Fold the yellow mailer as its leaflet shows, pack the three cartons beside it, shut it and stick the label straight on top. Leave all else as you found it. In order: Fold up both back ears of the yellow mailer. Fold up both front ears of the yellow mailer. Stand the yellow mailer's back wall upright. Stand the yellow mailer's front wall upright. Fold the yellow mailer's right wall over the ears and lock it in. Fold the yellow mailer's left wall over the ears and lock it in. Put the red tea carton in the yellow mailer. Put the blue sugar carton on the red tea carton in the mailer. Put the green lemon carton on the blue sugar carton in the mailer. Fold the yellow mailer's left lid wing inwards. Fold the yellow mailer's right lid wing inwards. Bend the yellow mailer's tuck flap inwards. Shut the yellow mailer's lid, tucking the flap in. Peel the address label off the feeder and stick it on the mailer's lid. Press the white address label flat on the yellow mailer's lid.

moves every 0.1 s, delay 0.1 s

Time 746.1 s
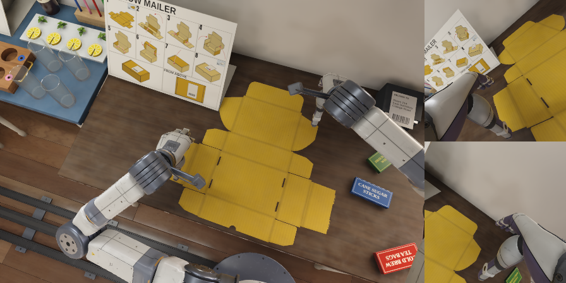C570 R567678346500600500529500596096t515488623i521606624m504606625r487607622l472604602e622655272 L477704315500600500471500404096t515512623i521394624m504394625r487393622l472396602e412707262

hold
R500499500 L500499500
R500495500e500495500 L500495500e500495500
R500489500e500489500 L500490500e500490500
R500484500e500483500 L500484500e500484500
R500480500e500480500 L500479500e500480500
R500475500e499476500 L500475500e499474500
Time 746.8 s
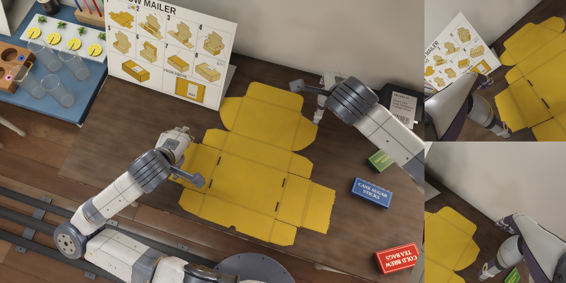C570 R567674346500600500529500596096t515488623i521606624m504606625r487607622l472604602e622651272 L477700315500600500471500404096t515512623i521394624m504394625r487393622l472396602e412704262

R500472500e499475499 L500473500e499471500
R500473500e499475499 L500473499e499472500
R500476500e500477500 L500475500e500476500
R500476500e500477500 L500476500e500476500
R500478500e500477500 L500478501e500478500
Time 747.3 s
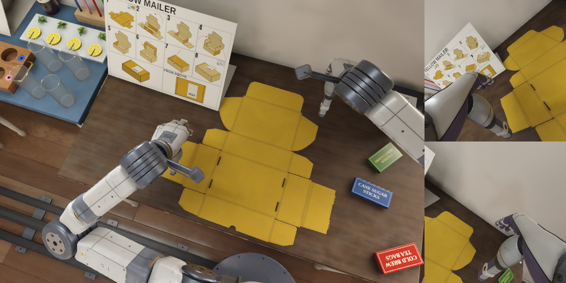C570 R567661346500600500529500596096t515488623i521606624m504606625r487607622l472604602e621639272 L476687315500600500471500404096t515512623i521394624m504394625r487393622l472396602e412690262

R500477500e500477500 L500477500e500477500
R500477500e500477500 L500477500e500477500
R500478500e500478500 L500478500e500478500
R500479500e500479500 L500479500e500480500
R500480500e501479500 L500480500e500480500
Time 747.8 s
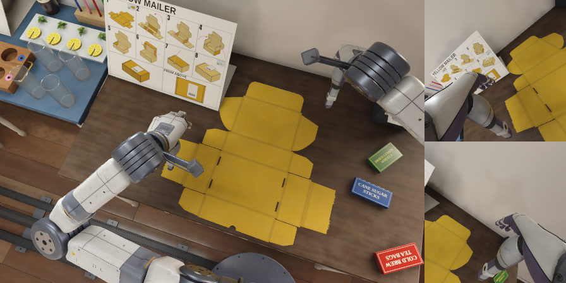C570 R567650346500600500529500596096t515488623i521606624m504606625r487607622l472604602e621627272 L477676315500600500471500404096t515512623i521394624m504394625r487393622l472396602e412679262

R500478500e501478500 L500478500e500478500
R500477500e500477500 L500477500e500477500
R500476500e500477500 L500476500e500476500
R500477500e500477500 L500477500e500477500
R500478500e501477500 L500478500e500478500
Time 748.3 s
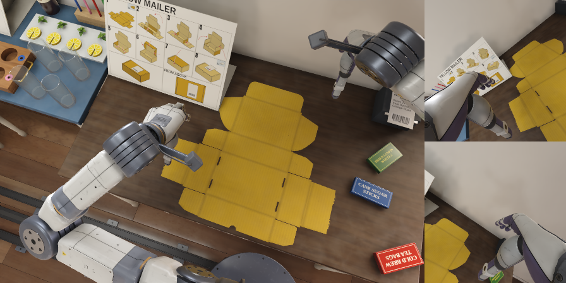C570 R567639346500600500529500596096t515488623i521606624m504606625r487607622l472604602e621616272 L477665315500600500471500404096t515512623i521394624m504394625r487393622l472396602e412668262

R500476500e500476500 L500476500e500476500
R500477500e500477500 L500477500e500477500
R500477500e500477500 L500477500e500477500
R500478500e501477500 L500478500e500479500
R500479500e501477500 L500479500e501480500
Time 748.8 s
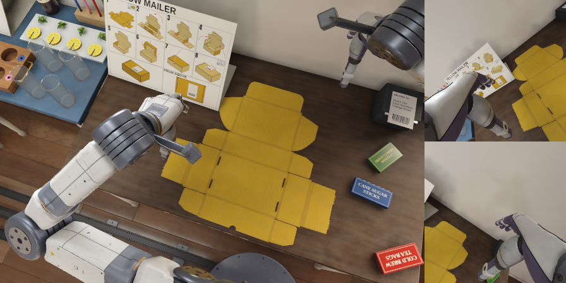C570 R567627346500600500529500596096t515488623i521606624m504606625r487607622l472604602e621605272 L476653315500600500471500404096t515512623i521394624m504394625r487393622l472396602e412656262

R501482500e502479501 L500482500e501484500
R500487500e502484501 L500487500e501488500
R500492500 L500492500e501492500
hold
hold
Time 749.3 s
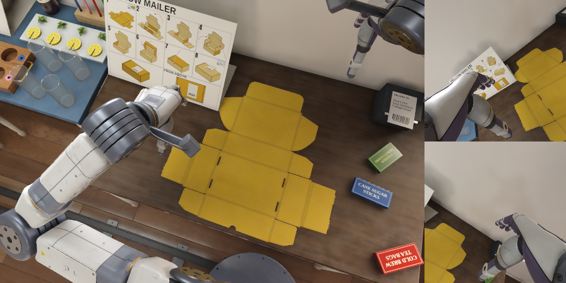C570 R567620346500600500529500596096t515488623i521606624m504606625r487607622l472604602e622596272 L477645315500600500471500404096t515512623i521394624m504394625r487393622l472396602e412649262

hold
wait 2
B500502496
B500509485
B500519467
B499529451
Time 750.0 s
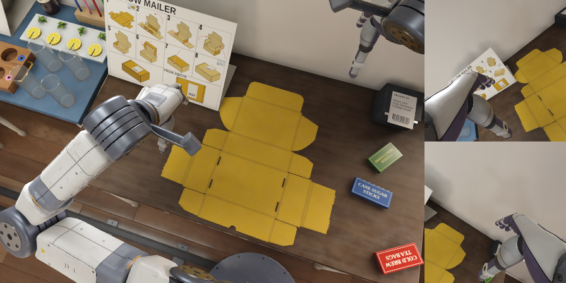C570 R569619346500600500531500595096t515488623i521606624m504606625r487607622l472604602e622596271 L478645317500600500469500405096t515512623i521394624m504394625r487393622l472396602e412649265

B498536440
B497539436
B495537438
B494531446
B495523459
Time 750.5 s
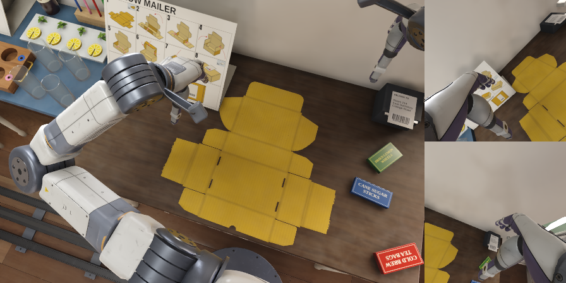C570 R581620342500600500550500586096t515488623i521606624m504606625r487607622l472604602e618596257 L486645332500600500450500414096t515512623i521394624m504394625r487393622l472396602e411649295

B497513476
hold
hold
hold
hold
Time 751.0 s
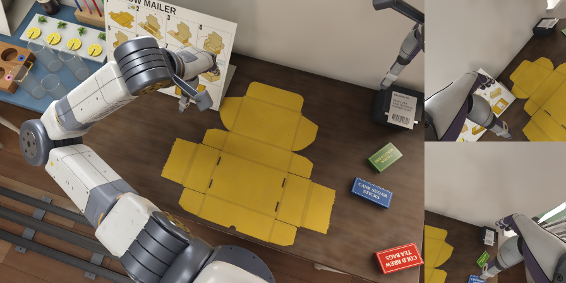C570 R586619338500600500557500582096t515488623i521606624m504606625r487607622l472604602e615596251 L490645337500600500443500418096t515512623i521394624m504394625r487393622l472396602e413649306

hold
hold
hold
R498502501500500502500
R493506502501499505500
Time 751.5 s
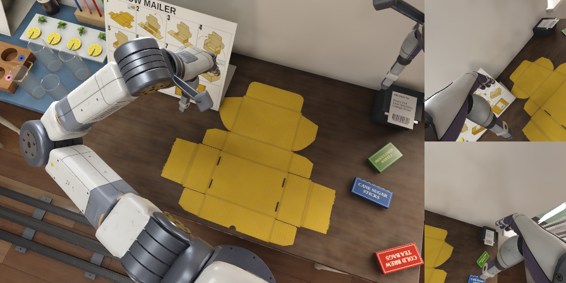C570 R586619338500600500557500582096t515488623i521606624m504606625r487607622l472604602e615596251 L490645337500600500443500418096t515512623i521394624m504394625r487393622l472396602e413649306

R487511505502498510500e504507501
R480516507502497514500e505509501
R474519508502497519500e506512502
R467520507502497524500e508516502
R461520506502498529500e510519501
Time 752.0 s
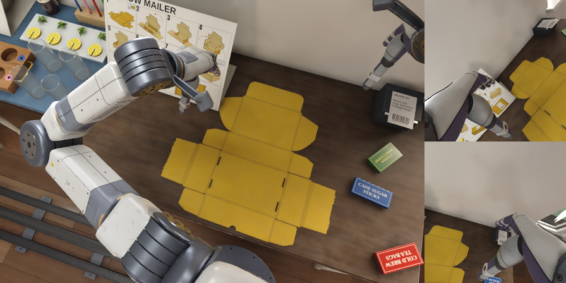C570 R577625341482598502554508584096t515488623i521606624m504606625r487607622l472604602e617600252 L490645336500600500443500418096t515512623i521394624m504394625r487393622l472396602e413649306

R456518505502499533500e510522502
R453514504501500538500e512525500
R451508502499502543500e512528500
R452501501496505548500e511531501
R456494500493508552500e512534499
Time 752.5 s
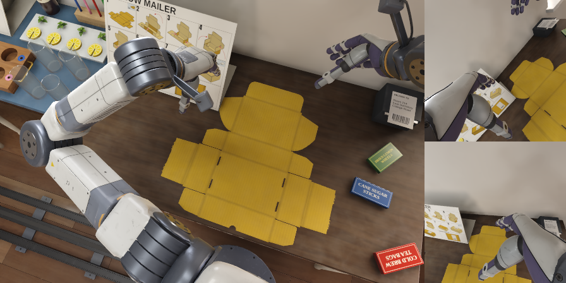C570 R554632343431572503540535585096t515488623i521606624m504606625r487607622l472604602e622610252 L490645337500600500443500418096t515512623i521394624m504394625r487393622l472396602e413649306

R465486501490510555500e513536496
R475480502486513559500e511539497
R487475506480515564500e510543495
R501475510473516569500e508546494
R517479515466517573500
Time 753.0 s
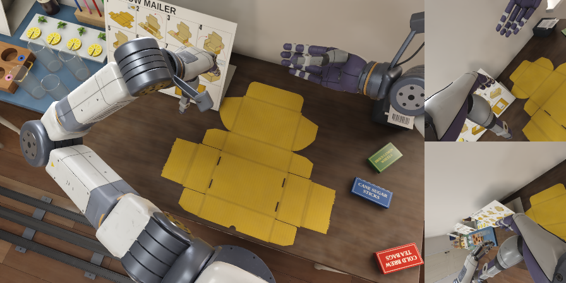C570 R536622344402487515501573569096t515488623i521606624m504606625r487607622l472604602e627628251 L490645336500600500443500418096t515512623i521394624m504394625r487393622l472396602e413649306

R533490520460517576500
R547505522457515578500
R555525522455514579500
R558546520454513579500
R554563514455513576500
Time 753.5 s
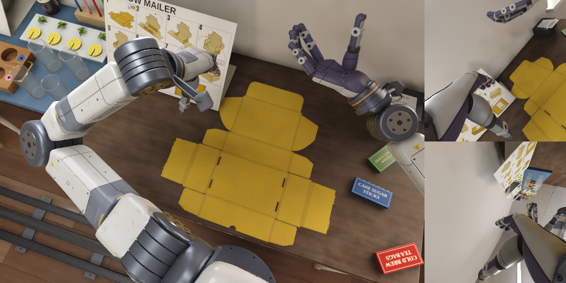C570 R556618356481432571420553530096t515488623i521606624m504606625r487607622l472604602e628653247 L490645336500600500443500418096t515512623i521394624m504394625r487393622l472396602e413649306

R546577505456513572500e492547481
R536586495458514568500e492542480
R525589486460515563500e491538479
R514589479462515558500e489536479
R504583472465515552500e489532480
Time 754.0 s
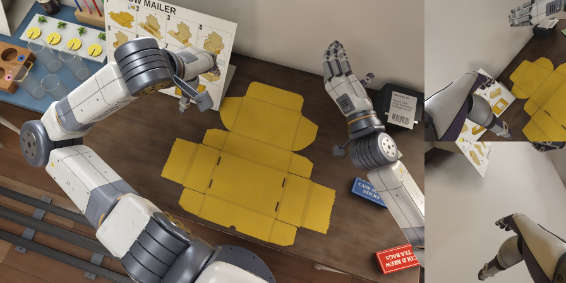C570 R579659358540520589417466545096t515488623i521606624m504606625r487607622l472604602e624675238 L490645337500600500443500418096t515512623i521394624m504394625r487393622l472396602e413649306

R497575468468515546500e489529480
R493566465470514540500e490525482
R490555466473512534500e491520484
R489544469477511527500e492516486
R489534473481509521500e493512489
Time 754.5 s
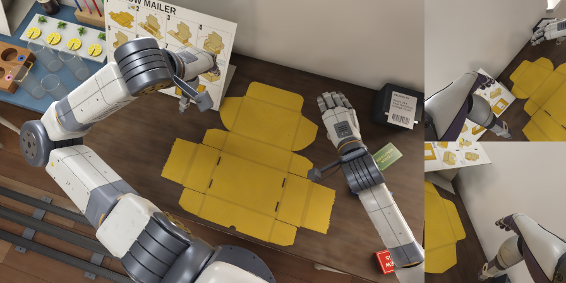C570 R578694343518581555463454580096t515488623i521606624m504606625r487607622l472604602e619689228 L490645337500600500443500418096t515512623i521394624m504394625r487393622l472396602e413649306

R490525478485507516500e495509491
R493516484489504511500
R496509491494502506500
R499503497498501502500
hold
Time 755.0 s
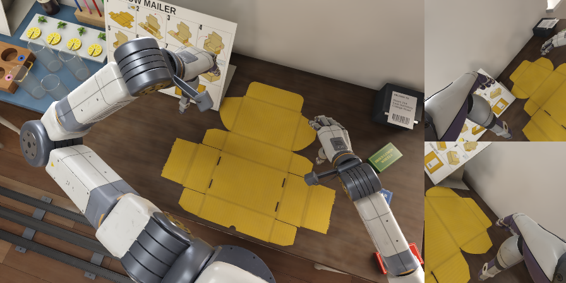C570 R572709330496595529486470594096t515488623i521606624m504606625r487607622l472604602e617693224 L490645336500600500443500418096t515512623i521394624m504394625r487393622l472396602e413649306

hold
hold
Lt509495502i500496498m500499500
Lt540471500i501488494m500489498r500496499l500499499
Lt558440485i504472483m500473493r498485494l497496497
Lt547416465i505465474m500465486r497477489l493488491
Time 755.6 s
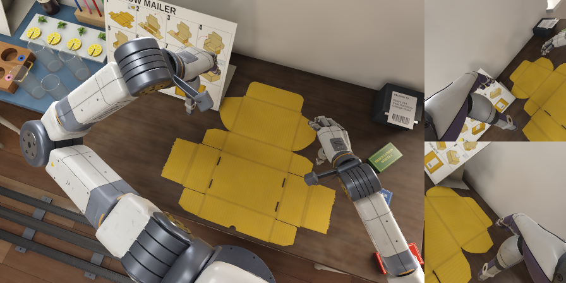C570 R572709330496596529486471595096t515488623i521606624m504606625r487607622l472604602e616694224 L490645336500600500443500418094t541497625i521389622m504387624r487391621l472396602e413649306

Lt506413453i505471476m500471483r496474484l489482485
Lt482440465i502487487m500485489l491484485
Lt483474484m501491492l494490488
Lt491494498i498505505m500498499l498498496
Lt496508507i492529522m499524514r500513509l499501500
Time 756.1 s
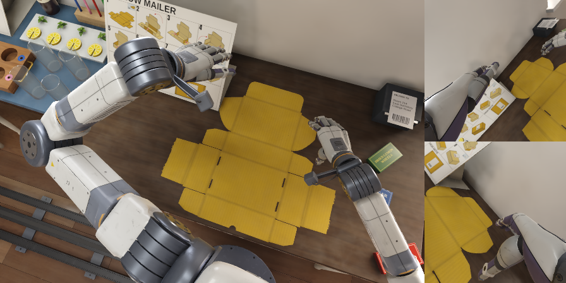C570 R572709330496596529486471595096t515488623i521606624m504606625r487607622l472604602e616694224 L490645337500600500443500418030t562400576i526358599m504351606r483362604l461378586e413649306

Lt490522512i491562529m500579513r502556516l503529517
Lt481536510i494582519m502599476r506590489l512567507
Lt470544499i499566504m503572453r506577456l516577477
Lt472536493i501535496m502528462r507540452l511551457
Lt483520494i500510498r502508473l507515466
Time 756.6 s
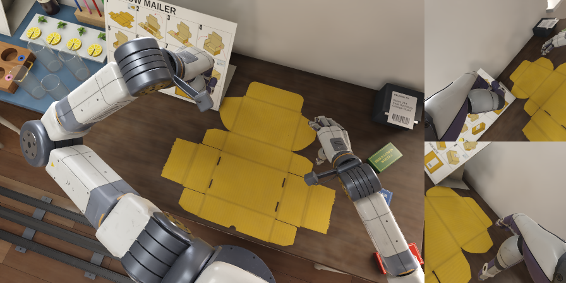C570 R572709330496596529486471595096t515488623i521606624m504606625r487607622l472604602e616694224 L490645336500600500443500418000t535440586i517446626m506454584r490457585l472457584e413649306

Lt491509497i500503499m500501494r500502493l503501488
Lt496502497r500500494l501500495
Rt509505502i500504498m500501500 Ll500500497
Rt540530500i502512494m500511498r500505499l500501500 Lt499500498
Rt558560485i504528483m500526493r498515494l497504497
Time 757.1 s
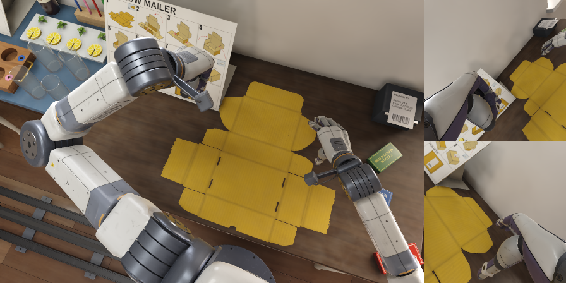C570 R572709330496596529486471595096t521491624i521606624m504607625r487607622l472604602e616694224 L490645337500600500443500418000t522456581i517453624m506456575r490460566l477462560e413649306

Rt547584465i505535474m500534486r497523488l493511491
Rt506586453i504529476m500530483r496526484l490517485
Rt482559465i502513487m500521484r497517488l491514487
Rt483527483r498514488l494510490
Rt490507497i498495505m500502498r499507493l497503496
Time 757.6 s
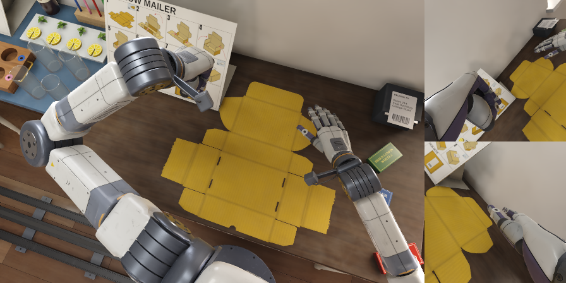C570 R572709330496596529486471595034t564598578i526642599m504650605r483638605l463618591e616694224 L490645337500600500443500418000t521456580i518453624m506456575r490460566l477461560e413649306

Rt496492506i492471522m500475516r500490507l499500499
Rt491478512i491438530m500421517r503445520l503471515
Rt482464510i494418519m502399480r506407496l511434505
Rt470457499i498434504m502426455r507416456l515425475
Rt473465493i500465496m502470459l511451457
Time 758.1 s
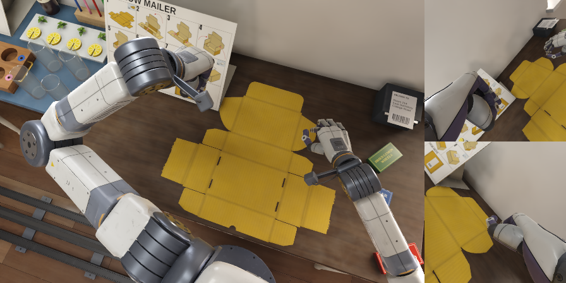C570 R572709330496596529486471595000t545574589i516570629m504557606r487564611l470569603e616694224 L490645337500600500443500418000t521456580i518453624m506456575r490460566l477461560e413649306

Rt482479493i501488497m501495484l506486467
Rt491491496m501498493r500499492l503499488
Rt496498497r500501495l501500495
R500508500t499499499m500500497l501500497 L501510502501500499500
R500518500t499499499 L503525505502501498500
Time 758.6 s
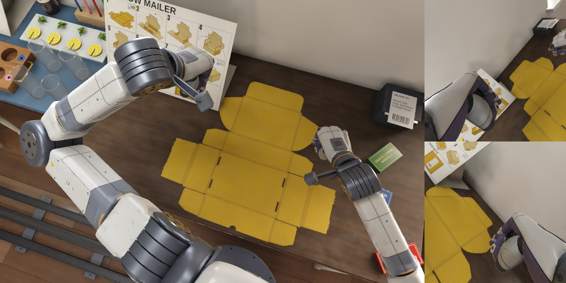C570 R572709330496596529486470595000t522544581i517548625m507543575r490540567l477538561e616694224 L490645337500600500443500418000t521456580i518453624m506456575r490460566l477461560e413649306

R500530500 L504541508503502498500
R500536501 L505551511504502497500
R500535500 L506556512505502497500
R500529500 L506558511505503496500
R500517500 L506557511505503496500
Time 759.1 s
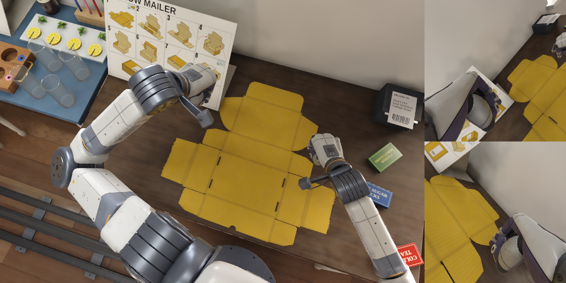C570 R572724330496596529486471595000t521544580i517547624m506544574r490541566l478539560e614698220 L493667342505600506440508420000t521456580i518453624m506456575r490460566l477461560e417673298

R500507500 L506557512505502496500
L506558512505502497500
L506558512505502497500
L506558512505503496500
L506558512506503496500
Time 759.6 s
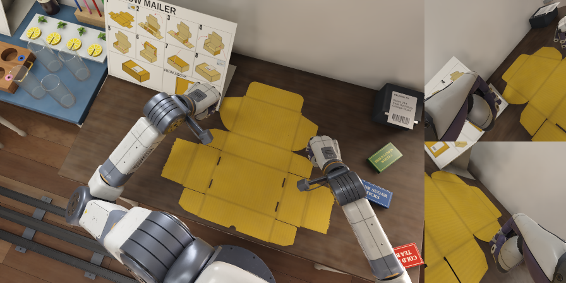C570 R572727330496596529486471595000t521544580i517547624m506544574r490541566l478539560e613699219 L496696348511598513438517424000t521456580i518453624m506456575r490460566l477461560e422692277

L506558512506502496500
L506558513505502496500
L505551511504502496500
L504541509504502497500
L503525506503501498500
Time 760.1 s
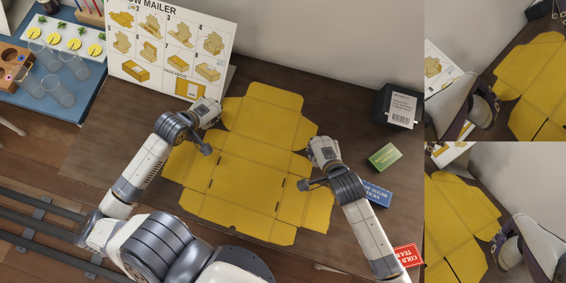C570 R572727330496596529486471595000t521544580i517547624m506544574r490541566l478539560e613699219 L499723353518596520436527428000t521456580i518453624m506456575r490460566l477461560e426699263

hold
L500502501
hold
hold
R501506499 L501505498
R502511497 L502511497
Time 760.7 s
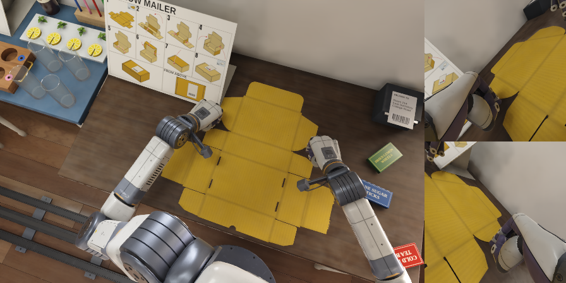C570 R572727330496596529486470595000t521544580i517547624m506544574r490541566l478539560e613699219 L499727355519596522436529429000t521456580i518453624m506456575r490460566l477461560e427700261

R502514497 L502513497
R501511499 L501511499
hold
R500502500 L500503500
R500502500
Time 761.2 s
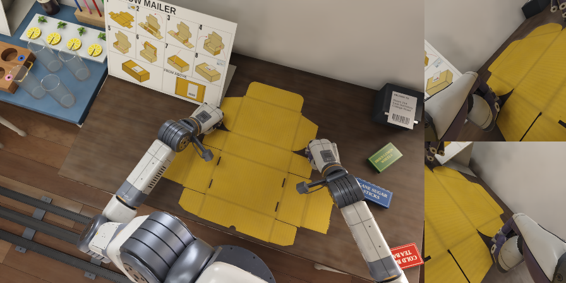C570 R573731330496596529486470595000t521544580i517547624m506544574r490541566l478539560e612700217 L500731354520596522436529429000t521456580i518453624m506456575r490460566l477461560e428701260

hold
Li499498501
R496502500 L503503498
R489503500i499501500 L508504493
R482503500 L513504489
R480503500i499502501 L516504488
R485503500 L515504491
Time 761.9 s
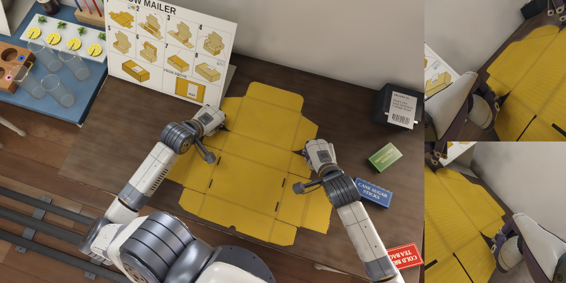C570 R570732329496595530486470594000t521544580i517546624m506544574r490541566l478539560e610701218 L502731352520595522436530429000t521456580i517451625m506456575r490460566l477461560e430703258

R495503500 L512504496
R504503500 L511504500i500501500
R509503501 L513504502i500502500
R514503504499500500500 L515504506
R516503507i500499500 L517504511i500499500
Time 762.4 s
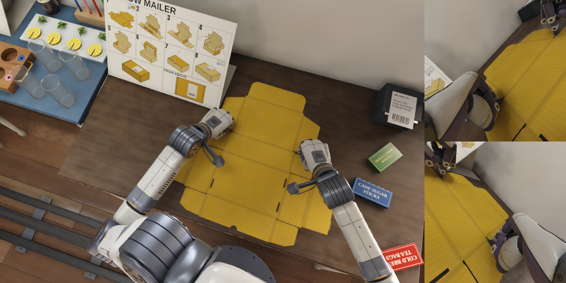C570 R567731329496595530486470594000t521544580i517549625m506544574r490541566l478539560e608702218 L508731350520595522436530429000t521456580i517454624m506456575r490460566l477461560e434705258

R516503511 L518505515i500499501
R515503514 L516505519i499496502
R513503515 L514504519
R509503513 L510504517i498493503
R508503510i499503501 L505504513i498492503
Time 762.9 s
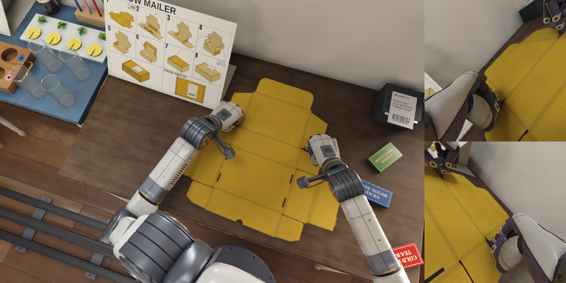C570 R574731334496596529486470595000t521544580i518546624m506544574r490541566l478539560e611699221 L516731356520596522436529429000t521456580i518459622m506456575r490460566l477461560e441708266

R509502505 L499503509i498491503
R510498501i499504501 L495499507i498491503
R509491500e510493500 L494492507i498491502
R506479497 L494480503e496498504
R501466492i500502501 L494467495i500501500
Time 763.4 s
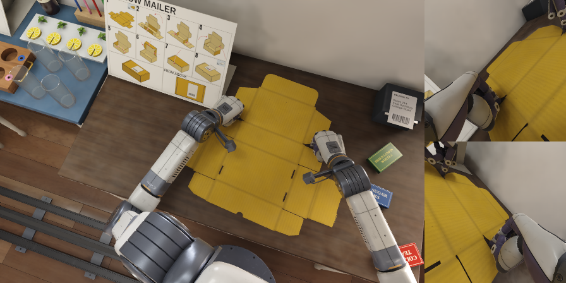C570 R578730336496596529486471595000t521544580i517547624m506544574r490541566l478539560e614696222 L515730361519596521436529429000t521456580i517449625m506456575r490460566l477461560e441707270

R499468490i500502501 L494468491i500502499
R498481494i500501500 L496481494
Li500501500
Li500502500
hold
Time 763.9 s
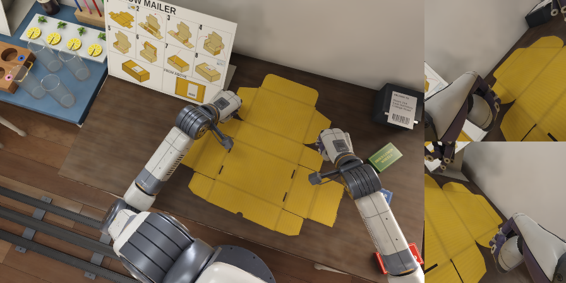C570 R578719333496596529486471595000t521544580i518546624m506544574r490541566l478539560e617694222 L513719359519596522436529429000t521456580i517451625m506456575r490460566l477461560e439706271

Ri500502501 Li500501500
Rt500501500 Lt500499506i499490503
R500500500 Lt497509530i497471505
Lt495533543i498460503l501500500
Ri499501500 Lt494551534i499454497
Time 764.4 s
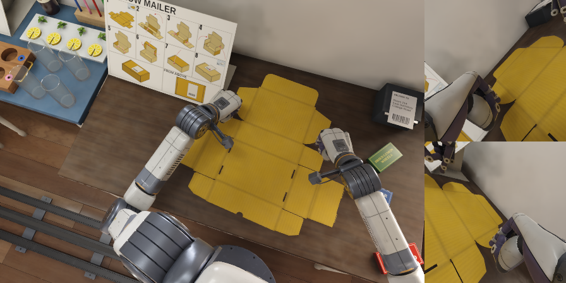C570 R578720333496596529486471595000t521544580i518547624m506544574r490541566l478539560e617694222 L513720359519596522436529429000t521455590i516442627m506456575r490460566l477461560e439706271

Lt497545514i501472496
Lt499527501i501482496
Lt500512499i500493498
hold
hold
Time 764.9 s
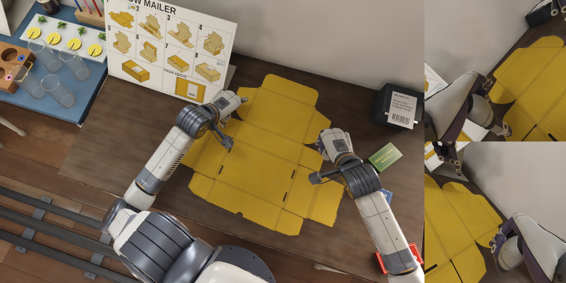C570 R578720333496596529486471595000t521544580i518546624m506544574r490541566l478539560e617694222 L513720359519596522436529429070t515511624i516396624m506456575r490460566l478462560e439706271

Ri500503501
Rt500501509i498513504
Rt498488533i497533505
Rt495462543i497549501
Rt494445531i499546497
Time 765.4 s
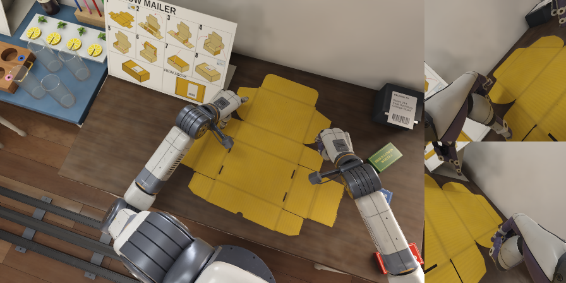C570 R578720333496596529486471595000t520540602i515567629m506544574r490541566l478539560e617694222 L513720359519596522436529429072t515512623i515395624m506456575r490460566l478462560e439706271

Ri500529495l501501499
Rt499478499
Rt500492498l501500500
hold
Ri501501500
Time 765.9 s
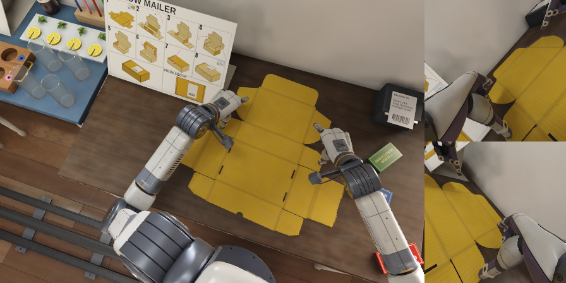C570 R578720333496596529486471595071t515488623i515605624m506544575r490541566l479539560e617694222 L513720359519596522436529429071t515512623i515395624m506456575r490460566l478462560e439706271

hold
R500499500t500506501i500497501 Lt500494502i500503501
R499488499t500516501i500489502 L498491501500504500500t500485502i500511502
R497473497500499500500t500516498i500489501 L496479501500509500500i500511501
R496456495499495500500t500513493i500487497 L492466501500514501500i500513497
R496447494498491499500t501512486i500490492 L490459500499517501500i500510492
R499440492498488499500t501510486i501486483 L487454498499519501500i501514482e475470529
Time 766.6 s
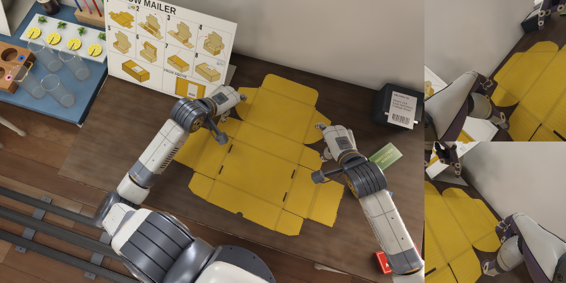C570 R577710332495596529484471594047t515505621i515592625m506544575r490541566l479539560e619691224 L512713359521596519429529436050t516498626i515408625m506456575r490460566l478462560e434701277

R501442490498487499500t500505491i501489485 L485455495499520501500t500500497i501511485e478471525
R508460487498487500500t500503497i500498499 L480461489500520501500t500496493i500503492e480473516
R514486484497488500500t500510497i499497504m500500498r500500499l500501498 L476468484500520501500t500491486i500501498e480478506
R514518486497488500500t500501500i500500499m500500499r499500500l500500499 L477492482499520501500t500489484e486489496
R511543491498488499500t500506500i501491493m500500498r500500499l500500499 L482518483499520501500t500492491
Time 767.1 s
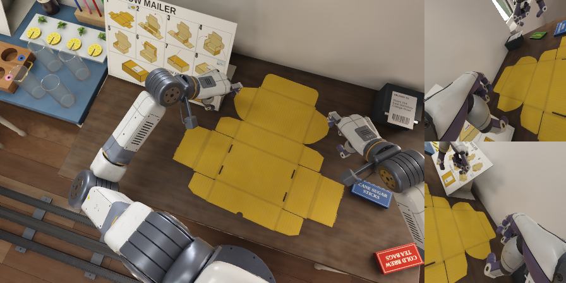C570 R579689327491597524465475590029t516517608i516579614m506544574r490540566l479539559e630679227 L503693355524596512411527462037t516491619i516422608m506456575r490460566l478462560e422688286

R506559496498489500500t501511498i503486490m500500497r500500497l500500497 L490539490498520501500t500495502i501508498m500500498r500500498l501499499
R504562498498490500500t500499498i499504500m500500501r500500501l500500501 L496546496499520502500t500499498i500501500m500500499r500500501l501499500
R502562498499494500500t500494499i499507501 L502547501499520502500t499498498i500504499r500500499l501500500
R502561499r500500502l500500502 L505547503499520501500t499503497i499496501m500500501r500500501
R501553499 L507547505499519501500t499501500i500501500
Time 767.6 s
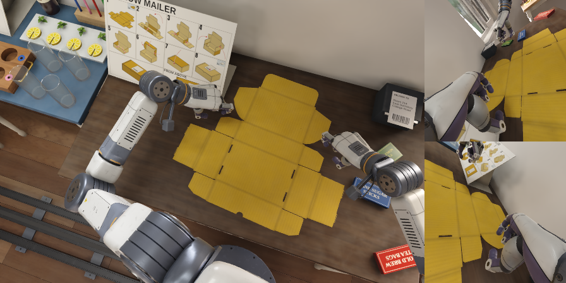C570 R582715324488597519449478583023t516521606i516575608m506544573r490540565l478539559e629685219 L499709350524597502403524494026t516482609i517426607m506456573r490460566l479461559e422689285

R501541499 L509547507500518501500t501500498i500497501
R500524499 L509542507500514501500i500498500
R500510500 L508534507
L505521504501502501500t500500499
hold
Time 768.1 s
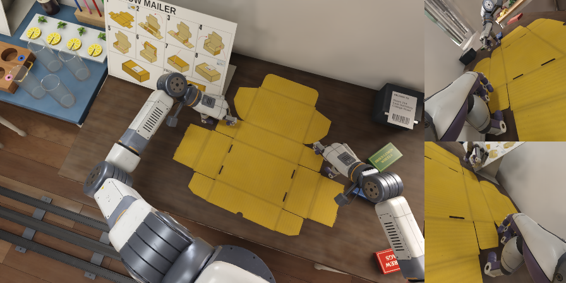C570 R583732323488597519449477583028t516517607i516576608m506544574r490540566l478539559e625691216 L503730353523597495405523519027t516482607i516424607m506456574r490460566l479461559e431692293

hold
hold
R500500500
R500502500 L500502500
R501506500500499500500 L500507499
R498509501 L503509497
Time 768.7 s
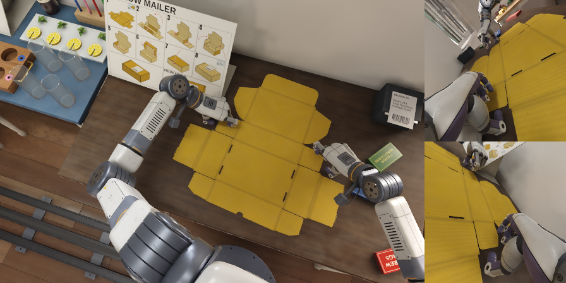C570 R583732323488597519449477583028t516517607i516576608m506544574r490540566l478539559e624691216 L503732353522597496405522520027t516482606i516424607m506456574r490460566l479461559e432693293

R491506504 L510506495
R486503506 L515504493
R488503506 L513503495
R491502504 L509502496t501500500
R492500503 L508501497
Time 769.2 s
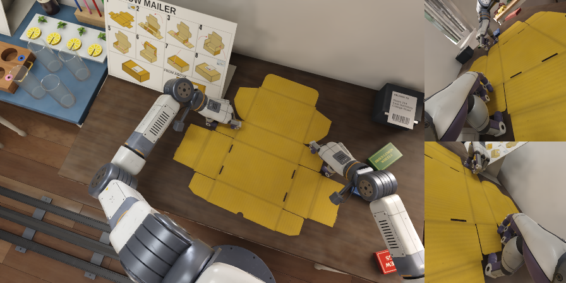C570 R580734324489598519449478583029t514516607i516576608m506544574r490540566l478539559e623691219 L506733352521598497404521520030t515484607i516424607m506456574r490460566l479461559e433694292

R493498503t504503499 L507499497t502497499
R493496503t506504499 L507497497t502495499
R493492502 L506494497
R492488502t508505498 L507490496t501493497
R490485503t509506497 L508487496499499499500t501492496
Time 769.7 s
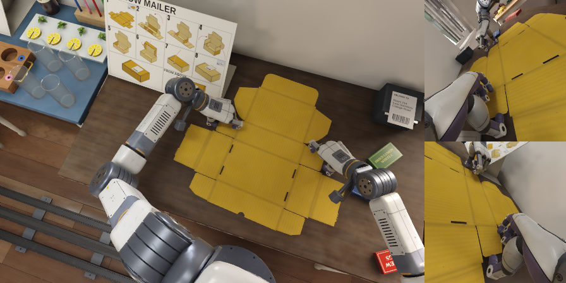C570 R580733325489598518448478583031t511514608i516576608m506544574r490540566l478539559e623691219 L507732352521598496404521520032t516487609i516424607m506456574r490460566l479461559e433694293

R488484503 L510485495
R485484505t509506496 L513485494t502491495
R482485506t510506497 L516486493t502491495
R479487507t510505497 L519489492t502492496
R477492508 L521493491t501494497
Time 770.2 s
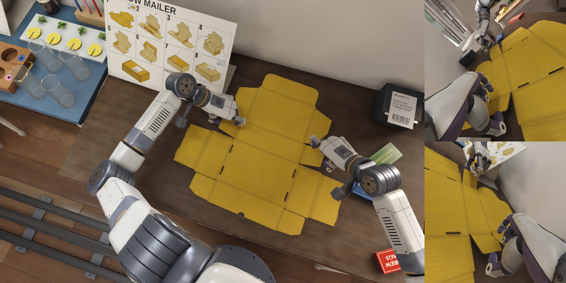C570 R577723326489598519448478583026t514519606i516576608m506544574r490540566l478539559e624689221 L509723351521598497404521519027t516482606i516424607m506456574r490460566l479461559e433692294

R478496509500501501500e492501510 L521496492498498498500
R479497508502503502500t505496501e492504505 L522498493498492495500t501501500
R480498507505505503500 L522498494499487493500t501503501
R479499507507506504500t503494502 L521500493499484492500t500506502
R480501508508506504500t502493503 L521502494499484491500t500507503
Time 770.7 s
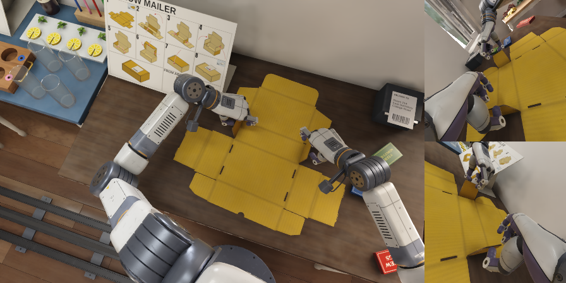C570 R568718330487597522451474583022t521523604i516576608m506544574r490540566l478539559e620689226 L519718347526597498404526510020t517475603i516424607m506456574r490460566l479461559e434694292

R480500509508506504500t498494502 L521505494499483491500t499508503
R481504508507506504500 L519507495500483491500t499507502e511521469
R483507506507505504500t496497500 L516507495501484491500t499505501
R486510505507505503500 L513509495502485492500
R488512505507505503500t497500500 L511512496502485493500
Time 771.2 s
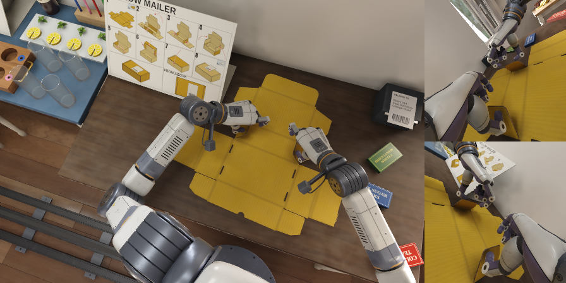C570 R558719334483592535461461584030t520515607i516577608m506544574r490540566l478539559e611697224 L528719345539592506409539484029t516484607i516424607m506456574r490460566l479461559e438703279

R489514504507505503500t497500499 L510513497502485493500
R492515503507505502500t498501499 L507514498502486493500t500500499
R494515502506505502500t498501499 L506513498503488494500
R495514502504503501500 L505513498502491496500t500499499
R496511502 L504511498501495498500
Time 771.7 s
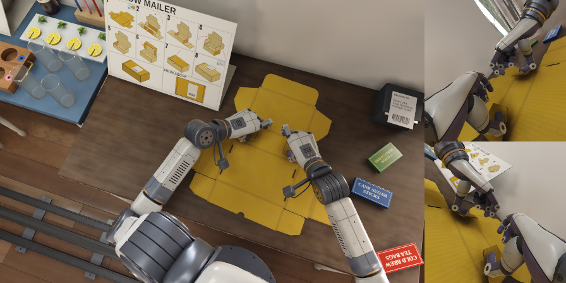C570 R553725336482587547470450581029t516516607i516577608m506544574r490540566l478539559e601705219 L533725344546587520421550465029t516484607i516424607m506456574r490460566l479461559e443709264

R498506501501501500500 L502507499
R500498500 L500498500
R501484500 L499484501
R504469499t501500500 L497469502
R507457498 L493458503t501500499e497497511
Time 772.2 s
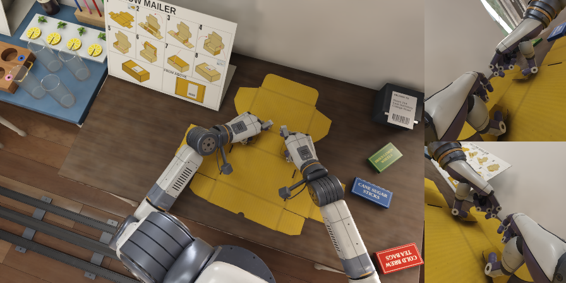C570 R553725336483586549472448581028t515517607i516576608m506544574r490540566l478539559e599706218 L534725344547586523423552462028t516483607i516424607m506456574r490460566l479461559e445710261

R510459488499499499500 L486462499500502501500t501500500
R510474469497496498500 L474483486500508504500
R509493450494493497500 L463506473499514507500
R507503441492491496500 L458518466499517508500e455476487
R507507440492491496500 L457519466499518508500e462476485
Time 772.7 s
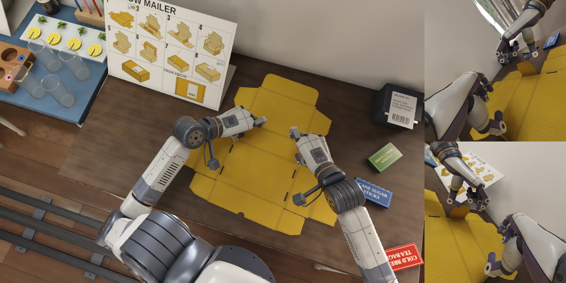C570 R557711326483588545467452581028t516517607i516577608m506544574r490540566l478539559e609703213 L524714339544588518418548469028t517483607i516424607m506456574r490460566l479461559e435705263

R508511441492491496500 L458520466499518509500e467477485
R508514442492491497500 L458520467498518509500e470476485
R507518443492491497500 L458519466498518508500
R507522444492491496500 L457519466498518508500
R506528448492492496500 L458520466499518509500
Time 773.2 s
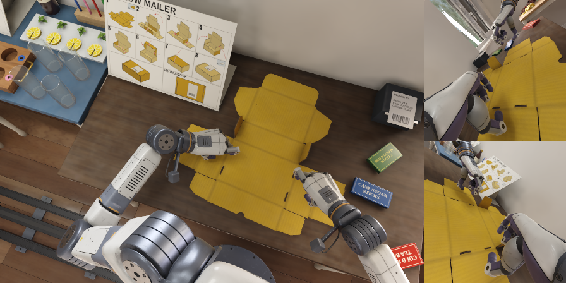C570 R561716296483594531452465581028t516517607i516577608m506544574r490540566l478539559e623698194 L503724322535594505406535495028t517483607i516424607m506456574r490460566l479461559e418694255

R505532455492492496500 L461519468499517509500
R504533470493493497500 L468516474499514507500
R502527484495495498500 L477511482499510505500
R501516495 L488506491
hold
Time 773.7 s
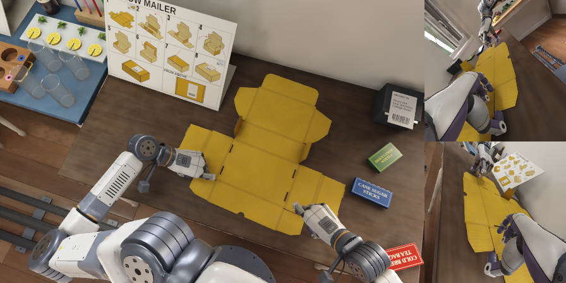C570 R563730277486597519442476578028t516517607i516577608m506544574r490540566l478539559e629692181 L487731308524597497405524518028t517483607i516424607m506456574r490460566l479461559e410684249

L499501499
hold
L500501500
R502504501 L501504500
R503508502500499500500 L503508499
R498508504 L509508496499499500500
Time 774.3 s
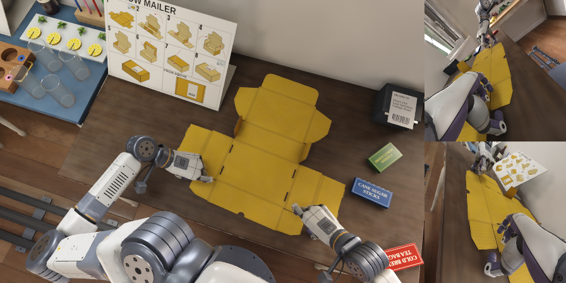C570 R564732277486597518441478577028t516517607i516577608m506544574r490540566l478539559e629692181 L485733306522597496405523520028t517483607i516424607m506456574r490460566l479461559e410684248

R489503506 L515504494
R486503506 L515504494
R489502504t501500500 L511503497
R492501503 L508502497
R493499503t503503499 L507501498t500497499
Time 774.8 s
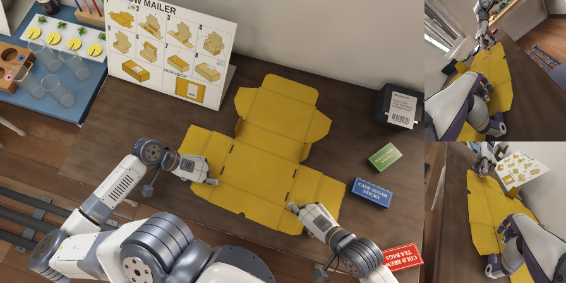C570 R561734278487598517440478577030t513515607i516577608m506544574r490540566l478539559e627694184 L489733305521598496404521519031t516485607i516424607m506456574r490460566l479461559e411685249

R493497503t504504499 L506498498t500495498
R493494502t505505499 L506496498t500494498
R493490502t506506498 L506492497t500493497
R492487502t507506497 L507488496t501492496
R489485502t508507496 L508485495t501491496
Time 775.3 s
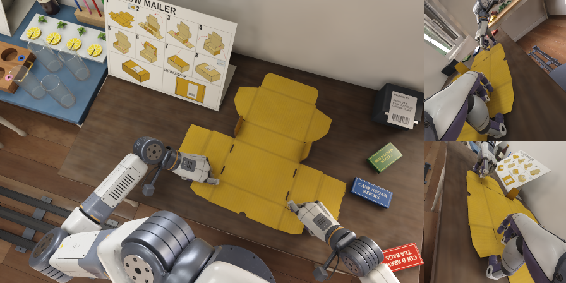C570 R561732279487598517439479577031t512514608i516577608m506544574r490540566l478539559e627694184 L489732305521598496404522520032t515487609i516424607m506456574r490460566l479461559e410685249

R487484503t509508496 L511485495
R484484505t509508496 L514485493t501491495
R481485506t510508496 L517486492t502490495
R478488507 L519488491
R476492508t509504497 L522492491
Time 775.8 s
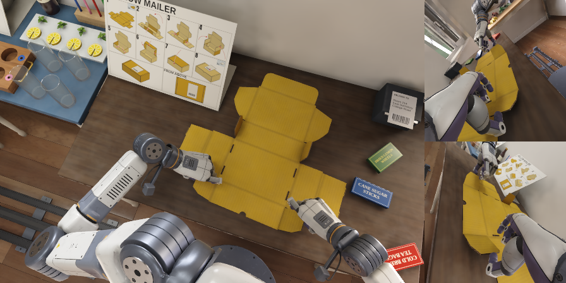C570 R559723280488598518439478576026t514519606i516577608m506544574r490540566l478539559e627694188 L492723304521598496404521520028t515483606i516424607m506456574r490460566l479461559e409683251

R478496508502502503500t508499500 L522496493498496496500
R480497507505504505500 L521497494498490492500
R480497506507506506500t504495502 L520498494499486490500t501503502
R479498506508507506500t503494502 L520499493499485489500t500505502
R480498508509507506500t499493502 L521502493499485489500t500507503
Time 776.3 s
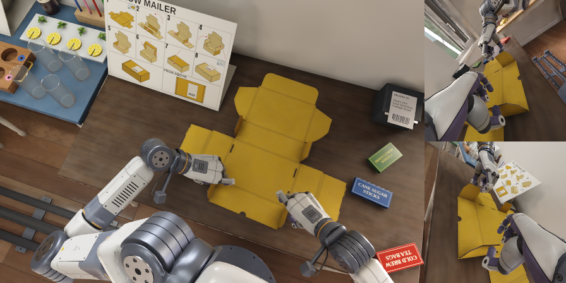C570 R549718284483596523444471578022t523523604i516577608m506544574r490540566l478539559e620700192 L501718300529596498405529509018t517473602i516424607m506456574r490460566l479461559e412686246

R480501508510506506500t497494502 L520504494500485489500t500508503
R483505506509506505500t496494502 L517505495501485489500t500508503
R485509505509506505500t498496501 L514508495501486490500
R488512504509506504500t497498500 L512511496501486490500t499505501
R489514504508506504500 L510513497502487491500t499502500
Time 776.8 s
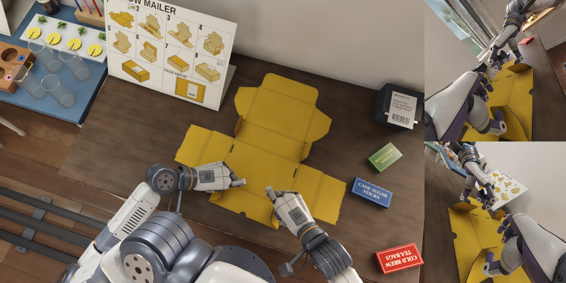C570 R539719288477589539455455577030t520515607i516577608m506544574r490540566l478539559e608708186 L511719298545589507412545486029t517484607i516424607m506456574r490460566l479461559e422692228

R491514504508505504500t497500499 L509514497502487492500e520499466
R493514503507505504500t498501499 L507514497503488493500e511495475
R495513501506504503500t498501499 L505514497502491494500t500499499e504494485
R495512501 L504512498502495496500e501496493
R497509501502501500500t499500499 L502508499501497498500t500498499e500498497
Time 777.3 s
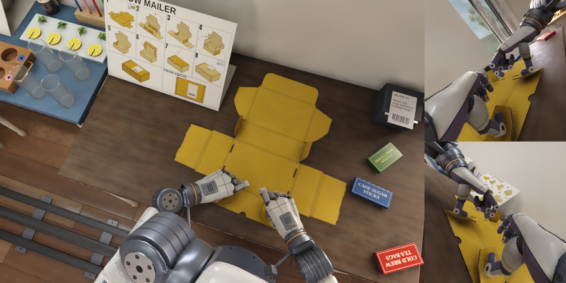C570 R535725289475582551465443574029t516516607i516577608m506544574r490540566l478539559e597712176 L515726297553582520423557471030t516485607i516424607m506456574r490460566l479461559e429691214

R499504501t500500499 Le499499500
R501492500 L500493501e491496505
R502478501t501500499 L500478502t502500500
R506462499 L497462503e491493502
R509455498t501500500 L492455505e492493502
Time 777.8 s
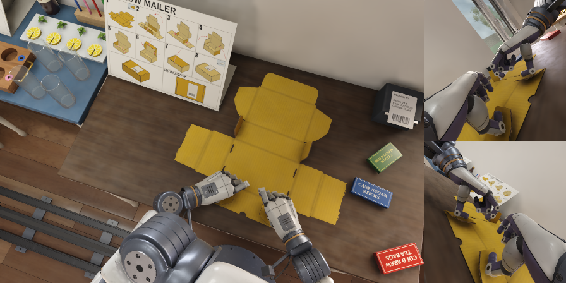C570 R535723290476581553466442574028t515517606i516577608m506544574r490540566l478539559e595712176 L516724297554581522425558470028t516483606i516424607m506456574r490460566l479461559e426689215

R516463507496496501500 L492465518497499504500e492505521
R521477522490491501500 L495483536493497510500e495520546
R526488534486488500500 L503496545491495514500e500529563
R527492538485488500500 L510499542490493515500e509530566
R527493536485488500500 L517498529490493515500e519530563
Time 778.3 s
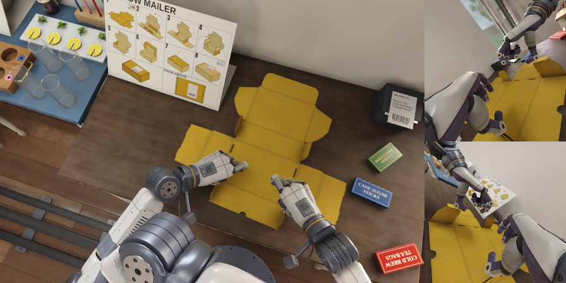C570 R542709296471586542459449576028t516518606i516577608m506544574r490540566l478539559e612706194 L513711308544588517420547463028t516483607i516424607m506456574r490460566l479461559e423694229

R527494534485488500500 L521497519490493515500e528528560
R527495534484487500500 L523497510491494516500e532524556
R526497536484487501500 L522498504491494516500e533518552
R526498537485488501500 L520499497490494515500
R525500535485488501500 L516499491490493515500
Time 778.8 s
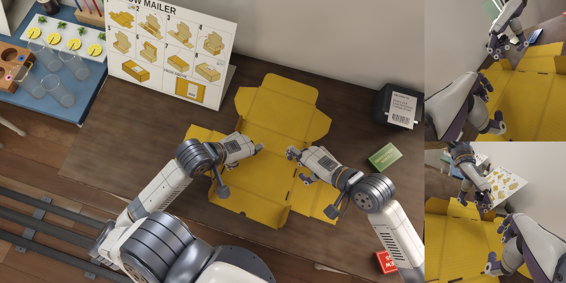C570 R556707313466593511443470576028t516518606i516577608m506544574r490540566l478539559e626687220 L522710317518598505416518449028t516483607i516424607m506456574r490460566l479461559e436706259

R525502535485488500500 L512499485490494516500
R525506535485488500500 L508499483490494516500
R522510532487489500500 L503499483491495514500e524502527
R519513527488490500500 L499499483492495512500e515498524
R516515522489491500500 L496500483493496512500e509495523
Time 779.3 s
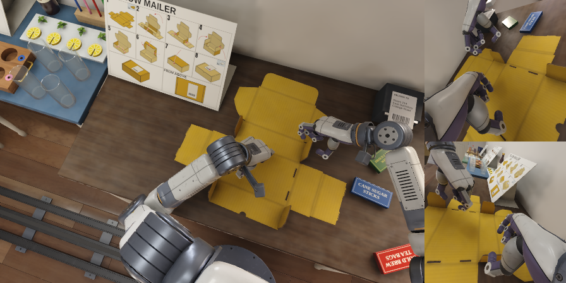C570 R568709328466592480428488568028t516518606i516577608m506544574r490540566l478539559e618674244 L526710310493599489421488439028t516483607i516424607m506456574r490460566l479461559e451710276

R511517516491492500500 L494500482492496512500e505491527
R507519510492494499500 L493500481491496513500e491476546
R504515505495496499500 L494500487492495512500e486467555
R502507502498499499500 L497500494493496510500e491468549
L500500498495497506500e498481529
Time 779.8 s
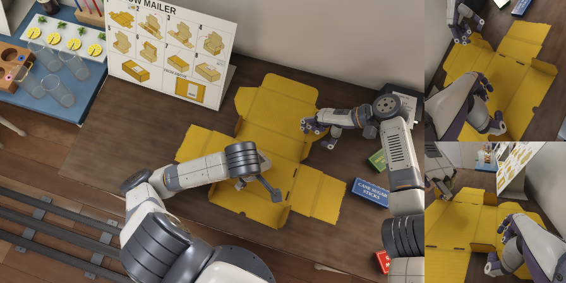C570 R573716335469588463420497559028t516518606i516577608m506544574r490540566l478539559e600662262 L523710301474594476431465437028t516483607i516424607m506456574r490460566l479461559e450701294

hold
L501500500
hold
hold
Lt500500501i500498501
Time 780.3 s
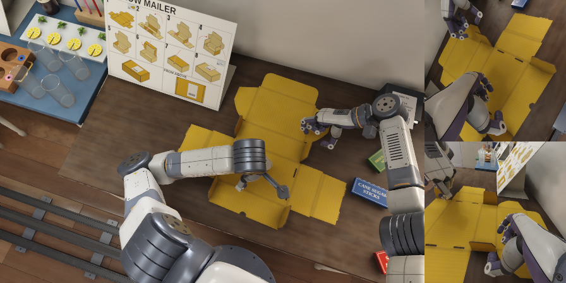C570 R573716335470588463420498559028t516518606i516577608m506544574r490540566l478539559e600662262 L523710301470591471435458437028t516483607i516424607m506456574r490460566l479461559e449696301

Lt501508508i500489504m500497509r500500503l500500501
Lt501523513i501468507m498477533r499493526l500501512
Lt500539508i503459502m497439539r495460547l497484538
Lt497544492i505464495m498426524r493423538l493443541
Lt495531487m500436500r498423513l490417512
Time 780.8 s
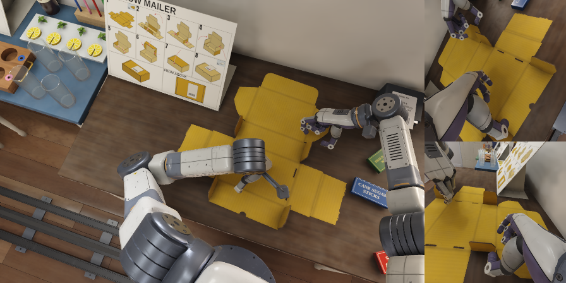C570 R573716335470588463420498559028t516518606i516577608m506544574r490540566l478539559e600662262 L523710301470591471435458437077t517505620i517393615m504434608r488452595l479462576e449697301

Lt497515490i502489495r501453494l492431486
Lt500507494r504479491l497466479
Lt502502497r502490494
R499504499t501505500i501495500e500497501 L500506500t501496504i500504504m500505504r502500502l502502502e495496502
R497512497500499500500e498498502 L501518500m500505504e486490505
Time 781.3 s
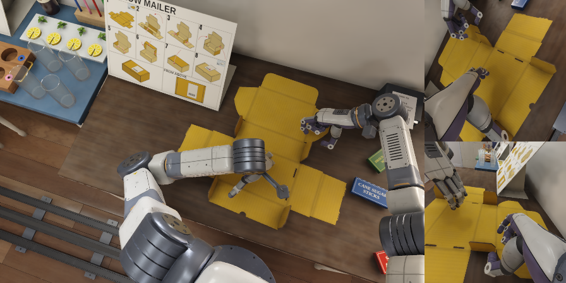C570 R573716335470588463420498559028t516518606i516577608m506544574r490540566l478539559e600662262 L523710301470591471435458437096t515536607i521371607m504370608r487372606l469376585e449697301

R497517496i501495500 L501528501i500504504m500505504r500504504e481485507
R496517495t500502500i500495500 L502532501500499500500t500499500i500501500m501500500e483489503
R496512496i500495500 L502528501t500494503i500503502m500501501e489496497
R498506497t500501500i500495500 L501521500t500499500i500501500m500499500
Rt500496500i501495500 L500514500t500496502i500503502m500502501
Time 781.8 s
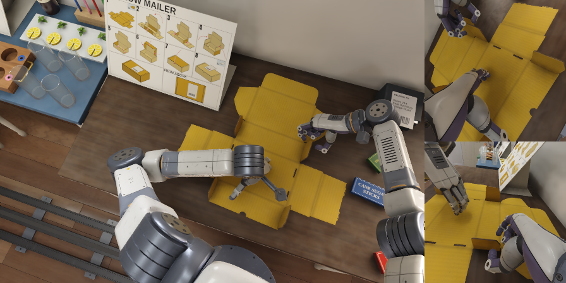C570 R571723333470588462419498559018t517523606i517569608m506544574r490540566l478539559e600664261 L524721301470591470435458436096t515531611i521376611m504375612r487375610l471381591e443692302

R500500500i501495500 L500512500t500503499i500500501m500501501
Ri501495500 L500511500t500499501i500499500
Ri501495500 L499513499t500494503i500502501m500501501
Ri500495500 L498513499t500501499i500499500m500498501
Ri500495500 L498512499
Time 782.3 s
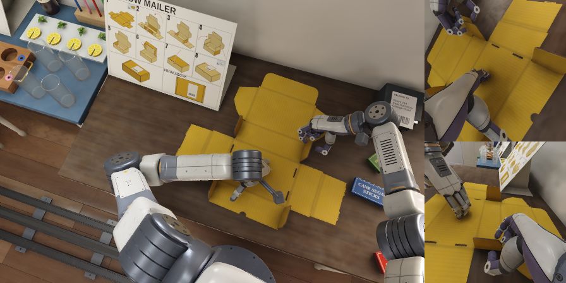C570 R571723333470588463419498559018t517519606i518561608m506544574r490540566l478539559e600664261 L524726301473592473434461435096t515528614i521377612m504379612r487375610l471381590e441693300

Ri500495500
Ri501495500 Lm501496501
Ri501495500 Li501498499m501495501
Rt500502500i500499499 Li501498498m501494501
Rt500506499i500496497m500500499r500500499l501500499 Lm501493501
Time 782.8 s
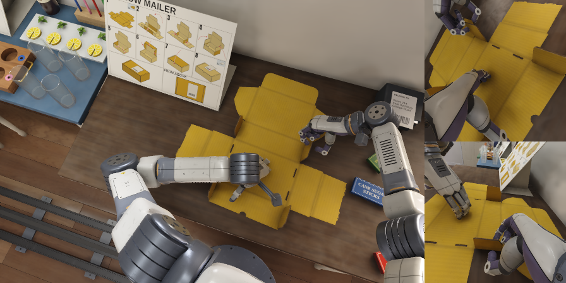C570 R571723332470588463419498559015t517519606i519554608m506544574r490540566l478539559e600664261 L524726301475593475434464434096t515530612i520377613m503380613r487375610l471381590e439692300

Rt500505500i500498500m500500501r500500501l501500500 Li501498498
Rt500505500m500500501r500500501 Li501500500m501492501
Rt501504500m500500501 Li500501501m501491500
Rt501505500 Lm502490500
Rt501505500 Lm502489499
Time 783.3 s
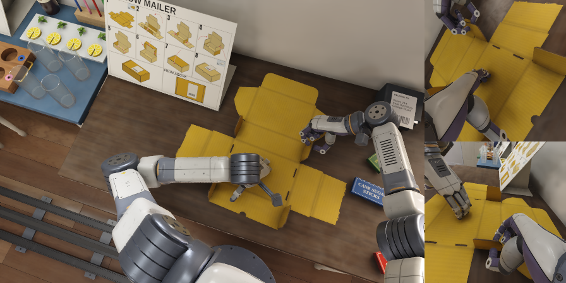C570 R571723332470588463419498559006t517526606i519551608m506543574r490540566l479539559e600664261 L524726301475593475434464434096t515530612i522376612m504380613r487375610l471381590e440692300

Rt500505500 Lm502488499l500499499
Rt500505500 Lm502487499
Rt500505500 Lm501486499
Rt500505500
Rt500505500 Lm502486497
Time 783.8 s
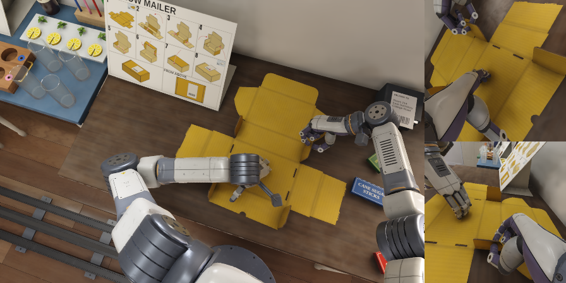C570 R571723332470588463419498559000t518534607i519551608m506543574r490540566l479539559e600664261 L524726301475594475434465434096t515530612i521376612m504379615r487375610l471380589e440692300

Rt500502499i500497498r500500499
Rt501505496i502492495m500500497r500500497l500500498 Lm502485496
Rt501509494i502489492 Lm502485495
R501500501503499498500t501510494m500500497r500500497l501500497e514501493 Lm502484495
R500497498508499495500t501511494i502489492m500500497r500500497 Lm502484494
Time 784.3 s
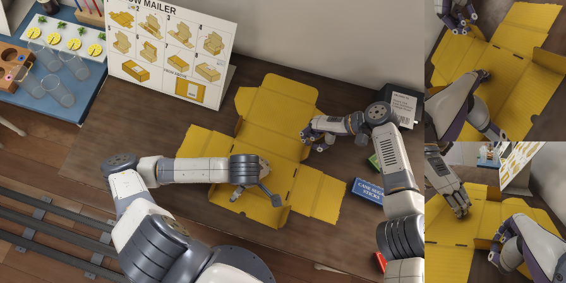C570 R571723332470588463419498559000t517536606i519551608m506543572r490540564l479539558e600664261 L524726301475594476434465434096t515530612i521376612m504378615r487375610l471380589e439692300

R499495494512498493500m500500497r500500497l501501498 L499512500m501484494
R498494492515499493500m500500497r500500497l500500498 Lm501483494
R496493491516499492500t502511494m500500497r500500497l500500498e537503473 Lm501483494
R496494490516499491500
R496494490516498491500m500500497r500501497l500501498 Lm501482493
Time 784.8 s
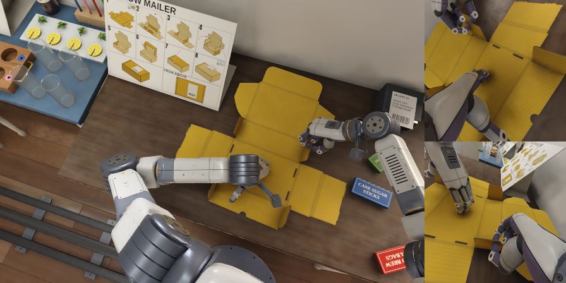C570 R570721330482596481417495556000t517537606i520551608m506544568r490540560l479539554e617668250 L524726301475594475434465434096t515530612i521376612m504378614r487375610l471380589e439692299

R496495489517498491500
R495496489517499491500m500500497l500501498 Lm501483493
R494497488516499491500 Lm501489496
R494498488516499491500m500501498r499501499l500501499 Lm501490497
R495500488516500491500 Lm501491498
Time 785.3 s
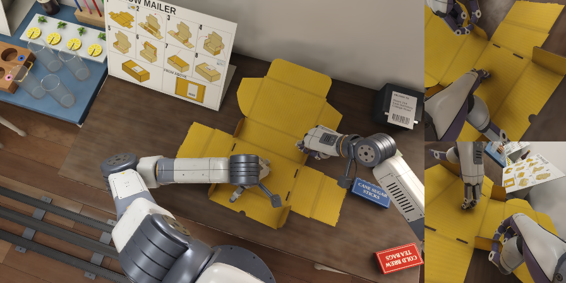C570 R568718325498600509415493552000t517537606i520551608m506544564r491541557l479541552e628667239 L524726301475594475434465434096t515530612i521376612m504371611r487375610l471380589e439692299

R495501488517500491500 Lm500492498
R494502488517500490500m500501500r500502499 Lm500493499
R494503488515500491500e506507484 Lm500493499
R494504488510500493500 Lm500494500
R495505489504500495500 Lm500495500
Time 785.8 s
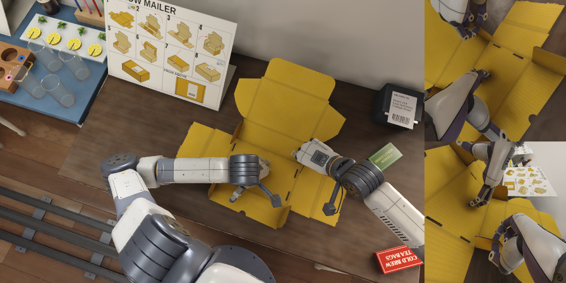C570 R566718320513592536414492550000t517537606i520551608m506545563r490543556l478542551e633669230 L524726301475594476434465434096t515530612i521376612m504371611r487375610l471380589e439692299

R495506489500501496500
R496507489499501497500 Lm500496501
R496508490498501497500
R496510490 Lm500497501
R496511490498501497500 Lm500498502
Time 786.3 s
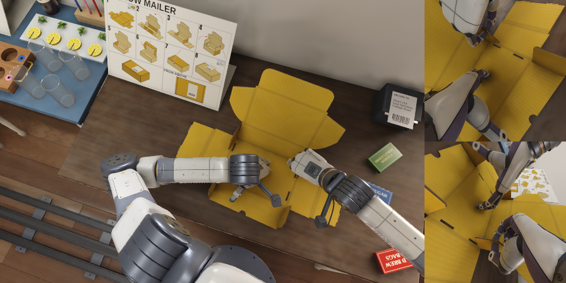C570 R564720315519590540414496550000t517537606i520551608m506545563r490543556l478542551e633672228 L524726301475594476433465434096t515530612i521376612m504372612r487375610l471380589e439692299

R496512490498501497500
R497513492497501497500 Lm500499502
R497513493
R499510496498500498500 Lm500500503
hold
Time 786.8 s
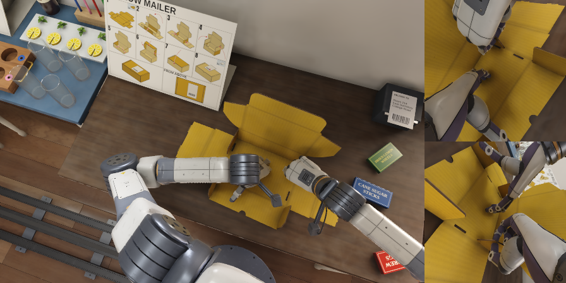C570 R561724310523590537414501551000t518537606i520551607m506545563r490543556l478542551e632675227 L524726301475594476433465434096t515530612i521376612m504373612r487375610l471380589e439692299

Lm499501503
hold
Lt500499501i500502502m500503505r500503502l501503503
R502504501495501502500 Lt500493505i500505504m500507505r500505504l501505505
R501505501490501504500 Lt500492506r500505504
R501505501487500505500 L497505499t501497502i500506504r500505504l500505504
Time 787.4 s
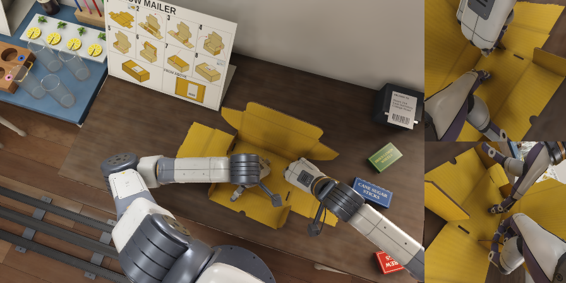C570 R561725310522591534414502551000t518536606i520551607m506545563r490543556l478542551e632675227 L525726301475594476433465434096t515527615i521380615m504374613r487379613l472383593e439692300

R501505501486500505500 L496496499i500505503r500505503l500503503
R502505501485500505500 L492485506492496507500t500501499
R502505501485501505500t502511494i501490494 L487475517491490507500t500499500m500508504e502483522
R502505500489501504500 L483468526491485506500t500497502m500506504e495469530
R501505500 L482467529491484506500m500501500e490461532
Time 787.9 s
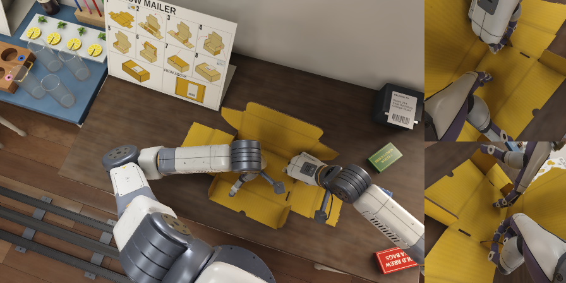C570 R561725309513598513414505550000t518536606i520550607m506545563r490543556l478542551e631670233 L521719305471589466442455432096t515524616i521385619m504381618r487384616l472387596e441690303

L482467528492484506500t500501499m500501501e489459528
L482467528492484506500t500499500m500501501e488458523
L484471524493486505500t500494502i500502501m500503501e489461518
L487477520494489504500t499500500i500499500m500501501e490468513
L492486512497493502500t500499501i500499500e494481507
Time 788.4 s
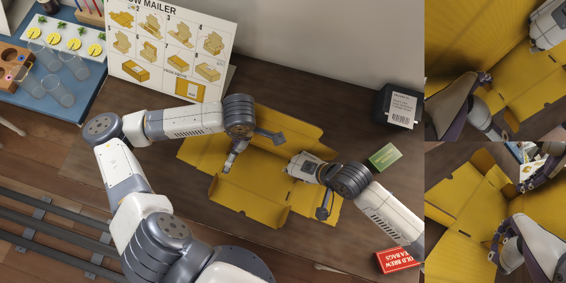C570 R561725309512599510414505550000t518536606i520550607m506545563r490543556l478542551e631670233 L512703317475581447465442427096t515520618i521386619m504385619r487384616l472387596e435670316

L497494506t500495502i500503501m500502501e497492502
L500499501500499500500t501500500i500501500m500501500
Lt500502499
Lm500499500
Li500499500
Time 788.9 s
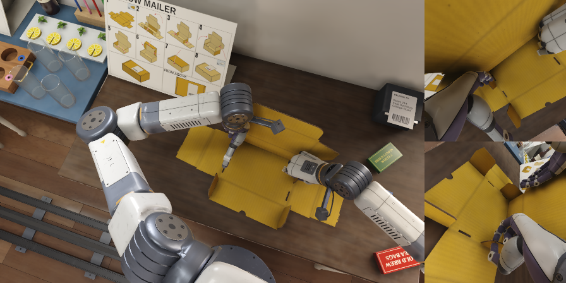C570 R561725309512599510414505550000t518536606i520550607m506545563r490543556l478542551e631670233 L511700319477580445469440426096t515521618i521386619m504385620r487384616l472387596e433665318

Li500499500
L501502501
hold
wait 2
L501503501
L500507501e498496501
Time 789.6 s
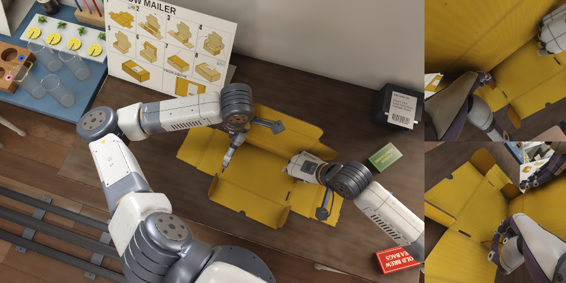C570 R561725309512599510414505550000t518536606i520550607m506545563r490543556l478542551e631670233 L511701319477580445469440426096t515521618i521385619m504385620r487384616l472387596e433665318

Rt502512494i501491496 L500513500e496493501
L500518501m500499499e496497499
L500526501e497503496
L500531500e498507495
L500533500
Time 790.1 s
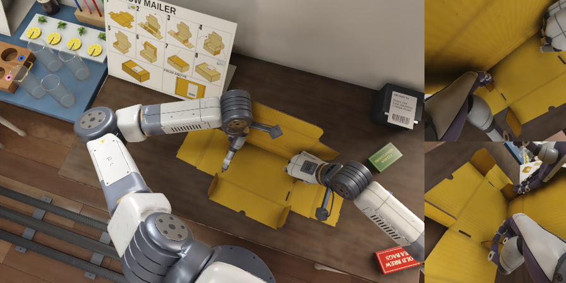C570 R561725309512599511414505550000t518536606i519550607m506545563r490543556l478542551e631670233 L511709319477580445469440426096t515521618i521385619m505385620r487384616l472387596e432665318

L500532500m499500500
L500527501
L500522501m498500501
L501518500500499503500r502499500
L502514499502499506500
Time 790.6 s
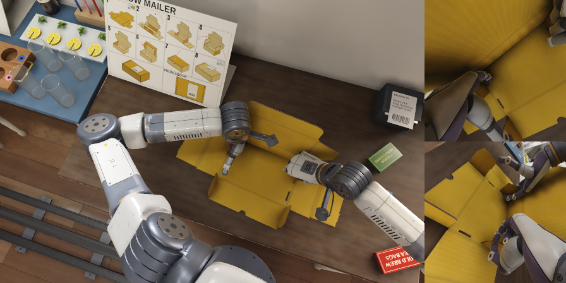C570 R561725309512599511414505550000t518536606i519551607m506545563r490543556l478542551e631670233 L511722319477581446468441426096t515521618i521385619m505386620r487385616l472387596e432668315

L503514497502499512500m498497500
L504514496501500515500m498495499
L502514496499500513500i500496498m498494498
Li499494498m497493498
L498513496495502507500i499493498m495492497
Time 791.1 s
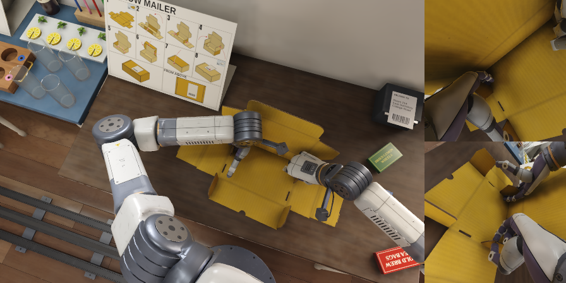C570 R561725309512599511414505550000t517536606i519551608m506545563r490543556l478542551e631670234 L513722319470583453477446419096t515521618i522390620m507389622r484384617l471387596e439673317

Li499492498m495491497r505500500
L498513497i499491497m494490496
Li499490496m494490496r506500500
Rt503511494 Li499489495m493489495r507500500
R502504501t502505497i501495497 Li499488495r507501500
R501503501t500499500i500500501 Lm492488495r508501500
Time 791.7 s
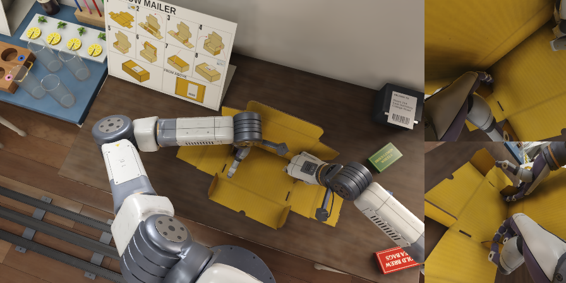C570 R561725309512599511414505550000t517536606i519551608m506545563r490543556l478542551e631670234 L514722319470583453477446419096t515521618i521389621m506388621r484383616l471387596e439673317

R501502501t500498500i500502500 Li499487494m491488494
R501501501t500496500i499504500 Lr509501500
R501493502t499488500i498516499m500499503r500498502l500499501 Li500486492m490488494r509502500
R499482502t500491500r500499504l501497503 Li500485492m490487494r510503501
R498469501t500497500i499510500m500498507r500498507l500498505e506482505 Li500485492m489487494r510503501
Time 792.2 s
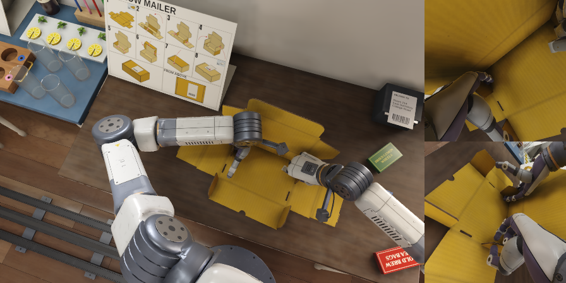C570 R561723308513599510414506550010t517528606i518561608m506545564r490542557l478541552e631670233 L514722319470583453477446420096t515521618i521389620m506387620r484383615l471387596e439673317

R497458500m500499508 Li500484492r511504501
R496464494504499498500m500500507r500500504l500500502 Lm488487494
R493481483510498496500r500500502l501500502 Li500483491r512504502
R491497475515497494500m500500502r500500502 Lm487487494r512504502
R490503472517497494500 Li500483491
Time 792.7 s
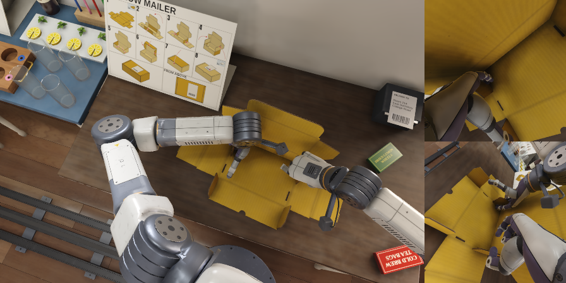C570 R558708303516597520413505549013t517527606i517567608m506544573r490541564l479539557e635663233 L513722319470583452476445420096t515521618i521388620m506386620r486383616l471387596e439673317

R490505472517497493500r500500502l500500502 Li500482490m486487494r512505502
R490506473517497493500r500499501 Lm485487494r512506502
R490507473517496493500 Li500481490r513506502
R491508473517496493500 Lm484487493r513507502
R491508473517497494500 Li500481489
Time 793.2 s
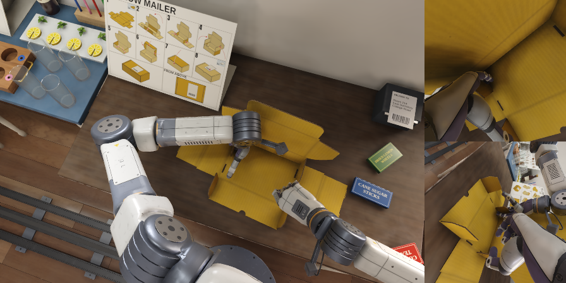C570 R553710289525584548411501545013t517527606i517567608m506543574r490540566l479539559e637672222 L513722319471583452476445420096t515521618i521388620m506385620r486383616l471387596e439673317

R491509474518497494500 Li501480488m483487493
R491509474518497493500e492527466 Li501479487
R492510474518497493500e490524464 Li501481488m482487493
R492512476518497493500 Li501480487
R492514477518497493500 Li501478484m481488493r513506502
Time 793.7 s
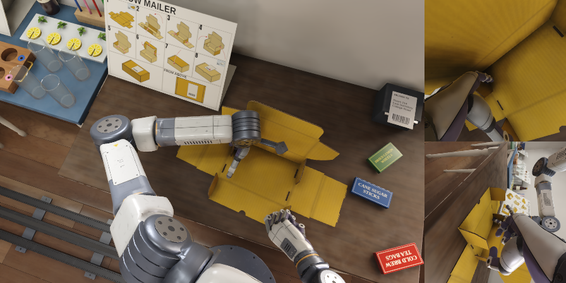C570 R548713275530562572408497540013t517527606i517567608m506543574r490540566l479539559e634685205 L513722319471583451476445420096t515521618i521388621m506385620r487384616l471387596e438672317

R495515484516497494500
R498515494513498495500 Lm480488493r513507502
R502512502508499496500 Li502483489
Lm479487493
Li503487492m478487493r512508502
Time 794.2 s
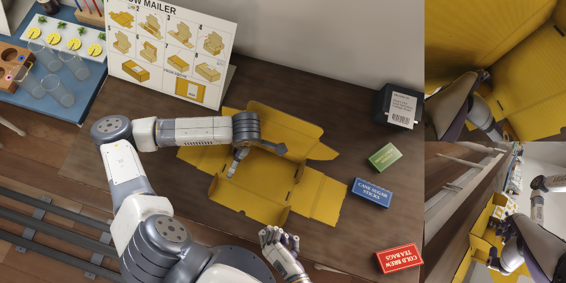C570 R546718270532542585407497536013t517527606i517567608m506543574r490540566l479539559e630692190 L513722319471583452476446420096t515522618i520379614m507385620r487383616l471387596e438673317

Li503487493
Li503488493
Lt501500500i503490494m477487492
Li503492496m476487492
R502501504 Li504493497
R503502506 Li504494498
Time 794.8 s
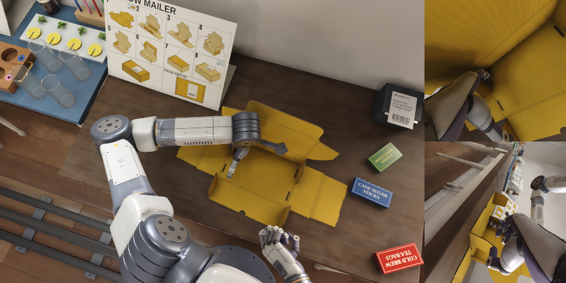C570 R546718270532542585407497536013t517527606i517567608m506543574r490540566l479539559e630692190 L513722319471583453476446419096t516522618i520379615m506385620r487385616l471387596e438672317

Lt499500500i504495498r513505501
Li504496499
L499514498i504497499m476486491
Li504497499r512504501
Li504498499
R503503506t500505500i500495500 Li505499500m476486490r512504501
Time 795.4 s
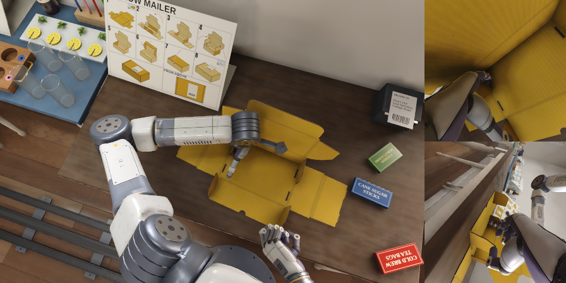C570 R547718271532542585407497536013t517527606i517567608m506543574r490540566l479539559e630692190 L513722319472583452476446419096t515522618i520380617m506386621r488385617l471387596e438672317

R505506514 Li505500500
R507509520i500495500 Lm476485490
R507509520i501495500e502498510 Li505500500
R506508515500500501500i501495500e502498508 Li505502501m476485489
Rt501501500i501495500 Li505503502m476484489
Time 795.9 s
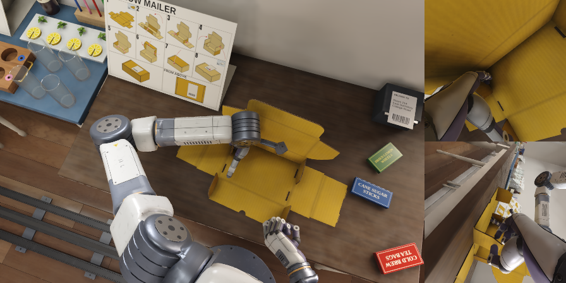C570 R549721277532542585407497536004t517533606i518560608m506543574r490540566l479539559e630691193 L513722319472583453476446419096t515522618i521380617m506386621r488384616l471387596e438672317

Rt500503500i500495500 Li505504502
Rt500504500i500495500 Li505505502
Rt500504500i501495499 Li505506503
Rt500503500 Li505507503m476483488
Rt500500499 Li505508504r511505501
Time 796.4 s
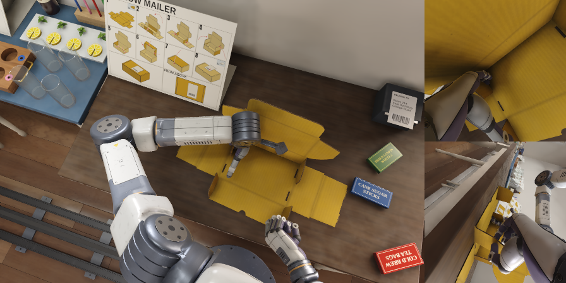C570 R549722277531542585407497536000t517536607i519553608m507543574r490540566l479539559e631691194 L513722319471584453476446419096t515522618i521381617m506386621r488384616l471387596e438673317

Rt501504497i501496497m500500498r500500498l500500498 Lm476482488
Rt501508495i501492495m500500497r500500497l501500497 Li504509505
Rt501509495i501492495m500500497r500500497 Li504510505m476481487
Rt501510495i501490494m500500497r500500497l501501497 Li504511505
Rm500500497r500500497 Li504511505m476480487
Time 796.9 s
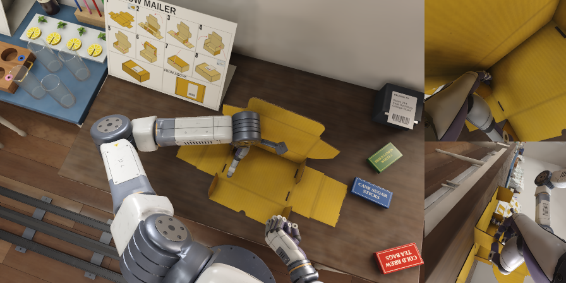C570 R549722278531542585407497536000t518537606i520552607m507543571r490540563l479539556e631691194 L513722320471584453476446419096t515522618i521381617m506387621r488384616l471387596e438673317

Rt501510495i501490494m500500497r500500497l500500498 Li504512506
Rm500500497r500500497l500500498 Li504513506m476479486
Rm500500497l500500498 Li504514506
Rm500500497r500501497l500501498 Lm475478486
Li504515506r511506502
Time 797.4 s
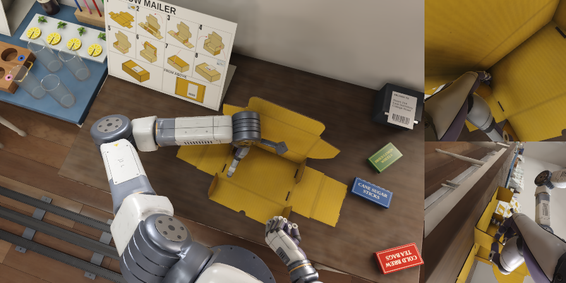C570 R549722277531542585407497536000t518537606i519551607m507544566r490540559l479540553e631691194 L513722320472584453476446419096t515521618i521382618m506387621r488384616l471387596e438673317

Rm500501497l500501499 Lm475477485
R501501502r499501499l500501499 Li504516506
Li504517506
Lm475477484
Rr500502499 Li504518506
Li504519506r511507503
R501501502499500500500
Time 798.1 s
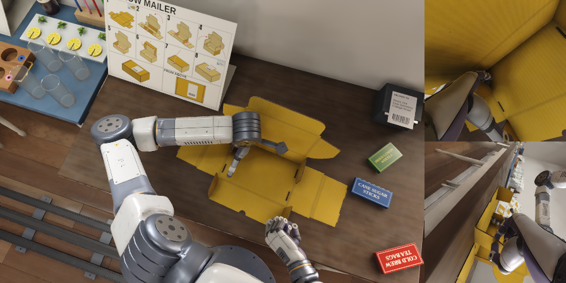C570 R549722277531542585407497536000t518537606i519551608m507545563r490542556l478541551e631691194 L513722320471584453477447419096t515521618i521382617m506386621r488383616l471387596e438673317

R502499505494501502500 Li504520507m475476483
R504495509487501504500 Li501509503
R505493512483501506500 Li497490497r510509503
R506493513481501507500 Li497486496r510510503
R506493514481502507500 Li497488496m475479486
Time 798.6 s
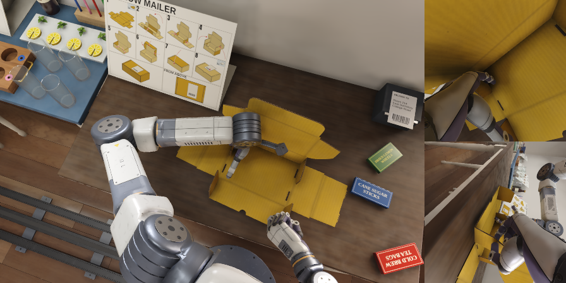C570 R550720279529557576407498538000t518537606i519551608m507545563r490543556l478541551e633688200 L513722319470583453477446419096t515521618i523394622m506383619r488383616l471387596e439673317

R506494515481501506500 Lr510509503
R506495515481501506500 Li498492497m475480487
R507495516481501506500 Li499491496
R507496517480501506500e508468531 Li499490496
R507497517481501506500e507467529 Li499489496m475480488
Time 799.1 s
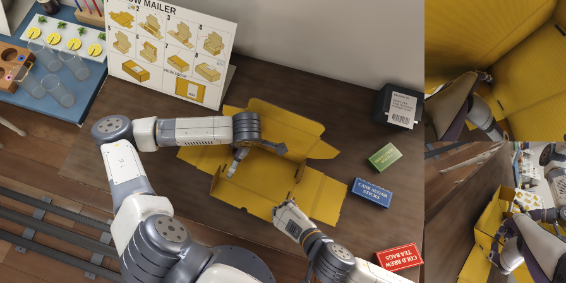C570 R552719284524581554408501540000t518537606i519551608m507545563r490543556l478541551e637677214 L513722319471583452477446419096t515521618i521390621m506383619r488384616l471387596e439673317

R508498517481501507500 Li499489495m475481488
R508499517481501507500 Li499488494
R508500518480501506500 Li499487493m475481488
R507501518480501506500 Li499487494m475482489
R507503518481500506500 Li500488494
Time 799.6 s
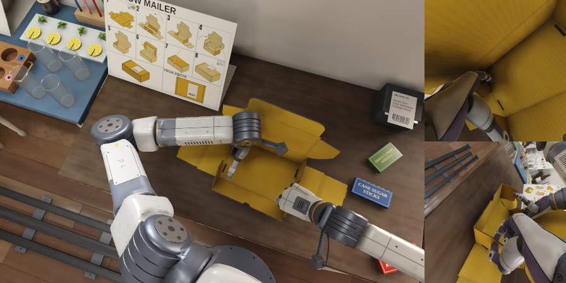C570 R554718288515596525408504540000t518537606i519551608m507545563r490543556l478541551e639662227 L513722319471583452477445420096t515521618i520388620m506383619r488385616l471387596e439673317

R508504518481500506500 Li500487493
R508505518481500506500 Lm475482490r510507503
R508506517481501506500 Li500487493m475483490
R508507517484500505500 Li501488494
R507508516489500503500 Lm475483490
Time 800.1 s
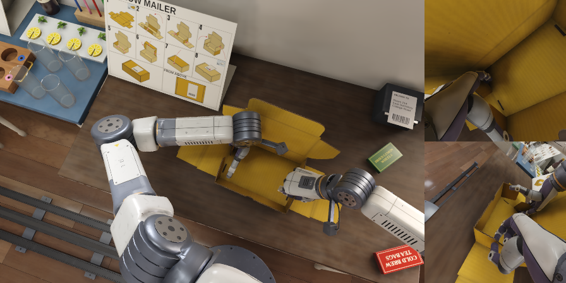C570 R556720293506600493408508538000t518537606i519551607m507545563r490543556l478541551e636657235 L513722319471583452477445419096t515521618i520385618m506383619r488384617l471387596e439673317

R506510515494500500500 Li502490495
R507511515
R507512514499500498500 Lm475483491
R507513513499500498500 Li503490495m475484491
R505511510
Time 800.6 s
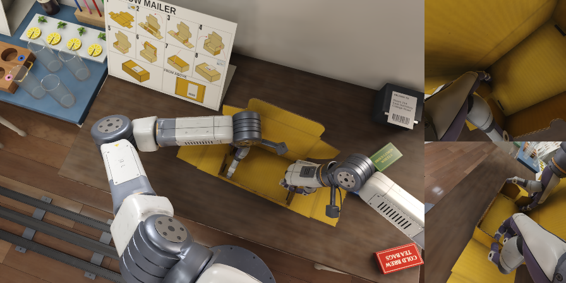C570 R557723298505599486407510536000t518537606i519551607m507545563r490543556l478541551e632659240 L513722319471583452477445419096t515521618i520384618m506383620r488385617l471387596e439673317

hold
R503505505500500499500 Li504490496r509506502
Lm475484491
Li504491495r510506501
hold
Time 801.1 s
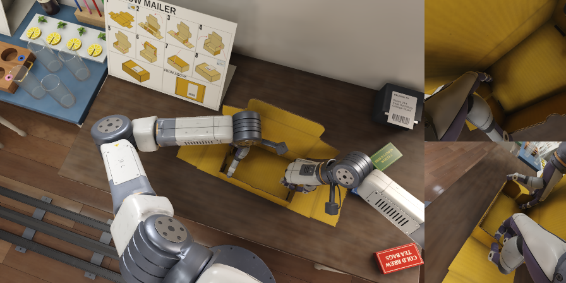C570 R558725299506599485407511536000t518537606i519551607m507545563r490543556l478541551e631659241 L513722319471583452477445420096t515521618i519385620m506383620r488385617l471387596e439673317

L498516496499503507500i505490494m475485491r510505501
L497518494504504504500r510503501
R502504504 L495520492509505502500i505490495
L494521491511505501500i506490495r510503501
L495520492509504503500
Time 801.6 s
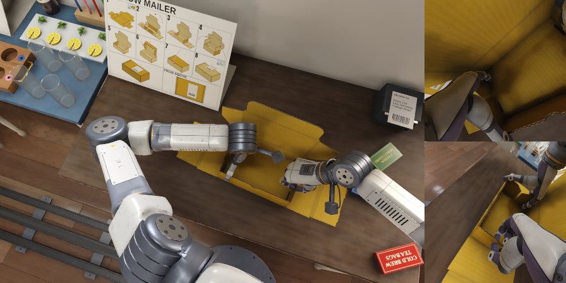C570 R558725300506599485407511536000t518537606i519551607m507545563r490543556l478541551e631659241 L513724318474589463473457414096t515522617i520385619m506385620r488384617l471387596e436672316

L497517494503503505500t500499500r510505501
Li499503501
Lt501499500i496508504
L498514495499502506500t500499501i496508504m475482492r511507502
Lt500496502m492493498r504507504l500504503
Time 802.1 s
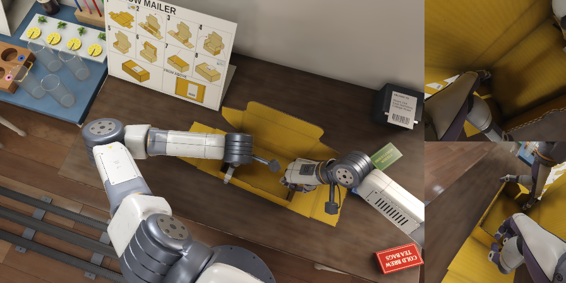C570 R558725300506599485407511536000t518537606i519551607m507545563r490543556l478541551e631659241 L512725318475592470471463412096t516522617i523380616m506386619r487383615l471387596e433672314

Lt499493503i499506503m497498500r502506504
Rt500508497i502492495 L497514495m498499500r502505504
R502502503t500503499i501497499
R502500503t500499500i500501500 Lm498499500r503504502
R502500503t500497500i500503500
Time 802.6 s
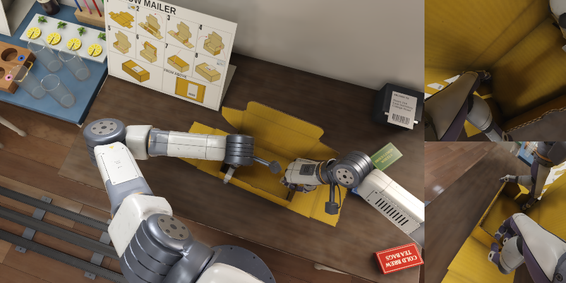C570 R558725300506599485407511536000t518536606i519551608m507545563r490543556l478541551e631659241 L512725318474592471470464412096t514521617i522381617m507386619r484385618l471391599e434672314

R501498503t500495500i499505499
R500489504t499484500i498519499m500499505r500498504l500500503e501490504
R499477505t498483501i497522500m500498507r500499504l500499503
R499464506t498489501m500499509r500498507l501498506
R501459504t499495500r500500504l500499503
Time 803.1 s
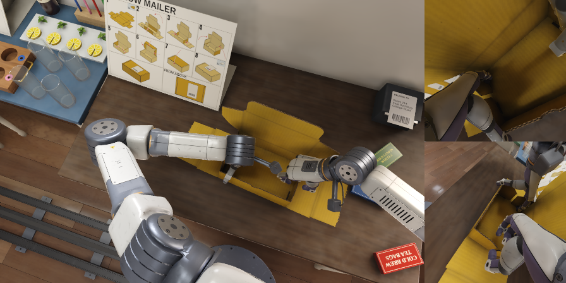C570 R558718301507599486408511536022t517520607i517572607m507543568r490542559l478541554e631656242 L512726318473592472470464412096t513521617i521381617m507386619r484386618l471391599e434672314

R516474495503505503500m500501504r500500503l500500503
R532497484506509506500i500501500r500500502l500500502
R544516476508512507500r500500502e535510439
R544523475508512508500e529512436
R542527479508512508500r500499501l501500501
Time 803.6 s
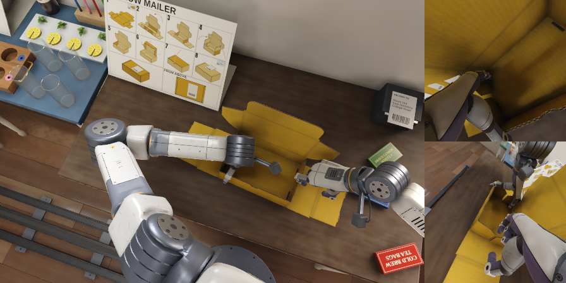C570 R570713295498600494412501548028t516517607i516576607m507544574r490541564l478540558e642653228 L512726318473592472470464412096t513521617i521381617m507386619r484386618l471391599e434672314

R542530484509512507500r500499501
R542534491509512507500r500499501
R541535498508512507500l500499501
R533532505507510506500
R524524509506507504500
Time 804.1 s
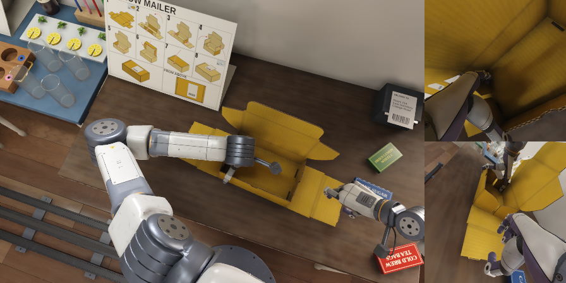C570 R590728289486598510425482563028t516517607i516576607m507544574r490540566l479539559e648662201 L512726318473592472470464412096t513521617i521381617m507385619r484386618l471391599e434672314

R513515507503504502500
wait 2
R500501502500500500500
hold
R500501502
hold
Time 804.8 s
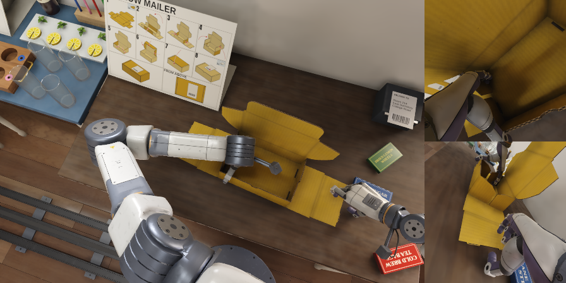C570 R594732291483597515429477566028t516517607i516576607m507544574r490540566l479539560e647666197 L512726318473592472470464412096t513521617i521381617m507385619r484386618l471391599e434672314

hold
R499500502
hold
R499500502
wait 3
R500506501 Lm498499500r503502501
R500510501 Lt501498501i500504501m497498499r503499499l501497498
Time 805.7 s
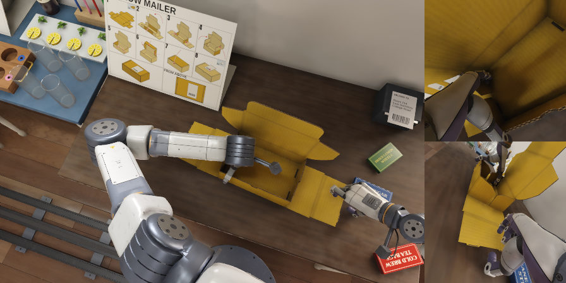C570 R594732291484597515428477566028t516517607i516576607m507544574r490540566l479539560e647666197 L512726318473592472470464412096t513521617i521381617m507385619r484386618l471391599e434672314

R497509502 Lt503502500i500502501m497496499r502497497l501494495
R495504504 Lt506504498i500501500r502497497
R491504505e500500507 Lt502504498i500502501m497496499r503496497l500496496
R490504506e500500508 Lt504503498i500504502m496496500
R491504505 Lt499501498m496496499r504497498l500496497
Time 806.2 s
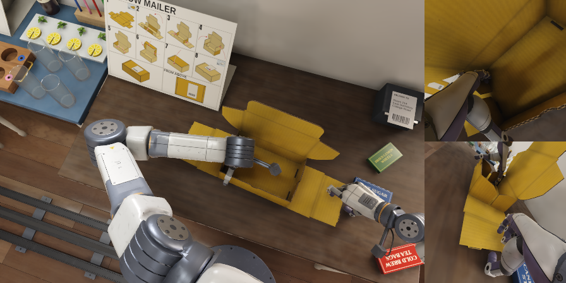C570 R592734292484597515428478566028t515518607i516576607m507544574r490540566l479539560e646667199 L512726317473592472470465411096t515525616i521379615m507384618r483381614l472387596e434672314

R493503504 Lt499500499i500505502m495495499r505499499
R495501504t501500500 Lt499499500i500506503l500497497
R495498503 Li500505502r506504503l500503502
R495494503t502501499 Lt501496502i500506503m497498500r505507505l501505504
R495490503 Lt501495503r504506504
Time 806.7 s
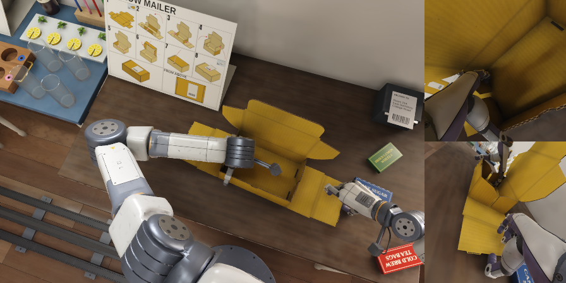C570 R590733293484598515428478566030t515516607i516576607m507544574r490540566l479539560e646666201 L512726317473592472470465411096t514525615i521379615m507384617r484380613l471385594e434673314

R493485504t503503498 Lm497498500
R490482505
R486479507t503504498
R482479509
R476480511t503504498 Lt501496502
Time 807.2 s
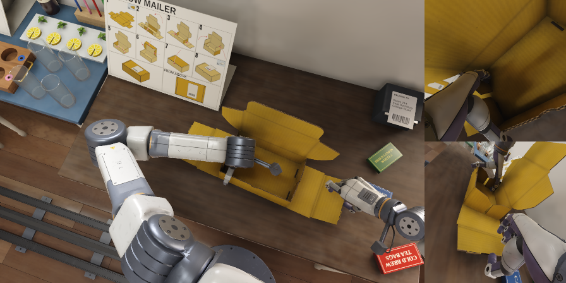C570 R588724294484598515428478566029t515516607i516576607m507544574r490540566l479539560e648663201 L512726317473592472470465411096t514524616i521379615m507384618r484383616l472389597e434672314

R471484513e498494520
R468491514e496496523
R469497514 Lt501498501i500505503
R470504514 Lt501500500i500504502
R472506513500500501500t502498501 Lt501501499
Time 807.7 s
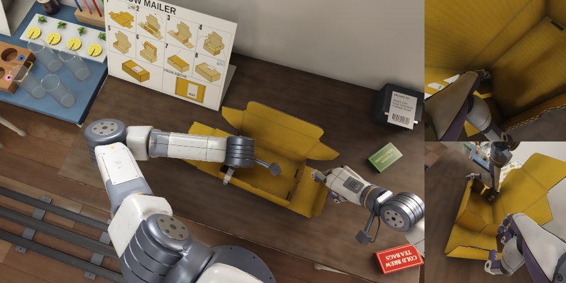C570 R575716299484597515428478566024t517521605i516576607m507544574r490540566l479539560e647660210 L512726317473592472470464411096t514522617i521379615m507384618r484384616l472389597e434672314

R478498510504499505500t502496501 Lt501502499i500503502m497497500
R488487505508498509500t501496501
R510483495511497513500t500497501 Li500504502
R531488487512497514500t499498500
R544498483513498515500t498499500
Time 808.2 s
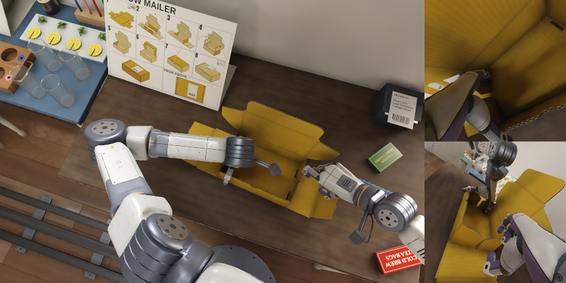C570 R570712300471593525430462561028t518517606i516576607m507544574r490540566l479539560e645663211 L512726317473592472470465411096t515524616i521379615m507384618r484384616l472389597e434672314

R546508481512498515500t498500500
R542520479511497514500 Lt500498501
R535525478510497512500
R521520485507498508500
hold
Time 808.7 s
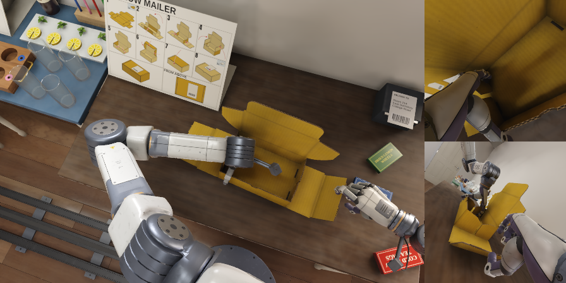C570 R589717290451578539439437548028t516517607i516576607m507544574r490540566l479539560e640679186 L512726317473592472470465411096t514523616i521379615m508384618r484384616l472389597e434672314

Lt501500500
Lt501501500
Li500503502
hold
Lt501501500
R501502502499500500500 Lt501501499
hold
Lt501501499
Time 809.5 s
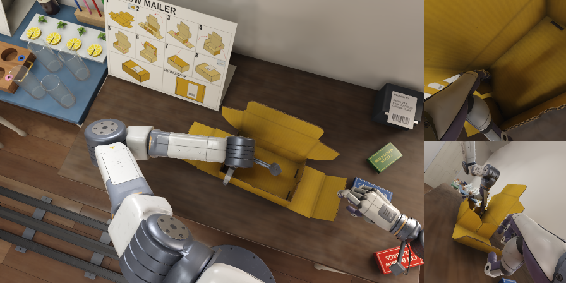C570 R590718290449576540440435547028t516517607i516576607m507544574r490540566l479539560e639681183 L512726317473592472470465411096t515524616i521379615m508384618r484384616l472389597e434672314

Lt500499500
Lt500498501i500504502
Lt500496503i500505503m497498500
R499505504t501505500i501495500 Lt500497502
R495513507e498505506 Li500505502
R492518509i500495500 Lt501499500i500504502
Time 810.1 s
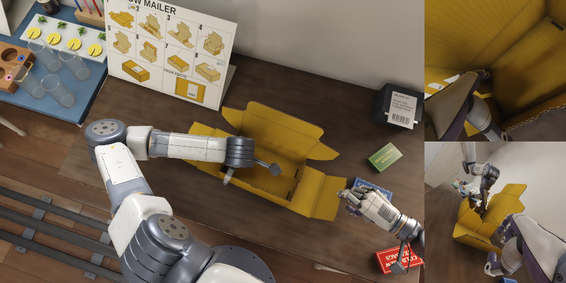C570 R590719290449576540440436547027t516518607i516575607m507544574r490540566l479539560e638681184 L512726317473592472470465411096t514524617i521379615m508384618r484384616l472389597e434672314

R491517510t500502500i500495500 Lt501501499m496497499
R494512508t500502500i500495500 Lt501502499i500503502
R496507505i501495500
Rt500503500i500495500
Rt500504500i500495500
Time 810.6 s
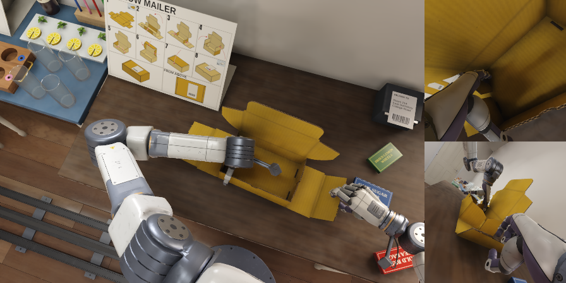C570 R586725293449576540440435547016t517524607i517566607m507544573r490540566l479539560e636685187 L512726317473592472470465411096t515525616i521379615m507384617r484384616l472389597e434673314

Ri500495500 Lt500499501i500504502
Rt501504500i501495500
Rt501504500i501495500
Rt501504500i501495500 Lt501500500
Rt500504499i500495500 Li500503502
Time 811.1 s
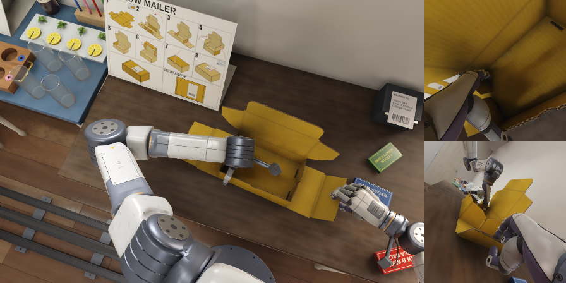C570 R586725293449576540440436547007t518530607i519559608m507544573r490540566l479539560e636685187 L512726317473592472470465411096t514524616i521379615m507384617r484384616l472389597e434673314

Rt500504499i500495500 Lt501501499
Rt500504500i501495500
Rt500504500
Rt500504500
Rt500504500 Lt500498501i501504502
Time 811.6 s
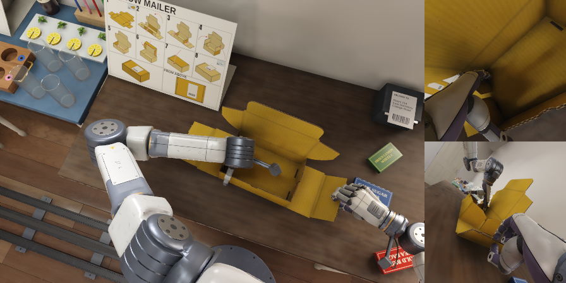C570 R586725293449576540440436547000t518536606i520552608m507544573r490540566l479539560e636685187 L512726317473592472470465411096t515525615i520379615m507384617r484384616l472389597e434673314

Rt500502498i500496498l500500499 Lt500497502i501505502m497498500
Rt501506496i501492495m500500497r500500497l501500497
Rt501509494i502489493
Rm500500497r500500497l501501497 Lt501499500i500504502
Rt501511494i502489493m500500497r500500497l501500497 Lt501500500
Rm500500497r500500497l501500498
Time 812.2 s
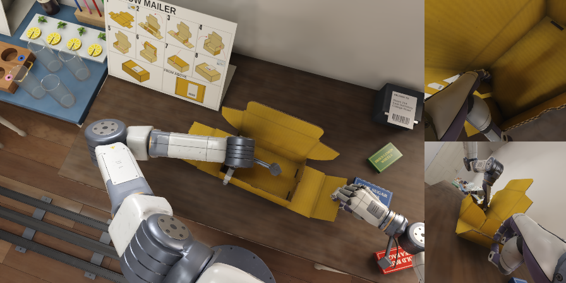C570 R586725293449576540440435547000t517536606i519551608m507544571r490540563l479539557e636685187 L512726317473592472470465411096t514523617i521379614m508384617r484384616l472389597e434673314

Rm500500497r500500497l500500498
Rm500500497r500500497l500500498
hold
R500500502499500499500m500500497r500501498l500501498
R496493504494500494500
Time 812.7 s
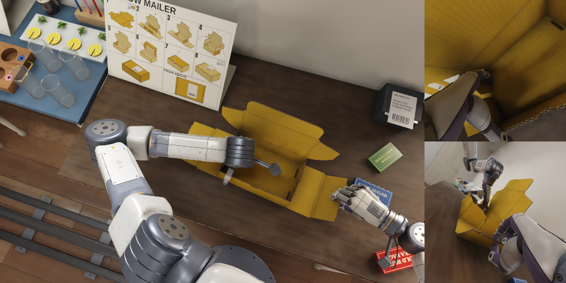C570 R586725293449576540440435547000t517536606i520551608m507544566r490540559l479539553e636685187 L512726317473592472470465411096t514523616i521379614m508384617r484384616l472389597e434673314

R491484506490500488500
R486473508488500484500m500501498r499501499l500501499
R483468509487500484500
R478466512487500484500e522443543
R472466514487500484500t502510494r500501499l500501499e513446552
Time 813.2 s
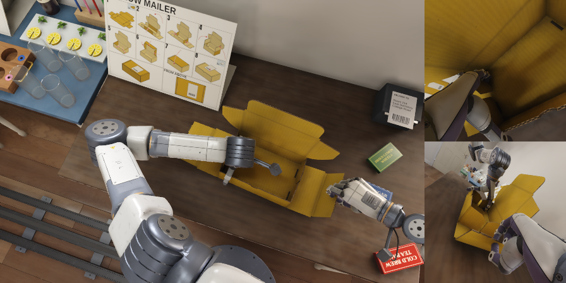C570 R583718294462588530431452554000t517537606i520551608m507545563r490541557l479541552e645671196 L512726317473592472470464412096t514524616i521379614m508384617r484384616l472389597e434673314

R466470517487500484500e503451559 Lt501499500
R462475518486500484500e492462563 Lr503502501
R461483519486501484500e482468566
R462490518487501484500 Lt501499501i500505503
R468496516487501484500 Lt501498501
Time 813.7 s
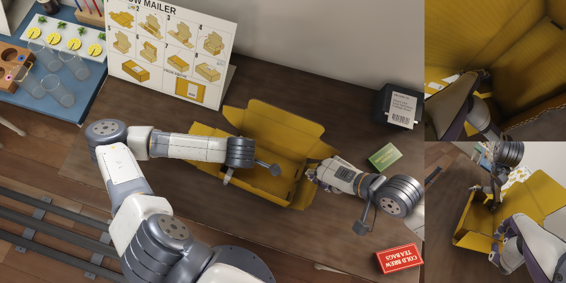C570 R567704301491599507422489561000t517536606i520551608m507545562r490542556l478542551e645649224 L512726317473592472470465411096t514523616i521379614m508384617r485384616l472389598e434673314

R473499513488500485500
R484501508492500491500 Lt501499500
R493501504 Lt501501499i500504502
R499500501499501500500 Lt501502499m496497500
Lt501503499i500503502
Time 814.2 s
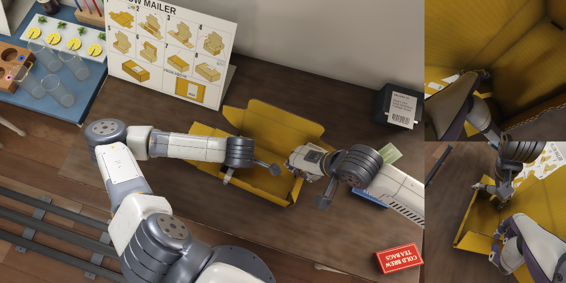C570 R557703305511599492422514561000t516536606i520551608m507545562r490542556l478542551e634642244 L512726317473592472470465412096t514522617i521379615m508384617r485385617l472389598e434672314

Lt501501500i500504502
R498501502 Lt501498501m497498500
Rt504510496i501494497m500500501r500501500 Lt501498501
Rt503502505i498503508m499497511r500498503l500499501
Rt501482517i498528518m498504536r500495525l503493511
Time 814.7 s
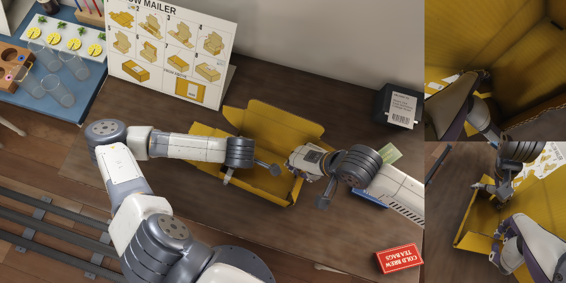C570 R557703305512599492422514561000t516537606i520551608m507545563r490542556l478542551e633641244 L512726317473592472470465411096t514522616i521379615m508383617r485385617l472389598e434672314

Rt498461517i501543516m497537557r498518557l503498538
Rt497458511i501541507m500561549r496552561l498528555
Rt498472502i502527498m502553525r497568538l488564540
Rt500485498m498530504r499550509l491559515
Rt500493498i500507498m499512499l497538495
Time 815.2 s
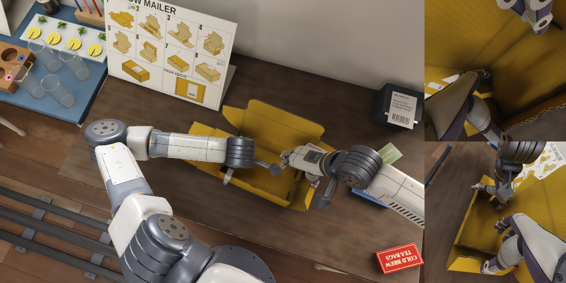C570 R557703305511599492422514561087t515494625i521599626m505595626r487584624l474565608e634642244 L512726317473592472470465411096t514522616i521379614m508383617r485385617l472389598e434672314

Ri500503499r501507498l501512495
hold
Rl500503498
Rl500501500
hold
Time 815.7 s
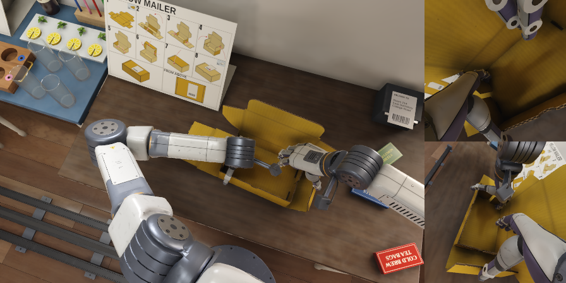C570 R557703305511599492422514562096t515487623i521606624m504607625r488607621l472602603e634642244 L512726317473592472470465411096t514522616i521379614m508383617r485385617l472389598e434672314

R503497501t500514501i500486501m500490500r500490500l500494503
R508485499t500512501i500484501m500487500r500487500l500492504
R517475496t500515501i500486501m500487501r500488500l500493504
R526471491t500513500i500488500m500488500r500488500l501494503
R532471488500500502500t500513500i500487500m500488500r500488500l501491503e522483470
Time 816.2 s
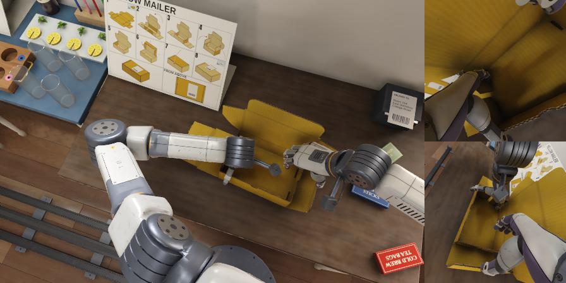C570 R560698303511599492422513561077t515500624i521590625m504594625r488595621l472596606e636639241 L512726317473592472470465412096t514522616i521379614m508383617r485385617l472389598e434672314

R531466487503499505500t500512500i500489500m500488500r500488500l500488502
R531467487506498508500t500511500i500489500m500488500r500488500l500487501
R535481483507498510500t500510500i500495500m500488500r500489500l500489500
R541499481507498511500t500503500i500495500m500495500r500495500l500492500
R543516480507498511500t500502500i500498500m500496500r500496500l500497500
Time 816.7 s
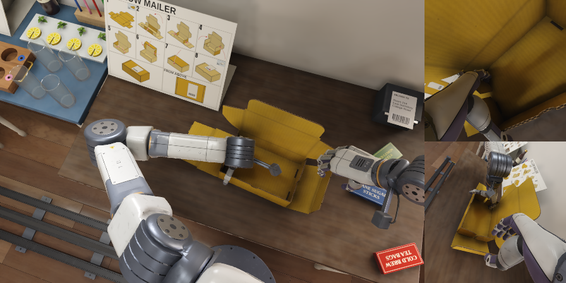C570 R575683296502600500420501561041t515519624i521573625m504575625r488576622l473578610e648635222 L512726317473592472470465412096t514522616i521379614m508383617r485385617l472389598e434672314

R539528482507498511500t500499500i500499500m500499500l500498500
R533538484507498511500t501506499i500497499m500497499
R526544488507498511500t500501500i500499500m500499500
R518549492507498511500t501508499i500496500m500498500e496531471
R508551498507498510500t500499500i500501500m499500500e493532484
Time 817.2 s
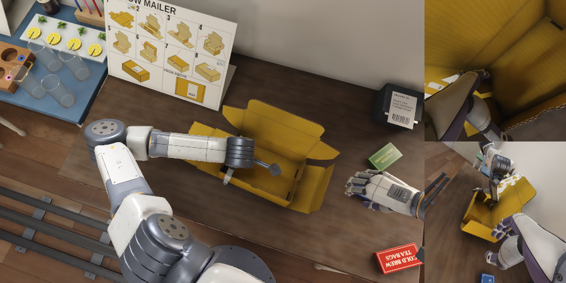C570 R592696287482598512420479556033t515523624i521570625m505571625r488572621l473574610e652649196 L512726317473592472470465412096t514522616i521379614m508383617r485385617l472389598e434672314

R496551503507498510500e490535493 L497512499
R486545507507499509500m500501500e488535499
R482535509506499508500
R485522508504499506500
R492512506
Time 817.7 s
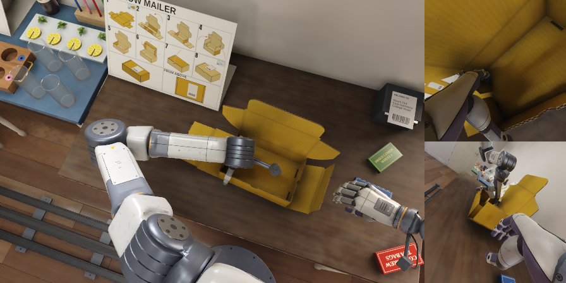C570 R589718287466591522424459551034t515522624i521571625m504571625r488572621l473574610e647666192 L512726317473592472470465411096t514522616i521379614m508383617r485385617l472389598e434673314

hold
hold
R500501502500500500500
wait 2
R497506504
R492509508500499500500
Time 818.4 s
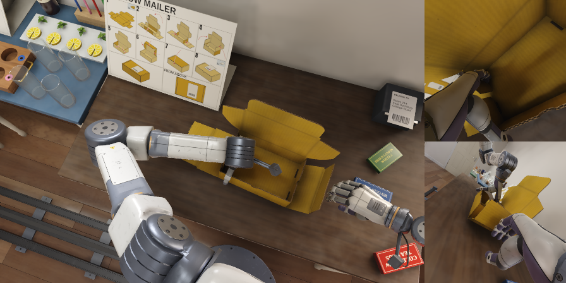C570 R586721288463590524425456549034t515522624i521571625m504571625r488572621l473574610e646669192 L512726317473592472470465412096t514522616i521379614m508383617r485385617l472389598e434673314

R480497513500496500500
R469480518500494500500
R459473522500493500500e499491537
R455479524499494500500e496492542
R454491525499494500500e490497545
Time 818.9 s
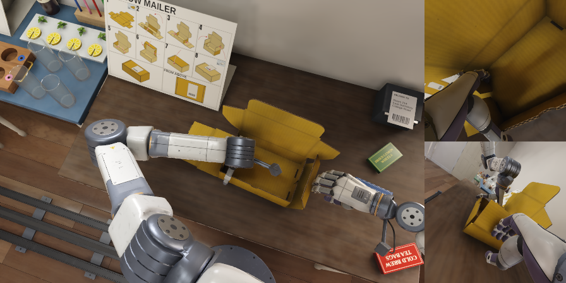C570 R573715295461590521421456543034t515522624i521570625m504571625r488572621l473574610e645669202 L512726317473592472470465412096t514522616i521379614m508383617r485385617l472389598e434672314

R456500524499494499500i500502501
R469509517497495493500
R481517510493498486500
R489526506491500482500i501520506
R495527506491501481500
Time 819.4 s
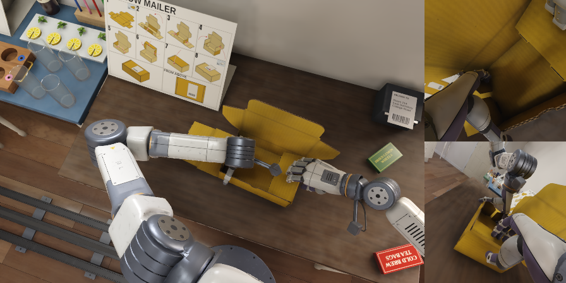C570 R558716302471595513414468540034t515522624i521571626m504572625r488572621l473574610e640665222 L512726317473592472470465412096t514522616i521379614m508383617r485385617l472389598e434672314

R497532504491500481500
R497533505492500482500i500498499e484484534
R498524504494500488500i500496499
Rm499498500
Li500505503
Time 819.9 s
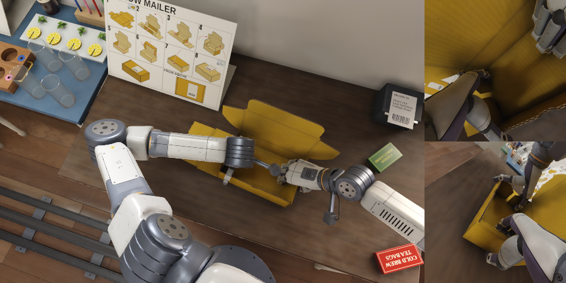C570 R557729303497600502409496542036t515522624i521573626m504572625r488572621l473574610e634656238 L512726317473592472469465412096t515522616i521379614m508383617r485385617l472389598e434672314

hold
Rm500498500
hold
Rt500504501i500494500m501499500r500495500l500496500 Lm496498500
R501502502m501500500 Lt501501500i500504502
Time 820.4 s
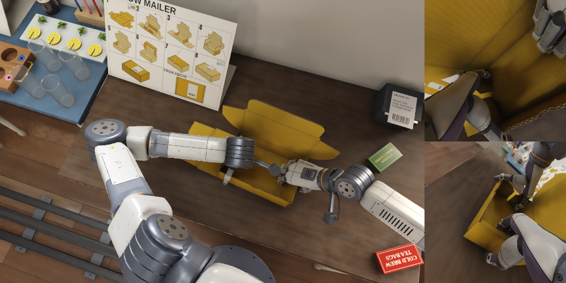C570 R557729303497600502409497542035t515522624i521572626m504572626r488572622l473574610e634656238 L512726317473592472470465412096t514522616i521379615m508383617r485385617l472389598e434672314

R502502501i500499500r500495500l500496500
R503502501t500505500r500501500l500495500
R503501501t500506500l500495500
R503501501t500506500l500494500
R503501501t500505500l500494500
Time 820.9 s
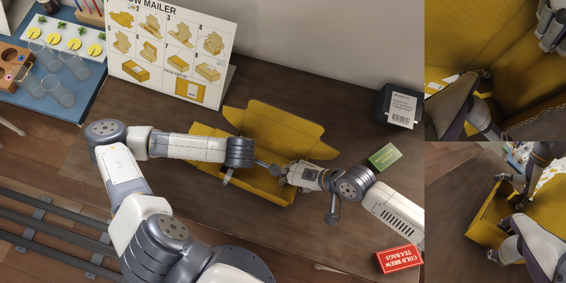C570 R558729302497600502409497542027t515530625i521571626m504572626r488570622l472567610e635656237 L512726317473592472470465412096t514524616i520378614m508383617r485385617l472389598e434672314

R503500501t500506500l500499499
R503500501t500506498i499495499m500498499r500499500l501501499
R504500501t501518493i499488497m500494498r500497499
R504499501t503528487i499482495m500491497r500495499l500498500
Rt504528486i499480494m500490497r500494498l500497500
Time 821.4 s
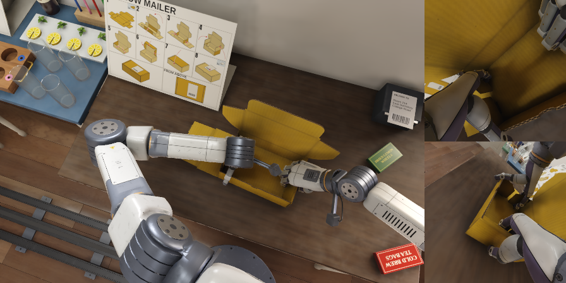C570 R559729302497600501409497542018t515537623i521569625m504570625r488570622l473568609e635656237 L512726317473592472469465412096t514524616i520378614m508383617r485385617l472389598e434672314

R502497502t503525488r500494498l500496499
Ri500482494r500494499l500495499
hold
Rm500493497
Ri499483494m500493498r501495499l500496500
hold
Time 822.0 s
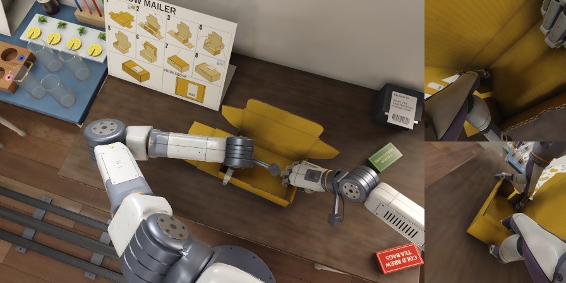C570 R560729301497600501409497541011t515540622i522566625m504567624r487567621l472565609e636656236 L512726317473592472469465412096t514524616i520378614m508383617r485385617l472389598e434672314

hold
hold
R501498502
Rt503524489i499483494m500493497r500494498
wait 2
R501497502
hold
R501497502
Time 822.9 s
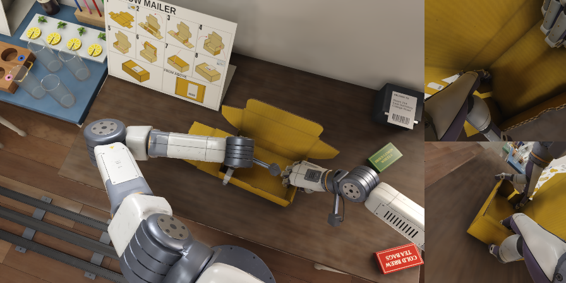C570 R559728301497600501409497541010t515540622i521565625m504566624r488566621l472565610e636656236 L512726317474592472469465412096t514524616i521378614m508383617r484385617l472389598e434672314

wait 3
R501499502 Lt499499500m497498500r503500500l500499499
R501500502 Lt501501499i500503501m497497499r503497498l500497497
Lt501503499i500501501m497496499r502496497l500496496
R501500502 Lt501504498i500501500r502496497l500495496
Lt501503498i500502501m497495499r503495496
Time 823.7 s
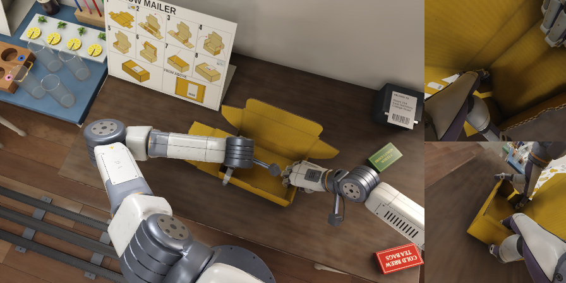C570 R559728301497600501409497541010t515540622i521565625m504566624r488566621l472565610e636656236 L512726317474592472470465412096t513526615i521378614m508382616r484382615l471386595e434672314

Lm496495499r503495497l501498499
Lt502501499i501503502m496495499r504496497l501499499
Rt503523490 Lt503502499m495494499r505496497l500498499
Li501504503
R502499502501501502500 Lt504500500m494493499r506497498
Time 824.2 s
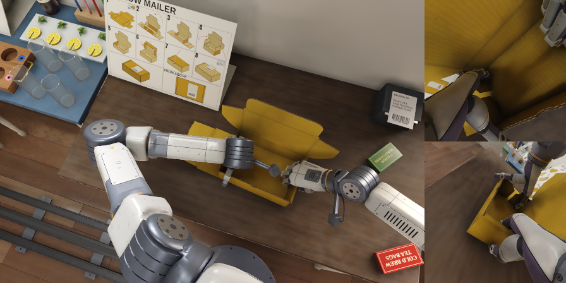C570 R559728301497600501409497541010t515540623i521565625m504566624r488566621l472565610e636656236 L512726317474592472470465411096t513530612i521377613m508381616r484379612l471383592e434672314

R503499501503501506500 Lt502495503i500503502m495496500r504503503l501503503
R506499500504501510500 Lt501492505i500504502m496498500r503504503
R508499499506501512500
R508499500505501511500i499483494m501493498l500494499
R506499500
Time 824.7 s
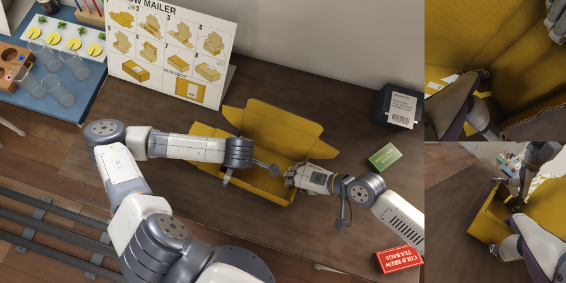C570 R560728301485599507410484541009t515541623i521565625m504566624r488566621l471566610e638661230 L512726317474593472469465412096t514529613i521377613m508382616r485381614l472386595e434672314

hold
R504498502
hold
hold
R504498502499503497500
R504498502497503492500e502478513
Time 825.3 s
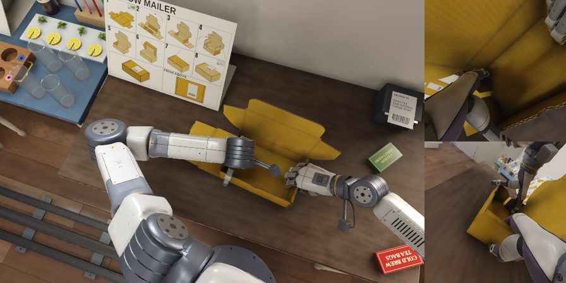C570 R560729301483598507410481540009t515541623i520565625m505565625r488566621l471566610e638663228 L513726317473592473469465412096t515528614i521377613m508382616r485381614l472386595e434672314

R504498501496503490500
R505499501496503491500t502520491i500482494m500492497r500494498l501493499
R505499501497502494500
hold
hold
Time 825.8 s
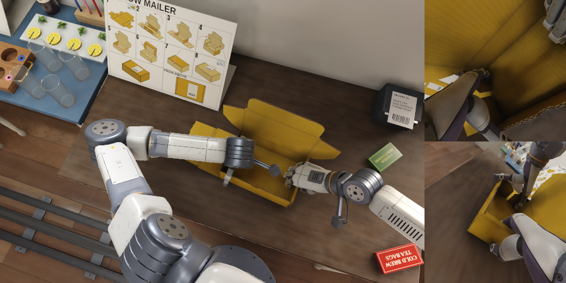C570 R561728301496600502409496542005t515544622i521563625m505564625r487565621l471565610e637655235 L513726317474592473468465412096t515528614i522377613m509382616r485381614l472386595e434673314

Rt502518492i499483494r501494498
hold
hold
R500502502503502499500t501509496i500491497m500496499r500497499l501497499
R496502503506504498500t500500499i501500500m500500501r499500500l500501500
R495497502511506497500t500498500i500503500m500503500r500502500l500502500
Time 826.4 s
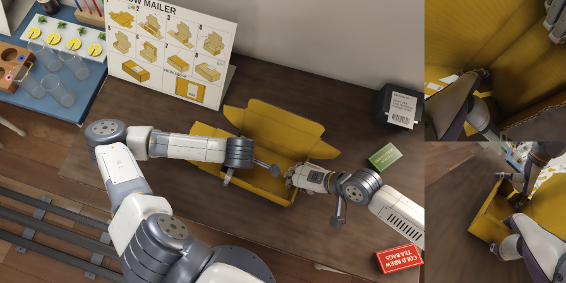C570 R561729301498600504410496543005t515543623i521562625m504564625r488564621l472564610e637655235 L513726317473592473469465412096t515528614i521377613m508381616r485381614l472386595e434673314

R496491501514507497500t500499499i500505500m500504499r500504500l500503500
R497488499517507497500t500501499m500503499l500503500
R498490498518507497500
R499492499518508497500
R499492500518508497500t501505499
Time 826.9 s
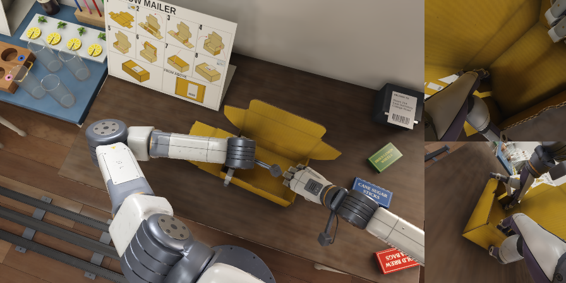C570 R560724301504596529415488551017t515537623i521568625m504569624r487569621l472568610e640657228 L513726317473592473469465412096t515528614i521377613m508381616r486381614l472386595e434673314

R499492500519507497500t501505498i500499500
R499492500518506497500t501506498
R500495501512504498500t501507497
Rt501508498
Rt501509497
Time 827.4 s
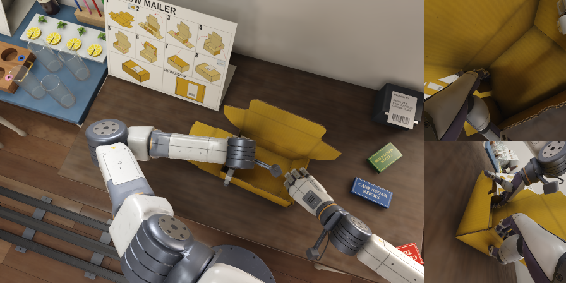C570 R560720301511585552420477555017t515536623i521568625m504569625r487569621l472569610e639674214 L513726317473592473469465412096t515528614i521377613m508381616r486381614l472386595e434673314

Ri499498499m500498500
Rt500509497
Rt501508498i499494499r500495501l501497499
Rt502517493i500489497m500496498
Rt503526488i500485496m500493498r500496499
Rr500494498
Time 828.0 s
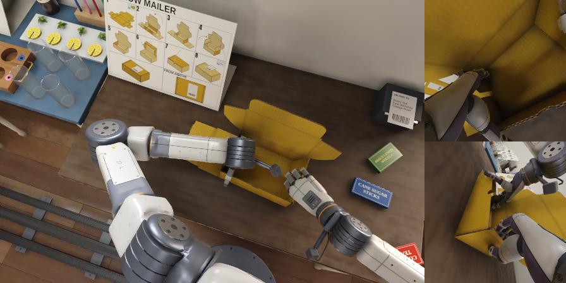C570 R560720301512584552419477555014t515537623i521565625m504567624r487567622l472566609e639675214 L513726317473592473469465412096t515528614i521377613m508381616r486381614l472386595e434673314

Rt503525488i500492497r501493498l500499500
Ri499492498m500496499r501494498
Rl500499500
Rr500494498
R499504503
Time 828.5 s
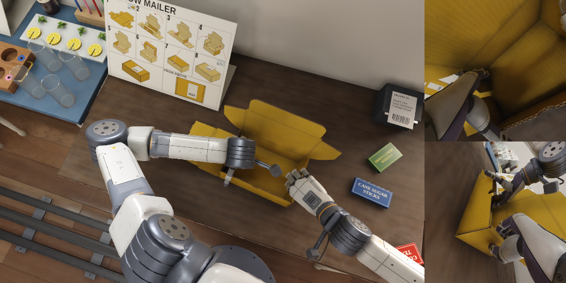C570 R560720301512584552419477555008t515540622i520561624m504565624r488567622l473565609e639674214 L513726317473592473469465412096t515528614i521377613m508381616r486381614l472386595e434673314

R499510503
R499517503i500492497
R499523503t504524489
R499526503i500490496r501495499
R499529504r501495499
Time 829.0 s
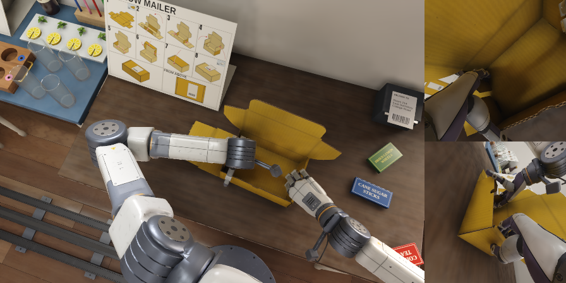C570 R560722301511583554419476554006t511542621i520560624m504565624r487568622l472565609e638676212 L513726317473592473469465412096t515528614i521376613m508381615r486381614l472386595e434673314

R499529505m500496499
Rt509521491l504498500
R500515505l505497500e499498506
R500496504i500493498l502497500
R499489504
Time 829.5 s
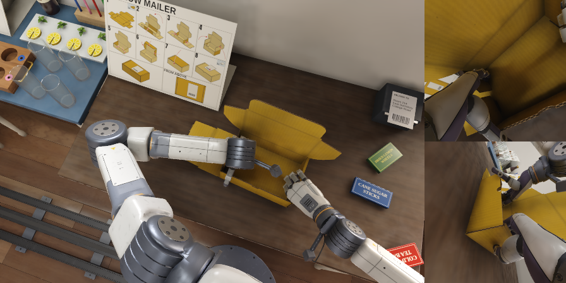C570 R560726301512583554419476554003t506543620i520558623m504563624r488567622l471572609e637678211 L513726317473592473469465412096t515528614i521376613m508381615r486381614l472386595e434673314

R499490504l500498500
hold
Rt509522490
hold
R499500503
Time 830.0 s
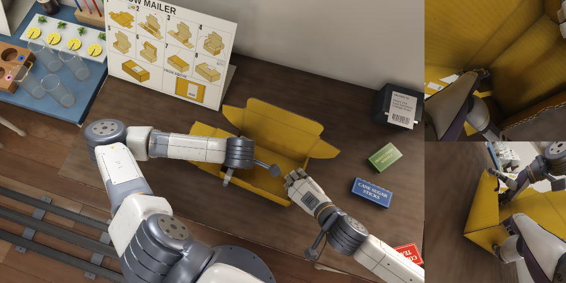C570 R560723301512585552419478554003t508542621i521558623m504563624r488568622l473573609e638675214 L513726317474592473469465412096t514528614i522376613m509381616r485381614l472386595e434672314

R499508503t508521490l498497500
R499516502
R499520502
R499521501
R499521502t511521491l501497500
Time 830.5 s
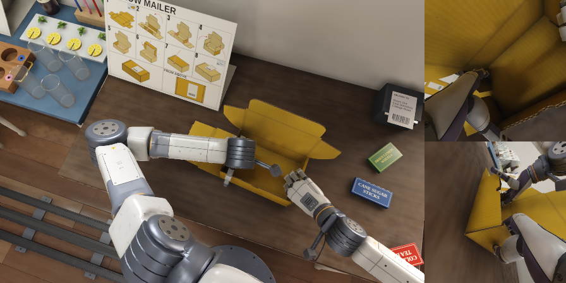C570 R560726301511583554419476554002t506543620i521558623m504563624r488567622l471573610e637678212 L513726317473592473470465411096t515528614i521376613m508380615r485381614l472386595e434672314

R500516503
R500500503
R499487503l501498500
R499486503
R499489502l499499500
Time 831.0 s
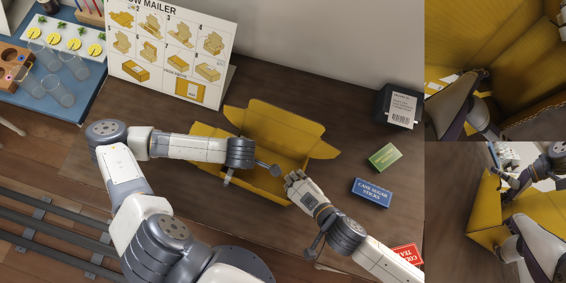C570 R560725301512584552419478555003t507542621i521558623m504563624r488568622l474573610e637677212 L513726317473592473469465412096t514528614i521376613m508381615r485381614l472386595e434673314

Rt509522490
Rt509523490i500491497m500495498l498499500
hold
R499498502t504512496i499495498m500497499r500497499l499499500
R499498504500500501500t500500499i499500500m500499500r500499500l500499500
R499497505t500498500i499502500m500502500r500502500l500502500
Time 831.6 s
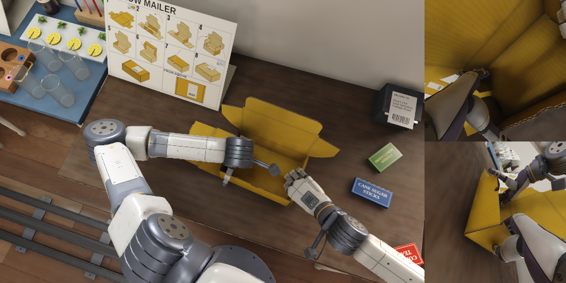C570 R560723301512585552419478555004t507542622i521558624m504563624r488568622l473574610e638676213 L512726317474593472469465412096t514528614i522376613m509381616r484382615l472386595e433672314

R499494504t500498499i500505500m500505500r500505500l500504500
R499493502500500500500m500504500r500503500l500502500
R500491502r500498500l500497500
R501493502i500498499m500498500l500493500
Rt500504499i500497499m500496500l500493500
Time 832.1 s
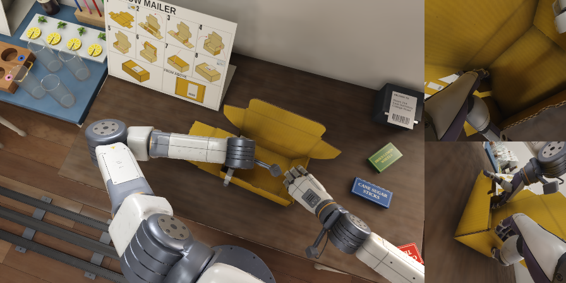C570 R559719302511584552419477554016t507535622i521565624m504568624r488570622l474575610e638674215 L513726317473592473469465412096t515528614i521376613m508381615r486381614l472386595e434673314

Rt500505498i500496499m500497500
hold
Rt500506498i500496499l500499500
Ri500495499m500498499
Rt508502500i500500501m500499500r499494499l499495500
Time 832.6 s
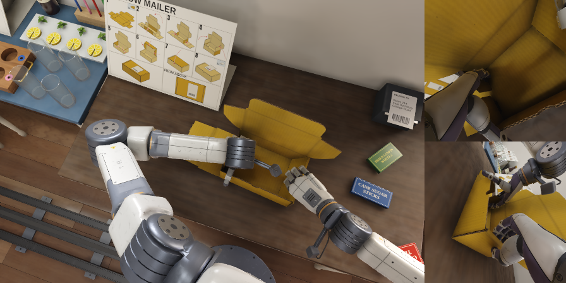C570 R560719302511584552419477554014t507536622i521564624m504565625r488568622l474569610e639674215 L513726317473592473469465412096t515528614i521376613m508381615r486381614l472386595e434673314

Rt509511497i500496499m500497499
Rt508516495i499493498m500496499
Ri499492497r500497499
Rt505518493i499492497m500495498r501496499
Rt505519492i500493498m500495498r501494498
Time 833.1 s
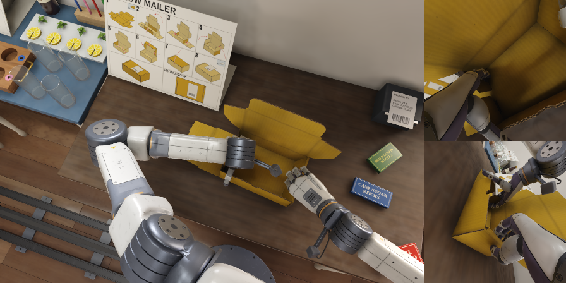C570 R560719302511584552419477554010t511538622i521561624m504564624r487565622l473564610e639673215 L513726317473592473469465411096t515528614i521376613m508381615r486381614l472386595e434673314

Rt504520491i500493498m500494498
Rm500495498
Rt504521491i500493498m500493498l500498500
Ri500492498
Rm500493498l500498500
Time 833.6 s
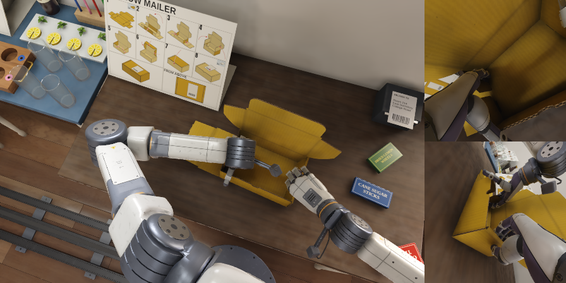C570 R560719302511585552419477554006t510540621i521559623m504562624r488565622l473563610e639673215 L513726317473592473469465411096t515528614i521376613m508381615r486381614l472386595e434673314

Rt504522491m500492498r500493498l500498500
Ri499492497
R498502502t504523490
R499507502t504523490m501492497
R499513502t504523490
R499518502t504523490
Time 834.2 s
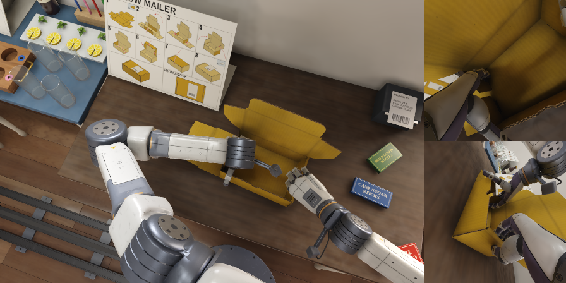C570 R560719302511584552419477554005t509540622i520558623m504561625r487564622l473561610e639674215 L513726317473592473469465411096t515528614i521376613m508381615r486381614l472386595e434673314

R499522503r501492497
R500525504t512523490i500491497m500493497r501495498
R500527504t514522491
R501529504r500496499l501497499
R501530505l501497499
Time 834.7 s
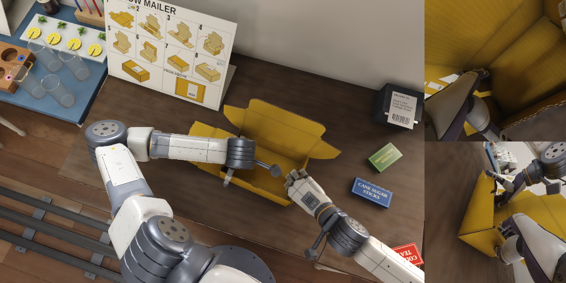C570 R559722301511582556419475553001t503541620i520555623m505560624r488565621l472562610e637677212 L513726317473592473470465411096t515528614i521376612m508380615r485381614l472386595e434673314

R501529505l502497499
Rl503497499
Rr501496499l503497500
Rl503498500 Lr502502501
hold
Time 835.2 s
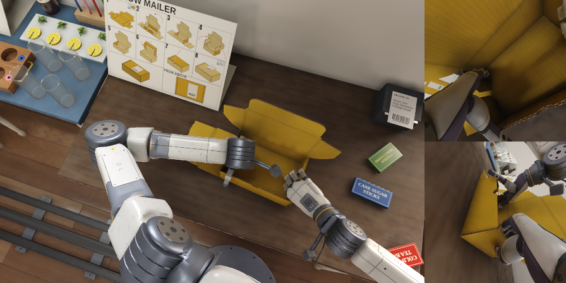C570 R559723301511581558419474552001t501541620i520555622m504560624r487565622l469564609e637679211 L512726317473592473470465411096t515528614i521376612m508380615r485381614l472386595e434673314

hold
R501512505e503491511 Lr502501501
R501501505e506485513
R501499505e505487511
Re502493507
R500502504 Li500504502
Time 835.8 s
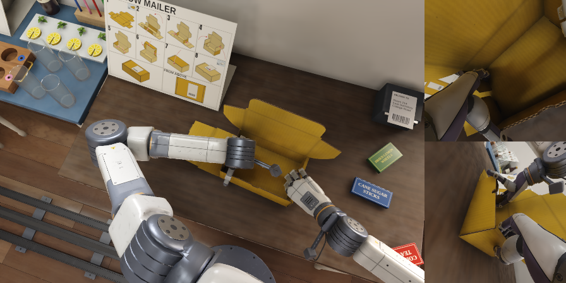C570 R559723302511583554419476554002t504540621i520555623m505560624r488565622l471564609e638676214 L513726317473592473469465412096t515527615i521376613m508381615r485382615l472386595e434673314

Rt513523490l500498500 Lt500498501i500503502
Rt512523490 Lt500499500m496498500
R500502504t506512496i500497499m500497499r500498499l500499500
R500500504t500501500i500499500m500499500r500500501l500500499 Lt500501500i500503501
R500493504496500501500t500498500i500502500m500502500r500502500l500502500 Li500502501
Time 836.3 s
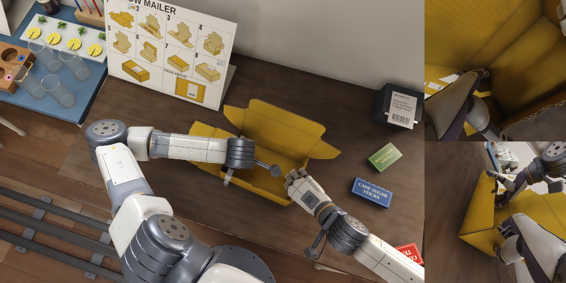C570 R559722302511584553419477554003t504540621i521556623m505560625r488565622l472564609e638675214 L513726317473592473469465411096t515526615i521376613m508381615r485382615l472386595e434673314

R501482505493500501500t500496500i500504500m500504500r500504500l499504500 Lt500501499
R500472505489499501500i500504500l500505500 Lt500498500i500503502
R500468504485498501500i500502500m500502500r500501500l500503500 Lt500498501i500504502
R491473507482498502500t503497501r500498500
R476483513480498502500t507495502i500502501m500501500r500497500l501500500 Li500503502
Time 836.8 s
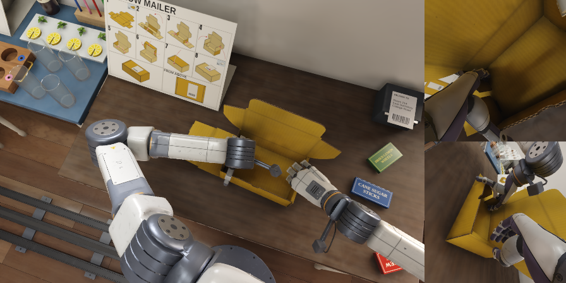C570 R559711302509592539418484556011t504536621i521560623m505564625r488569622l472568609e641662223 L513726317473592473469465412096t515526615i521376612m508381615r485382615l472386595e434673314

R461498516480498502500t508494503i500504502
R456511518480498502500t507496502i500504502
R465527515481498502500t504497501i500503501m499501500 Li500504502
R482541511481498502500t503499500
R495547506485499502500 Lt500499500i500503502
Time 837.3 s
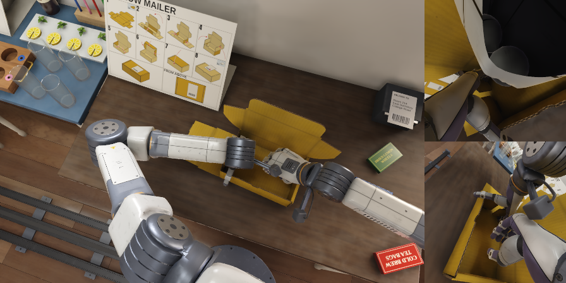C570 R543715307505600507417500555021t513529624i521564625m504565625r488566622l472568609e629653245 L512726317473592473469465412096t515526615i521376612m508381615r485382615l472386595e434673314

R500543503492500501500
R500534501
R500522502 Lt500499501
R501514502
R502514501i500503501m500500501
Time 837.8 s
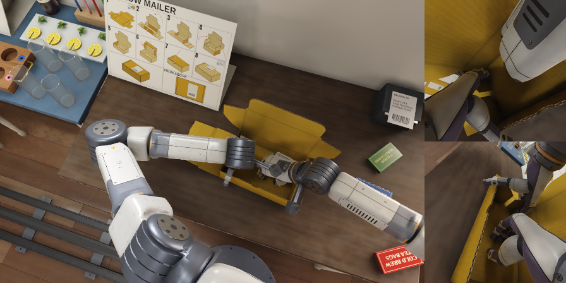C570 R541730308504600498416504554020t515529624i521562624m504565624r488566622l473568609e623661248 L512726317473592473469465412096t515526615i521376612m508380615r485382615l472386595e434673314

R503514501
Ri501506502 Lt500499500
Rm500502502 Lt500500499
Rt500500501i501508503m500503502
Rt500500501
Ri501509503m500504502 L496510500495500503500t501499501i500504502
Ri500510502m500504502 L494506501493500497500t501498501
Ri500511502 L492501502491500492500
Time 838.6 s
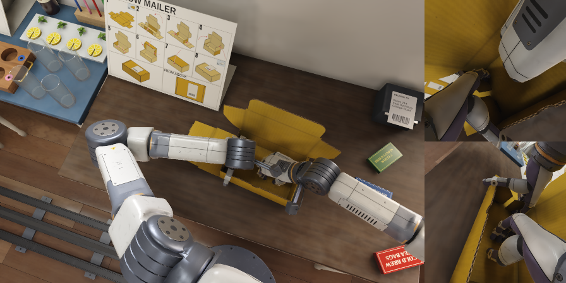C570 R541730308503600498416503555019t515529625i521561625m504564625r488566622l473568609e623662248 L512726317473592473469465412096t515526614i521376612m508380615r485381615l472386595e434673314

Ri500512502m500504502 L491495503491500491500t499497502i500505503m497500502r502502501l500501501
Ri500512503m500505502 L492488504493500493500r501497497l500496496
Ri500513503 L496473504495499496500t500503498i500499500m498501501r501497498
Ri500514503 L498458503r501496497
Rm499506503 L500459503m497498499r501497498
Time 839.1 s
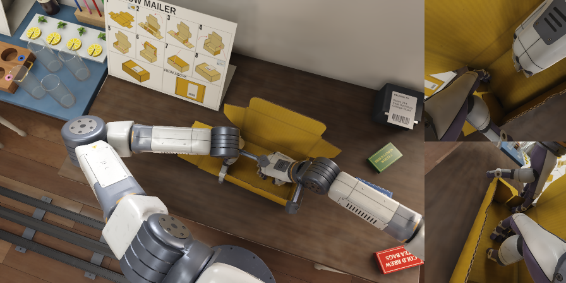C570 R541730308503600498416504554019t515529625i521562624m504564625r488566622l473568609e623662248 L510721317484592464464460415096t515524616i521381615m506380616r487380613l472384594e425663312

Ri500515503 L500477502500500500500t500502499
Ri500516503
Rt500498500m499506503 Lr500501500
R500501502500500500500i501517503 Lm501500500
Ri501518503m499507503
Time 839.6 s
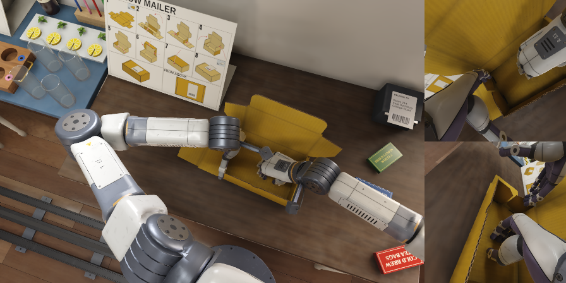C570 R541730308503600498416504554019t515529625i521562624m504564625r488566622l473568609e623662248 L510710317485592464464460415096t515526614i521379614m503378616r488377611l472384593e424659314

L500501502
Rt500501500i500506501m500503501
Ri500503501
R500504500i500501500m501501500
R501509499499500498500i500499500m501500500 L500491501
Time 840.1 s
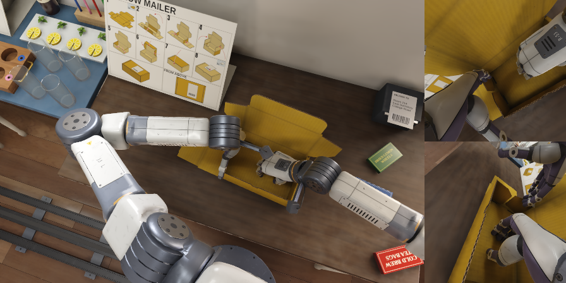C570 R541729308502600498416503554029t515528625i521574627m503569627r488566622l473568609e623662248 L510710317485592463464460415096t515527614i521379614m504378616r487378612l472384593e424659314

R503514496498500497500i500498499m500499499 L500478501
R505516495i499497500 L500477501
R505516495i500496499m500499499 L500489500
Ri500494500m500498500
R505516496i501492499m500498499
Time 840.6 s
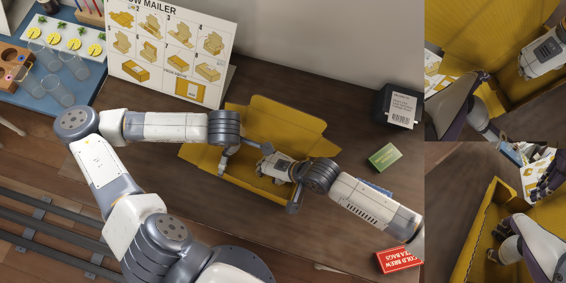C570 R541730308502600499416502554027t515528625i520573626m504568626r488566622l473568609e623662247 L509703317485592463464460415096t515527614i521379614m504378616r487378612l472384593e425657315

Ri501491499
Ri501490499
Ri500489499
Ri500487498 L501500502
Ri500486498
Ri500485497
Ri500484497
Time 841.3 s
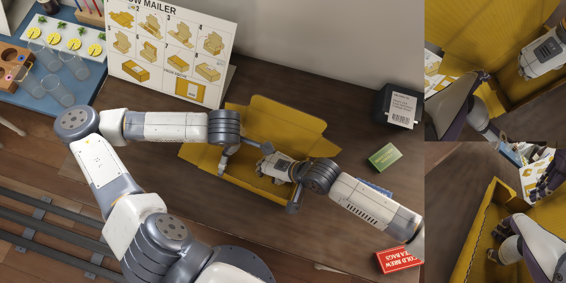C570 R541730308501600499416501555026t515528625i521572626m504566625r488566622l473568609e623662247 L509703317485592463464460415096t515527614i521379614m504378616r487378612l472384593e425658315

Ri500483497
Ri501482496
R506514497498500496500
Ri500505501m500499501 L501501502i500501501m500501500
Rt500497501i500510503 Lt500497502i498504503m499515504r500507503l499499499
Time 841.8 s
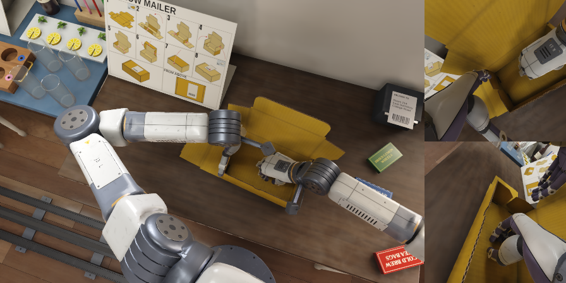C570 R541730308503600498416504554014t515531624i521554623m504567624r488566622l473568609e623662248 L510703317485592463464460415096t515527614i521379614m504378616r487378612l472384593e425657315

Rt500496501i500510503m500498502 Lt502493505i496509506m500551496r500539505l500517510
Ri500508502 Lt501489508i495508506m501568476r501572483l504552510
Ri500510502 Lt500488507i496512506m502557457r502568459l507573484
Rt499496501i500511502m500499503 Lt502492504r503539456l506556458
Rt499496501i500511503 Lt499496502r502511470l504525461
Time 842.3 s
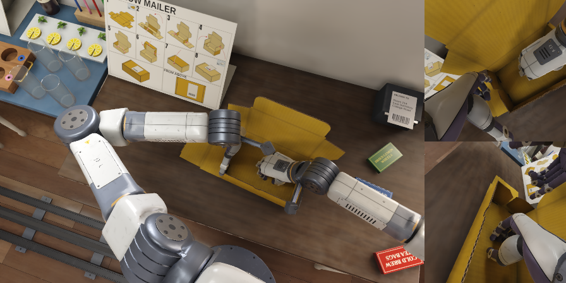C570 R541730308504600498416504554018t515530624i521559624m504565624r488566622l473568609e623662248 L509703317485592463464460415083t516517621i516389621m505448594r488449597l475437602e425658315

Rt499495501i500511503 Lm501502494r501502487l500503479
Ll501500496
Ri500511502 Ll501500498
Rt500499500i500512502 Ll501500498
hold
Rt500500499i500512502
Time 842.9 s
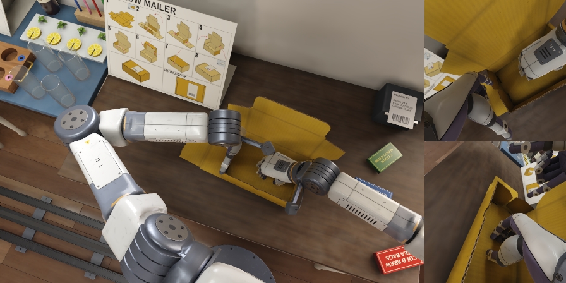C570 R541730308503600499416503554023t515526625i521563625m504565625r488566622l473568609e623662248 L510703317485592463464460415072t515513623i515395623m506457575r490460566l479461561e425658315

Rt500501499m500500502
Ri501512502
Rt500502500i501512502
Ri501512502
hold
Ri501512502 Lt500494502i500506502
L498499505501503499500t500485502i500519497
Ri500512503 L494496508502508496500t500486501
L488496512503513494500t500491499i500513490
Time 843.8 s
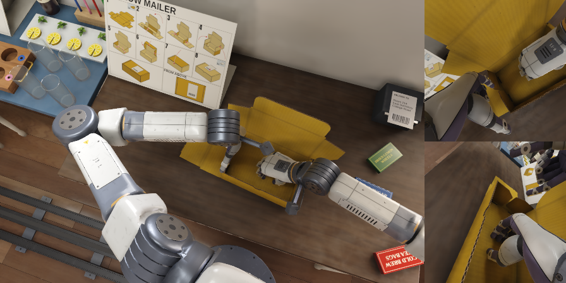C570 R541730308503600499416503554022t515528624i521565625m504566625r488566622l473568609e623662247 L509702318485592465462462416054t515502625i515409624m506457575r490460566l479461560e424657315

L485499514503517493500t500494495i501511485
L483503517503518492500t500491489i501509488
Ri501512502 L484506517503518492500t501489483i501503493
L484509517503518491500t501490487i500498500
L484511516503518491500t499498500i500504499m500500499r500500499l500500499
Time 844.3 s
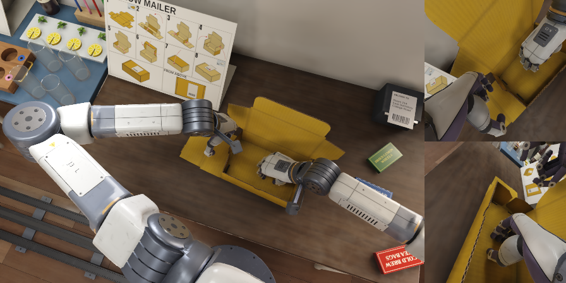C570 R541730308503600499416503554022t515528624i521565626m504566626r488566622l473568609e623662247 L501703325487596474435472429032t516486611i516423608m506457575r490460566l479461560e411638307

L484512516504518491500t499503503i500502500m499500500r499500500
Ri501513502 L485513515504518492500t499499499i500501500
L486514514504518492500t501492494i501503499m500500498r500500498l500499498
Rm500499501 L486515515503518491500t501498496i500500499m501500500r500500501l500499500
L485516515503518491500t500499500i501504498m501500499r500500499l500500499
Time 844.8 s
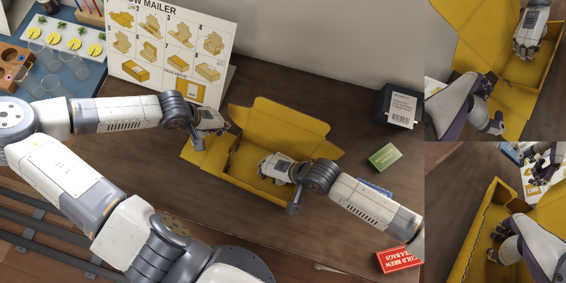C570 R541730308503600499416503554022t515528624i521565626m504566626r488566622l473568609e623662247 L494709331494598483413487452025t516481608i517426607m506456573r490460565l479461559e408622301

L486517514504518492500t500502499i499497500m500500501r500500501l500500501
L487518513504518492500
L488518513504519492500i499497501
Rm499499500 L488519512504519492500
L489520512504519491500
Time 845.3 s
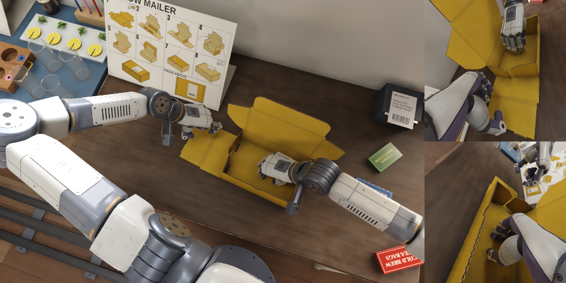C570 R541730308503600499416503554022t515528624i521565626m504566626r488566622l473568609e623662247 L487717338504599490402502480028t516483606i516423607m506457574r490460566l478461559e407624301

L490521511504519491500
L491521510504519491500
L492522509504519492500
L493523508504518492500
Ri500512502m501500500 L495521506503516493500
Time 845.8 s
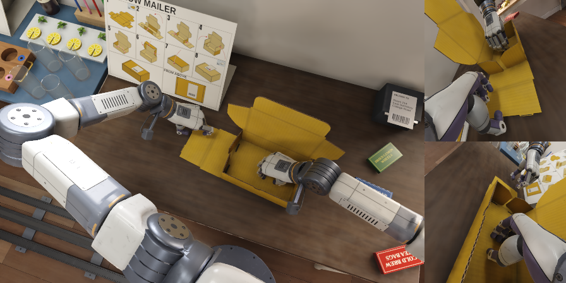C570 R541730308502600498416503554022t515528624i521566625m503565626r488566622l473568609e623662247 L483726342516598493402517512028t516483606i516423607m506457574r490460566l478461559e409633304

L497518503503513495500
L499511502502508497500
hold
hold
hold
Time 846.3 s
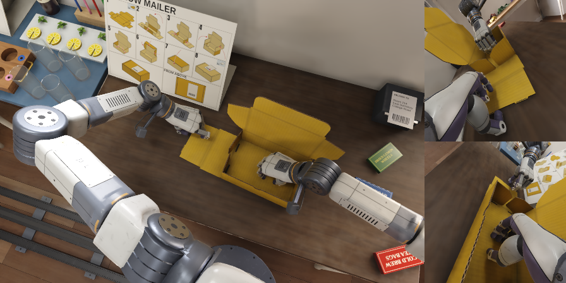C570 R541730308502600498416503554022t515528624i521566625m504565625r488566622l473568609e623662247 L482732343522597494407523528028t516483606i516423607m506457574r490460566l478461559e411641306

Ri500511502
hold
L499502503
hold
Rm499500500
hold
Rm499501500
Rm500501500
Ri501510502
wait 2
Le499504498
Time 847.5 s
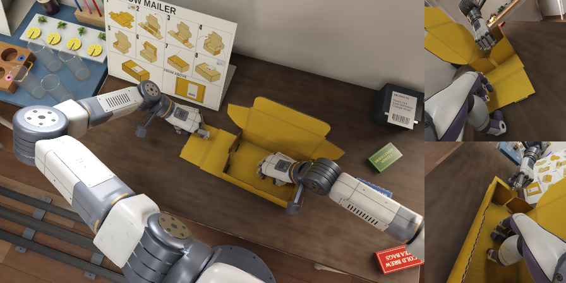C570 R541730308502600498416503554022t515528624i521566625m504565625r488566622l473568609e623662247 L482732343522597494407523528028t516483606i516423607m506457574r490460566l478461559e411641307

hold
Le497506495
hold
Rm501500500 Le497509494
L501501502
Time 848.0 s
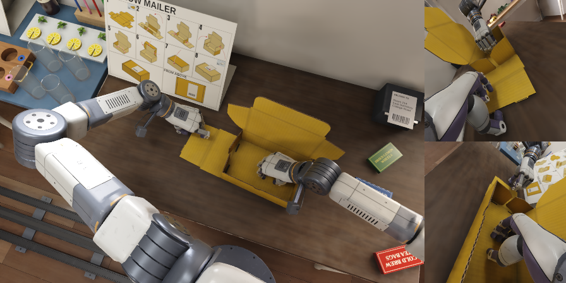C570 R541730308502600498416503555023t515528624i521566625m504566625r488566622l473568609e623662247 L482732343522597494407522528028t516483606i516423607m506457574r490460566l478461559e411642305

Ri500509502 Le497512493
hold
Rm499500500 Le497514492
Le497516491
Le497520489
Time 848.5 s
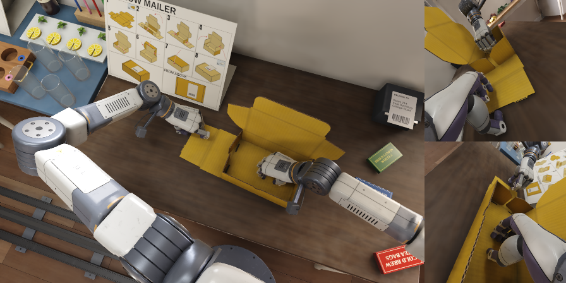C570 R541730308502600498416503555022t515528624i521566625m504565625r488566622l473568609e623662247 L482732343522597494407523528028t516483606i516423607m506457574r490460566l478461559e409647302

Le498522488
Ri501509503 Le499525487
Le500528484
Le502530484
Le504532484
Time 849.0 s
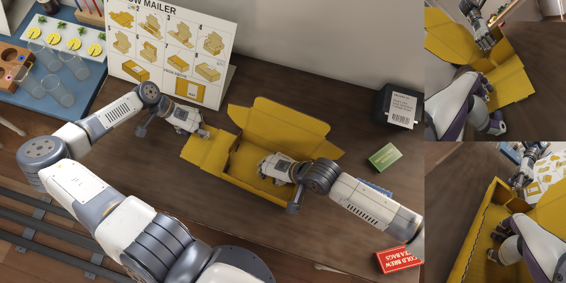C570 R541730308502600498416503555022t515528624i521565626m504565625r488566622l473568609e623662247 L482732343522597494407523528028t516483606i516423607m506457574r490460566l478461559e408659296

Le507533484
Ri500510502 Le509533484
Le512533485
L499504499499499500500e510527485
L498508497500496500500e503516485
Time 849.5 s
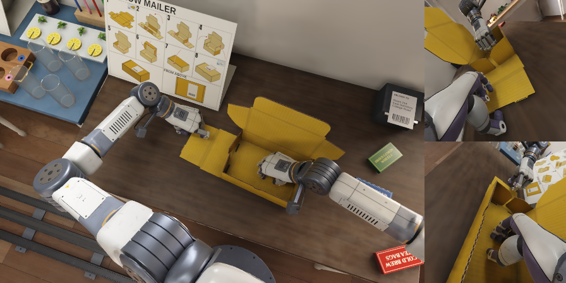C570 R541730308502600498416503555022t515528624i521565626m504565625r488566622l473568609e623662247 L482732343522597494407523528028t516483606i516423607m506457574r490460566l478461559e412675287

L499510495
Ri500510501 L503506496500498500500
L507505496
L510505496
L510504496499500500500t502501500
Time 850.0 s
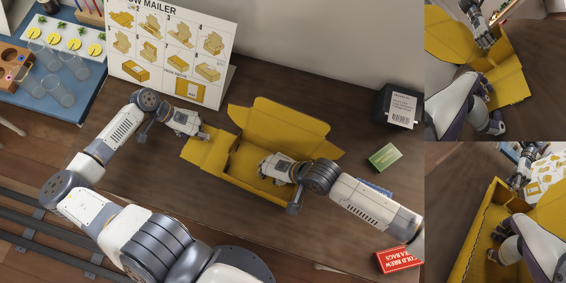C570 R541730308502600498416503555022t515528624i521566625m504565625r488566622l473568609e623662247 L482734341522597496406522524027t515482606i516423607m506457574r490460566l478461559e412679283

Ri501509502 L509504498
L508503498
Ri501509503m501501501 L507501498t503499500
L506497497t502497499
L506493498t503496499
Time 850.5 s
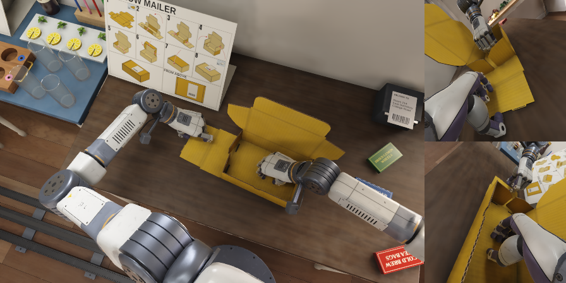C570 R541730308503600498416503555021t515528624i521565625m504564625r488566622l473568609e623662247 L484733340521598496405521524031t515486607i516423607m506457574r490460566l478461559e412679283

Rm500502501 L507487498t502495498
Ri500513503 L508483497
L512480495t501495497
Ri500515503m499503501 L516479493t501495497
Ri501516503 L521479491t501495497
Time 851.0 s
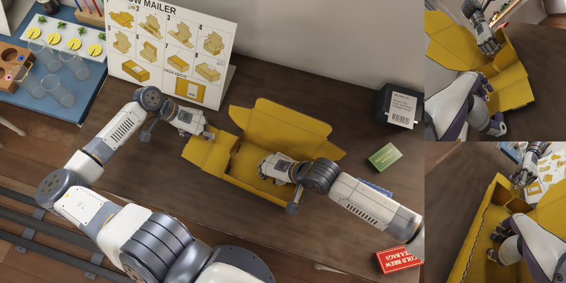C570 R541730308503600498416504555020t515528624i521562625m504564625r488566622l473568609e623662247 L486728339522598495405522524030t516485608i516423607m506457574r490460566l478461559e411677283

Ri501517503m499504502 L526482489t501495498
Rm500504502 L530488488
Ri501518503m500504502 L532495487
L531502488t501501500e505502507
Ri501518503 L529503489
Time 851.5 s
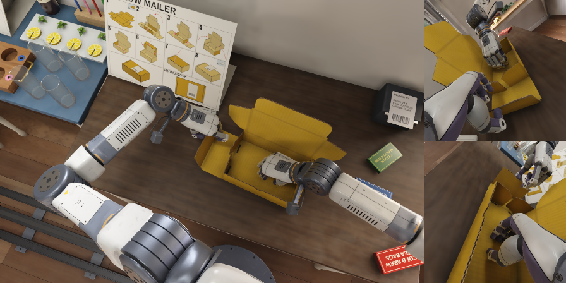C570 R542730308503600498416503555021t515528624i521563625m504565625r488566622l473568609e623662247 L497717334521598495405522524024t517479605i516423607m506457574r490460566l478461559e411675286

L523498491499501496500t499502500
Ri501519503 L516488493497502490500t499502501
L498483502495503485500t499502501
L476485512494504482500
Ri501520503 L461494519494504482500t500501500
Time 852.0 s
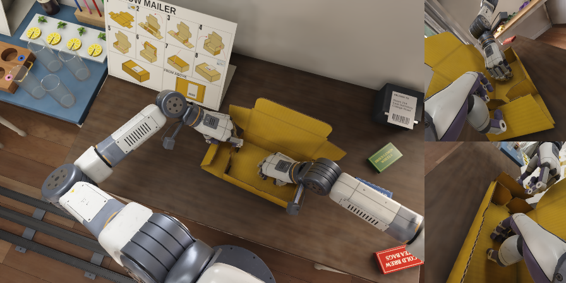C570 R542730308503600498416503554021t515528624i521563625m504566625r488566622l473568609e623662247 L506713330532594491409533525027t517482606i516423607m506457574r490460566l478461559e414678286

L455504521494504482500t500501500
L455515521494504483500
Ri501520503 L458525519494504484500
Ri501521503 L470524514496503489500
L484515507
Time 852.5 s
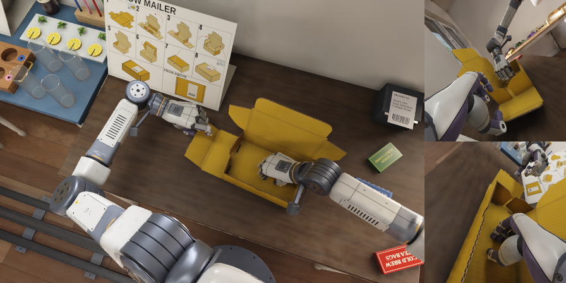C570 R542730308503600498416503554022t515528624i521564625m504566625r488566622l473568609e623662247 L487715338557580481425561526028t516483606i516423607m506457574r490460566l478461559e417685282

Rm499502502
Ri501522502
Ri501522502
Ri501522502 L500502503
Ri501523502 Lt500499500i500501500
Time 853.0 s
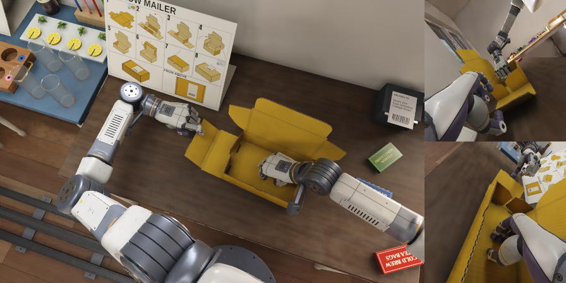C570 R542730307503600498416503554022t515528624i521564625m504566626r488566622l473568609e623662247 L483718339561577479428564526028t516483606i516423607m506457574r490460566l478461559e418686283

L503507501t500495500i500505500
Rm500502501 L508516498
L511521497i501505500
Ri502524502 L512519498t501498500i501505500e505506498
L509512499i500505500
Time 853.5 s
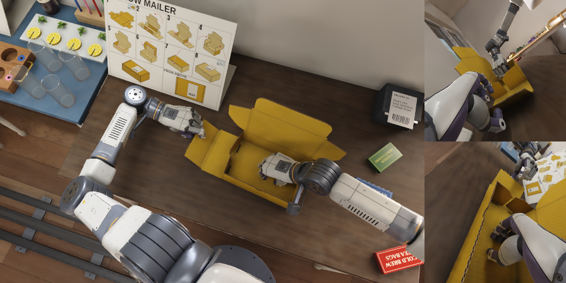C570 R542730307503600498416503554022t515528624i521564625m504566625r488566622l473568609e623662247 L485722338560577478428564526021t516479606i517428607m506457574r490460566l478461559e420688282

Rm500501501 L504507500t500502500i500505500
R501515499 Lt499504500i500505500
Li500505500
Li501505500
Ri501524501m499500501 Li501505500
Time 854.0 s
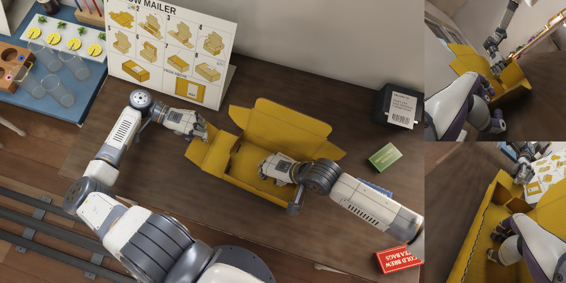C570 R542730308503600498416503554022t515528624i521564625m504566625r488566622l473568609e624662247 L488726337560577479428564526019t516481607i518436608m506457574r490460566l478461559e421689282

Li501505500
Ri501525502 Li500505500
Ri501522502 L500501502i500505500
Li500505500
Ri501521502 Li501505500
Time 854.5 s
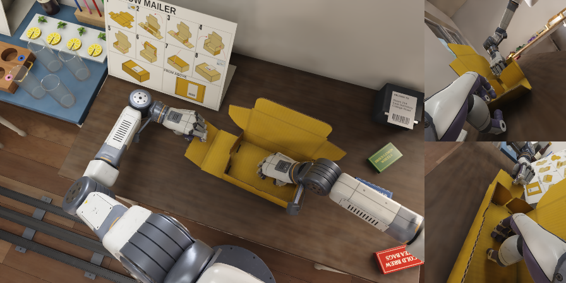C570 R542730307503600498416503554023t515528624i521568625m504566625r488566622l473568609e623662247 L488726337560577479428564526016t516481607i518443608m506457574r490460566l478461559e421689282

Lt500499500i500501500
Ri501520503 Lt501495499i501503498m500500499r500500499l501500499
Rm500500502 Lt501495500i500502500m500500501r500500501l501500500
Ri501519503 Lt501495500
Ri501519502 Lt501495500m500500501r500500501
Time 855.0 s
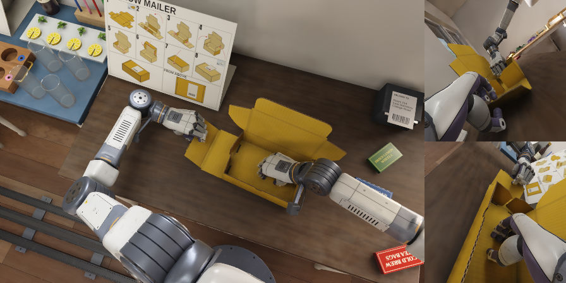C570 R542730307503600498416503554023t515528624i521567626m504565626r488566622l473568609e623662247 L488726337560577479428564526010t517477606i519448607m506457574r490460565l479461559e421689282

Ri501519502 Lt500495500
Ri501519502m500501500 Lt500495500
Ri501518502 Lt500495500
Rm501501500 Lt500495500
Ri500518502 Lt500495500
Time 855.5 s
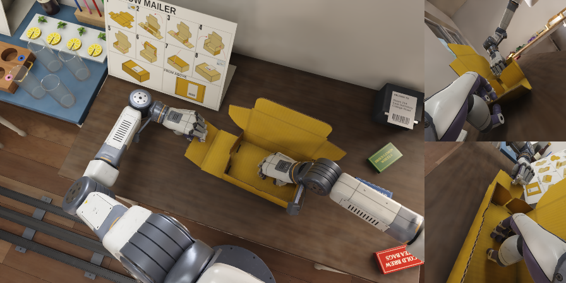C570 R542730308502600498416503554023t515528624i521566626m504565626r488566622l473568609e624662247 L488726337560577479428564526002t517469607i519448608m506457574r490460566l479461559e421689282

Lt500499499i500502499
Ri500517502m500501500 Lt500496497i501505497m500500498r500500498l500500499
Lt501492495i502509494m500500497r500500497l500500497
Ri501517501 Lt501490495i502509494m500500497r500500497
Rm499500499 Lm500500497r500500497l501500497
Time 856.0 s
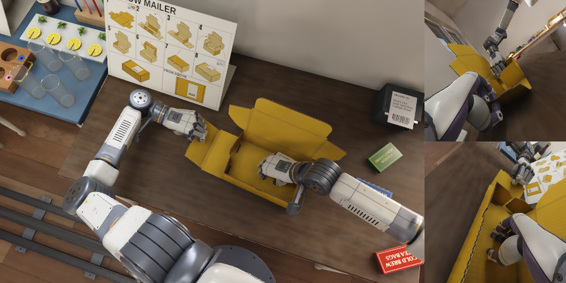C570 R542730308502600498416503554023t515528624i521566626m505566626r488566622l473568609e623662247 L488726337560577479428564527000t518465606i520450607m506457572r490460564l479461557e421689282

Lt501489495i502510493m500500497r500500497
Lm500500497r500500497l501499498
Ri500516502 Lm500500497r500500497l500500498
Ri500515503m500500501
Lm500500497r500499497l500500498
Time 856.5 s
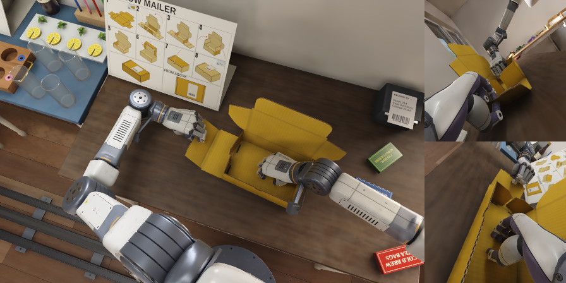C570 R542730308502600498416503554023t515528624i521567625m504566625r488566622l473568609e623662247 L488726337560577479428564527000t518465606i520450607m506456568r490460560l479460554e421689282

hold
Lm500500497l500499498
Ri501515503
Rm501500500 L504495501501500505500m500500497r500499499l500499499
L509485498504500512500
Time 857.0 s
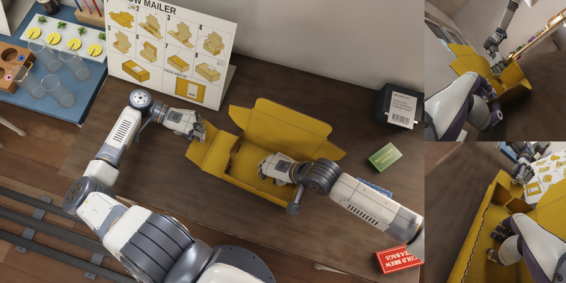C570 R542730308502600498416503554022t515528624i521566626m504565625r488566622l473568609e623662247 L488725337560577479428564526000t518465606i520450607m506456565r490459557l478459552e421689282

Ri500515502 L514475496506499518500
L517469495507499519500t501490495m500499499r499499499
L522466493507500519500
Rm499500500 L527466491507500519500
L533469488507500519500e492464529
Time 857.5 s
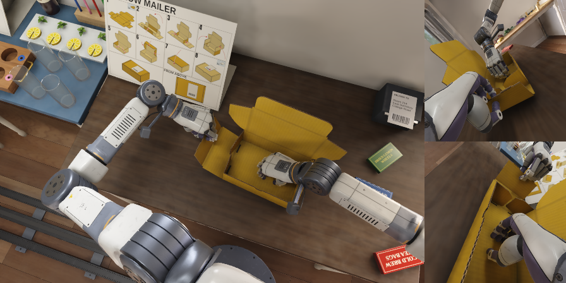C570 R541730308502600498416503554022t515528624i521566626m505565625r488566622l473568609e623662247 L494714334538592487414540531000t518464606i520450608m506455562r490458556l478459551e413679284

Ri501515502 L538473485507500519500
L540481485506500519500e510471541
L538489485506500518500e524495537
L534494487507500518500e534513532
Ri501514502 L529498489507500518500
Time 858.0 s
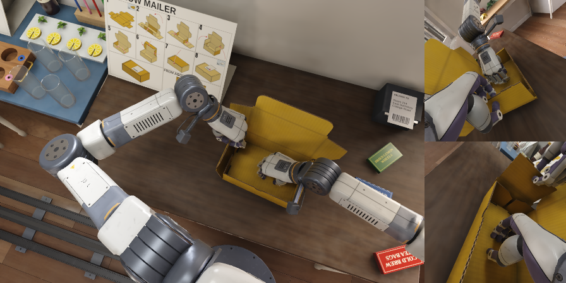C570 R541730308502600498416503554022t515528624i521566625m504565625r488566622l473568609e623662247 L512704326502600499406502534000t517464606i520450608m506455562r490458556l478459551e415666301

L519499494505499513500
Rm501501500 L510499498
L503499501501500501500
hold
Ri500514503
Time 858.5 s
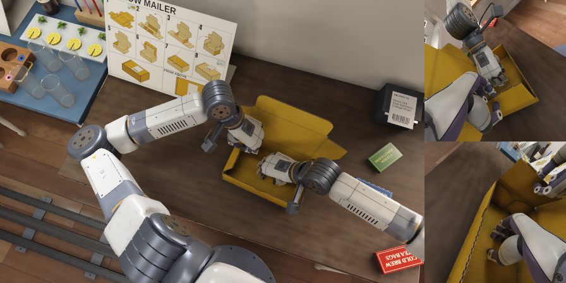C570 R541730308503600498416503554022t515528624i521565625m504565625r488566622l473568609e623662247 L517704323487599505407486533000t518465607i520451608m506455562r490458556l478459551e427672309

L501499502t501490496i501508495r500499500l500499500
Lt502495502i500502504m500502506r500500501
Rm499500500 L501499502499500500500t502511514i498480517m499502526r500506514l503505505
Lt498533518i499457518m498478554r499493549l503506530
Lt496541513i502452510m498442555r496459564l499483552
Lt494534503i503466499m499438534r495432548l491444548
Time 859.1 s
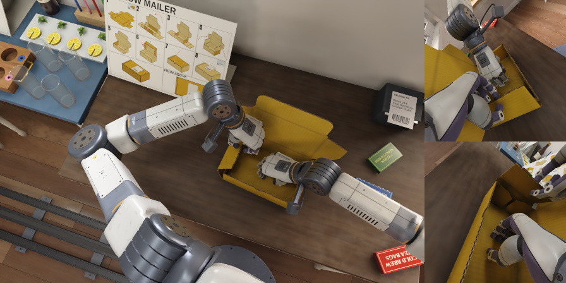C570 R542730308502600498416503555023t515528624i521566626m504566625r488566622l473568609e623662247 L518703323487599505407486533018t519476621i518430626m505457592r490465575l481465560e427672310

Lt499517498i502484496r499442517l491436523
Lt500509498m500485499r501471499l495454498
Lr502490498l500484495
Ll500493496
Ll500496498
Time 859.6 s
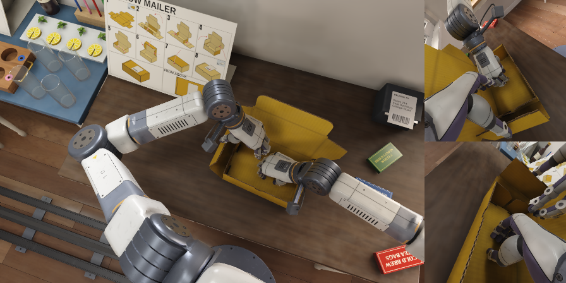C570 R541730308502600498416503554022t515528624i521566626m504566625r488566622l473568609e623662247 L518703323487599505407486533096t515512623i521397625m504394625r487395622l472399604e427672309

hold
hold
hold
hold
hold
Ri501513502
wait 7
L500502502
hold
hold
hold
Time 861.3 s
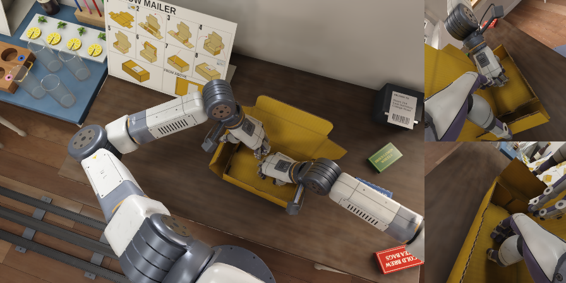C570 R541730308502600498416503555022t515528624i521566625m504566625r488566622l473568609e623662247 L518703323487599505407486533096t515512623i521397625m504394625r488393622l472396602e427672309

Lt501499500
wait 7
L494488505t499492502i500503501m500505500r500505500l500504502
L487476508t499481502i500511501m500512500r500512500l500509505
L477470513m500512500l500510505
L470472515500500499500t500488500i500509499m500512500r500510499l500511504
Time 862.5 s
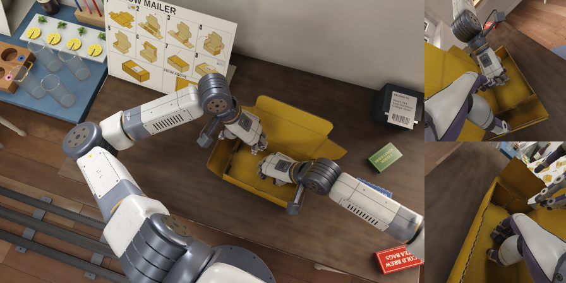C570 R541730308502600498416503555022t515528624i521566625m504566625r488566622l473568609e623662247 L515699325487599505407486533089t515504624i521401626m504399625r488399622l472401605e425669310

L470469514498499496500t500489500i500508499m500512500r500511500l500510502
Ri500512502 L474467511497499492500t500488500i500509500m500512500r500511500l500512501e472469485
Ri500512503 L475475510496499491500t500488500i500511500m500512500r500512500l500512500e478493479
L471487511497499491500t500491500i500511500m500512500r500512500l500511500
L466499512497498491500t500498500i500511500m500505500r500511500l500505500
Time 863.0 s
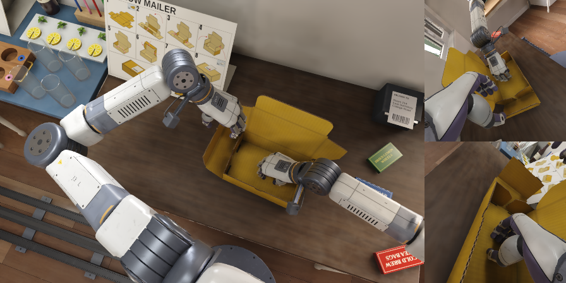C570 R541730308502600498416503555022t515528624i521565626m504566625r488566622l473568609e623662247 L501683330497600502405497532047t515482625i521419626m504421625r488419622l472422609e413655304

L462510514497498491500t500498500i500505500m500505500r500505500l500503500
L462520514496498491500t501500500i500501500m500501500r500504500
L464529513496498490500t501493498i500503499m500503499
L469535510496498490500t500497500m500501500
Ri501513501 L475540508496498490500t500491498i500507499m500503499
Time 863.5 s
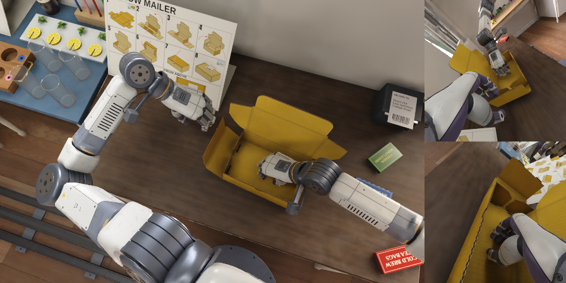C570 R541730308502600498416503554022t515528624i521565626m504566625r488566622l473568609e623662247 L483690335515599497405516529034t515476624i521428625m504427625r488428622l472426609e411674288

L482543506496499490500t500499500i500501500m499500500
L490545503496499490500t500503500i500498500m500501500
L499546499496498490500t500505501i500497501
L508544495497498490500
L515538493497498490500
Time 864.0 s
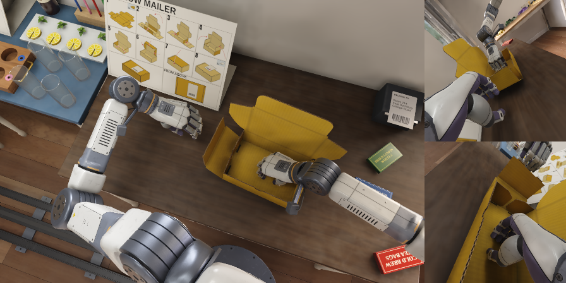C570 R541730308502600498416503555022t515528624i521566625m504565625r488566622l473568609e623662247 L478710335533594491409534524033t515477624i521429625m504429625r488428622l472426609e416687275

Rm501500501 L517529494498499492500
Ri500512503 L514519496498499495500
L508509498
hold
L500502502500500500500
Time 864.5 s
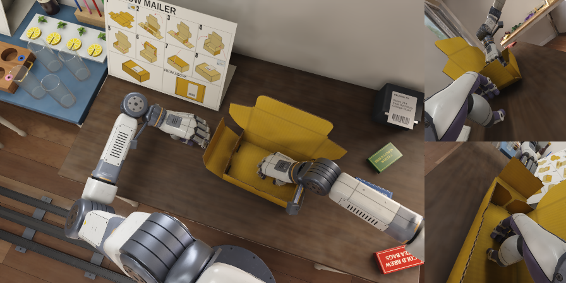C570 R541730308502600498416503554022t515528624i521565625m504565625r488566622l473568609e623662247 L484720332542590489413544522034t515477624i521429626m504429625r488428622l472426609e421694270

hold
L500501502
Rm499501501 L501501501
L505503499
L512504497
Rm500502501 L523495493500503500500e502501502
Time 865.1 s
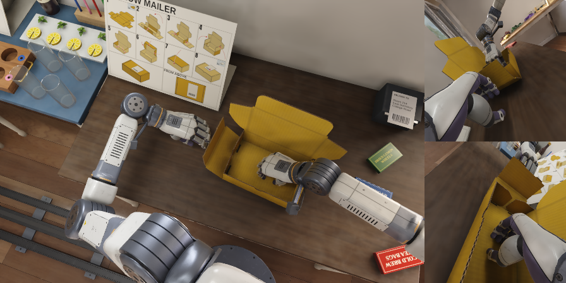C570 R541730308502600498416503554022t515528624i521565625m504565625r488566622l473568609e623662247 L485721332542590490413544522034t515477624i521429626m504429625r488428622l472426609e422695270

L533483489500506500500e503499510
Ri501513503 L540478486500509500500
L544482485499509500500m499499501
L546492484499509499500
Rm500502500 L546500484500509500500m500499500
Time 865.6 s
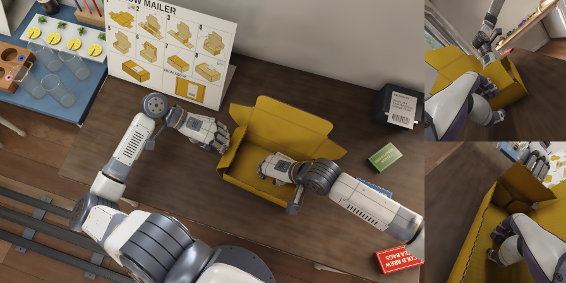C570 R541730308502600498416503554022t515528624i521565626m504565626r488566622l473568609e623662247 L501714326541590485415543531033t515477624i521430625m504429625r488428622l472426609e424695275

L534508488503506506500
L522516493505502513500i501485503
L513524496507500517500i501478507
L510531498508500518500i501473509
Ri502515502m500499500 L508542499508500519500i501463511
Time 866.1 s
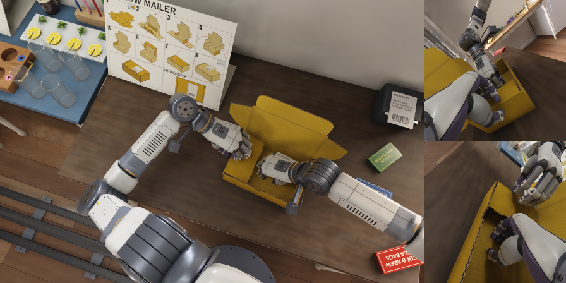C570 R541730308503600498416503555022t515528624i521564626m504567626r488566622l473568609e623662247 L513714321527596488413530540022t515477624i520452615m504428625r488428622l472426609e428695283

L507553500508499519500i501462514
R501503505499500500500 L501504506499500500500i501451517m500498503
Ri502511501 L498492507496501494500i501446525
Ri501510501 Lt500495500i500489501m500501500
Lt500495500i500515500
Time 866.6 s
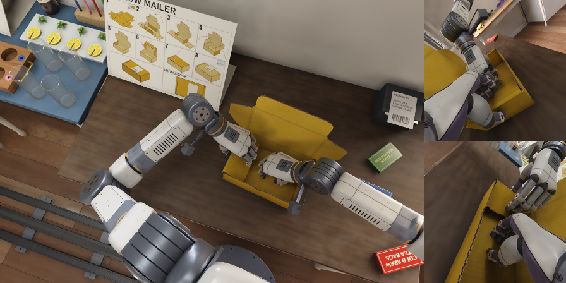C570 R542730309501600498416502555025t515528624i522570627m504566626r488566622l472568609e624662247 L515717322514599494411516542047t515481625i522410626m504428626r488428622l472426609e428693287

Ri500508501 Lt500495499i499521499
Ri500504500 Lt500494499i500502500m500502500r500495500l500495500
Ri499501500 Lt501488498i500489500m500504499
Ri499499500 Lt501482496i500492500m500505498
Ri499499500 Lt501480495i499500500m500506498
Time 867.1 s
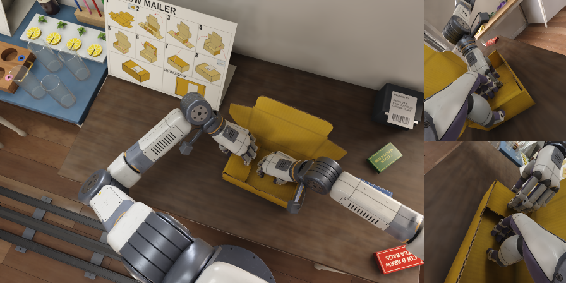C570 R542730308502600498416503555026t515528624i522572626m504566626r488566622l473568609e623662247 L515717321515599494411516542039t515478624i521417626m504429626r488425622l472423609e428693287

Ri499499500 Li499504499
Ri500499500 Lt501485496i500505500m500508499r500502500l500502500
Li500505499m500509498r500503500l500503500
Lt501490498m500509498r500505500l500504500
Ri500502501 Lt500494499i500501499m500505499r500505500l500505500
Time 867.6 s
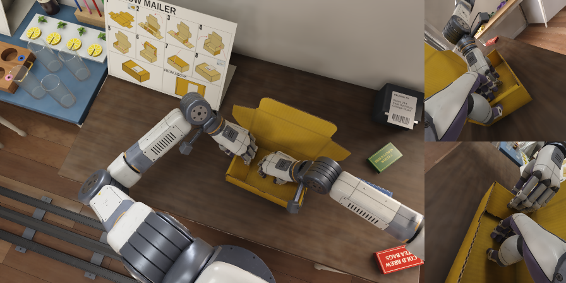C570 R542730309502600498416503555022t515528624i521566625m504565625r488566622l473568609e623662247 L515717321515599494411516542024t515466623i521420626m504434625r488425622l472423609e428693287

Lt500497500i500498500m500504500
Lt499499500i500495500m500503500
Lt499500500
Ri500502500 Lt499500500i500496500m500502499
Lt499500500
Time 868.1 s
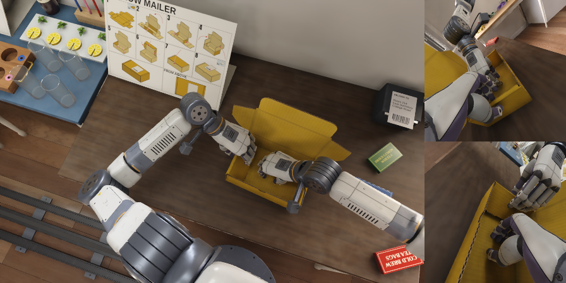C570 R542730309502600498416503555022t515528624i521565626m504566626r488566622l473568609e623662247 L515717321515599494411516542026t515468624i521418625m504436625r488430622l472428609e428693287

Lt499500500i500498500m500501500
hold
hold
R500498500
R502494499
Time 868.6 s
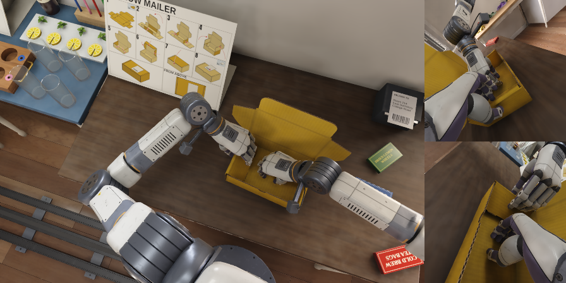C570 R542730309503600498416503555022t515528624i521565625m504565625r488566622l473568609e623662247 L515717321515599494411516542029t515470624i521415625m504436625r488430622l472428609e428693287

R512494492499500499500 Li500499500
R522498485499500498500i500499500 Lt500499500
R519504487
R509508494 Lm501500500
R501510499i500499500 Lt500499500
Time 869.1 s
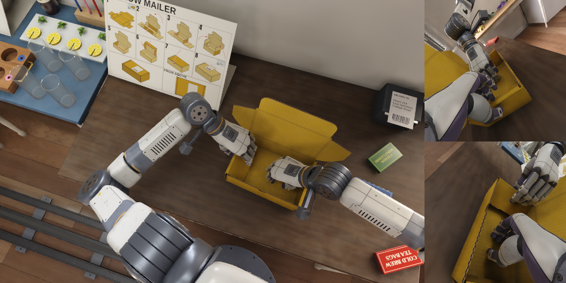C570 R548729304504600497416505555023t515528624i521566626m504566626r488566622l473568609e628660243 L515717321515599494411516542030t515471625i521414625m504437625r488430622l472428609e428693287

R499511501
R501513500
R502515499 Lm499501500
Ri501505501
Ri501506502m500503501
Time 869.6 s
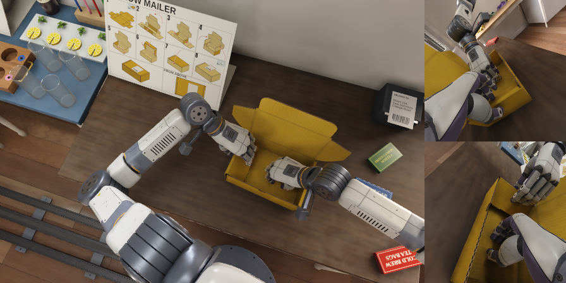C570 R547730305503600498416503555019t515528624i521562624m504563624r488566622l473568609e628662243 L515717321515599494411516542031t514471625i521414625m504436625r488430622l472428609e428693287

Rm500504501
Ri500507502
Rm499504502
Ri500508503m499504502 L501501501499499498500t500499500
Ri501509503 L502501500497499494500t500499500m500499500
Ri501510503m500505502 L503501499495499492500t500502500i500499500m500498500r500498500l500498500
L504501498494499491500i500501500
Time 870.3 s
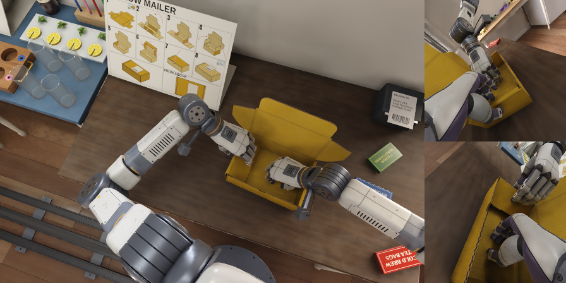C570 R547730305503600498416503555020t515528624i521562624m504564624r488566622l473568609e628662243 L515716320520598492411521541032t514472625i521414625m504435625r488430622l472428609e428693286

Ri501511503m500505502 L504502498496499493500i500505500
Ri501512504m500505503 L503505499499500498500i500508500
Rt500500501i501513504 L503507499501500502500i500509500
Ri501514503m499506502 L503508500501500504500t502496499i500509500
Rm499506502 L503508500501500504500t502495499
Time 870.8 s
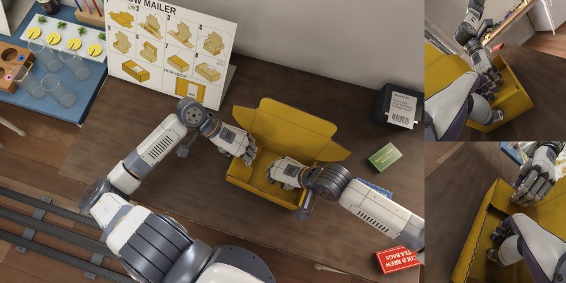C570 R547730305503600499416503555020t515528624i521561625m504564625r488566622l473568609e628662243 L516717319526596489412528539034t513476625i521422625m504434625r488428622l472426609e429695282

Rt500500499i501515502 L502509501501500504500t502494499i500504500
Ri500516502 L502509501502500505500t502493499
L503509501502500505500t502493499
Ri501517503m500505503 L503508501502500504500t502492499
L502509500501500504500
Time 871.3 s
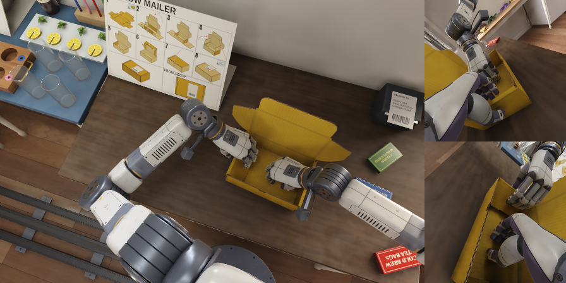C570 R548730304503600499416503555021t515528624i521563624m504565625r488566622l473568609e628662243 L517721319518598493410519540030t515476625i521428625m504433625r488428622l472426609e429695284

Rt500502500i500507502m500502501 L502509500501500504500t501491499
Rt501507499i500501501m500500501 L503509501501500503500
Rt500500501i500504501 L503509501501501503500t501491499
L503509500501500503500
Ri500506502 L503509500501500503500t500491499
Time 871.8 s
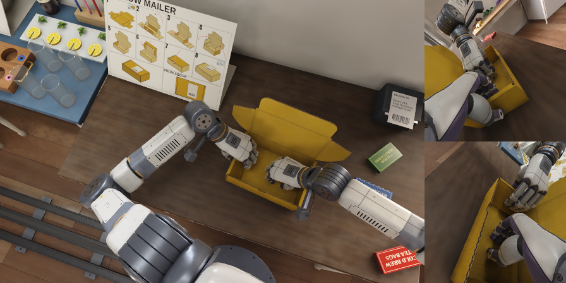C570 R547730305503600499416504555019t515529624i521561624m504564624r488566622l473568609e628662243 L517724319512599495410513541029t515475625i521428625m504433625r488428622l472426609e429695285

Rt500498500i500507502 L503509500501500503500t500491499m500501500
Ri500508502m500502501 L503509500501500503500t500490499
Rm500502502 L503509500501500503500t500490498
Ri500510503 L504509500501500503500
Rm501503502 L504509500501500503500t500490498
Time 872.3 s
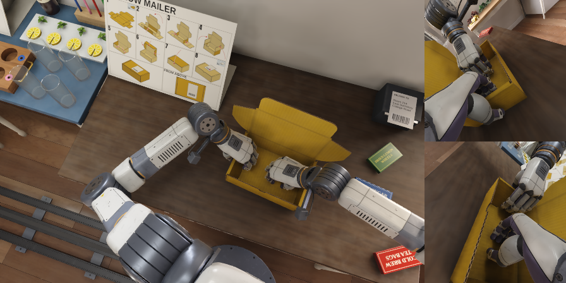C570 R547730305504600498416504555019t515529624i521561624m504564624r488566622l473568609e628662243 L517726319507600497409507541028t514474626i521428625m504433625r488428622l472426609e430695286

Ri500511503 L504509500501500503500t501489498
Rt500498501i500512504m501504503
Ri500513504 Lt501489497
Ri500514504 Lm500501500
Rt500501500i501515503m500505502 Lt501488497
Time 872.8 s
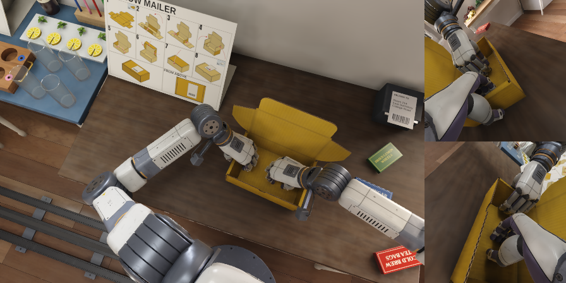C570 R547730305503600499416503555021t515527625i521561625m505564625r488566622l473568609e628662243 L517728319503600499409503541029t514475625i521428625m504433625r488428622l472426609e430695286

Ri501516503
Ri501517502m499505502
Ri501517502 Lt501487497
Ri501518502
Ri501518502 Lt501493498i500504500r500505500l501505500
Ri501518502 L501503501t501497499
L500503502t501498500i500504500r500506500l500505500
Ri501517503 L499503502t501499500i500504500r500506500l500505500
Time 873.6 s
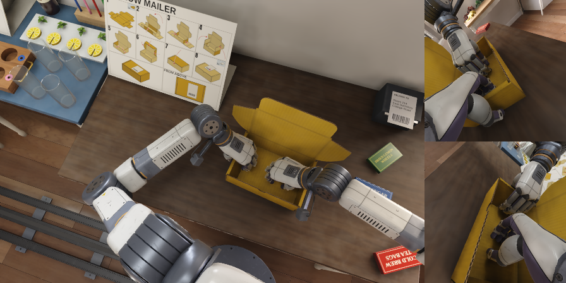C570 R547730304503600499416503555022t515528625i521565624m504565625r488566622l473568609e628662243 L517729319503600499409503541028t514475624i521432625m504434626r488432622l473431609e430695286

Rt500500499 L498502502i500504500r500506500l500505500
L498502503t501499500i500505500r500506500l500505500
L498501503i500505500r500500499l500505500
Rm499504502 L498500504i500505500r500499499l500505500
Rt500500501 L497500504t501491498i500504499m500503499r500503499l500502500
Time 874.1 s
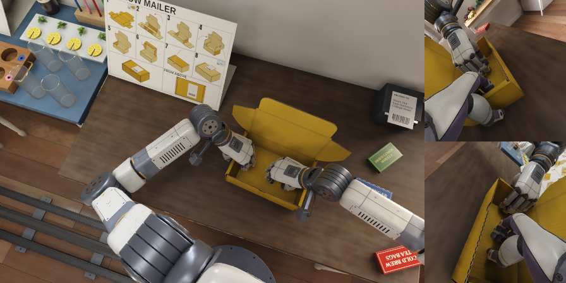C570 R548730304503600499416503554022t515529624i521566625m504566625r488566622l473568609e628662242 L516729319503600499409504541025t515475625i521436626m504434625r488437622l472438609e430694286

L497500504t502478494i500511496m501506498r500503499
L497500504t503469488i499517493m501509497r500504499l500499500
L497500503t503470488i499518493m501509497r500506498
Ri501516503 L498499503t503472488i499519493m500509497l500502500
Ri501516503 Lr500503499e502501499
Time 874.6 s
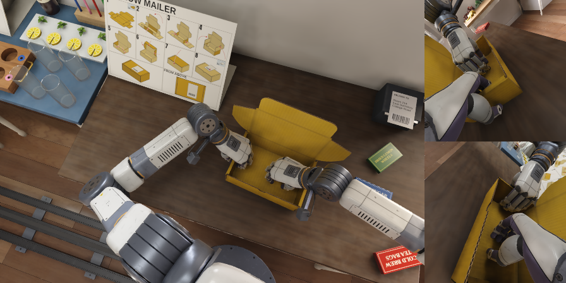C570 R547730304503600499416503555022t515528625i521565625m504565625r488566622l473568609e628662242 L514729320503600499409503541005t516463622i520444623m505442623r488441620l472439609e429694286

L502497501t503476489i500514495m500505498r500501500l500504500
Lt503475489i500515495m500506498
Lt503474488m500506498l500503500
Lt503473488i500516494m500507498r500502500
Lt503472487m501508497l501503499
Lt503473488
Rm500504502 L500499501501499499500t501486495i499507497m500503498r500500499l500501500
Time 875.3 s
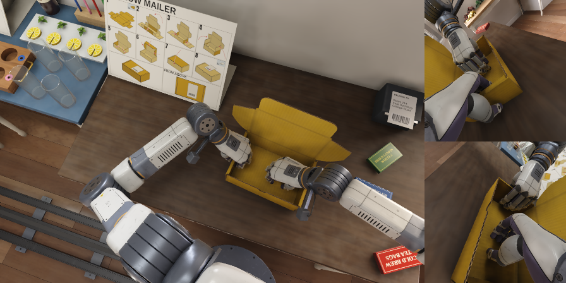C570 R548730304502600498416503555022t515528625i521565625m504565625r488566622l473568609e628662242 L514729320503600499409503541004t516463623i522445625m504444624r487443621l472444609e429694286

L499500501504498498500t499500500i499499500m499499500r500499500l499499500
L499497500508495495500t499502500i499497500m499497500r500497500l499497500
L498491499511493492500t500504499i500495500m500495500r500495500l500496500
L498488499513491490500t500506500i500491500m500492500r500492500l501491500
Ri500516503 L498489499514491490500t500507500i499492500r500494501l501489500
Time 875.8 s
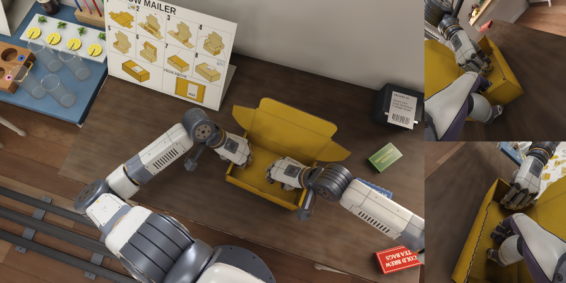C570 R548730304502600499416503555022t515528625i521565625m504566625r488566622l473568609e628662242 L514727320509599509407506536010t515467623i521442625m504441624r487440620l472441609e425694280

L499491500514491489500t500505501m500496501r500496501l501491499
L499492500514491488500m500498501l500496500
L499492500514491488500l499500500e498506451
Rm500503501 L498492499513492488500l500501500e501505451
L499494500510494491500l500501500
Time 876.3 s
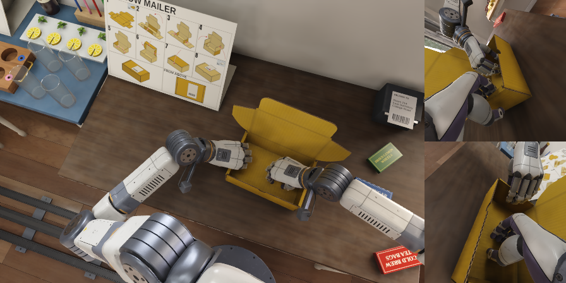C570 R548730304502600499416503555022t515528625i521565626m504566626r488566622l473568609e628662242 L514721320524591535404517524024t515473624i521434625m504434625r487434621l472430609e421695259

Ri500517502 L499498501505497495500
Rm500502501
hold
hold
Ri501517501 Lt500496500i501503500m500505500r500504500l500505500
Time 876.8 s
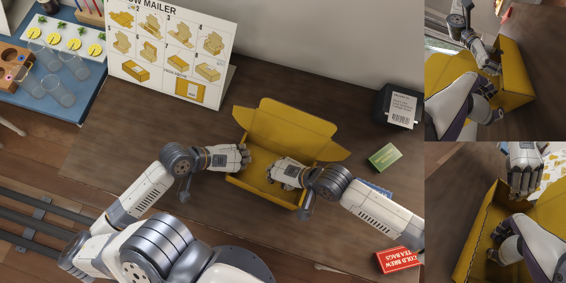C570 R547730304502600499416503555022t515528625i521565626m504566626r488566622l473568609e628662242 L514719320530585544405523520024t515473624i521434625m504434625r487434621l473431609e421696249

Rm500502500
Ri501517501m500501500 Lm500505500r500502500l500505500
Lt500497500i500503500m500505500r500499500l500505500
L500502503500500500500t499497500m500505500l500505500
Lt499497501i500503501m500501500l500506500
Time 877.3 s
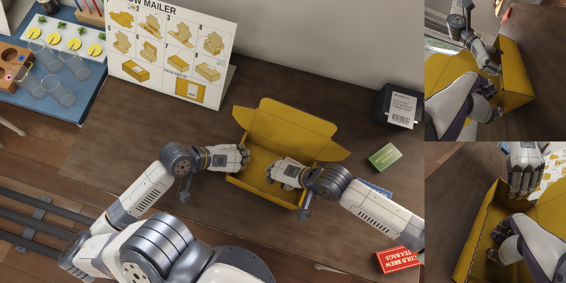C570 R548730304503600499416503555023t515529625i521566625m504567625r488566622l473568609e628662242 L514719320530585544405523521015t516468624i521438625m504440626r487435622l473438609e421696250

Rt500499500i500516503 Lt500497500i500503500m500499499l500506500
Rm500500501 Lt500495500i500504500l500506500
L500501502t500499500i500505500
Rm500500501 Li500504500
Rm500500502 Li500505500l500501500
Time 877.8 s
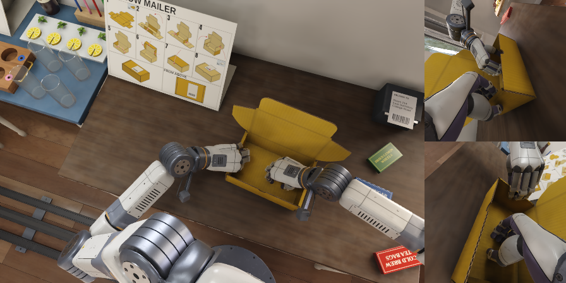C570 R547730304503600499416503555023t515528625i521565625m504566625r488566622l473568609e628662243 L514719320530585544405523521010t515466625i521443626m504438625r487434622l473446609e421696250

Lt500498499i500503500l500499500
Lt501486496i499506498m500503499r500502499l500498500
Rm500500501 Lt503474490i499511495m501506498r501503499
Lt504468486i498515493m501508497r501504499
Ri501518503 Lt504470486i499515493
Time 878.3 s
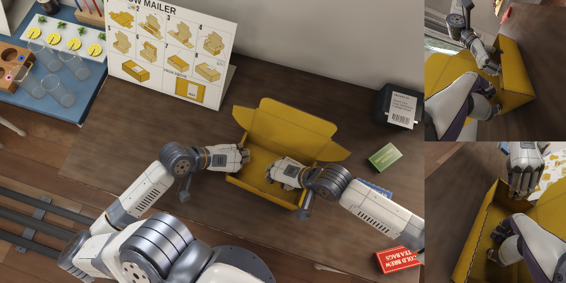C570 R547730304503600499416503554022t515528625i521565625m504565625r488566622l473568609e628662242 L514719320530585544405523521005t514463624i521445625m504440625r488434621l473445609e421696250

Li499516492m500508496l500501500
Rm500500501 Lm500508497r500504499
L501502502i497516493
L501507501t505471486
Ri501519503 L501512501
L501517502
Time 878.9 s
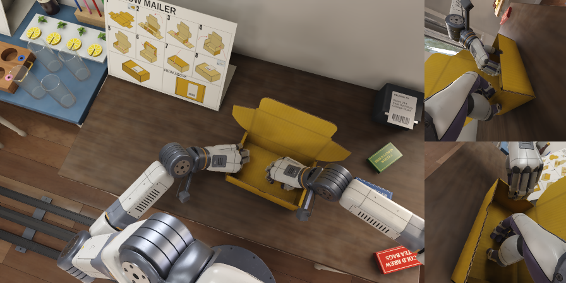C570 R547730304502600499416503555022t515528625i521565626m504566626r488566622l473568609e628662242 L514719320530584545405523521005t512462624i518445625m504440625r487434622l473446609e421696249

Ri501519502 L501521503
L501525504
L501528505
Rm500499500 L501528505t511473488
L501530505
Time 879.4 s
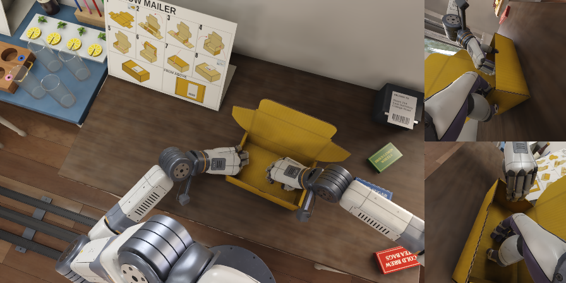C570 R548730304503600499416503555023t515528625i521566626m504566626r488566622l473568609e628662242 L513722319531582547405524521003t507460622i517445625m504440625r487434622l471446609e421696247

L502530505
Ri502517502 L502526506
Ri502516502m500500499 L502514506
L502504507e503504510
L502503506
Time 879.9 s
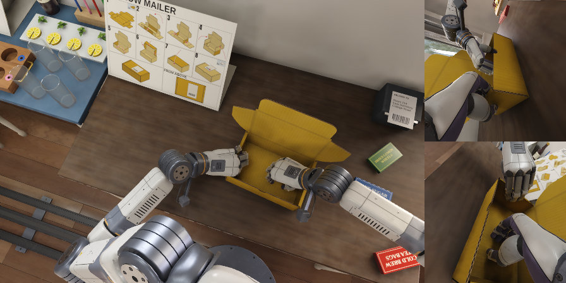C570 R548730304502600499416503555022t515528625i521566626m504565625r488566622l473568609e628662242 L513722319531582548405524521003t505460622i517445625m504440625r487434622l470446609e421695246

Ri502517502
L502505505
hold
Ri501517502m500501500r499501500l500501500 Lt511474489i502516493m500507497l501499500
R502510499t500488500i501531499m500513500r499513500l500512500 L502504505t505487496i501508497m500503498r500502500
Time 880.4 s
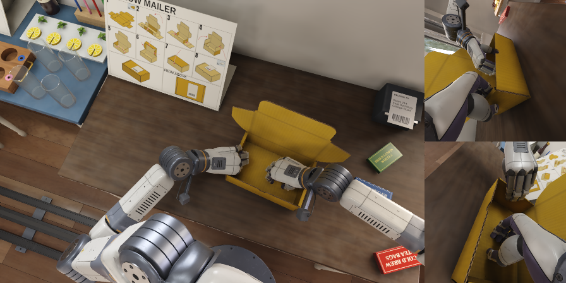C570 R548730304502600499416503555022t515528625i521566625m504565625r488566622l473568609e628662242 L513722319530584546405523521003t507460622i518445625m505440625r488434622l471446609e421696247

R502502499t500476499i501544495m500525500r500520500l499520501 L502502505t500501500i499500500m500499500r500499500l500499500
R500489500t500471500i501552492m500523501r500527500l499523498e502488504 L502497504t500502500i498497500m500498500r500497500l499498500
R499475501i500541488m500520500l501514497e503481506 L501491503t501504500i499496500m500496500r500495500l500497500
R499462501i499500501r500511499l501509496 L500481501t504510501i500487500m500491500r500491500l500487500
R500460499i499481507 L499474499t506511501i501489499m500493500r500494500
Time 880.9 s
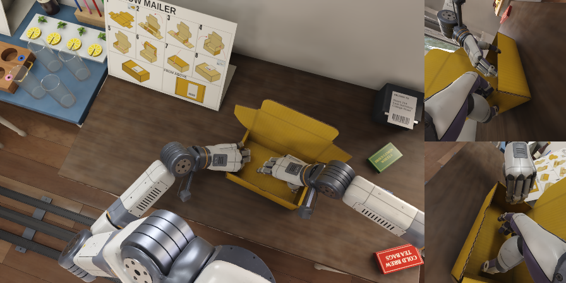C570 R548724304504600497416505555094t515498625i522621616m504594626r487595622l473592608e629658243 L514719321530585544405523521010t507464622i517441625m504436625r488430622l471444609e421696249

R500461499i499478508m500501500l499505498 L500471499t506508502i502493500m500498500r500500499l501491500
R500462500 L500471500t505503501i503499500r500506500l502495500
R512468493500503500500i500495501 L493474502496498500500r500506500
R531476481500508501500e527484471 L482478503490494501500e494494507
R547485471500511502500e536487453 L474483503486491501500t501500500e493492504
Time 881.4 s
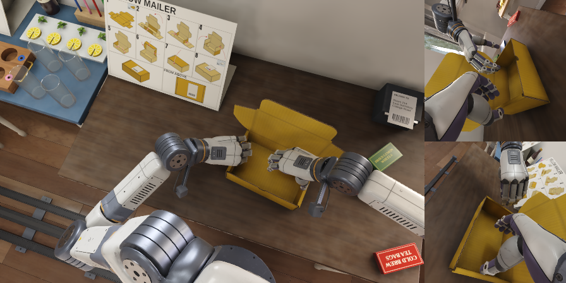C570 R551705302505600497418505557085t515497625i521597625m504597626r487597622l472597606e633648243 L512706321529586542404523518026t514473624i520432625m504433625r488431622l472431609e419694255

R552489467500512502500 L473485503484490501500e491491503
R552493467500512502500 L472486504484491501500e490490504
R552494467500512502500 L470486505484491501500
R551496467500512502500 L470486505484490501500
R552497467500513501500 L471485504483490501500
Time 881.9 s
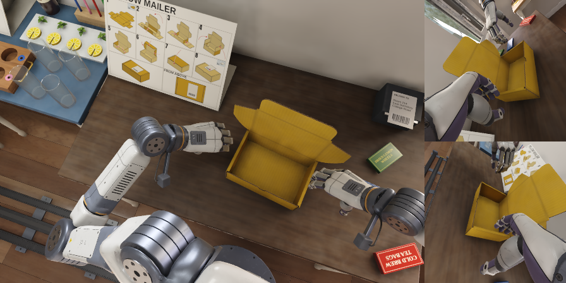C570 R576700287500600498431502573085t515496625i521596625m504597626r487597622l472597606e649643216 L498698322523595521403524496026t515473624i521432625m504433625r488432622l472431609e415690257

R552499467500512501500 L474487503485491501500
R553500467499512501500 L479490503488493501500
R553503467499512502500 L486494503492496501500
R552505467500512502500
R552509467500512502500
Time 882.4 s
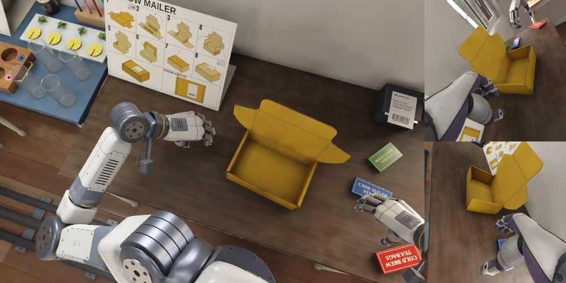C570 R602700270497600498448500585085t515496625i521596625m504597626r487597622l472597606e654641182 L487693322521598504404521480026t515473624i521432625m504433625r488432622l472431609e411685259

R551512467500513501500
R550519469500513501500 L500501500
R546527471500512501500
R536532478500511502500
R522533486500509501500
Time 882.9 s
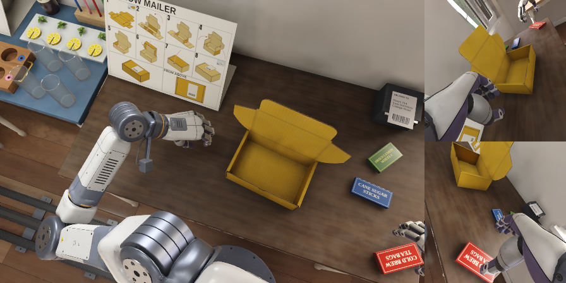C570 R626709255494600500467498594085t515496625i521596625m504597626r487597622l472597606e648638157 L487693322521598504404521480026t515473624i521432625m504433625r488432622l472431609e411685259

R510525494500506501500
R503513498
hold
hold
hold
hold
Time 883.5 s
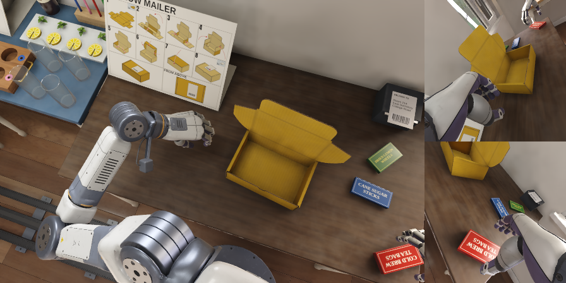C570 R630717253493600501474498597085t515496625i521596625m504597626r487597622l472597606e647639154 L487693322520598504404521480026t515473624i521432625m504433625r488432622l472431609e411685259

R500499500 L500500500
R499499499 L500500499
hold
R500499499 L500500499
hold
hold
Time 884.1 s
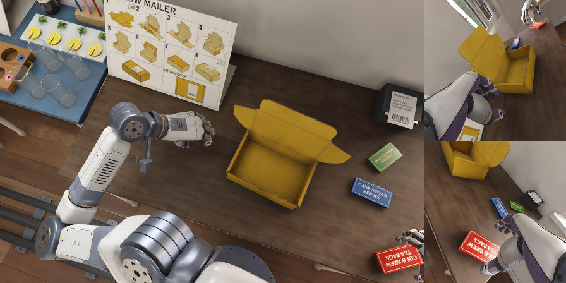C570 R630717252493600500474498597085t515496625i521596625m504597626r487597622l472597606e647639154 L487693322520598504404521480026t515473624i521432625m504433625r488432622l472431609e411685259

hold
R499518498t500503500i500495500m500496500r500495500l500496502
R499535496e504505509
R499537496t500503500i500495500m500496500r500495500l500496502
R501525499t500503500i500495500m500495500r500495500l500496501
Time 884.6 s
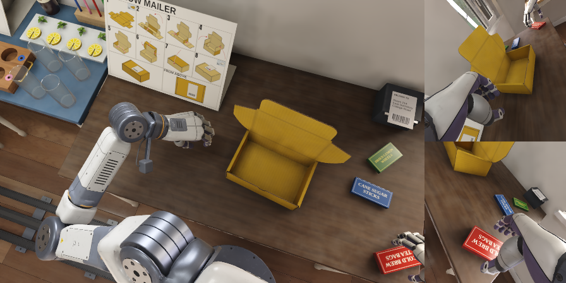C570 R629725251492600500474498597078t515499625i521592625m504593626r487592621l472594608e647640156 L487693322520598504404521480026t515473624i521432625m504433625r488432622l472431609e411685259

R500514500t500503500i500495500r500495500l500496501
R499507500t500503500i500495500m500495500r500495500l500495501
R500503500t500503500i500495500m500495500r500495500l499498500
Ri500495500m500495500r500495500l499500499
Rt500502500i500495500m500495500r500495500l499502498
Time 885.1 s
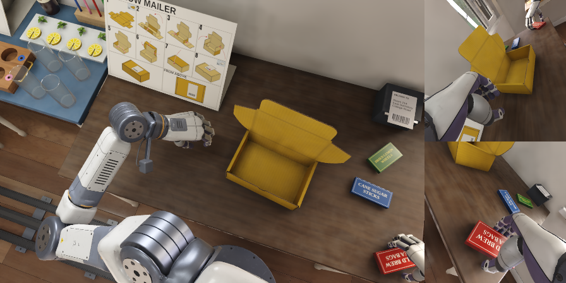C570 R629730251493600500474498597066t515504625i521585625m504586626r488585621l473583611e648642158 L487693322520598504404521480026t515473624i521432625m504433625r488432622l472431609e411685259

Rt500503500i500495500m500495500r500495500l499503498
Ri500495500m500495500r500495500
Rt500503500i500495500m500495500r500495500l500497499
Rt500503500i500495500m500494500r500495500l500495500
R500499500t500498500i501500500m500494500r500495500l500494500
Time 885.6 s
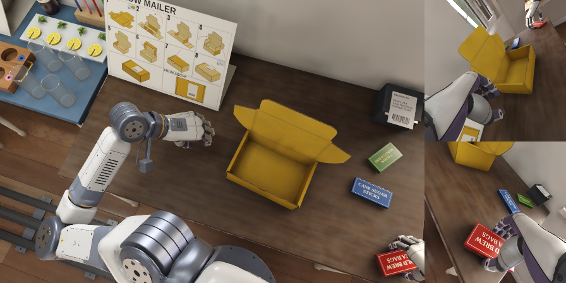C570 R629730251493600500474498597056t515507625i521578625m504578626r488577622l473583609e648642158 L487693322520598504404521480026t515473624i521432625m504433625r488432622l472431609e411685259

R500494500i500501500m500494500r499500500l500494500
R500486500t500504500i500498500m500500499r500499500l500493500
R500472500t500511499i499495499m500501499r500499500
R499463500t500515499i500493499m500500499
R500472500t500512499i500495499m500497499
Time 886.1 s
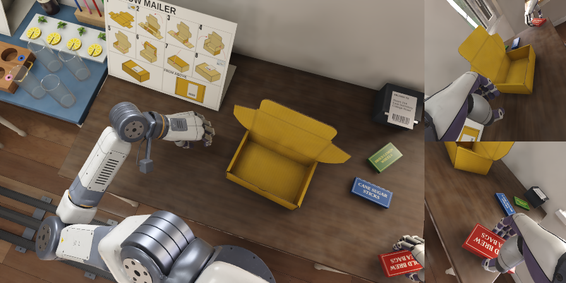C570 R629723251493600501474498597054t516507624i521576625m504576625r487575622l473574609e648640156 L487693322520598504404521480026t515473624i521432625m504433625r488432622l472431609e411685259

R500488499t500513499i500492499m500495499l500497500
Rr500498499l500499500
hold
Rt499513500l500499500
R493491506500501500500
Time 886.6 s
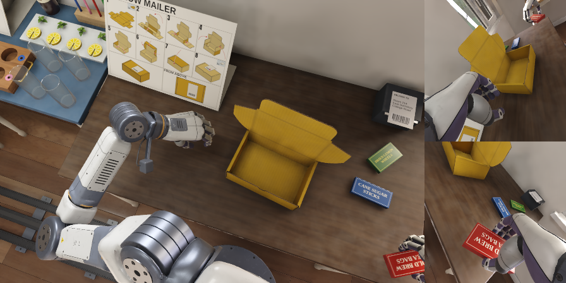C570 R630718251493600500474498597053t516507624i521575625m504575625r487575621l473573609e647638153 L487693322520598504404521480026t515473624i521432625m504433625r488432622l472431609e411685259

R482475517
R471464526500503499500
R465462529500506499500
R460465530500509500500
R458469529500510501500e512502537
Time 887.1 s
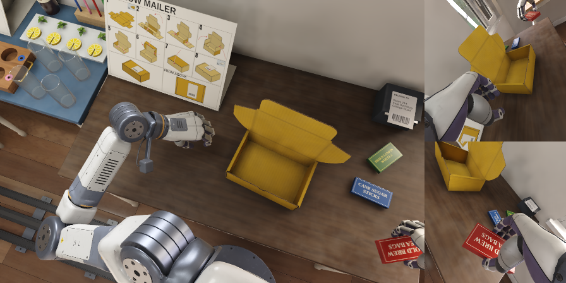C570 R618705261494600501480498598053t516507625i521575625m504575625r487575621l472573609e649638159 L487693322520598504404521480026t515473624i521432625m504433625r488432622l472431609e411685259

R455472529500510501500e512503547
R454476529500510500500e511503555
R452479530500510500500
R451482530500510500500t498513499i500494499l501499500 L500500500
R450485530500510500500
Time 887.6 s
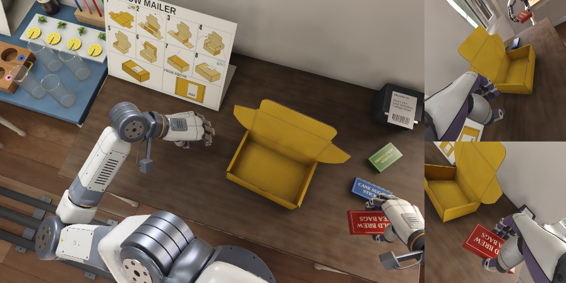C570 R595692275494600502496498600053t516507625i521575625m504575625r487575621l472573609e654640183 L487693322520598504404521480026t515473624i521432625m504433625r488432622l472431609e411685259

R449488530501510500500
R448491530500510500500e481505582
R447495530500510500500e473504581
R448499531500510500500e464506577
R448504530500510500500e459510569
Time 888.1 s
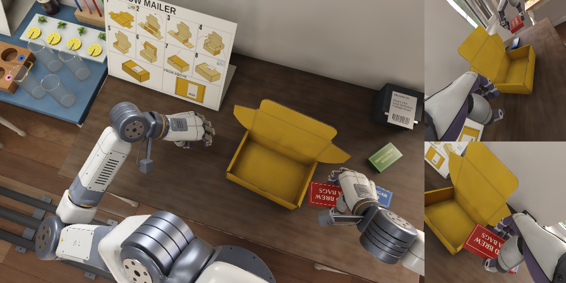C570 R570688290494600503514498599053t515507624i521575625m504575625r487575621l473573609e647643223 L487693322520598504404521480026t515473624i521432625m504433625r488432622l472431609e411685259

R450510530500509500500e454512561
R452517530500509500500e451513553
R456525528500510500500
R461533527501510500500
R470542525501510500500
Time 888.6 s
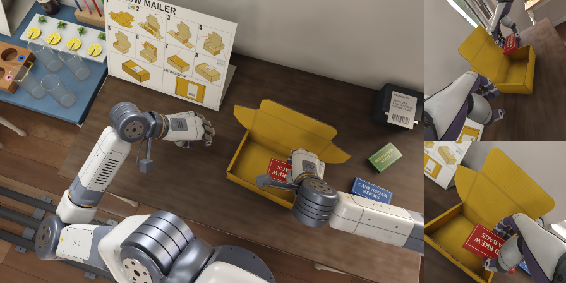C570 R547695305495600504530498595053t515507624i521575625m504575625r487575621l473573609e624650252 L487693322520598504404521480026t515473624i521432625m504433625r488432622l472431609e411685259

R480550522501510500500e467527513
R491555517501508500500e477527504
R501558512501505500500t500513500m500497500l499500500e488526496
R506551507
R505536503
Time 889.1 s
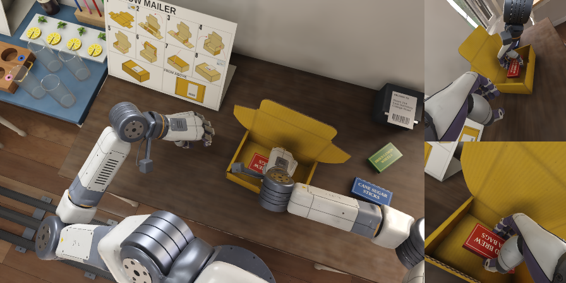C570 R540721314496600505542497591053t515507624i521575625m504575625r487575621l472573609e609663257 L487693322520598504404521480026t515473624i521432625m504433625r488432622l472431609e411685259

R503522501
R501514500
R501509500
hold
hold
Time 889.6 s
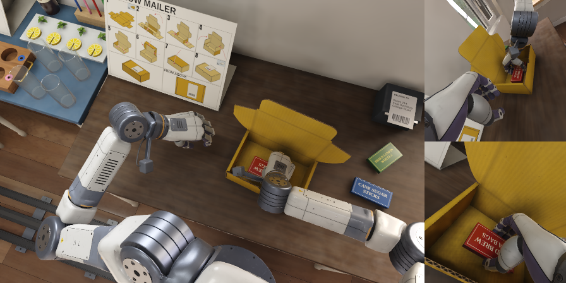C570 R541730314495600506542497591053t515507625i521575625m504575626r487575621l472573609e608669255 L487693322520598504404521480026t515473624i521432625m504433625r488432622l472431609e411685259

Rt500510500i500495500r500499500l500499500
R500500500t500503500i500498500m500499500r500499500
Rt500499500i500501500m500501500r500501500l500501500
Rt500497500i500503500m500503500r500503500l500504500
R500499499t500495500i500505500m500505500r500506500l500506500
R500495499t500490500i500515500m500516500r500515500l500517499
R500477500t500494500i500513500m500514500e504487505
R500457501t500501500m500509499r500509500l501510499e506478508
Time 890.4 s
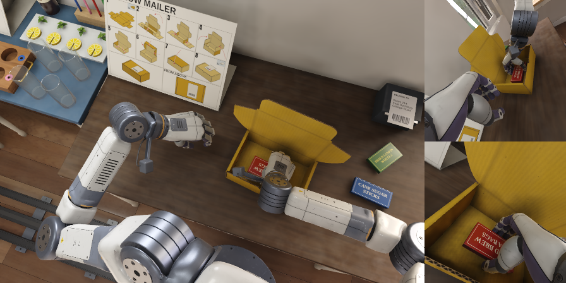C570 R541729314495600506542497591067t515500625i521583625m504583626r487583621l472581609e608669255 L487693322520598504404521480026t515473624i521432625m504433625r488432622l472431609e411685259

R500446501t500505500e506473509
R500446498499500500500e506474507
R501449485l500502499e508477504
R502451472e510480501
R503452465e512481499
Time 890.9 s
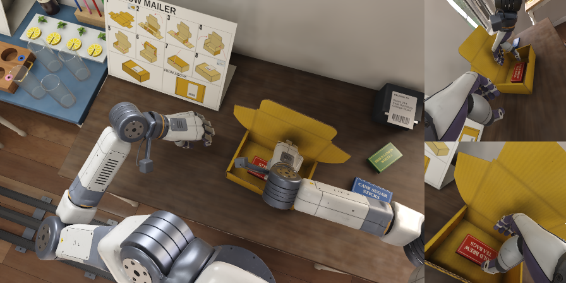C570 R541706313495600505542497591074t515502625i521591625m504592625r487591621l473592608e611657258 L487693322520598504404521480026t515473624i521432625m504433625r488432622l472431609e411685259

R504452464l500500501e514472500
R507452466500499500500l500499501e514452501
R509451468l499500500e517434499
R512449470e516424493
R515449472l500501500e517423484
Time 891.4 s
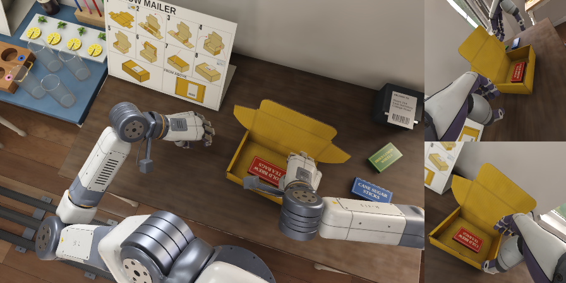C570 R544682296495600506542497591074t515502625i521591625m504592625r487591621l473593608e618639258 L487693322520598504404521480026t515473624i521432625m504433625r488432622l472431609e411685259

R521449476e520430473
R527450482e524437462
R535455490e529458456
R542461499e533479454
R549473509499499500500e534498455
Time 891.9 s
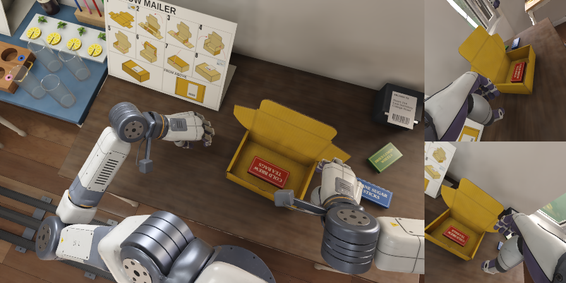C570 R555658286495600506542497591074t515502625i521591625m504592625r487591621l473592608e629607244 L487693322521598504404521480026t515473624i521432625m504433625r488432622l472431609e411685259

R553485518
R553500524
R551512527e522529474
R548523528
R545530526
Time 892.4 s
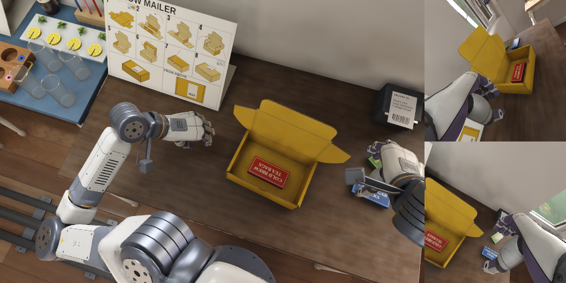C570 R580652294495600505541498591074t515502625i521591625m504592625r487591621l473592608e643612226 L487693322520598504404521480026t515473624i521432625m504433625r488432622l472431609e411685259

R542535523
R539541519501500500500
R535545515
R532549511e506526487
R529552507e505524486
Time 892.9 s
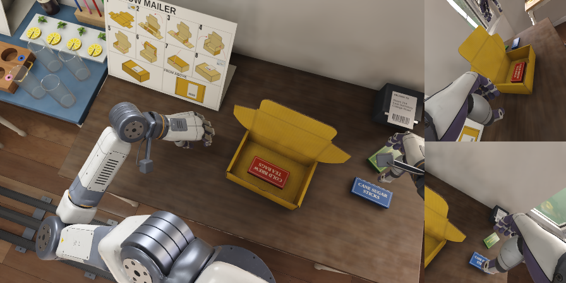C570 R600670305495600505540498591074t515502625i521591625m504592625r487591621l473592608e649627218 L487693322520598504404521480026t515473624i521432625m504433625r488432622l472431609e411685259

R526554503e504526486
R522555497e503528485
R519556493500499500500e503527483
R517556488e502525482
R514555485e501525482
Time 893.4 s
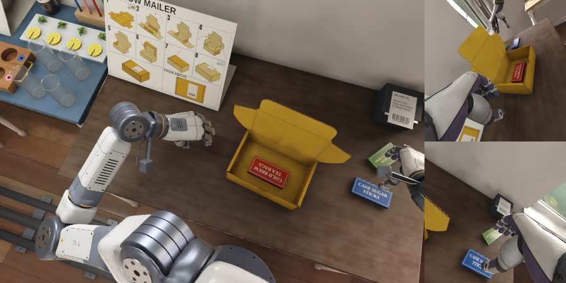C570 R613696306495600505540498592074t515502625i521591625m504592625r487591621l473592608e651640211 L487693322520598504404521480026t515473624i521432625m504433625r488432622l472431609e411685258

R510546485e500520485
R506535487e500515488
R503519493
R501507497
hold
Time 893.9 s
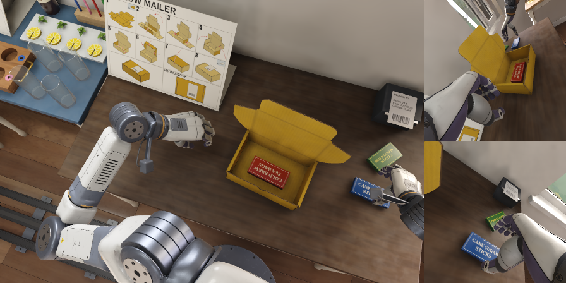C570 R617717299495600504540498592074t515502625i521591625m504592625r487591621l473592608e651649204 L487693322520598504404521480026t515473624i521432625m504433625r488432622l472431609e411685259

hold
hold
R500518500501501500500t500504500i500494500m500495500r501495500l499495501
R500534501
R500537500500502500500i500495500m500495500r500495500l500495501
R500525501t500503500i500495500m500495500r500495500l500500499
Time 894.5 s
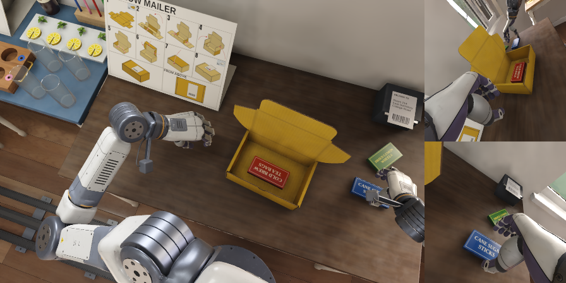C570 R617723299495600505540497591068t515505625i521587625m504588625r488588621l473586610e650653205 L487693322520598504404521480026t515473624i521432625m504433625r488432622l472431609e411685259

R500514500t500503500i500495500m500495500r500495500l499502499
R500507500t500504500i500495500m500495500r500495500l499503498
Rt500504500i500495500m500495500r500495500l499503498
R500501500t500504500i500495500m500495500r500495500l499503498
Rt500504500i500495500m500495500r500495500l499508498
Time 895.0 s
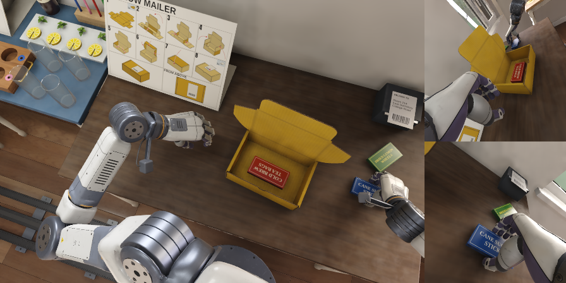C570 R618730300495600505541497591056t515509625i521580625m504581625r488581621l474582611e649657205 L487693322520598504404521480026t515473624i521432625m504433625r488432622l472431609e411685259

Rt500504500i500495500m500495500r500495500
Rt500504500i499500500m500495500r500495500
R500499500t500500499i500499500m501500500r500495500
R500494500t500505500i500498500r500499500e502493500
R500487500t500511499i500495499m500499499
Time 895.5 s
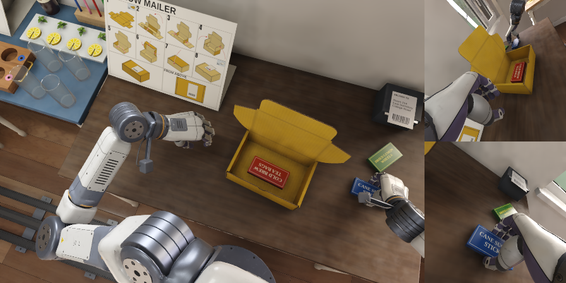C570 R617730300495600505541497591050t515511625i521576625m504575625r488574622l473590609e649657205 L487693322520598504404521480026t515473624i521432625m504433625r488432622l472431609e411685259

R500472500t500513499i500494499m500497499r500498500
R500463499r500497499
R499470500t500512499i500493499m500496500
hold
R500499500
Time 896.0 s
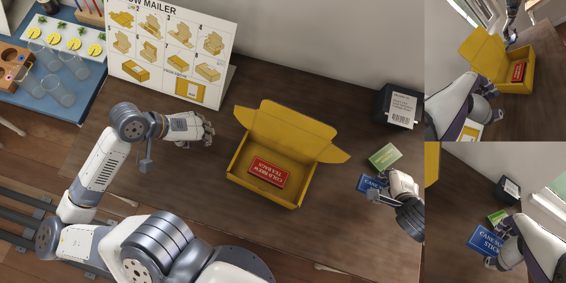C570 R617718299495600506542497591048t516512624i521575625m504575625r487574621l473590609e651651204 L487693322520598504404521480026t515473624i521432625m504433625r488432622l472431609e411685259

hold
hold
R494478496e503487499
R488456492e505477497
R483442490
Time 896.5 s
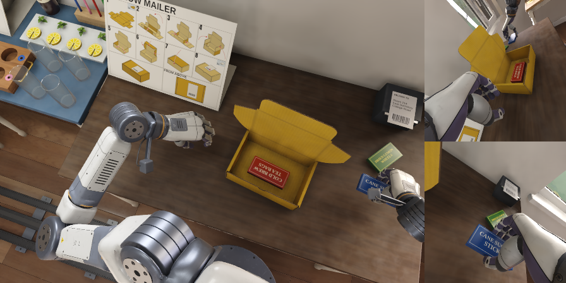C570 R617716299495600505542497591048t516512624i521575625m504575625r487574621l473590609e651649204 L487693322520598504404521480026t515473624i521432625m504433625r488432622l472431609e411685259

R481443489
R479443490
R477444492e502473506
R474445493e499471513
R471447494e496471518
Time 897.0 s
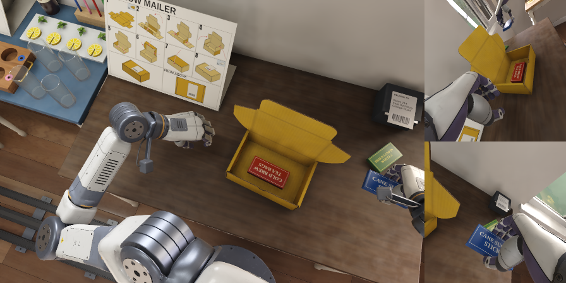C570 R608688294495600506542497591048t516512624i521575625m504575625r487574621l473590609e653637204 L487693322520598504404521480026t515473624i521432625m504433625r488432622l472431609e411685259

R466449495e494471523
R463453497
R458458500
R454462503
R448471506
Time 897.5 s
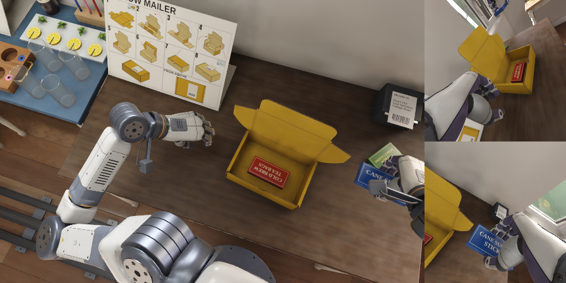C570 R591664292495600506542497591048t516512624i521575625m504575625r487574621l473590609e649623216 L487693322520598504404521480026t515473624i521432625m504433625r488432622l472431609e411686259

R445481509
R443495512e465485554
R445509515e462490551
R449522517
R454531518
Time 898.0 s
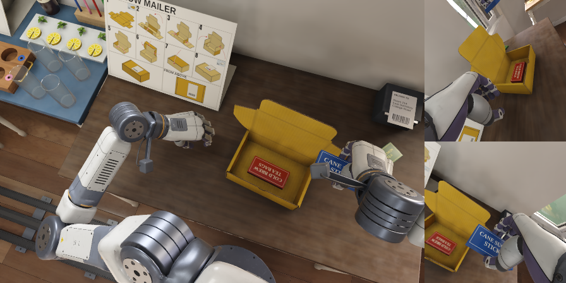C570 R564657297495600505542497591048t516512624i521575625m504575625r487574621l473590609e634614241 L487693322520598504404521480026t515473624i521432625m504433625r488432622l472431609e411685259

R460540518
R466546517
R473550516
R479552515t499512499m500497499r500498500e476527519
R484556515500501501500e480530515
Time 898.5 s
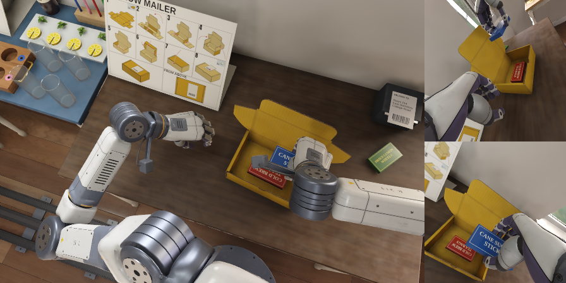C570 R545677305495600505542497591048t516512624i521575625m504575625r487574621l473590609e618624258 L487693322520598504404521480026t515473624i521432625m504433625r488432622l472431609e411685259

R488557514e486541509
R493558513e490559502
R498558511e492570494
R502559510e494564489
R504557508e495548489
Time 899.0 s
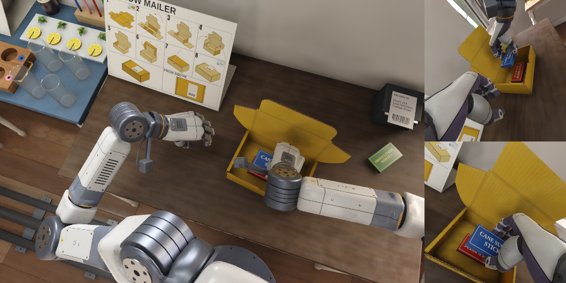C570 R540705312495600504542498591048t515512624i521575625m504575625r487575622l473590609e611647262 L487693322520598504404521480026t515473624i521432625m504433625r488432622l472431609e411685259

R504544505
R502529502
R501517501
R501511500e498512495
hold
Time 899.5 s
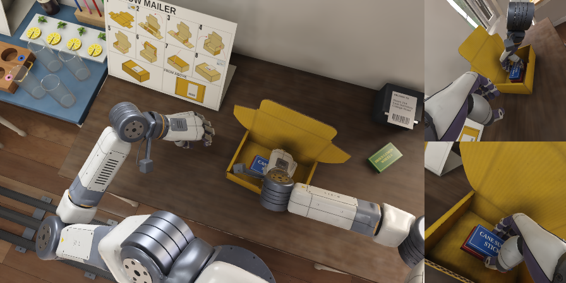C570 R540724314495600505542498591048t515512624i521575625m504575625r487575622l473590609e609662258 L487693322520598504404521480026t515473624i521432625m504433625r488432622l472431609e411685259

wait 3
Rt499506500i500497500m500498500r500499500
Rt501500500i500500501m500499500r500500501
R501500500t500498500i500502500m500502500r500502500l500502499
Rt500496500i500504500m500505500r500504500l500504498
R500499500t500490500i500513499m500512500r500514499l500508497
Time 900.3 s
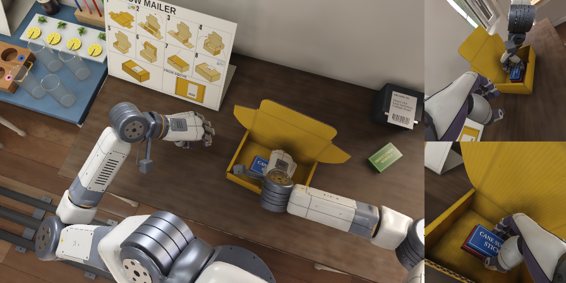C570 R541725314495600505542498591051t515510625i521576626m504576625r487576622l473590609e609664257 L487693322520598504404521480026t515473624i521432625m504433625r488432622l472431609e411685258

R500495500t500486500i500518500m500518500r500519500l499513494
R500476500t500492500i500514500m500514500l499509496
R500457500l499502499
R500446500l500497501e505473508
R501446498500499499500e506471507
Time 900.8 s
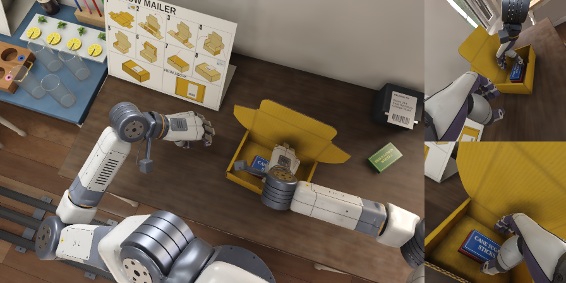C570 R541714314494600505542498591081t515499625i521594626m504594625r487595622l472597606e610660258 L487693322520598504404521480026t515473624i521432625m504433625r488432622l472431609e411685259

R505448489500495499500e515472500
R512450478500490500500e527472490
R521452472500487500500
R527455473499486500500
R535460477499486500500
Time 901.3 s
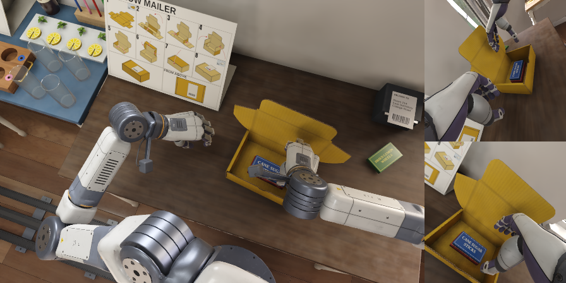C570 R546689306495600505530497595081t515499625i521594626m504594625r487595622l473592608e619646256 L487693322521598504404521480026t515473624i521432625m504433625r488432622l472431609e411685259

R543465481499486500500
R551473488500486500500e547483447
R556482494500486500500e543487442
R559492500500486500500
R559500506499487501500
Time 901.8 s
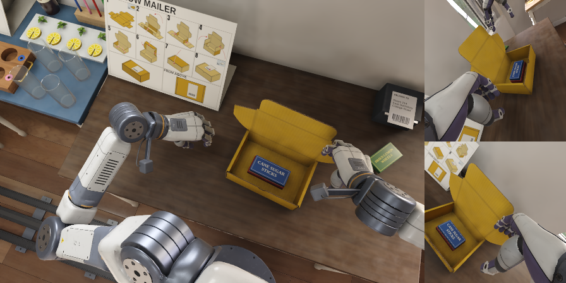C570 R570675299494600503506497600081t515499625i521594626m504594625r487595622l473592608e641637234 L487693322521598504404521480026t515473624i521432625m504433625r488432622l472431609e411685259

R558507510500487501500
R558512513500487500500
R556517515500486500500
R554520518500486500500
R552523519500486500500e501508492
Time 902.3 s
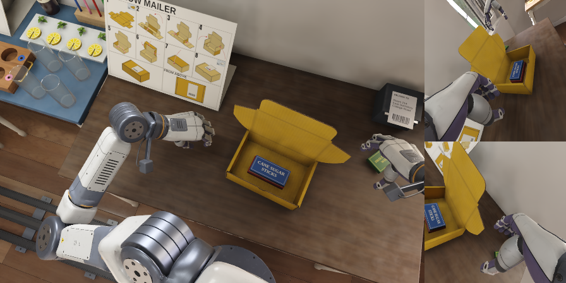C570 R598680305492600501483498599081t515499625i521594626m504594625r487595622l473592608e651640213 L487693322521598504404521480026t515473624i521432625m504433625r488432622l472431609e411686259

R551526520501487499500e499509499
R548529521501487499500
R546532522501486499500
R543534523500486500500
R541537524500486500500
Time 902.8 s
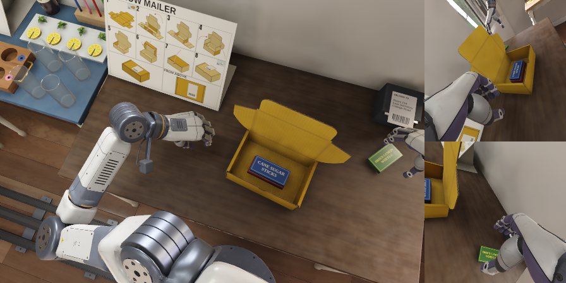C570 R622694316493600499461498592081t515499625i521594626m504594625r487595622l473592608e650646213 L487693322520598504404521480026t515473624i521432625m504433625r488432622l472431609e411685259

R535542525500486499500
R528544524501487499500
R511541517501490499500
R498532510501494499500
R494517504500497499500
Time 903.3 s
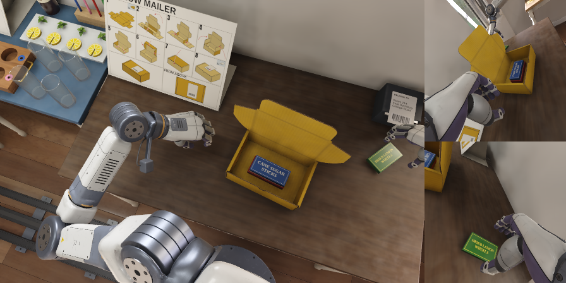C570 R634714326492600498443497582081t515499625i521594626m504594625r487595622l473592608e640656229 L487693322520598504404521480026t515473624i521432625m504433625r488432622l472431609e411685259

R497506501
hold
hold
hold
R501518500t500504500i500496500m500495500r500496500l499494501e496505503
R501534500l499494501e491512506
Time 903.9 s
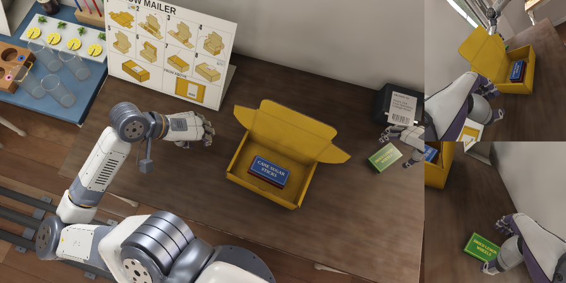C570 R633717327493600498442498581081t515499625i521594626m504594625r487595622l473592608e638659231 L487693322520598504404521480026t515473624i521432625m504433625r488432622l472431609e411685259

R500538500i500496500m500495500r500496500l499495501
R500525500t500503500i500496500m500495500r500496500l499501499
R499514500t500503500i500496500m500495500r500496500l499503498
R500507500t500503500i500496500m500495500r500496500l499503498
Rt500503500i500496500m500495500r500496500l499503498
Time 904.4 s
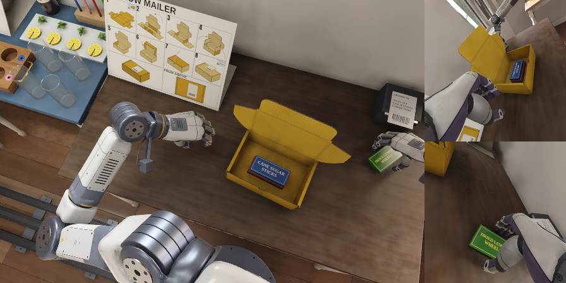C570 R633730327493600497442498581068t515504625i521588626m504586625r487589622l473583611e634664233 L487693322520598504404521480026t515473624i521432625m504433625r488432622l472431609e411685259

Rt500504500i500495500m500495500r500495500l499503498
Ri500495500m500495500r500495500l499508498
Rt500504500i500495500m500495500r500495500
Rt500504500i500495500m500495500r500495500
Rt500504500i500495500m500495500r500495500
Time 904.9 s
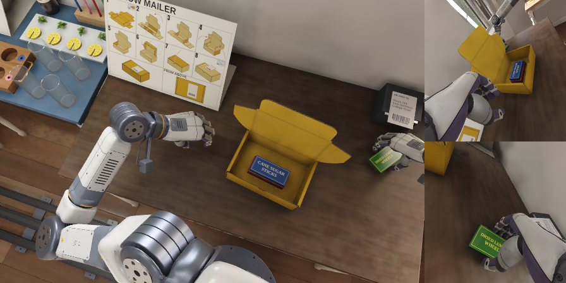C570 R633730327493600497442498581056t515509625i521581626m504579625r487582622l472588610e634664234 L487693322520598504404521480026t515473624i521432625m504433625r488432622l472431609e411685259

Rt500499500i500495500m500500499r500495500
R500499500t499500500i500499500m500499500r500493500
R500494500t500506500i500499500m500499500
R500486500t500512499i500497499m500497499r500499500
R500472500t500514499i500495499m500497499r500497499
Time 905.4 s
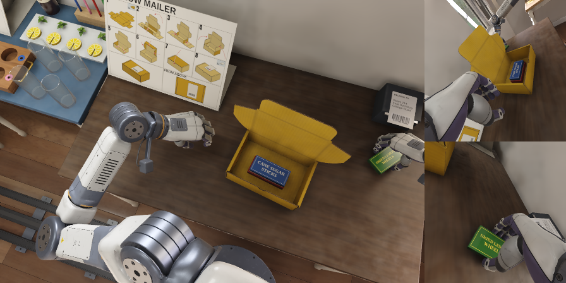C570 R633730327493600497442498581054t515508625i521577626m504577625r487575622l472590609e634664234 L487693322520598504404521480026t515473624i521432625m504433625r488432622l472431609e411685259

R500463500t500512499i500494499
R500472500t499512499i500493499m500495499r501496499
R500488499
hold
R500500500m500497500
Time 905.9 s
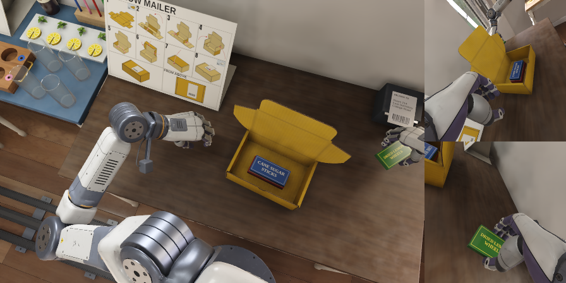C570 R633718327493600498442498581051t516510625i521576625m504576625r487575622l472590609e638659231 L487693322520598504404521480026t515473624i521432625m504433625r488432622l472431609e411685259

hold
R498488500500501500500
R495466499500504500500e512482491
R493448498500507500500e517472486
R491442498500508500500
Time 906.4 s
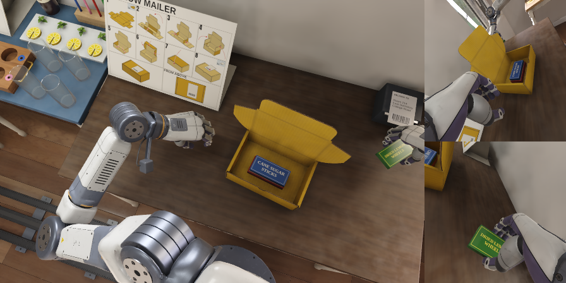C570 R632713327493600498444498582051t516510624i521576625m504576625r488575622l472590609e640656230 L487693322520598504404521480026t515473624i521432625m504433625r488432622l472431609e411685259

R489442498500508500500
R487443497500507500500
R485443497500507500500e508472492
R483444497500507500500e506470495
R481445497500508500500e504469498
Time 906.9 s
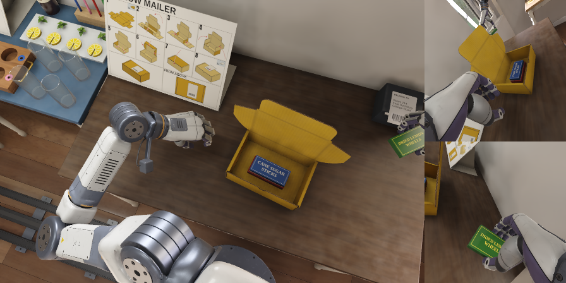C570 R626684325493600499455498589051t516510624i521576625m504576625r488575622l472590609e646643224 L487693322520598504404521480026t515473624i521432625m504433625r488432622l472431609e411685259

R478446496500508501500
R474447496500508501500
R471449496500507500500
R468450496500507500500
R465452495500507500500e494468507
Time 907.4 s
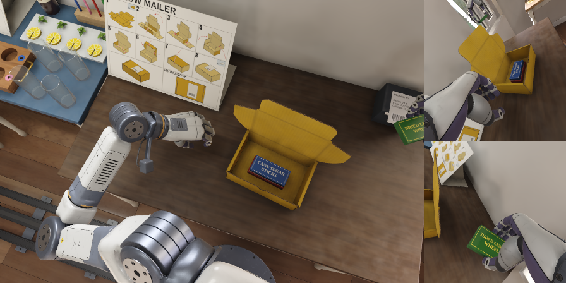C570 R615658323493600500467497594051t516510624i521576625m504576625r488575622l472590609e647629224 L487693322520598504404521480026t515473624i521432625m504433625r488432622l472431609e411685259

R462456494499508500500
R458459494499508500500
R454465494500508500500
R451469494500507500500
R448475493500507500500
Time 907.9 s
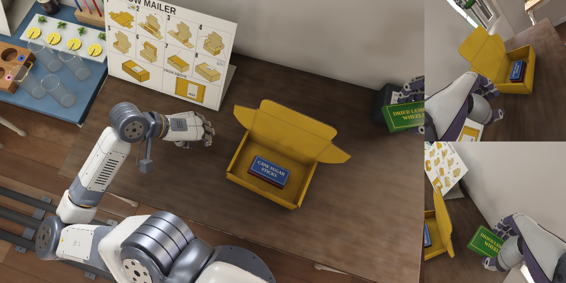C570 R596636321493600501480498598051t516510624i521576625m504576625r488575622l472590609e643614228 L487693322520598504404521480026t515473624i521432625m504433625r488432622l472431609e411685259

R445481493500507500500
R443488493500508500500e478474519
R442496493500508500500e476475520
R442505493500508501500e474480522
R444513493500507501500e473486523
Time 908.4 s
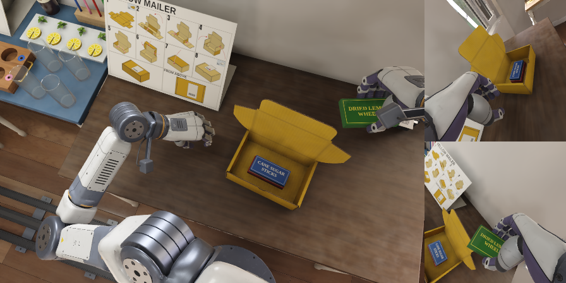C570 R569628317494600502493498600051t516510624i521576625m504576625r488575622l472590609e633602237 L487693322520598504404521480026t515473624i521432625m504433625r488432622l472431609e411685259

R447522494500508500500 L500500500
R451529495500508500500
R455537495500508500500
R460542495500507501500
R467548496500507500500
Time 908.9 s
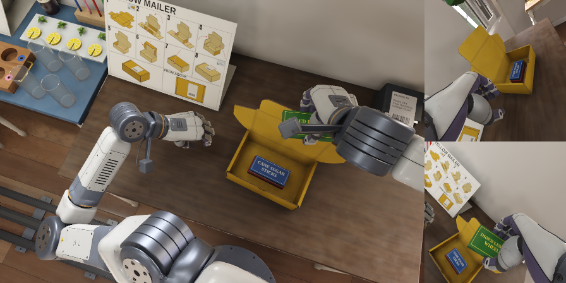C570 R543640314494600503506497600051t516510624i521576625m504576625r488575622l472590609e619597249 L487693322520598504404521480026t515473624i521432625m504433625r488432622l472431609e411685259

R474551497500508500500e476513523
R480554498500508500500e479519522
R486556499500508500500e485538523
R492558500500508500500e492560522
R498559500500508500500t498512499m500496499r500498500e496573517
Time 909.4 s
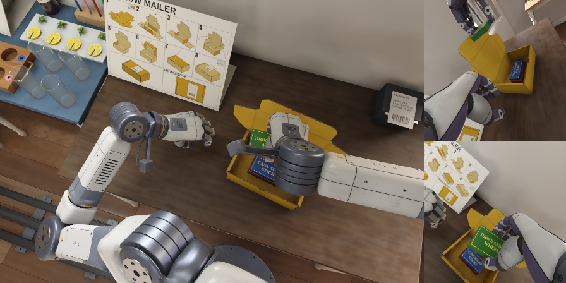C570 R531665313494600504519497598051t516510624i521576625m504576625r488575622l472590609e608607261 L487693322520598504404521480026t515473624i521432625m504433625r488432622l472431609e411685258

R503558501500507500500e499576508 Le500500501
R507557501500507500500e501578500
R511557501500508500500e502578492
R515557502501508500500e503575484
R519556503501508500500e503568478
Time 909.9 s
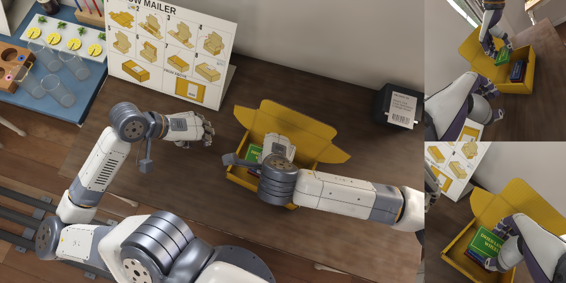C570 R532694313494600504532498595051t515510624i521576625m504576625r487575622l472590609e607645264 L487693322520598504404521480026t515473624i521432625m504433625r488432622l472431609e411685259

R522556503500508500500e504553478
R518547502500506500500e504533483
R510534501e502516491
R503521500
R500513500
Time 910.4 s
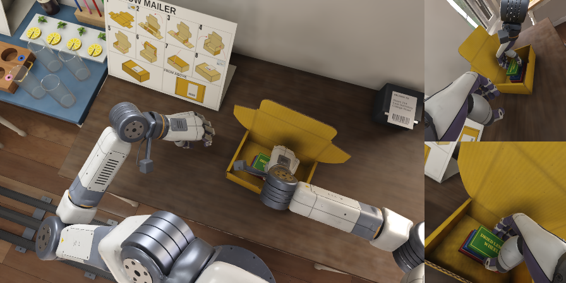C570 R541718314495600505542498591051t514510624i521576625m504576625r487575622l472590609e609667255 L487693322520598504404521480026t515473624i521432625m504433625r488432622l472431609e411685259

R500510499t502512499i500496500m500495500r500498499
hold
hold
R500507500t501509499i500497500m500496500r500499500
R500503500t500503500i500499500m500499500
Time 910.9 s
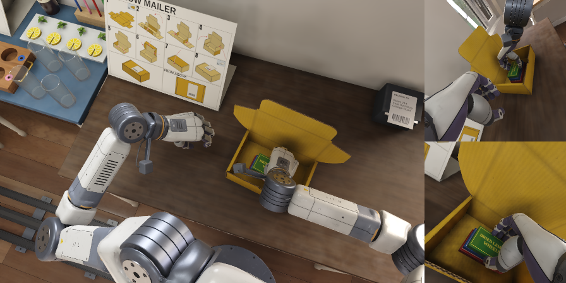C570 R541719315495600507542495591047t515512624i521573625m504575624r487572621l472590609e609668255 L487693322520598504404521480026t515473624i521432625m504433625r488432622l472431609e411685259

R500501500t500499500i500501500m500501500r500501500l500501500
R500497499t500497500i500504500m500504500r500504500l500503499
R500489499t500495500i500506500m500506500r500506500l500505498
R500481500i500511500m500508501r500511500l500502499
R500483500t501500500l500498501
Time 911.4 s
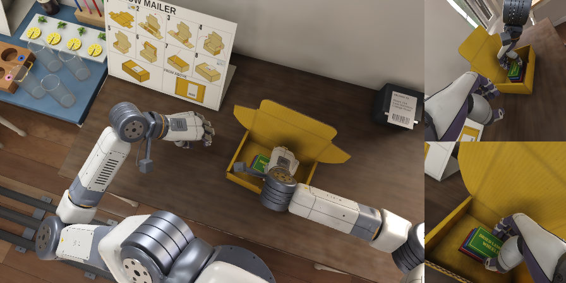C570 R541718314495600505542497591054t514509624i521576625m504579624r487576621l472592608e609667255 L487693322520598504404521480026t515473624i521432625m504433625r488432622l472431609e411685259

Ri500505500l500495501
Rl499499500
hold
Rt500501500l500499500
R497497499t500513500i500487500m500488500r500488500l501487500 L500493495500499499500t500496500i500505500m500505500r500505500l500505500
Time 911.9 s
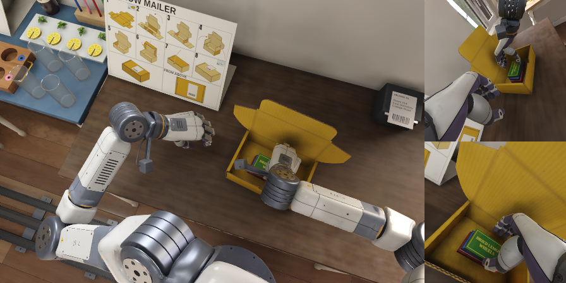C570 R541714314495600505542498591060t515509624i521584625m504584625r487584621l472589609e609666256 L487693322520598504404521480026t515473624i521432625m504433625r488432622l472431609e411685259

R492491498501497499500l501487500 L501481487501498497500
R491487494502493499500t500512500i500488500m500488500r500488500l500489500 L498470487502497495500t500496500i500505500m500505500r500505500l500505500
R493488490503488498500t500510500i500489500m500488500r500488500l500488500e509489500 L492463496502497494500t500496500i500504500m500503500r500504500l500503500
R499493489504485498500t500509500i500489500m500488500r500488500l500488500e516489495 L487473515502497493500t500497499i500502499m500501499r500502500
R504498489504484498500t500510500i500496500m500495500r500495500l500493500e521491490 L486493537502497492500t501488497i500507498m500503499
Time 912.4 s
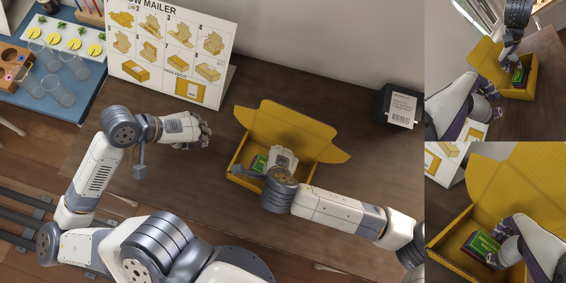C570 R538710313496600506536496593034t515522624i521570625m504571625r487571621l473575609e610663256 L487684318525597507406526478017t515469624i521438625m504438625r488437622l472436609e411686257

R509503491504484498500t500503500i500496500m500496500r500496500l500495500e524494486 L487513552502497492500t500497500i500502500m500501500
R511506494504484498500t500503500 L490523556502497493500t501491498i500505499m500503500
R512509497503483498500i500499500 L495528554502496493500t500506502i500497501m500499501
R512509501503483498500t500507498i500497499m500497499 L500530553503496492500t500505502
R512509504504484498500t500502500i500499500m500499500 L510531549503496492500
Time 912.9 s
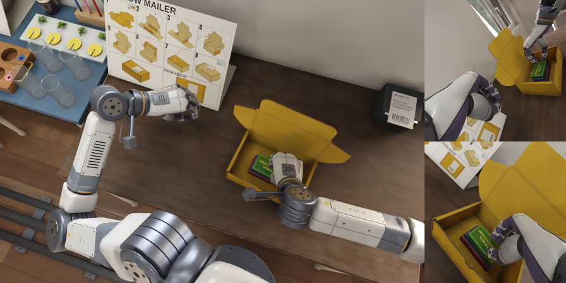C570 R542711309497599513506487599015t515531625i521561625m504561626r487561622l472563609e621660250 L481687341538592512412540474003t516460623i521444624m505441625r488439622l472437609e414688265

R511508507504484498500t500505498i500497499m500498499 L522531543503496493500
R510508508504486498500t500499500i500501500m500501500e513491491 L536525527503496493500
R509507509503489499500t500499500 L549514506503496493500t500500499
R506505506502493500500t499497501i500501501 L550504489503496493500
R503502503 L541497482503497494500
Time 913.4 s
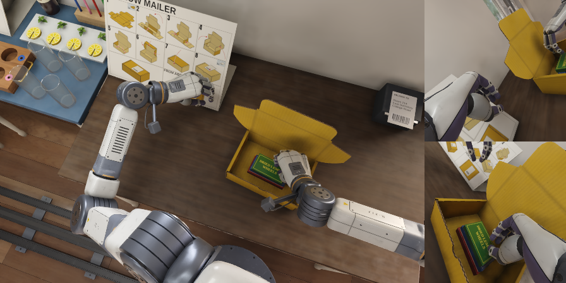C570 R547715312497598518481482596010t515535623i521560625m504560625r487561622l472563609e628656245 L494699358548586518420552470012t515467625i521440625m504439625r488439622l472437609e424696273

L526495484502498496500
L512497492
hold
hold
hold
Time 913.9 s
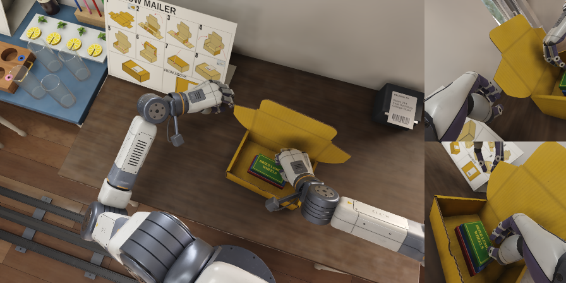C570 R547716313496598519478481596012t515533624i521560625m504560625r487561622l472563609e629656245 L506698353552582522424557469012t515467624i521440625m504439625r488439622l472437609e429700269

R499502500
R498505500
R498508500 L499500501
R499510500 L501500500
R500510500500501500500 L507500497
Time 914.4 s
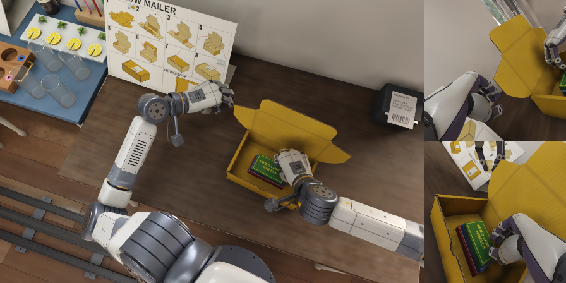C570 R547717313496598519478481596012t515533624i521560625m504560625r487561622l472563609e628658245 L506698353553582522424557469012t515467624i521440625m504439625r488439622l472437609e429700269

R501512500 L513500493
R501512500t501498501 L513501492
L509501491i501499500
Rt503494503 L505502488
Rt505492504 L502501485
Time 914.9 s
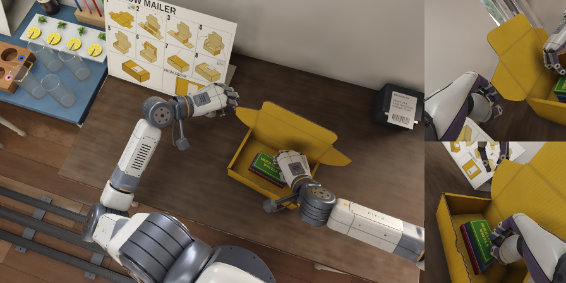C570 R547718313496598519479480596006t512539622i521560625m504560625r487561622l472563609e628659244 L510697350553582522424557469011t515467624i520442625m504439625r488439622l472437609e429700268

Rt506490504 L501501481i501497501
Rt507489504 L501502480i501496501
Rt507487504 L502504479i501496501
R500510500499500500500t507486504 L505505480500500500500
Rt507484504 L508506480501498498500
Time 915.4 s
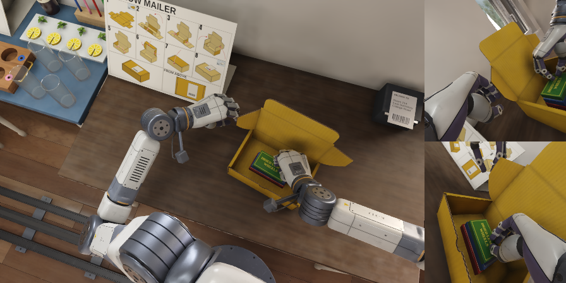C570 R547718313496598519479480596005t513540623i521560625m504560625r487561622l472563609e628659244 L510698341553582522424557469012t515467624i521439625m504439625r488439622l472437609e428701260

Rt507484503 L511507481502494496500
Rt507483503 L513508481503491494500
Rt507482503 L515509482504488492500i500500501
Rt507482504 L518509484505487492500i500501500
R499511498t507481504 L520508487505486492500e527505456
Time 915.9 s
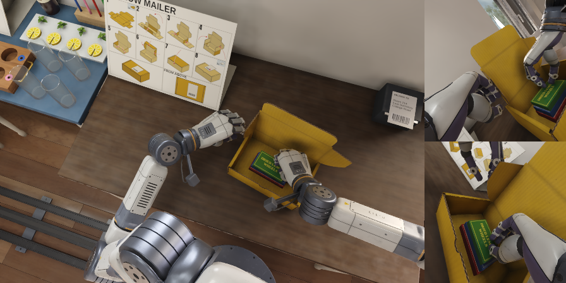C570 R547718313496598519479480596008t514538623i521560625m504560625r487561622l472563609e628659244 L515701332557576531433564463013t515467624i522438626m504439625r488439622l472437609e435705242

Rt508480504 L522507491505487492500e521501465
L523506494506487492500e517500473
Rt507479503 L523505499506487492500e518502480
Rt507479503 L523504502507488493500i500499500e520503486
Rt507478503 L522503506506489494500e521505492
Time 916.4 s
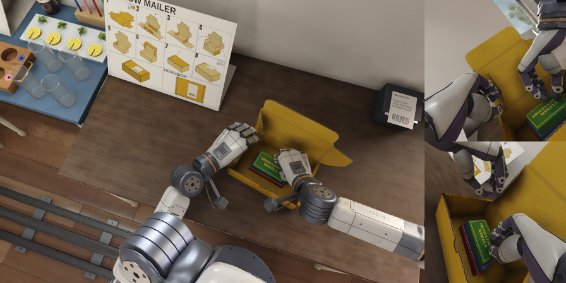C570 R547718314496598520479480596009t515537623i521560625m504560625r487561622l472563609e628659244 L526703328557565551452576457012t515467624i521440625m504439625r488439622l472437609e446706226

Rt507478504 L519502508506490495500e521506496
Rt507478504 L512502509504493496500
Rt506477504 L506502507
L502501505i500498501
Rt506476503
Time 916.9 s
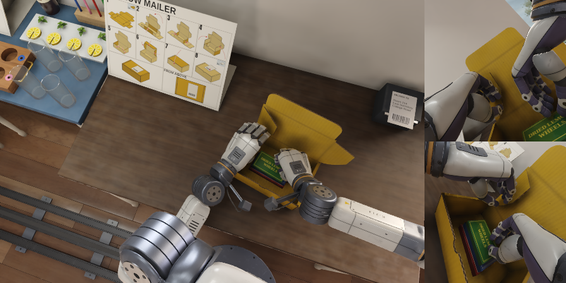C570 R547718314496598520479480596010t516536624i521560625m504560625r487561622l472563609e628659244 L533704332553556564464583458011t515467624i521441625m504439625r488439622l472437609e454708224

Li499497501
Rt506476503
hold
L504500504500502500500i500497501
Rt505476503 L510500509500505500500
L512500510499506500500i501497501
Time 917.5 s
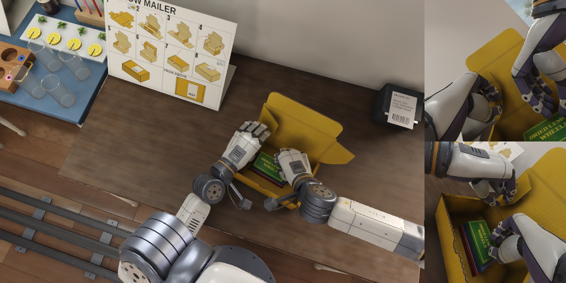C570 R547718314496598520479480596010t516535624i521560625m504560625r487561622l472563609e628659244 L534703333555555563463583458012t515467624i520440625m504439625r488439622l472437609e454709225

L508500507
Rt505476503
Lm499500500
hold
R499511496 L498501499500500501500
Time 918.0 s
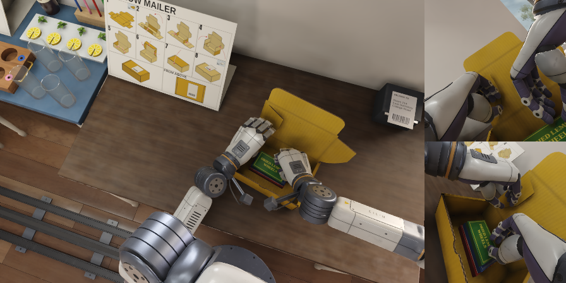C570 R547718314496598520479480596011t516534624i521560625m504560625r487561622l472563609e628658245 L537703334557556560462583459012t515467624i521439626m504440625r488439622l472437609e454711230

R499502496 L488500489498500503500i500499500
R499491494e503493500 L476499478495500506500e484486475
R499475484502500500500t503479502e509489495 L464497474491500508500e471480474
R500461473506501501500t499495500e515487489 L458497477489500510500e460476482
R503453467508501501500t496515499e519485484 L457496481488500511500i500500499e459475489
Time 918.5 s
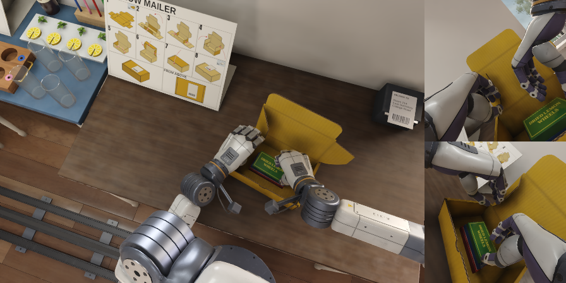C570 R547711310496598520479479595033t520512627i521560625m504560625r487561622l472563609e629656244 L526703326552565555455576453012t515467624i521439626m504440625r488439622l472437609e448706222

R506455470507501501500t495520498e518484484 L466497485490500510500i500501499e468479493
R505470481t497517498e512488489 L481499492494500506500i500501500e483488497
Re505494496 L494501498e495496499
R501499500500500500500
hold
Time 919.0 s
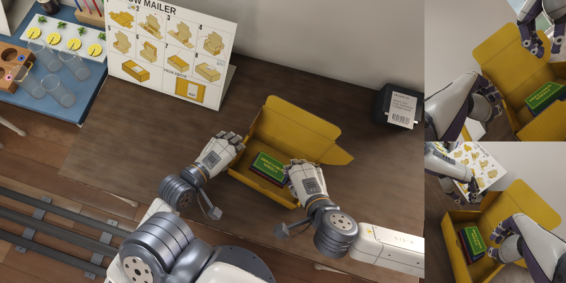C570 R549697300495596528481471594013t516532625i521560625m504560625r487561622l472563609e636650238 L514703321544576547447565445012t515467624i521439625m504440625r488439622l472437609e436698219

hold
R512500495503500501500 L509507495499502501500e501502501
R527501491506500501500 L518513490498503502500e503504503
R542502488508501502500 L529517488497505505500e506509510
R549502487510501502500 L536516488496507507500e507514521
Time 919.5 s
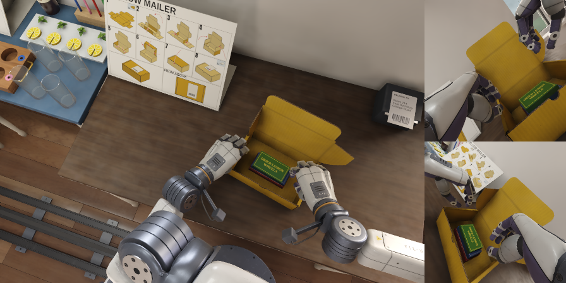C570 R555697298494594533481466592012t516533625i521560625m504560625r487561622l472563609e640651233 L519706319544578544445563445012t515467624i521440626m504440625r488439622l472437609e436699220

R552502489510501502500 L538513492494510509500e508519538
R552502491511501502500 L535510496492512511500
R552502494511501502500 L529508502491513513500
R553503496511501502500 L523507504492514513500
R554503501511501502500e503500447 L517507504492514512500
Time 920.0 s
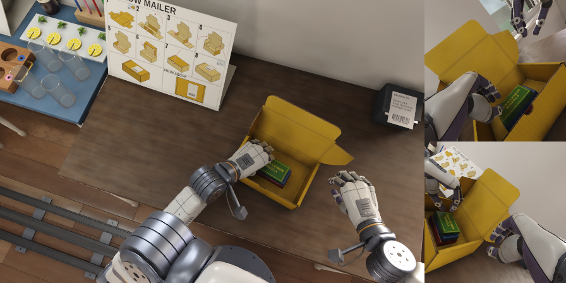C570 R580697295491586550484450585012t516533625i521560625m504560625r487561622l472563609e651652201 L535712316536589527425545451012t515467624i521440626m504440625r488439622l472437609e442708238

R550503507510501502500 L511507504492513512500
R537503521510501502500 L506507504492512511500
R522504532510501502500 L503506504493510510500
R503503533509501502500 L501504503496507507500
R491501526507501501500 L500502501498503503500
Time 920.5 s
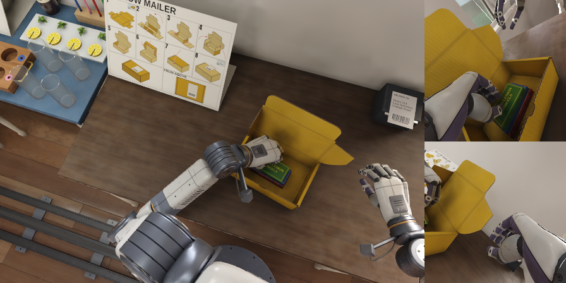C570 R599698304489576564487435575012t516533625i521560625m504560625r487561622l472563609e651657186 L539716317522597510410524463012t515467624i521440626m504440625r488439622l472437609e444710263

R490499515
hold
R499500500501500500500
hold
hold
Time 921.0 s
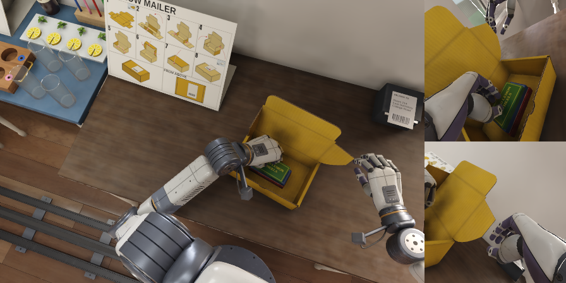C570 R596698309489573568488432572012t516533625i521560625m504560625r487561622l472563609e648664191 L539716317521598508409522464012t515467624i521440626m504440625r488439622l472437609e445709266

hold
R500499501 L501502501
R501500501 L501504501
R501500501 L501507501
R500500501 L500510500
R493500504 L500511499
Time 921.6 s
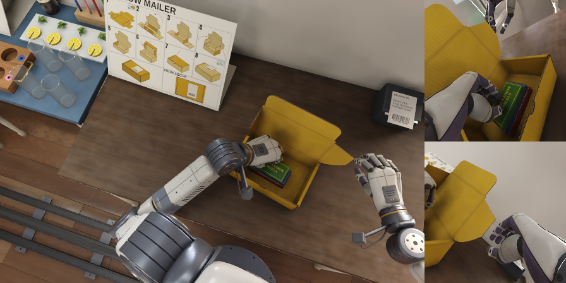C570 R596698309489573568488431572012t516533625i521560625m504560625r487561622l472563609e648664191 L539717317521597508409522464011t515466624i521440626m504440625r488439622l472437609e445709265

R487500507 L500514500t500502501
R486501507 L501514501
R488501503e500500509 Lt501505503
R488502497 Lt501507503
R485502494i501502500 Lt501508503
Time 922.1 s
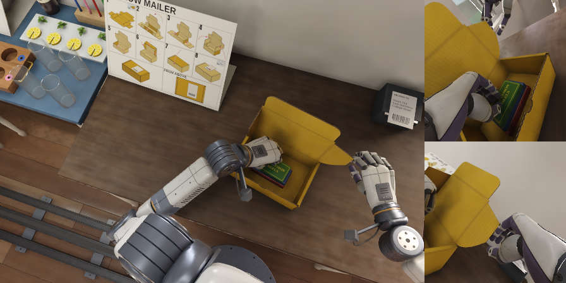C570 R592697310489572568488431572011t516533625i520558625m504560625r487561622l472563609e647665195 L539718317521597509409523464007t514462622i521440626m504440625r488439622l472437609e444709265

R483502491i501503500 Lt502511504
R481502489i501503501 Lt503513504
R479503490i501504501 Lt503515504
R479504493 Lt504517504
R478506496500502500500 Lt504518504
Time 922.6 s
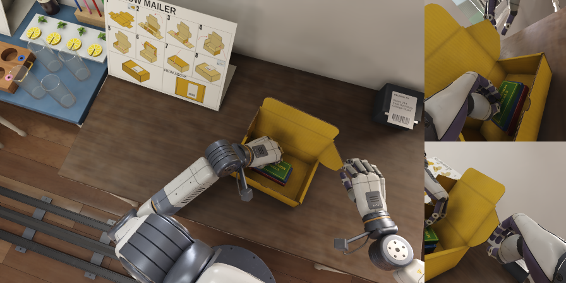C570 R584698305489572568488431571012t516533625i521560625m504560625r487561622l472563609e647667194 L539718317521597509410523464004t513459623i521440626m504440625r488439622l472437609e444710265

R477507499502506500500e489519512 Lt505519504
R475508502504509500500e483528516 Lt505521504
R474508504505511500500e477534518 Lt505522504
R475508507506513500500i500499500e472537520 Lt505523504
R477507510506513500500 Lt505523505
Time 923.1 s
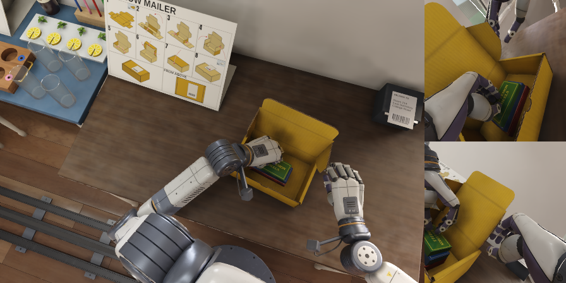C570 R574701304496569572496428569013t516533625i521562625m504560625r487561622l472563609e640678199 L539718318522597509410524464006t514461622i521440626m504440625r488439622l472437609e444709265

R478507513506513500500 Lt505524505
R480506516506513499500 Lt506525504
R484505519506513499500 Lt506526504
R488503522506512499500e468521524 Lt506527504
R492502522505511499500e472515523 Lt506528504
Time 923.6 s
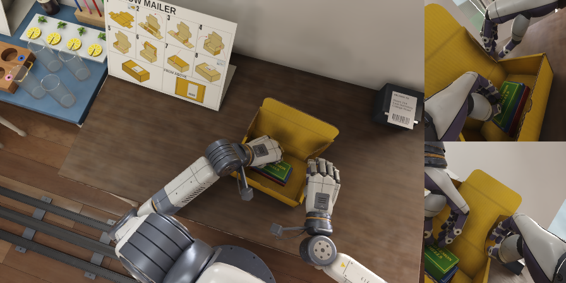C570 R565703311513561578510421560012t516533625i521560625m504560625r487561622l472563609e624694209 L540718318522597510410524464007t515462623i521440626m504440625r488439622l472437609e444709265

R495502521504510499500e476511520
R499502516503507499500 Lt506529503
R501502510 L498514498t506529503
R502501505i500502501 Lt506530503
hold
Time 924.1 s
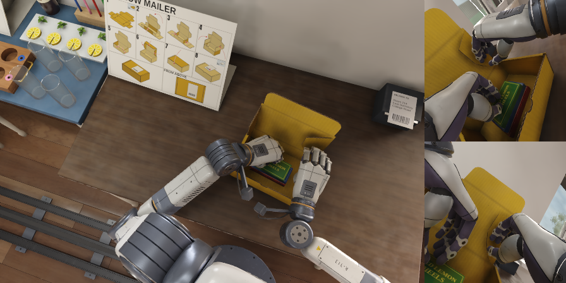C570 R563703319524555580516417553012t516533625i521559625m504560625r487561622l472563609e614698217 L540718318522597510410524464008t515463623i521440626m504440625r488439622l472437609e444709265

Ri500502501 Lt506530504
Lt506530504
Lt506531504
R501500504499499500500 Lt505531503
R502500509499496500500i500502500
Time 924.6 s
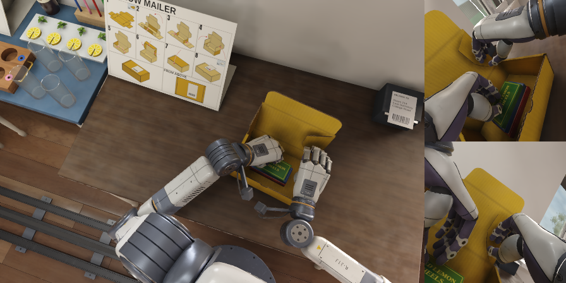C570 R563703319524555580516417553012t516533625i521560626m504560625r487561622l472563609e614698217 L540718318522597510410524464009t515464624i521440626m504440625r488439622l472437609e444709265

R502500511500496500500 Lt505531503
R501500508500497500500 Lt505531503
Ri500503501 Lt505531503
hold
Rm500501501
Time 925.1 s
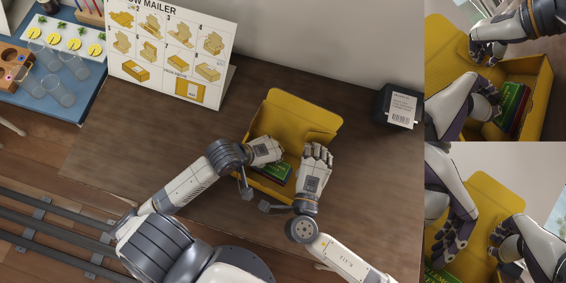C570 R563703322521556580514417554012t516533625i521560625m504560625r487561622l472563609e616697218 L540718318522597510410524464009t515464623i521440626m504440625r488439622l472437609e444709265

R499501499t499496500i501507501m500505501r500504500l500504500 Lt505532503
R497500485496500501500i501508501
R495499468492500502500i501508500m500504500e507501484
R499498456489500503500e513499477
R505498453487500504500e516496474
R508498455484500504500i499500500e517495475
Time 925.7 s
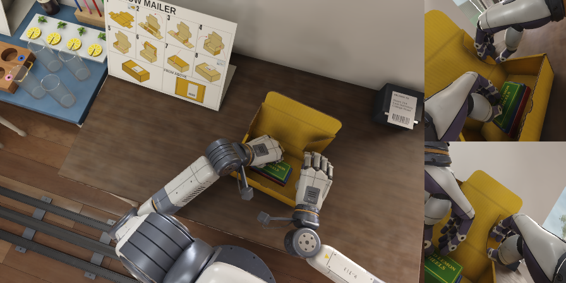C570 R562703311519563575516422561022t515529625i522568626m504565625r487565622l472566609e619697213 L540718318522597510410524464010t516464623i521440626m504440625r488439622l472437609e444709265

R507494461483500504500i499497500m500499500e515493483
R505476479484499503500i499496500e511490504
R502456498486497503500e508484528
R498444512487496502500i500498500e503479548 Lt504532502
R495442518487496502500e497475558
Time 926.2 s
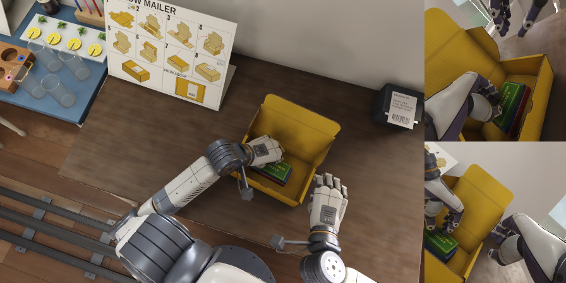C570 R565694295514581557519441579021t515529625i521565626m504564625r487565622l472567609e625692210 L540718318522597510410524464010t516465623i521440626m504440625r488439622l472437609e444709265

R493442522487496502500e491470563
R492444525487496502500e489464562 Lt504531503
R491447530488495502500e495449558
R491451535488495502500e503434551 Lt503530504
R494459540488496502500e506427540
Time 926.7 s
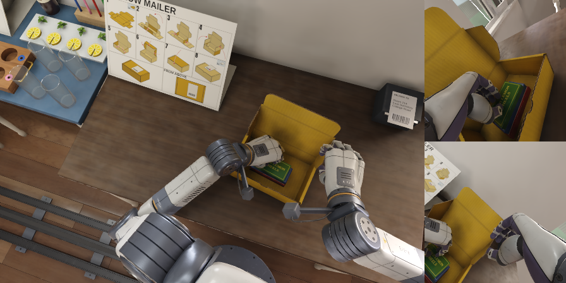C570 R562667306507592540514460590020t515529625i521564626m504564625r487565622l472567609e622675239 L540718318522597510410524464011t516466623i521440626m504440625r488439622l472437609e445709265

R497467543488496502500e506431528
R500480542489497502500e500452519 Lt503529503
R502493538491497502500 Lt502529503
R503506529493498502500
R503513521496498502500
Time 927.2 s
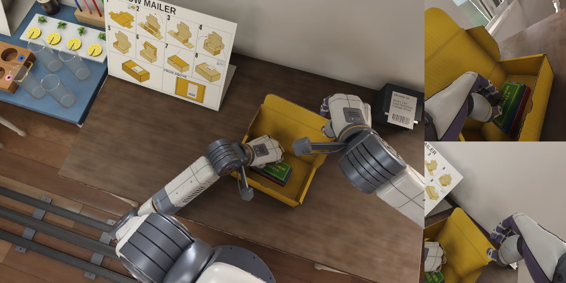C570 R560653324503598522509478597020t515529625i521564626m504564625r487565622l472567609e622648253 L540718318522597510410524464010t516465623i521440626m504440625r488439622l472437609e445710265

R502512512498499501500 Lt502529503
hold
hold
Lt501528503
hold
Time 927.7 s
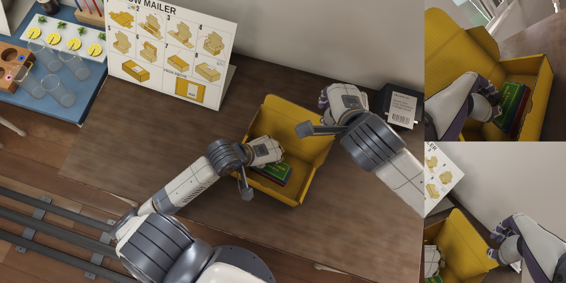C570 R561656329501598518508482598020t515529625i521564626m504564625r487565622l472567609e621649254 L540718318522597509410524464010t515465623i521440626m504440625r488439622l472437609e445710265

hold
hold
R500502503
Lt501528503
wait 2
R501501503 Lt501527503
R502503505
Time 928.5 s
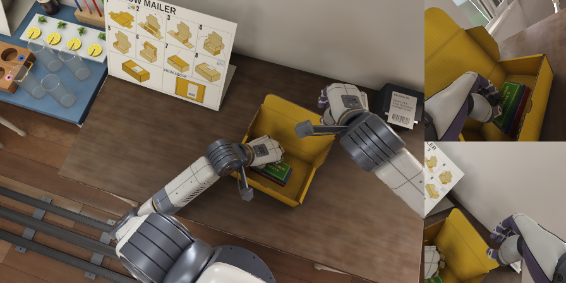C570 R561656329501598518508482598020t515529625i521564626m504564625r487565622l472567609e621649254 L540718318522597509410524464010t515465623i521440626m504440625r488439622l472437609e445710265

R502512504
R500522501
R500524500 Lt501526504
R500519501
R500511501 Lt501525504
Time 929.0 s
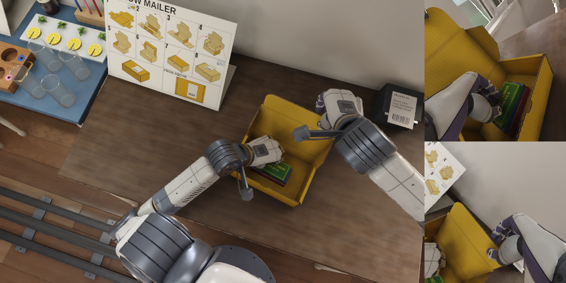C570 R562664330501598518508482598020t515529625i521564626m504564625r487565622l472567609e621653253 L540718318522597509410524464010t515465623i521440626m504440625r488439622l472437609e444710265

hold
Lt501525504
R500501502
Lt501525504
Rt500506500i500494500m500495500r500495500l500495500
hold
Rt500506500i500493500m500495500r500495500l500495500
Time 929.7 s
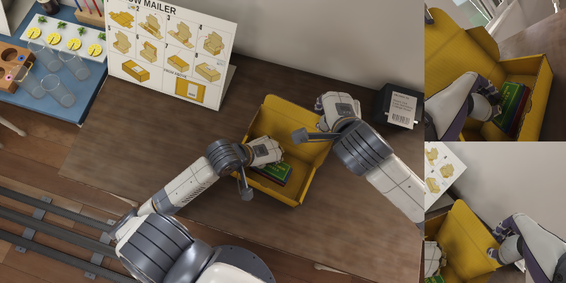C570 R562665330501598518508482598015t515532625i521561626m504561626r487562622l472564609e621655252 L540718317522597509410524464009t515464624i521440626m504440625r488439622l472437609e444710265

Rt500506500i500493500m500495500r500495500l500495500 Lt501526503
Rt500505500i500494500m500495500r500495500l500495500
Ri500495500m500494500r500495500l500495500
Rt500500499i500498499m500494500r500495500l500494500
Rt501514495i499490496m500498498r500493500l500493500 Lt501526503
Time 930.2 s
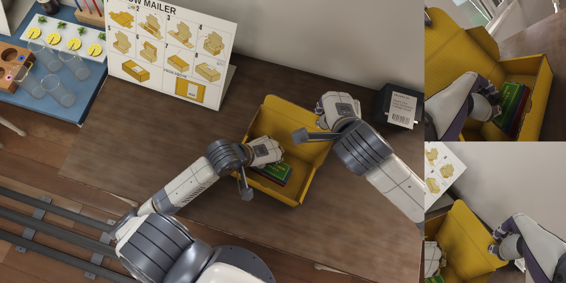C570 R562665330501598518508482598003t515537625i521556627m504553626r487555622l472556609e621655252 L540718317522597509410524464009t515464623i521440626m504440625r488439622l472437609e444710265

Rt503527489i499483493m501496497 Lt501527503
Rt504538482i499481491m501495496
Rt504537481
Rt503536482i498480490m500496498r500498500l501499500
Rt504532484i501477490m500494497
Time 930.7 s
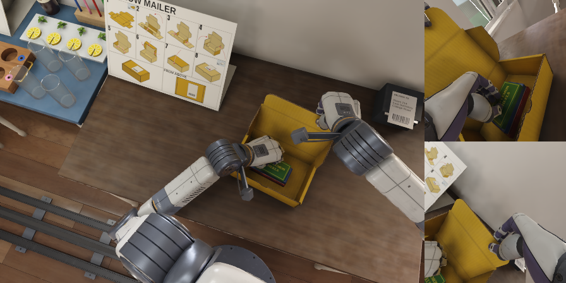C570 R562666330501598517509483598000t515541624i517554626m505551623r487549622l472550609e621655252 L540718317522597509410524464010t515465623i521440626m504440625r488439622l472437609e444710265

Rt503531484
R498500501504499500500 Lt501527503
R498501500512499499500 Lt501526503
R497501497518499498500
R497501495520500498500
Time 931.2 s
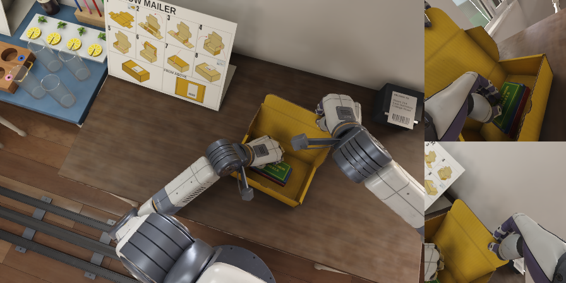C570 R562666329502596527508473596000t517541624i521555627m505550623r487547622l473549609e622657250 L540718317522597509410524464010t515465623i521440626m504440625r488439622l472437609e445710265

R496502494521500498500e509518482 Lt501525504
R496502494521499498500e508519481
R496504493522499498500t500532484m500494497e507522479
R495505492522499498500
R495507491522499498500
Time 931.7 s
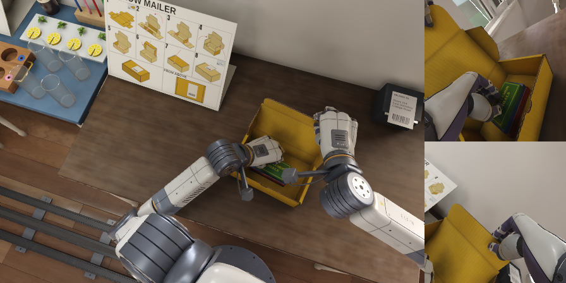C570 R560666326505582557507443582000t516540624i522555627m504550623r487547622l473549609e626666242 L540718317522597509410524464010t514464624i521440626m504440625r488439622l472437609e444709265

R495510491522499498500
R495514491522500498500
R496517491521500498500e496531472 Lt501526503
R496521492520499499500e496528472
R497525495518499499500t502530485i497475488m501491495r501495497e495526473
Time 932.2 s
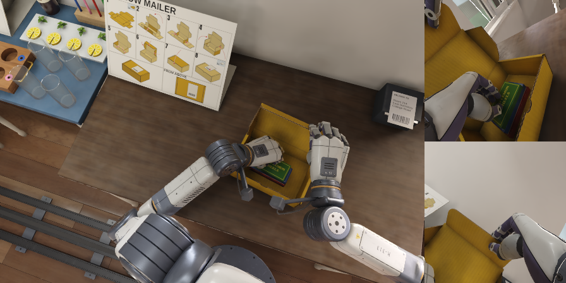C570 R558669322508557582505418557000t515541624i522555627m504551624r487548622l473549609e625680231 L540718317522597509410524464009t515464624i521440626m504440625r488439622l472437609e444709265

R498528497515499499500e494523477
R500529501512499499500
R501528503509499499500i497478489r502493497 Lt501527503
R502525505506500500500
R502521505504500500500t503533484i497481491m501491496
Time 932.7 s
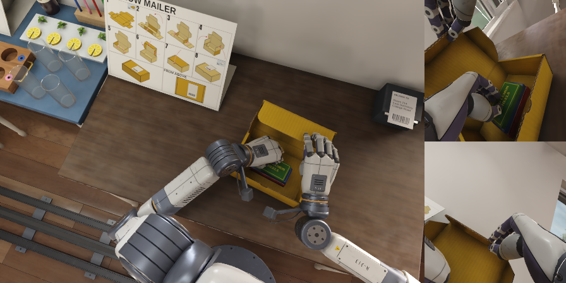C570 R557678320508536593502407535000t514539625i522552626m504551623r486549622l473549609e623690221 L540718317522597509410524464009t514464623i521440626m504440625r488439622l472437609e444710265

hold
hold
R501512503r503490495 Lt501528503
hold
hold
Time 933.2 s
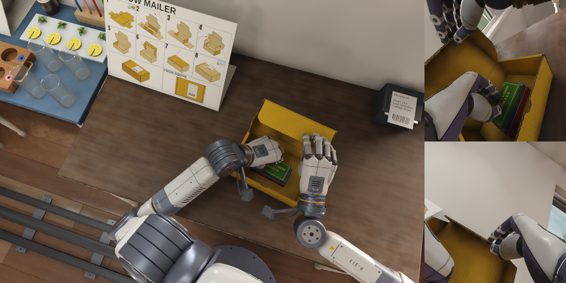C570 R558680321510530595501405530000t514539625i523552626m504552624r486551623l473549609e621691220 L540718317522597509410524464010t514464623i521440626m504440625r488439622l472437609e444710265

R501509503495498503500t502524490i497486494m501492497r502493497 Lt502528503
R500507503494498503500t500507498i499496499m500498499r500498499
R500505502493499503500t500499500i500501500m500501500r500501500l500501500
R499502500492499502500t500497500i501503500m500503500r500503500l500504500
R498498497492499502500t500495499i501506499m500505500r500506500l500506500 Lt502528503
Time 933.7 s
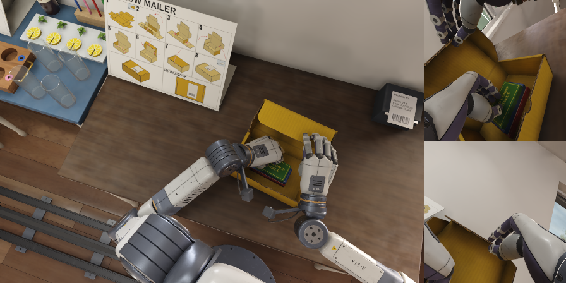C570 R558680321509535593502406535003t514537625i523555627m504554624r486553623l473550609e622691220 L540718317522597509410524464010t514465623i521440626m504440625r488439622l472437609e445710265

R496493494493499502500t501483499i500518498m500519501r500524500l499521501
R494489491494500501500t501481499i499521498m500526500r501530499l499521501e502495504
R493485489494500501500t501486500i499521497m500523500r502514498l500516500e502494506
R493478489494500501500t500495500i497514498m500506501r501503498l501508499e502493509
R495472492495500501500i498501500m500496501r500497500l501506499e501491513 Lt501527503
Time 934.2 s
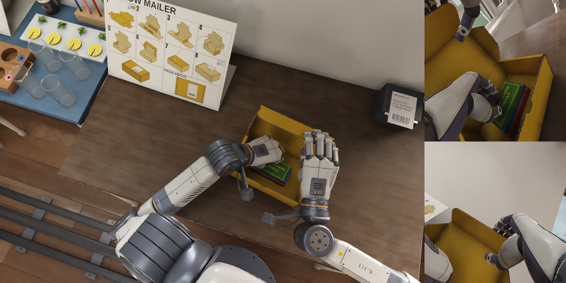C570 R555675316507545589504411545047t515518624i523579624m504581624r487578621l472573610e623689221 L540718318522597509410524464011t515465623i521440626m504440625r488439622l472437609e444709265

R498466499496500500500i499495502l500504499e502487518
R502467506497500500500i500493502e503484519 Lt501526503
R502478507
R501491504499500500500
hold
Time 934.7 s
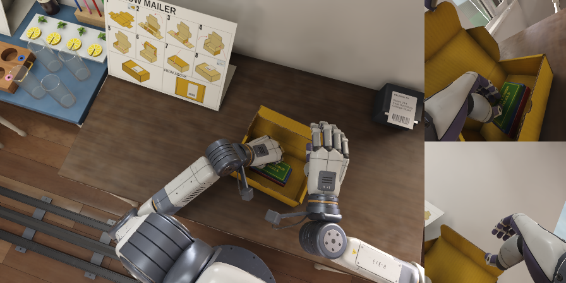C570 R555661315507550587504413549042t515518624i521576625m504575625r487576622l472578609e624683229 L540718318522597509410524464011t515465623i521440626m504440625r488439622l472437609e445710265

Lt501525503
hold
R500502502 L498512500
L498507499
L498501499t501524504
L498495500
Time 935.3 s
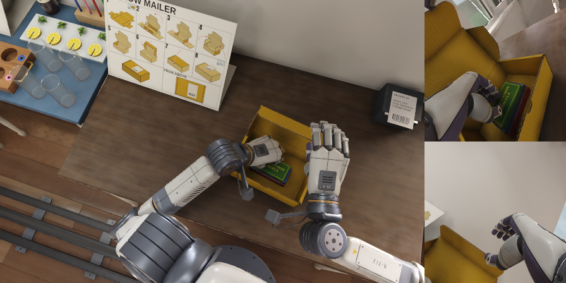C570 R555661316507550587504413549042t515518624i521575625m504575625r487576622l472578609e624683229 L540717317521597509409523464013t515468624i521440626m504440625r488439622l472437609e445710265

L494489496500502501500t501518502e498498503
L489482489500506500500t500509500
R500496503500499500500 L481479484500511500500t499490499
R499490507500497500500 L472484485500514501500t499482498
R498487513500495500500 L462490490500517501500t499483498e457475504
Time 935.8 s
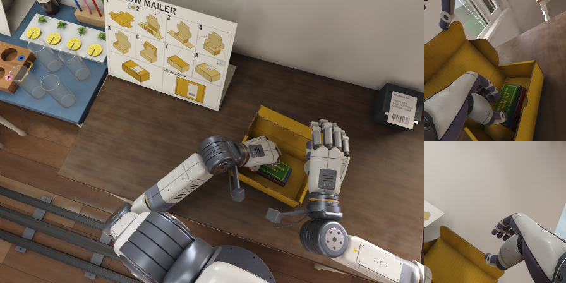C570 R555660316506550587504413550042t515518624i521575625m504575625r487576622l472578609e624683229 L534710313521598507406522474027t516481627i521440626m504440625r488439622l472437609e441707268

R498487516500494500500 L454495498499517501500t500489498e455470499
R498492515500494500500 L450495507499515501500t500495499e458469497
R499499512500495500500 L450494517499511500500e466472497
R499503507500496500500 L452491526500507500500e475478499
L454487532e483483504
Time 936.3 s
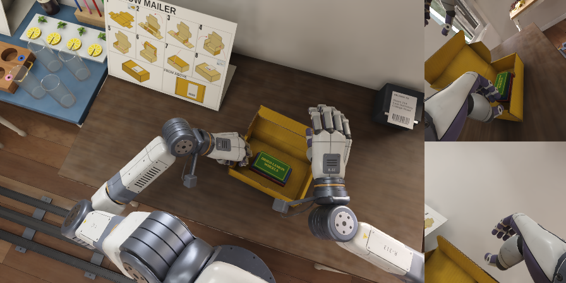C570 R554657323498550587499413550042t515518624i521575625m504575625r487576622l472578609e626678232 L511706315521598501402521496012t515467624i521440626m504440625r488439622l472437609e421694268

R500501501 L458484535
L464484534
L474487527
L487493514
hold
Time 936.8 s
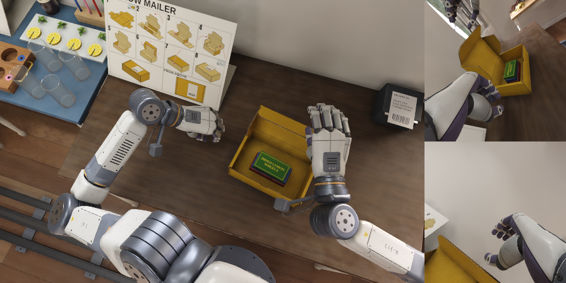C570 R553657324497550587498413550042t515518624i521575625m504575625r487576622l472578609e627677232 L494699330521598501402521498012t515467624i521440626m504440625r488439622l472437609e415687271

hold
hold
hold
hold
R500500499
hold
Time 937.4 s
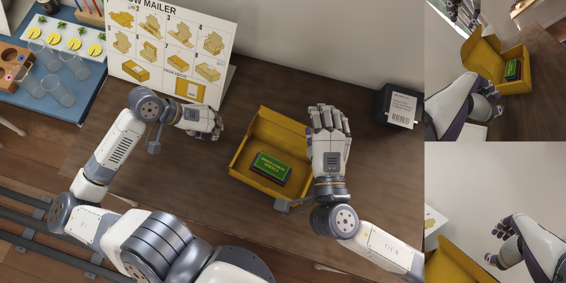C570 R553657324497550587499413550042t515518624i521575625m504575625r487576622l472578609e627678232 L494699330521598501402521498012t515467624i521440626m504440625r488439622l472437609e414686272

hold
R499500500
hold
hold
R497500501500507500500
R495502502500513500500
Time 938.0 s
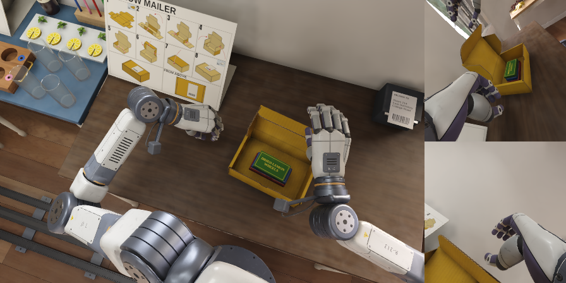C570 R553657323497550587499413550042t515518624i521575625m504575625r487576622l472578609e627678232 L494699330521598501402521498012t515467624i521440626m504440625r488439622l472437609e415686272

R494507502500510500500
R497514501499505500500e492507501
R499518497496501500500
R498520495492500501500
R497522496488500501500
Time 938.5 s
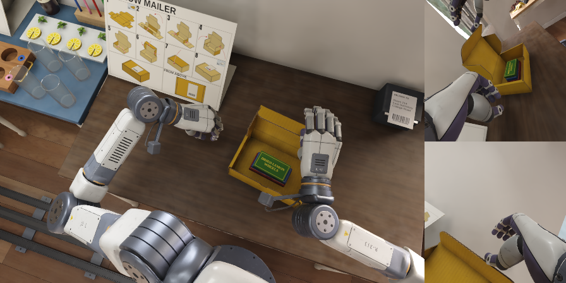C570 R552661324508551585505414551042t515519624i521575625m504575625r487576622l472578609e620682235 L494699330521598501402521498012t515467624i521440626m504440625r488439622l472437609e415686272

R496523499484500502500t500499500
R498520499481500502500e498495508
R500517498481500502500e499492510
R500513497483500501500t500497500
R499512498486500501500t499495501
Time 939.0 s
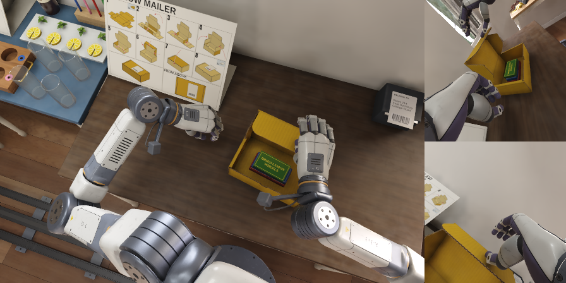C570 R551672321506572569507431572038t516522624i521575625m504575625r487576622l472578609e618681237 L494699330521598501402521498012t515467624i521440626m504440625r488439622l472437609e415686272

R499511499488500501500t498494501
R498511499489500501500t498493501
R498511499488500501500t497492501
R498513498488500501500
R499513498489500501500t497491500
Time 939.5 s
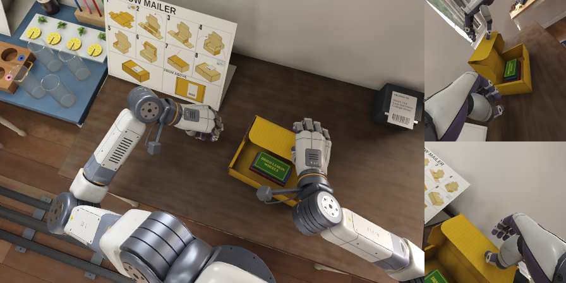C570 R550677319504586552508448585039t516522624i521575625m504575625r487576622l472578609e616680241 L494699330521598501402521498012t515467624i521440626m504440625r488439622l472437609e415686272

R499513498489500501500t497492500
R499512499489500501500e497496506
R498512500489500501500
R499512500489500501500t500504500i500498500r500494500l500495500
R499512499488500501500t501512499i500495500m500498500
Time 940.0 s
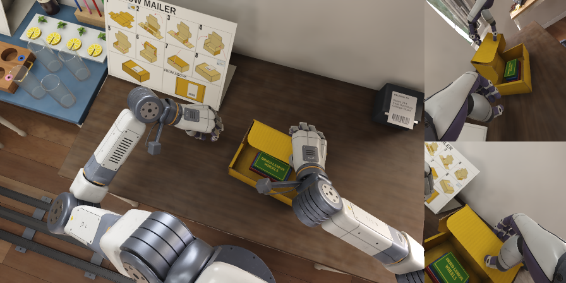C570 R549683318503594534509466594047t514514624i521576625m504575625r487576622l472578609e614679244 L494699330521598501402521498012t515467624i521440626m504440625r488439622l472437609e415686272

R499515499485500501500t502513498i500494499
R497518498484500501500t502513498i500492499m500497499l500498500
R495519494493500501500t501510499r500498500l500498500
R494519489504500500500t500507499m500498500
R493520485513500499500t500504500i500495500m500500501
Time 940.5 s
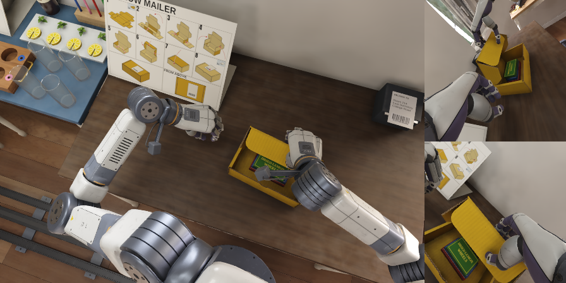C570 R547689315501599514509486599038t515521624i521575625m504572624r487570622l472572609e611679246 L494699330521598501402521498012t515467624i521440626m504440625r488439622l472437609e415686272

R493521484517500498500t500503500i500497500
R493523485519500498500t500502500i500498500m500501500
R493523486519500498500t500501500m500501500e507519472
R494524488519500498500i500499500e505517472
R495524489519500498500t500501500m500501500e503517472
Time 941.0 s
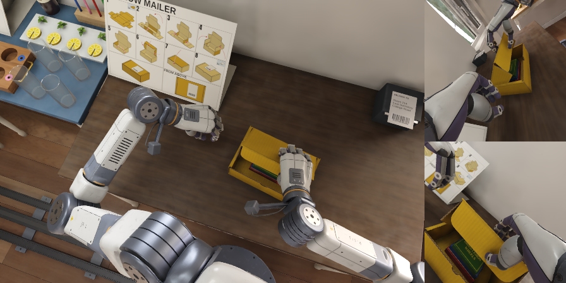C570 R544698309504592540509460591040t515519624i521574625m504573625r487569622l472571609e614688235 L494699330521598501402521498012t515467624i521440626m504440625r488439622l472437609e415686272

R495523491518500498500t500501500i500499500e501517473
R495520492516500499500e500514477
R497514495510499499500e500509485
Rt501502500e500504493
hold
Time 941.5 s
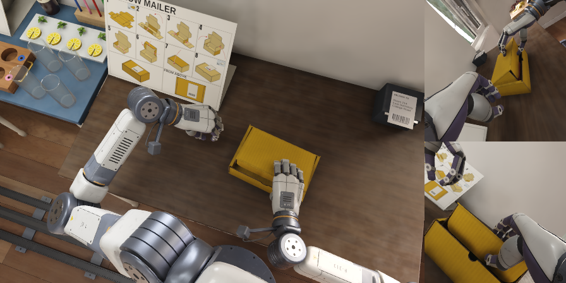C570 R542707305506578562507438578044t514516625i521576626m504574625r487569622l472571609e614695224 L494699330521598501402521498012t515467624i521440626m504440625r488439622l472437609e415686272

hold
hold
R500499500494500501500t500501500i500499500
R499499499487500502500t500501500i500499500
R499498498482500502500t500498500i500502500m500502500r500502500l500502500
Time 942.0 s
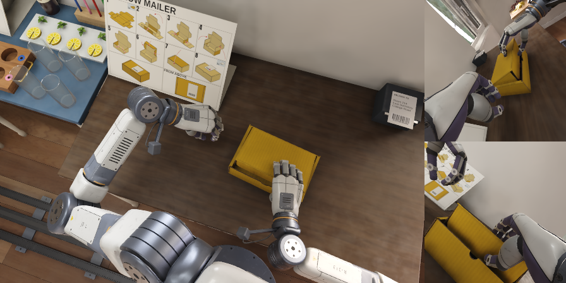C570 R542708305506579561507439579045t514515625i521576626m504574625r487569622l472571609e614695223 L494699330521598501402521498012t515467624i521440626m504440625r488439622l472437609e415686272

R498499497480500502500t499497500i500504500m500504500r500504500l500505500e496493517
R499500496481500502500t499492500i500510500m500511500r500514500l500515500
R499501496484500501500t500487499i500516499m500515500r500522499l500518499
R498504495486500501500t501490499i500515498m501517499r500517499l501514499
R498506495489500501500i500511498l501506499
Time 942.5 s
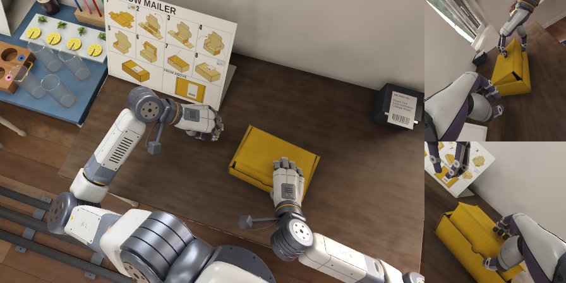C570 R541708302503594534509466593066t514506625i521588626m504586625r487583622l472585609e612692230 L494699330521598501402521498012t515467624i521440626m504440625r488439622l472437609e415686272

R497510494491500501500t500499500i500505499m500503499
R498513494493500500500i501501500m500499500l500502499
R498515494495500500500i501498501m500496501
R498514494i500496501m500494501l500501500
R499512495498500501500i500494501m500493501e502501496
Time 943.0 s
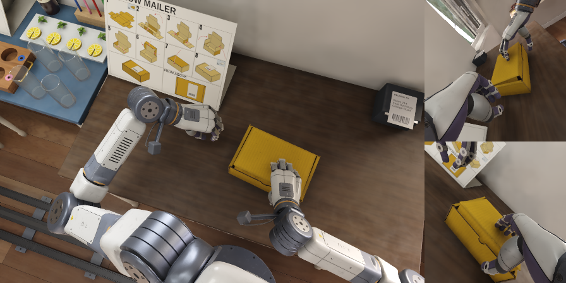C570 R540712299502598521509479597082t515501624i521598624m504599624r487592621l473593608e610693231 L494699330521598501402521498012t515467624i521440626m504440625r488439622l472437609e415686272

R500509497m500493501l499500500
R500505499i500497501m500494501l500501500
Rm500494501l500501500
Ri500499500m500493501
hold
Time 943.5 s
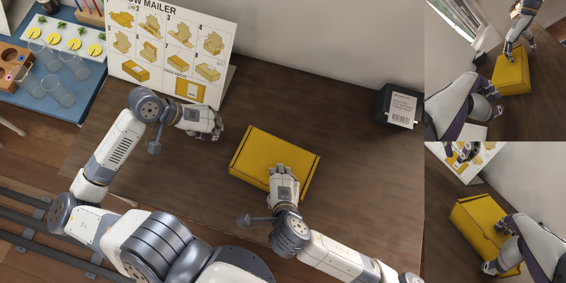C570 R540715297502598520509480597077t515501624i521592626m504595625r487592621l473593608e611694230 L494699330521598501402521498012t515467624i521440626m504440625r488439622l472437609e415686272

Rm500492500
R500500499t500513500i500490500m500487500r501487500l500488501
R500493499i500488500
R500480500499500500500t500512500i500488500m500488500r500488500l500488500
R500463501t500511500i500488500m500488500r500488500l500489500
R511463505502500499500t500510500i500488500m500488500r500488500l500489500
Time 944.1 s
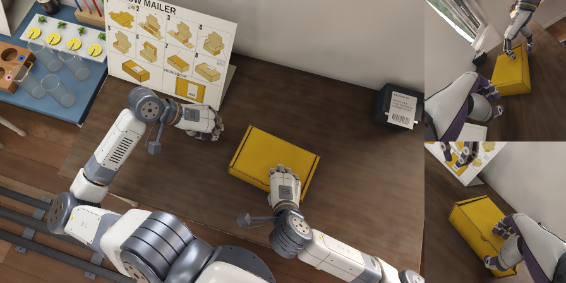C570 R540710297502598520509480598051t515514624i521579625m504581625r488578621l473579609e610693231 L494699330521598501402521498012t515467624i521440626m504440625r488439622l472437609e415686272

R529480512505502499500t500509500i500489500m500488500r500493500l500495500e521487496
R546498518508503498500t500508500i500495500m500495500r500495500l500496500e534489480
R552505520510503498500t500503500i500497500m500495500e536490471
R552506520510503498500t501500500i500499500m500499500l500498500e532491469
R551506520510503498500t501505499i500496499m500497499e528491469
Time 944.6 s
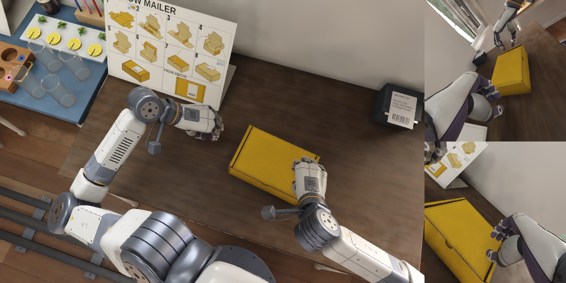C570 R557704305505595530512470595026t515526624i521567625m504568625r488567621l473569609e620688228 L494699330521598501402521498012t515467624i521440626m504440625r488439622l472437609e415686272

R551507520510504498500t501500500i500499500m500499500e525492471
R551506520510504498500t500506499i500497500m500498500
R552506520510504498500t499499500i500502500m500500501
R551506519510503498500
R552506520510503498500i500502500e512494479
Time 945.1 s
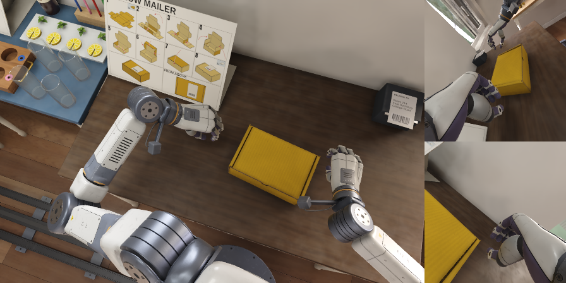C570 R583707315510589545516454587022t515529624i521565625m504566626r488567621l473569609e632684214 L494699330521598501402521498012t515467624i521440626m504440625r488439622l472437609e415686272

R551506520510503498500e509494483
R552506521510503498500e506497486
R551507520510504498500e502501489
R550507520510504498500
R551506520510504498500
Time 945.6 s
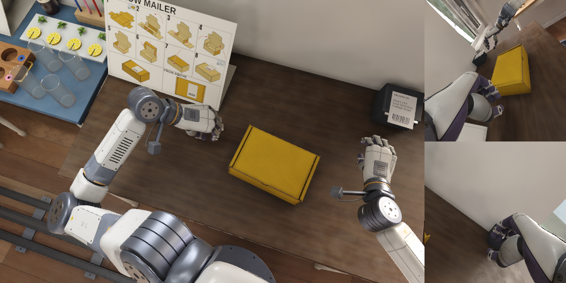C570 R608709326516580558519440578024t515527624i521566625m504566626r488567621l473569609e636682206 L494699330521598501402521498012t515467624i521440626m504440625r488439622l472437609e415686272

R551506520510503498500
R551506520510503498500e491511502
R547506519509503498500e489512505
R538505515508503498500e488512507
R524503510e490510505
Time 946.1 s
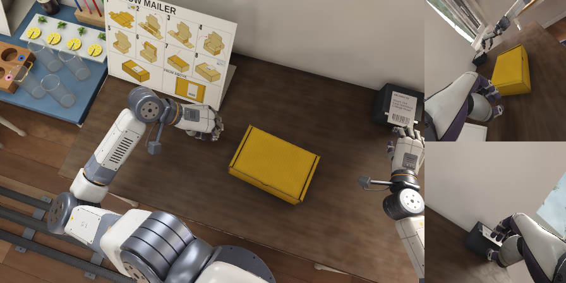C570 R633712337521569569520428566024t515527624i521566625m504566626r488567621l473569609e633686206 L494699330521598501402521498012t515467624i521440626m504440625r488439622l472437609e415686272

R511501504e494505503
Re498502501
hold
hold
R505504516
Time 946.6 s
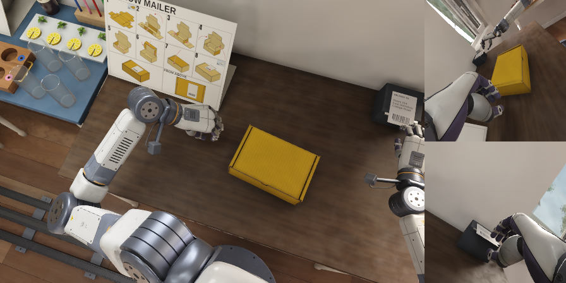C570 R637712338523567571521426564024t515527624i521566625m504566626r488567621l473569609e630689207 L494699330521598501402521498012t515467624i521440626m504440625r488439622l472437609e415686272

R509508530501500500500
R509507532e485502532
R507505522
R504500510
hold
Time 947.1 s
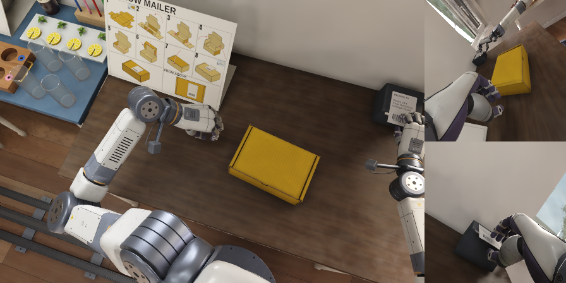C570 R641715349523567571521425563024t515527624i521566625m504566626r488567621l473569609e625689217 L494699330521598501402521498012t515467624i521440626m504440625r488439622l472437609e415686272

hold
hold
hold
Rt500504500i500496500m500494499r500495500l500495500
R501500500
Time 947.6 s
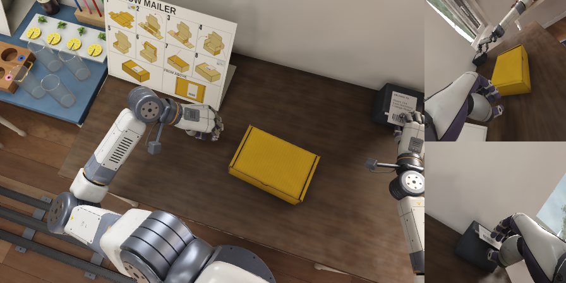C570 R641715350523567571521425563024t515527624i521566625m504566626r488566621l473569609e625689218 L494699330521598501402521498012t515467624i521440626m504440625r488439622l472437609e415686272

Ri500495500m500494499r500495500l500495500
Rt500503500i500495500m500495500r500495500l500495500
Rt500503500i500495500r500495500l500495500
Rt500503500i500495500m500496500r500495500l500495500
Rt500503500i500495500m500501500r500495500l500495500
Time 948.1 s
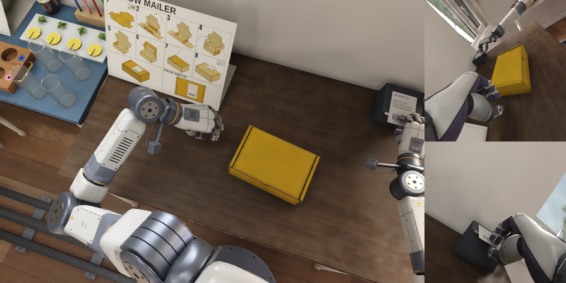C570 R641715350523567571521425563010t515533624i521558625m504558625r488558621l472560609e624689218 L494699330521598501402521498012t515467624i521440626m504440625r488439622l472437609e415686272

Rt500503500i500495500m500501500r500495500l500495500
Rt500504500i500497500r500495500l500495500
Rt500502500i500498499m500499500
Rt501509497i499495497m500497499r500498499
Rt502515494i499491496m500495498r500497499
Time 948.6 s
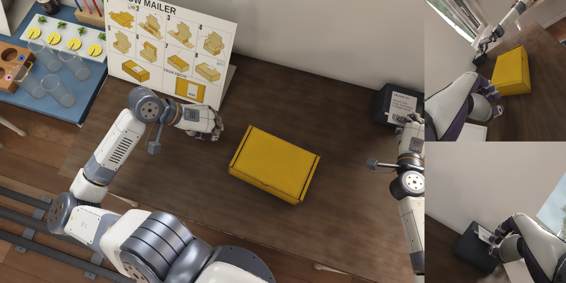C570 R641714349523566571521425563007t515535625i521555626m504558625r487553622l472553609e625689218 L494699330521598501402521498012t515467624i521440626m504440625r488439622l472437609e415686272

Rt502516494
Ri499491497m501495498r501496498
Rt502511496r501494498
Ri499490496
Rt501510497r501495498
Rr501494497l500499500
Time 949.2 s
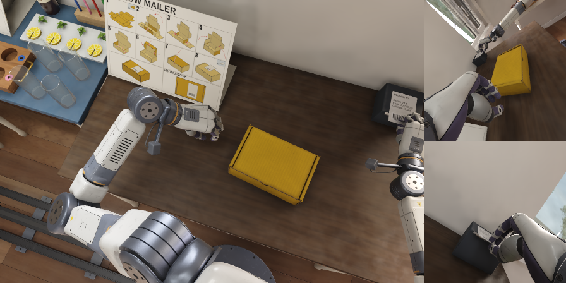C570 R641714350523566572520425563000t515539623i520554625m504555624r487553622l472553609e625689218 L494699330521598501402521498012t515467624i521440626m504440625r488439622l472437609e415686272

hold
hold
R500502498
R498498495
R496489486
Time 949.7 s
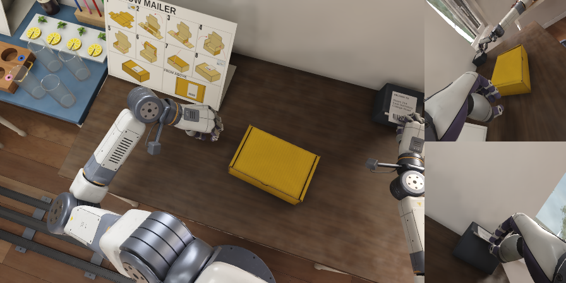C570 R641713350523566572520425563000t515539623i520554625m505555624r487552622l472552609e625689218 L494699330521598501402521498012t515467624i521440626m504440625r488439622l472437609e415686272

R492477474
R489470466
R490469470t501510496m500497499r500501501l500499500
R491474477i500492498
R493475480
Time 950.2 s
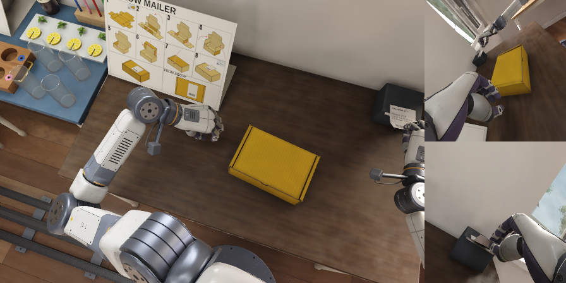C570 R638705340523566571521425563000t515541623i520552624m505554624r488547619l472552609e634684207 L494699330521598501402521498012t515467624i521440626m504440625r488439622l472437609e415686272

R494480483i500492497e514485486
R497488490i500492497e509490493
R499496497
hold
hold
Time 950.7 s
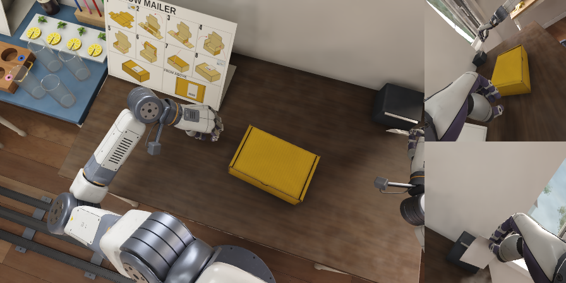C570 R635696332523566571521425563000t515541623i521551625m505553624r488549621l472551609e639679201 L494699330521598501402521498012t515467624i521440626m504440625r488439622l472437609e415686272

L500499500
R500495500e500495501 L500495500e501495500
R500489500e500488501 L500489500e501489500
R500484500e500484500 L500485500e500484499
R500487500e499487500 L500488500e500486499
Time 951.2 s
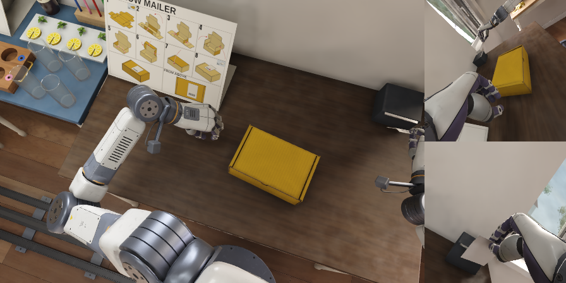C570 R635694332523566571521425563000t515541623i521551625m505553624r488549621l472551609e639676202 L494697330521598501402521498012t515467624i521440626m504440625r488439622l472437609e415685272

hold
L500499500
L500500500
hold
hold
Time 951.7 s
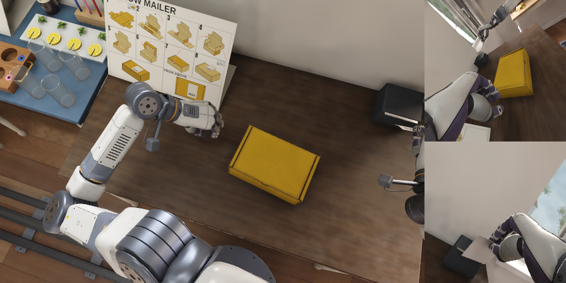C570 R635690332523567571521425563000t515541623i521551625m505553624r488549621l472551609e639673202 L494694330521598501402521498012t515467624i521440626m504440625r488439622l472437609e415681272

hold
B498504500
B496512500
B493524500
B489534499
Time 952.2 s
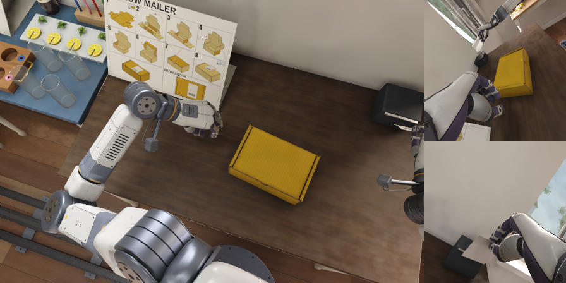C570 R634691332523566571521425563000t515541623i521551625m505553624r488549621l472551609e637673202 L492693330520598501402520498012t515467624i521440626m504440625r488439622l472437609e412681273

B485544499
B483552499
B481559500
B480561499
B480562499
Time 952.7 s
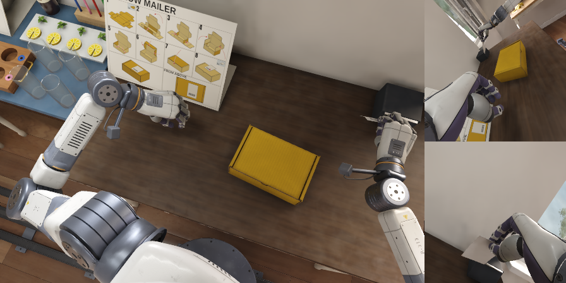C570 R609690340523566571521425563000t515541623i521551625m505553624r488549621l472551609e612673209 L467694338521598501402521498012t515467624i521440626m504440625r488439622l472437609e388681280

B480562499
B480559500
B482554500
B485547499
B488538499
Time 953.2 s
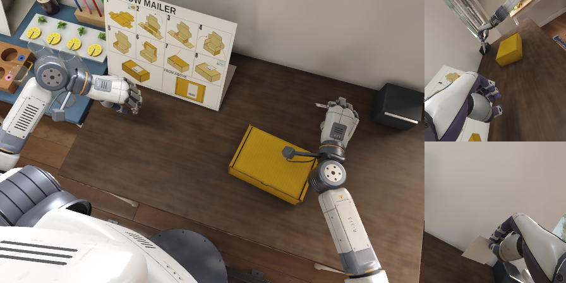C570 R576690349523566571521425563000t515541623i521551625m505553624r488549621l472551609e580673219 L435694348521598501402521498012t515467624i521440626m504440625r488439622l472437609e356681290

B491528500
B494517500
hold
hold
hold
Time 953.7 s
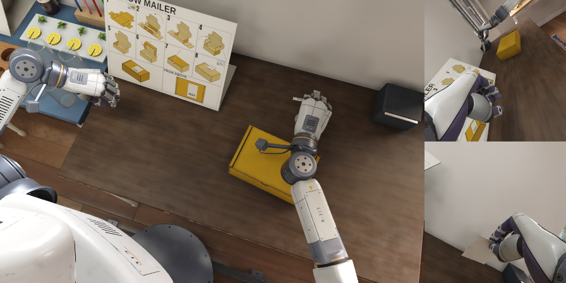C570 R563690353524566571521425563000t515541623i521551625m505553624r488549621l472551609e566673223 L421694352521598501402521498012t515467624i521440626m504440625r488439622l472437609e342681295

R501501500
hold
hold
hold
hold
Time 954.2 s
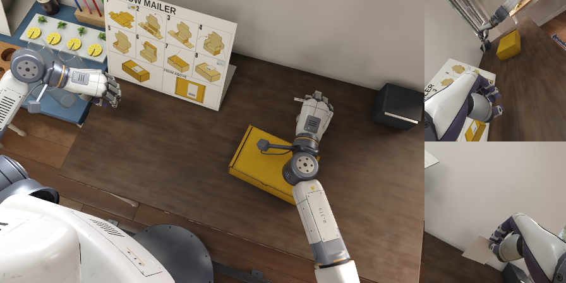C570 R563690353523566571521425563000t515541623i521551625m505553624r488549621l472551609e567673223 L422694352521598501402521498012t515467624i521440626m504440625r488439622l472437609e343681294

hold
hold
R498500498 L502500500t500501500i500499500m500499500r500499500l500499500
R494500488502501499500 L513501497t500504500i500496500m500496500r500496500l500496500
R488500476503502499500 L527502494500500499500
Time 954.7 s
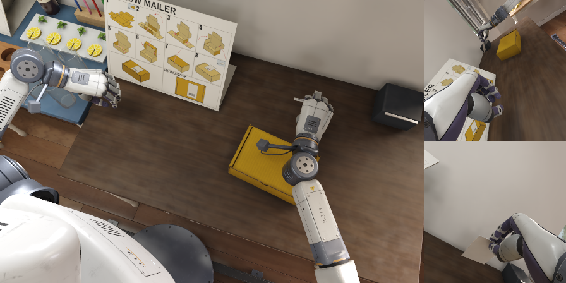C570 R563690353523567571521425563000t515541623i521551625m505553624r488549621l472551609e567673222 L422694352521598501402521498012t515467624i521439626m504440625r488439622l472437609e343681295

R482499464505503498500t502510497m500497499 L541503491500501498500
R478498457506504497500e493512464 L550504489
R475499453507504497500e492510461 L554504489500501498500
R475499453507504497500e491508462 L555504489500500497500
R475500453507504498500e489508462 L555504489500500497500e532518520
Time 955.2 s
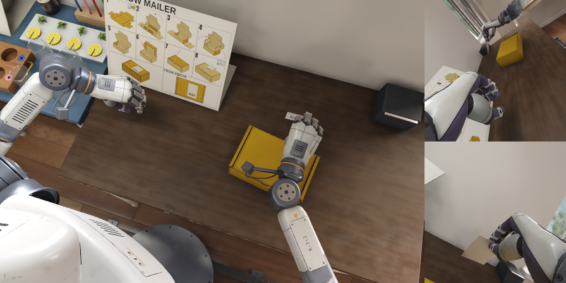C570 R555690336529560575521420556000t515541623i521551625m504553624r488549621l472551609e564679208 L442695348523597500403523499020t515471624i521436626m503436625r488435622l472433609e348683304

R475499454506504498500e489506465 L555504488500501497500e538521518
R479499461505503498500e491504471 L554504489500501497500e541521516
R484500471504503498500e493502479 L554504489500500497500e544520513
R492500484 L554504489500500497500e546520510
R497500494 L554504489500501497500e548518507
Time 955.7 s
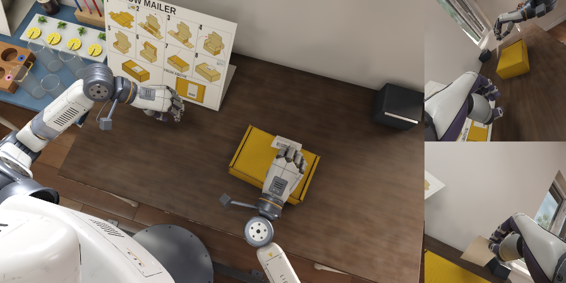C570 R544689315536551578521414546000t515541623i521551625m504553624r488549621l472551609e559681192 L469697343527596500404527500020t515471624i521436626m503436625r488435622l472433609e367692313

L554505489
L555504489500500497500
L554504489500500497500
L553504489500501497500
Rt502511496i499491497m500496499l500499500 L554505489
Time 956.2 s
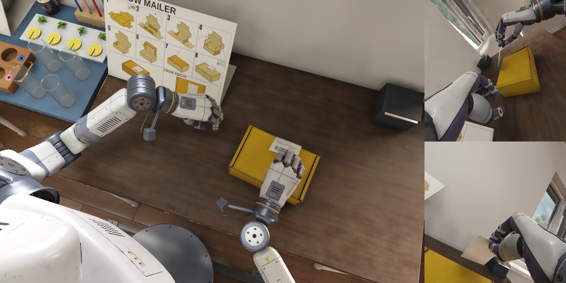C570 R544689314537550578521414546000t515541623i521551625m504553624r488549621l472551609e559681191 L496699337531595499405531501020t515471624i521436626m503436625r488435622l472433609e391699316

L552504489501500497500e546505494
L544503490e538504492
L533503492500500498500
L518502496
L507501499
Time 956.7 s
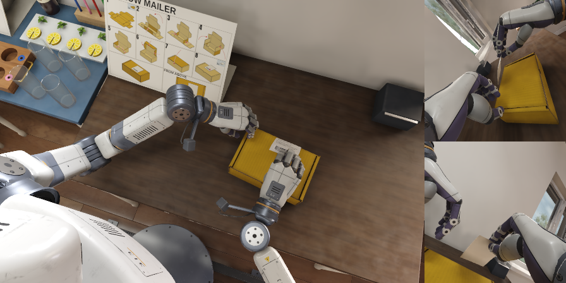C570 R544689314537550578522414546000t515540623i521551625m504553625r488549621l472550609e559681191 L520701332534594499406534502020t515471624i521436626m503436625r488435622l472433609e411701315

hold
hold
hold
R502500499503501504500
R503502498504502508500
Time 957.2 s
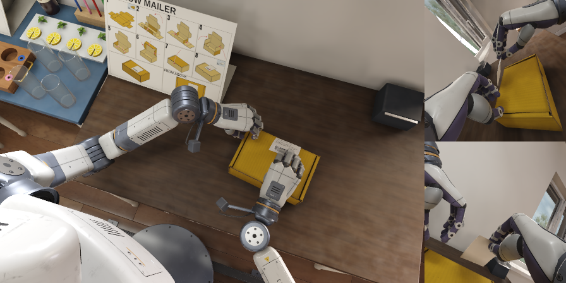C570 R544689314536550578522414545000t515540623i521551625m504553625r488549621l472550609e559681191 L522701332534594499406534502020t515471624i521436626m503436625r488435622l472433609e413701314

R501508495503502507500
R499514494
R497519494
R497520495
R496520492
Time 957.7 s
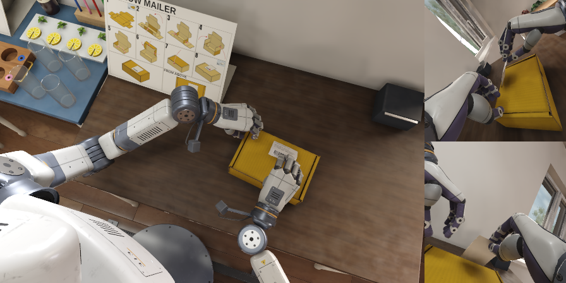C570 R543694312534550579529414542000t515540623i521551625m504553625r488549621l472550609e557683189 L521701332534594499406534502020t515471624i521436626m503436625r488435622l472433609e413701314

R495518489
R494519487
R494521487 L502500499
R494522489e496501495 L514502492e506496506
R495520491 L527505484e512491513
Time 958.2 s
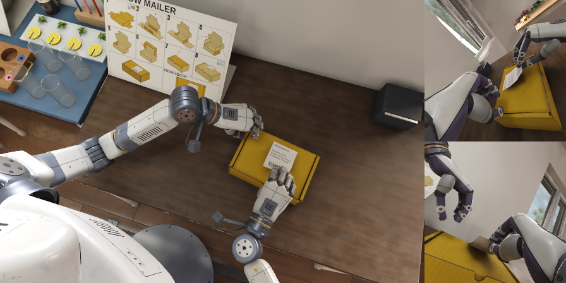C570 R541704306534550579529414542000t515540623i521551625m504553625r488549621l472550609e554684185 L522702332534594499406534502020t515471624i521436626m503436625r488435622l472433609e413701314

R498515495 L535507480e517488516
R499510497 L536507480e520488515
L536506479500501499500e523487514
R500502499 L535507479e525490506
L536507479e529494496
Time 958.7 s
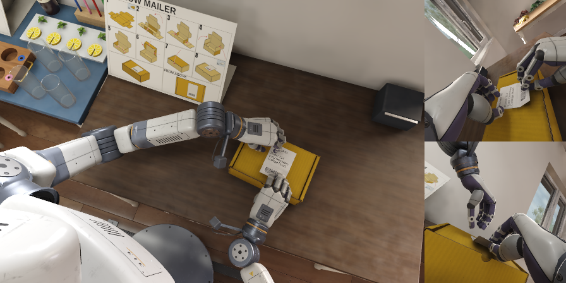C570 R540710304534550579529414542000t516540623i521550625m504552625r488550621l472550609e552685184 L539705322534594499406534503020t515471624i521436626m503436625r488435622l472433609e422696321

Rt501512496m500496498r500498499l500499500 L534507480
L522508487
L509510495
L500513500
L499514500
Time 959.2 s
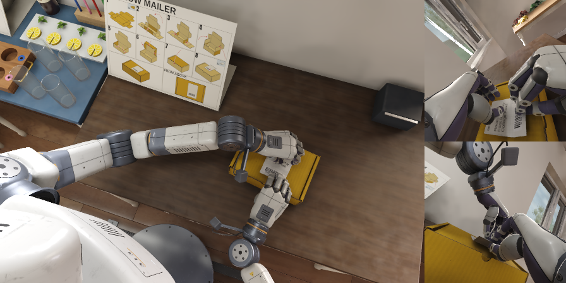C570 R540710304534550579529414542000t515540624i521550625m504552625r487550621l472549609e552685184 L550708316534594499406534503020t515471624i521436626m503436625r488435622l472433609e432694318

L499513500
L500514501
L502513507
L504512514t500505502
L504511522t498508502
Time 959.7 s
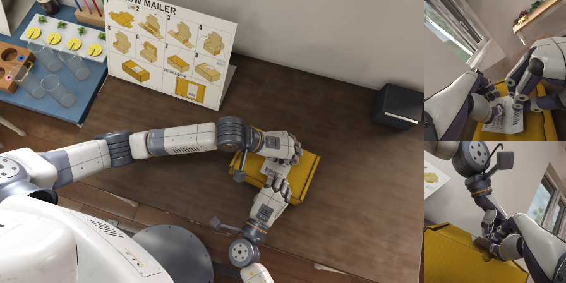C570 R540710304535550579529414542000t515539624i521550625m504552624r487550621l472549609e552685184 L550711317535594498406535503014t518465623i521436626m503436625r488435622l472433609e431695318

L501510527t495511503
Rt501514495m500497499r501497498 L495509530t493514503
L491508529t491516504
L491508521t490518504
L495509511t489520504
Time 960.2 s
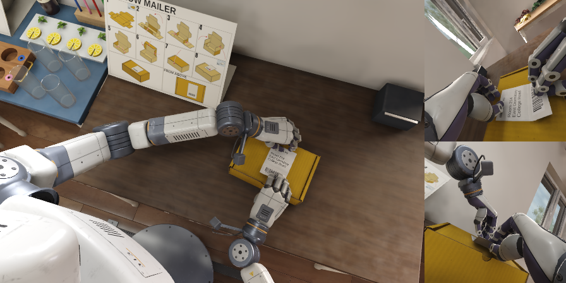C570 R540710304534550579529414542000t515540624i521550625m504552625r488550621l472549609e552685184 L549711328535593498407535503011t520461622i521436626m503436625r488435622l472433609e430692323

Lt489522503
Lt488523503
Lt488525503
Lt488526503
Lt488527502
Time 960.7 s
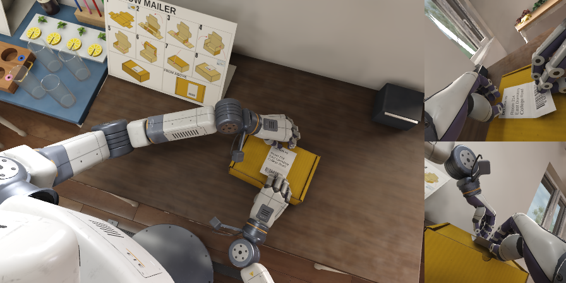C570 R540710304534550579529414542000t515540624i521550625m504552625r488550621l472549609e552685184 L549711329536593498407536503013t517463623i521436626m503436625r488435622l472433609e430691324

R501499500496500502500t500507498i500496499m500498500r500499499 Lt488528502
R502498501490500505500t499500500i500499500m500499500r500499500 Lt488529502
R503496502484500507500t500498500i500503500m500502500r500502500l500502500 Lt489529502
R504496504481500508500t500496500i500507501m500505500r500504500l500505500
R504496506480500509500t499490500i500513500m500512500r500514501l499511500 Lt490529501
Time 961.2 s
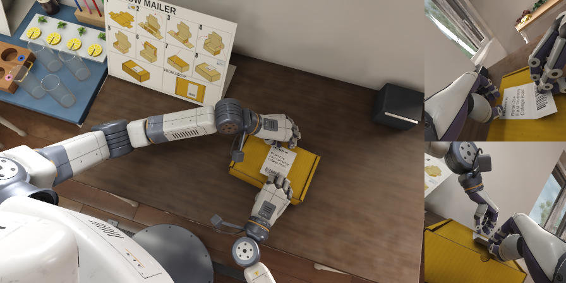C570 R540710304531563571534423554000t516537625i521550626m504553625r488551621l472550609e554683184 L549710329536593498407536503017t514467623i521436626m503436625r488435622l472433609e430691324

R504496507480500509500t498486499i500518499m500512500r500511500l500518500 Lt491529501
R504497507480499509500t498486499i500511499m500509500r500509500l500514500e519486519 Lt491530501
R503498507480499509500t498489499i500506499r500505500e519485521 Lt492530501
R503499506480499509500i500501500l501503500e517486523
R502499506481499509500t497495500e514489524
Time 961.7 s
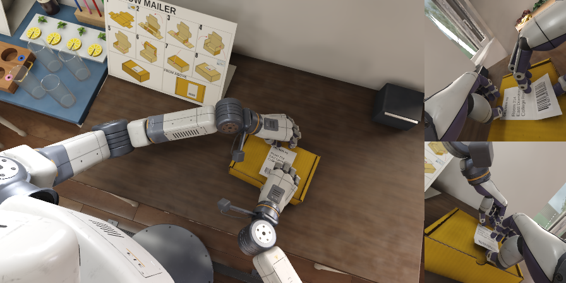C570 R542709306519587546543450575028t516523623i521566625m504566625r488565621l472568609e562678191 L549710329536593498407536503018t514469624i521436626m503436625r488435622l472433609e430691324

R502500506480499509500r500501500e513490526 Lt492529500
R502501506480499509500t498501501e512490527
R503502506480499509500t501506501 Lt494529501
R502504506480499509500t501507501
R502504505481500509500t501505500
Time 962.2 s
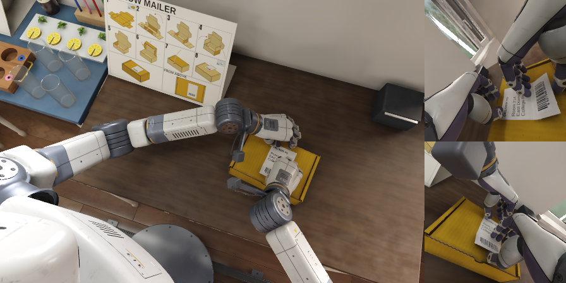C570 R542710307505599515547484587028t514523624i521566625m504566625r488567621l473569609e568673203 L549710329536593498407536503019t514470623i521436626m503436625r488435622l472433609e430691324

R502504505481500508500 Lt495528501
R502504505481500508500
R501504505480499509500 Lt495527501
R501505503484499508500 Lt496527501
R501507502
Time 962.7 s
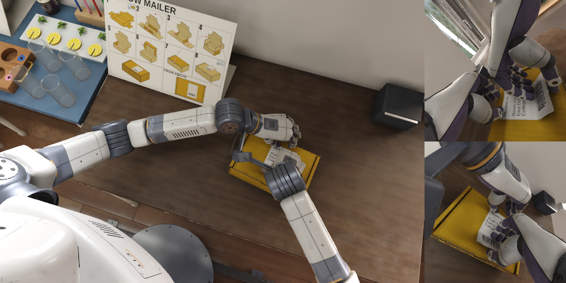C570 R542711307490598483546519587024t515527624i521566625m504566625r488567621l473569609e569671217 L549710329536593499407536503019t514470623i521436626m503436625r488435622l472433609e430691324

R501507501497500501500
hold
Ri500503501 Lt496527502
Lt496526502
Ri501503502m500501501
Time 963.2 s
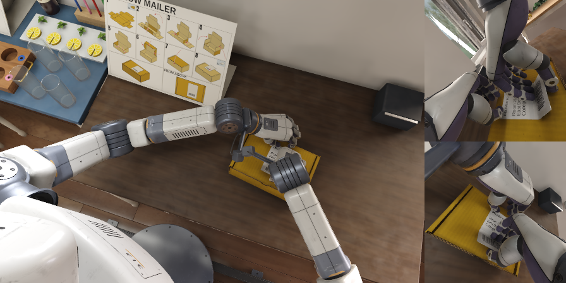C570 R542712308489597480546523586023t515527624i521564624m504566625r488567621l473569609e569670220 L549710329536593499407536503019t514470623i521436626m503436625r488435622l472433609e430691324

Rt500494500i501511502m500508501r500507500l500507500 Lt497526502
R499506499t500486500i501521501m501516500r500514500l500514500
R499506499i501524500m501518500r500512500 Lt497525502
R499506499i500525500m501518500r500508500
R500506499i500523500m500515501 Lt498525503
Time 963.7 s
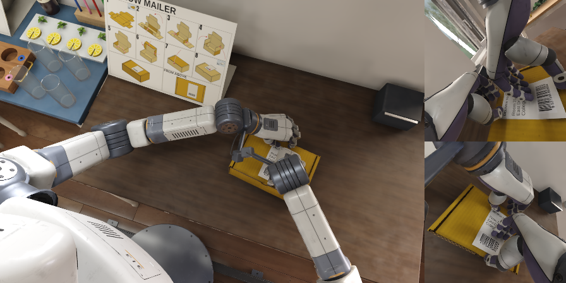C570 R542711307489597480546523586045t515515624i521573625m505577624r487579621l473582609e569670220 L549710329536593499407536503019t514470623i521436626m503436625r488435622l472433609e430691324

R501507499i500521500r500501500
R501507499i500519499 Lt499524503
R500507498
R499507495m499504501 Lt500525501
R499508490i501512500m499502502
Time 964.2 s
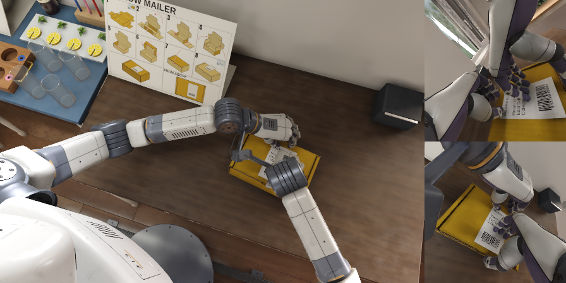C570 R540710305489597480545523586058t515513624i521586624m505587624r487581621l473582609e569670219 L549710329536593499407536503019t514470625i521436626m503436625r488435622l472433609e430691324

R498508486i501508500m499499502
R499508481i500503501m499496502 Lt499524501
R500508480i499497501m500495501
R499508484i498490502m500494500
R495508490i498485502m500495499
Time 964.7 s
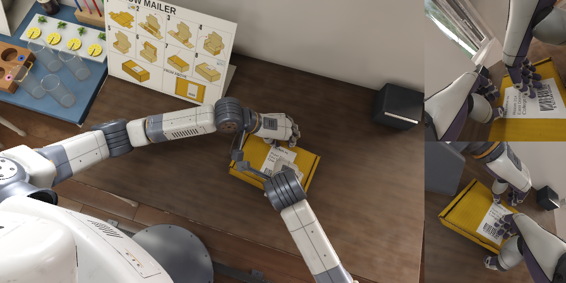C570 R539710299489598481545521587064t515513624i523599624m504585626r487581621l473582609e570669213 L549710330536593499407536503019t516470624i521436626m503436625r488435622l472433609e430691324

R489508497i498483502m500497499
R484508503i499482501
R482507509i500484500e495506519 Lt498522502
R484506511i501489499
R490505509
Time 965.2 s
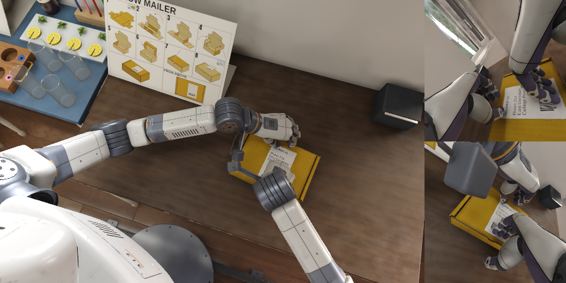C570 R533711299489597480546523586050t515513624i520576625m504580625r487581621l473582609e569671215 L549710329536593499407536503020t516471624i521436626m503436625r488435622l472433609e430691325

Ri501499500
Ri501501500m501502501
Ri501503501m501503501 Lt498521502
Ri500504501
Rt500512500i500496500m500490501r500488500l500489500 L497511502t498536499i500487500m501486500r500487500l500487500
Rm500489501 L497504502t499551494i500477500m501479500r500479500l498476500
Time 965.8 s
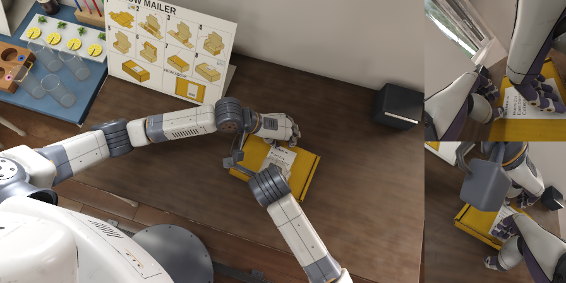C570 R532711300489597479546524586048t515513624i521574625m504578625r487581621l473582609e568672219 L549710329536593499407536503020t516471624i521435626m504436625r488435622l472433609e430691324

R500500501t500512500i500495500m500489500r500488500l500490500 L494496505t499553494i500478500r500482500l499479500
R500491501t500503500i500496501r500495500 L487492511t499543492m500487500r500487500l501489499
R506486508503500499500t500503500m500498500l500497500 L477489518t500520494l502497499
R515489521508500496500t501506498i500497499m500498499 L468481521t501498500
R521495530512500494500t500502500i500499500m500500501 L458479517500498499500t500481505
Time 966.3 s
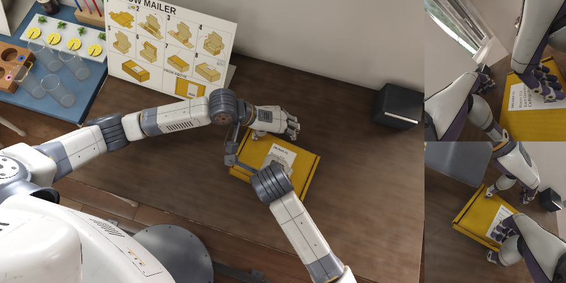C570 R533708303490598481546522586026t515526624i521567626m504566625r487567622l473569609e569671219 L543705334534594499406534503095t515522619i521411626m504412625r488411622l472409609e426690328

R520498534515500493500m500501500 L450479509500494498500t500479505m500499500
R517501533514500493500m500501500 L446479498500491497500t500482503
R514505530511500494500 L447478486500490497500
R511508523 L448479476500490497500
R508510514503501498500 L450479471500490497500
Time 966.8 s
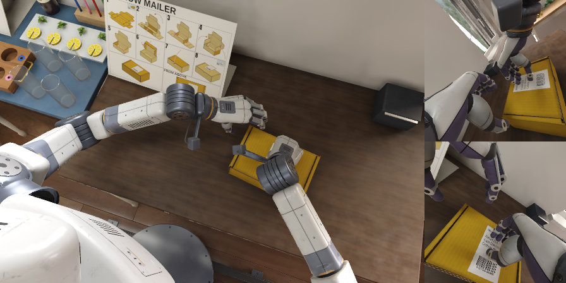C570 R542708319500600501547499588024t515527624i521567626m504567625r487567622l473569609e568672222 L518694334538592504408538492071t515497624i521411626m504411625r488411622l472409608e405692329

R504512507 L455481472500491497500t500499500
R501515502501500500500 L463484478500492498500
R500514500 L475490486500495499500
R500510500e501500499 L488495494
R500505500 L497500499500499500500
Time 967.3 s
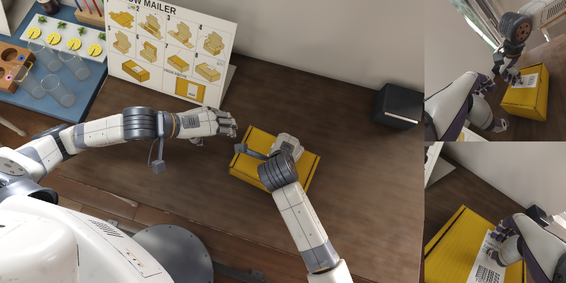C570 R544712322501600504547496588024t515528624i521566626m504567625r487567622l473569609e566674223 L500686324542590509412543481070t515496624i521411626m504411625r488411622l472409608e389696321

R500496500
R505489497 L502501502
R513486493
R519492489
R522501489
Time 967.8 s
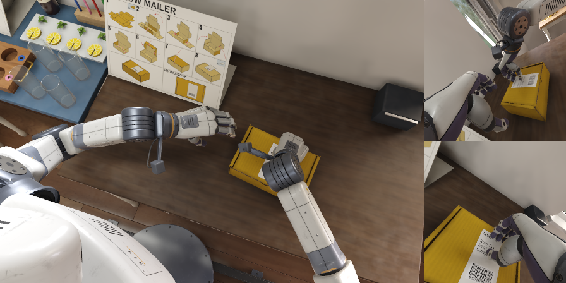C570 R547709320500600503547497588024t515527624i521567626m504567625r487567622l473569609e568672222 L500686324542590509412543480070t515496624i521411626m504411625r488411622l472409608e388696321

R518511492
R510518496
R502517498
R500510500
hold
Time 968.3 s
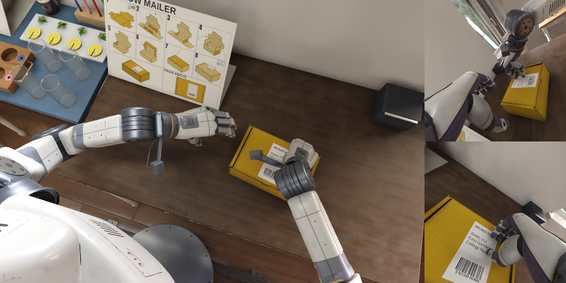C570 R553712318501600504547496588024t515528624i521566626m504567625r487567622l473569609e569671216 L500686324542590509412543480070t515496624i521411626m504411625r488411622l472409608e388696321

hold
hold
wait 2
Rt501500500 L502501502
hold
hold
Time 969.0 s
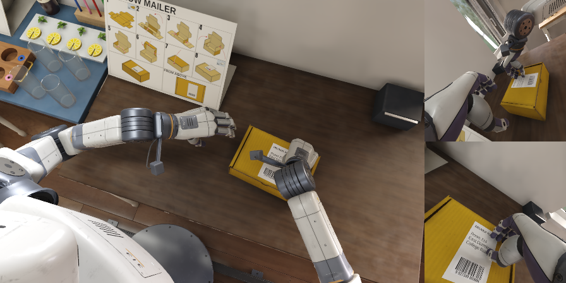C570 R553712318500600504547497588024t515527624i521566625m504567625r487567622l473569609e569671216 L500686324542590509412543480070t515496624i521411626m504411625r488411622l472409608e388696321

Ri500501500
Rt501500501
hold
R499506499t501486501i500515500m500512501r500511500l500512500
R500500499t501471499i500525499m500522500r500519501l499520500
R500487500t502466499i500530498m500521500l500518499
R500471500t501475498i500524497m500517500r500513499l501509499
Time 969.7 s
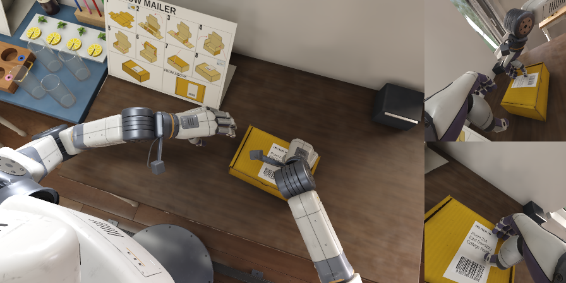C570 R552712317500600502547498588058t516510625i521584625m504581625r487581622l472585610e569671216 L500687324541591509412543480070t515496624i521411626m504411625r488411622l472409608e389696321

R505460492503498498500t499497500i500504500m500506500l501504499
R516461477509495496500t499507501i500493502m500501500r500504499e514474462
R527467463514492494500m500498500
R534475454516491494500t500505500i500495501
R535481451515491494500
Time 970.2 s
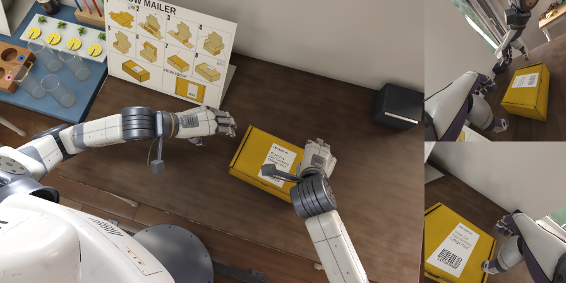C570 R560695308506599516540483590073t515503625i521591625m504590625r487590621l473591609e574661204 L500686324542590509412543480070t515496624i521411626m504411625r488411622l472409608e388696321

R536484451515491494500
R532486457514492494500
R526488465512493495500
R517491477508495497500
R508496489
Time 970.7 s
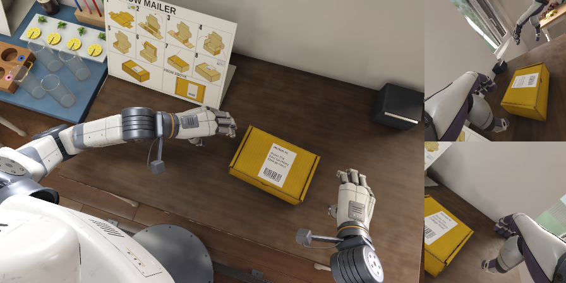C570 R576687288511591539525459588070t515504624i521590626m504590625r487590621l473591609e571636169 L500686324542590509412543480070t515496624i521411626m504411625r488411622l472409608e388696321

hold
hold
hold
hold
hold
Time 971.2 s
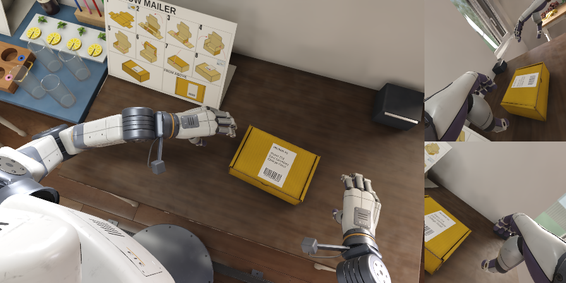C570 R577686287511591541524458588070t515504624i521590626m504590625r487590621l473591609e570631166 L500686324541591509412542480070t515496624i521411626m504411625r488411622l472409608e388696321

hold
hold
hold
hold
hold
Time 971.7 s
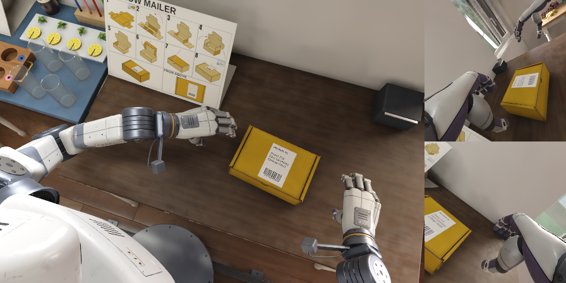C570 R577686287511591541524458588070t515504624i521590626m504590625r487590621l473591609e570631166 L500686324541591509412543480070t515496624i521411626m504411625r488411622l472409608e389696321

done
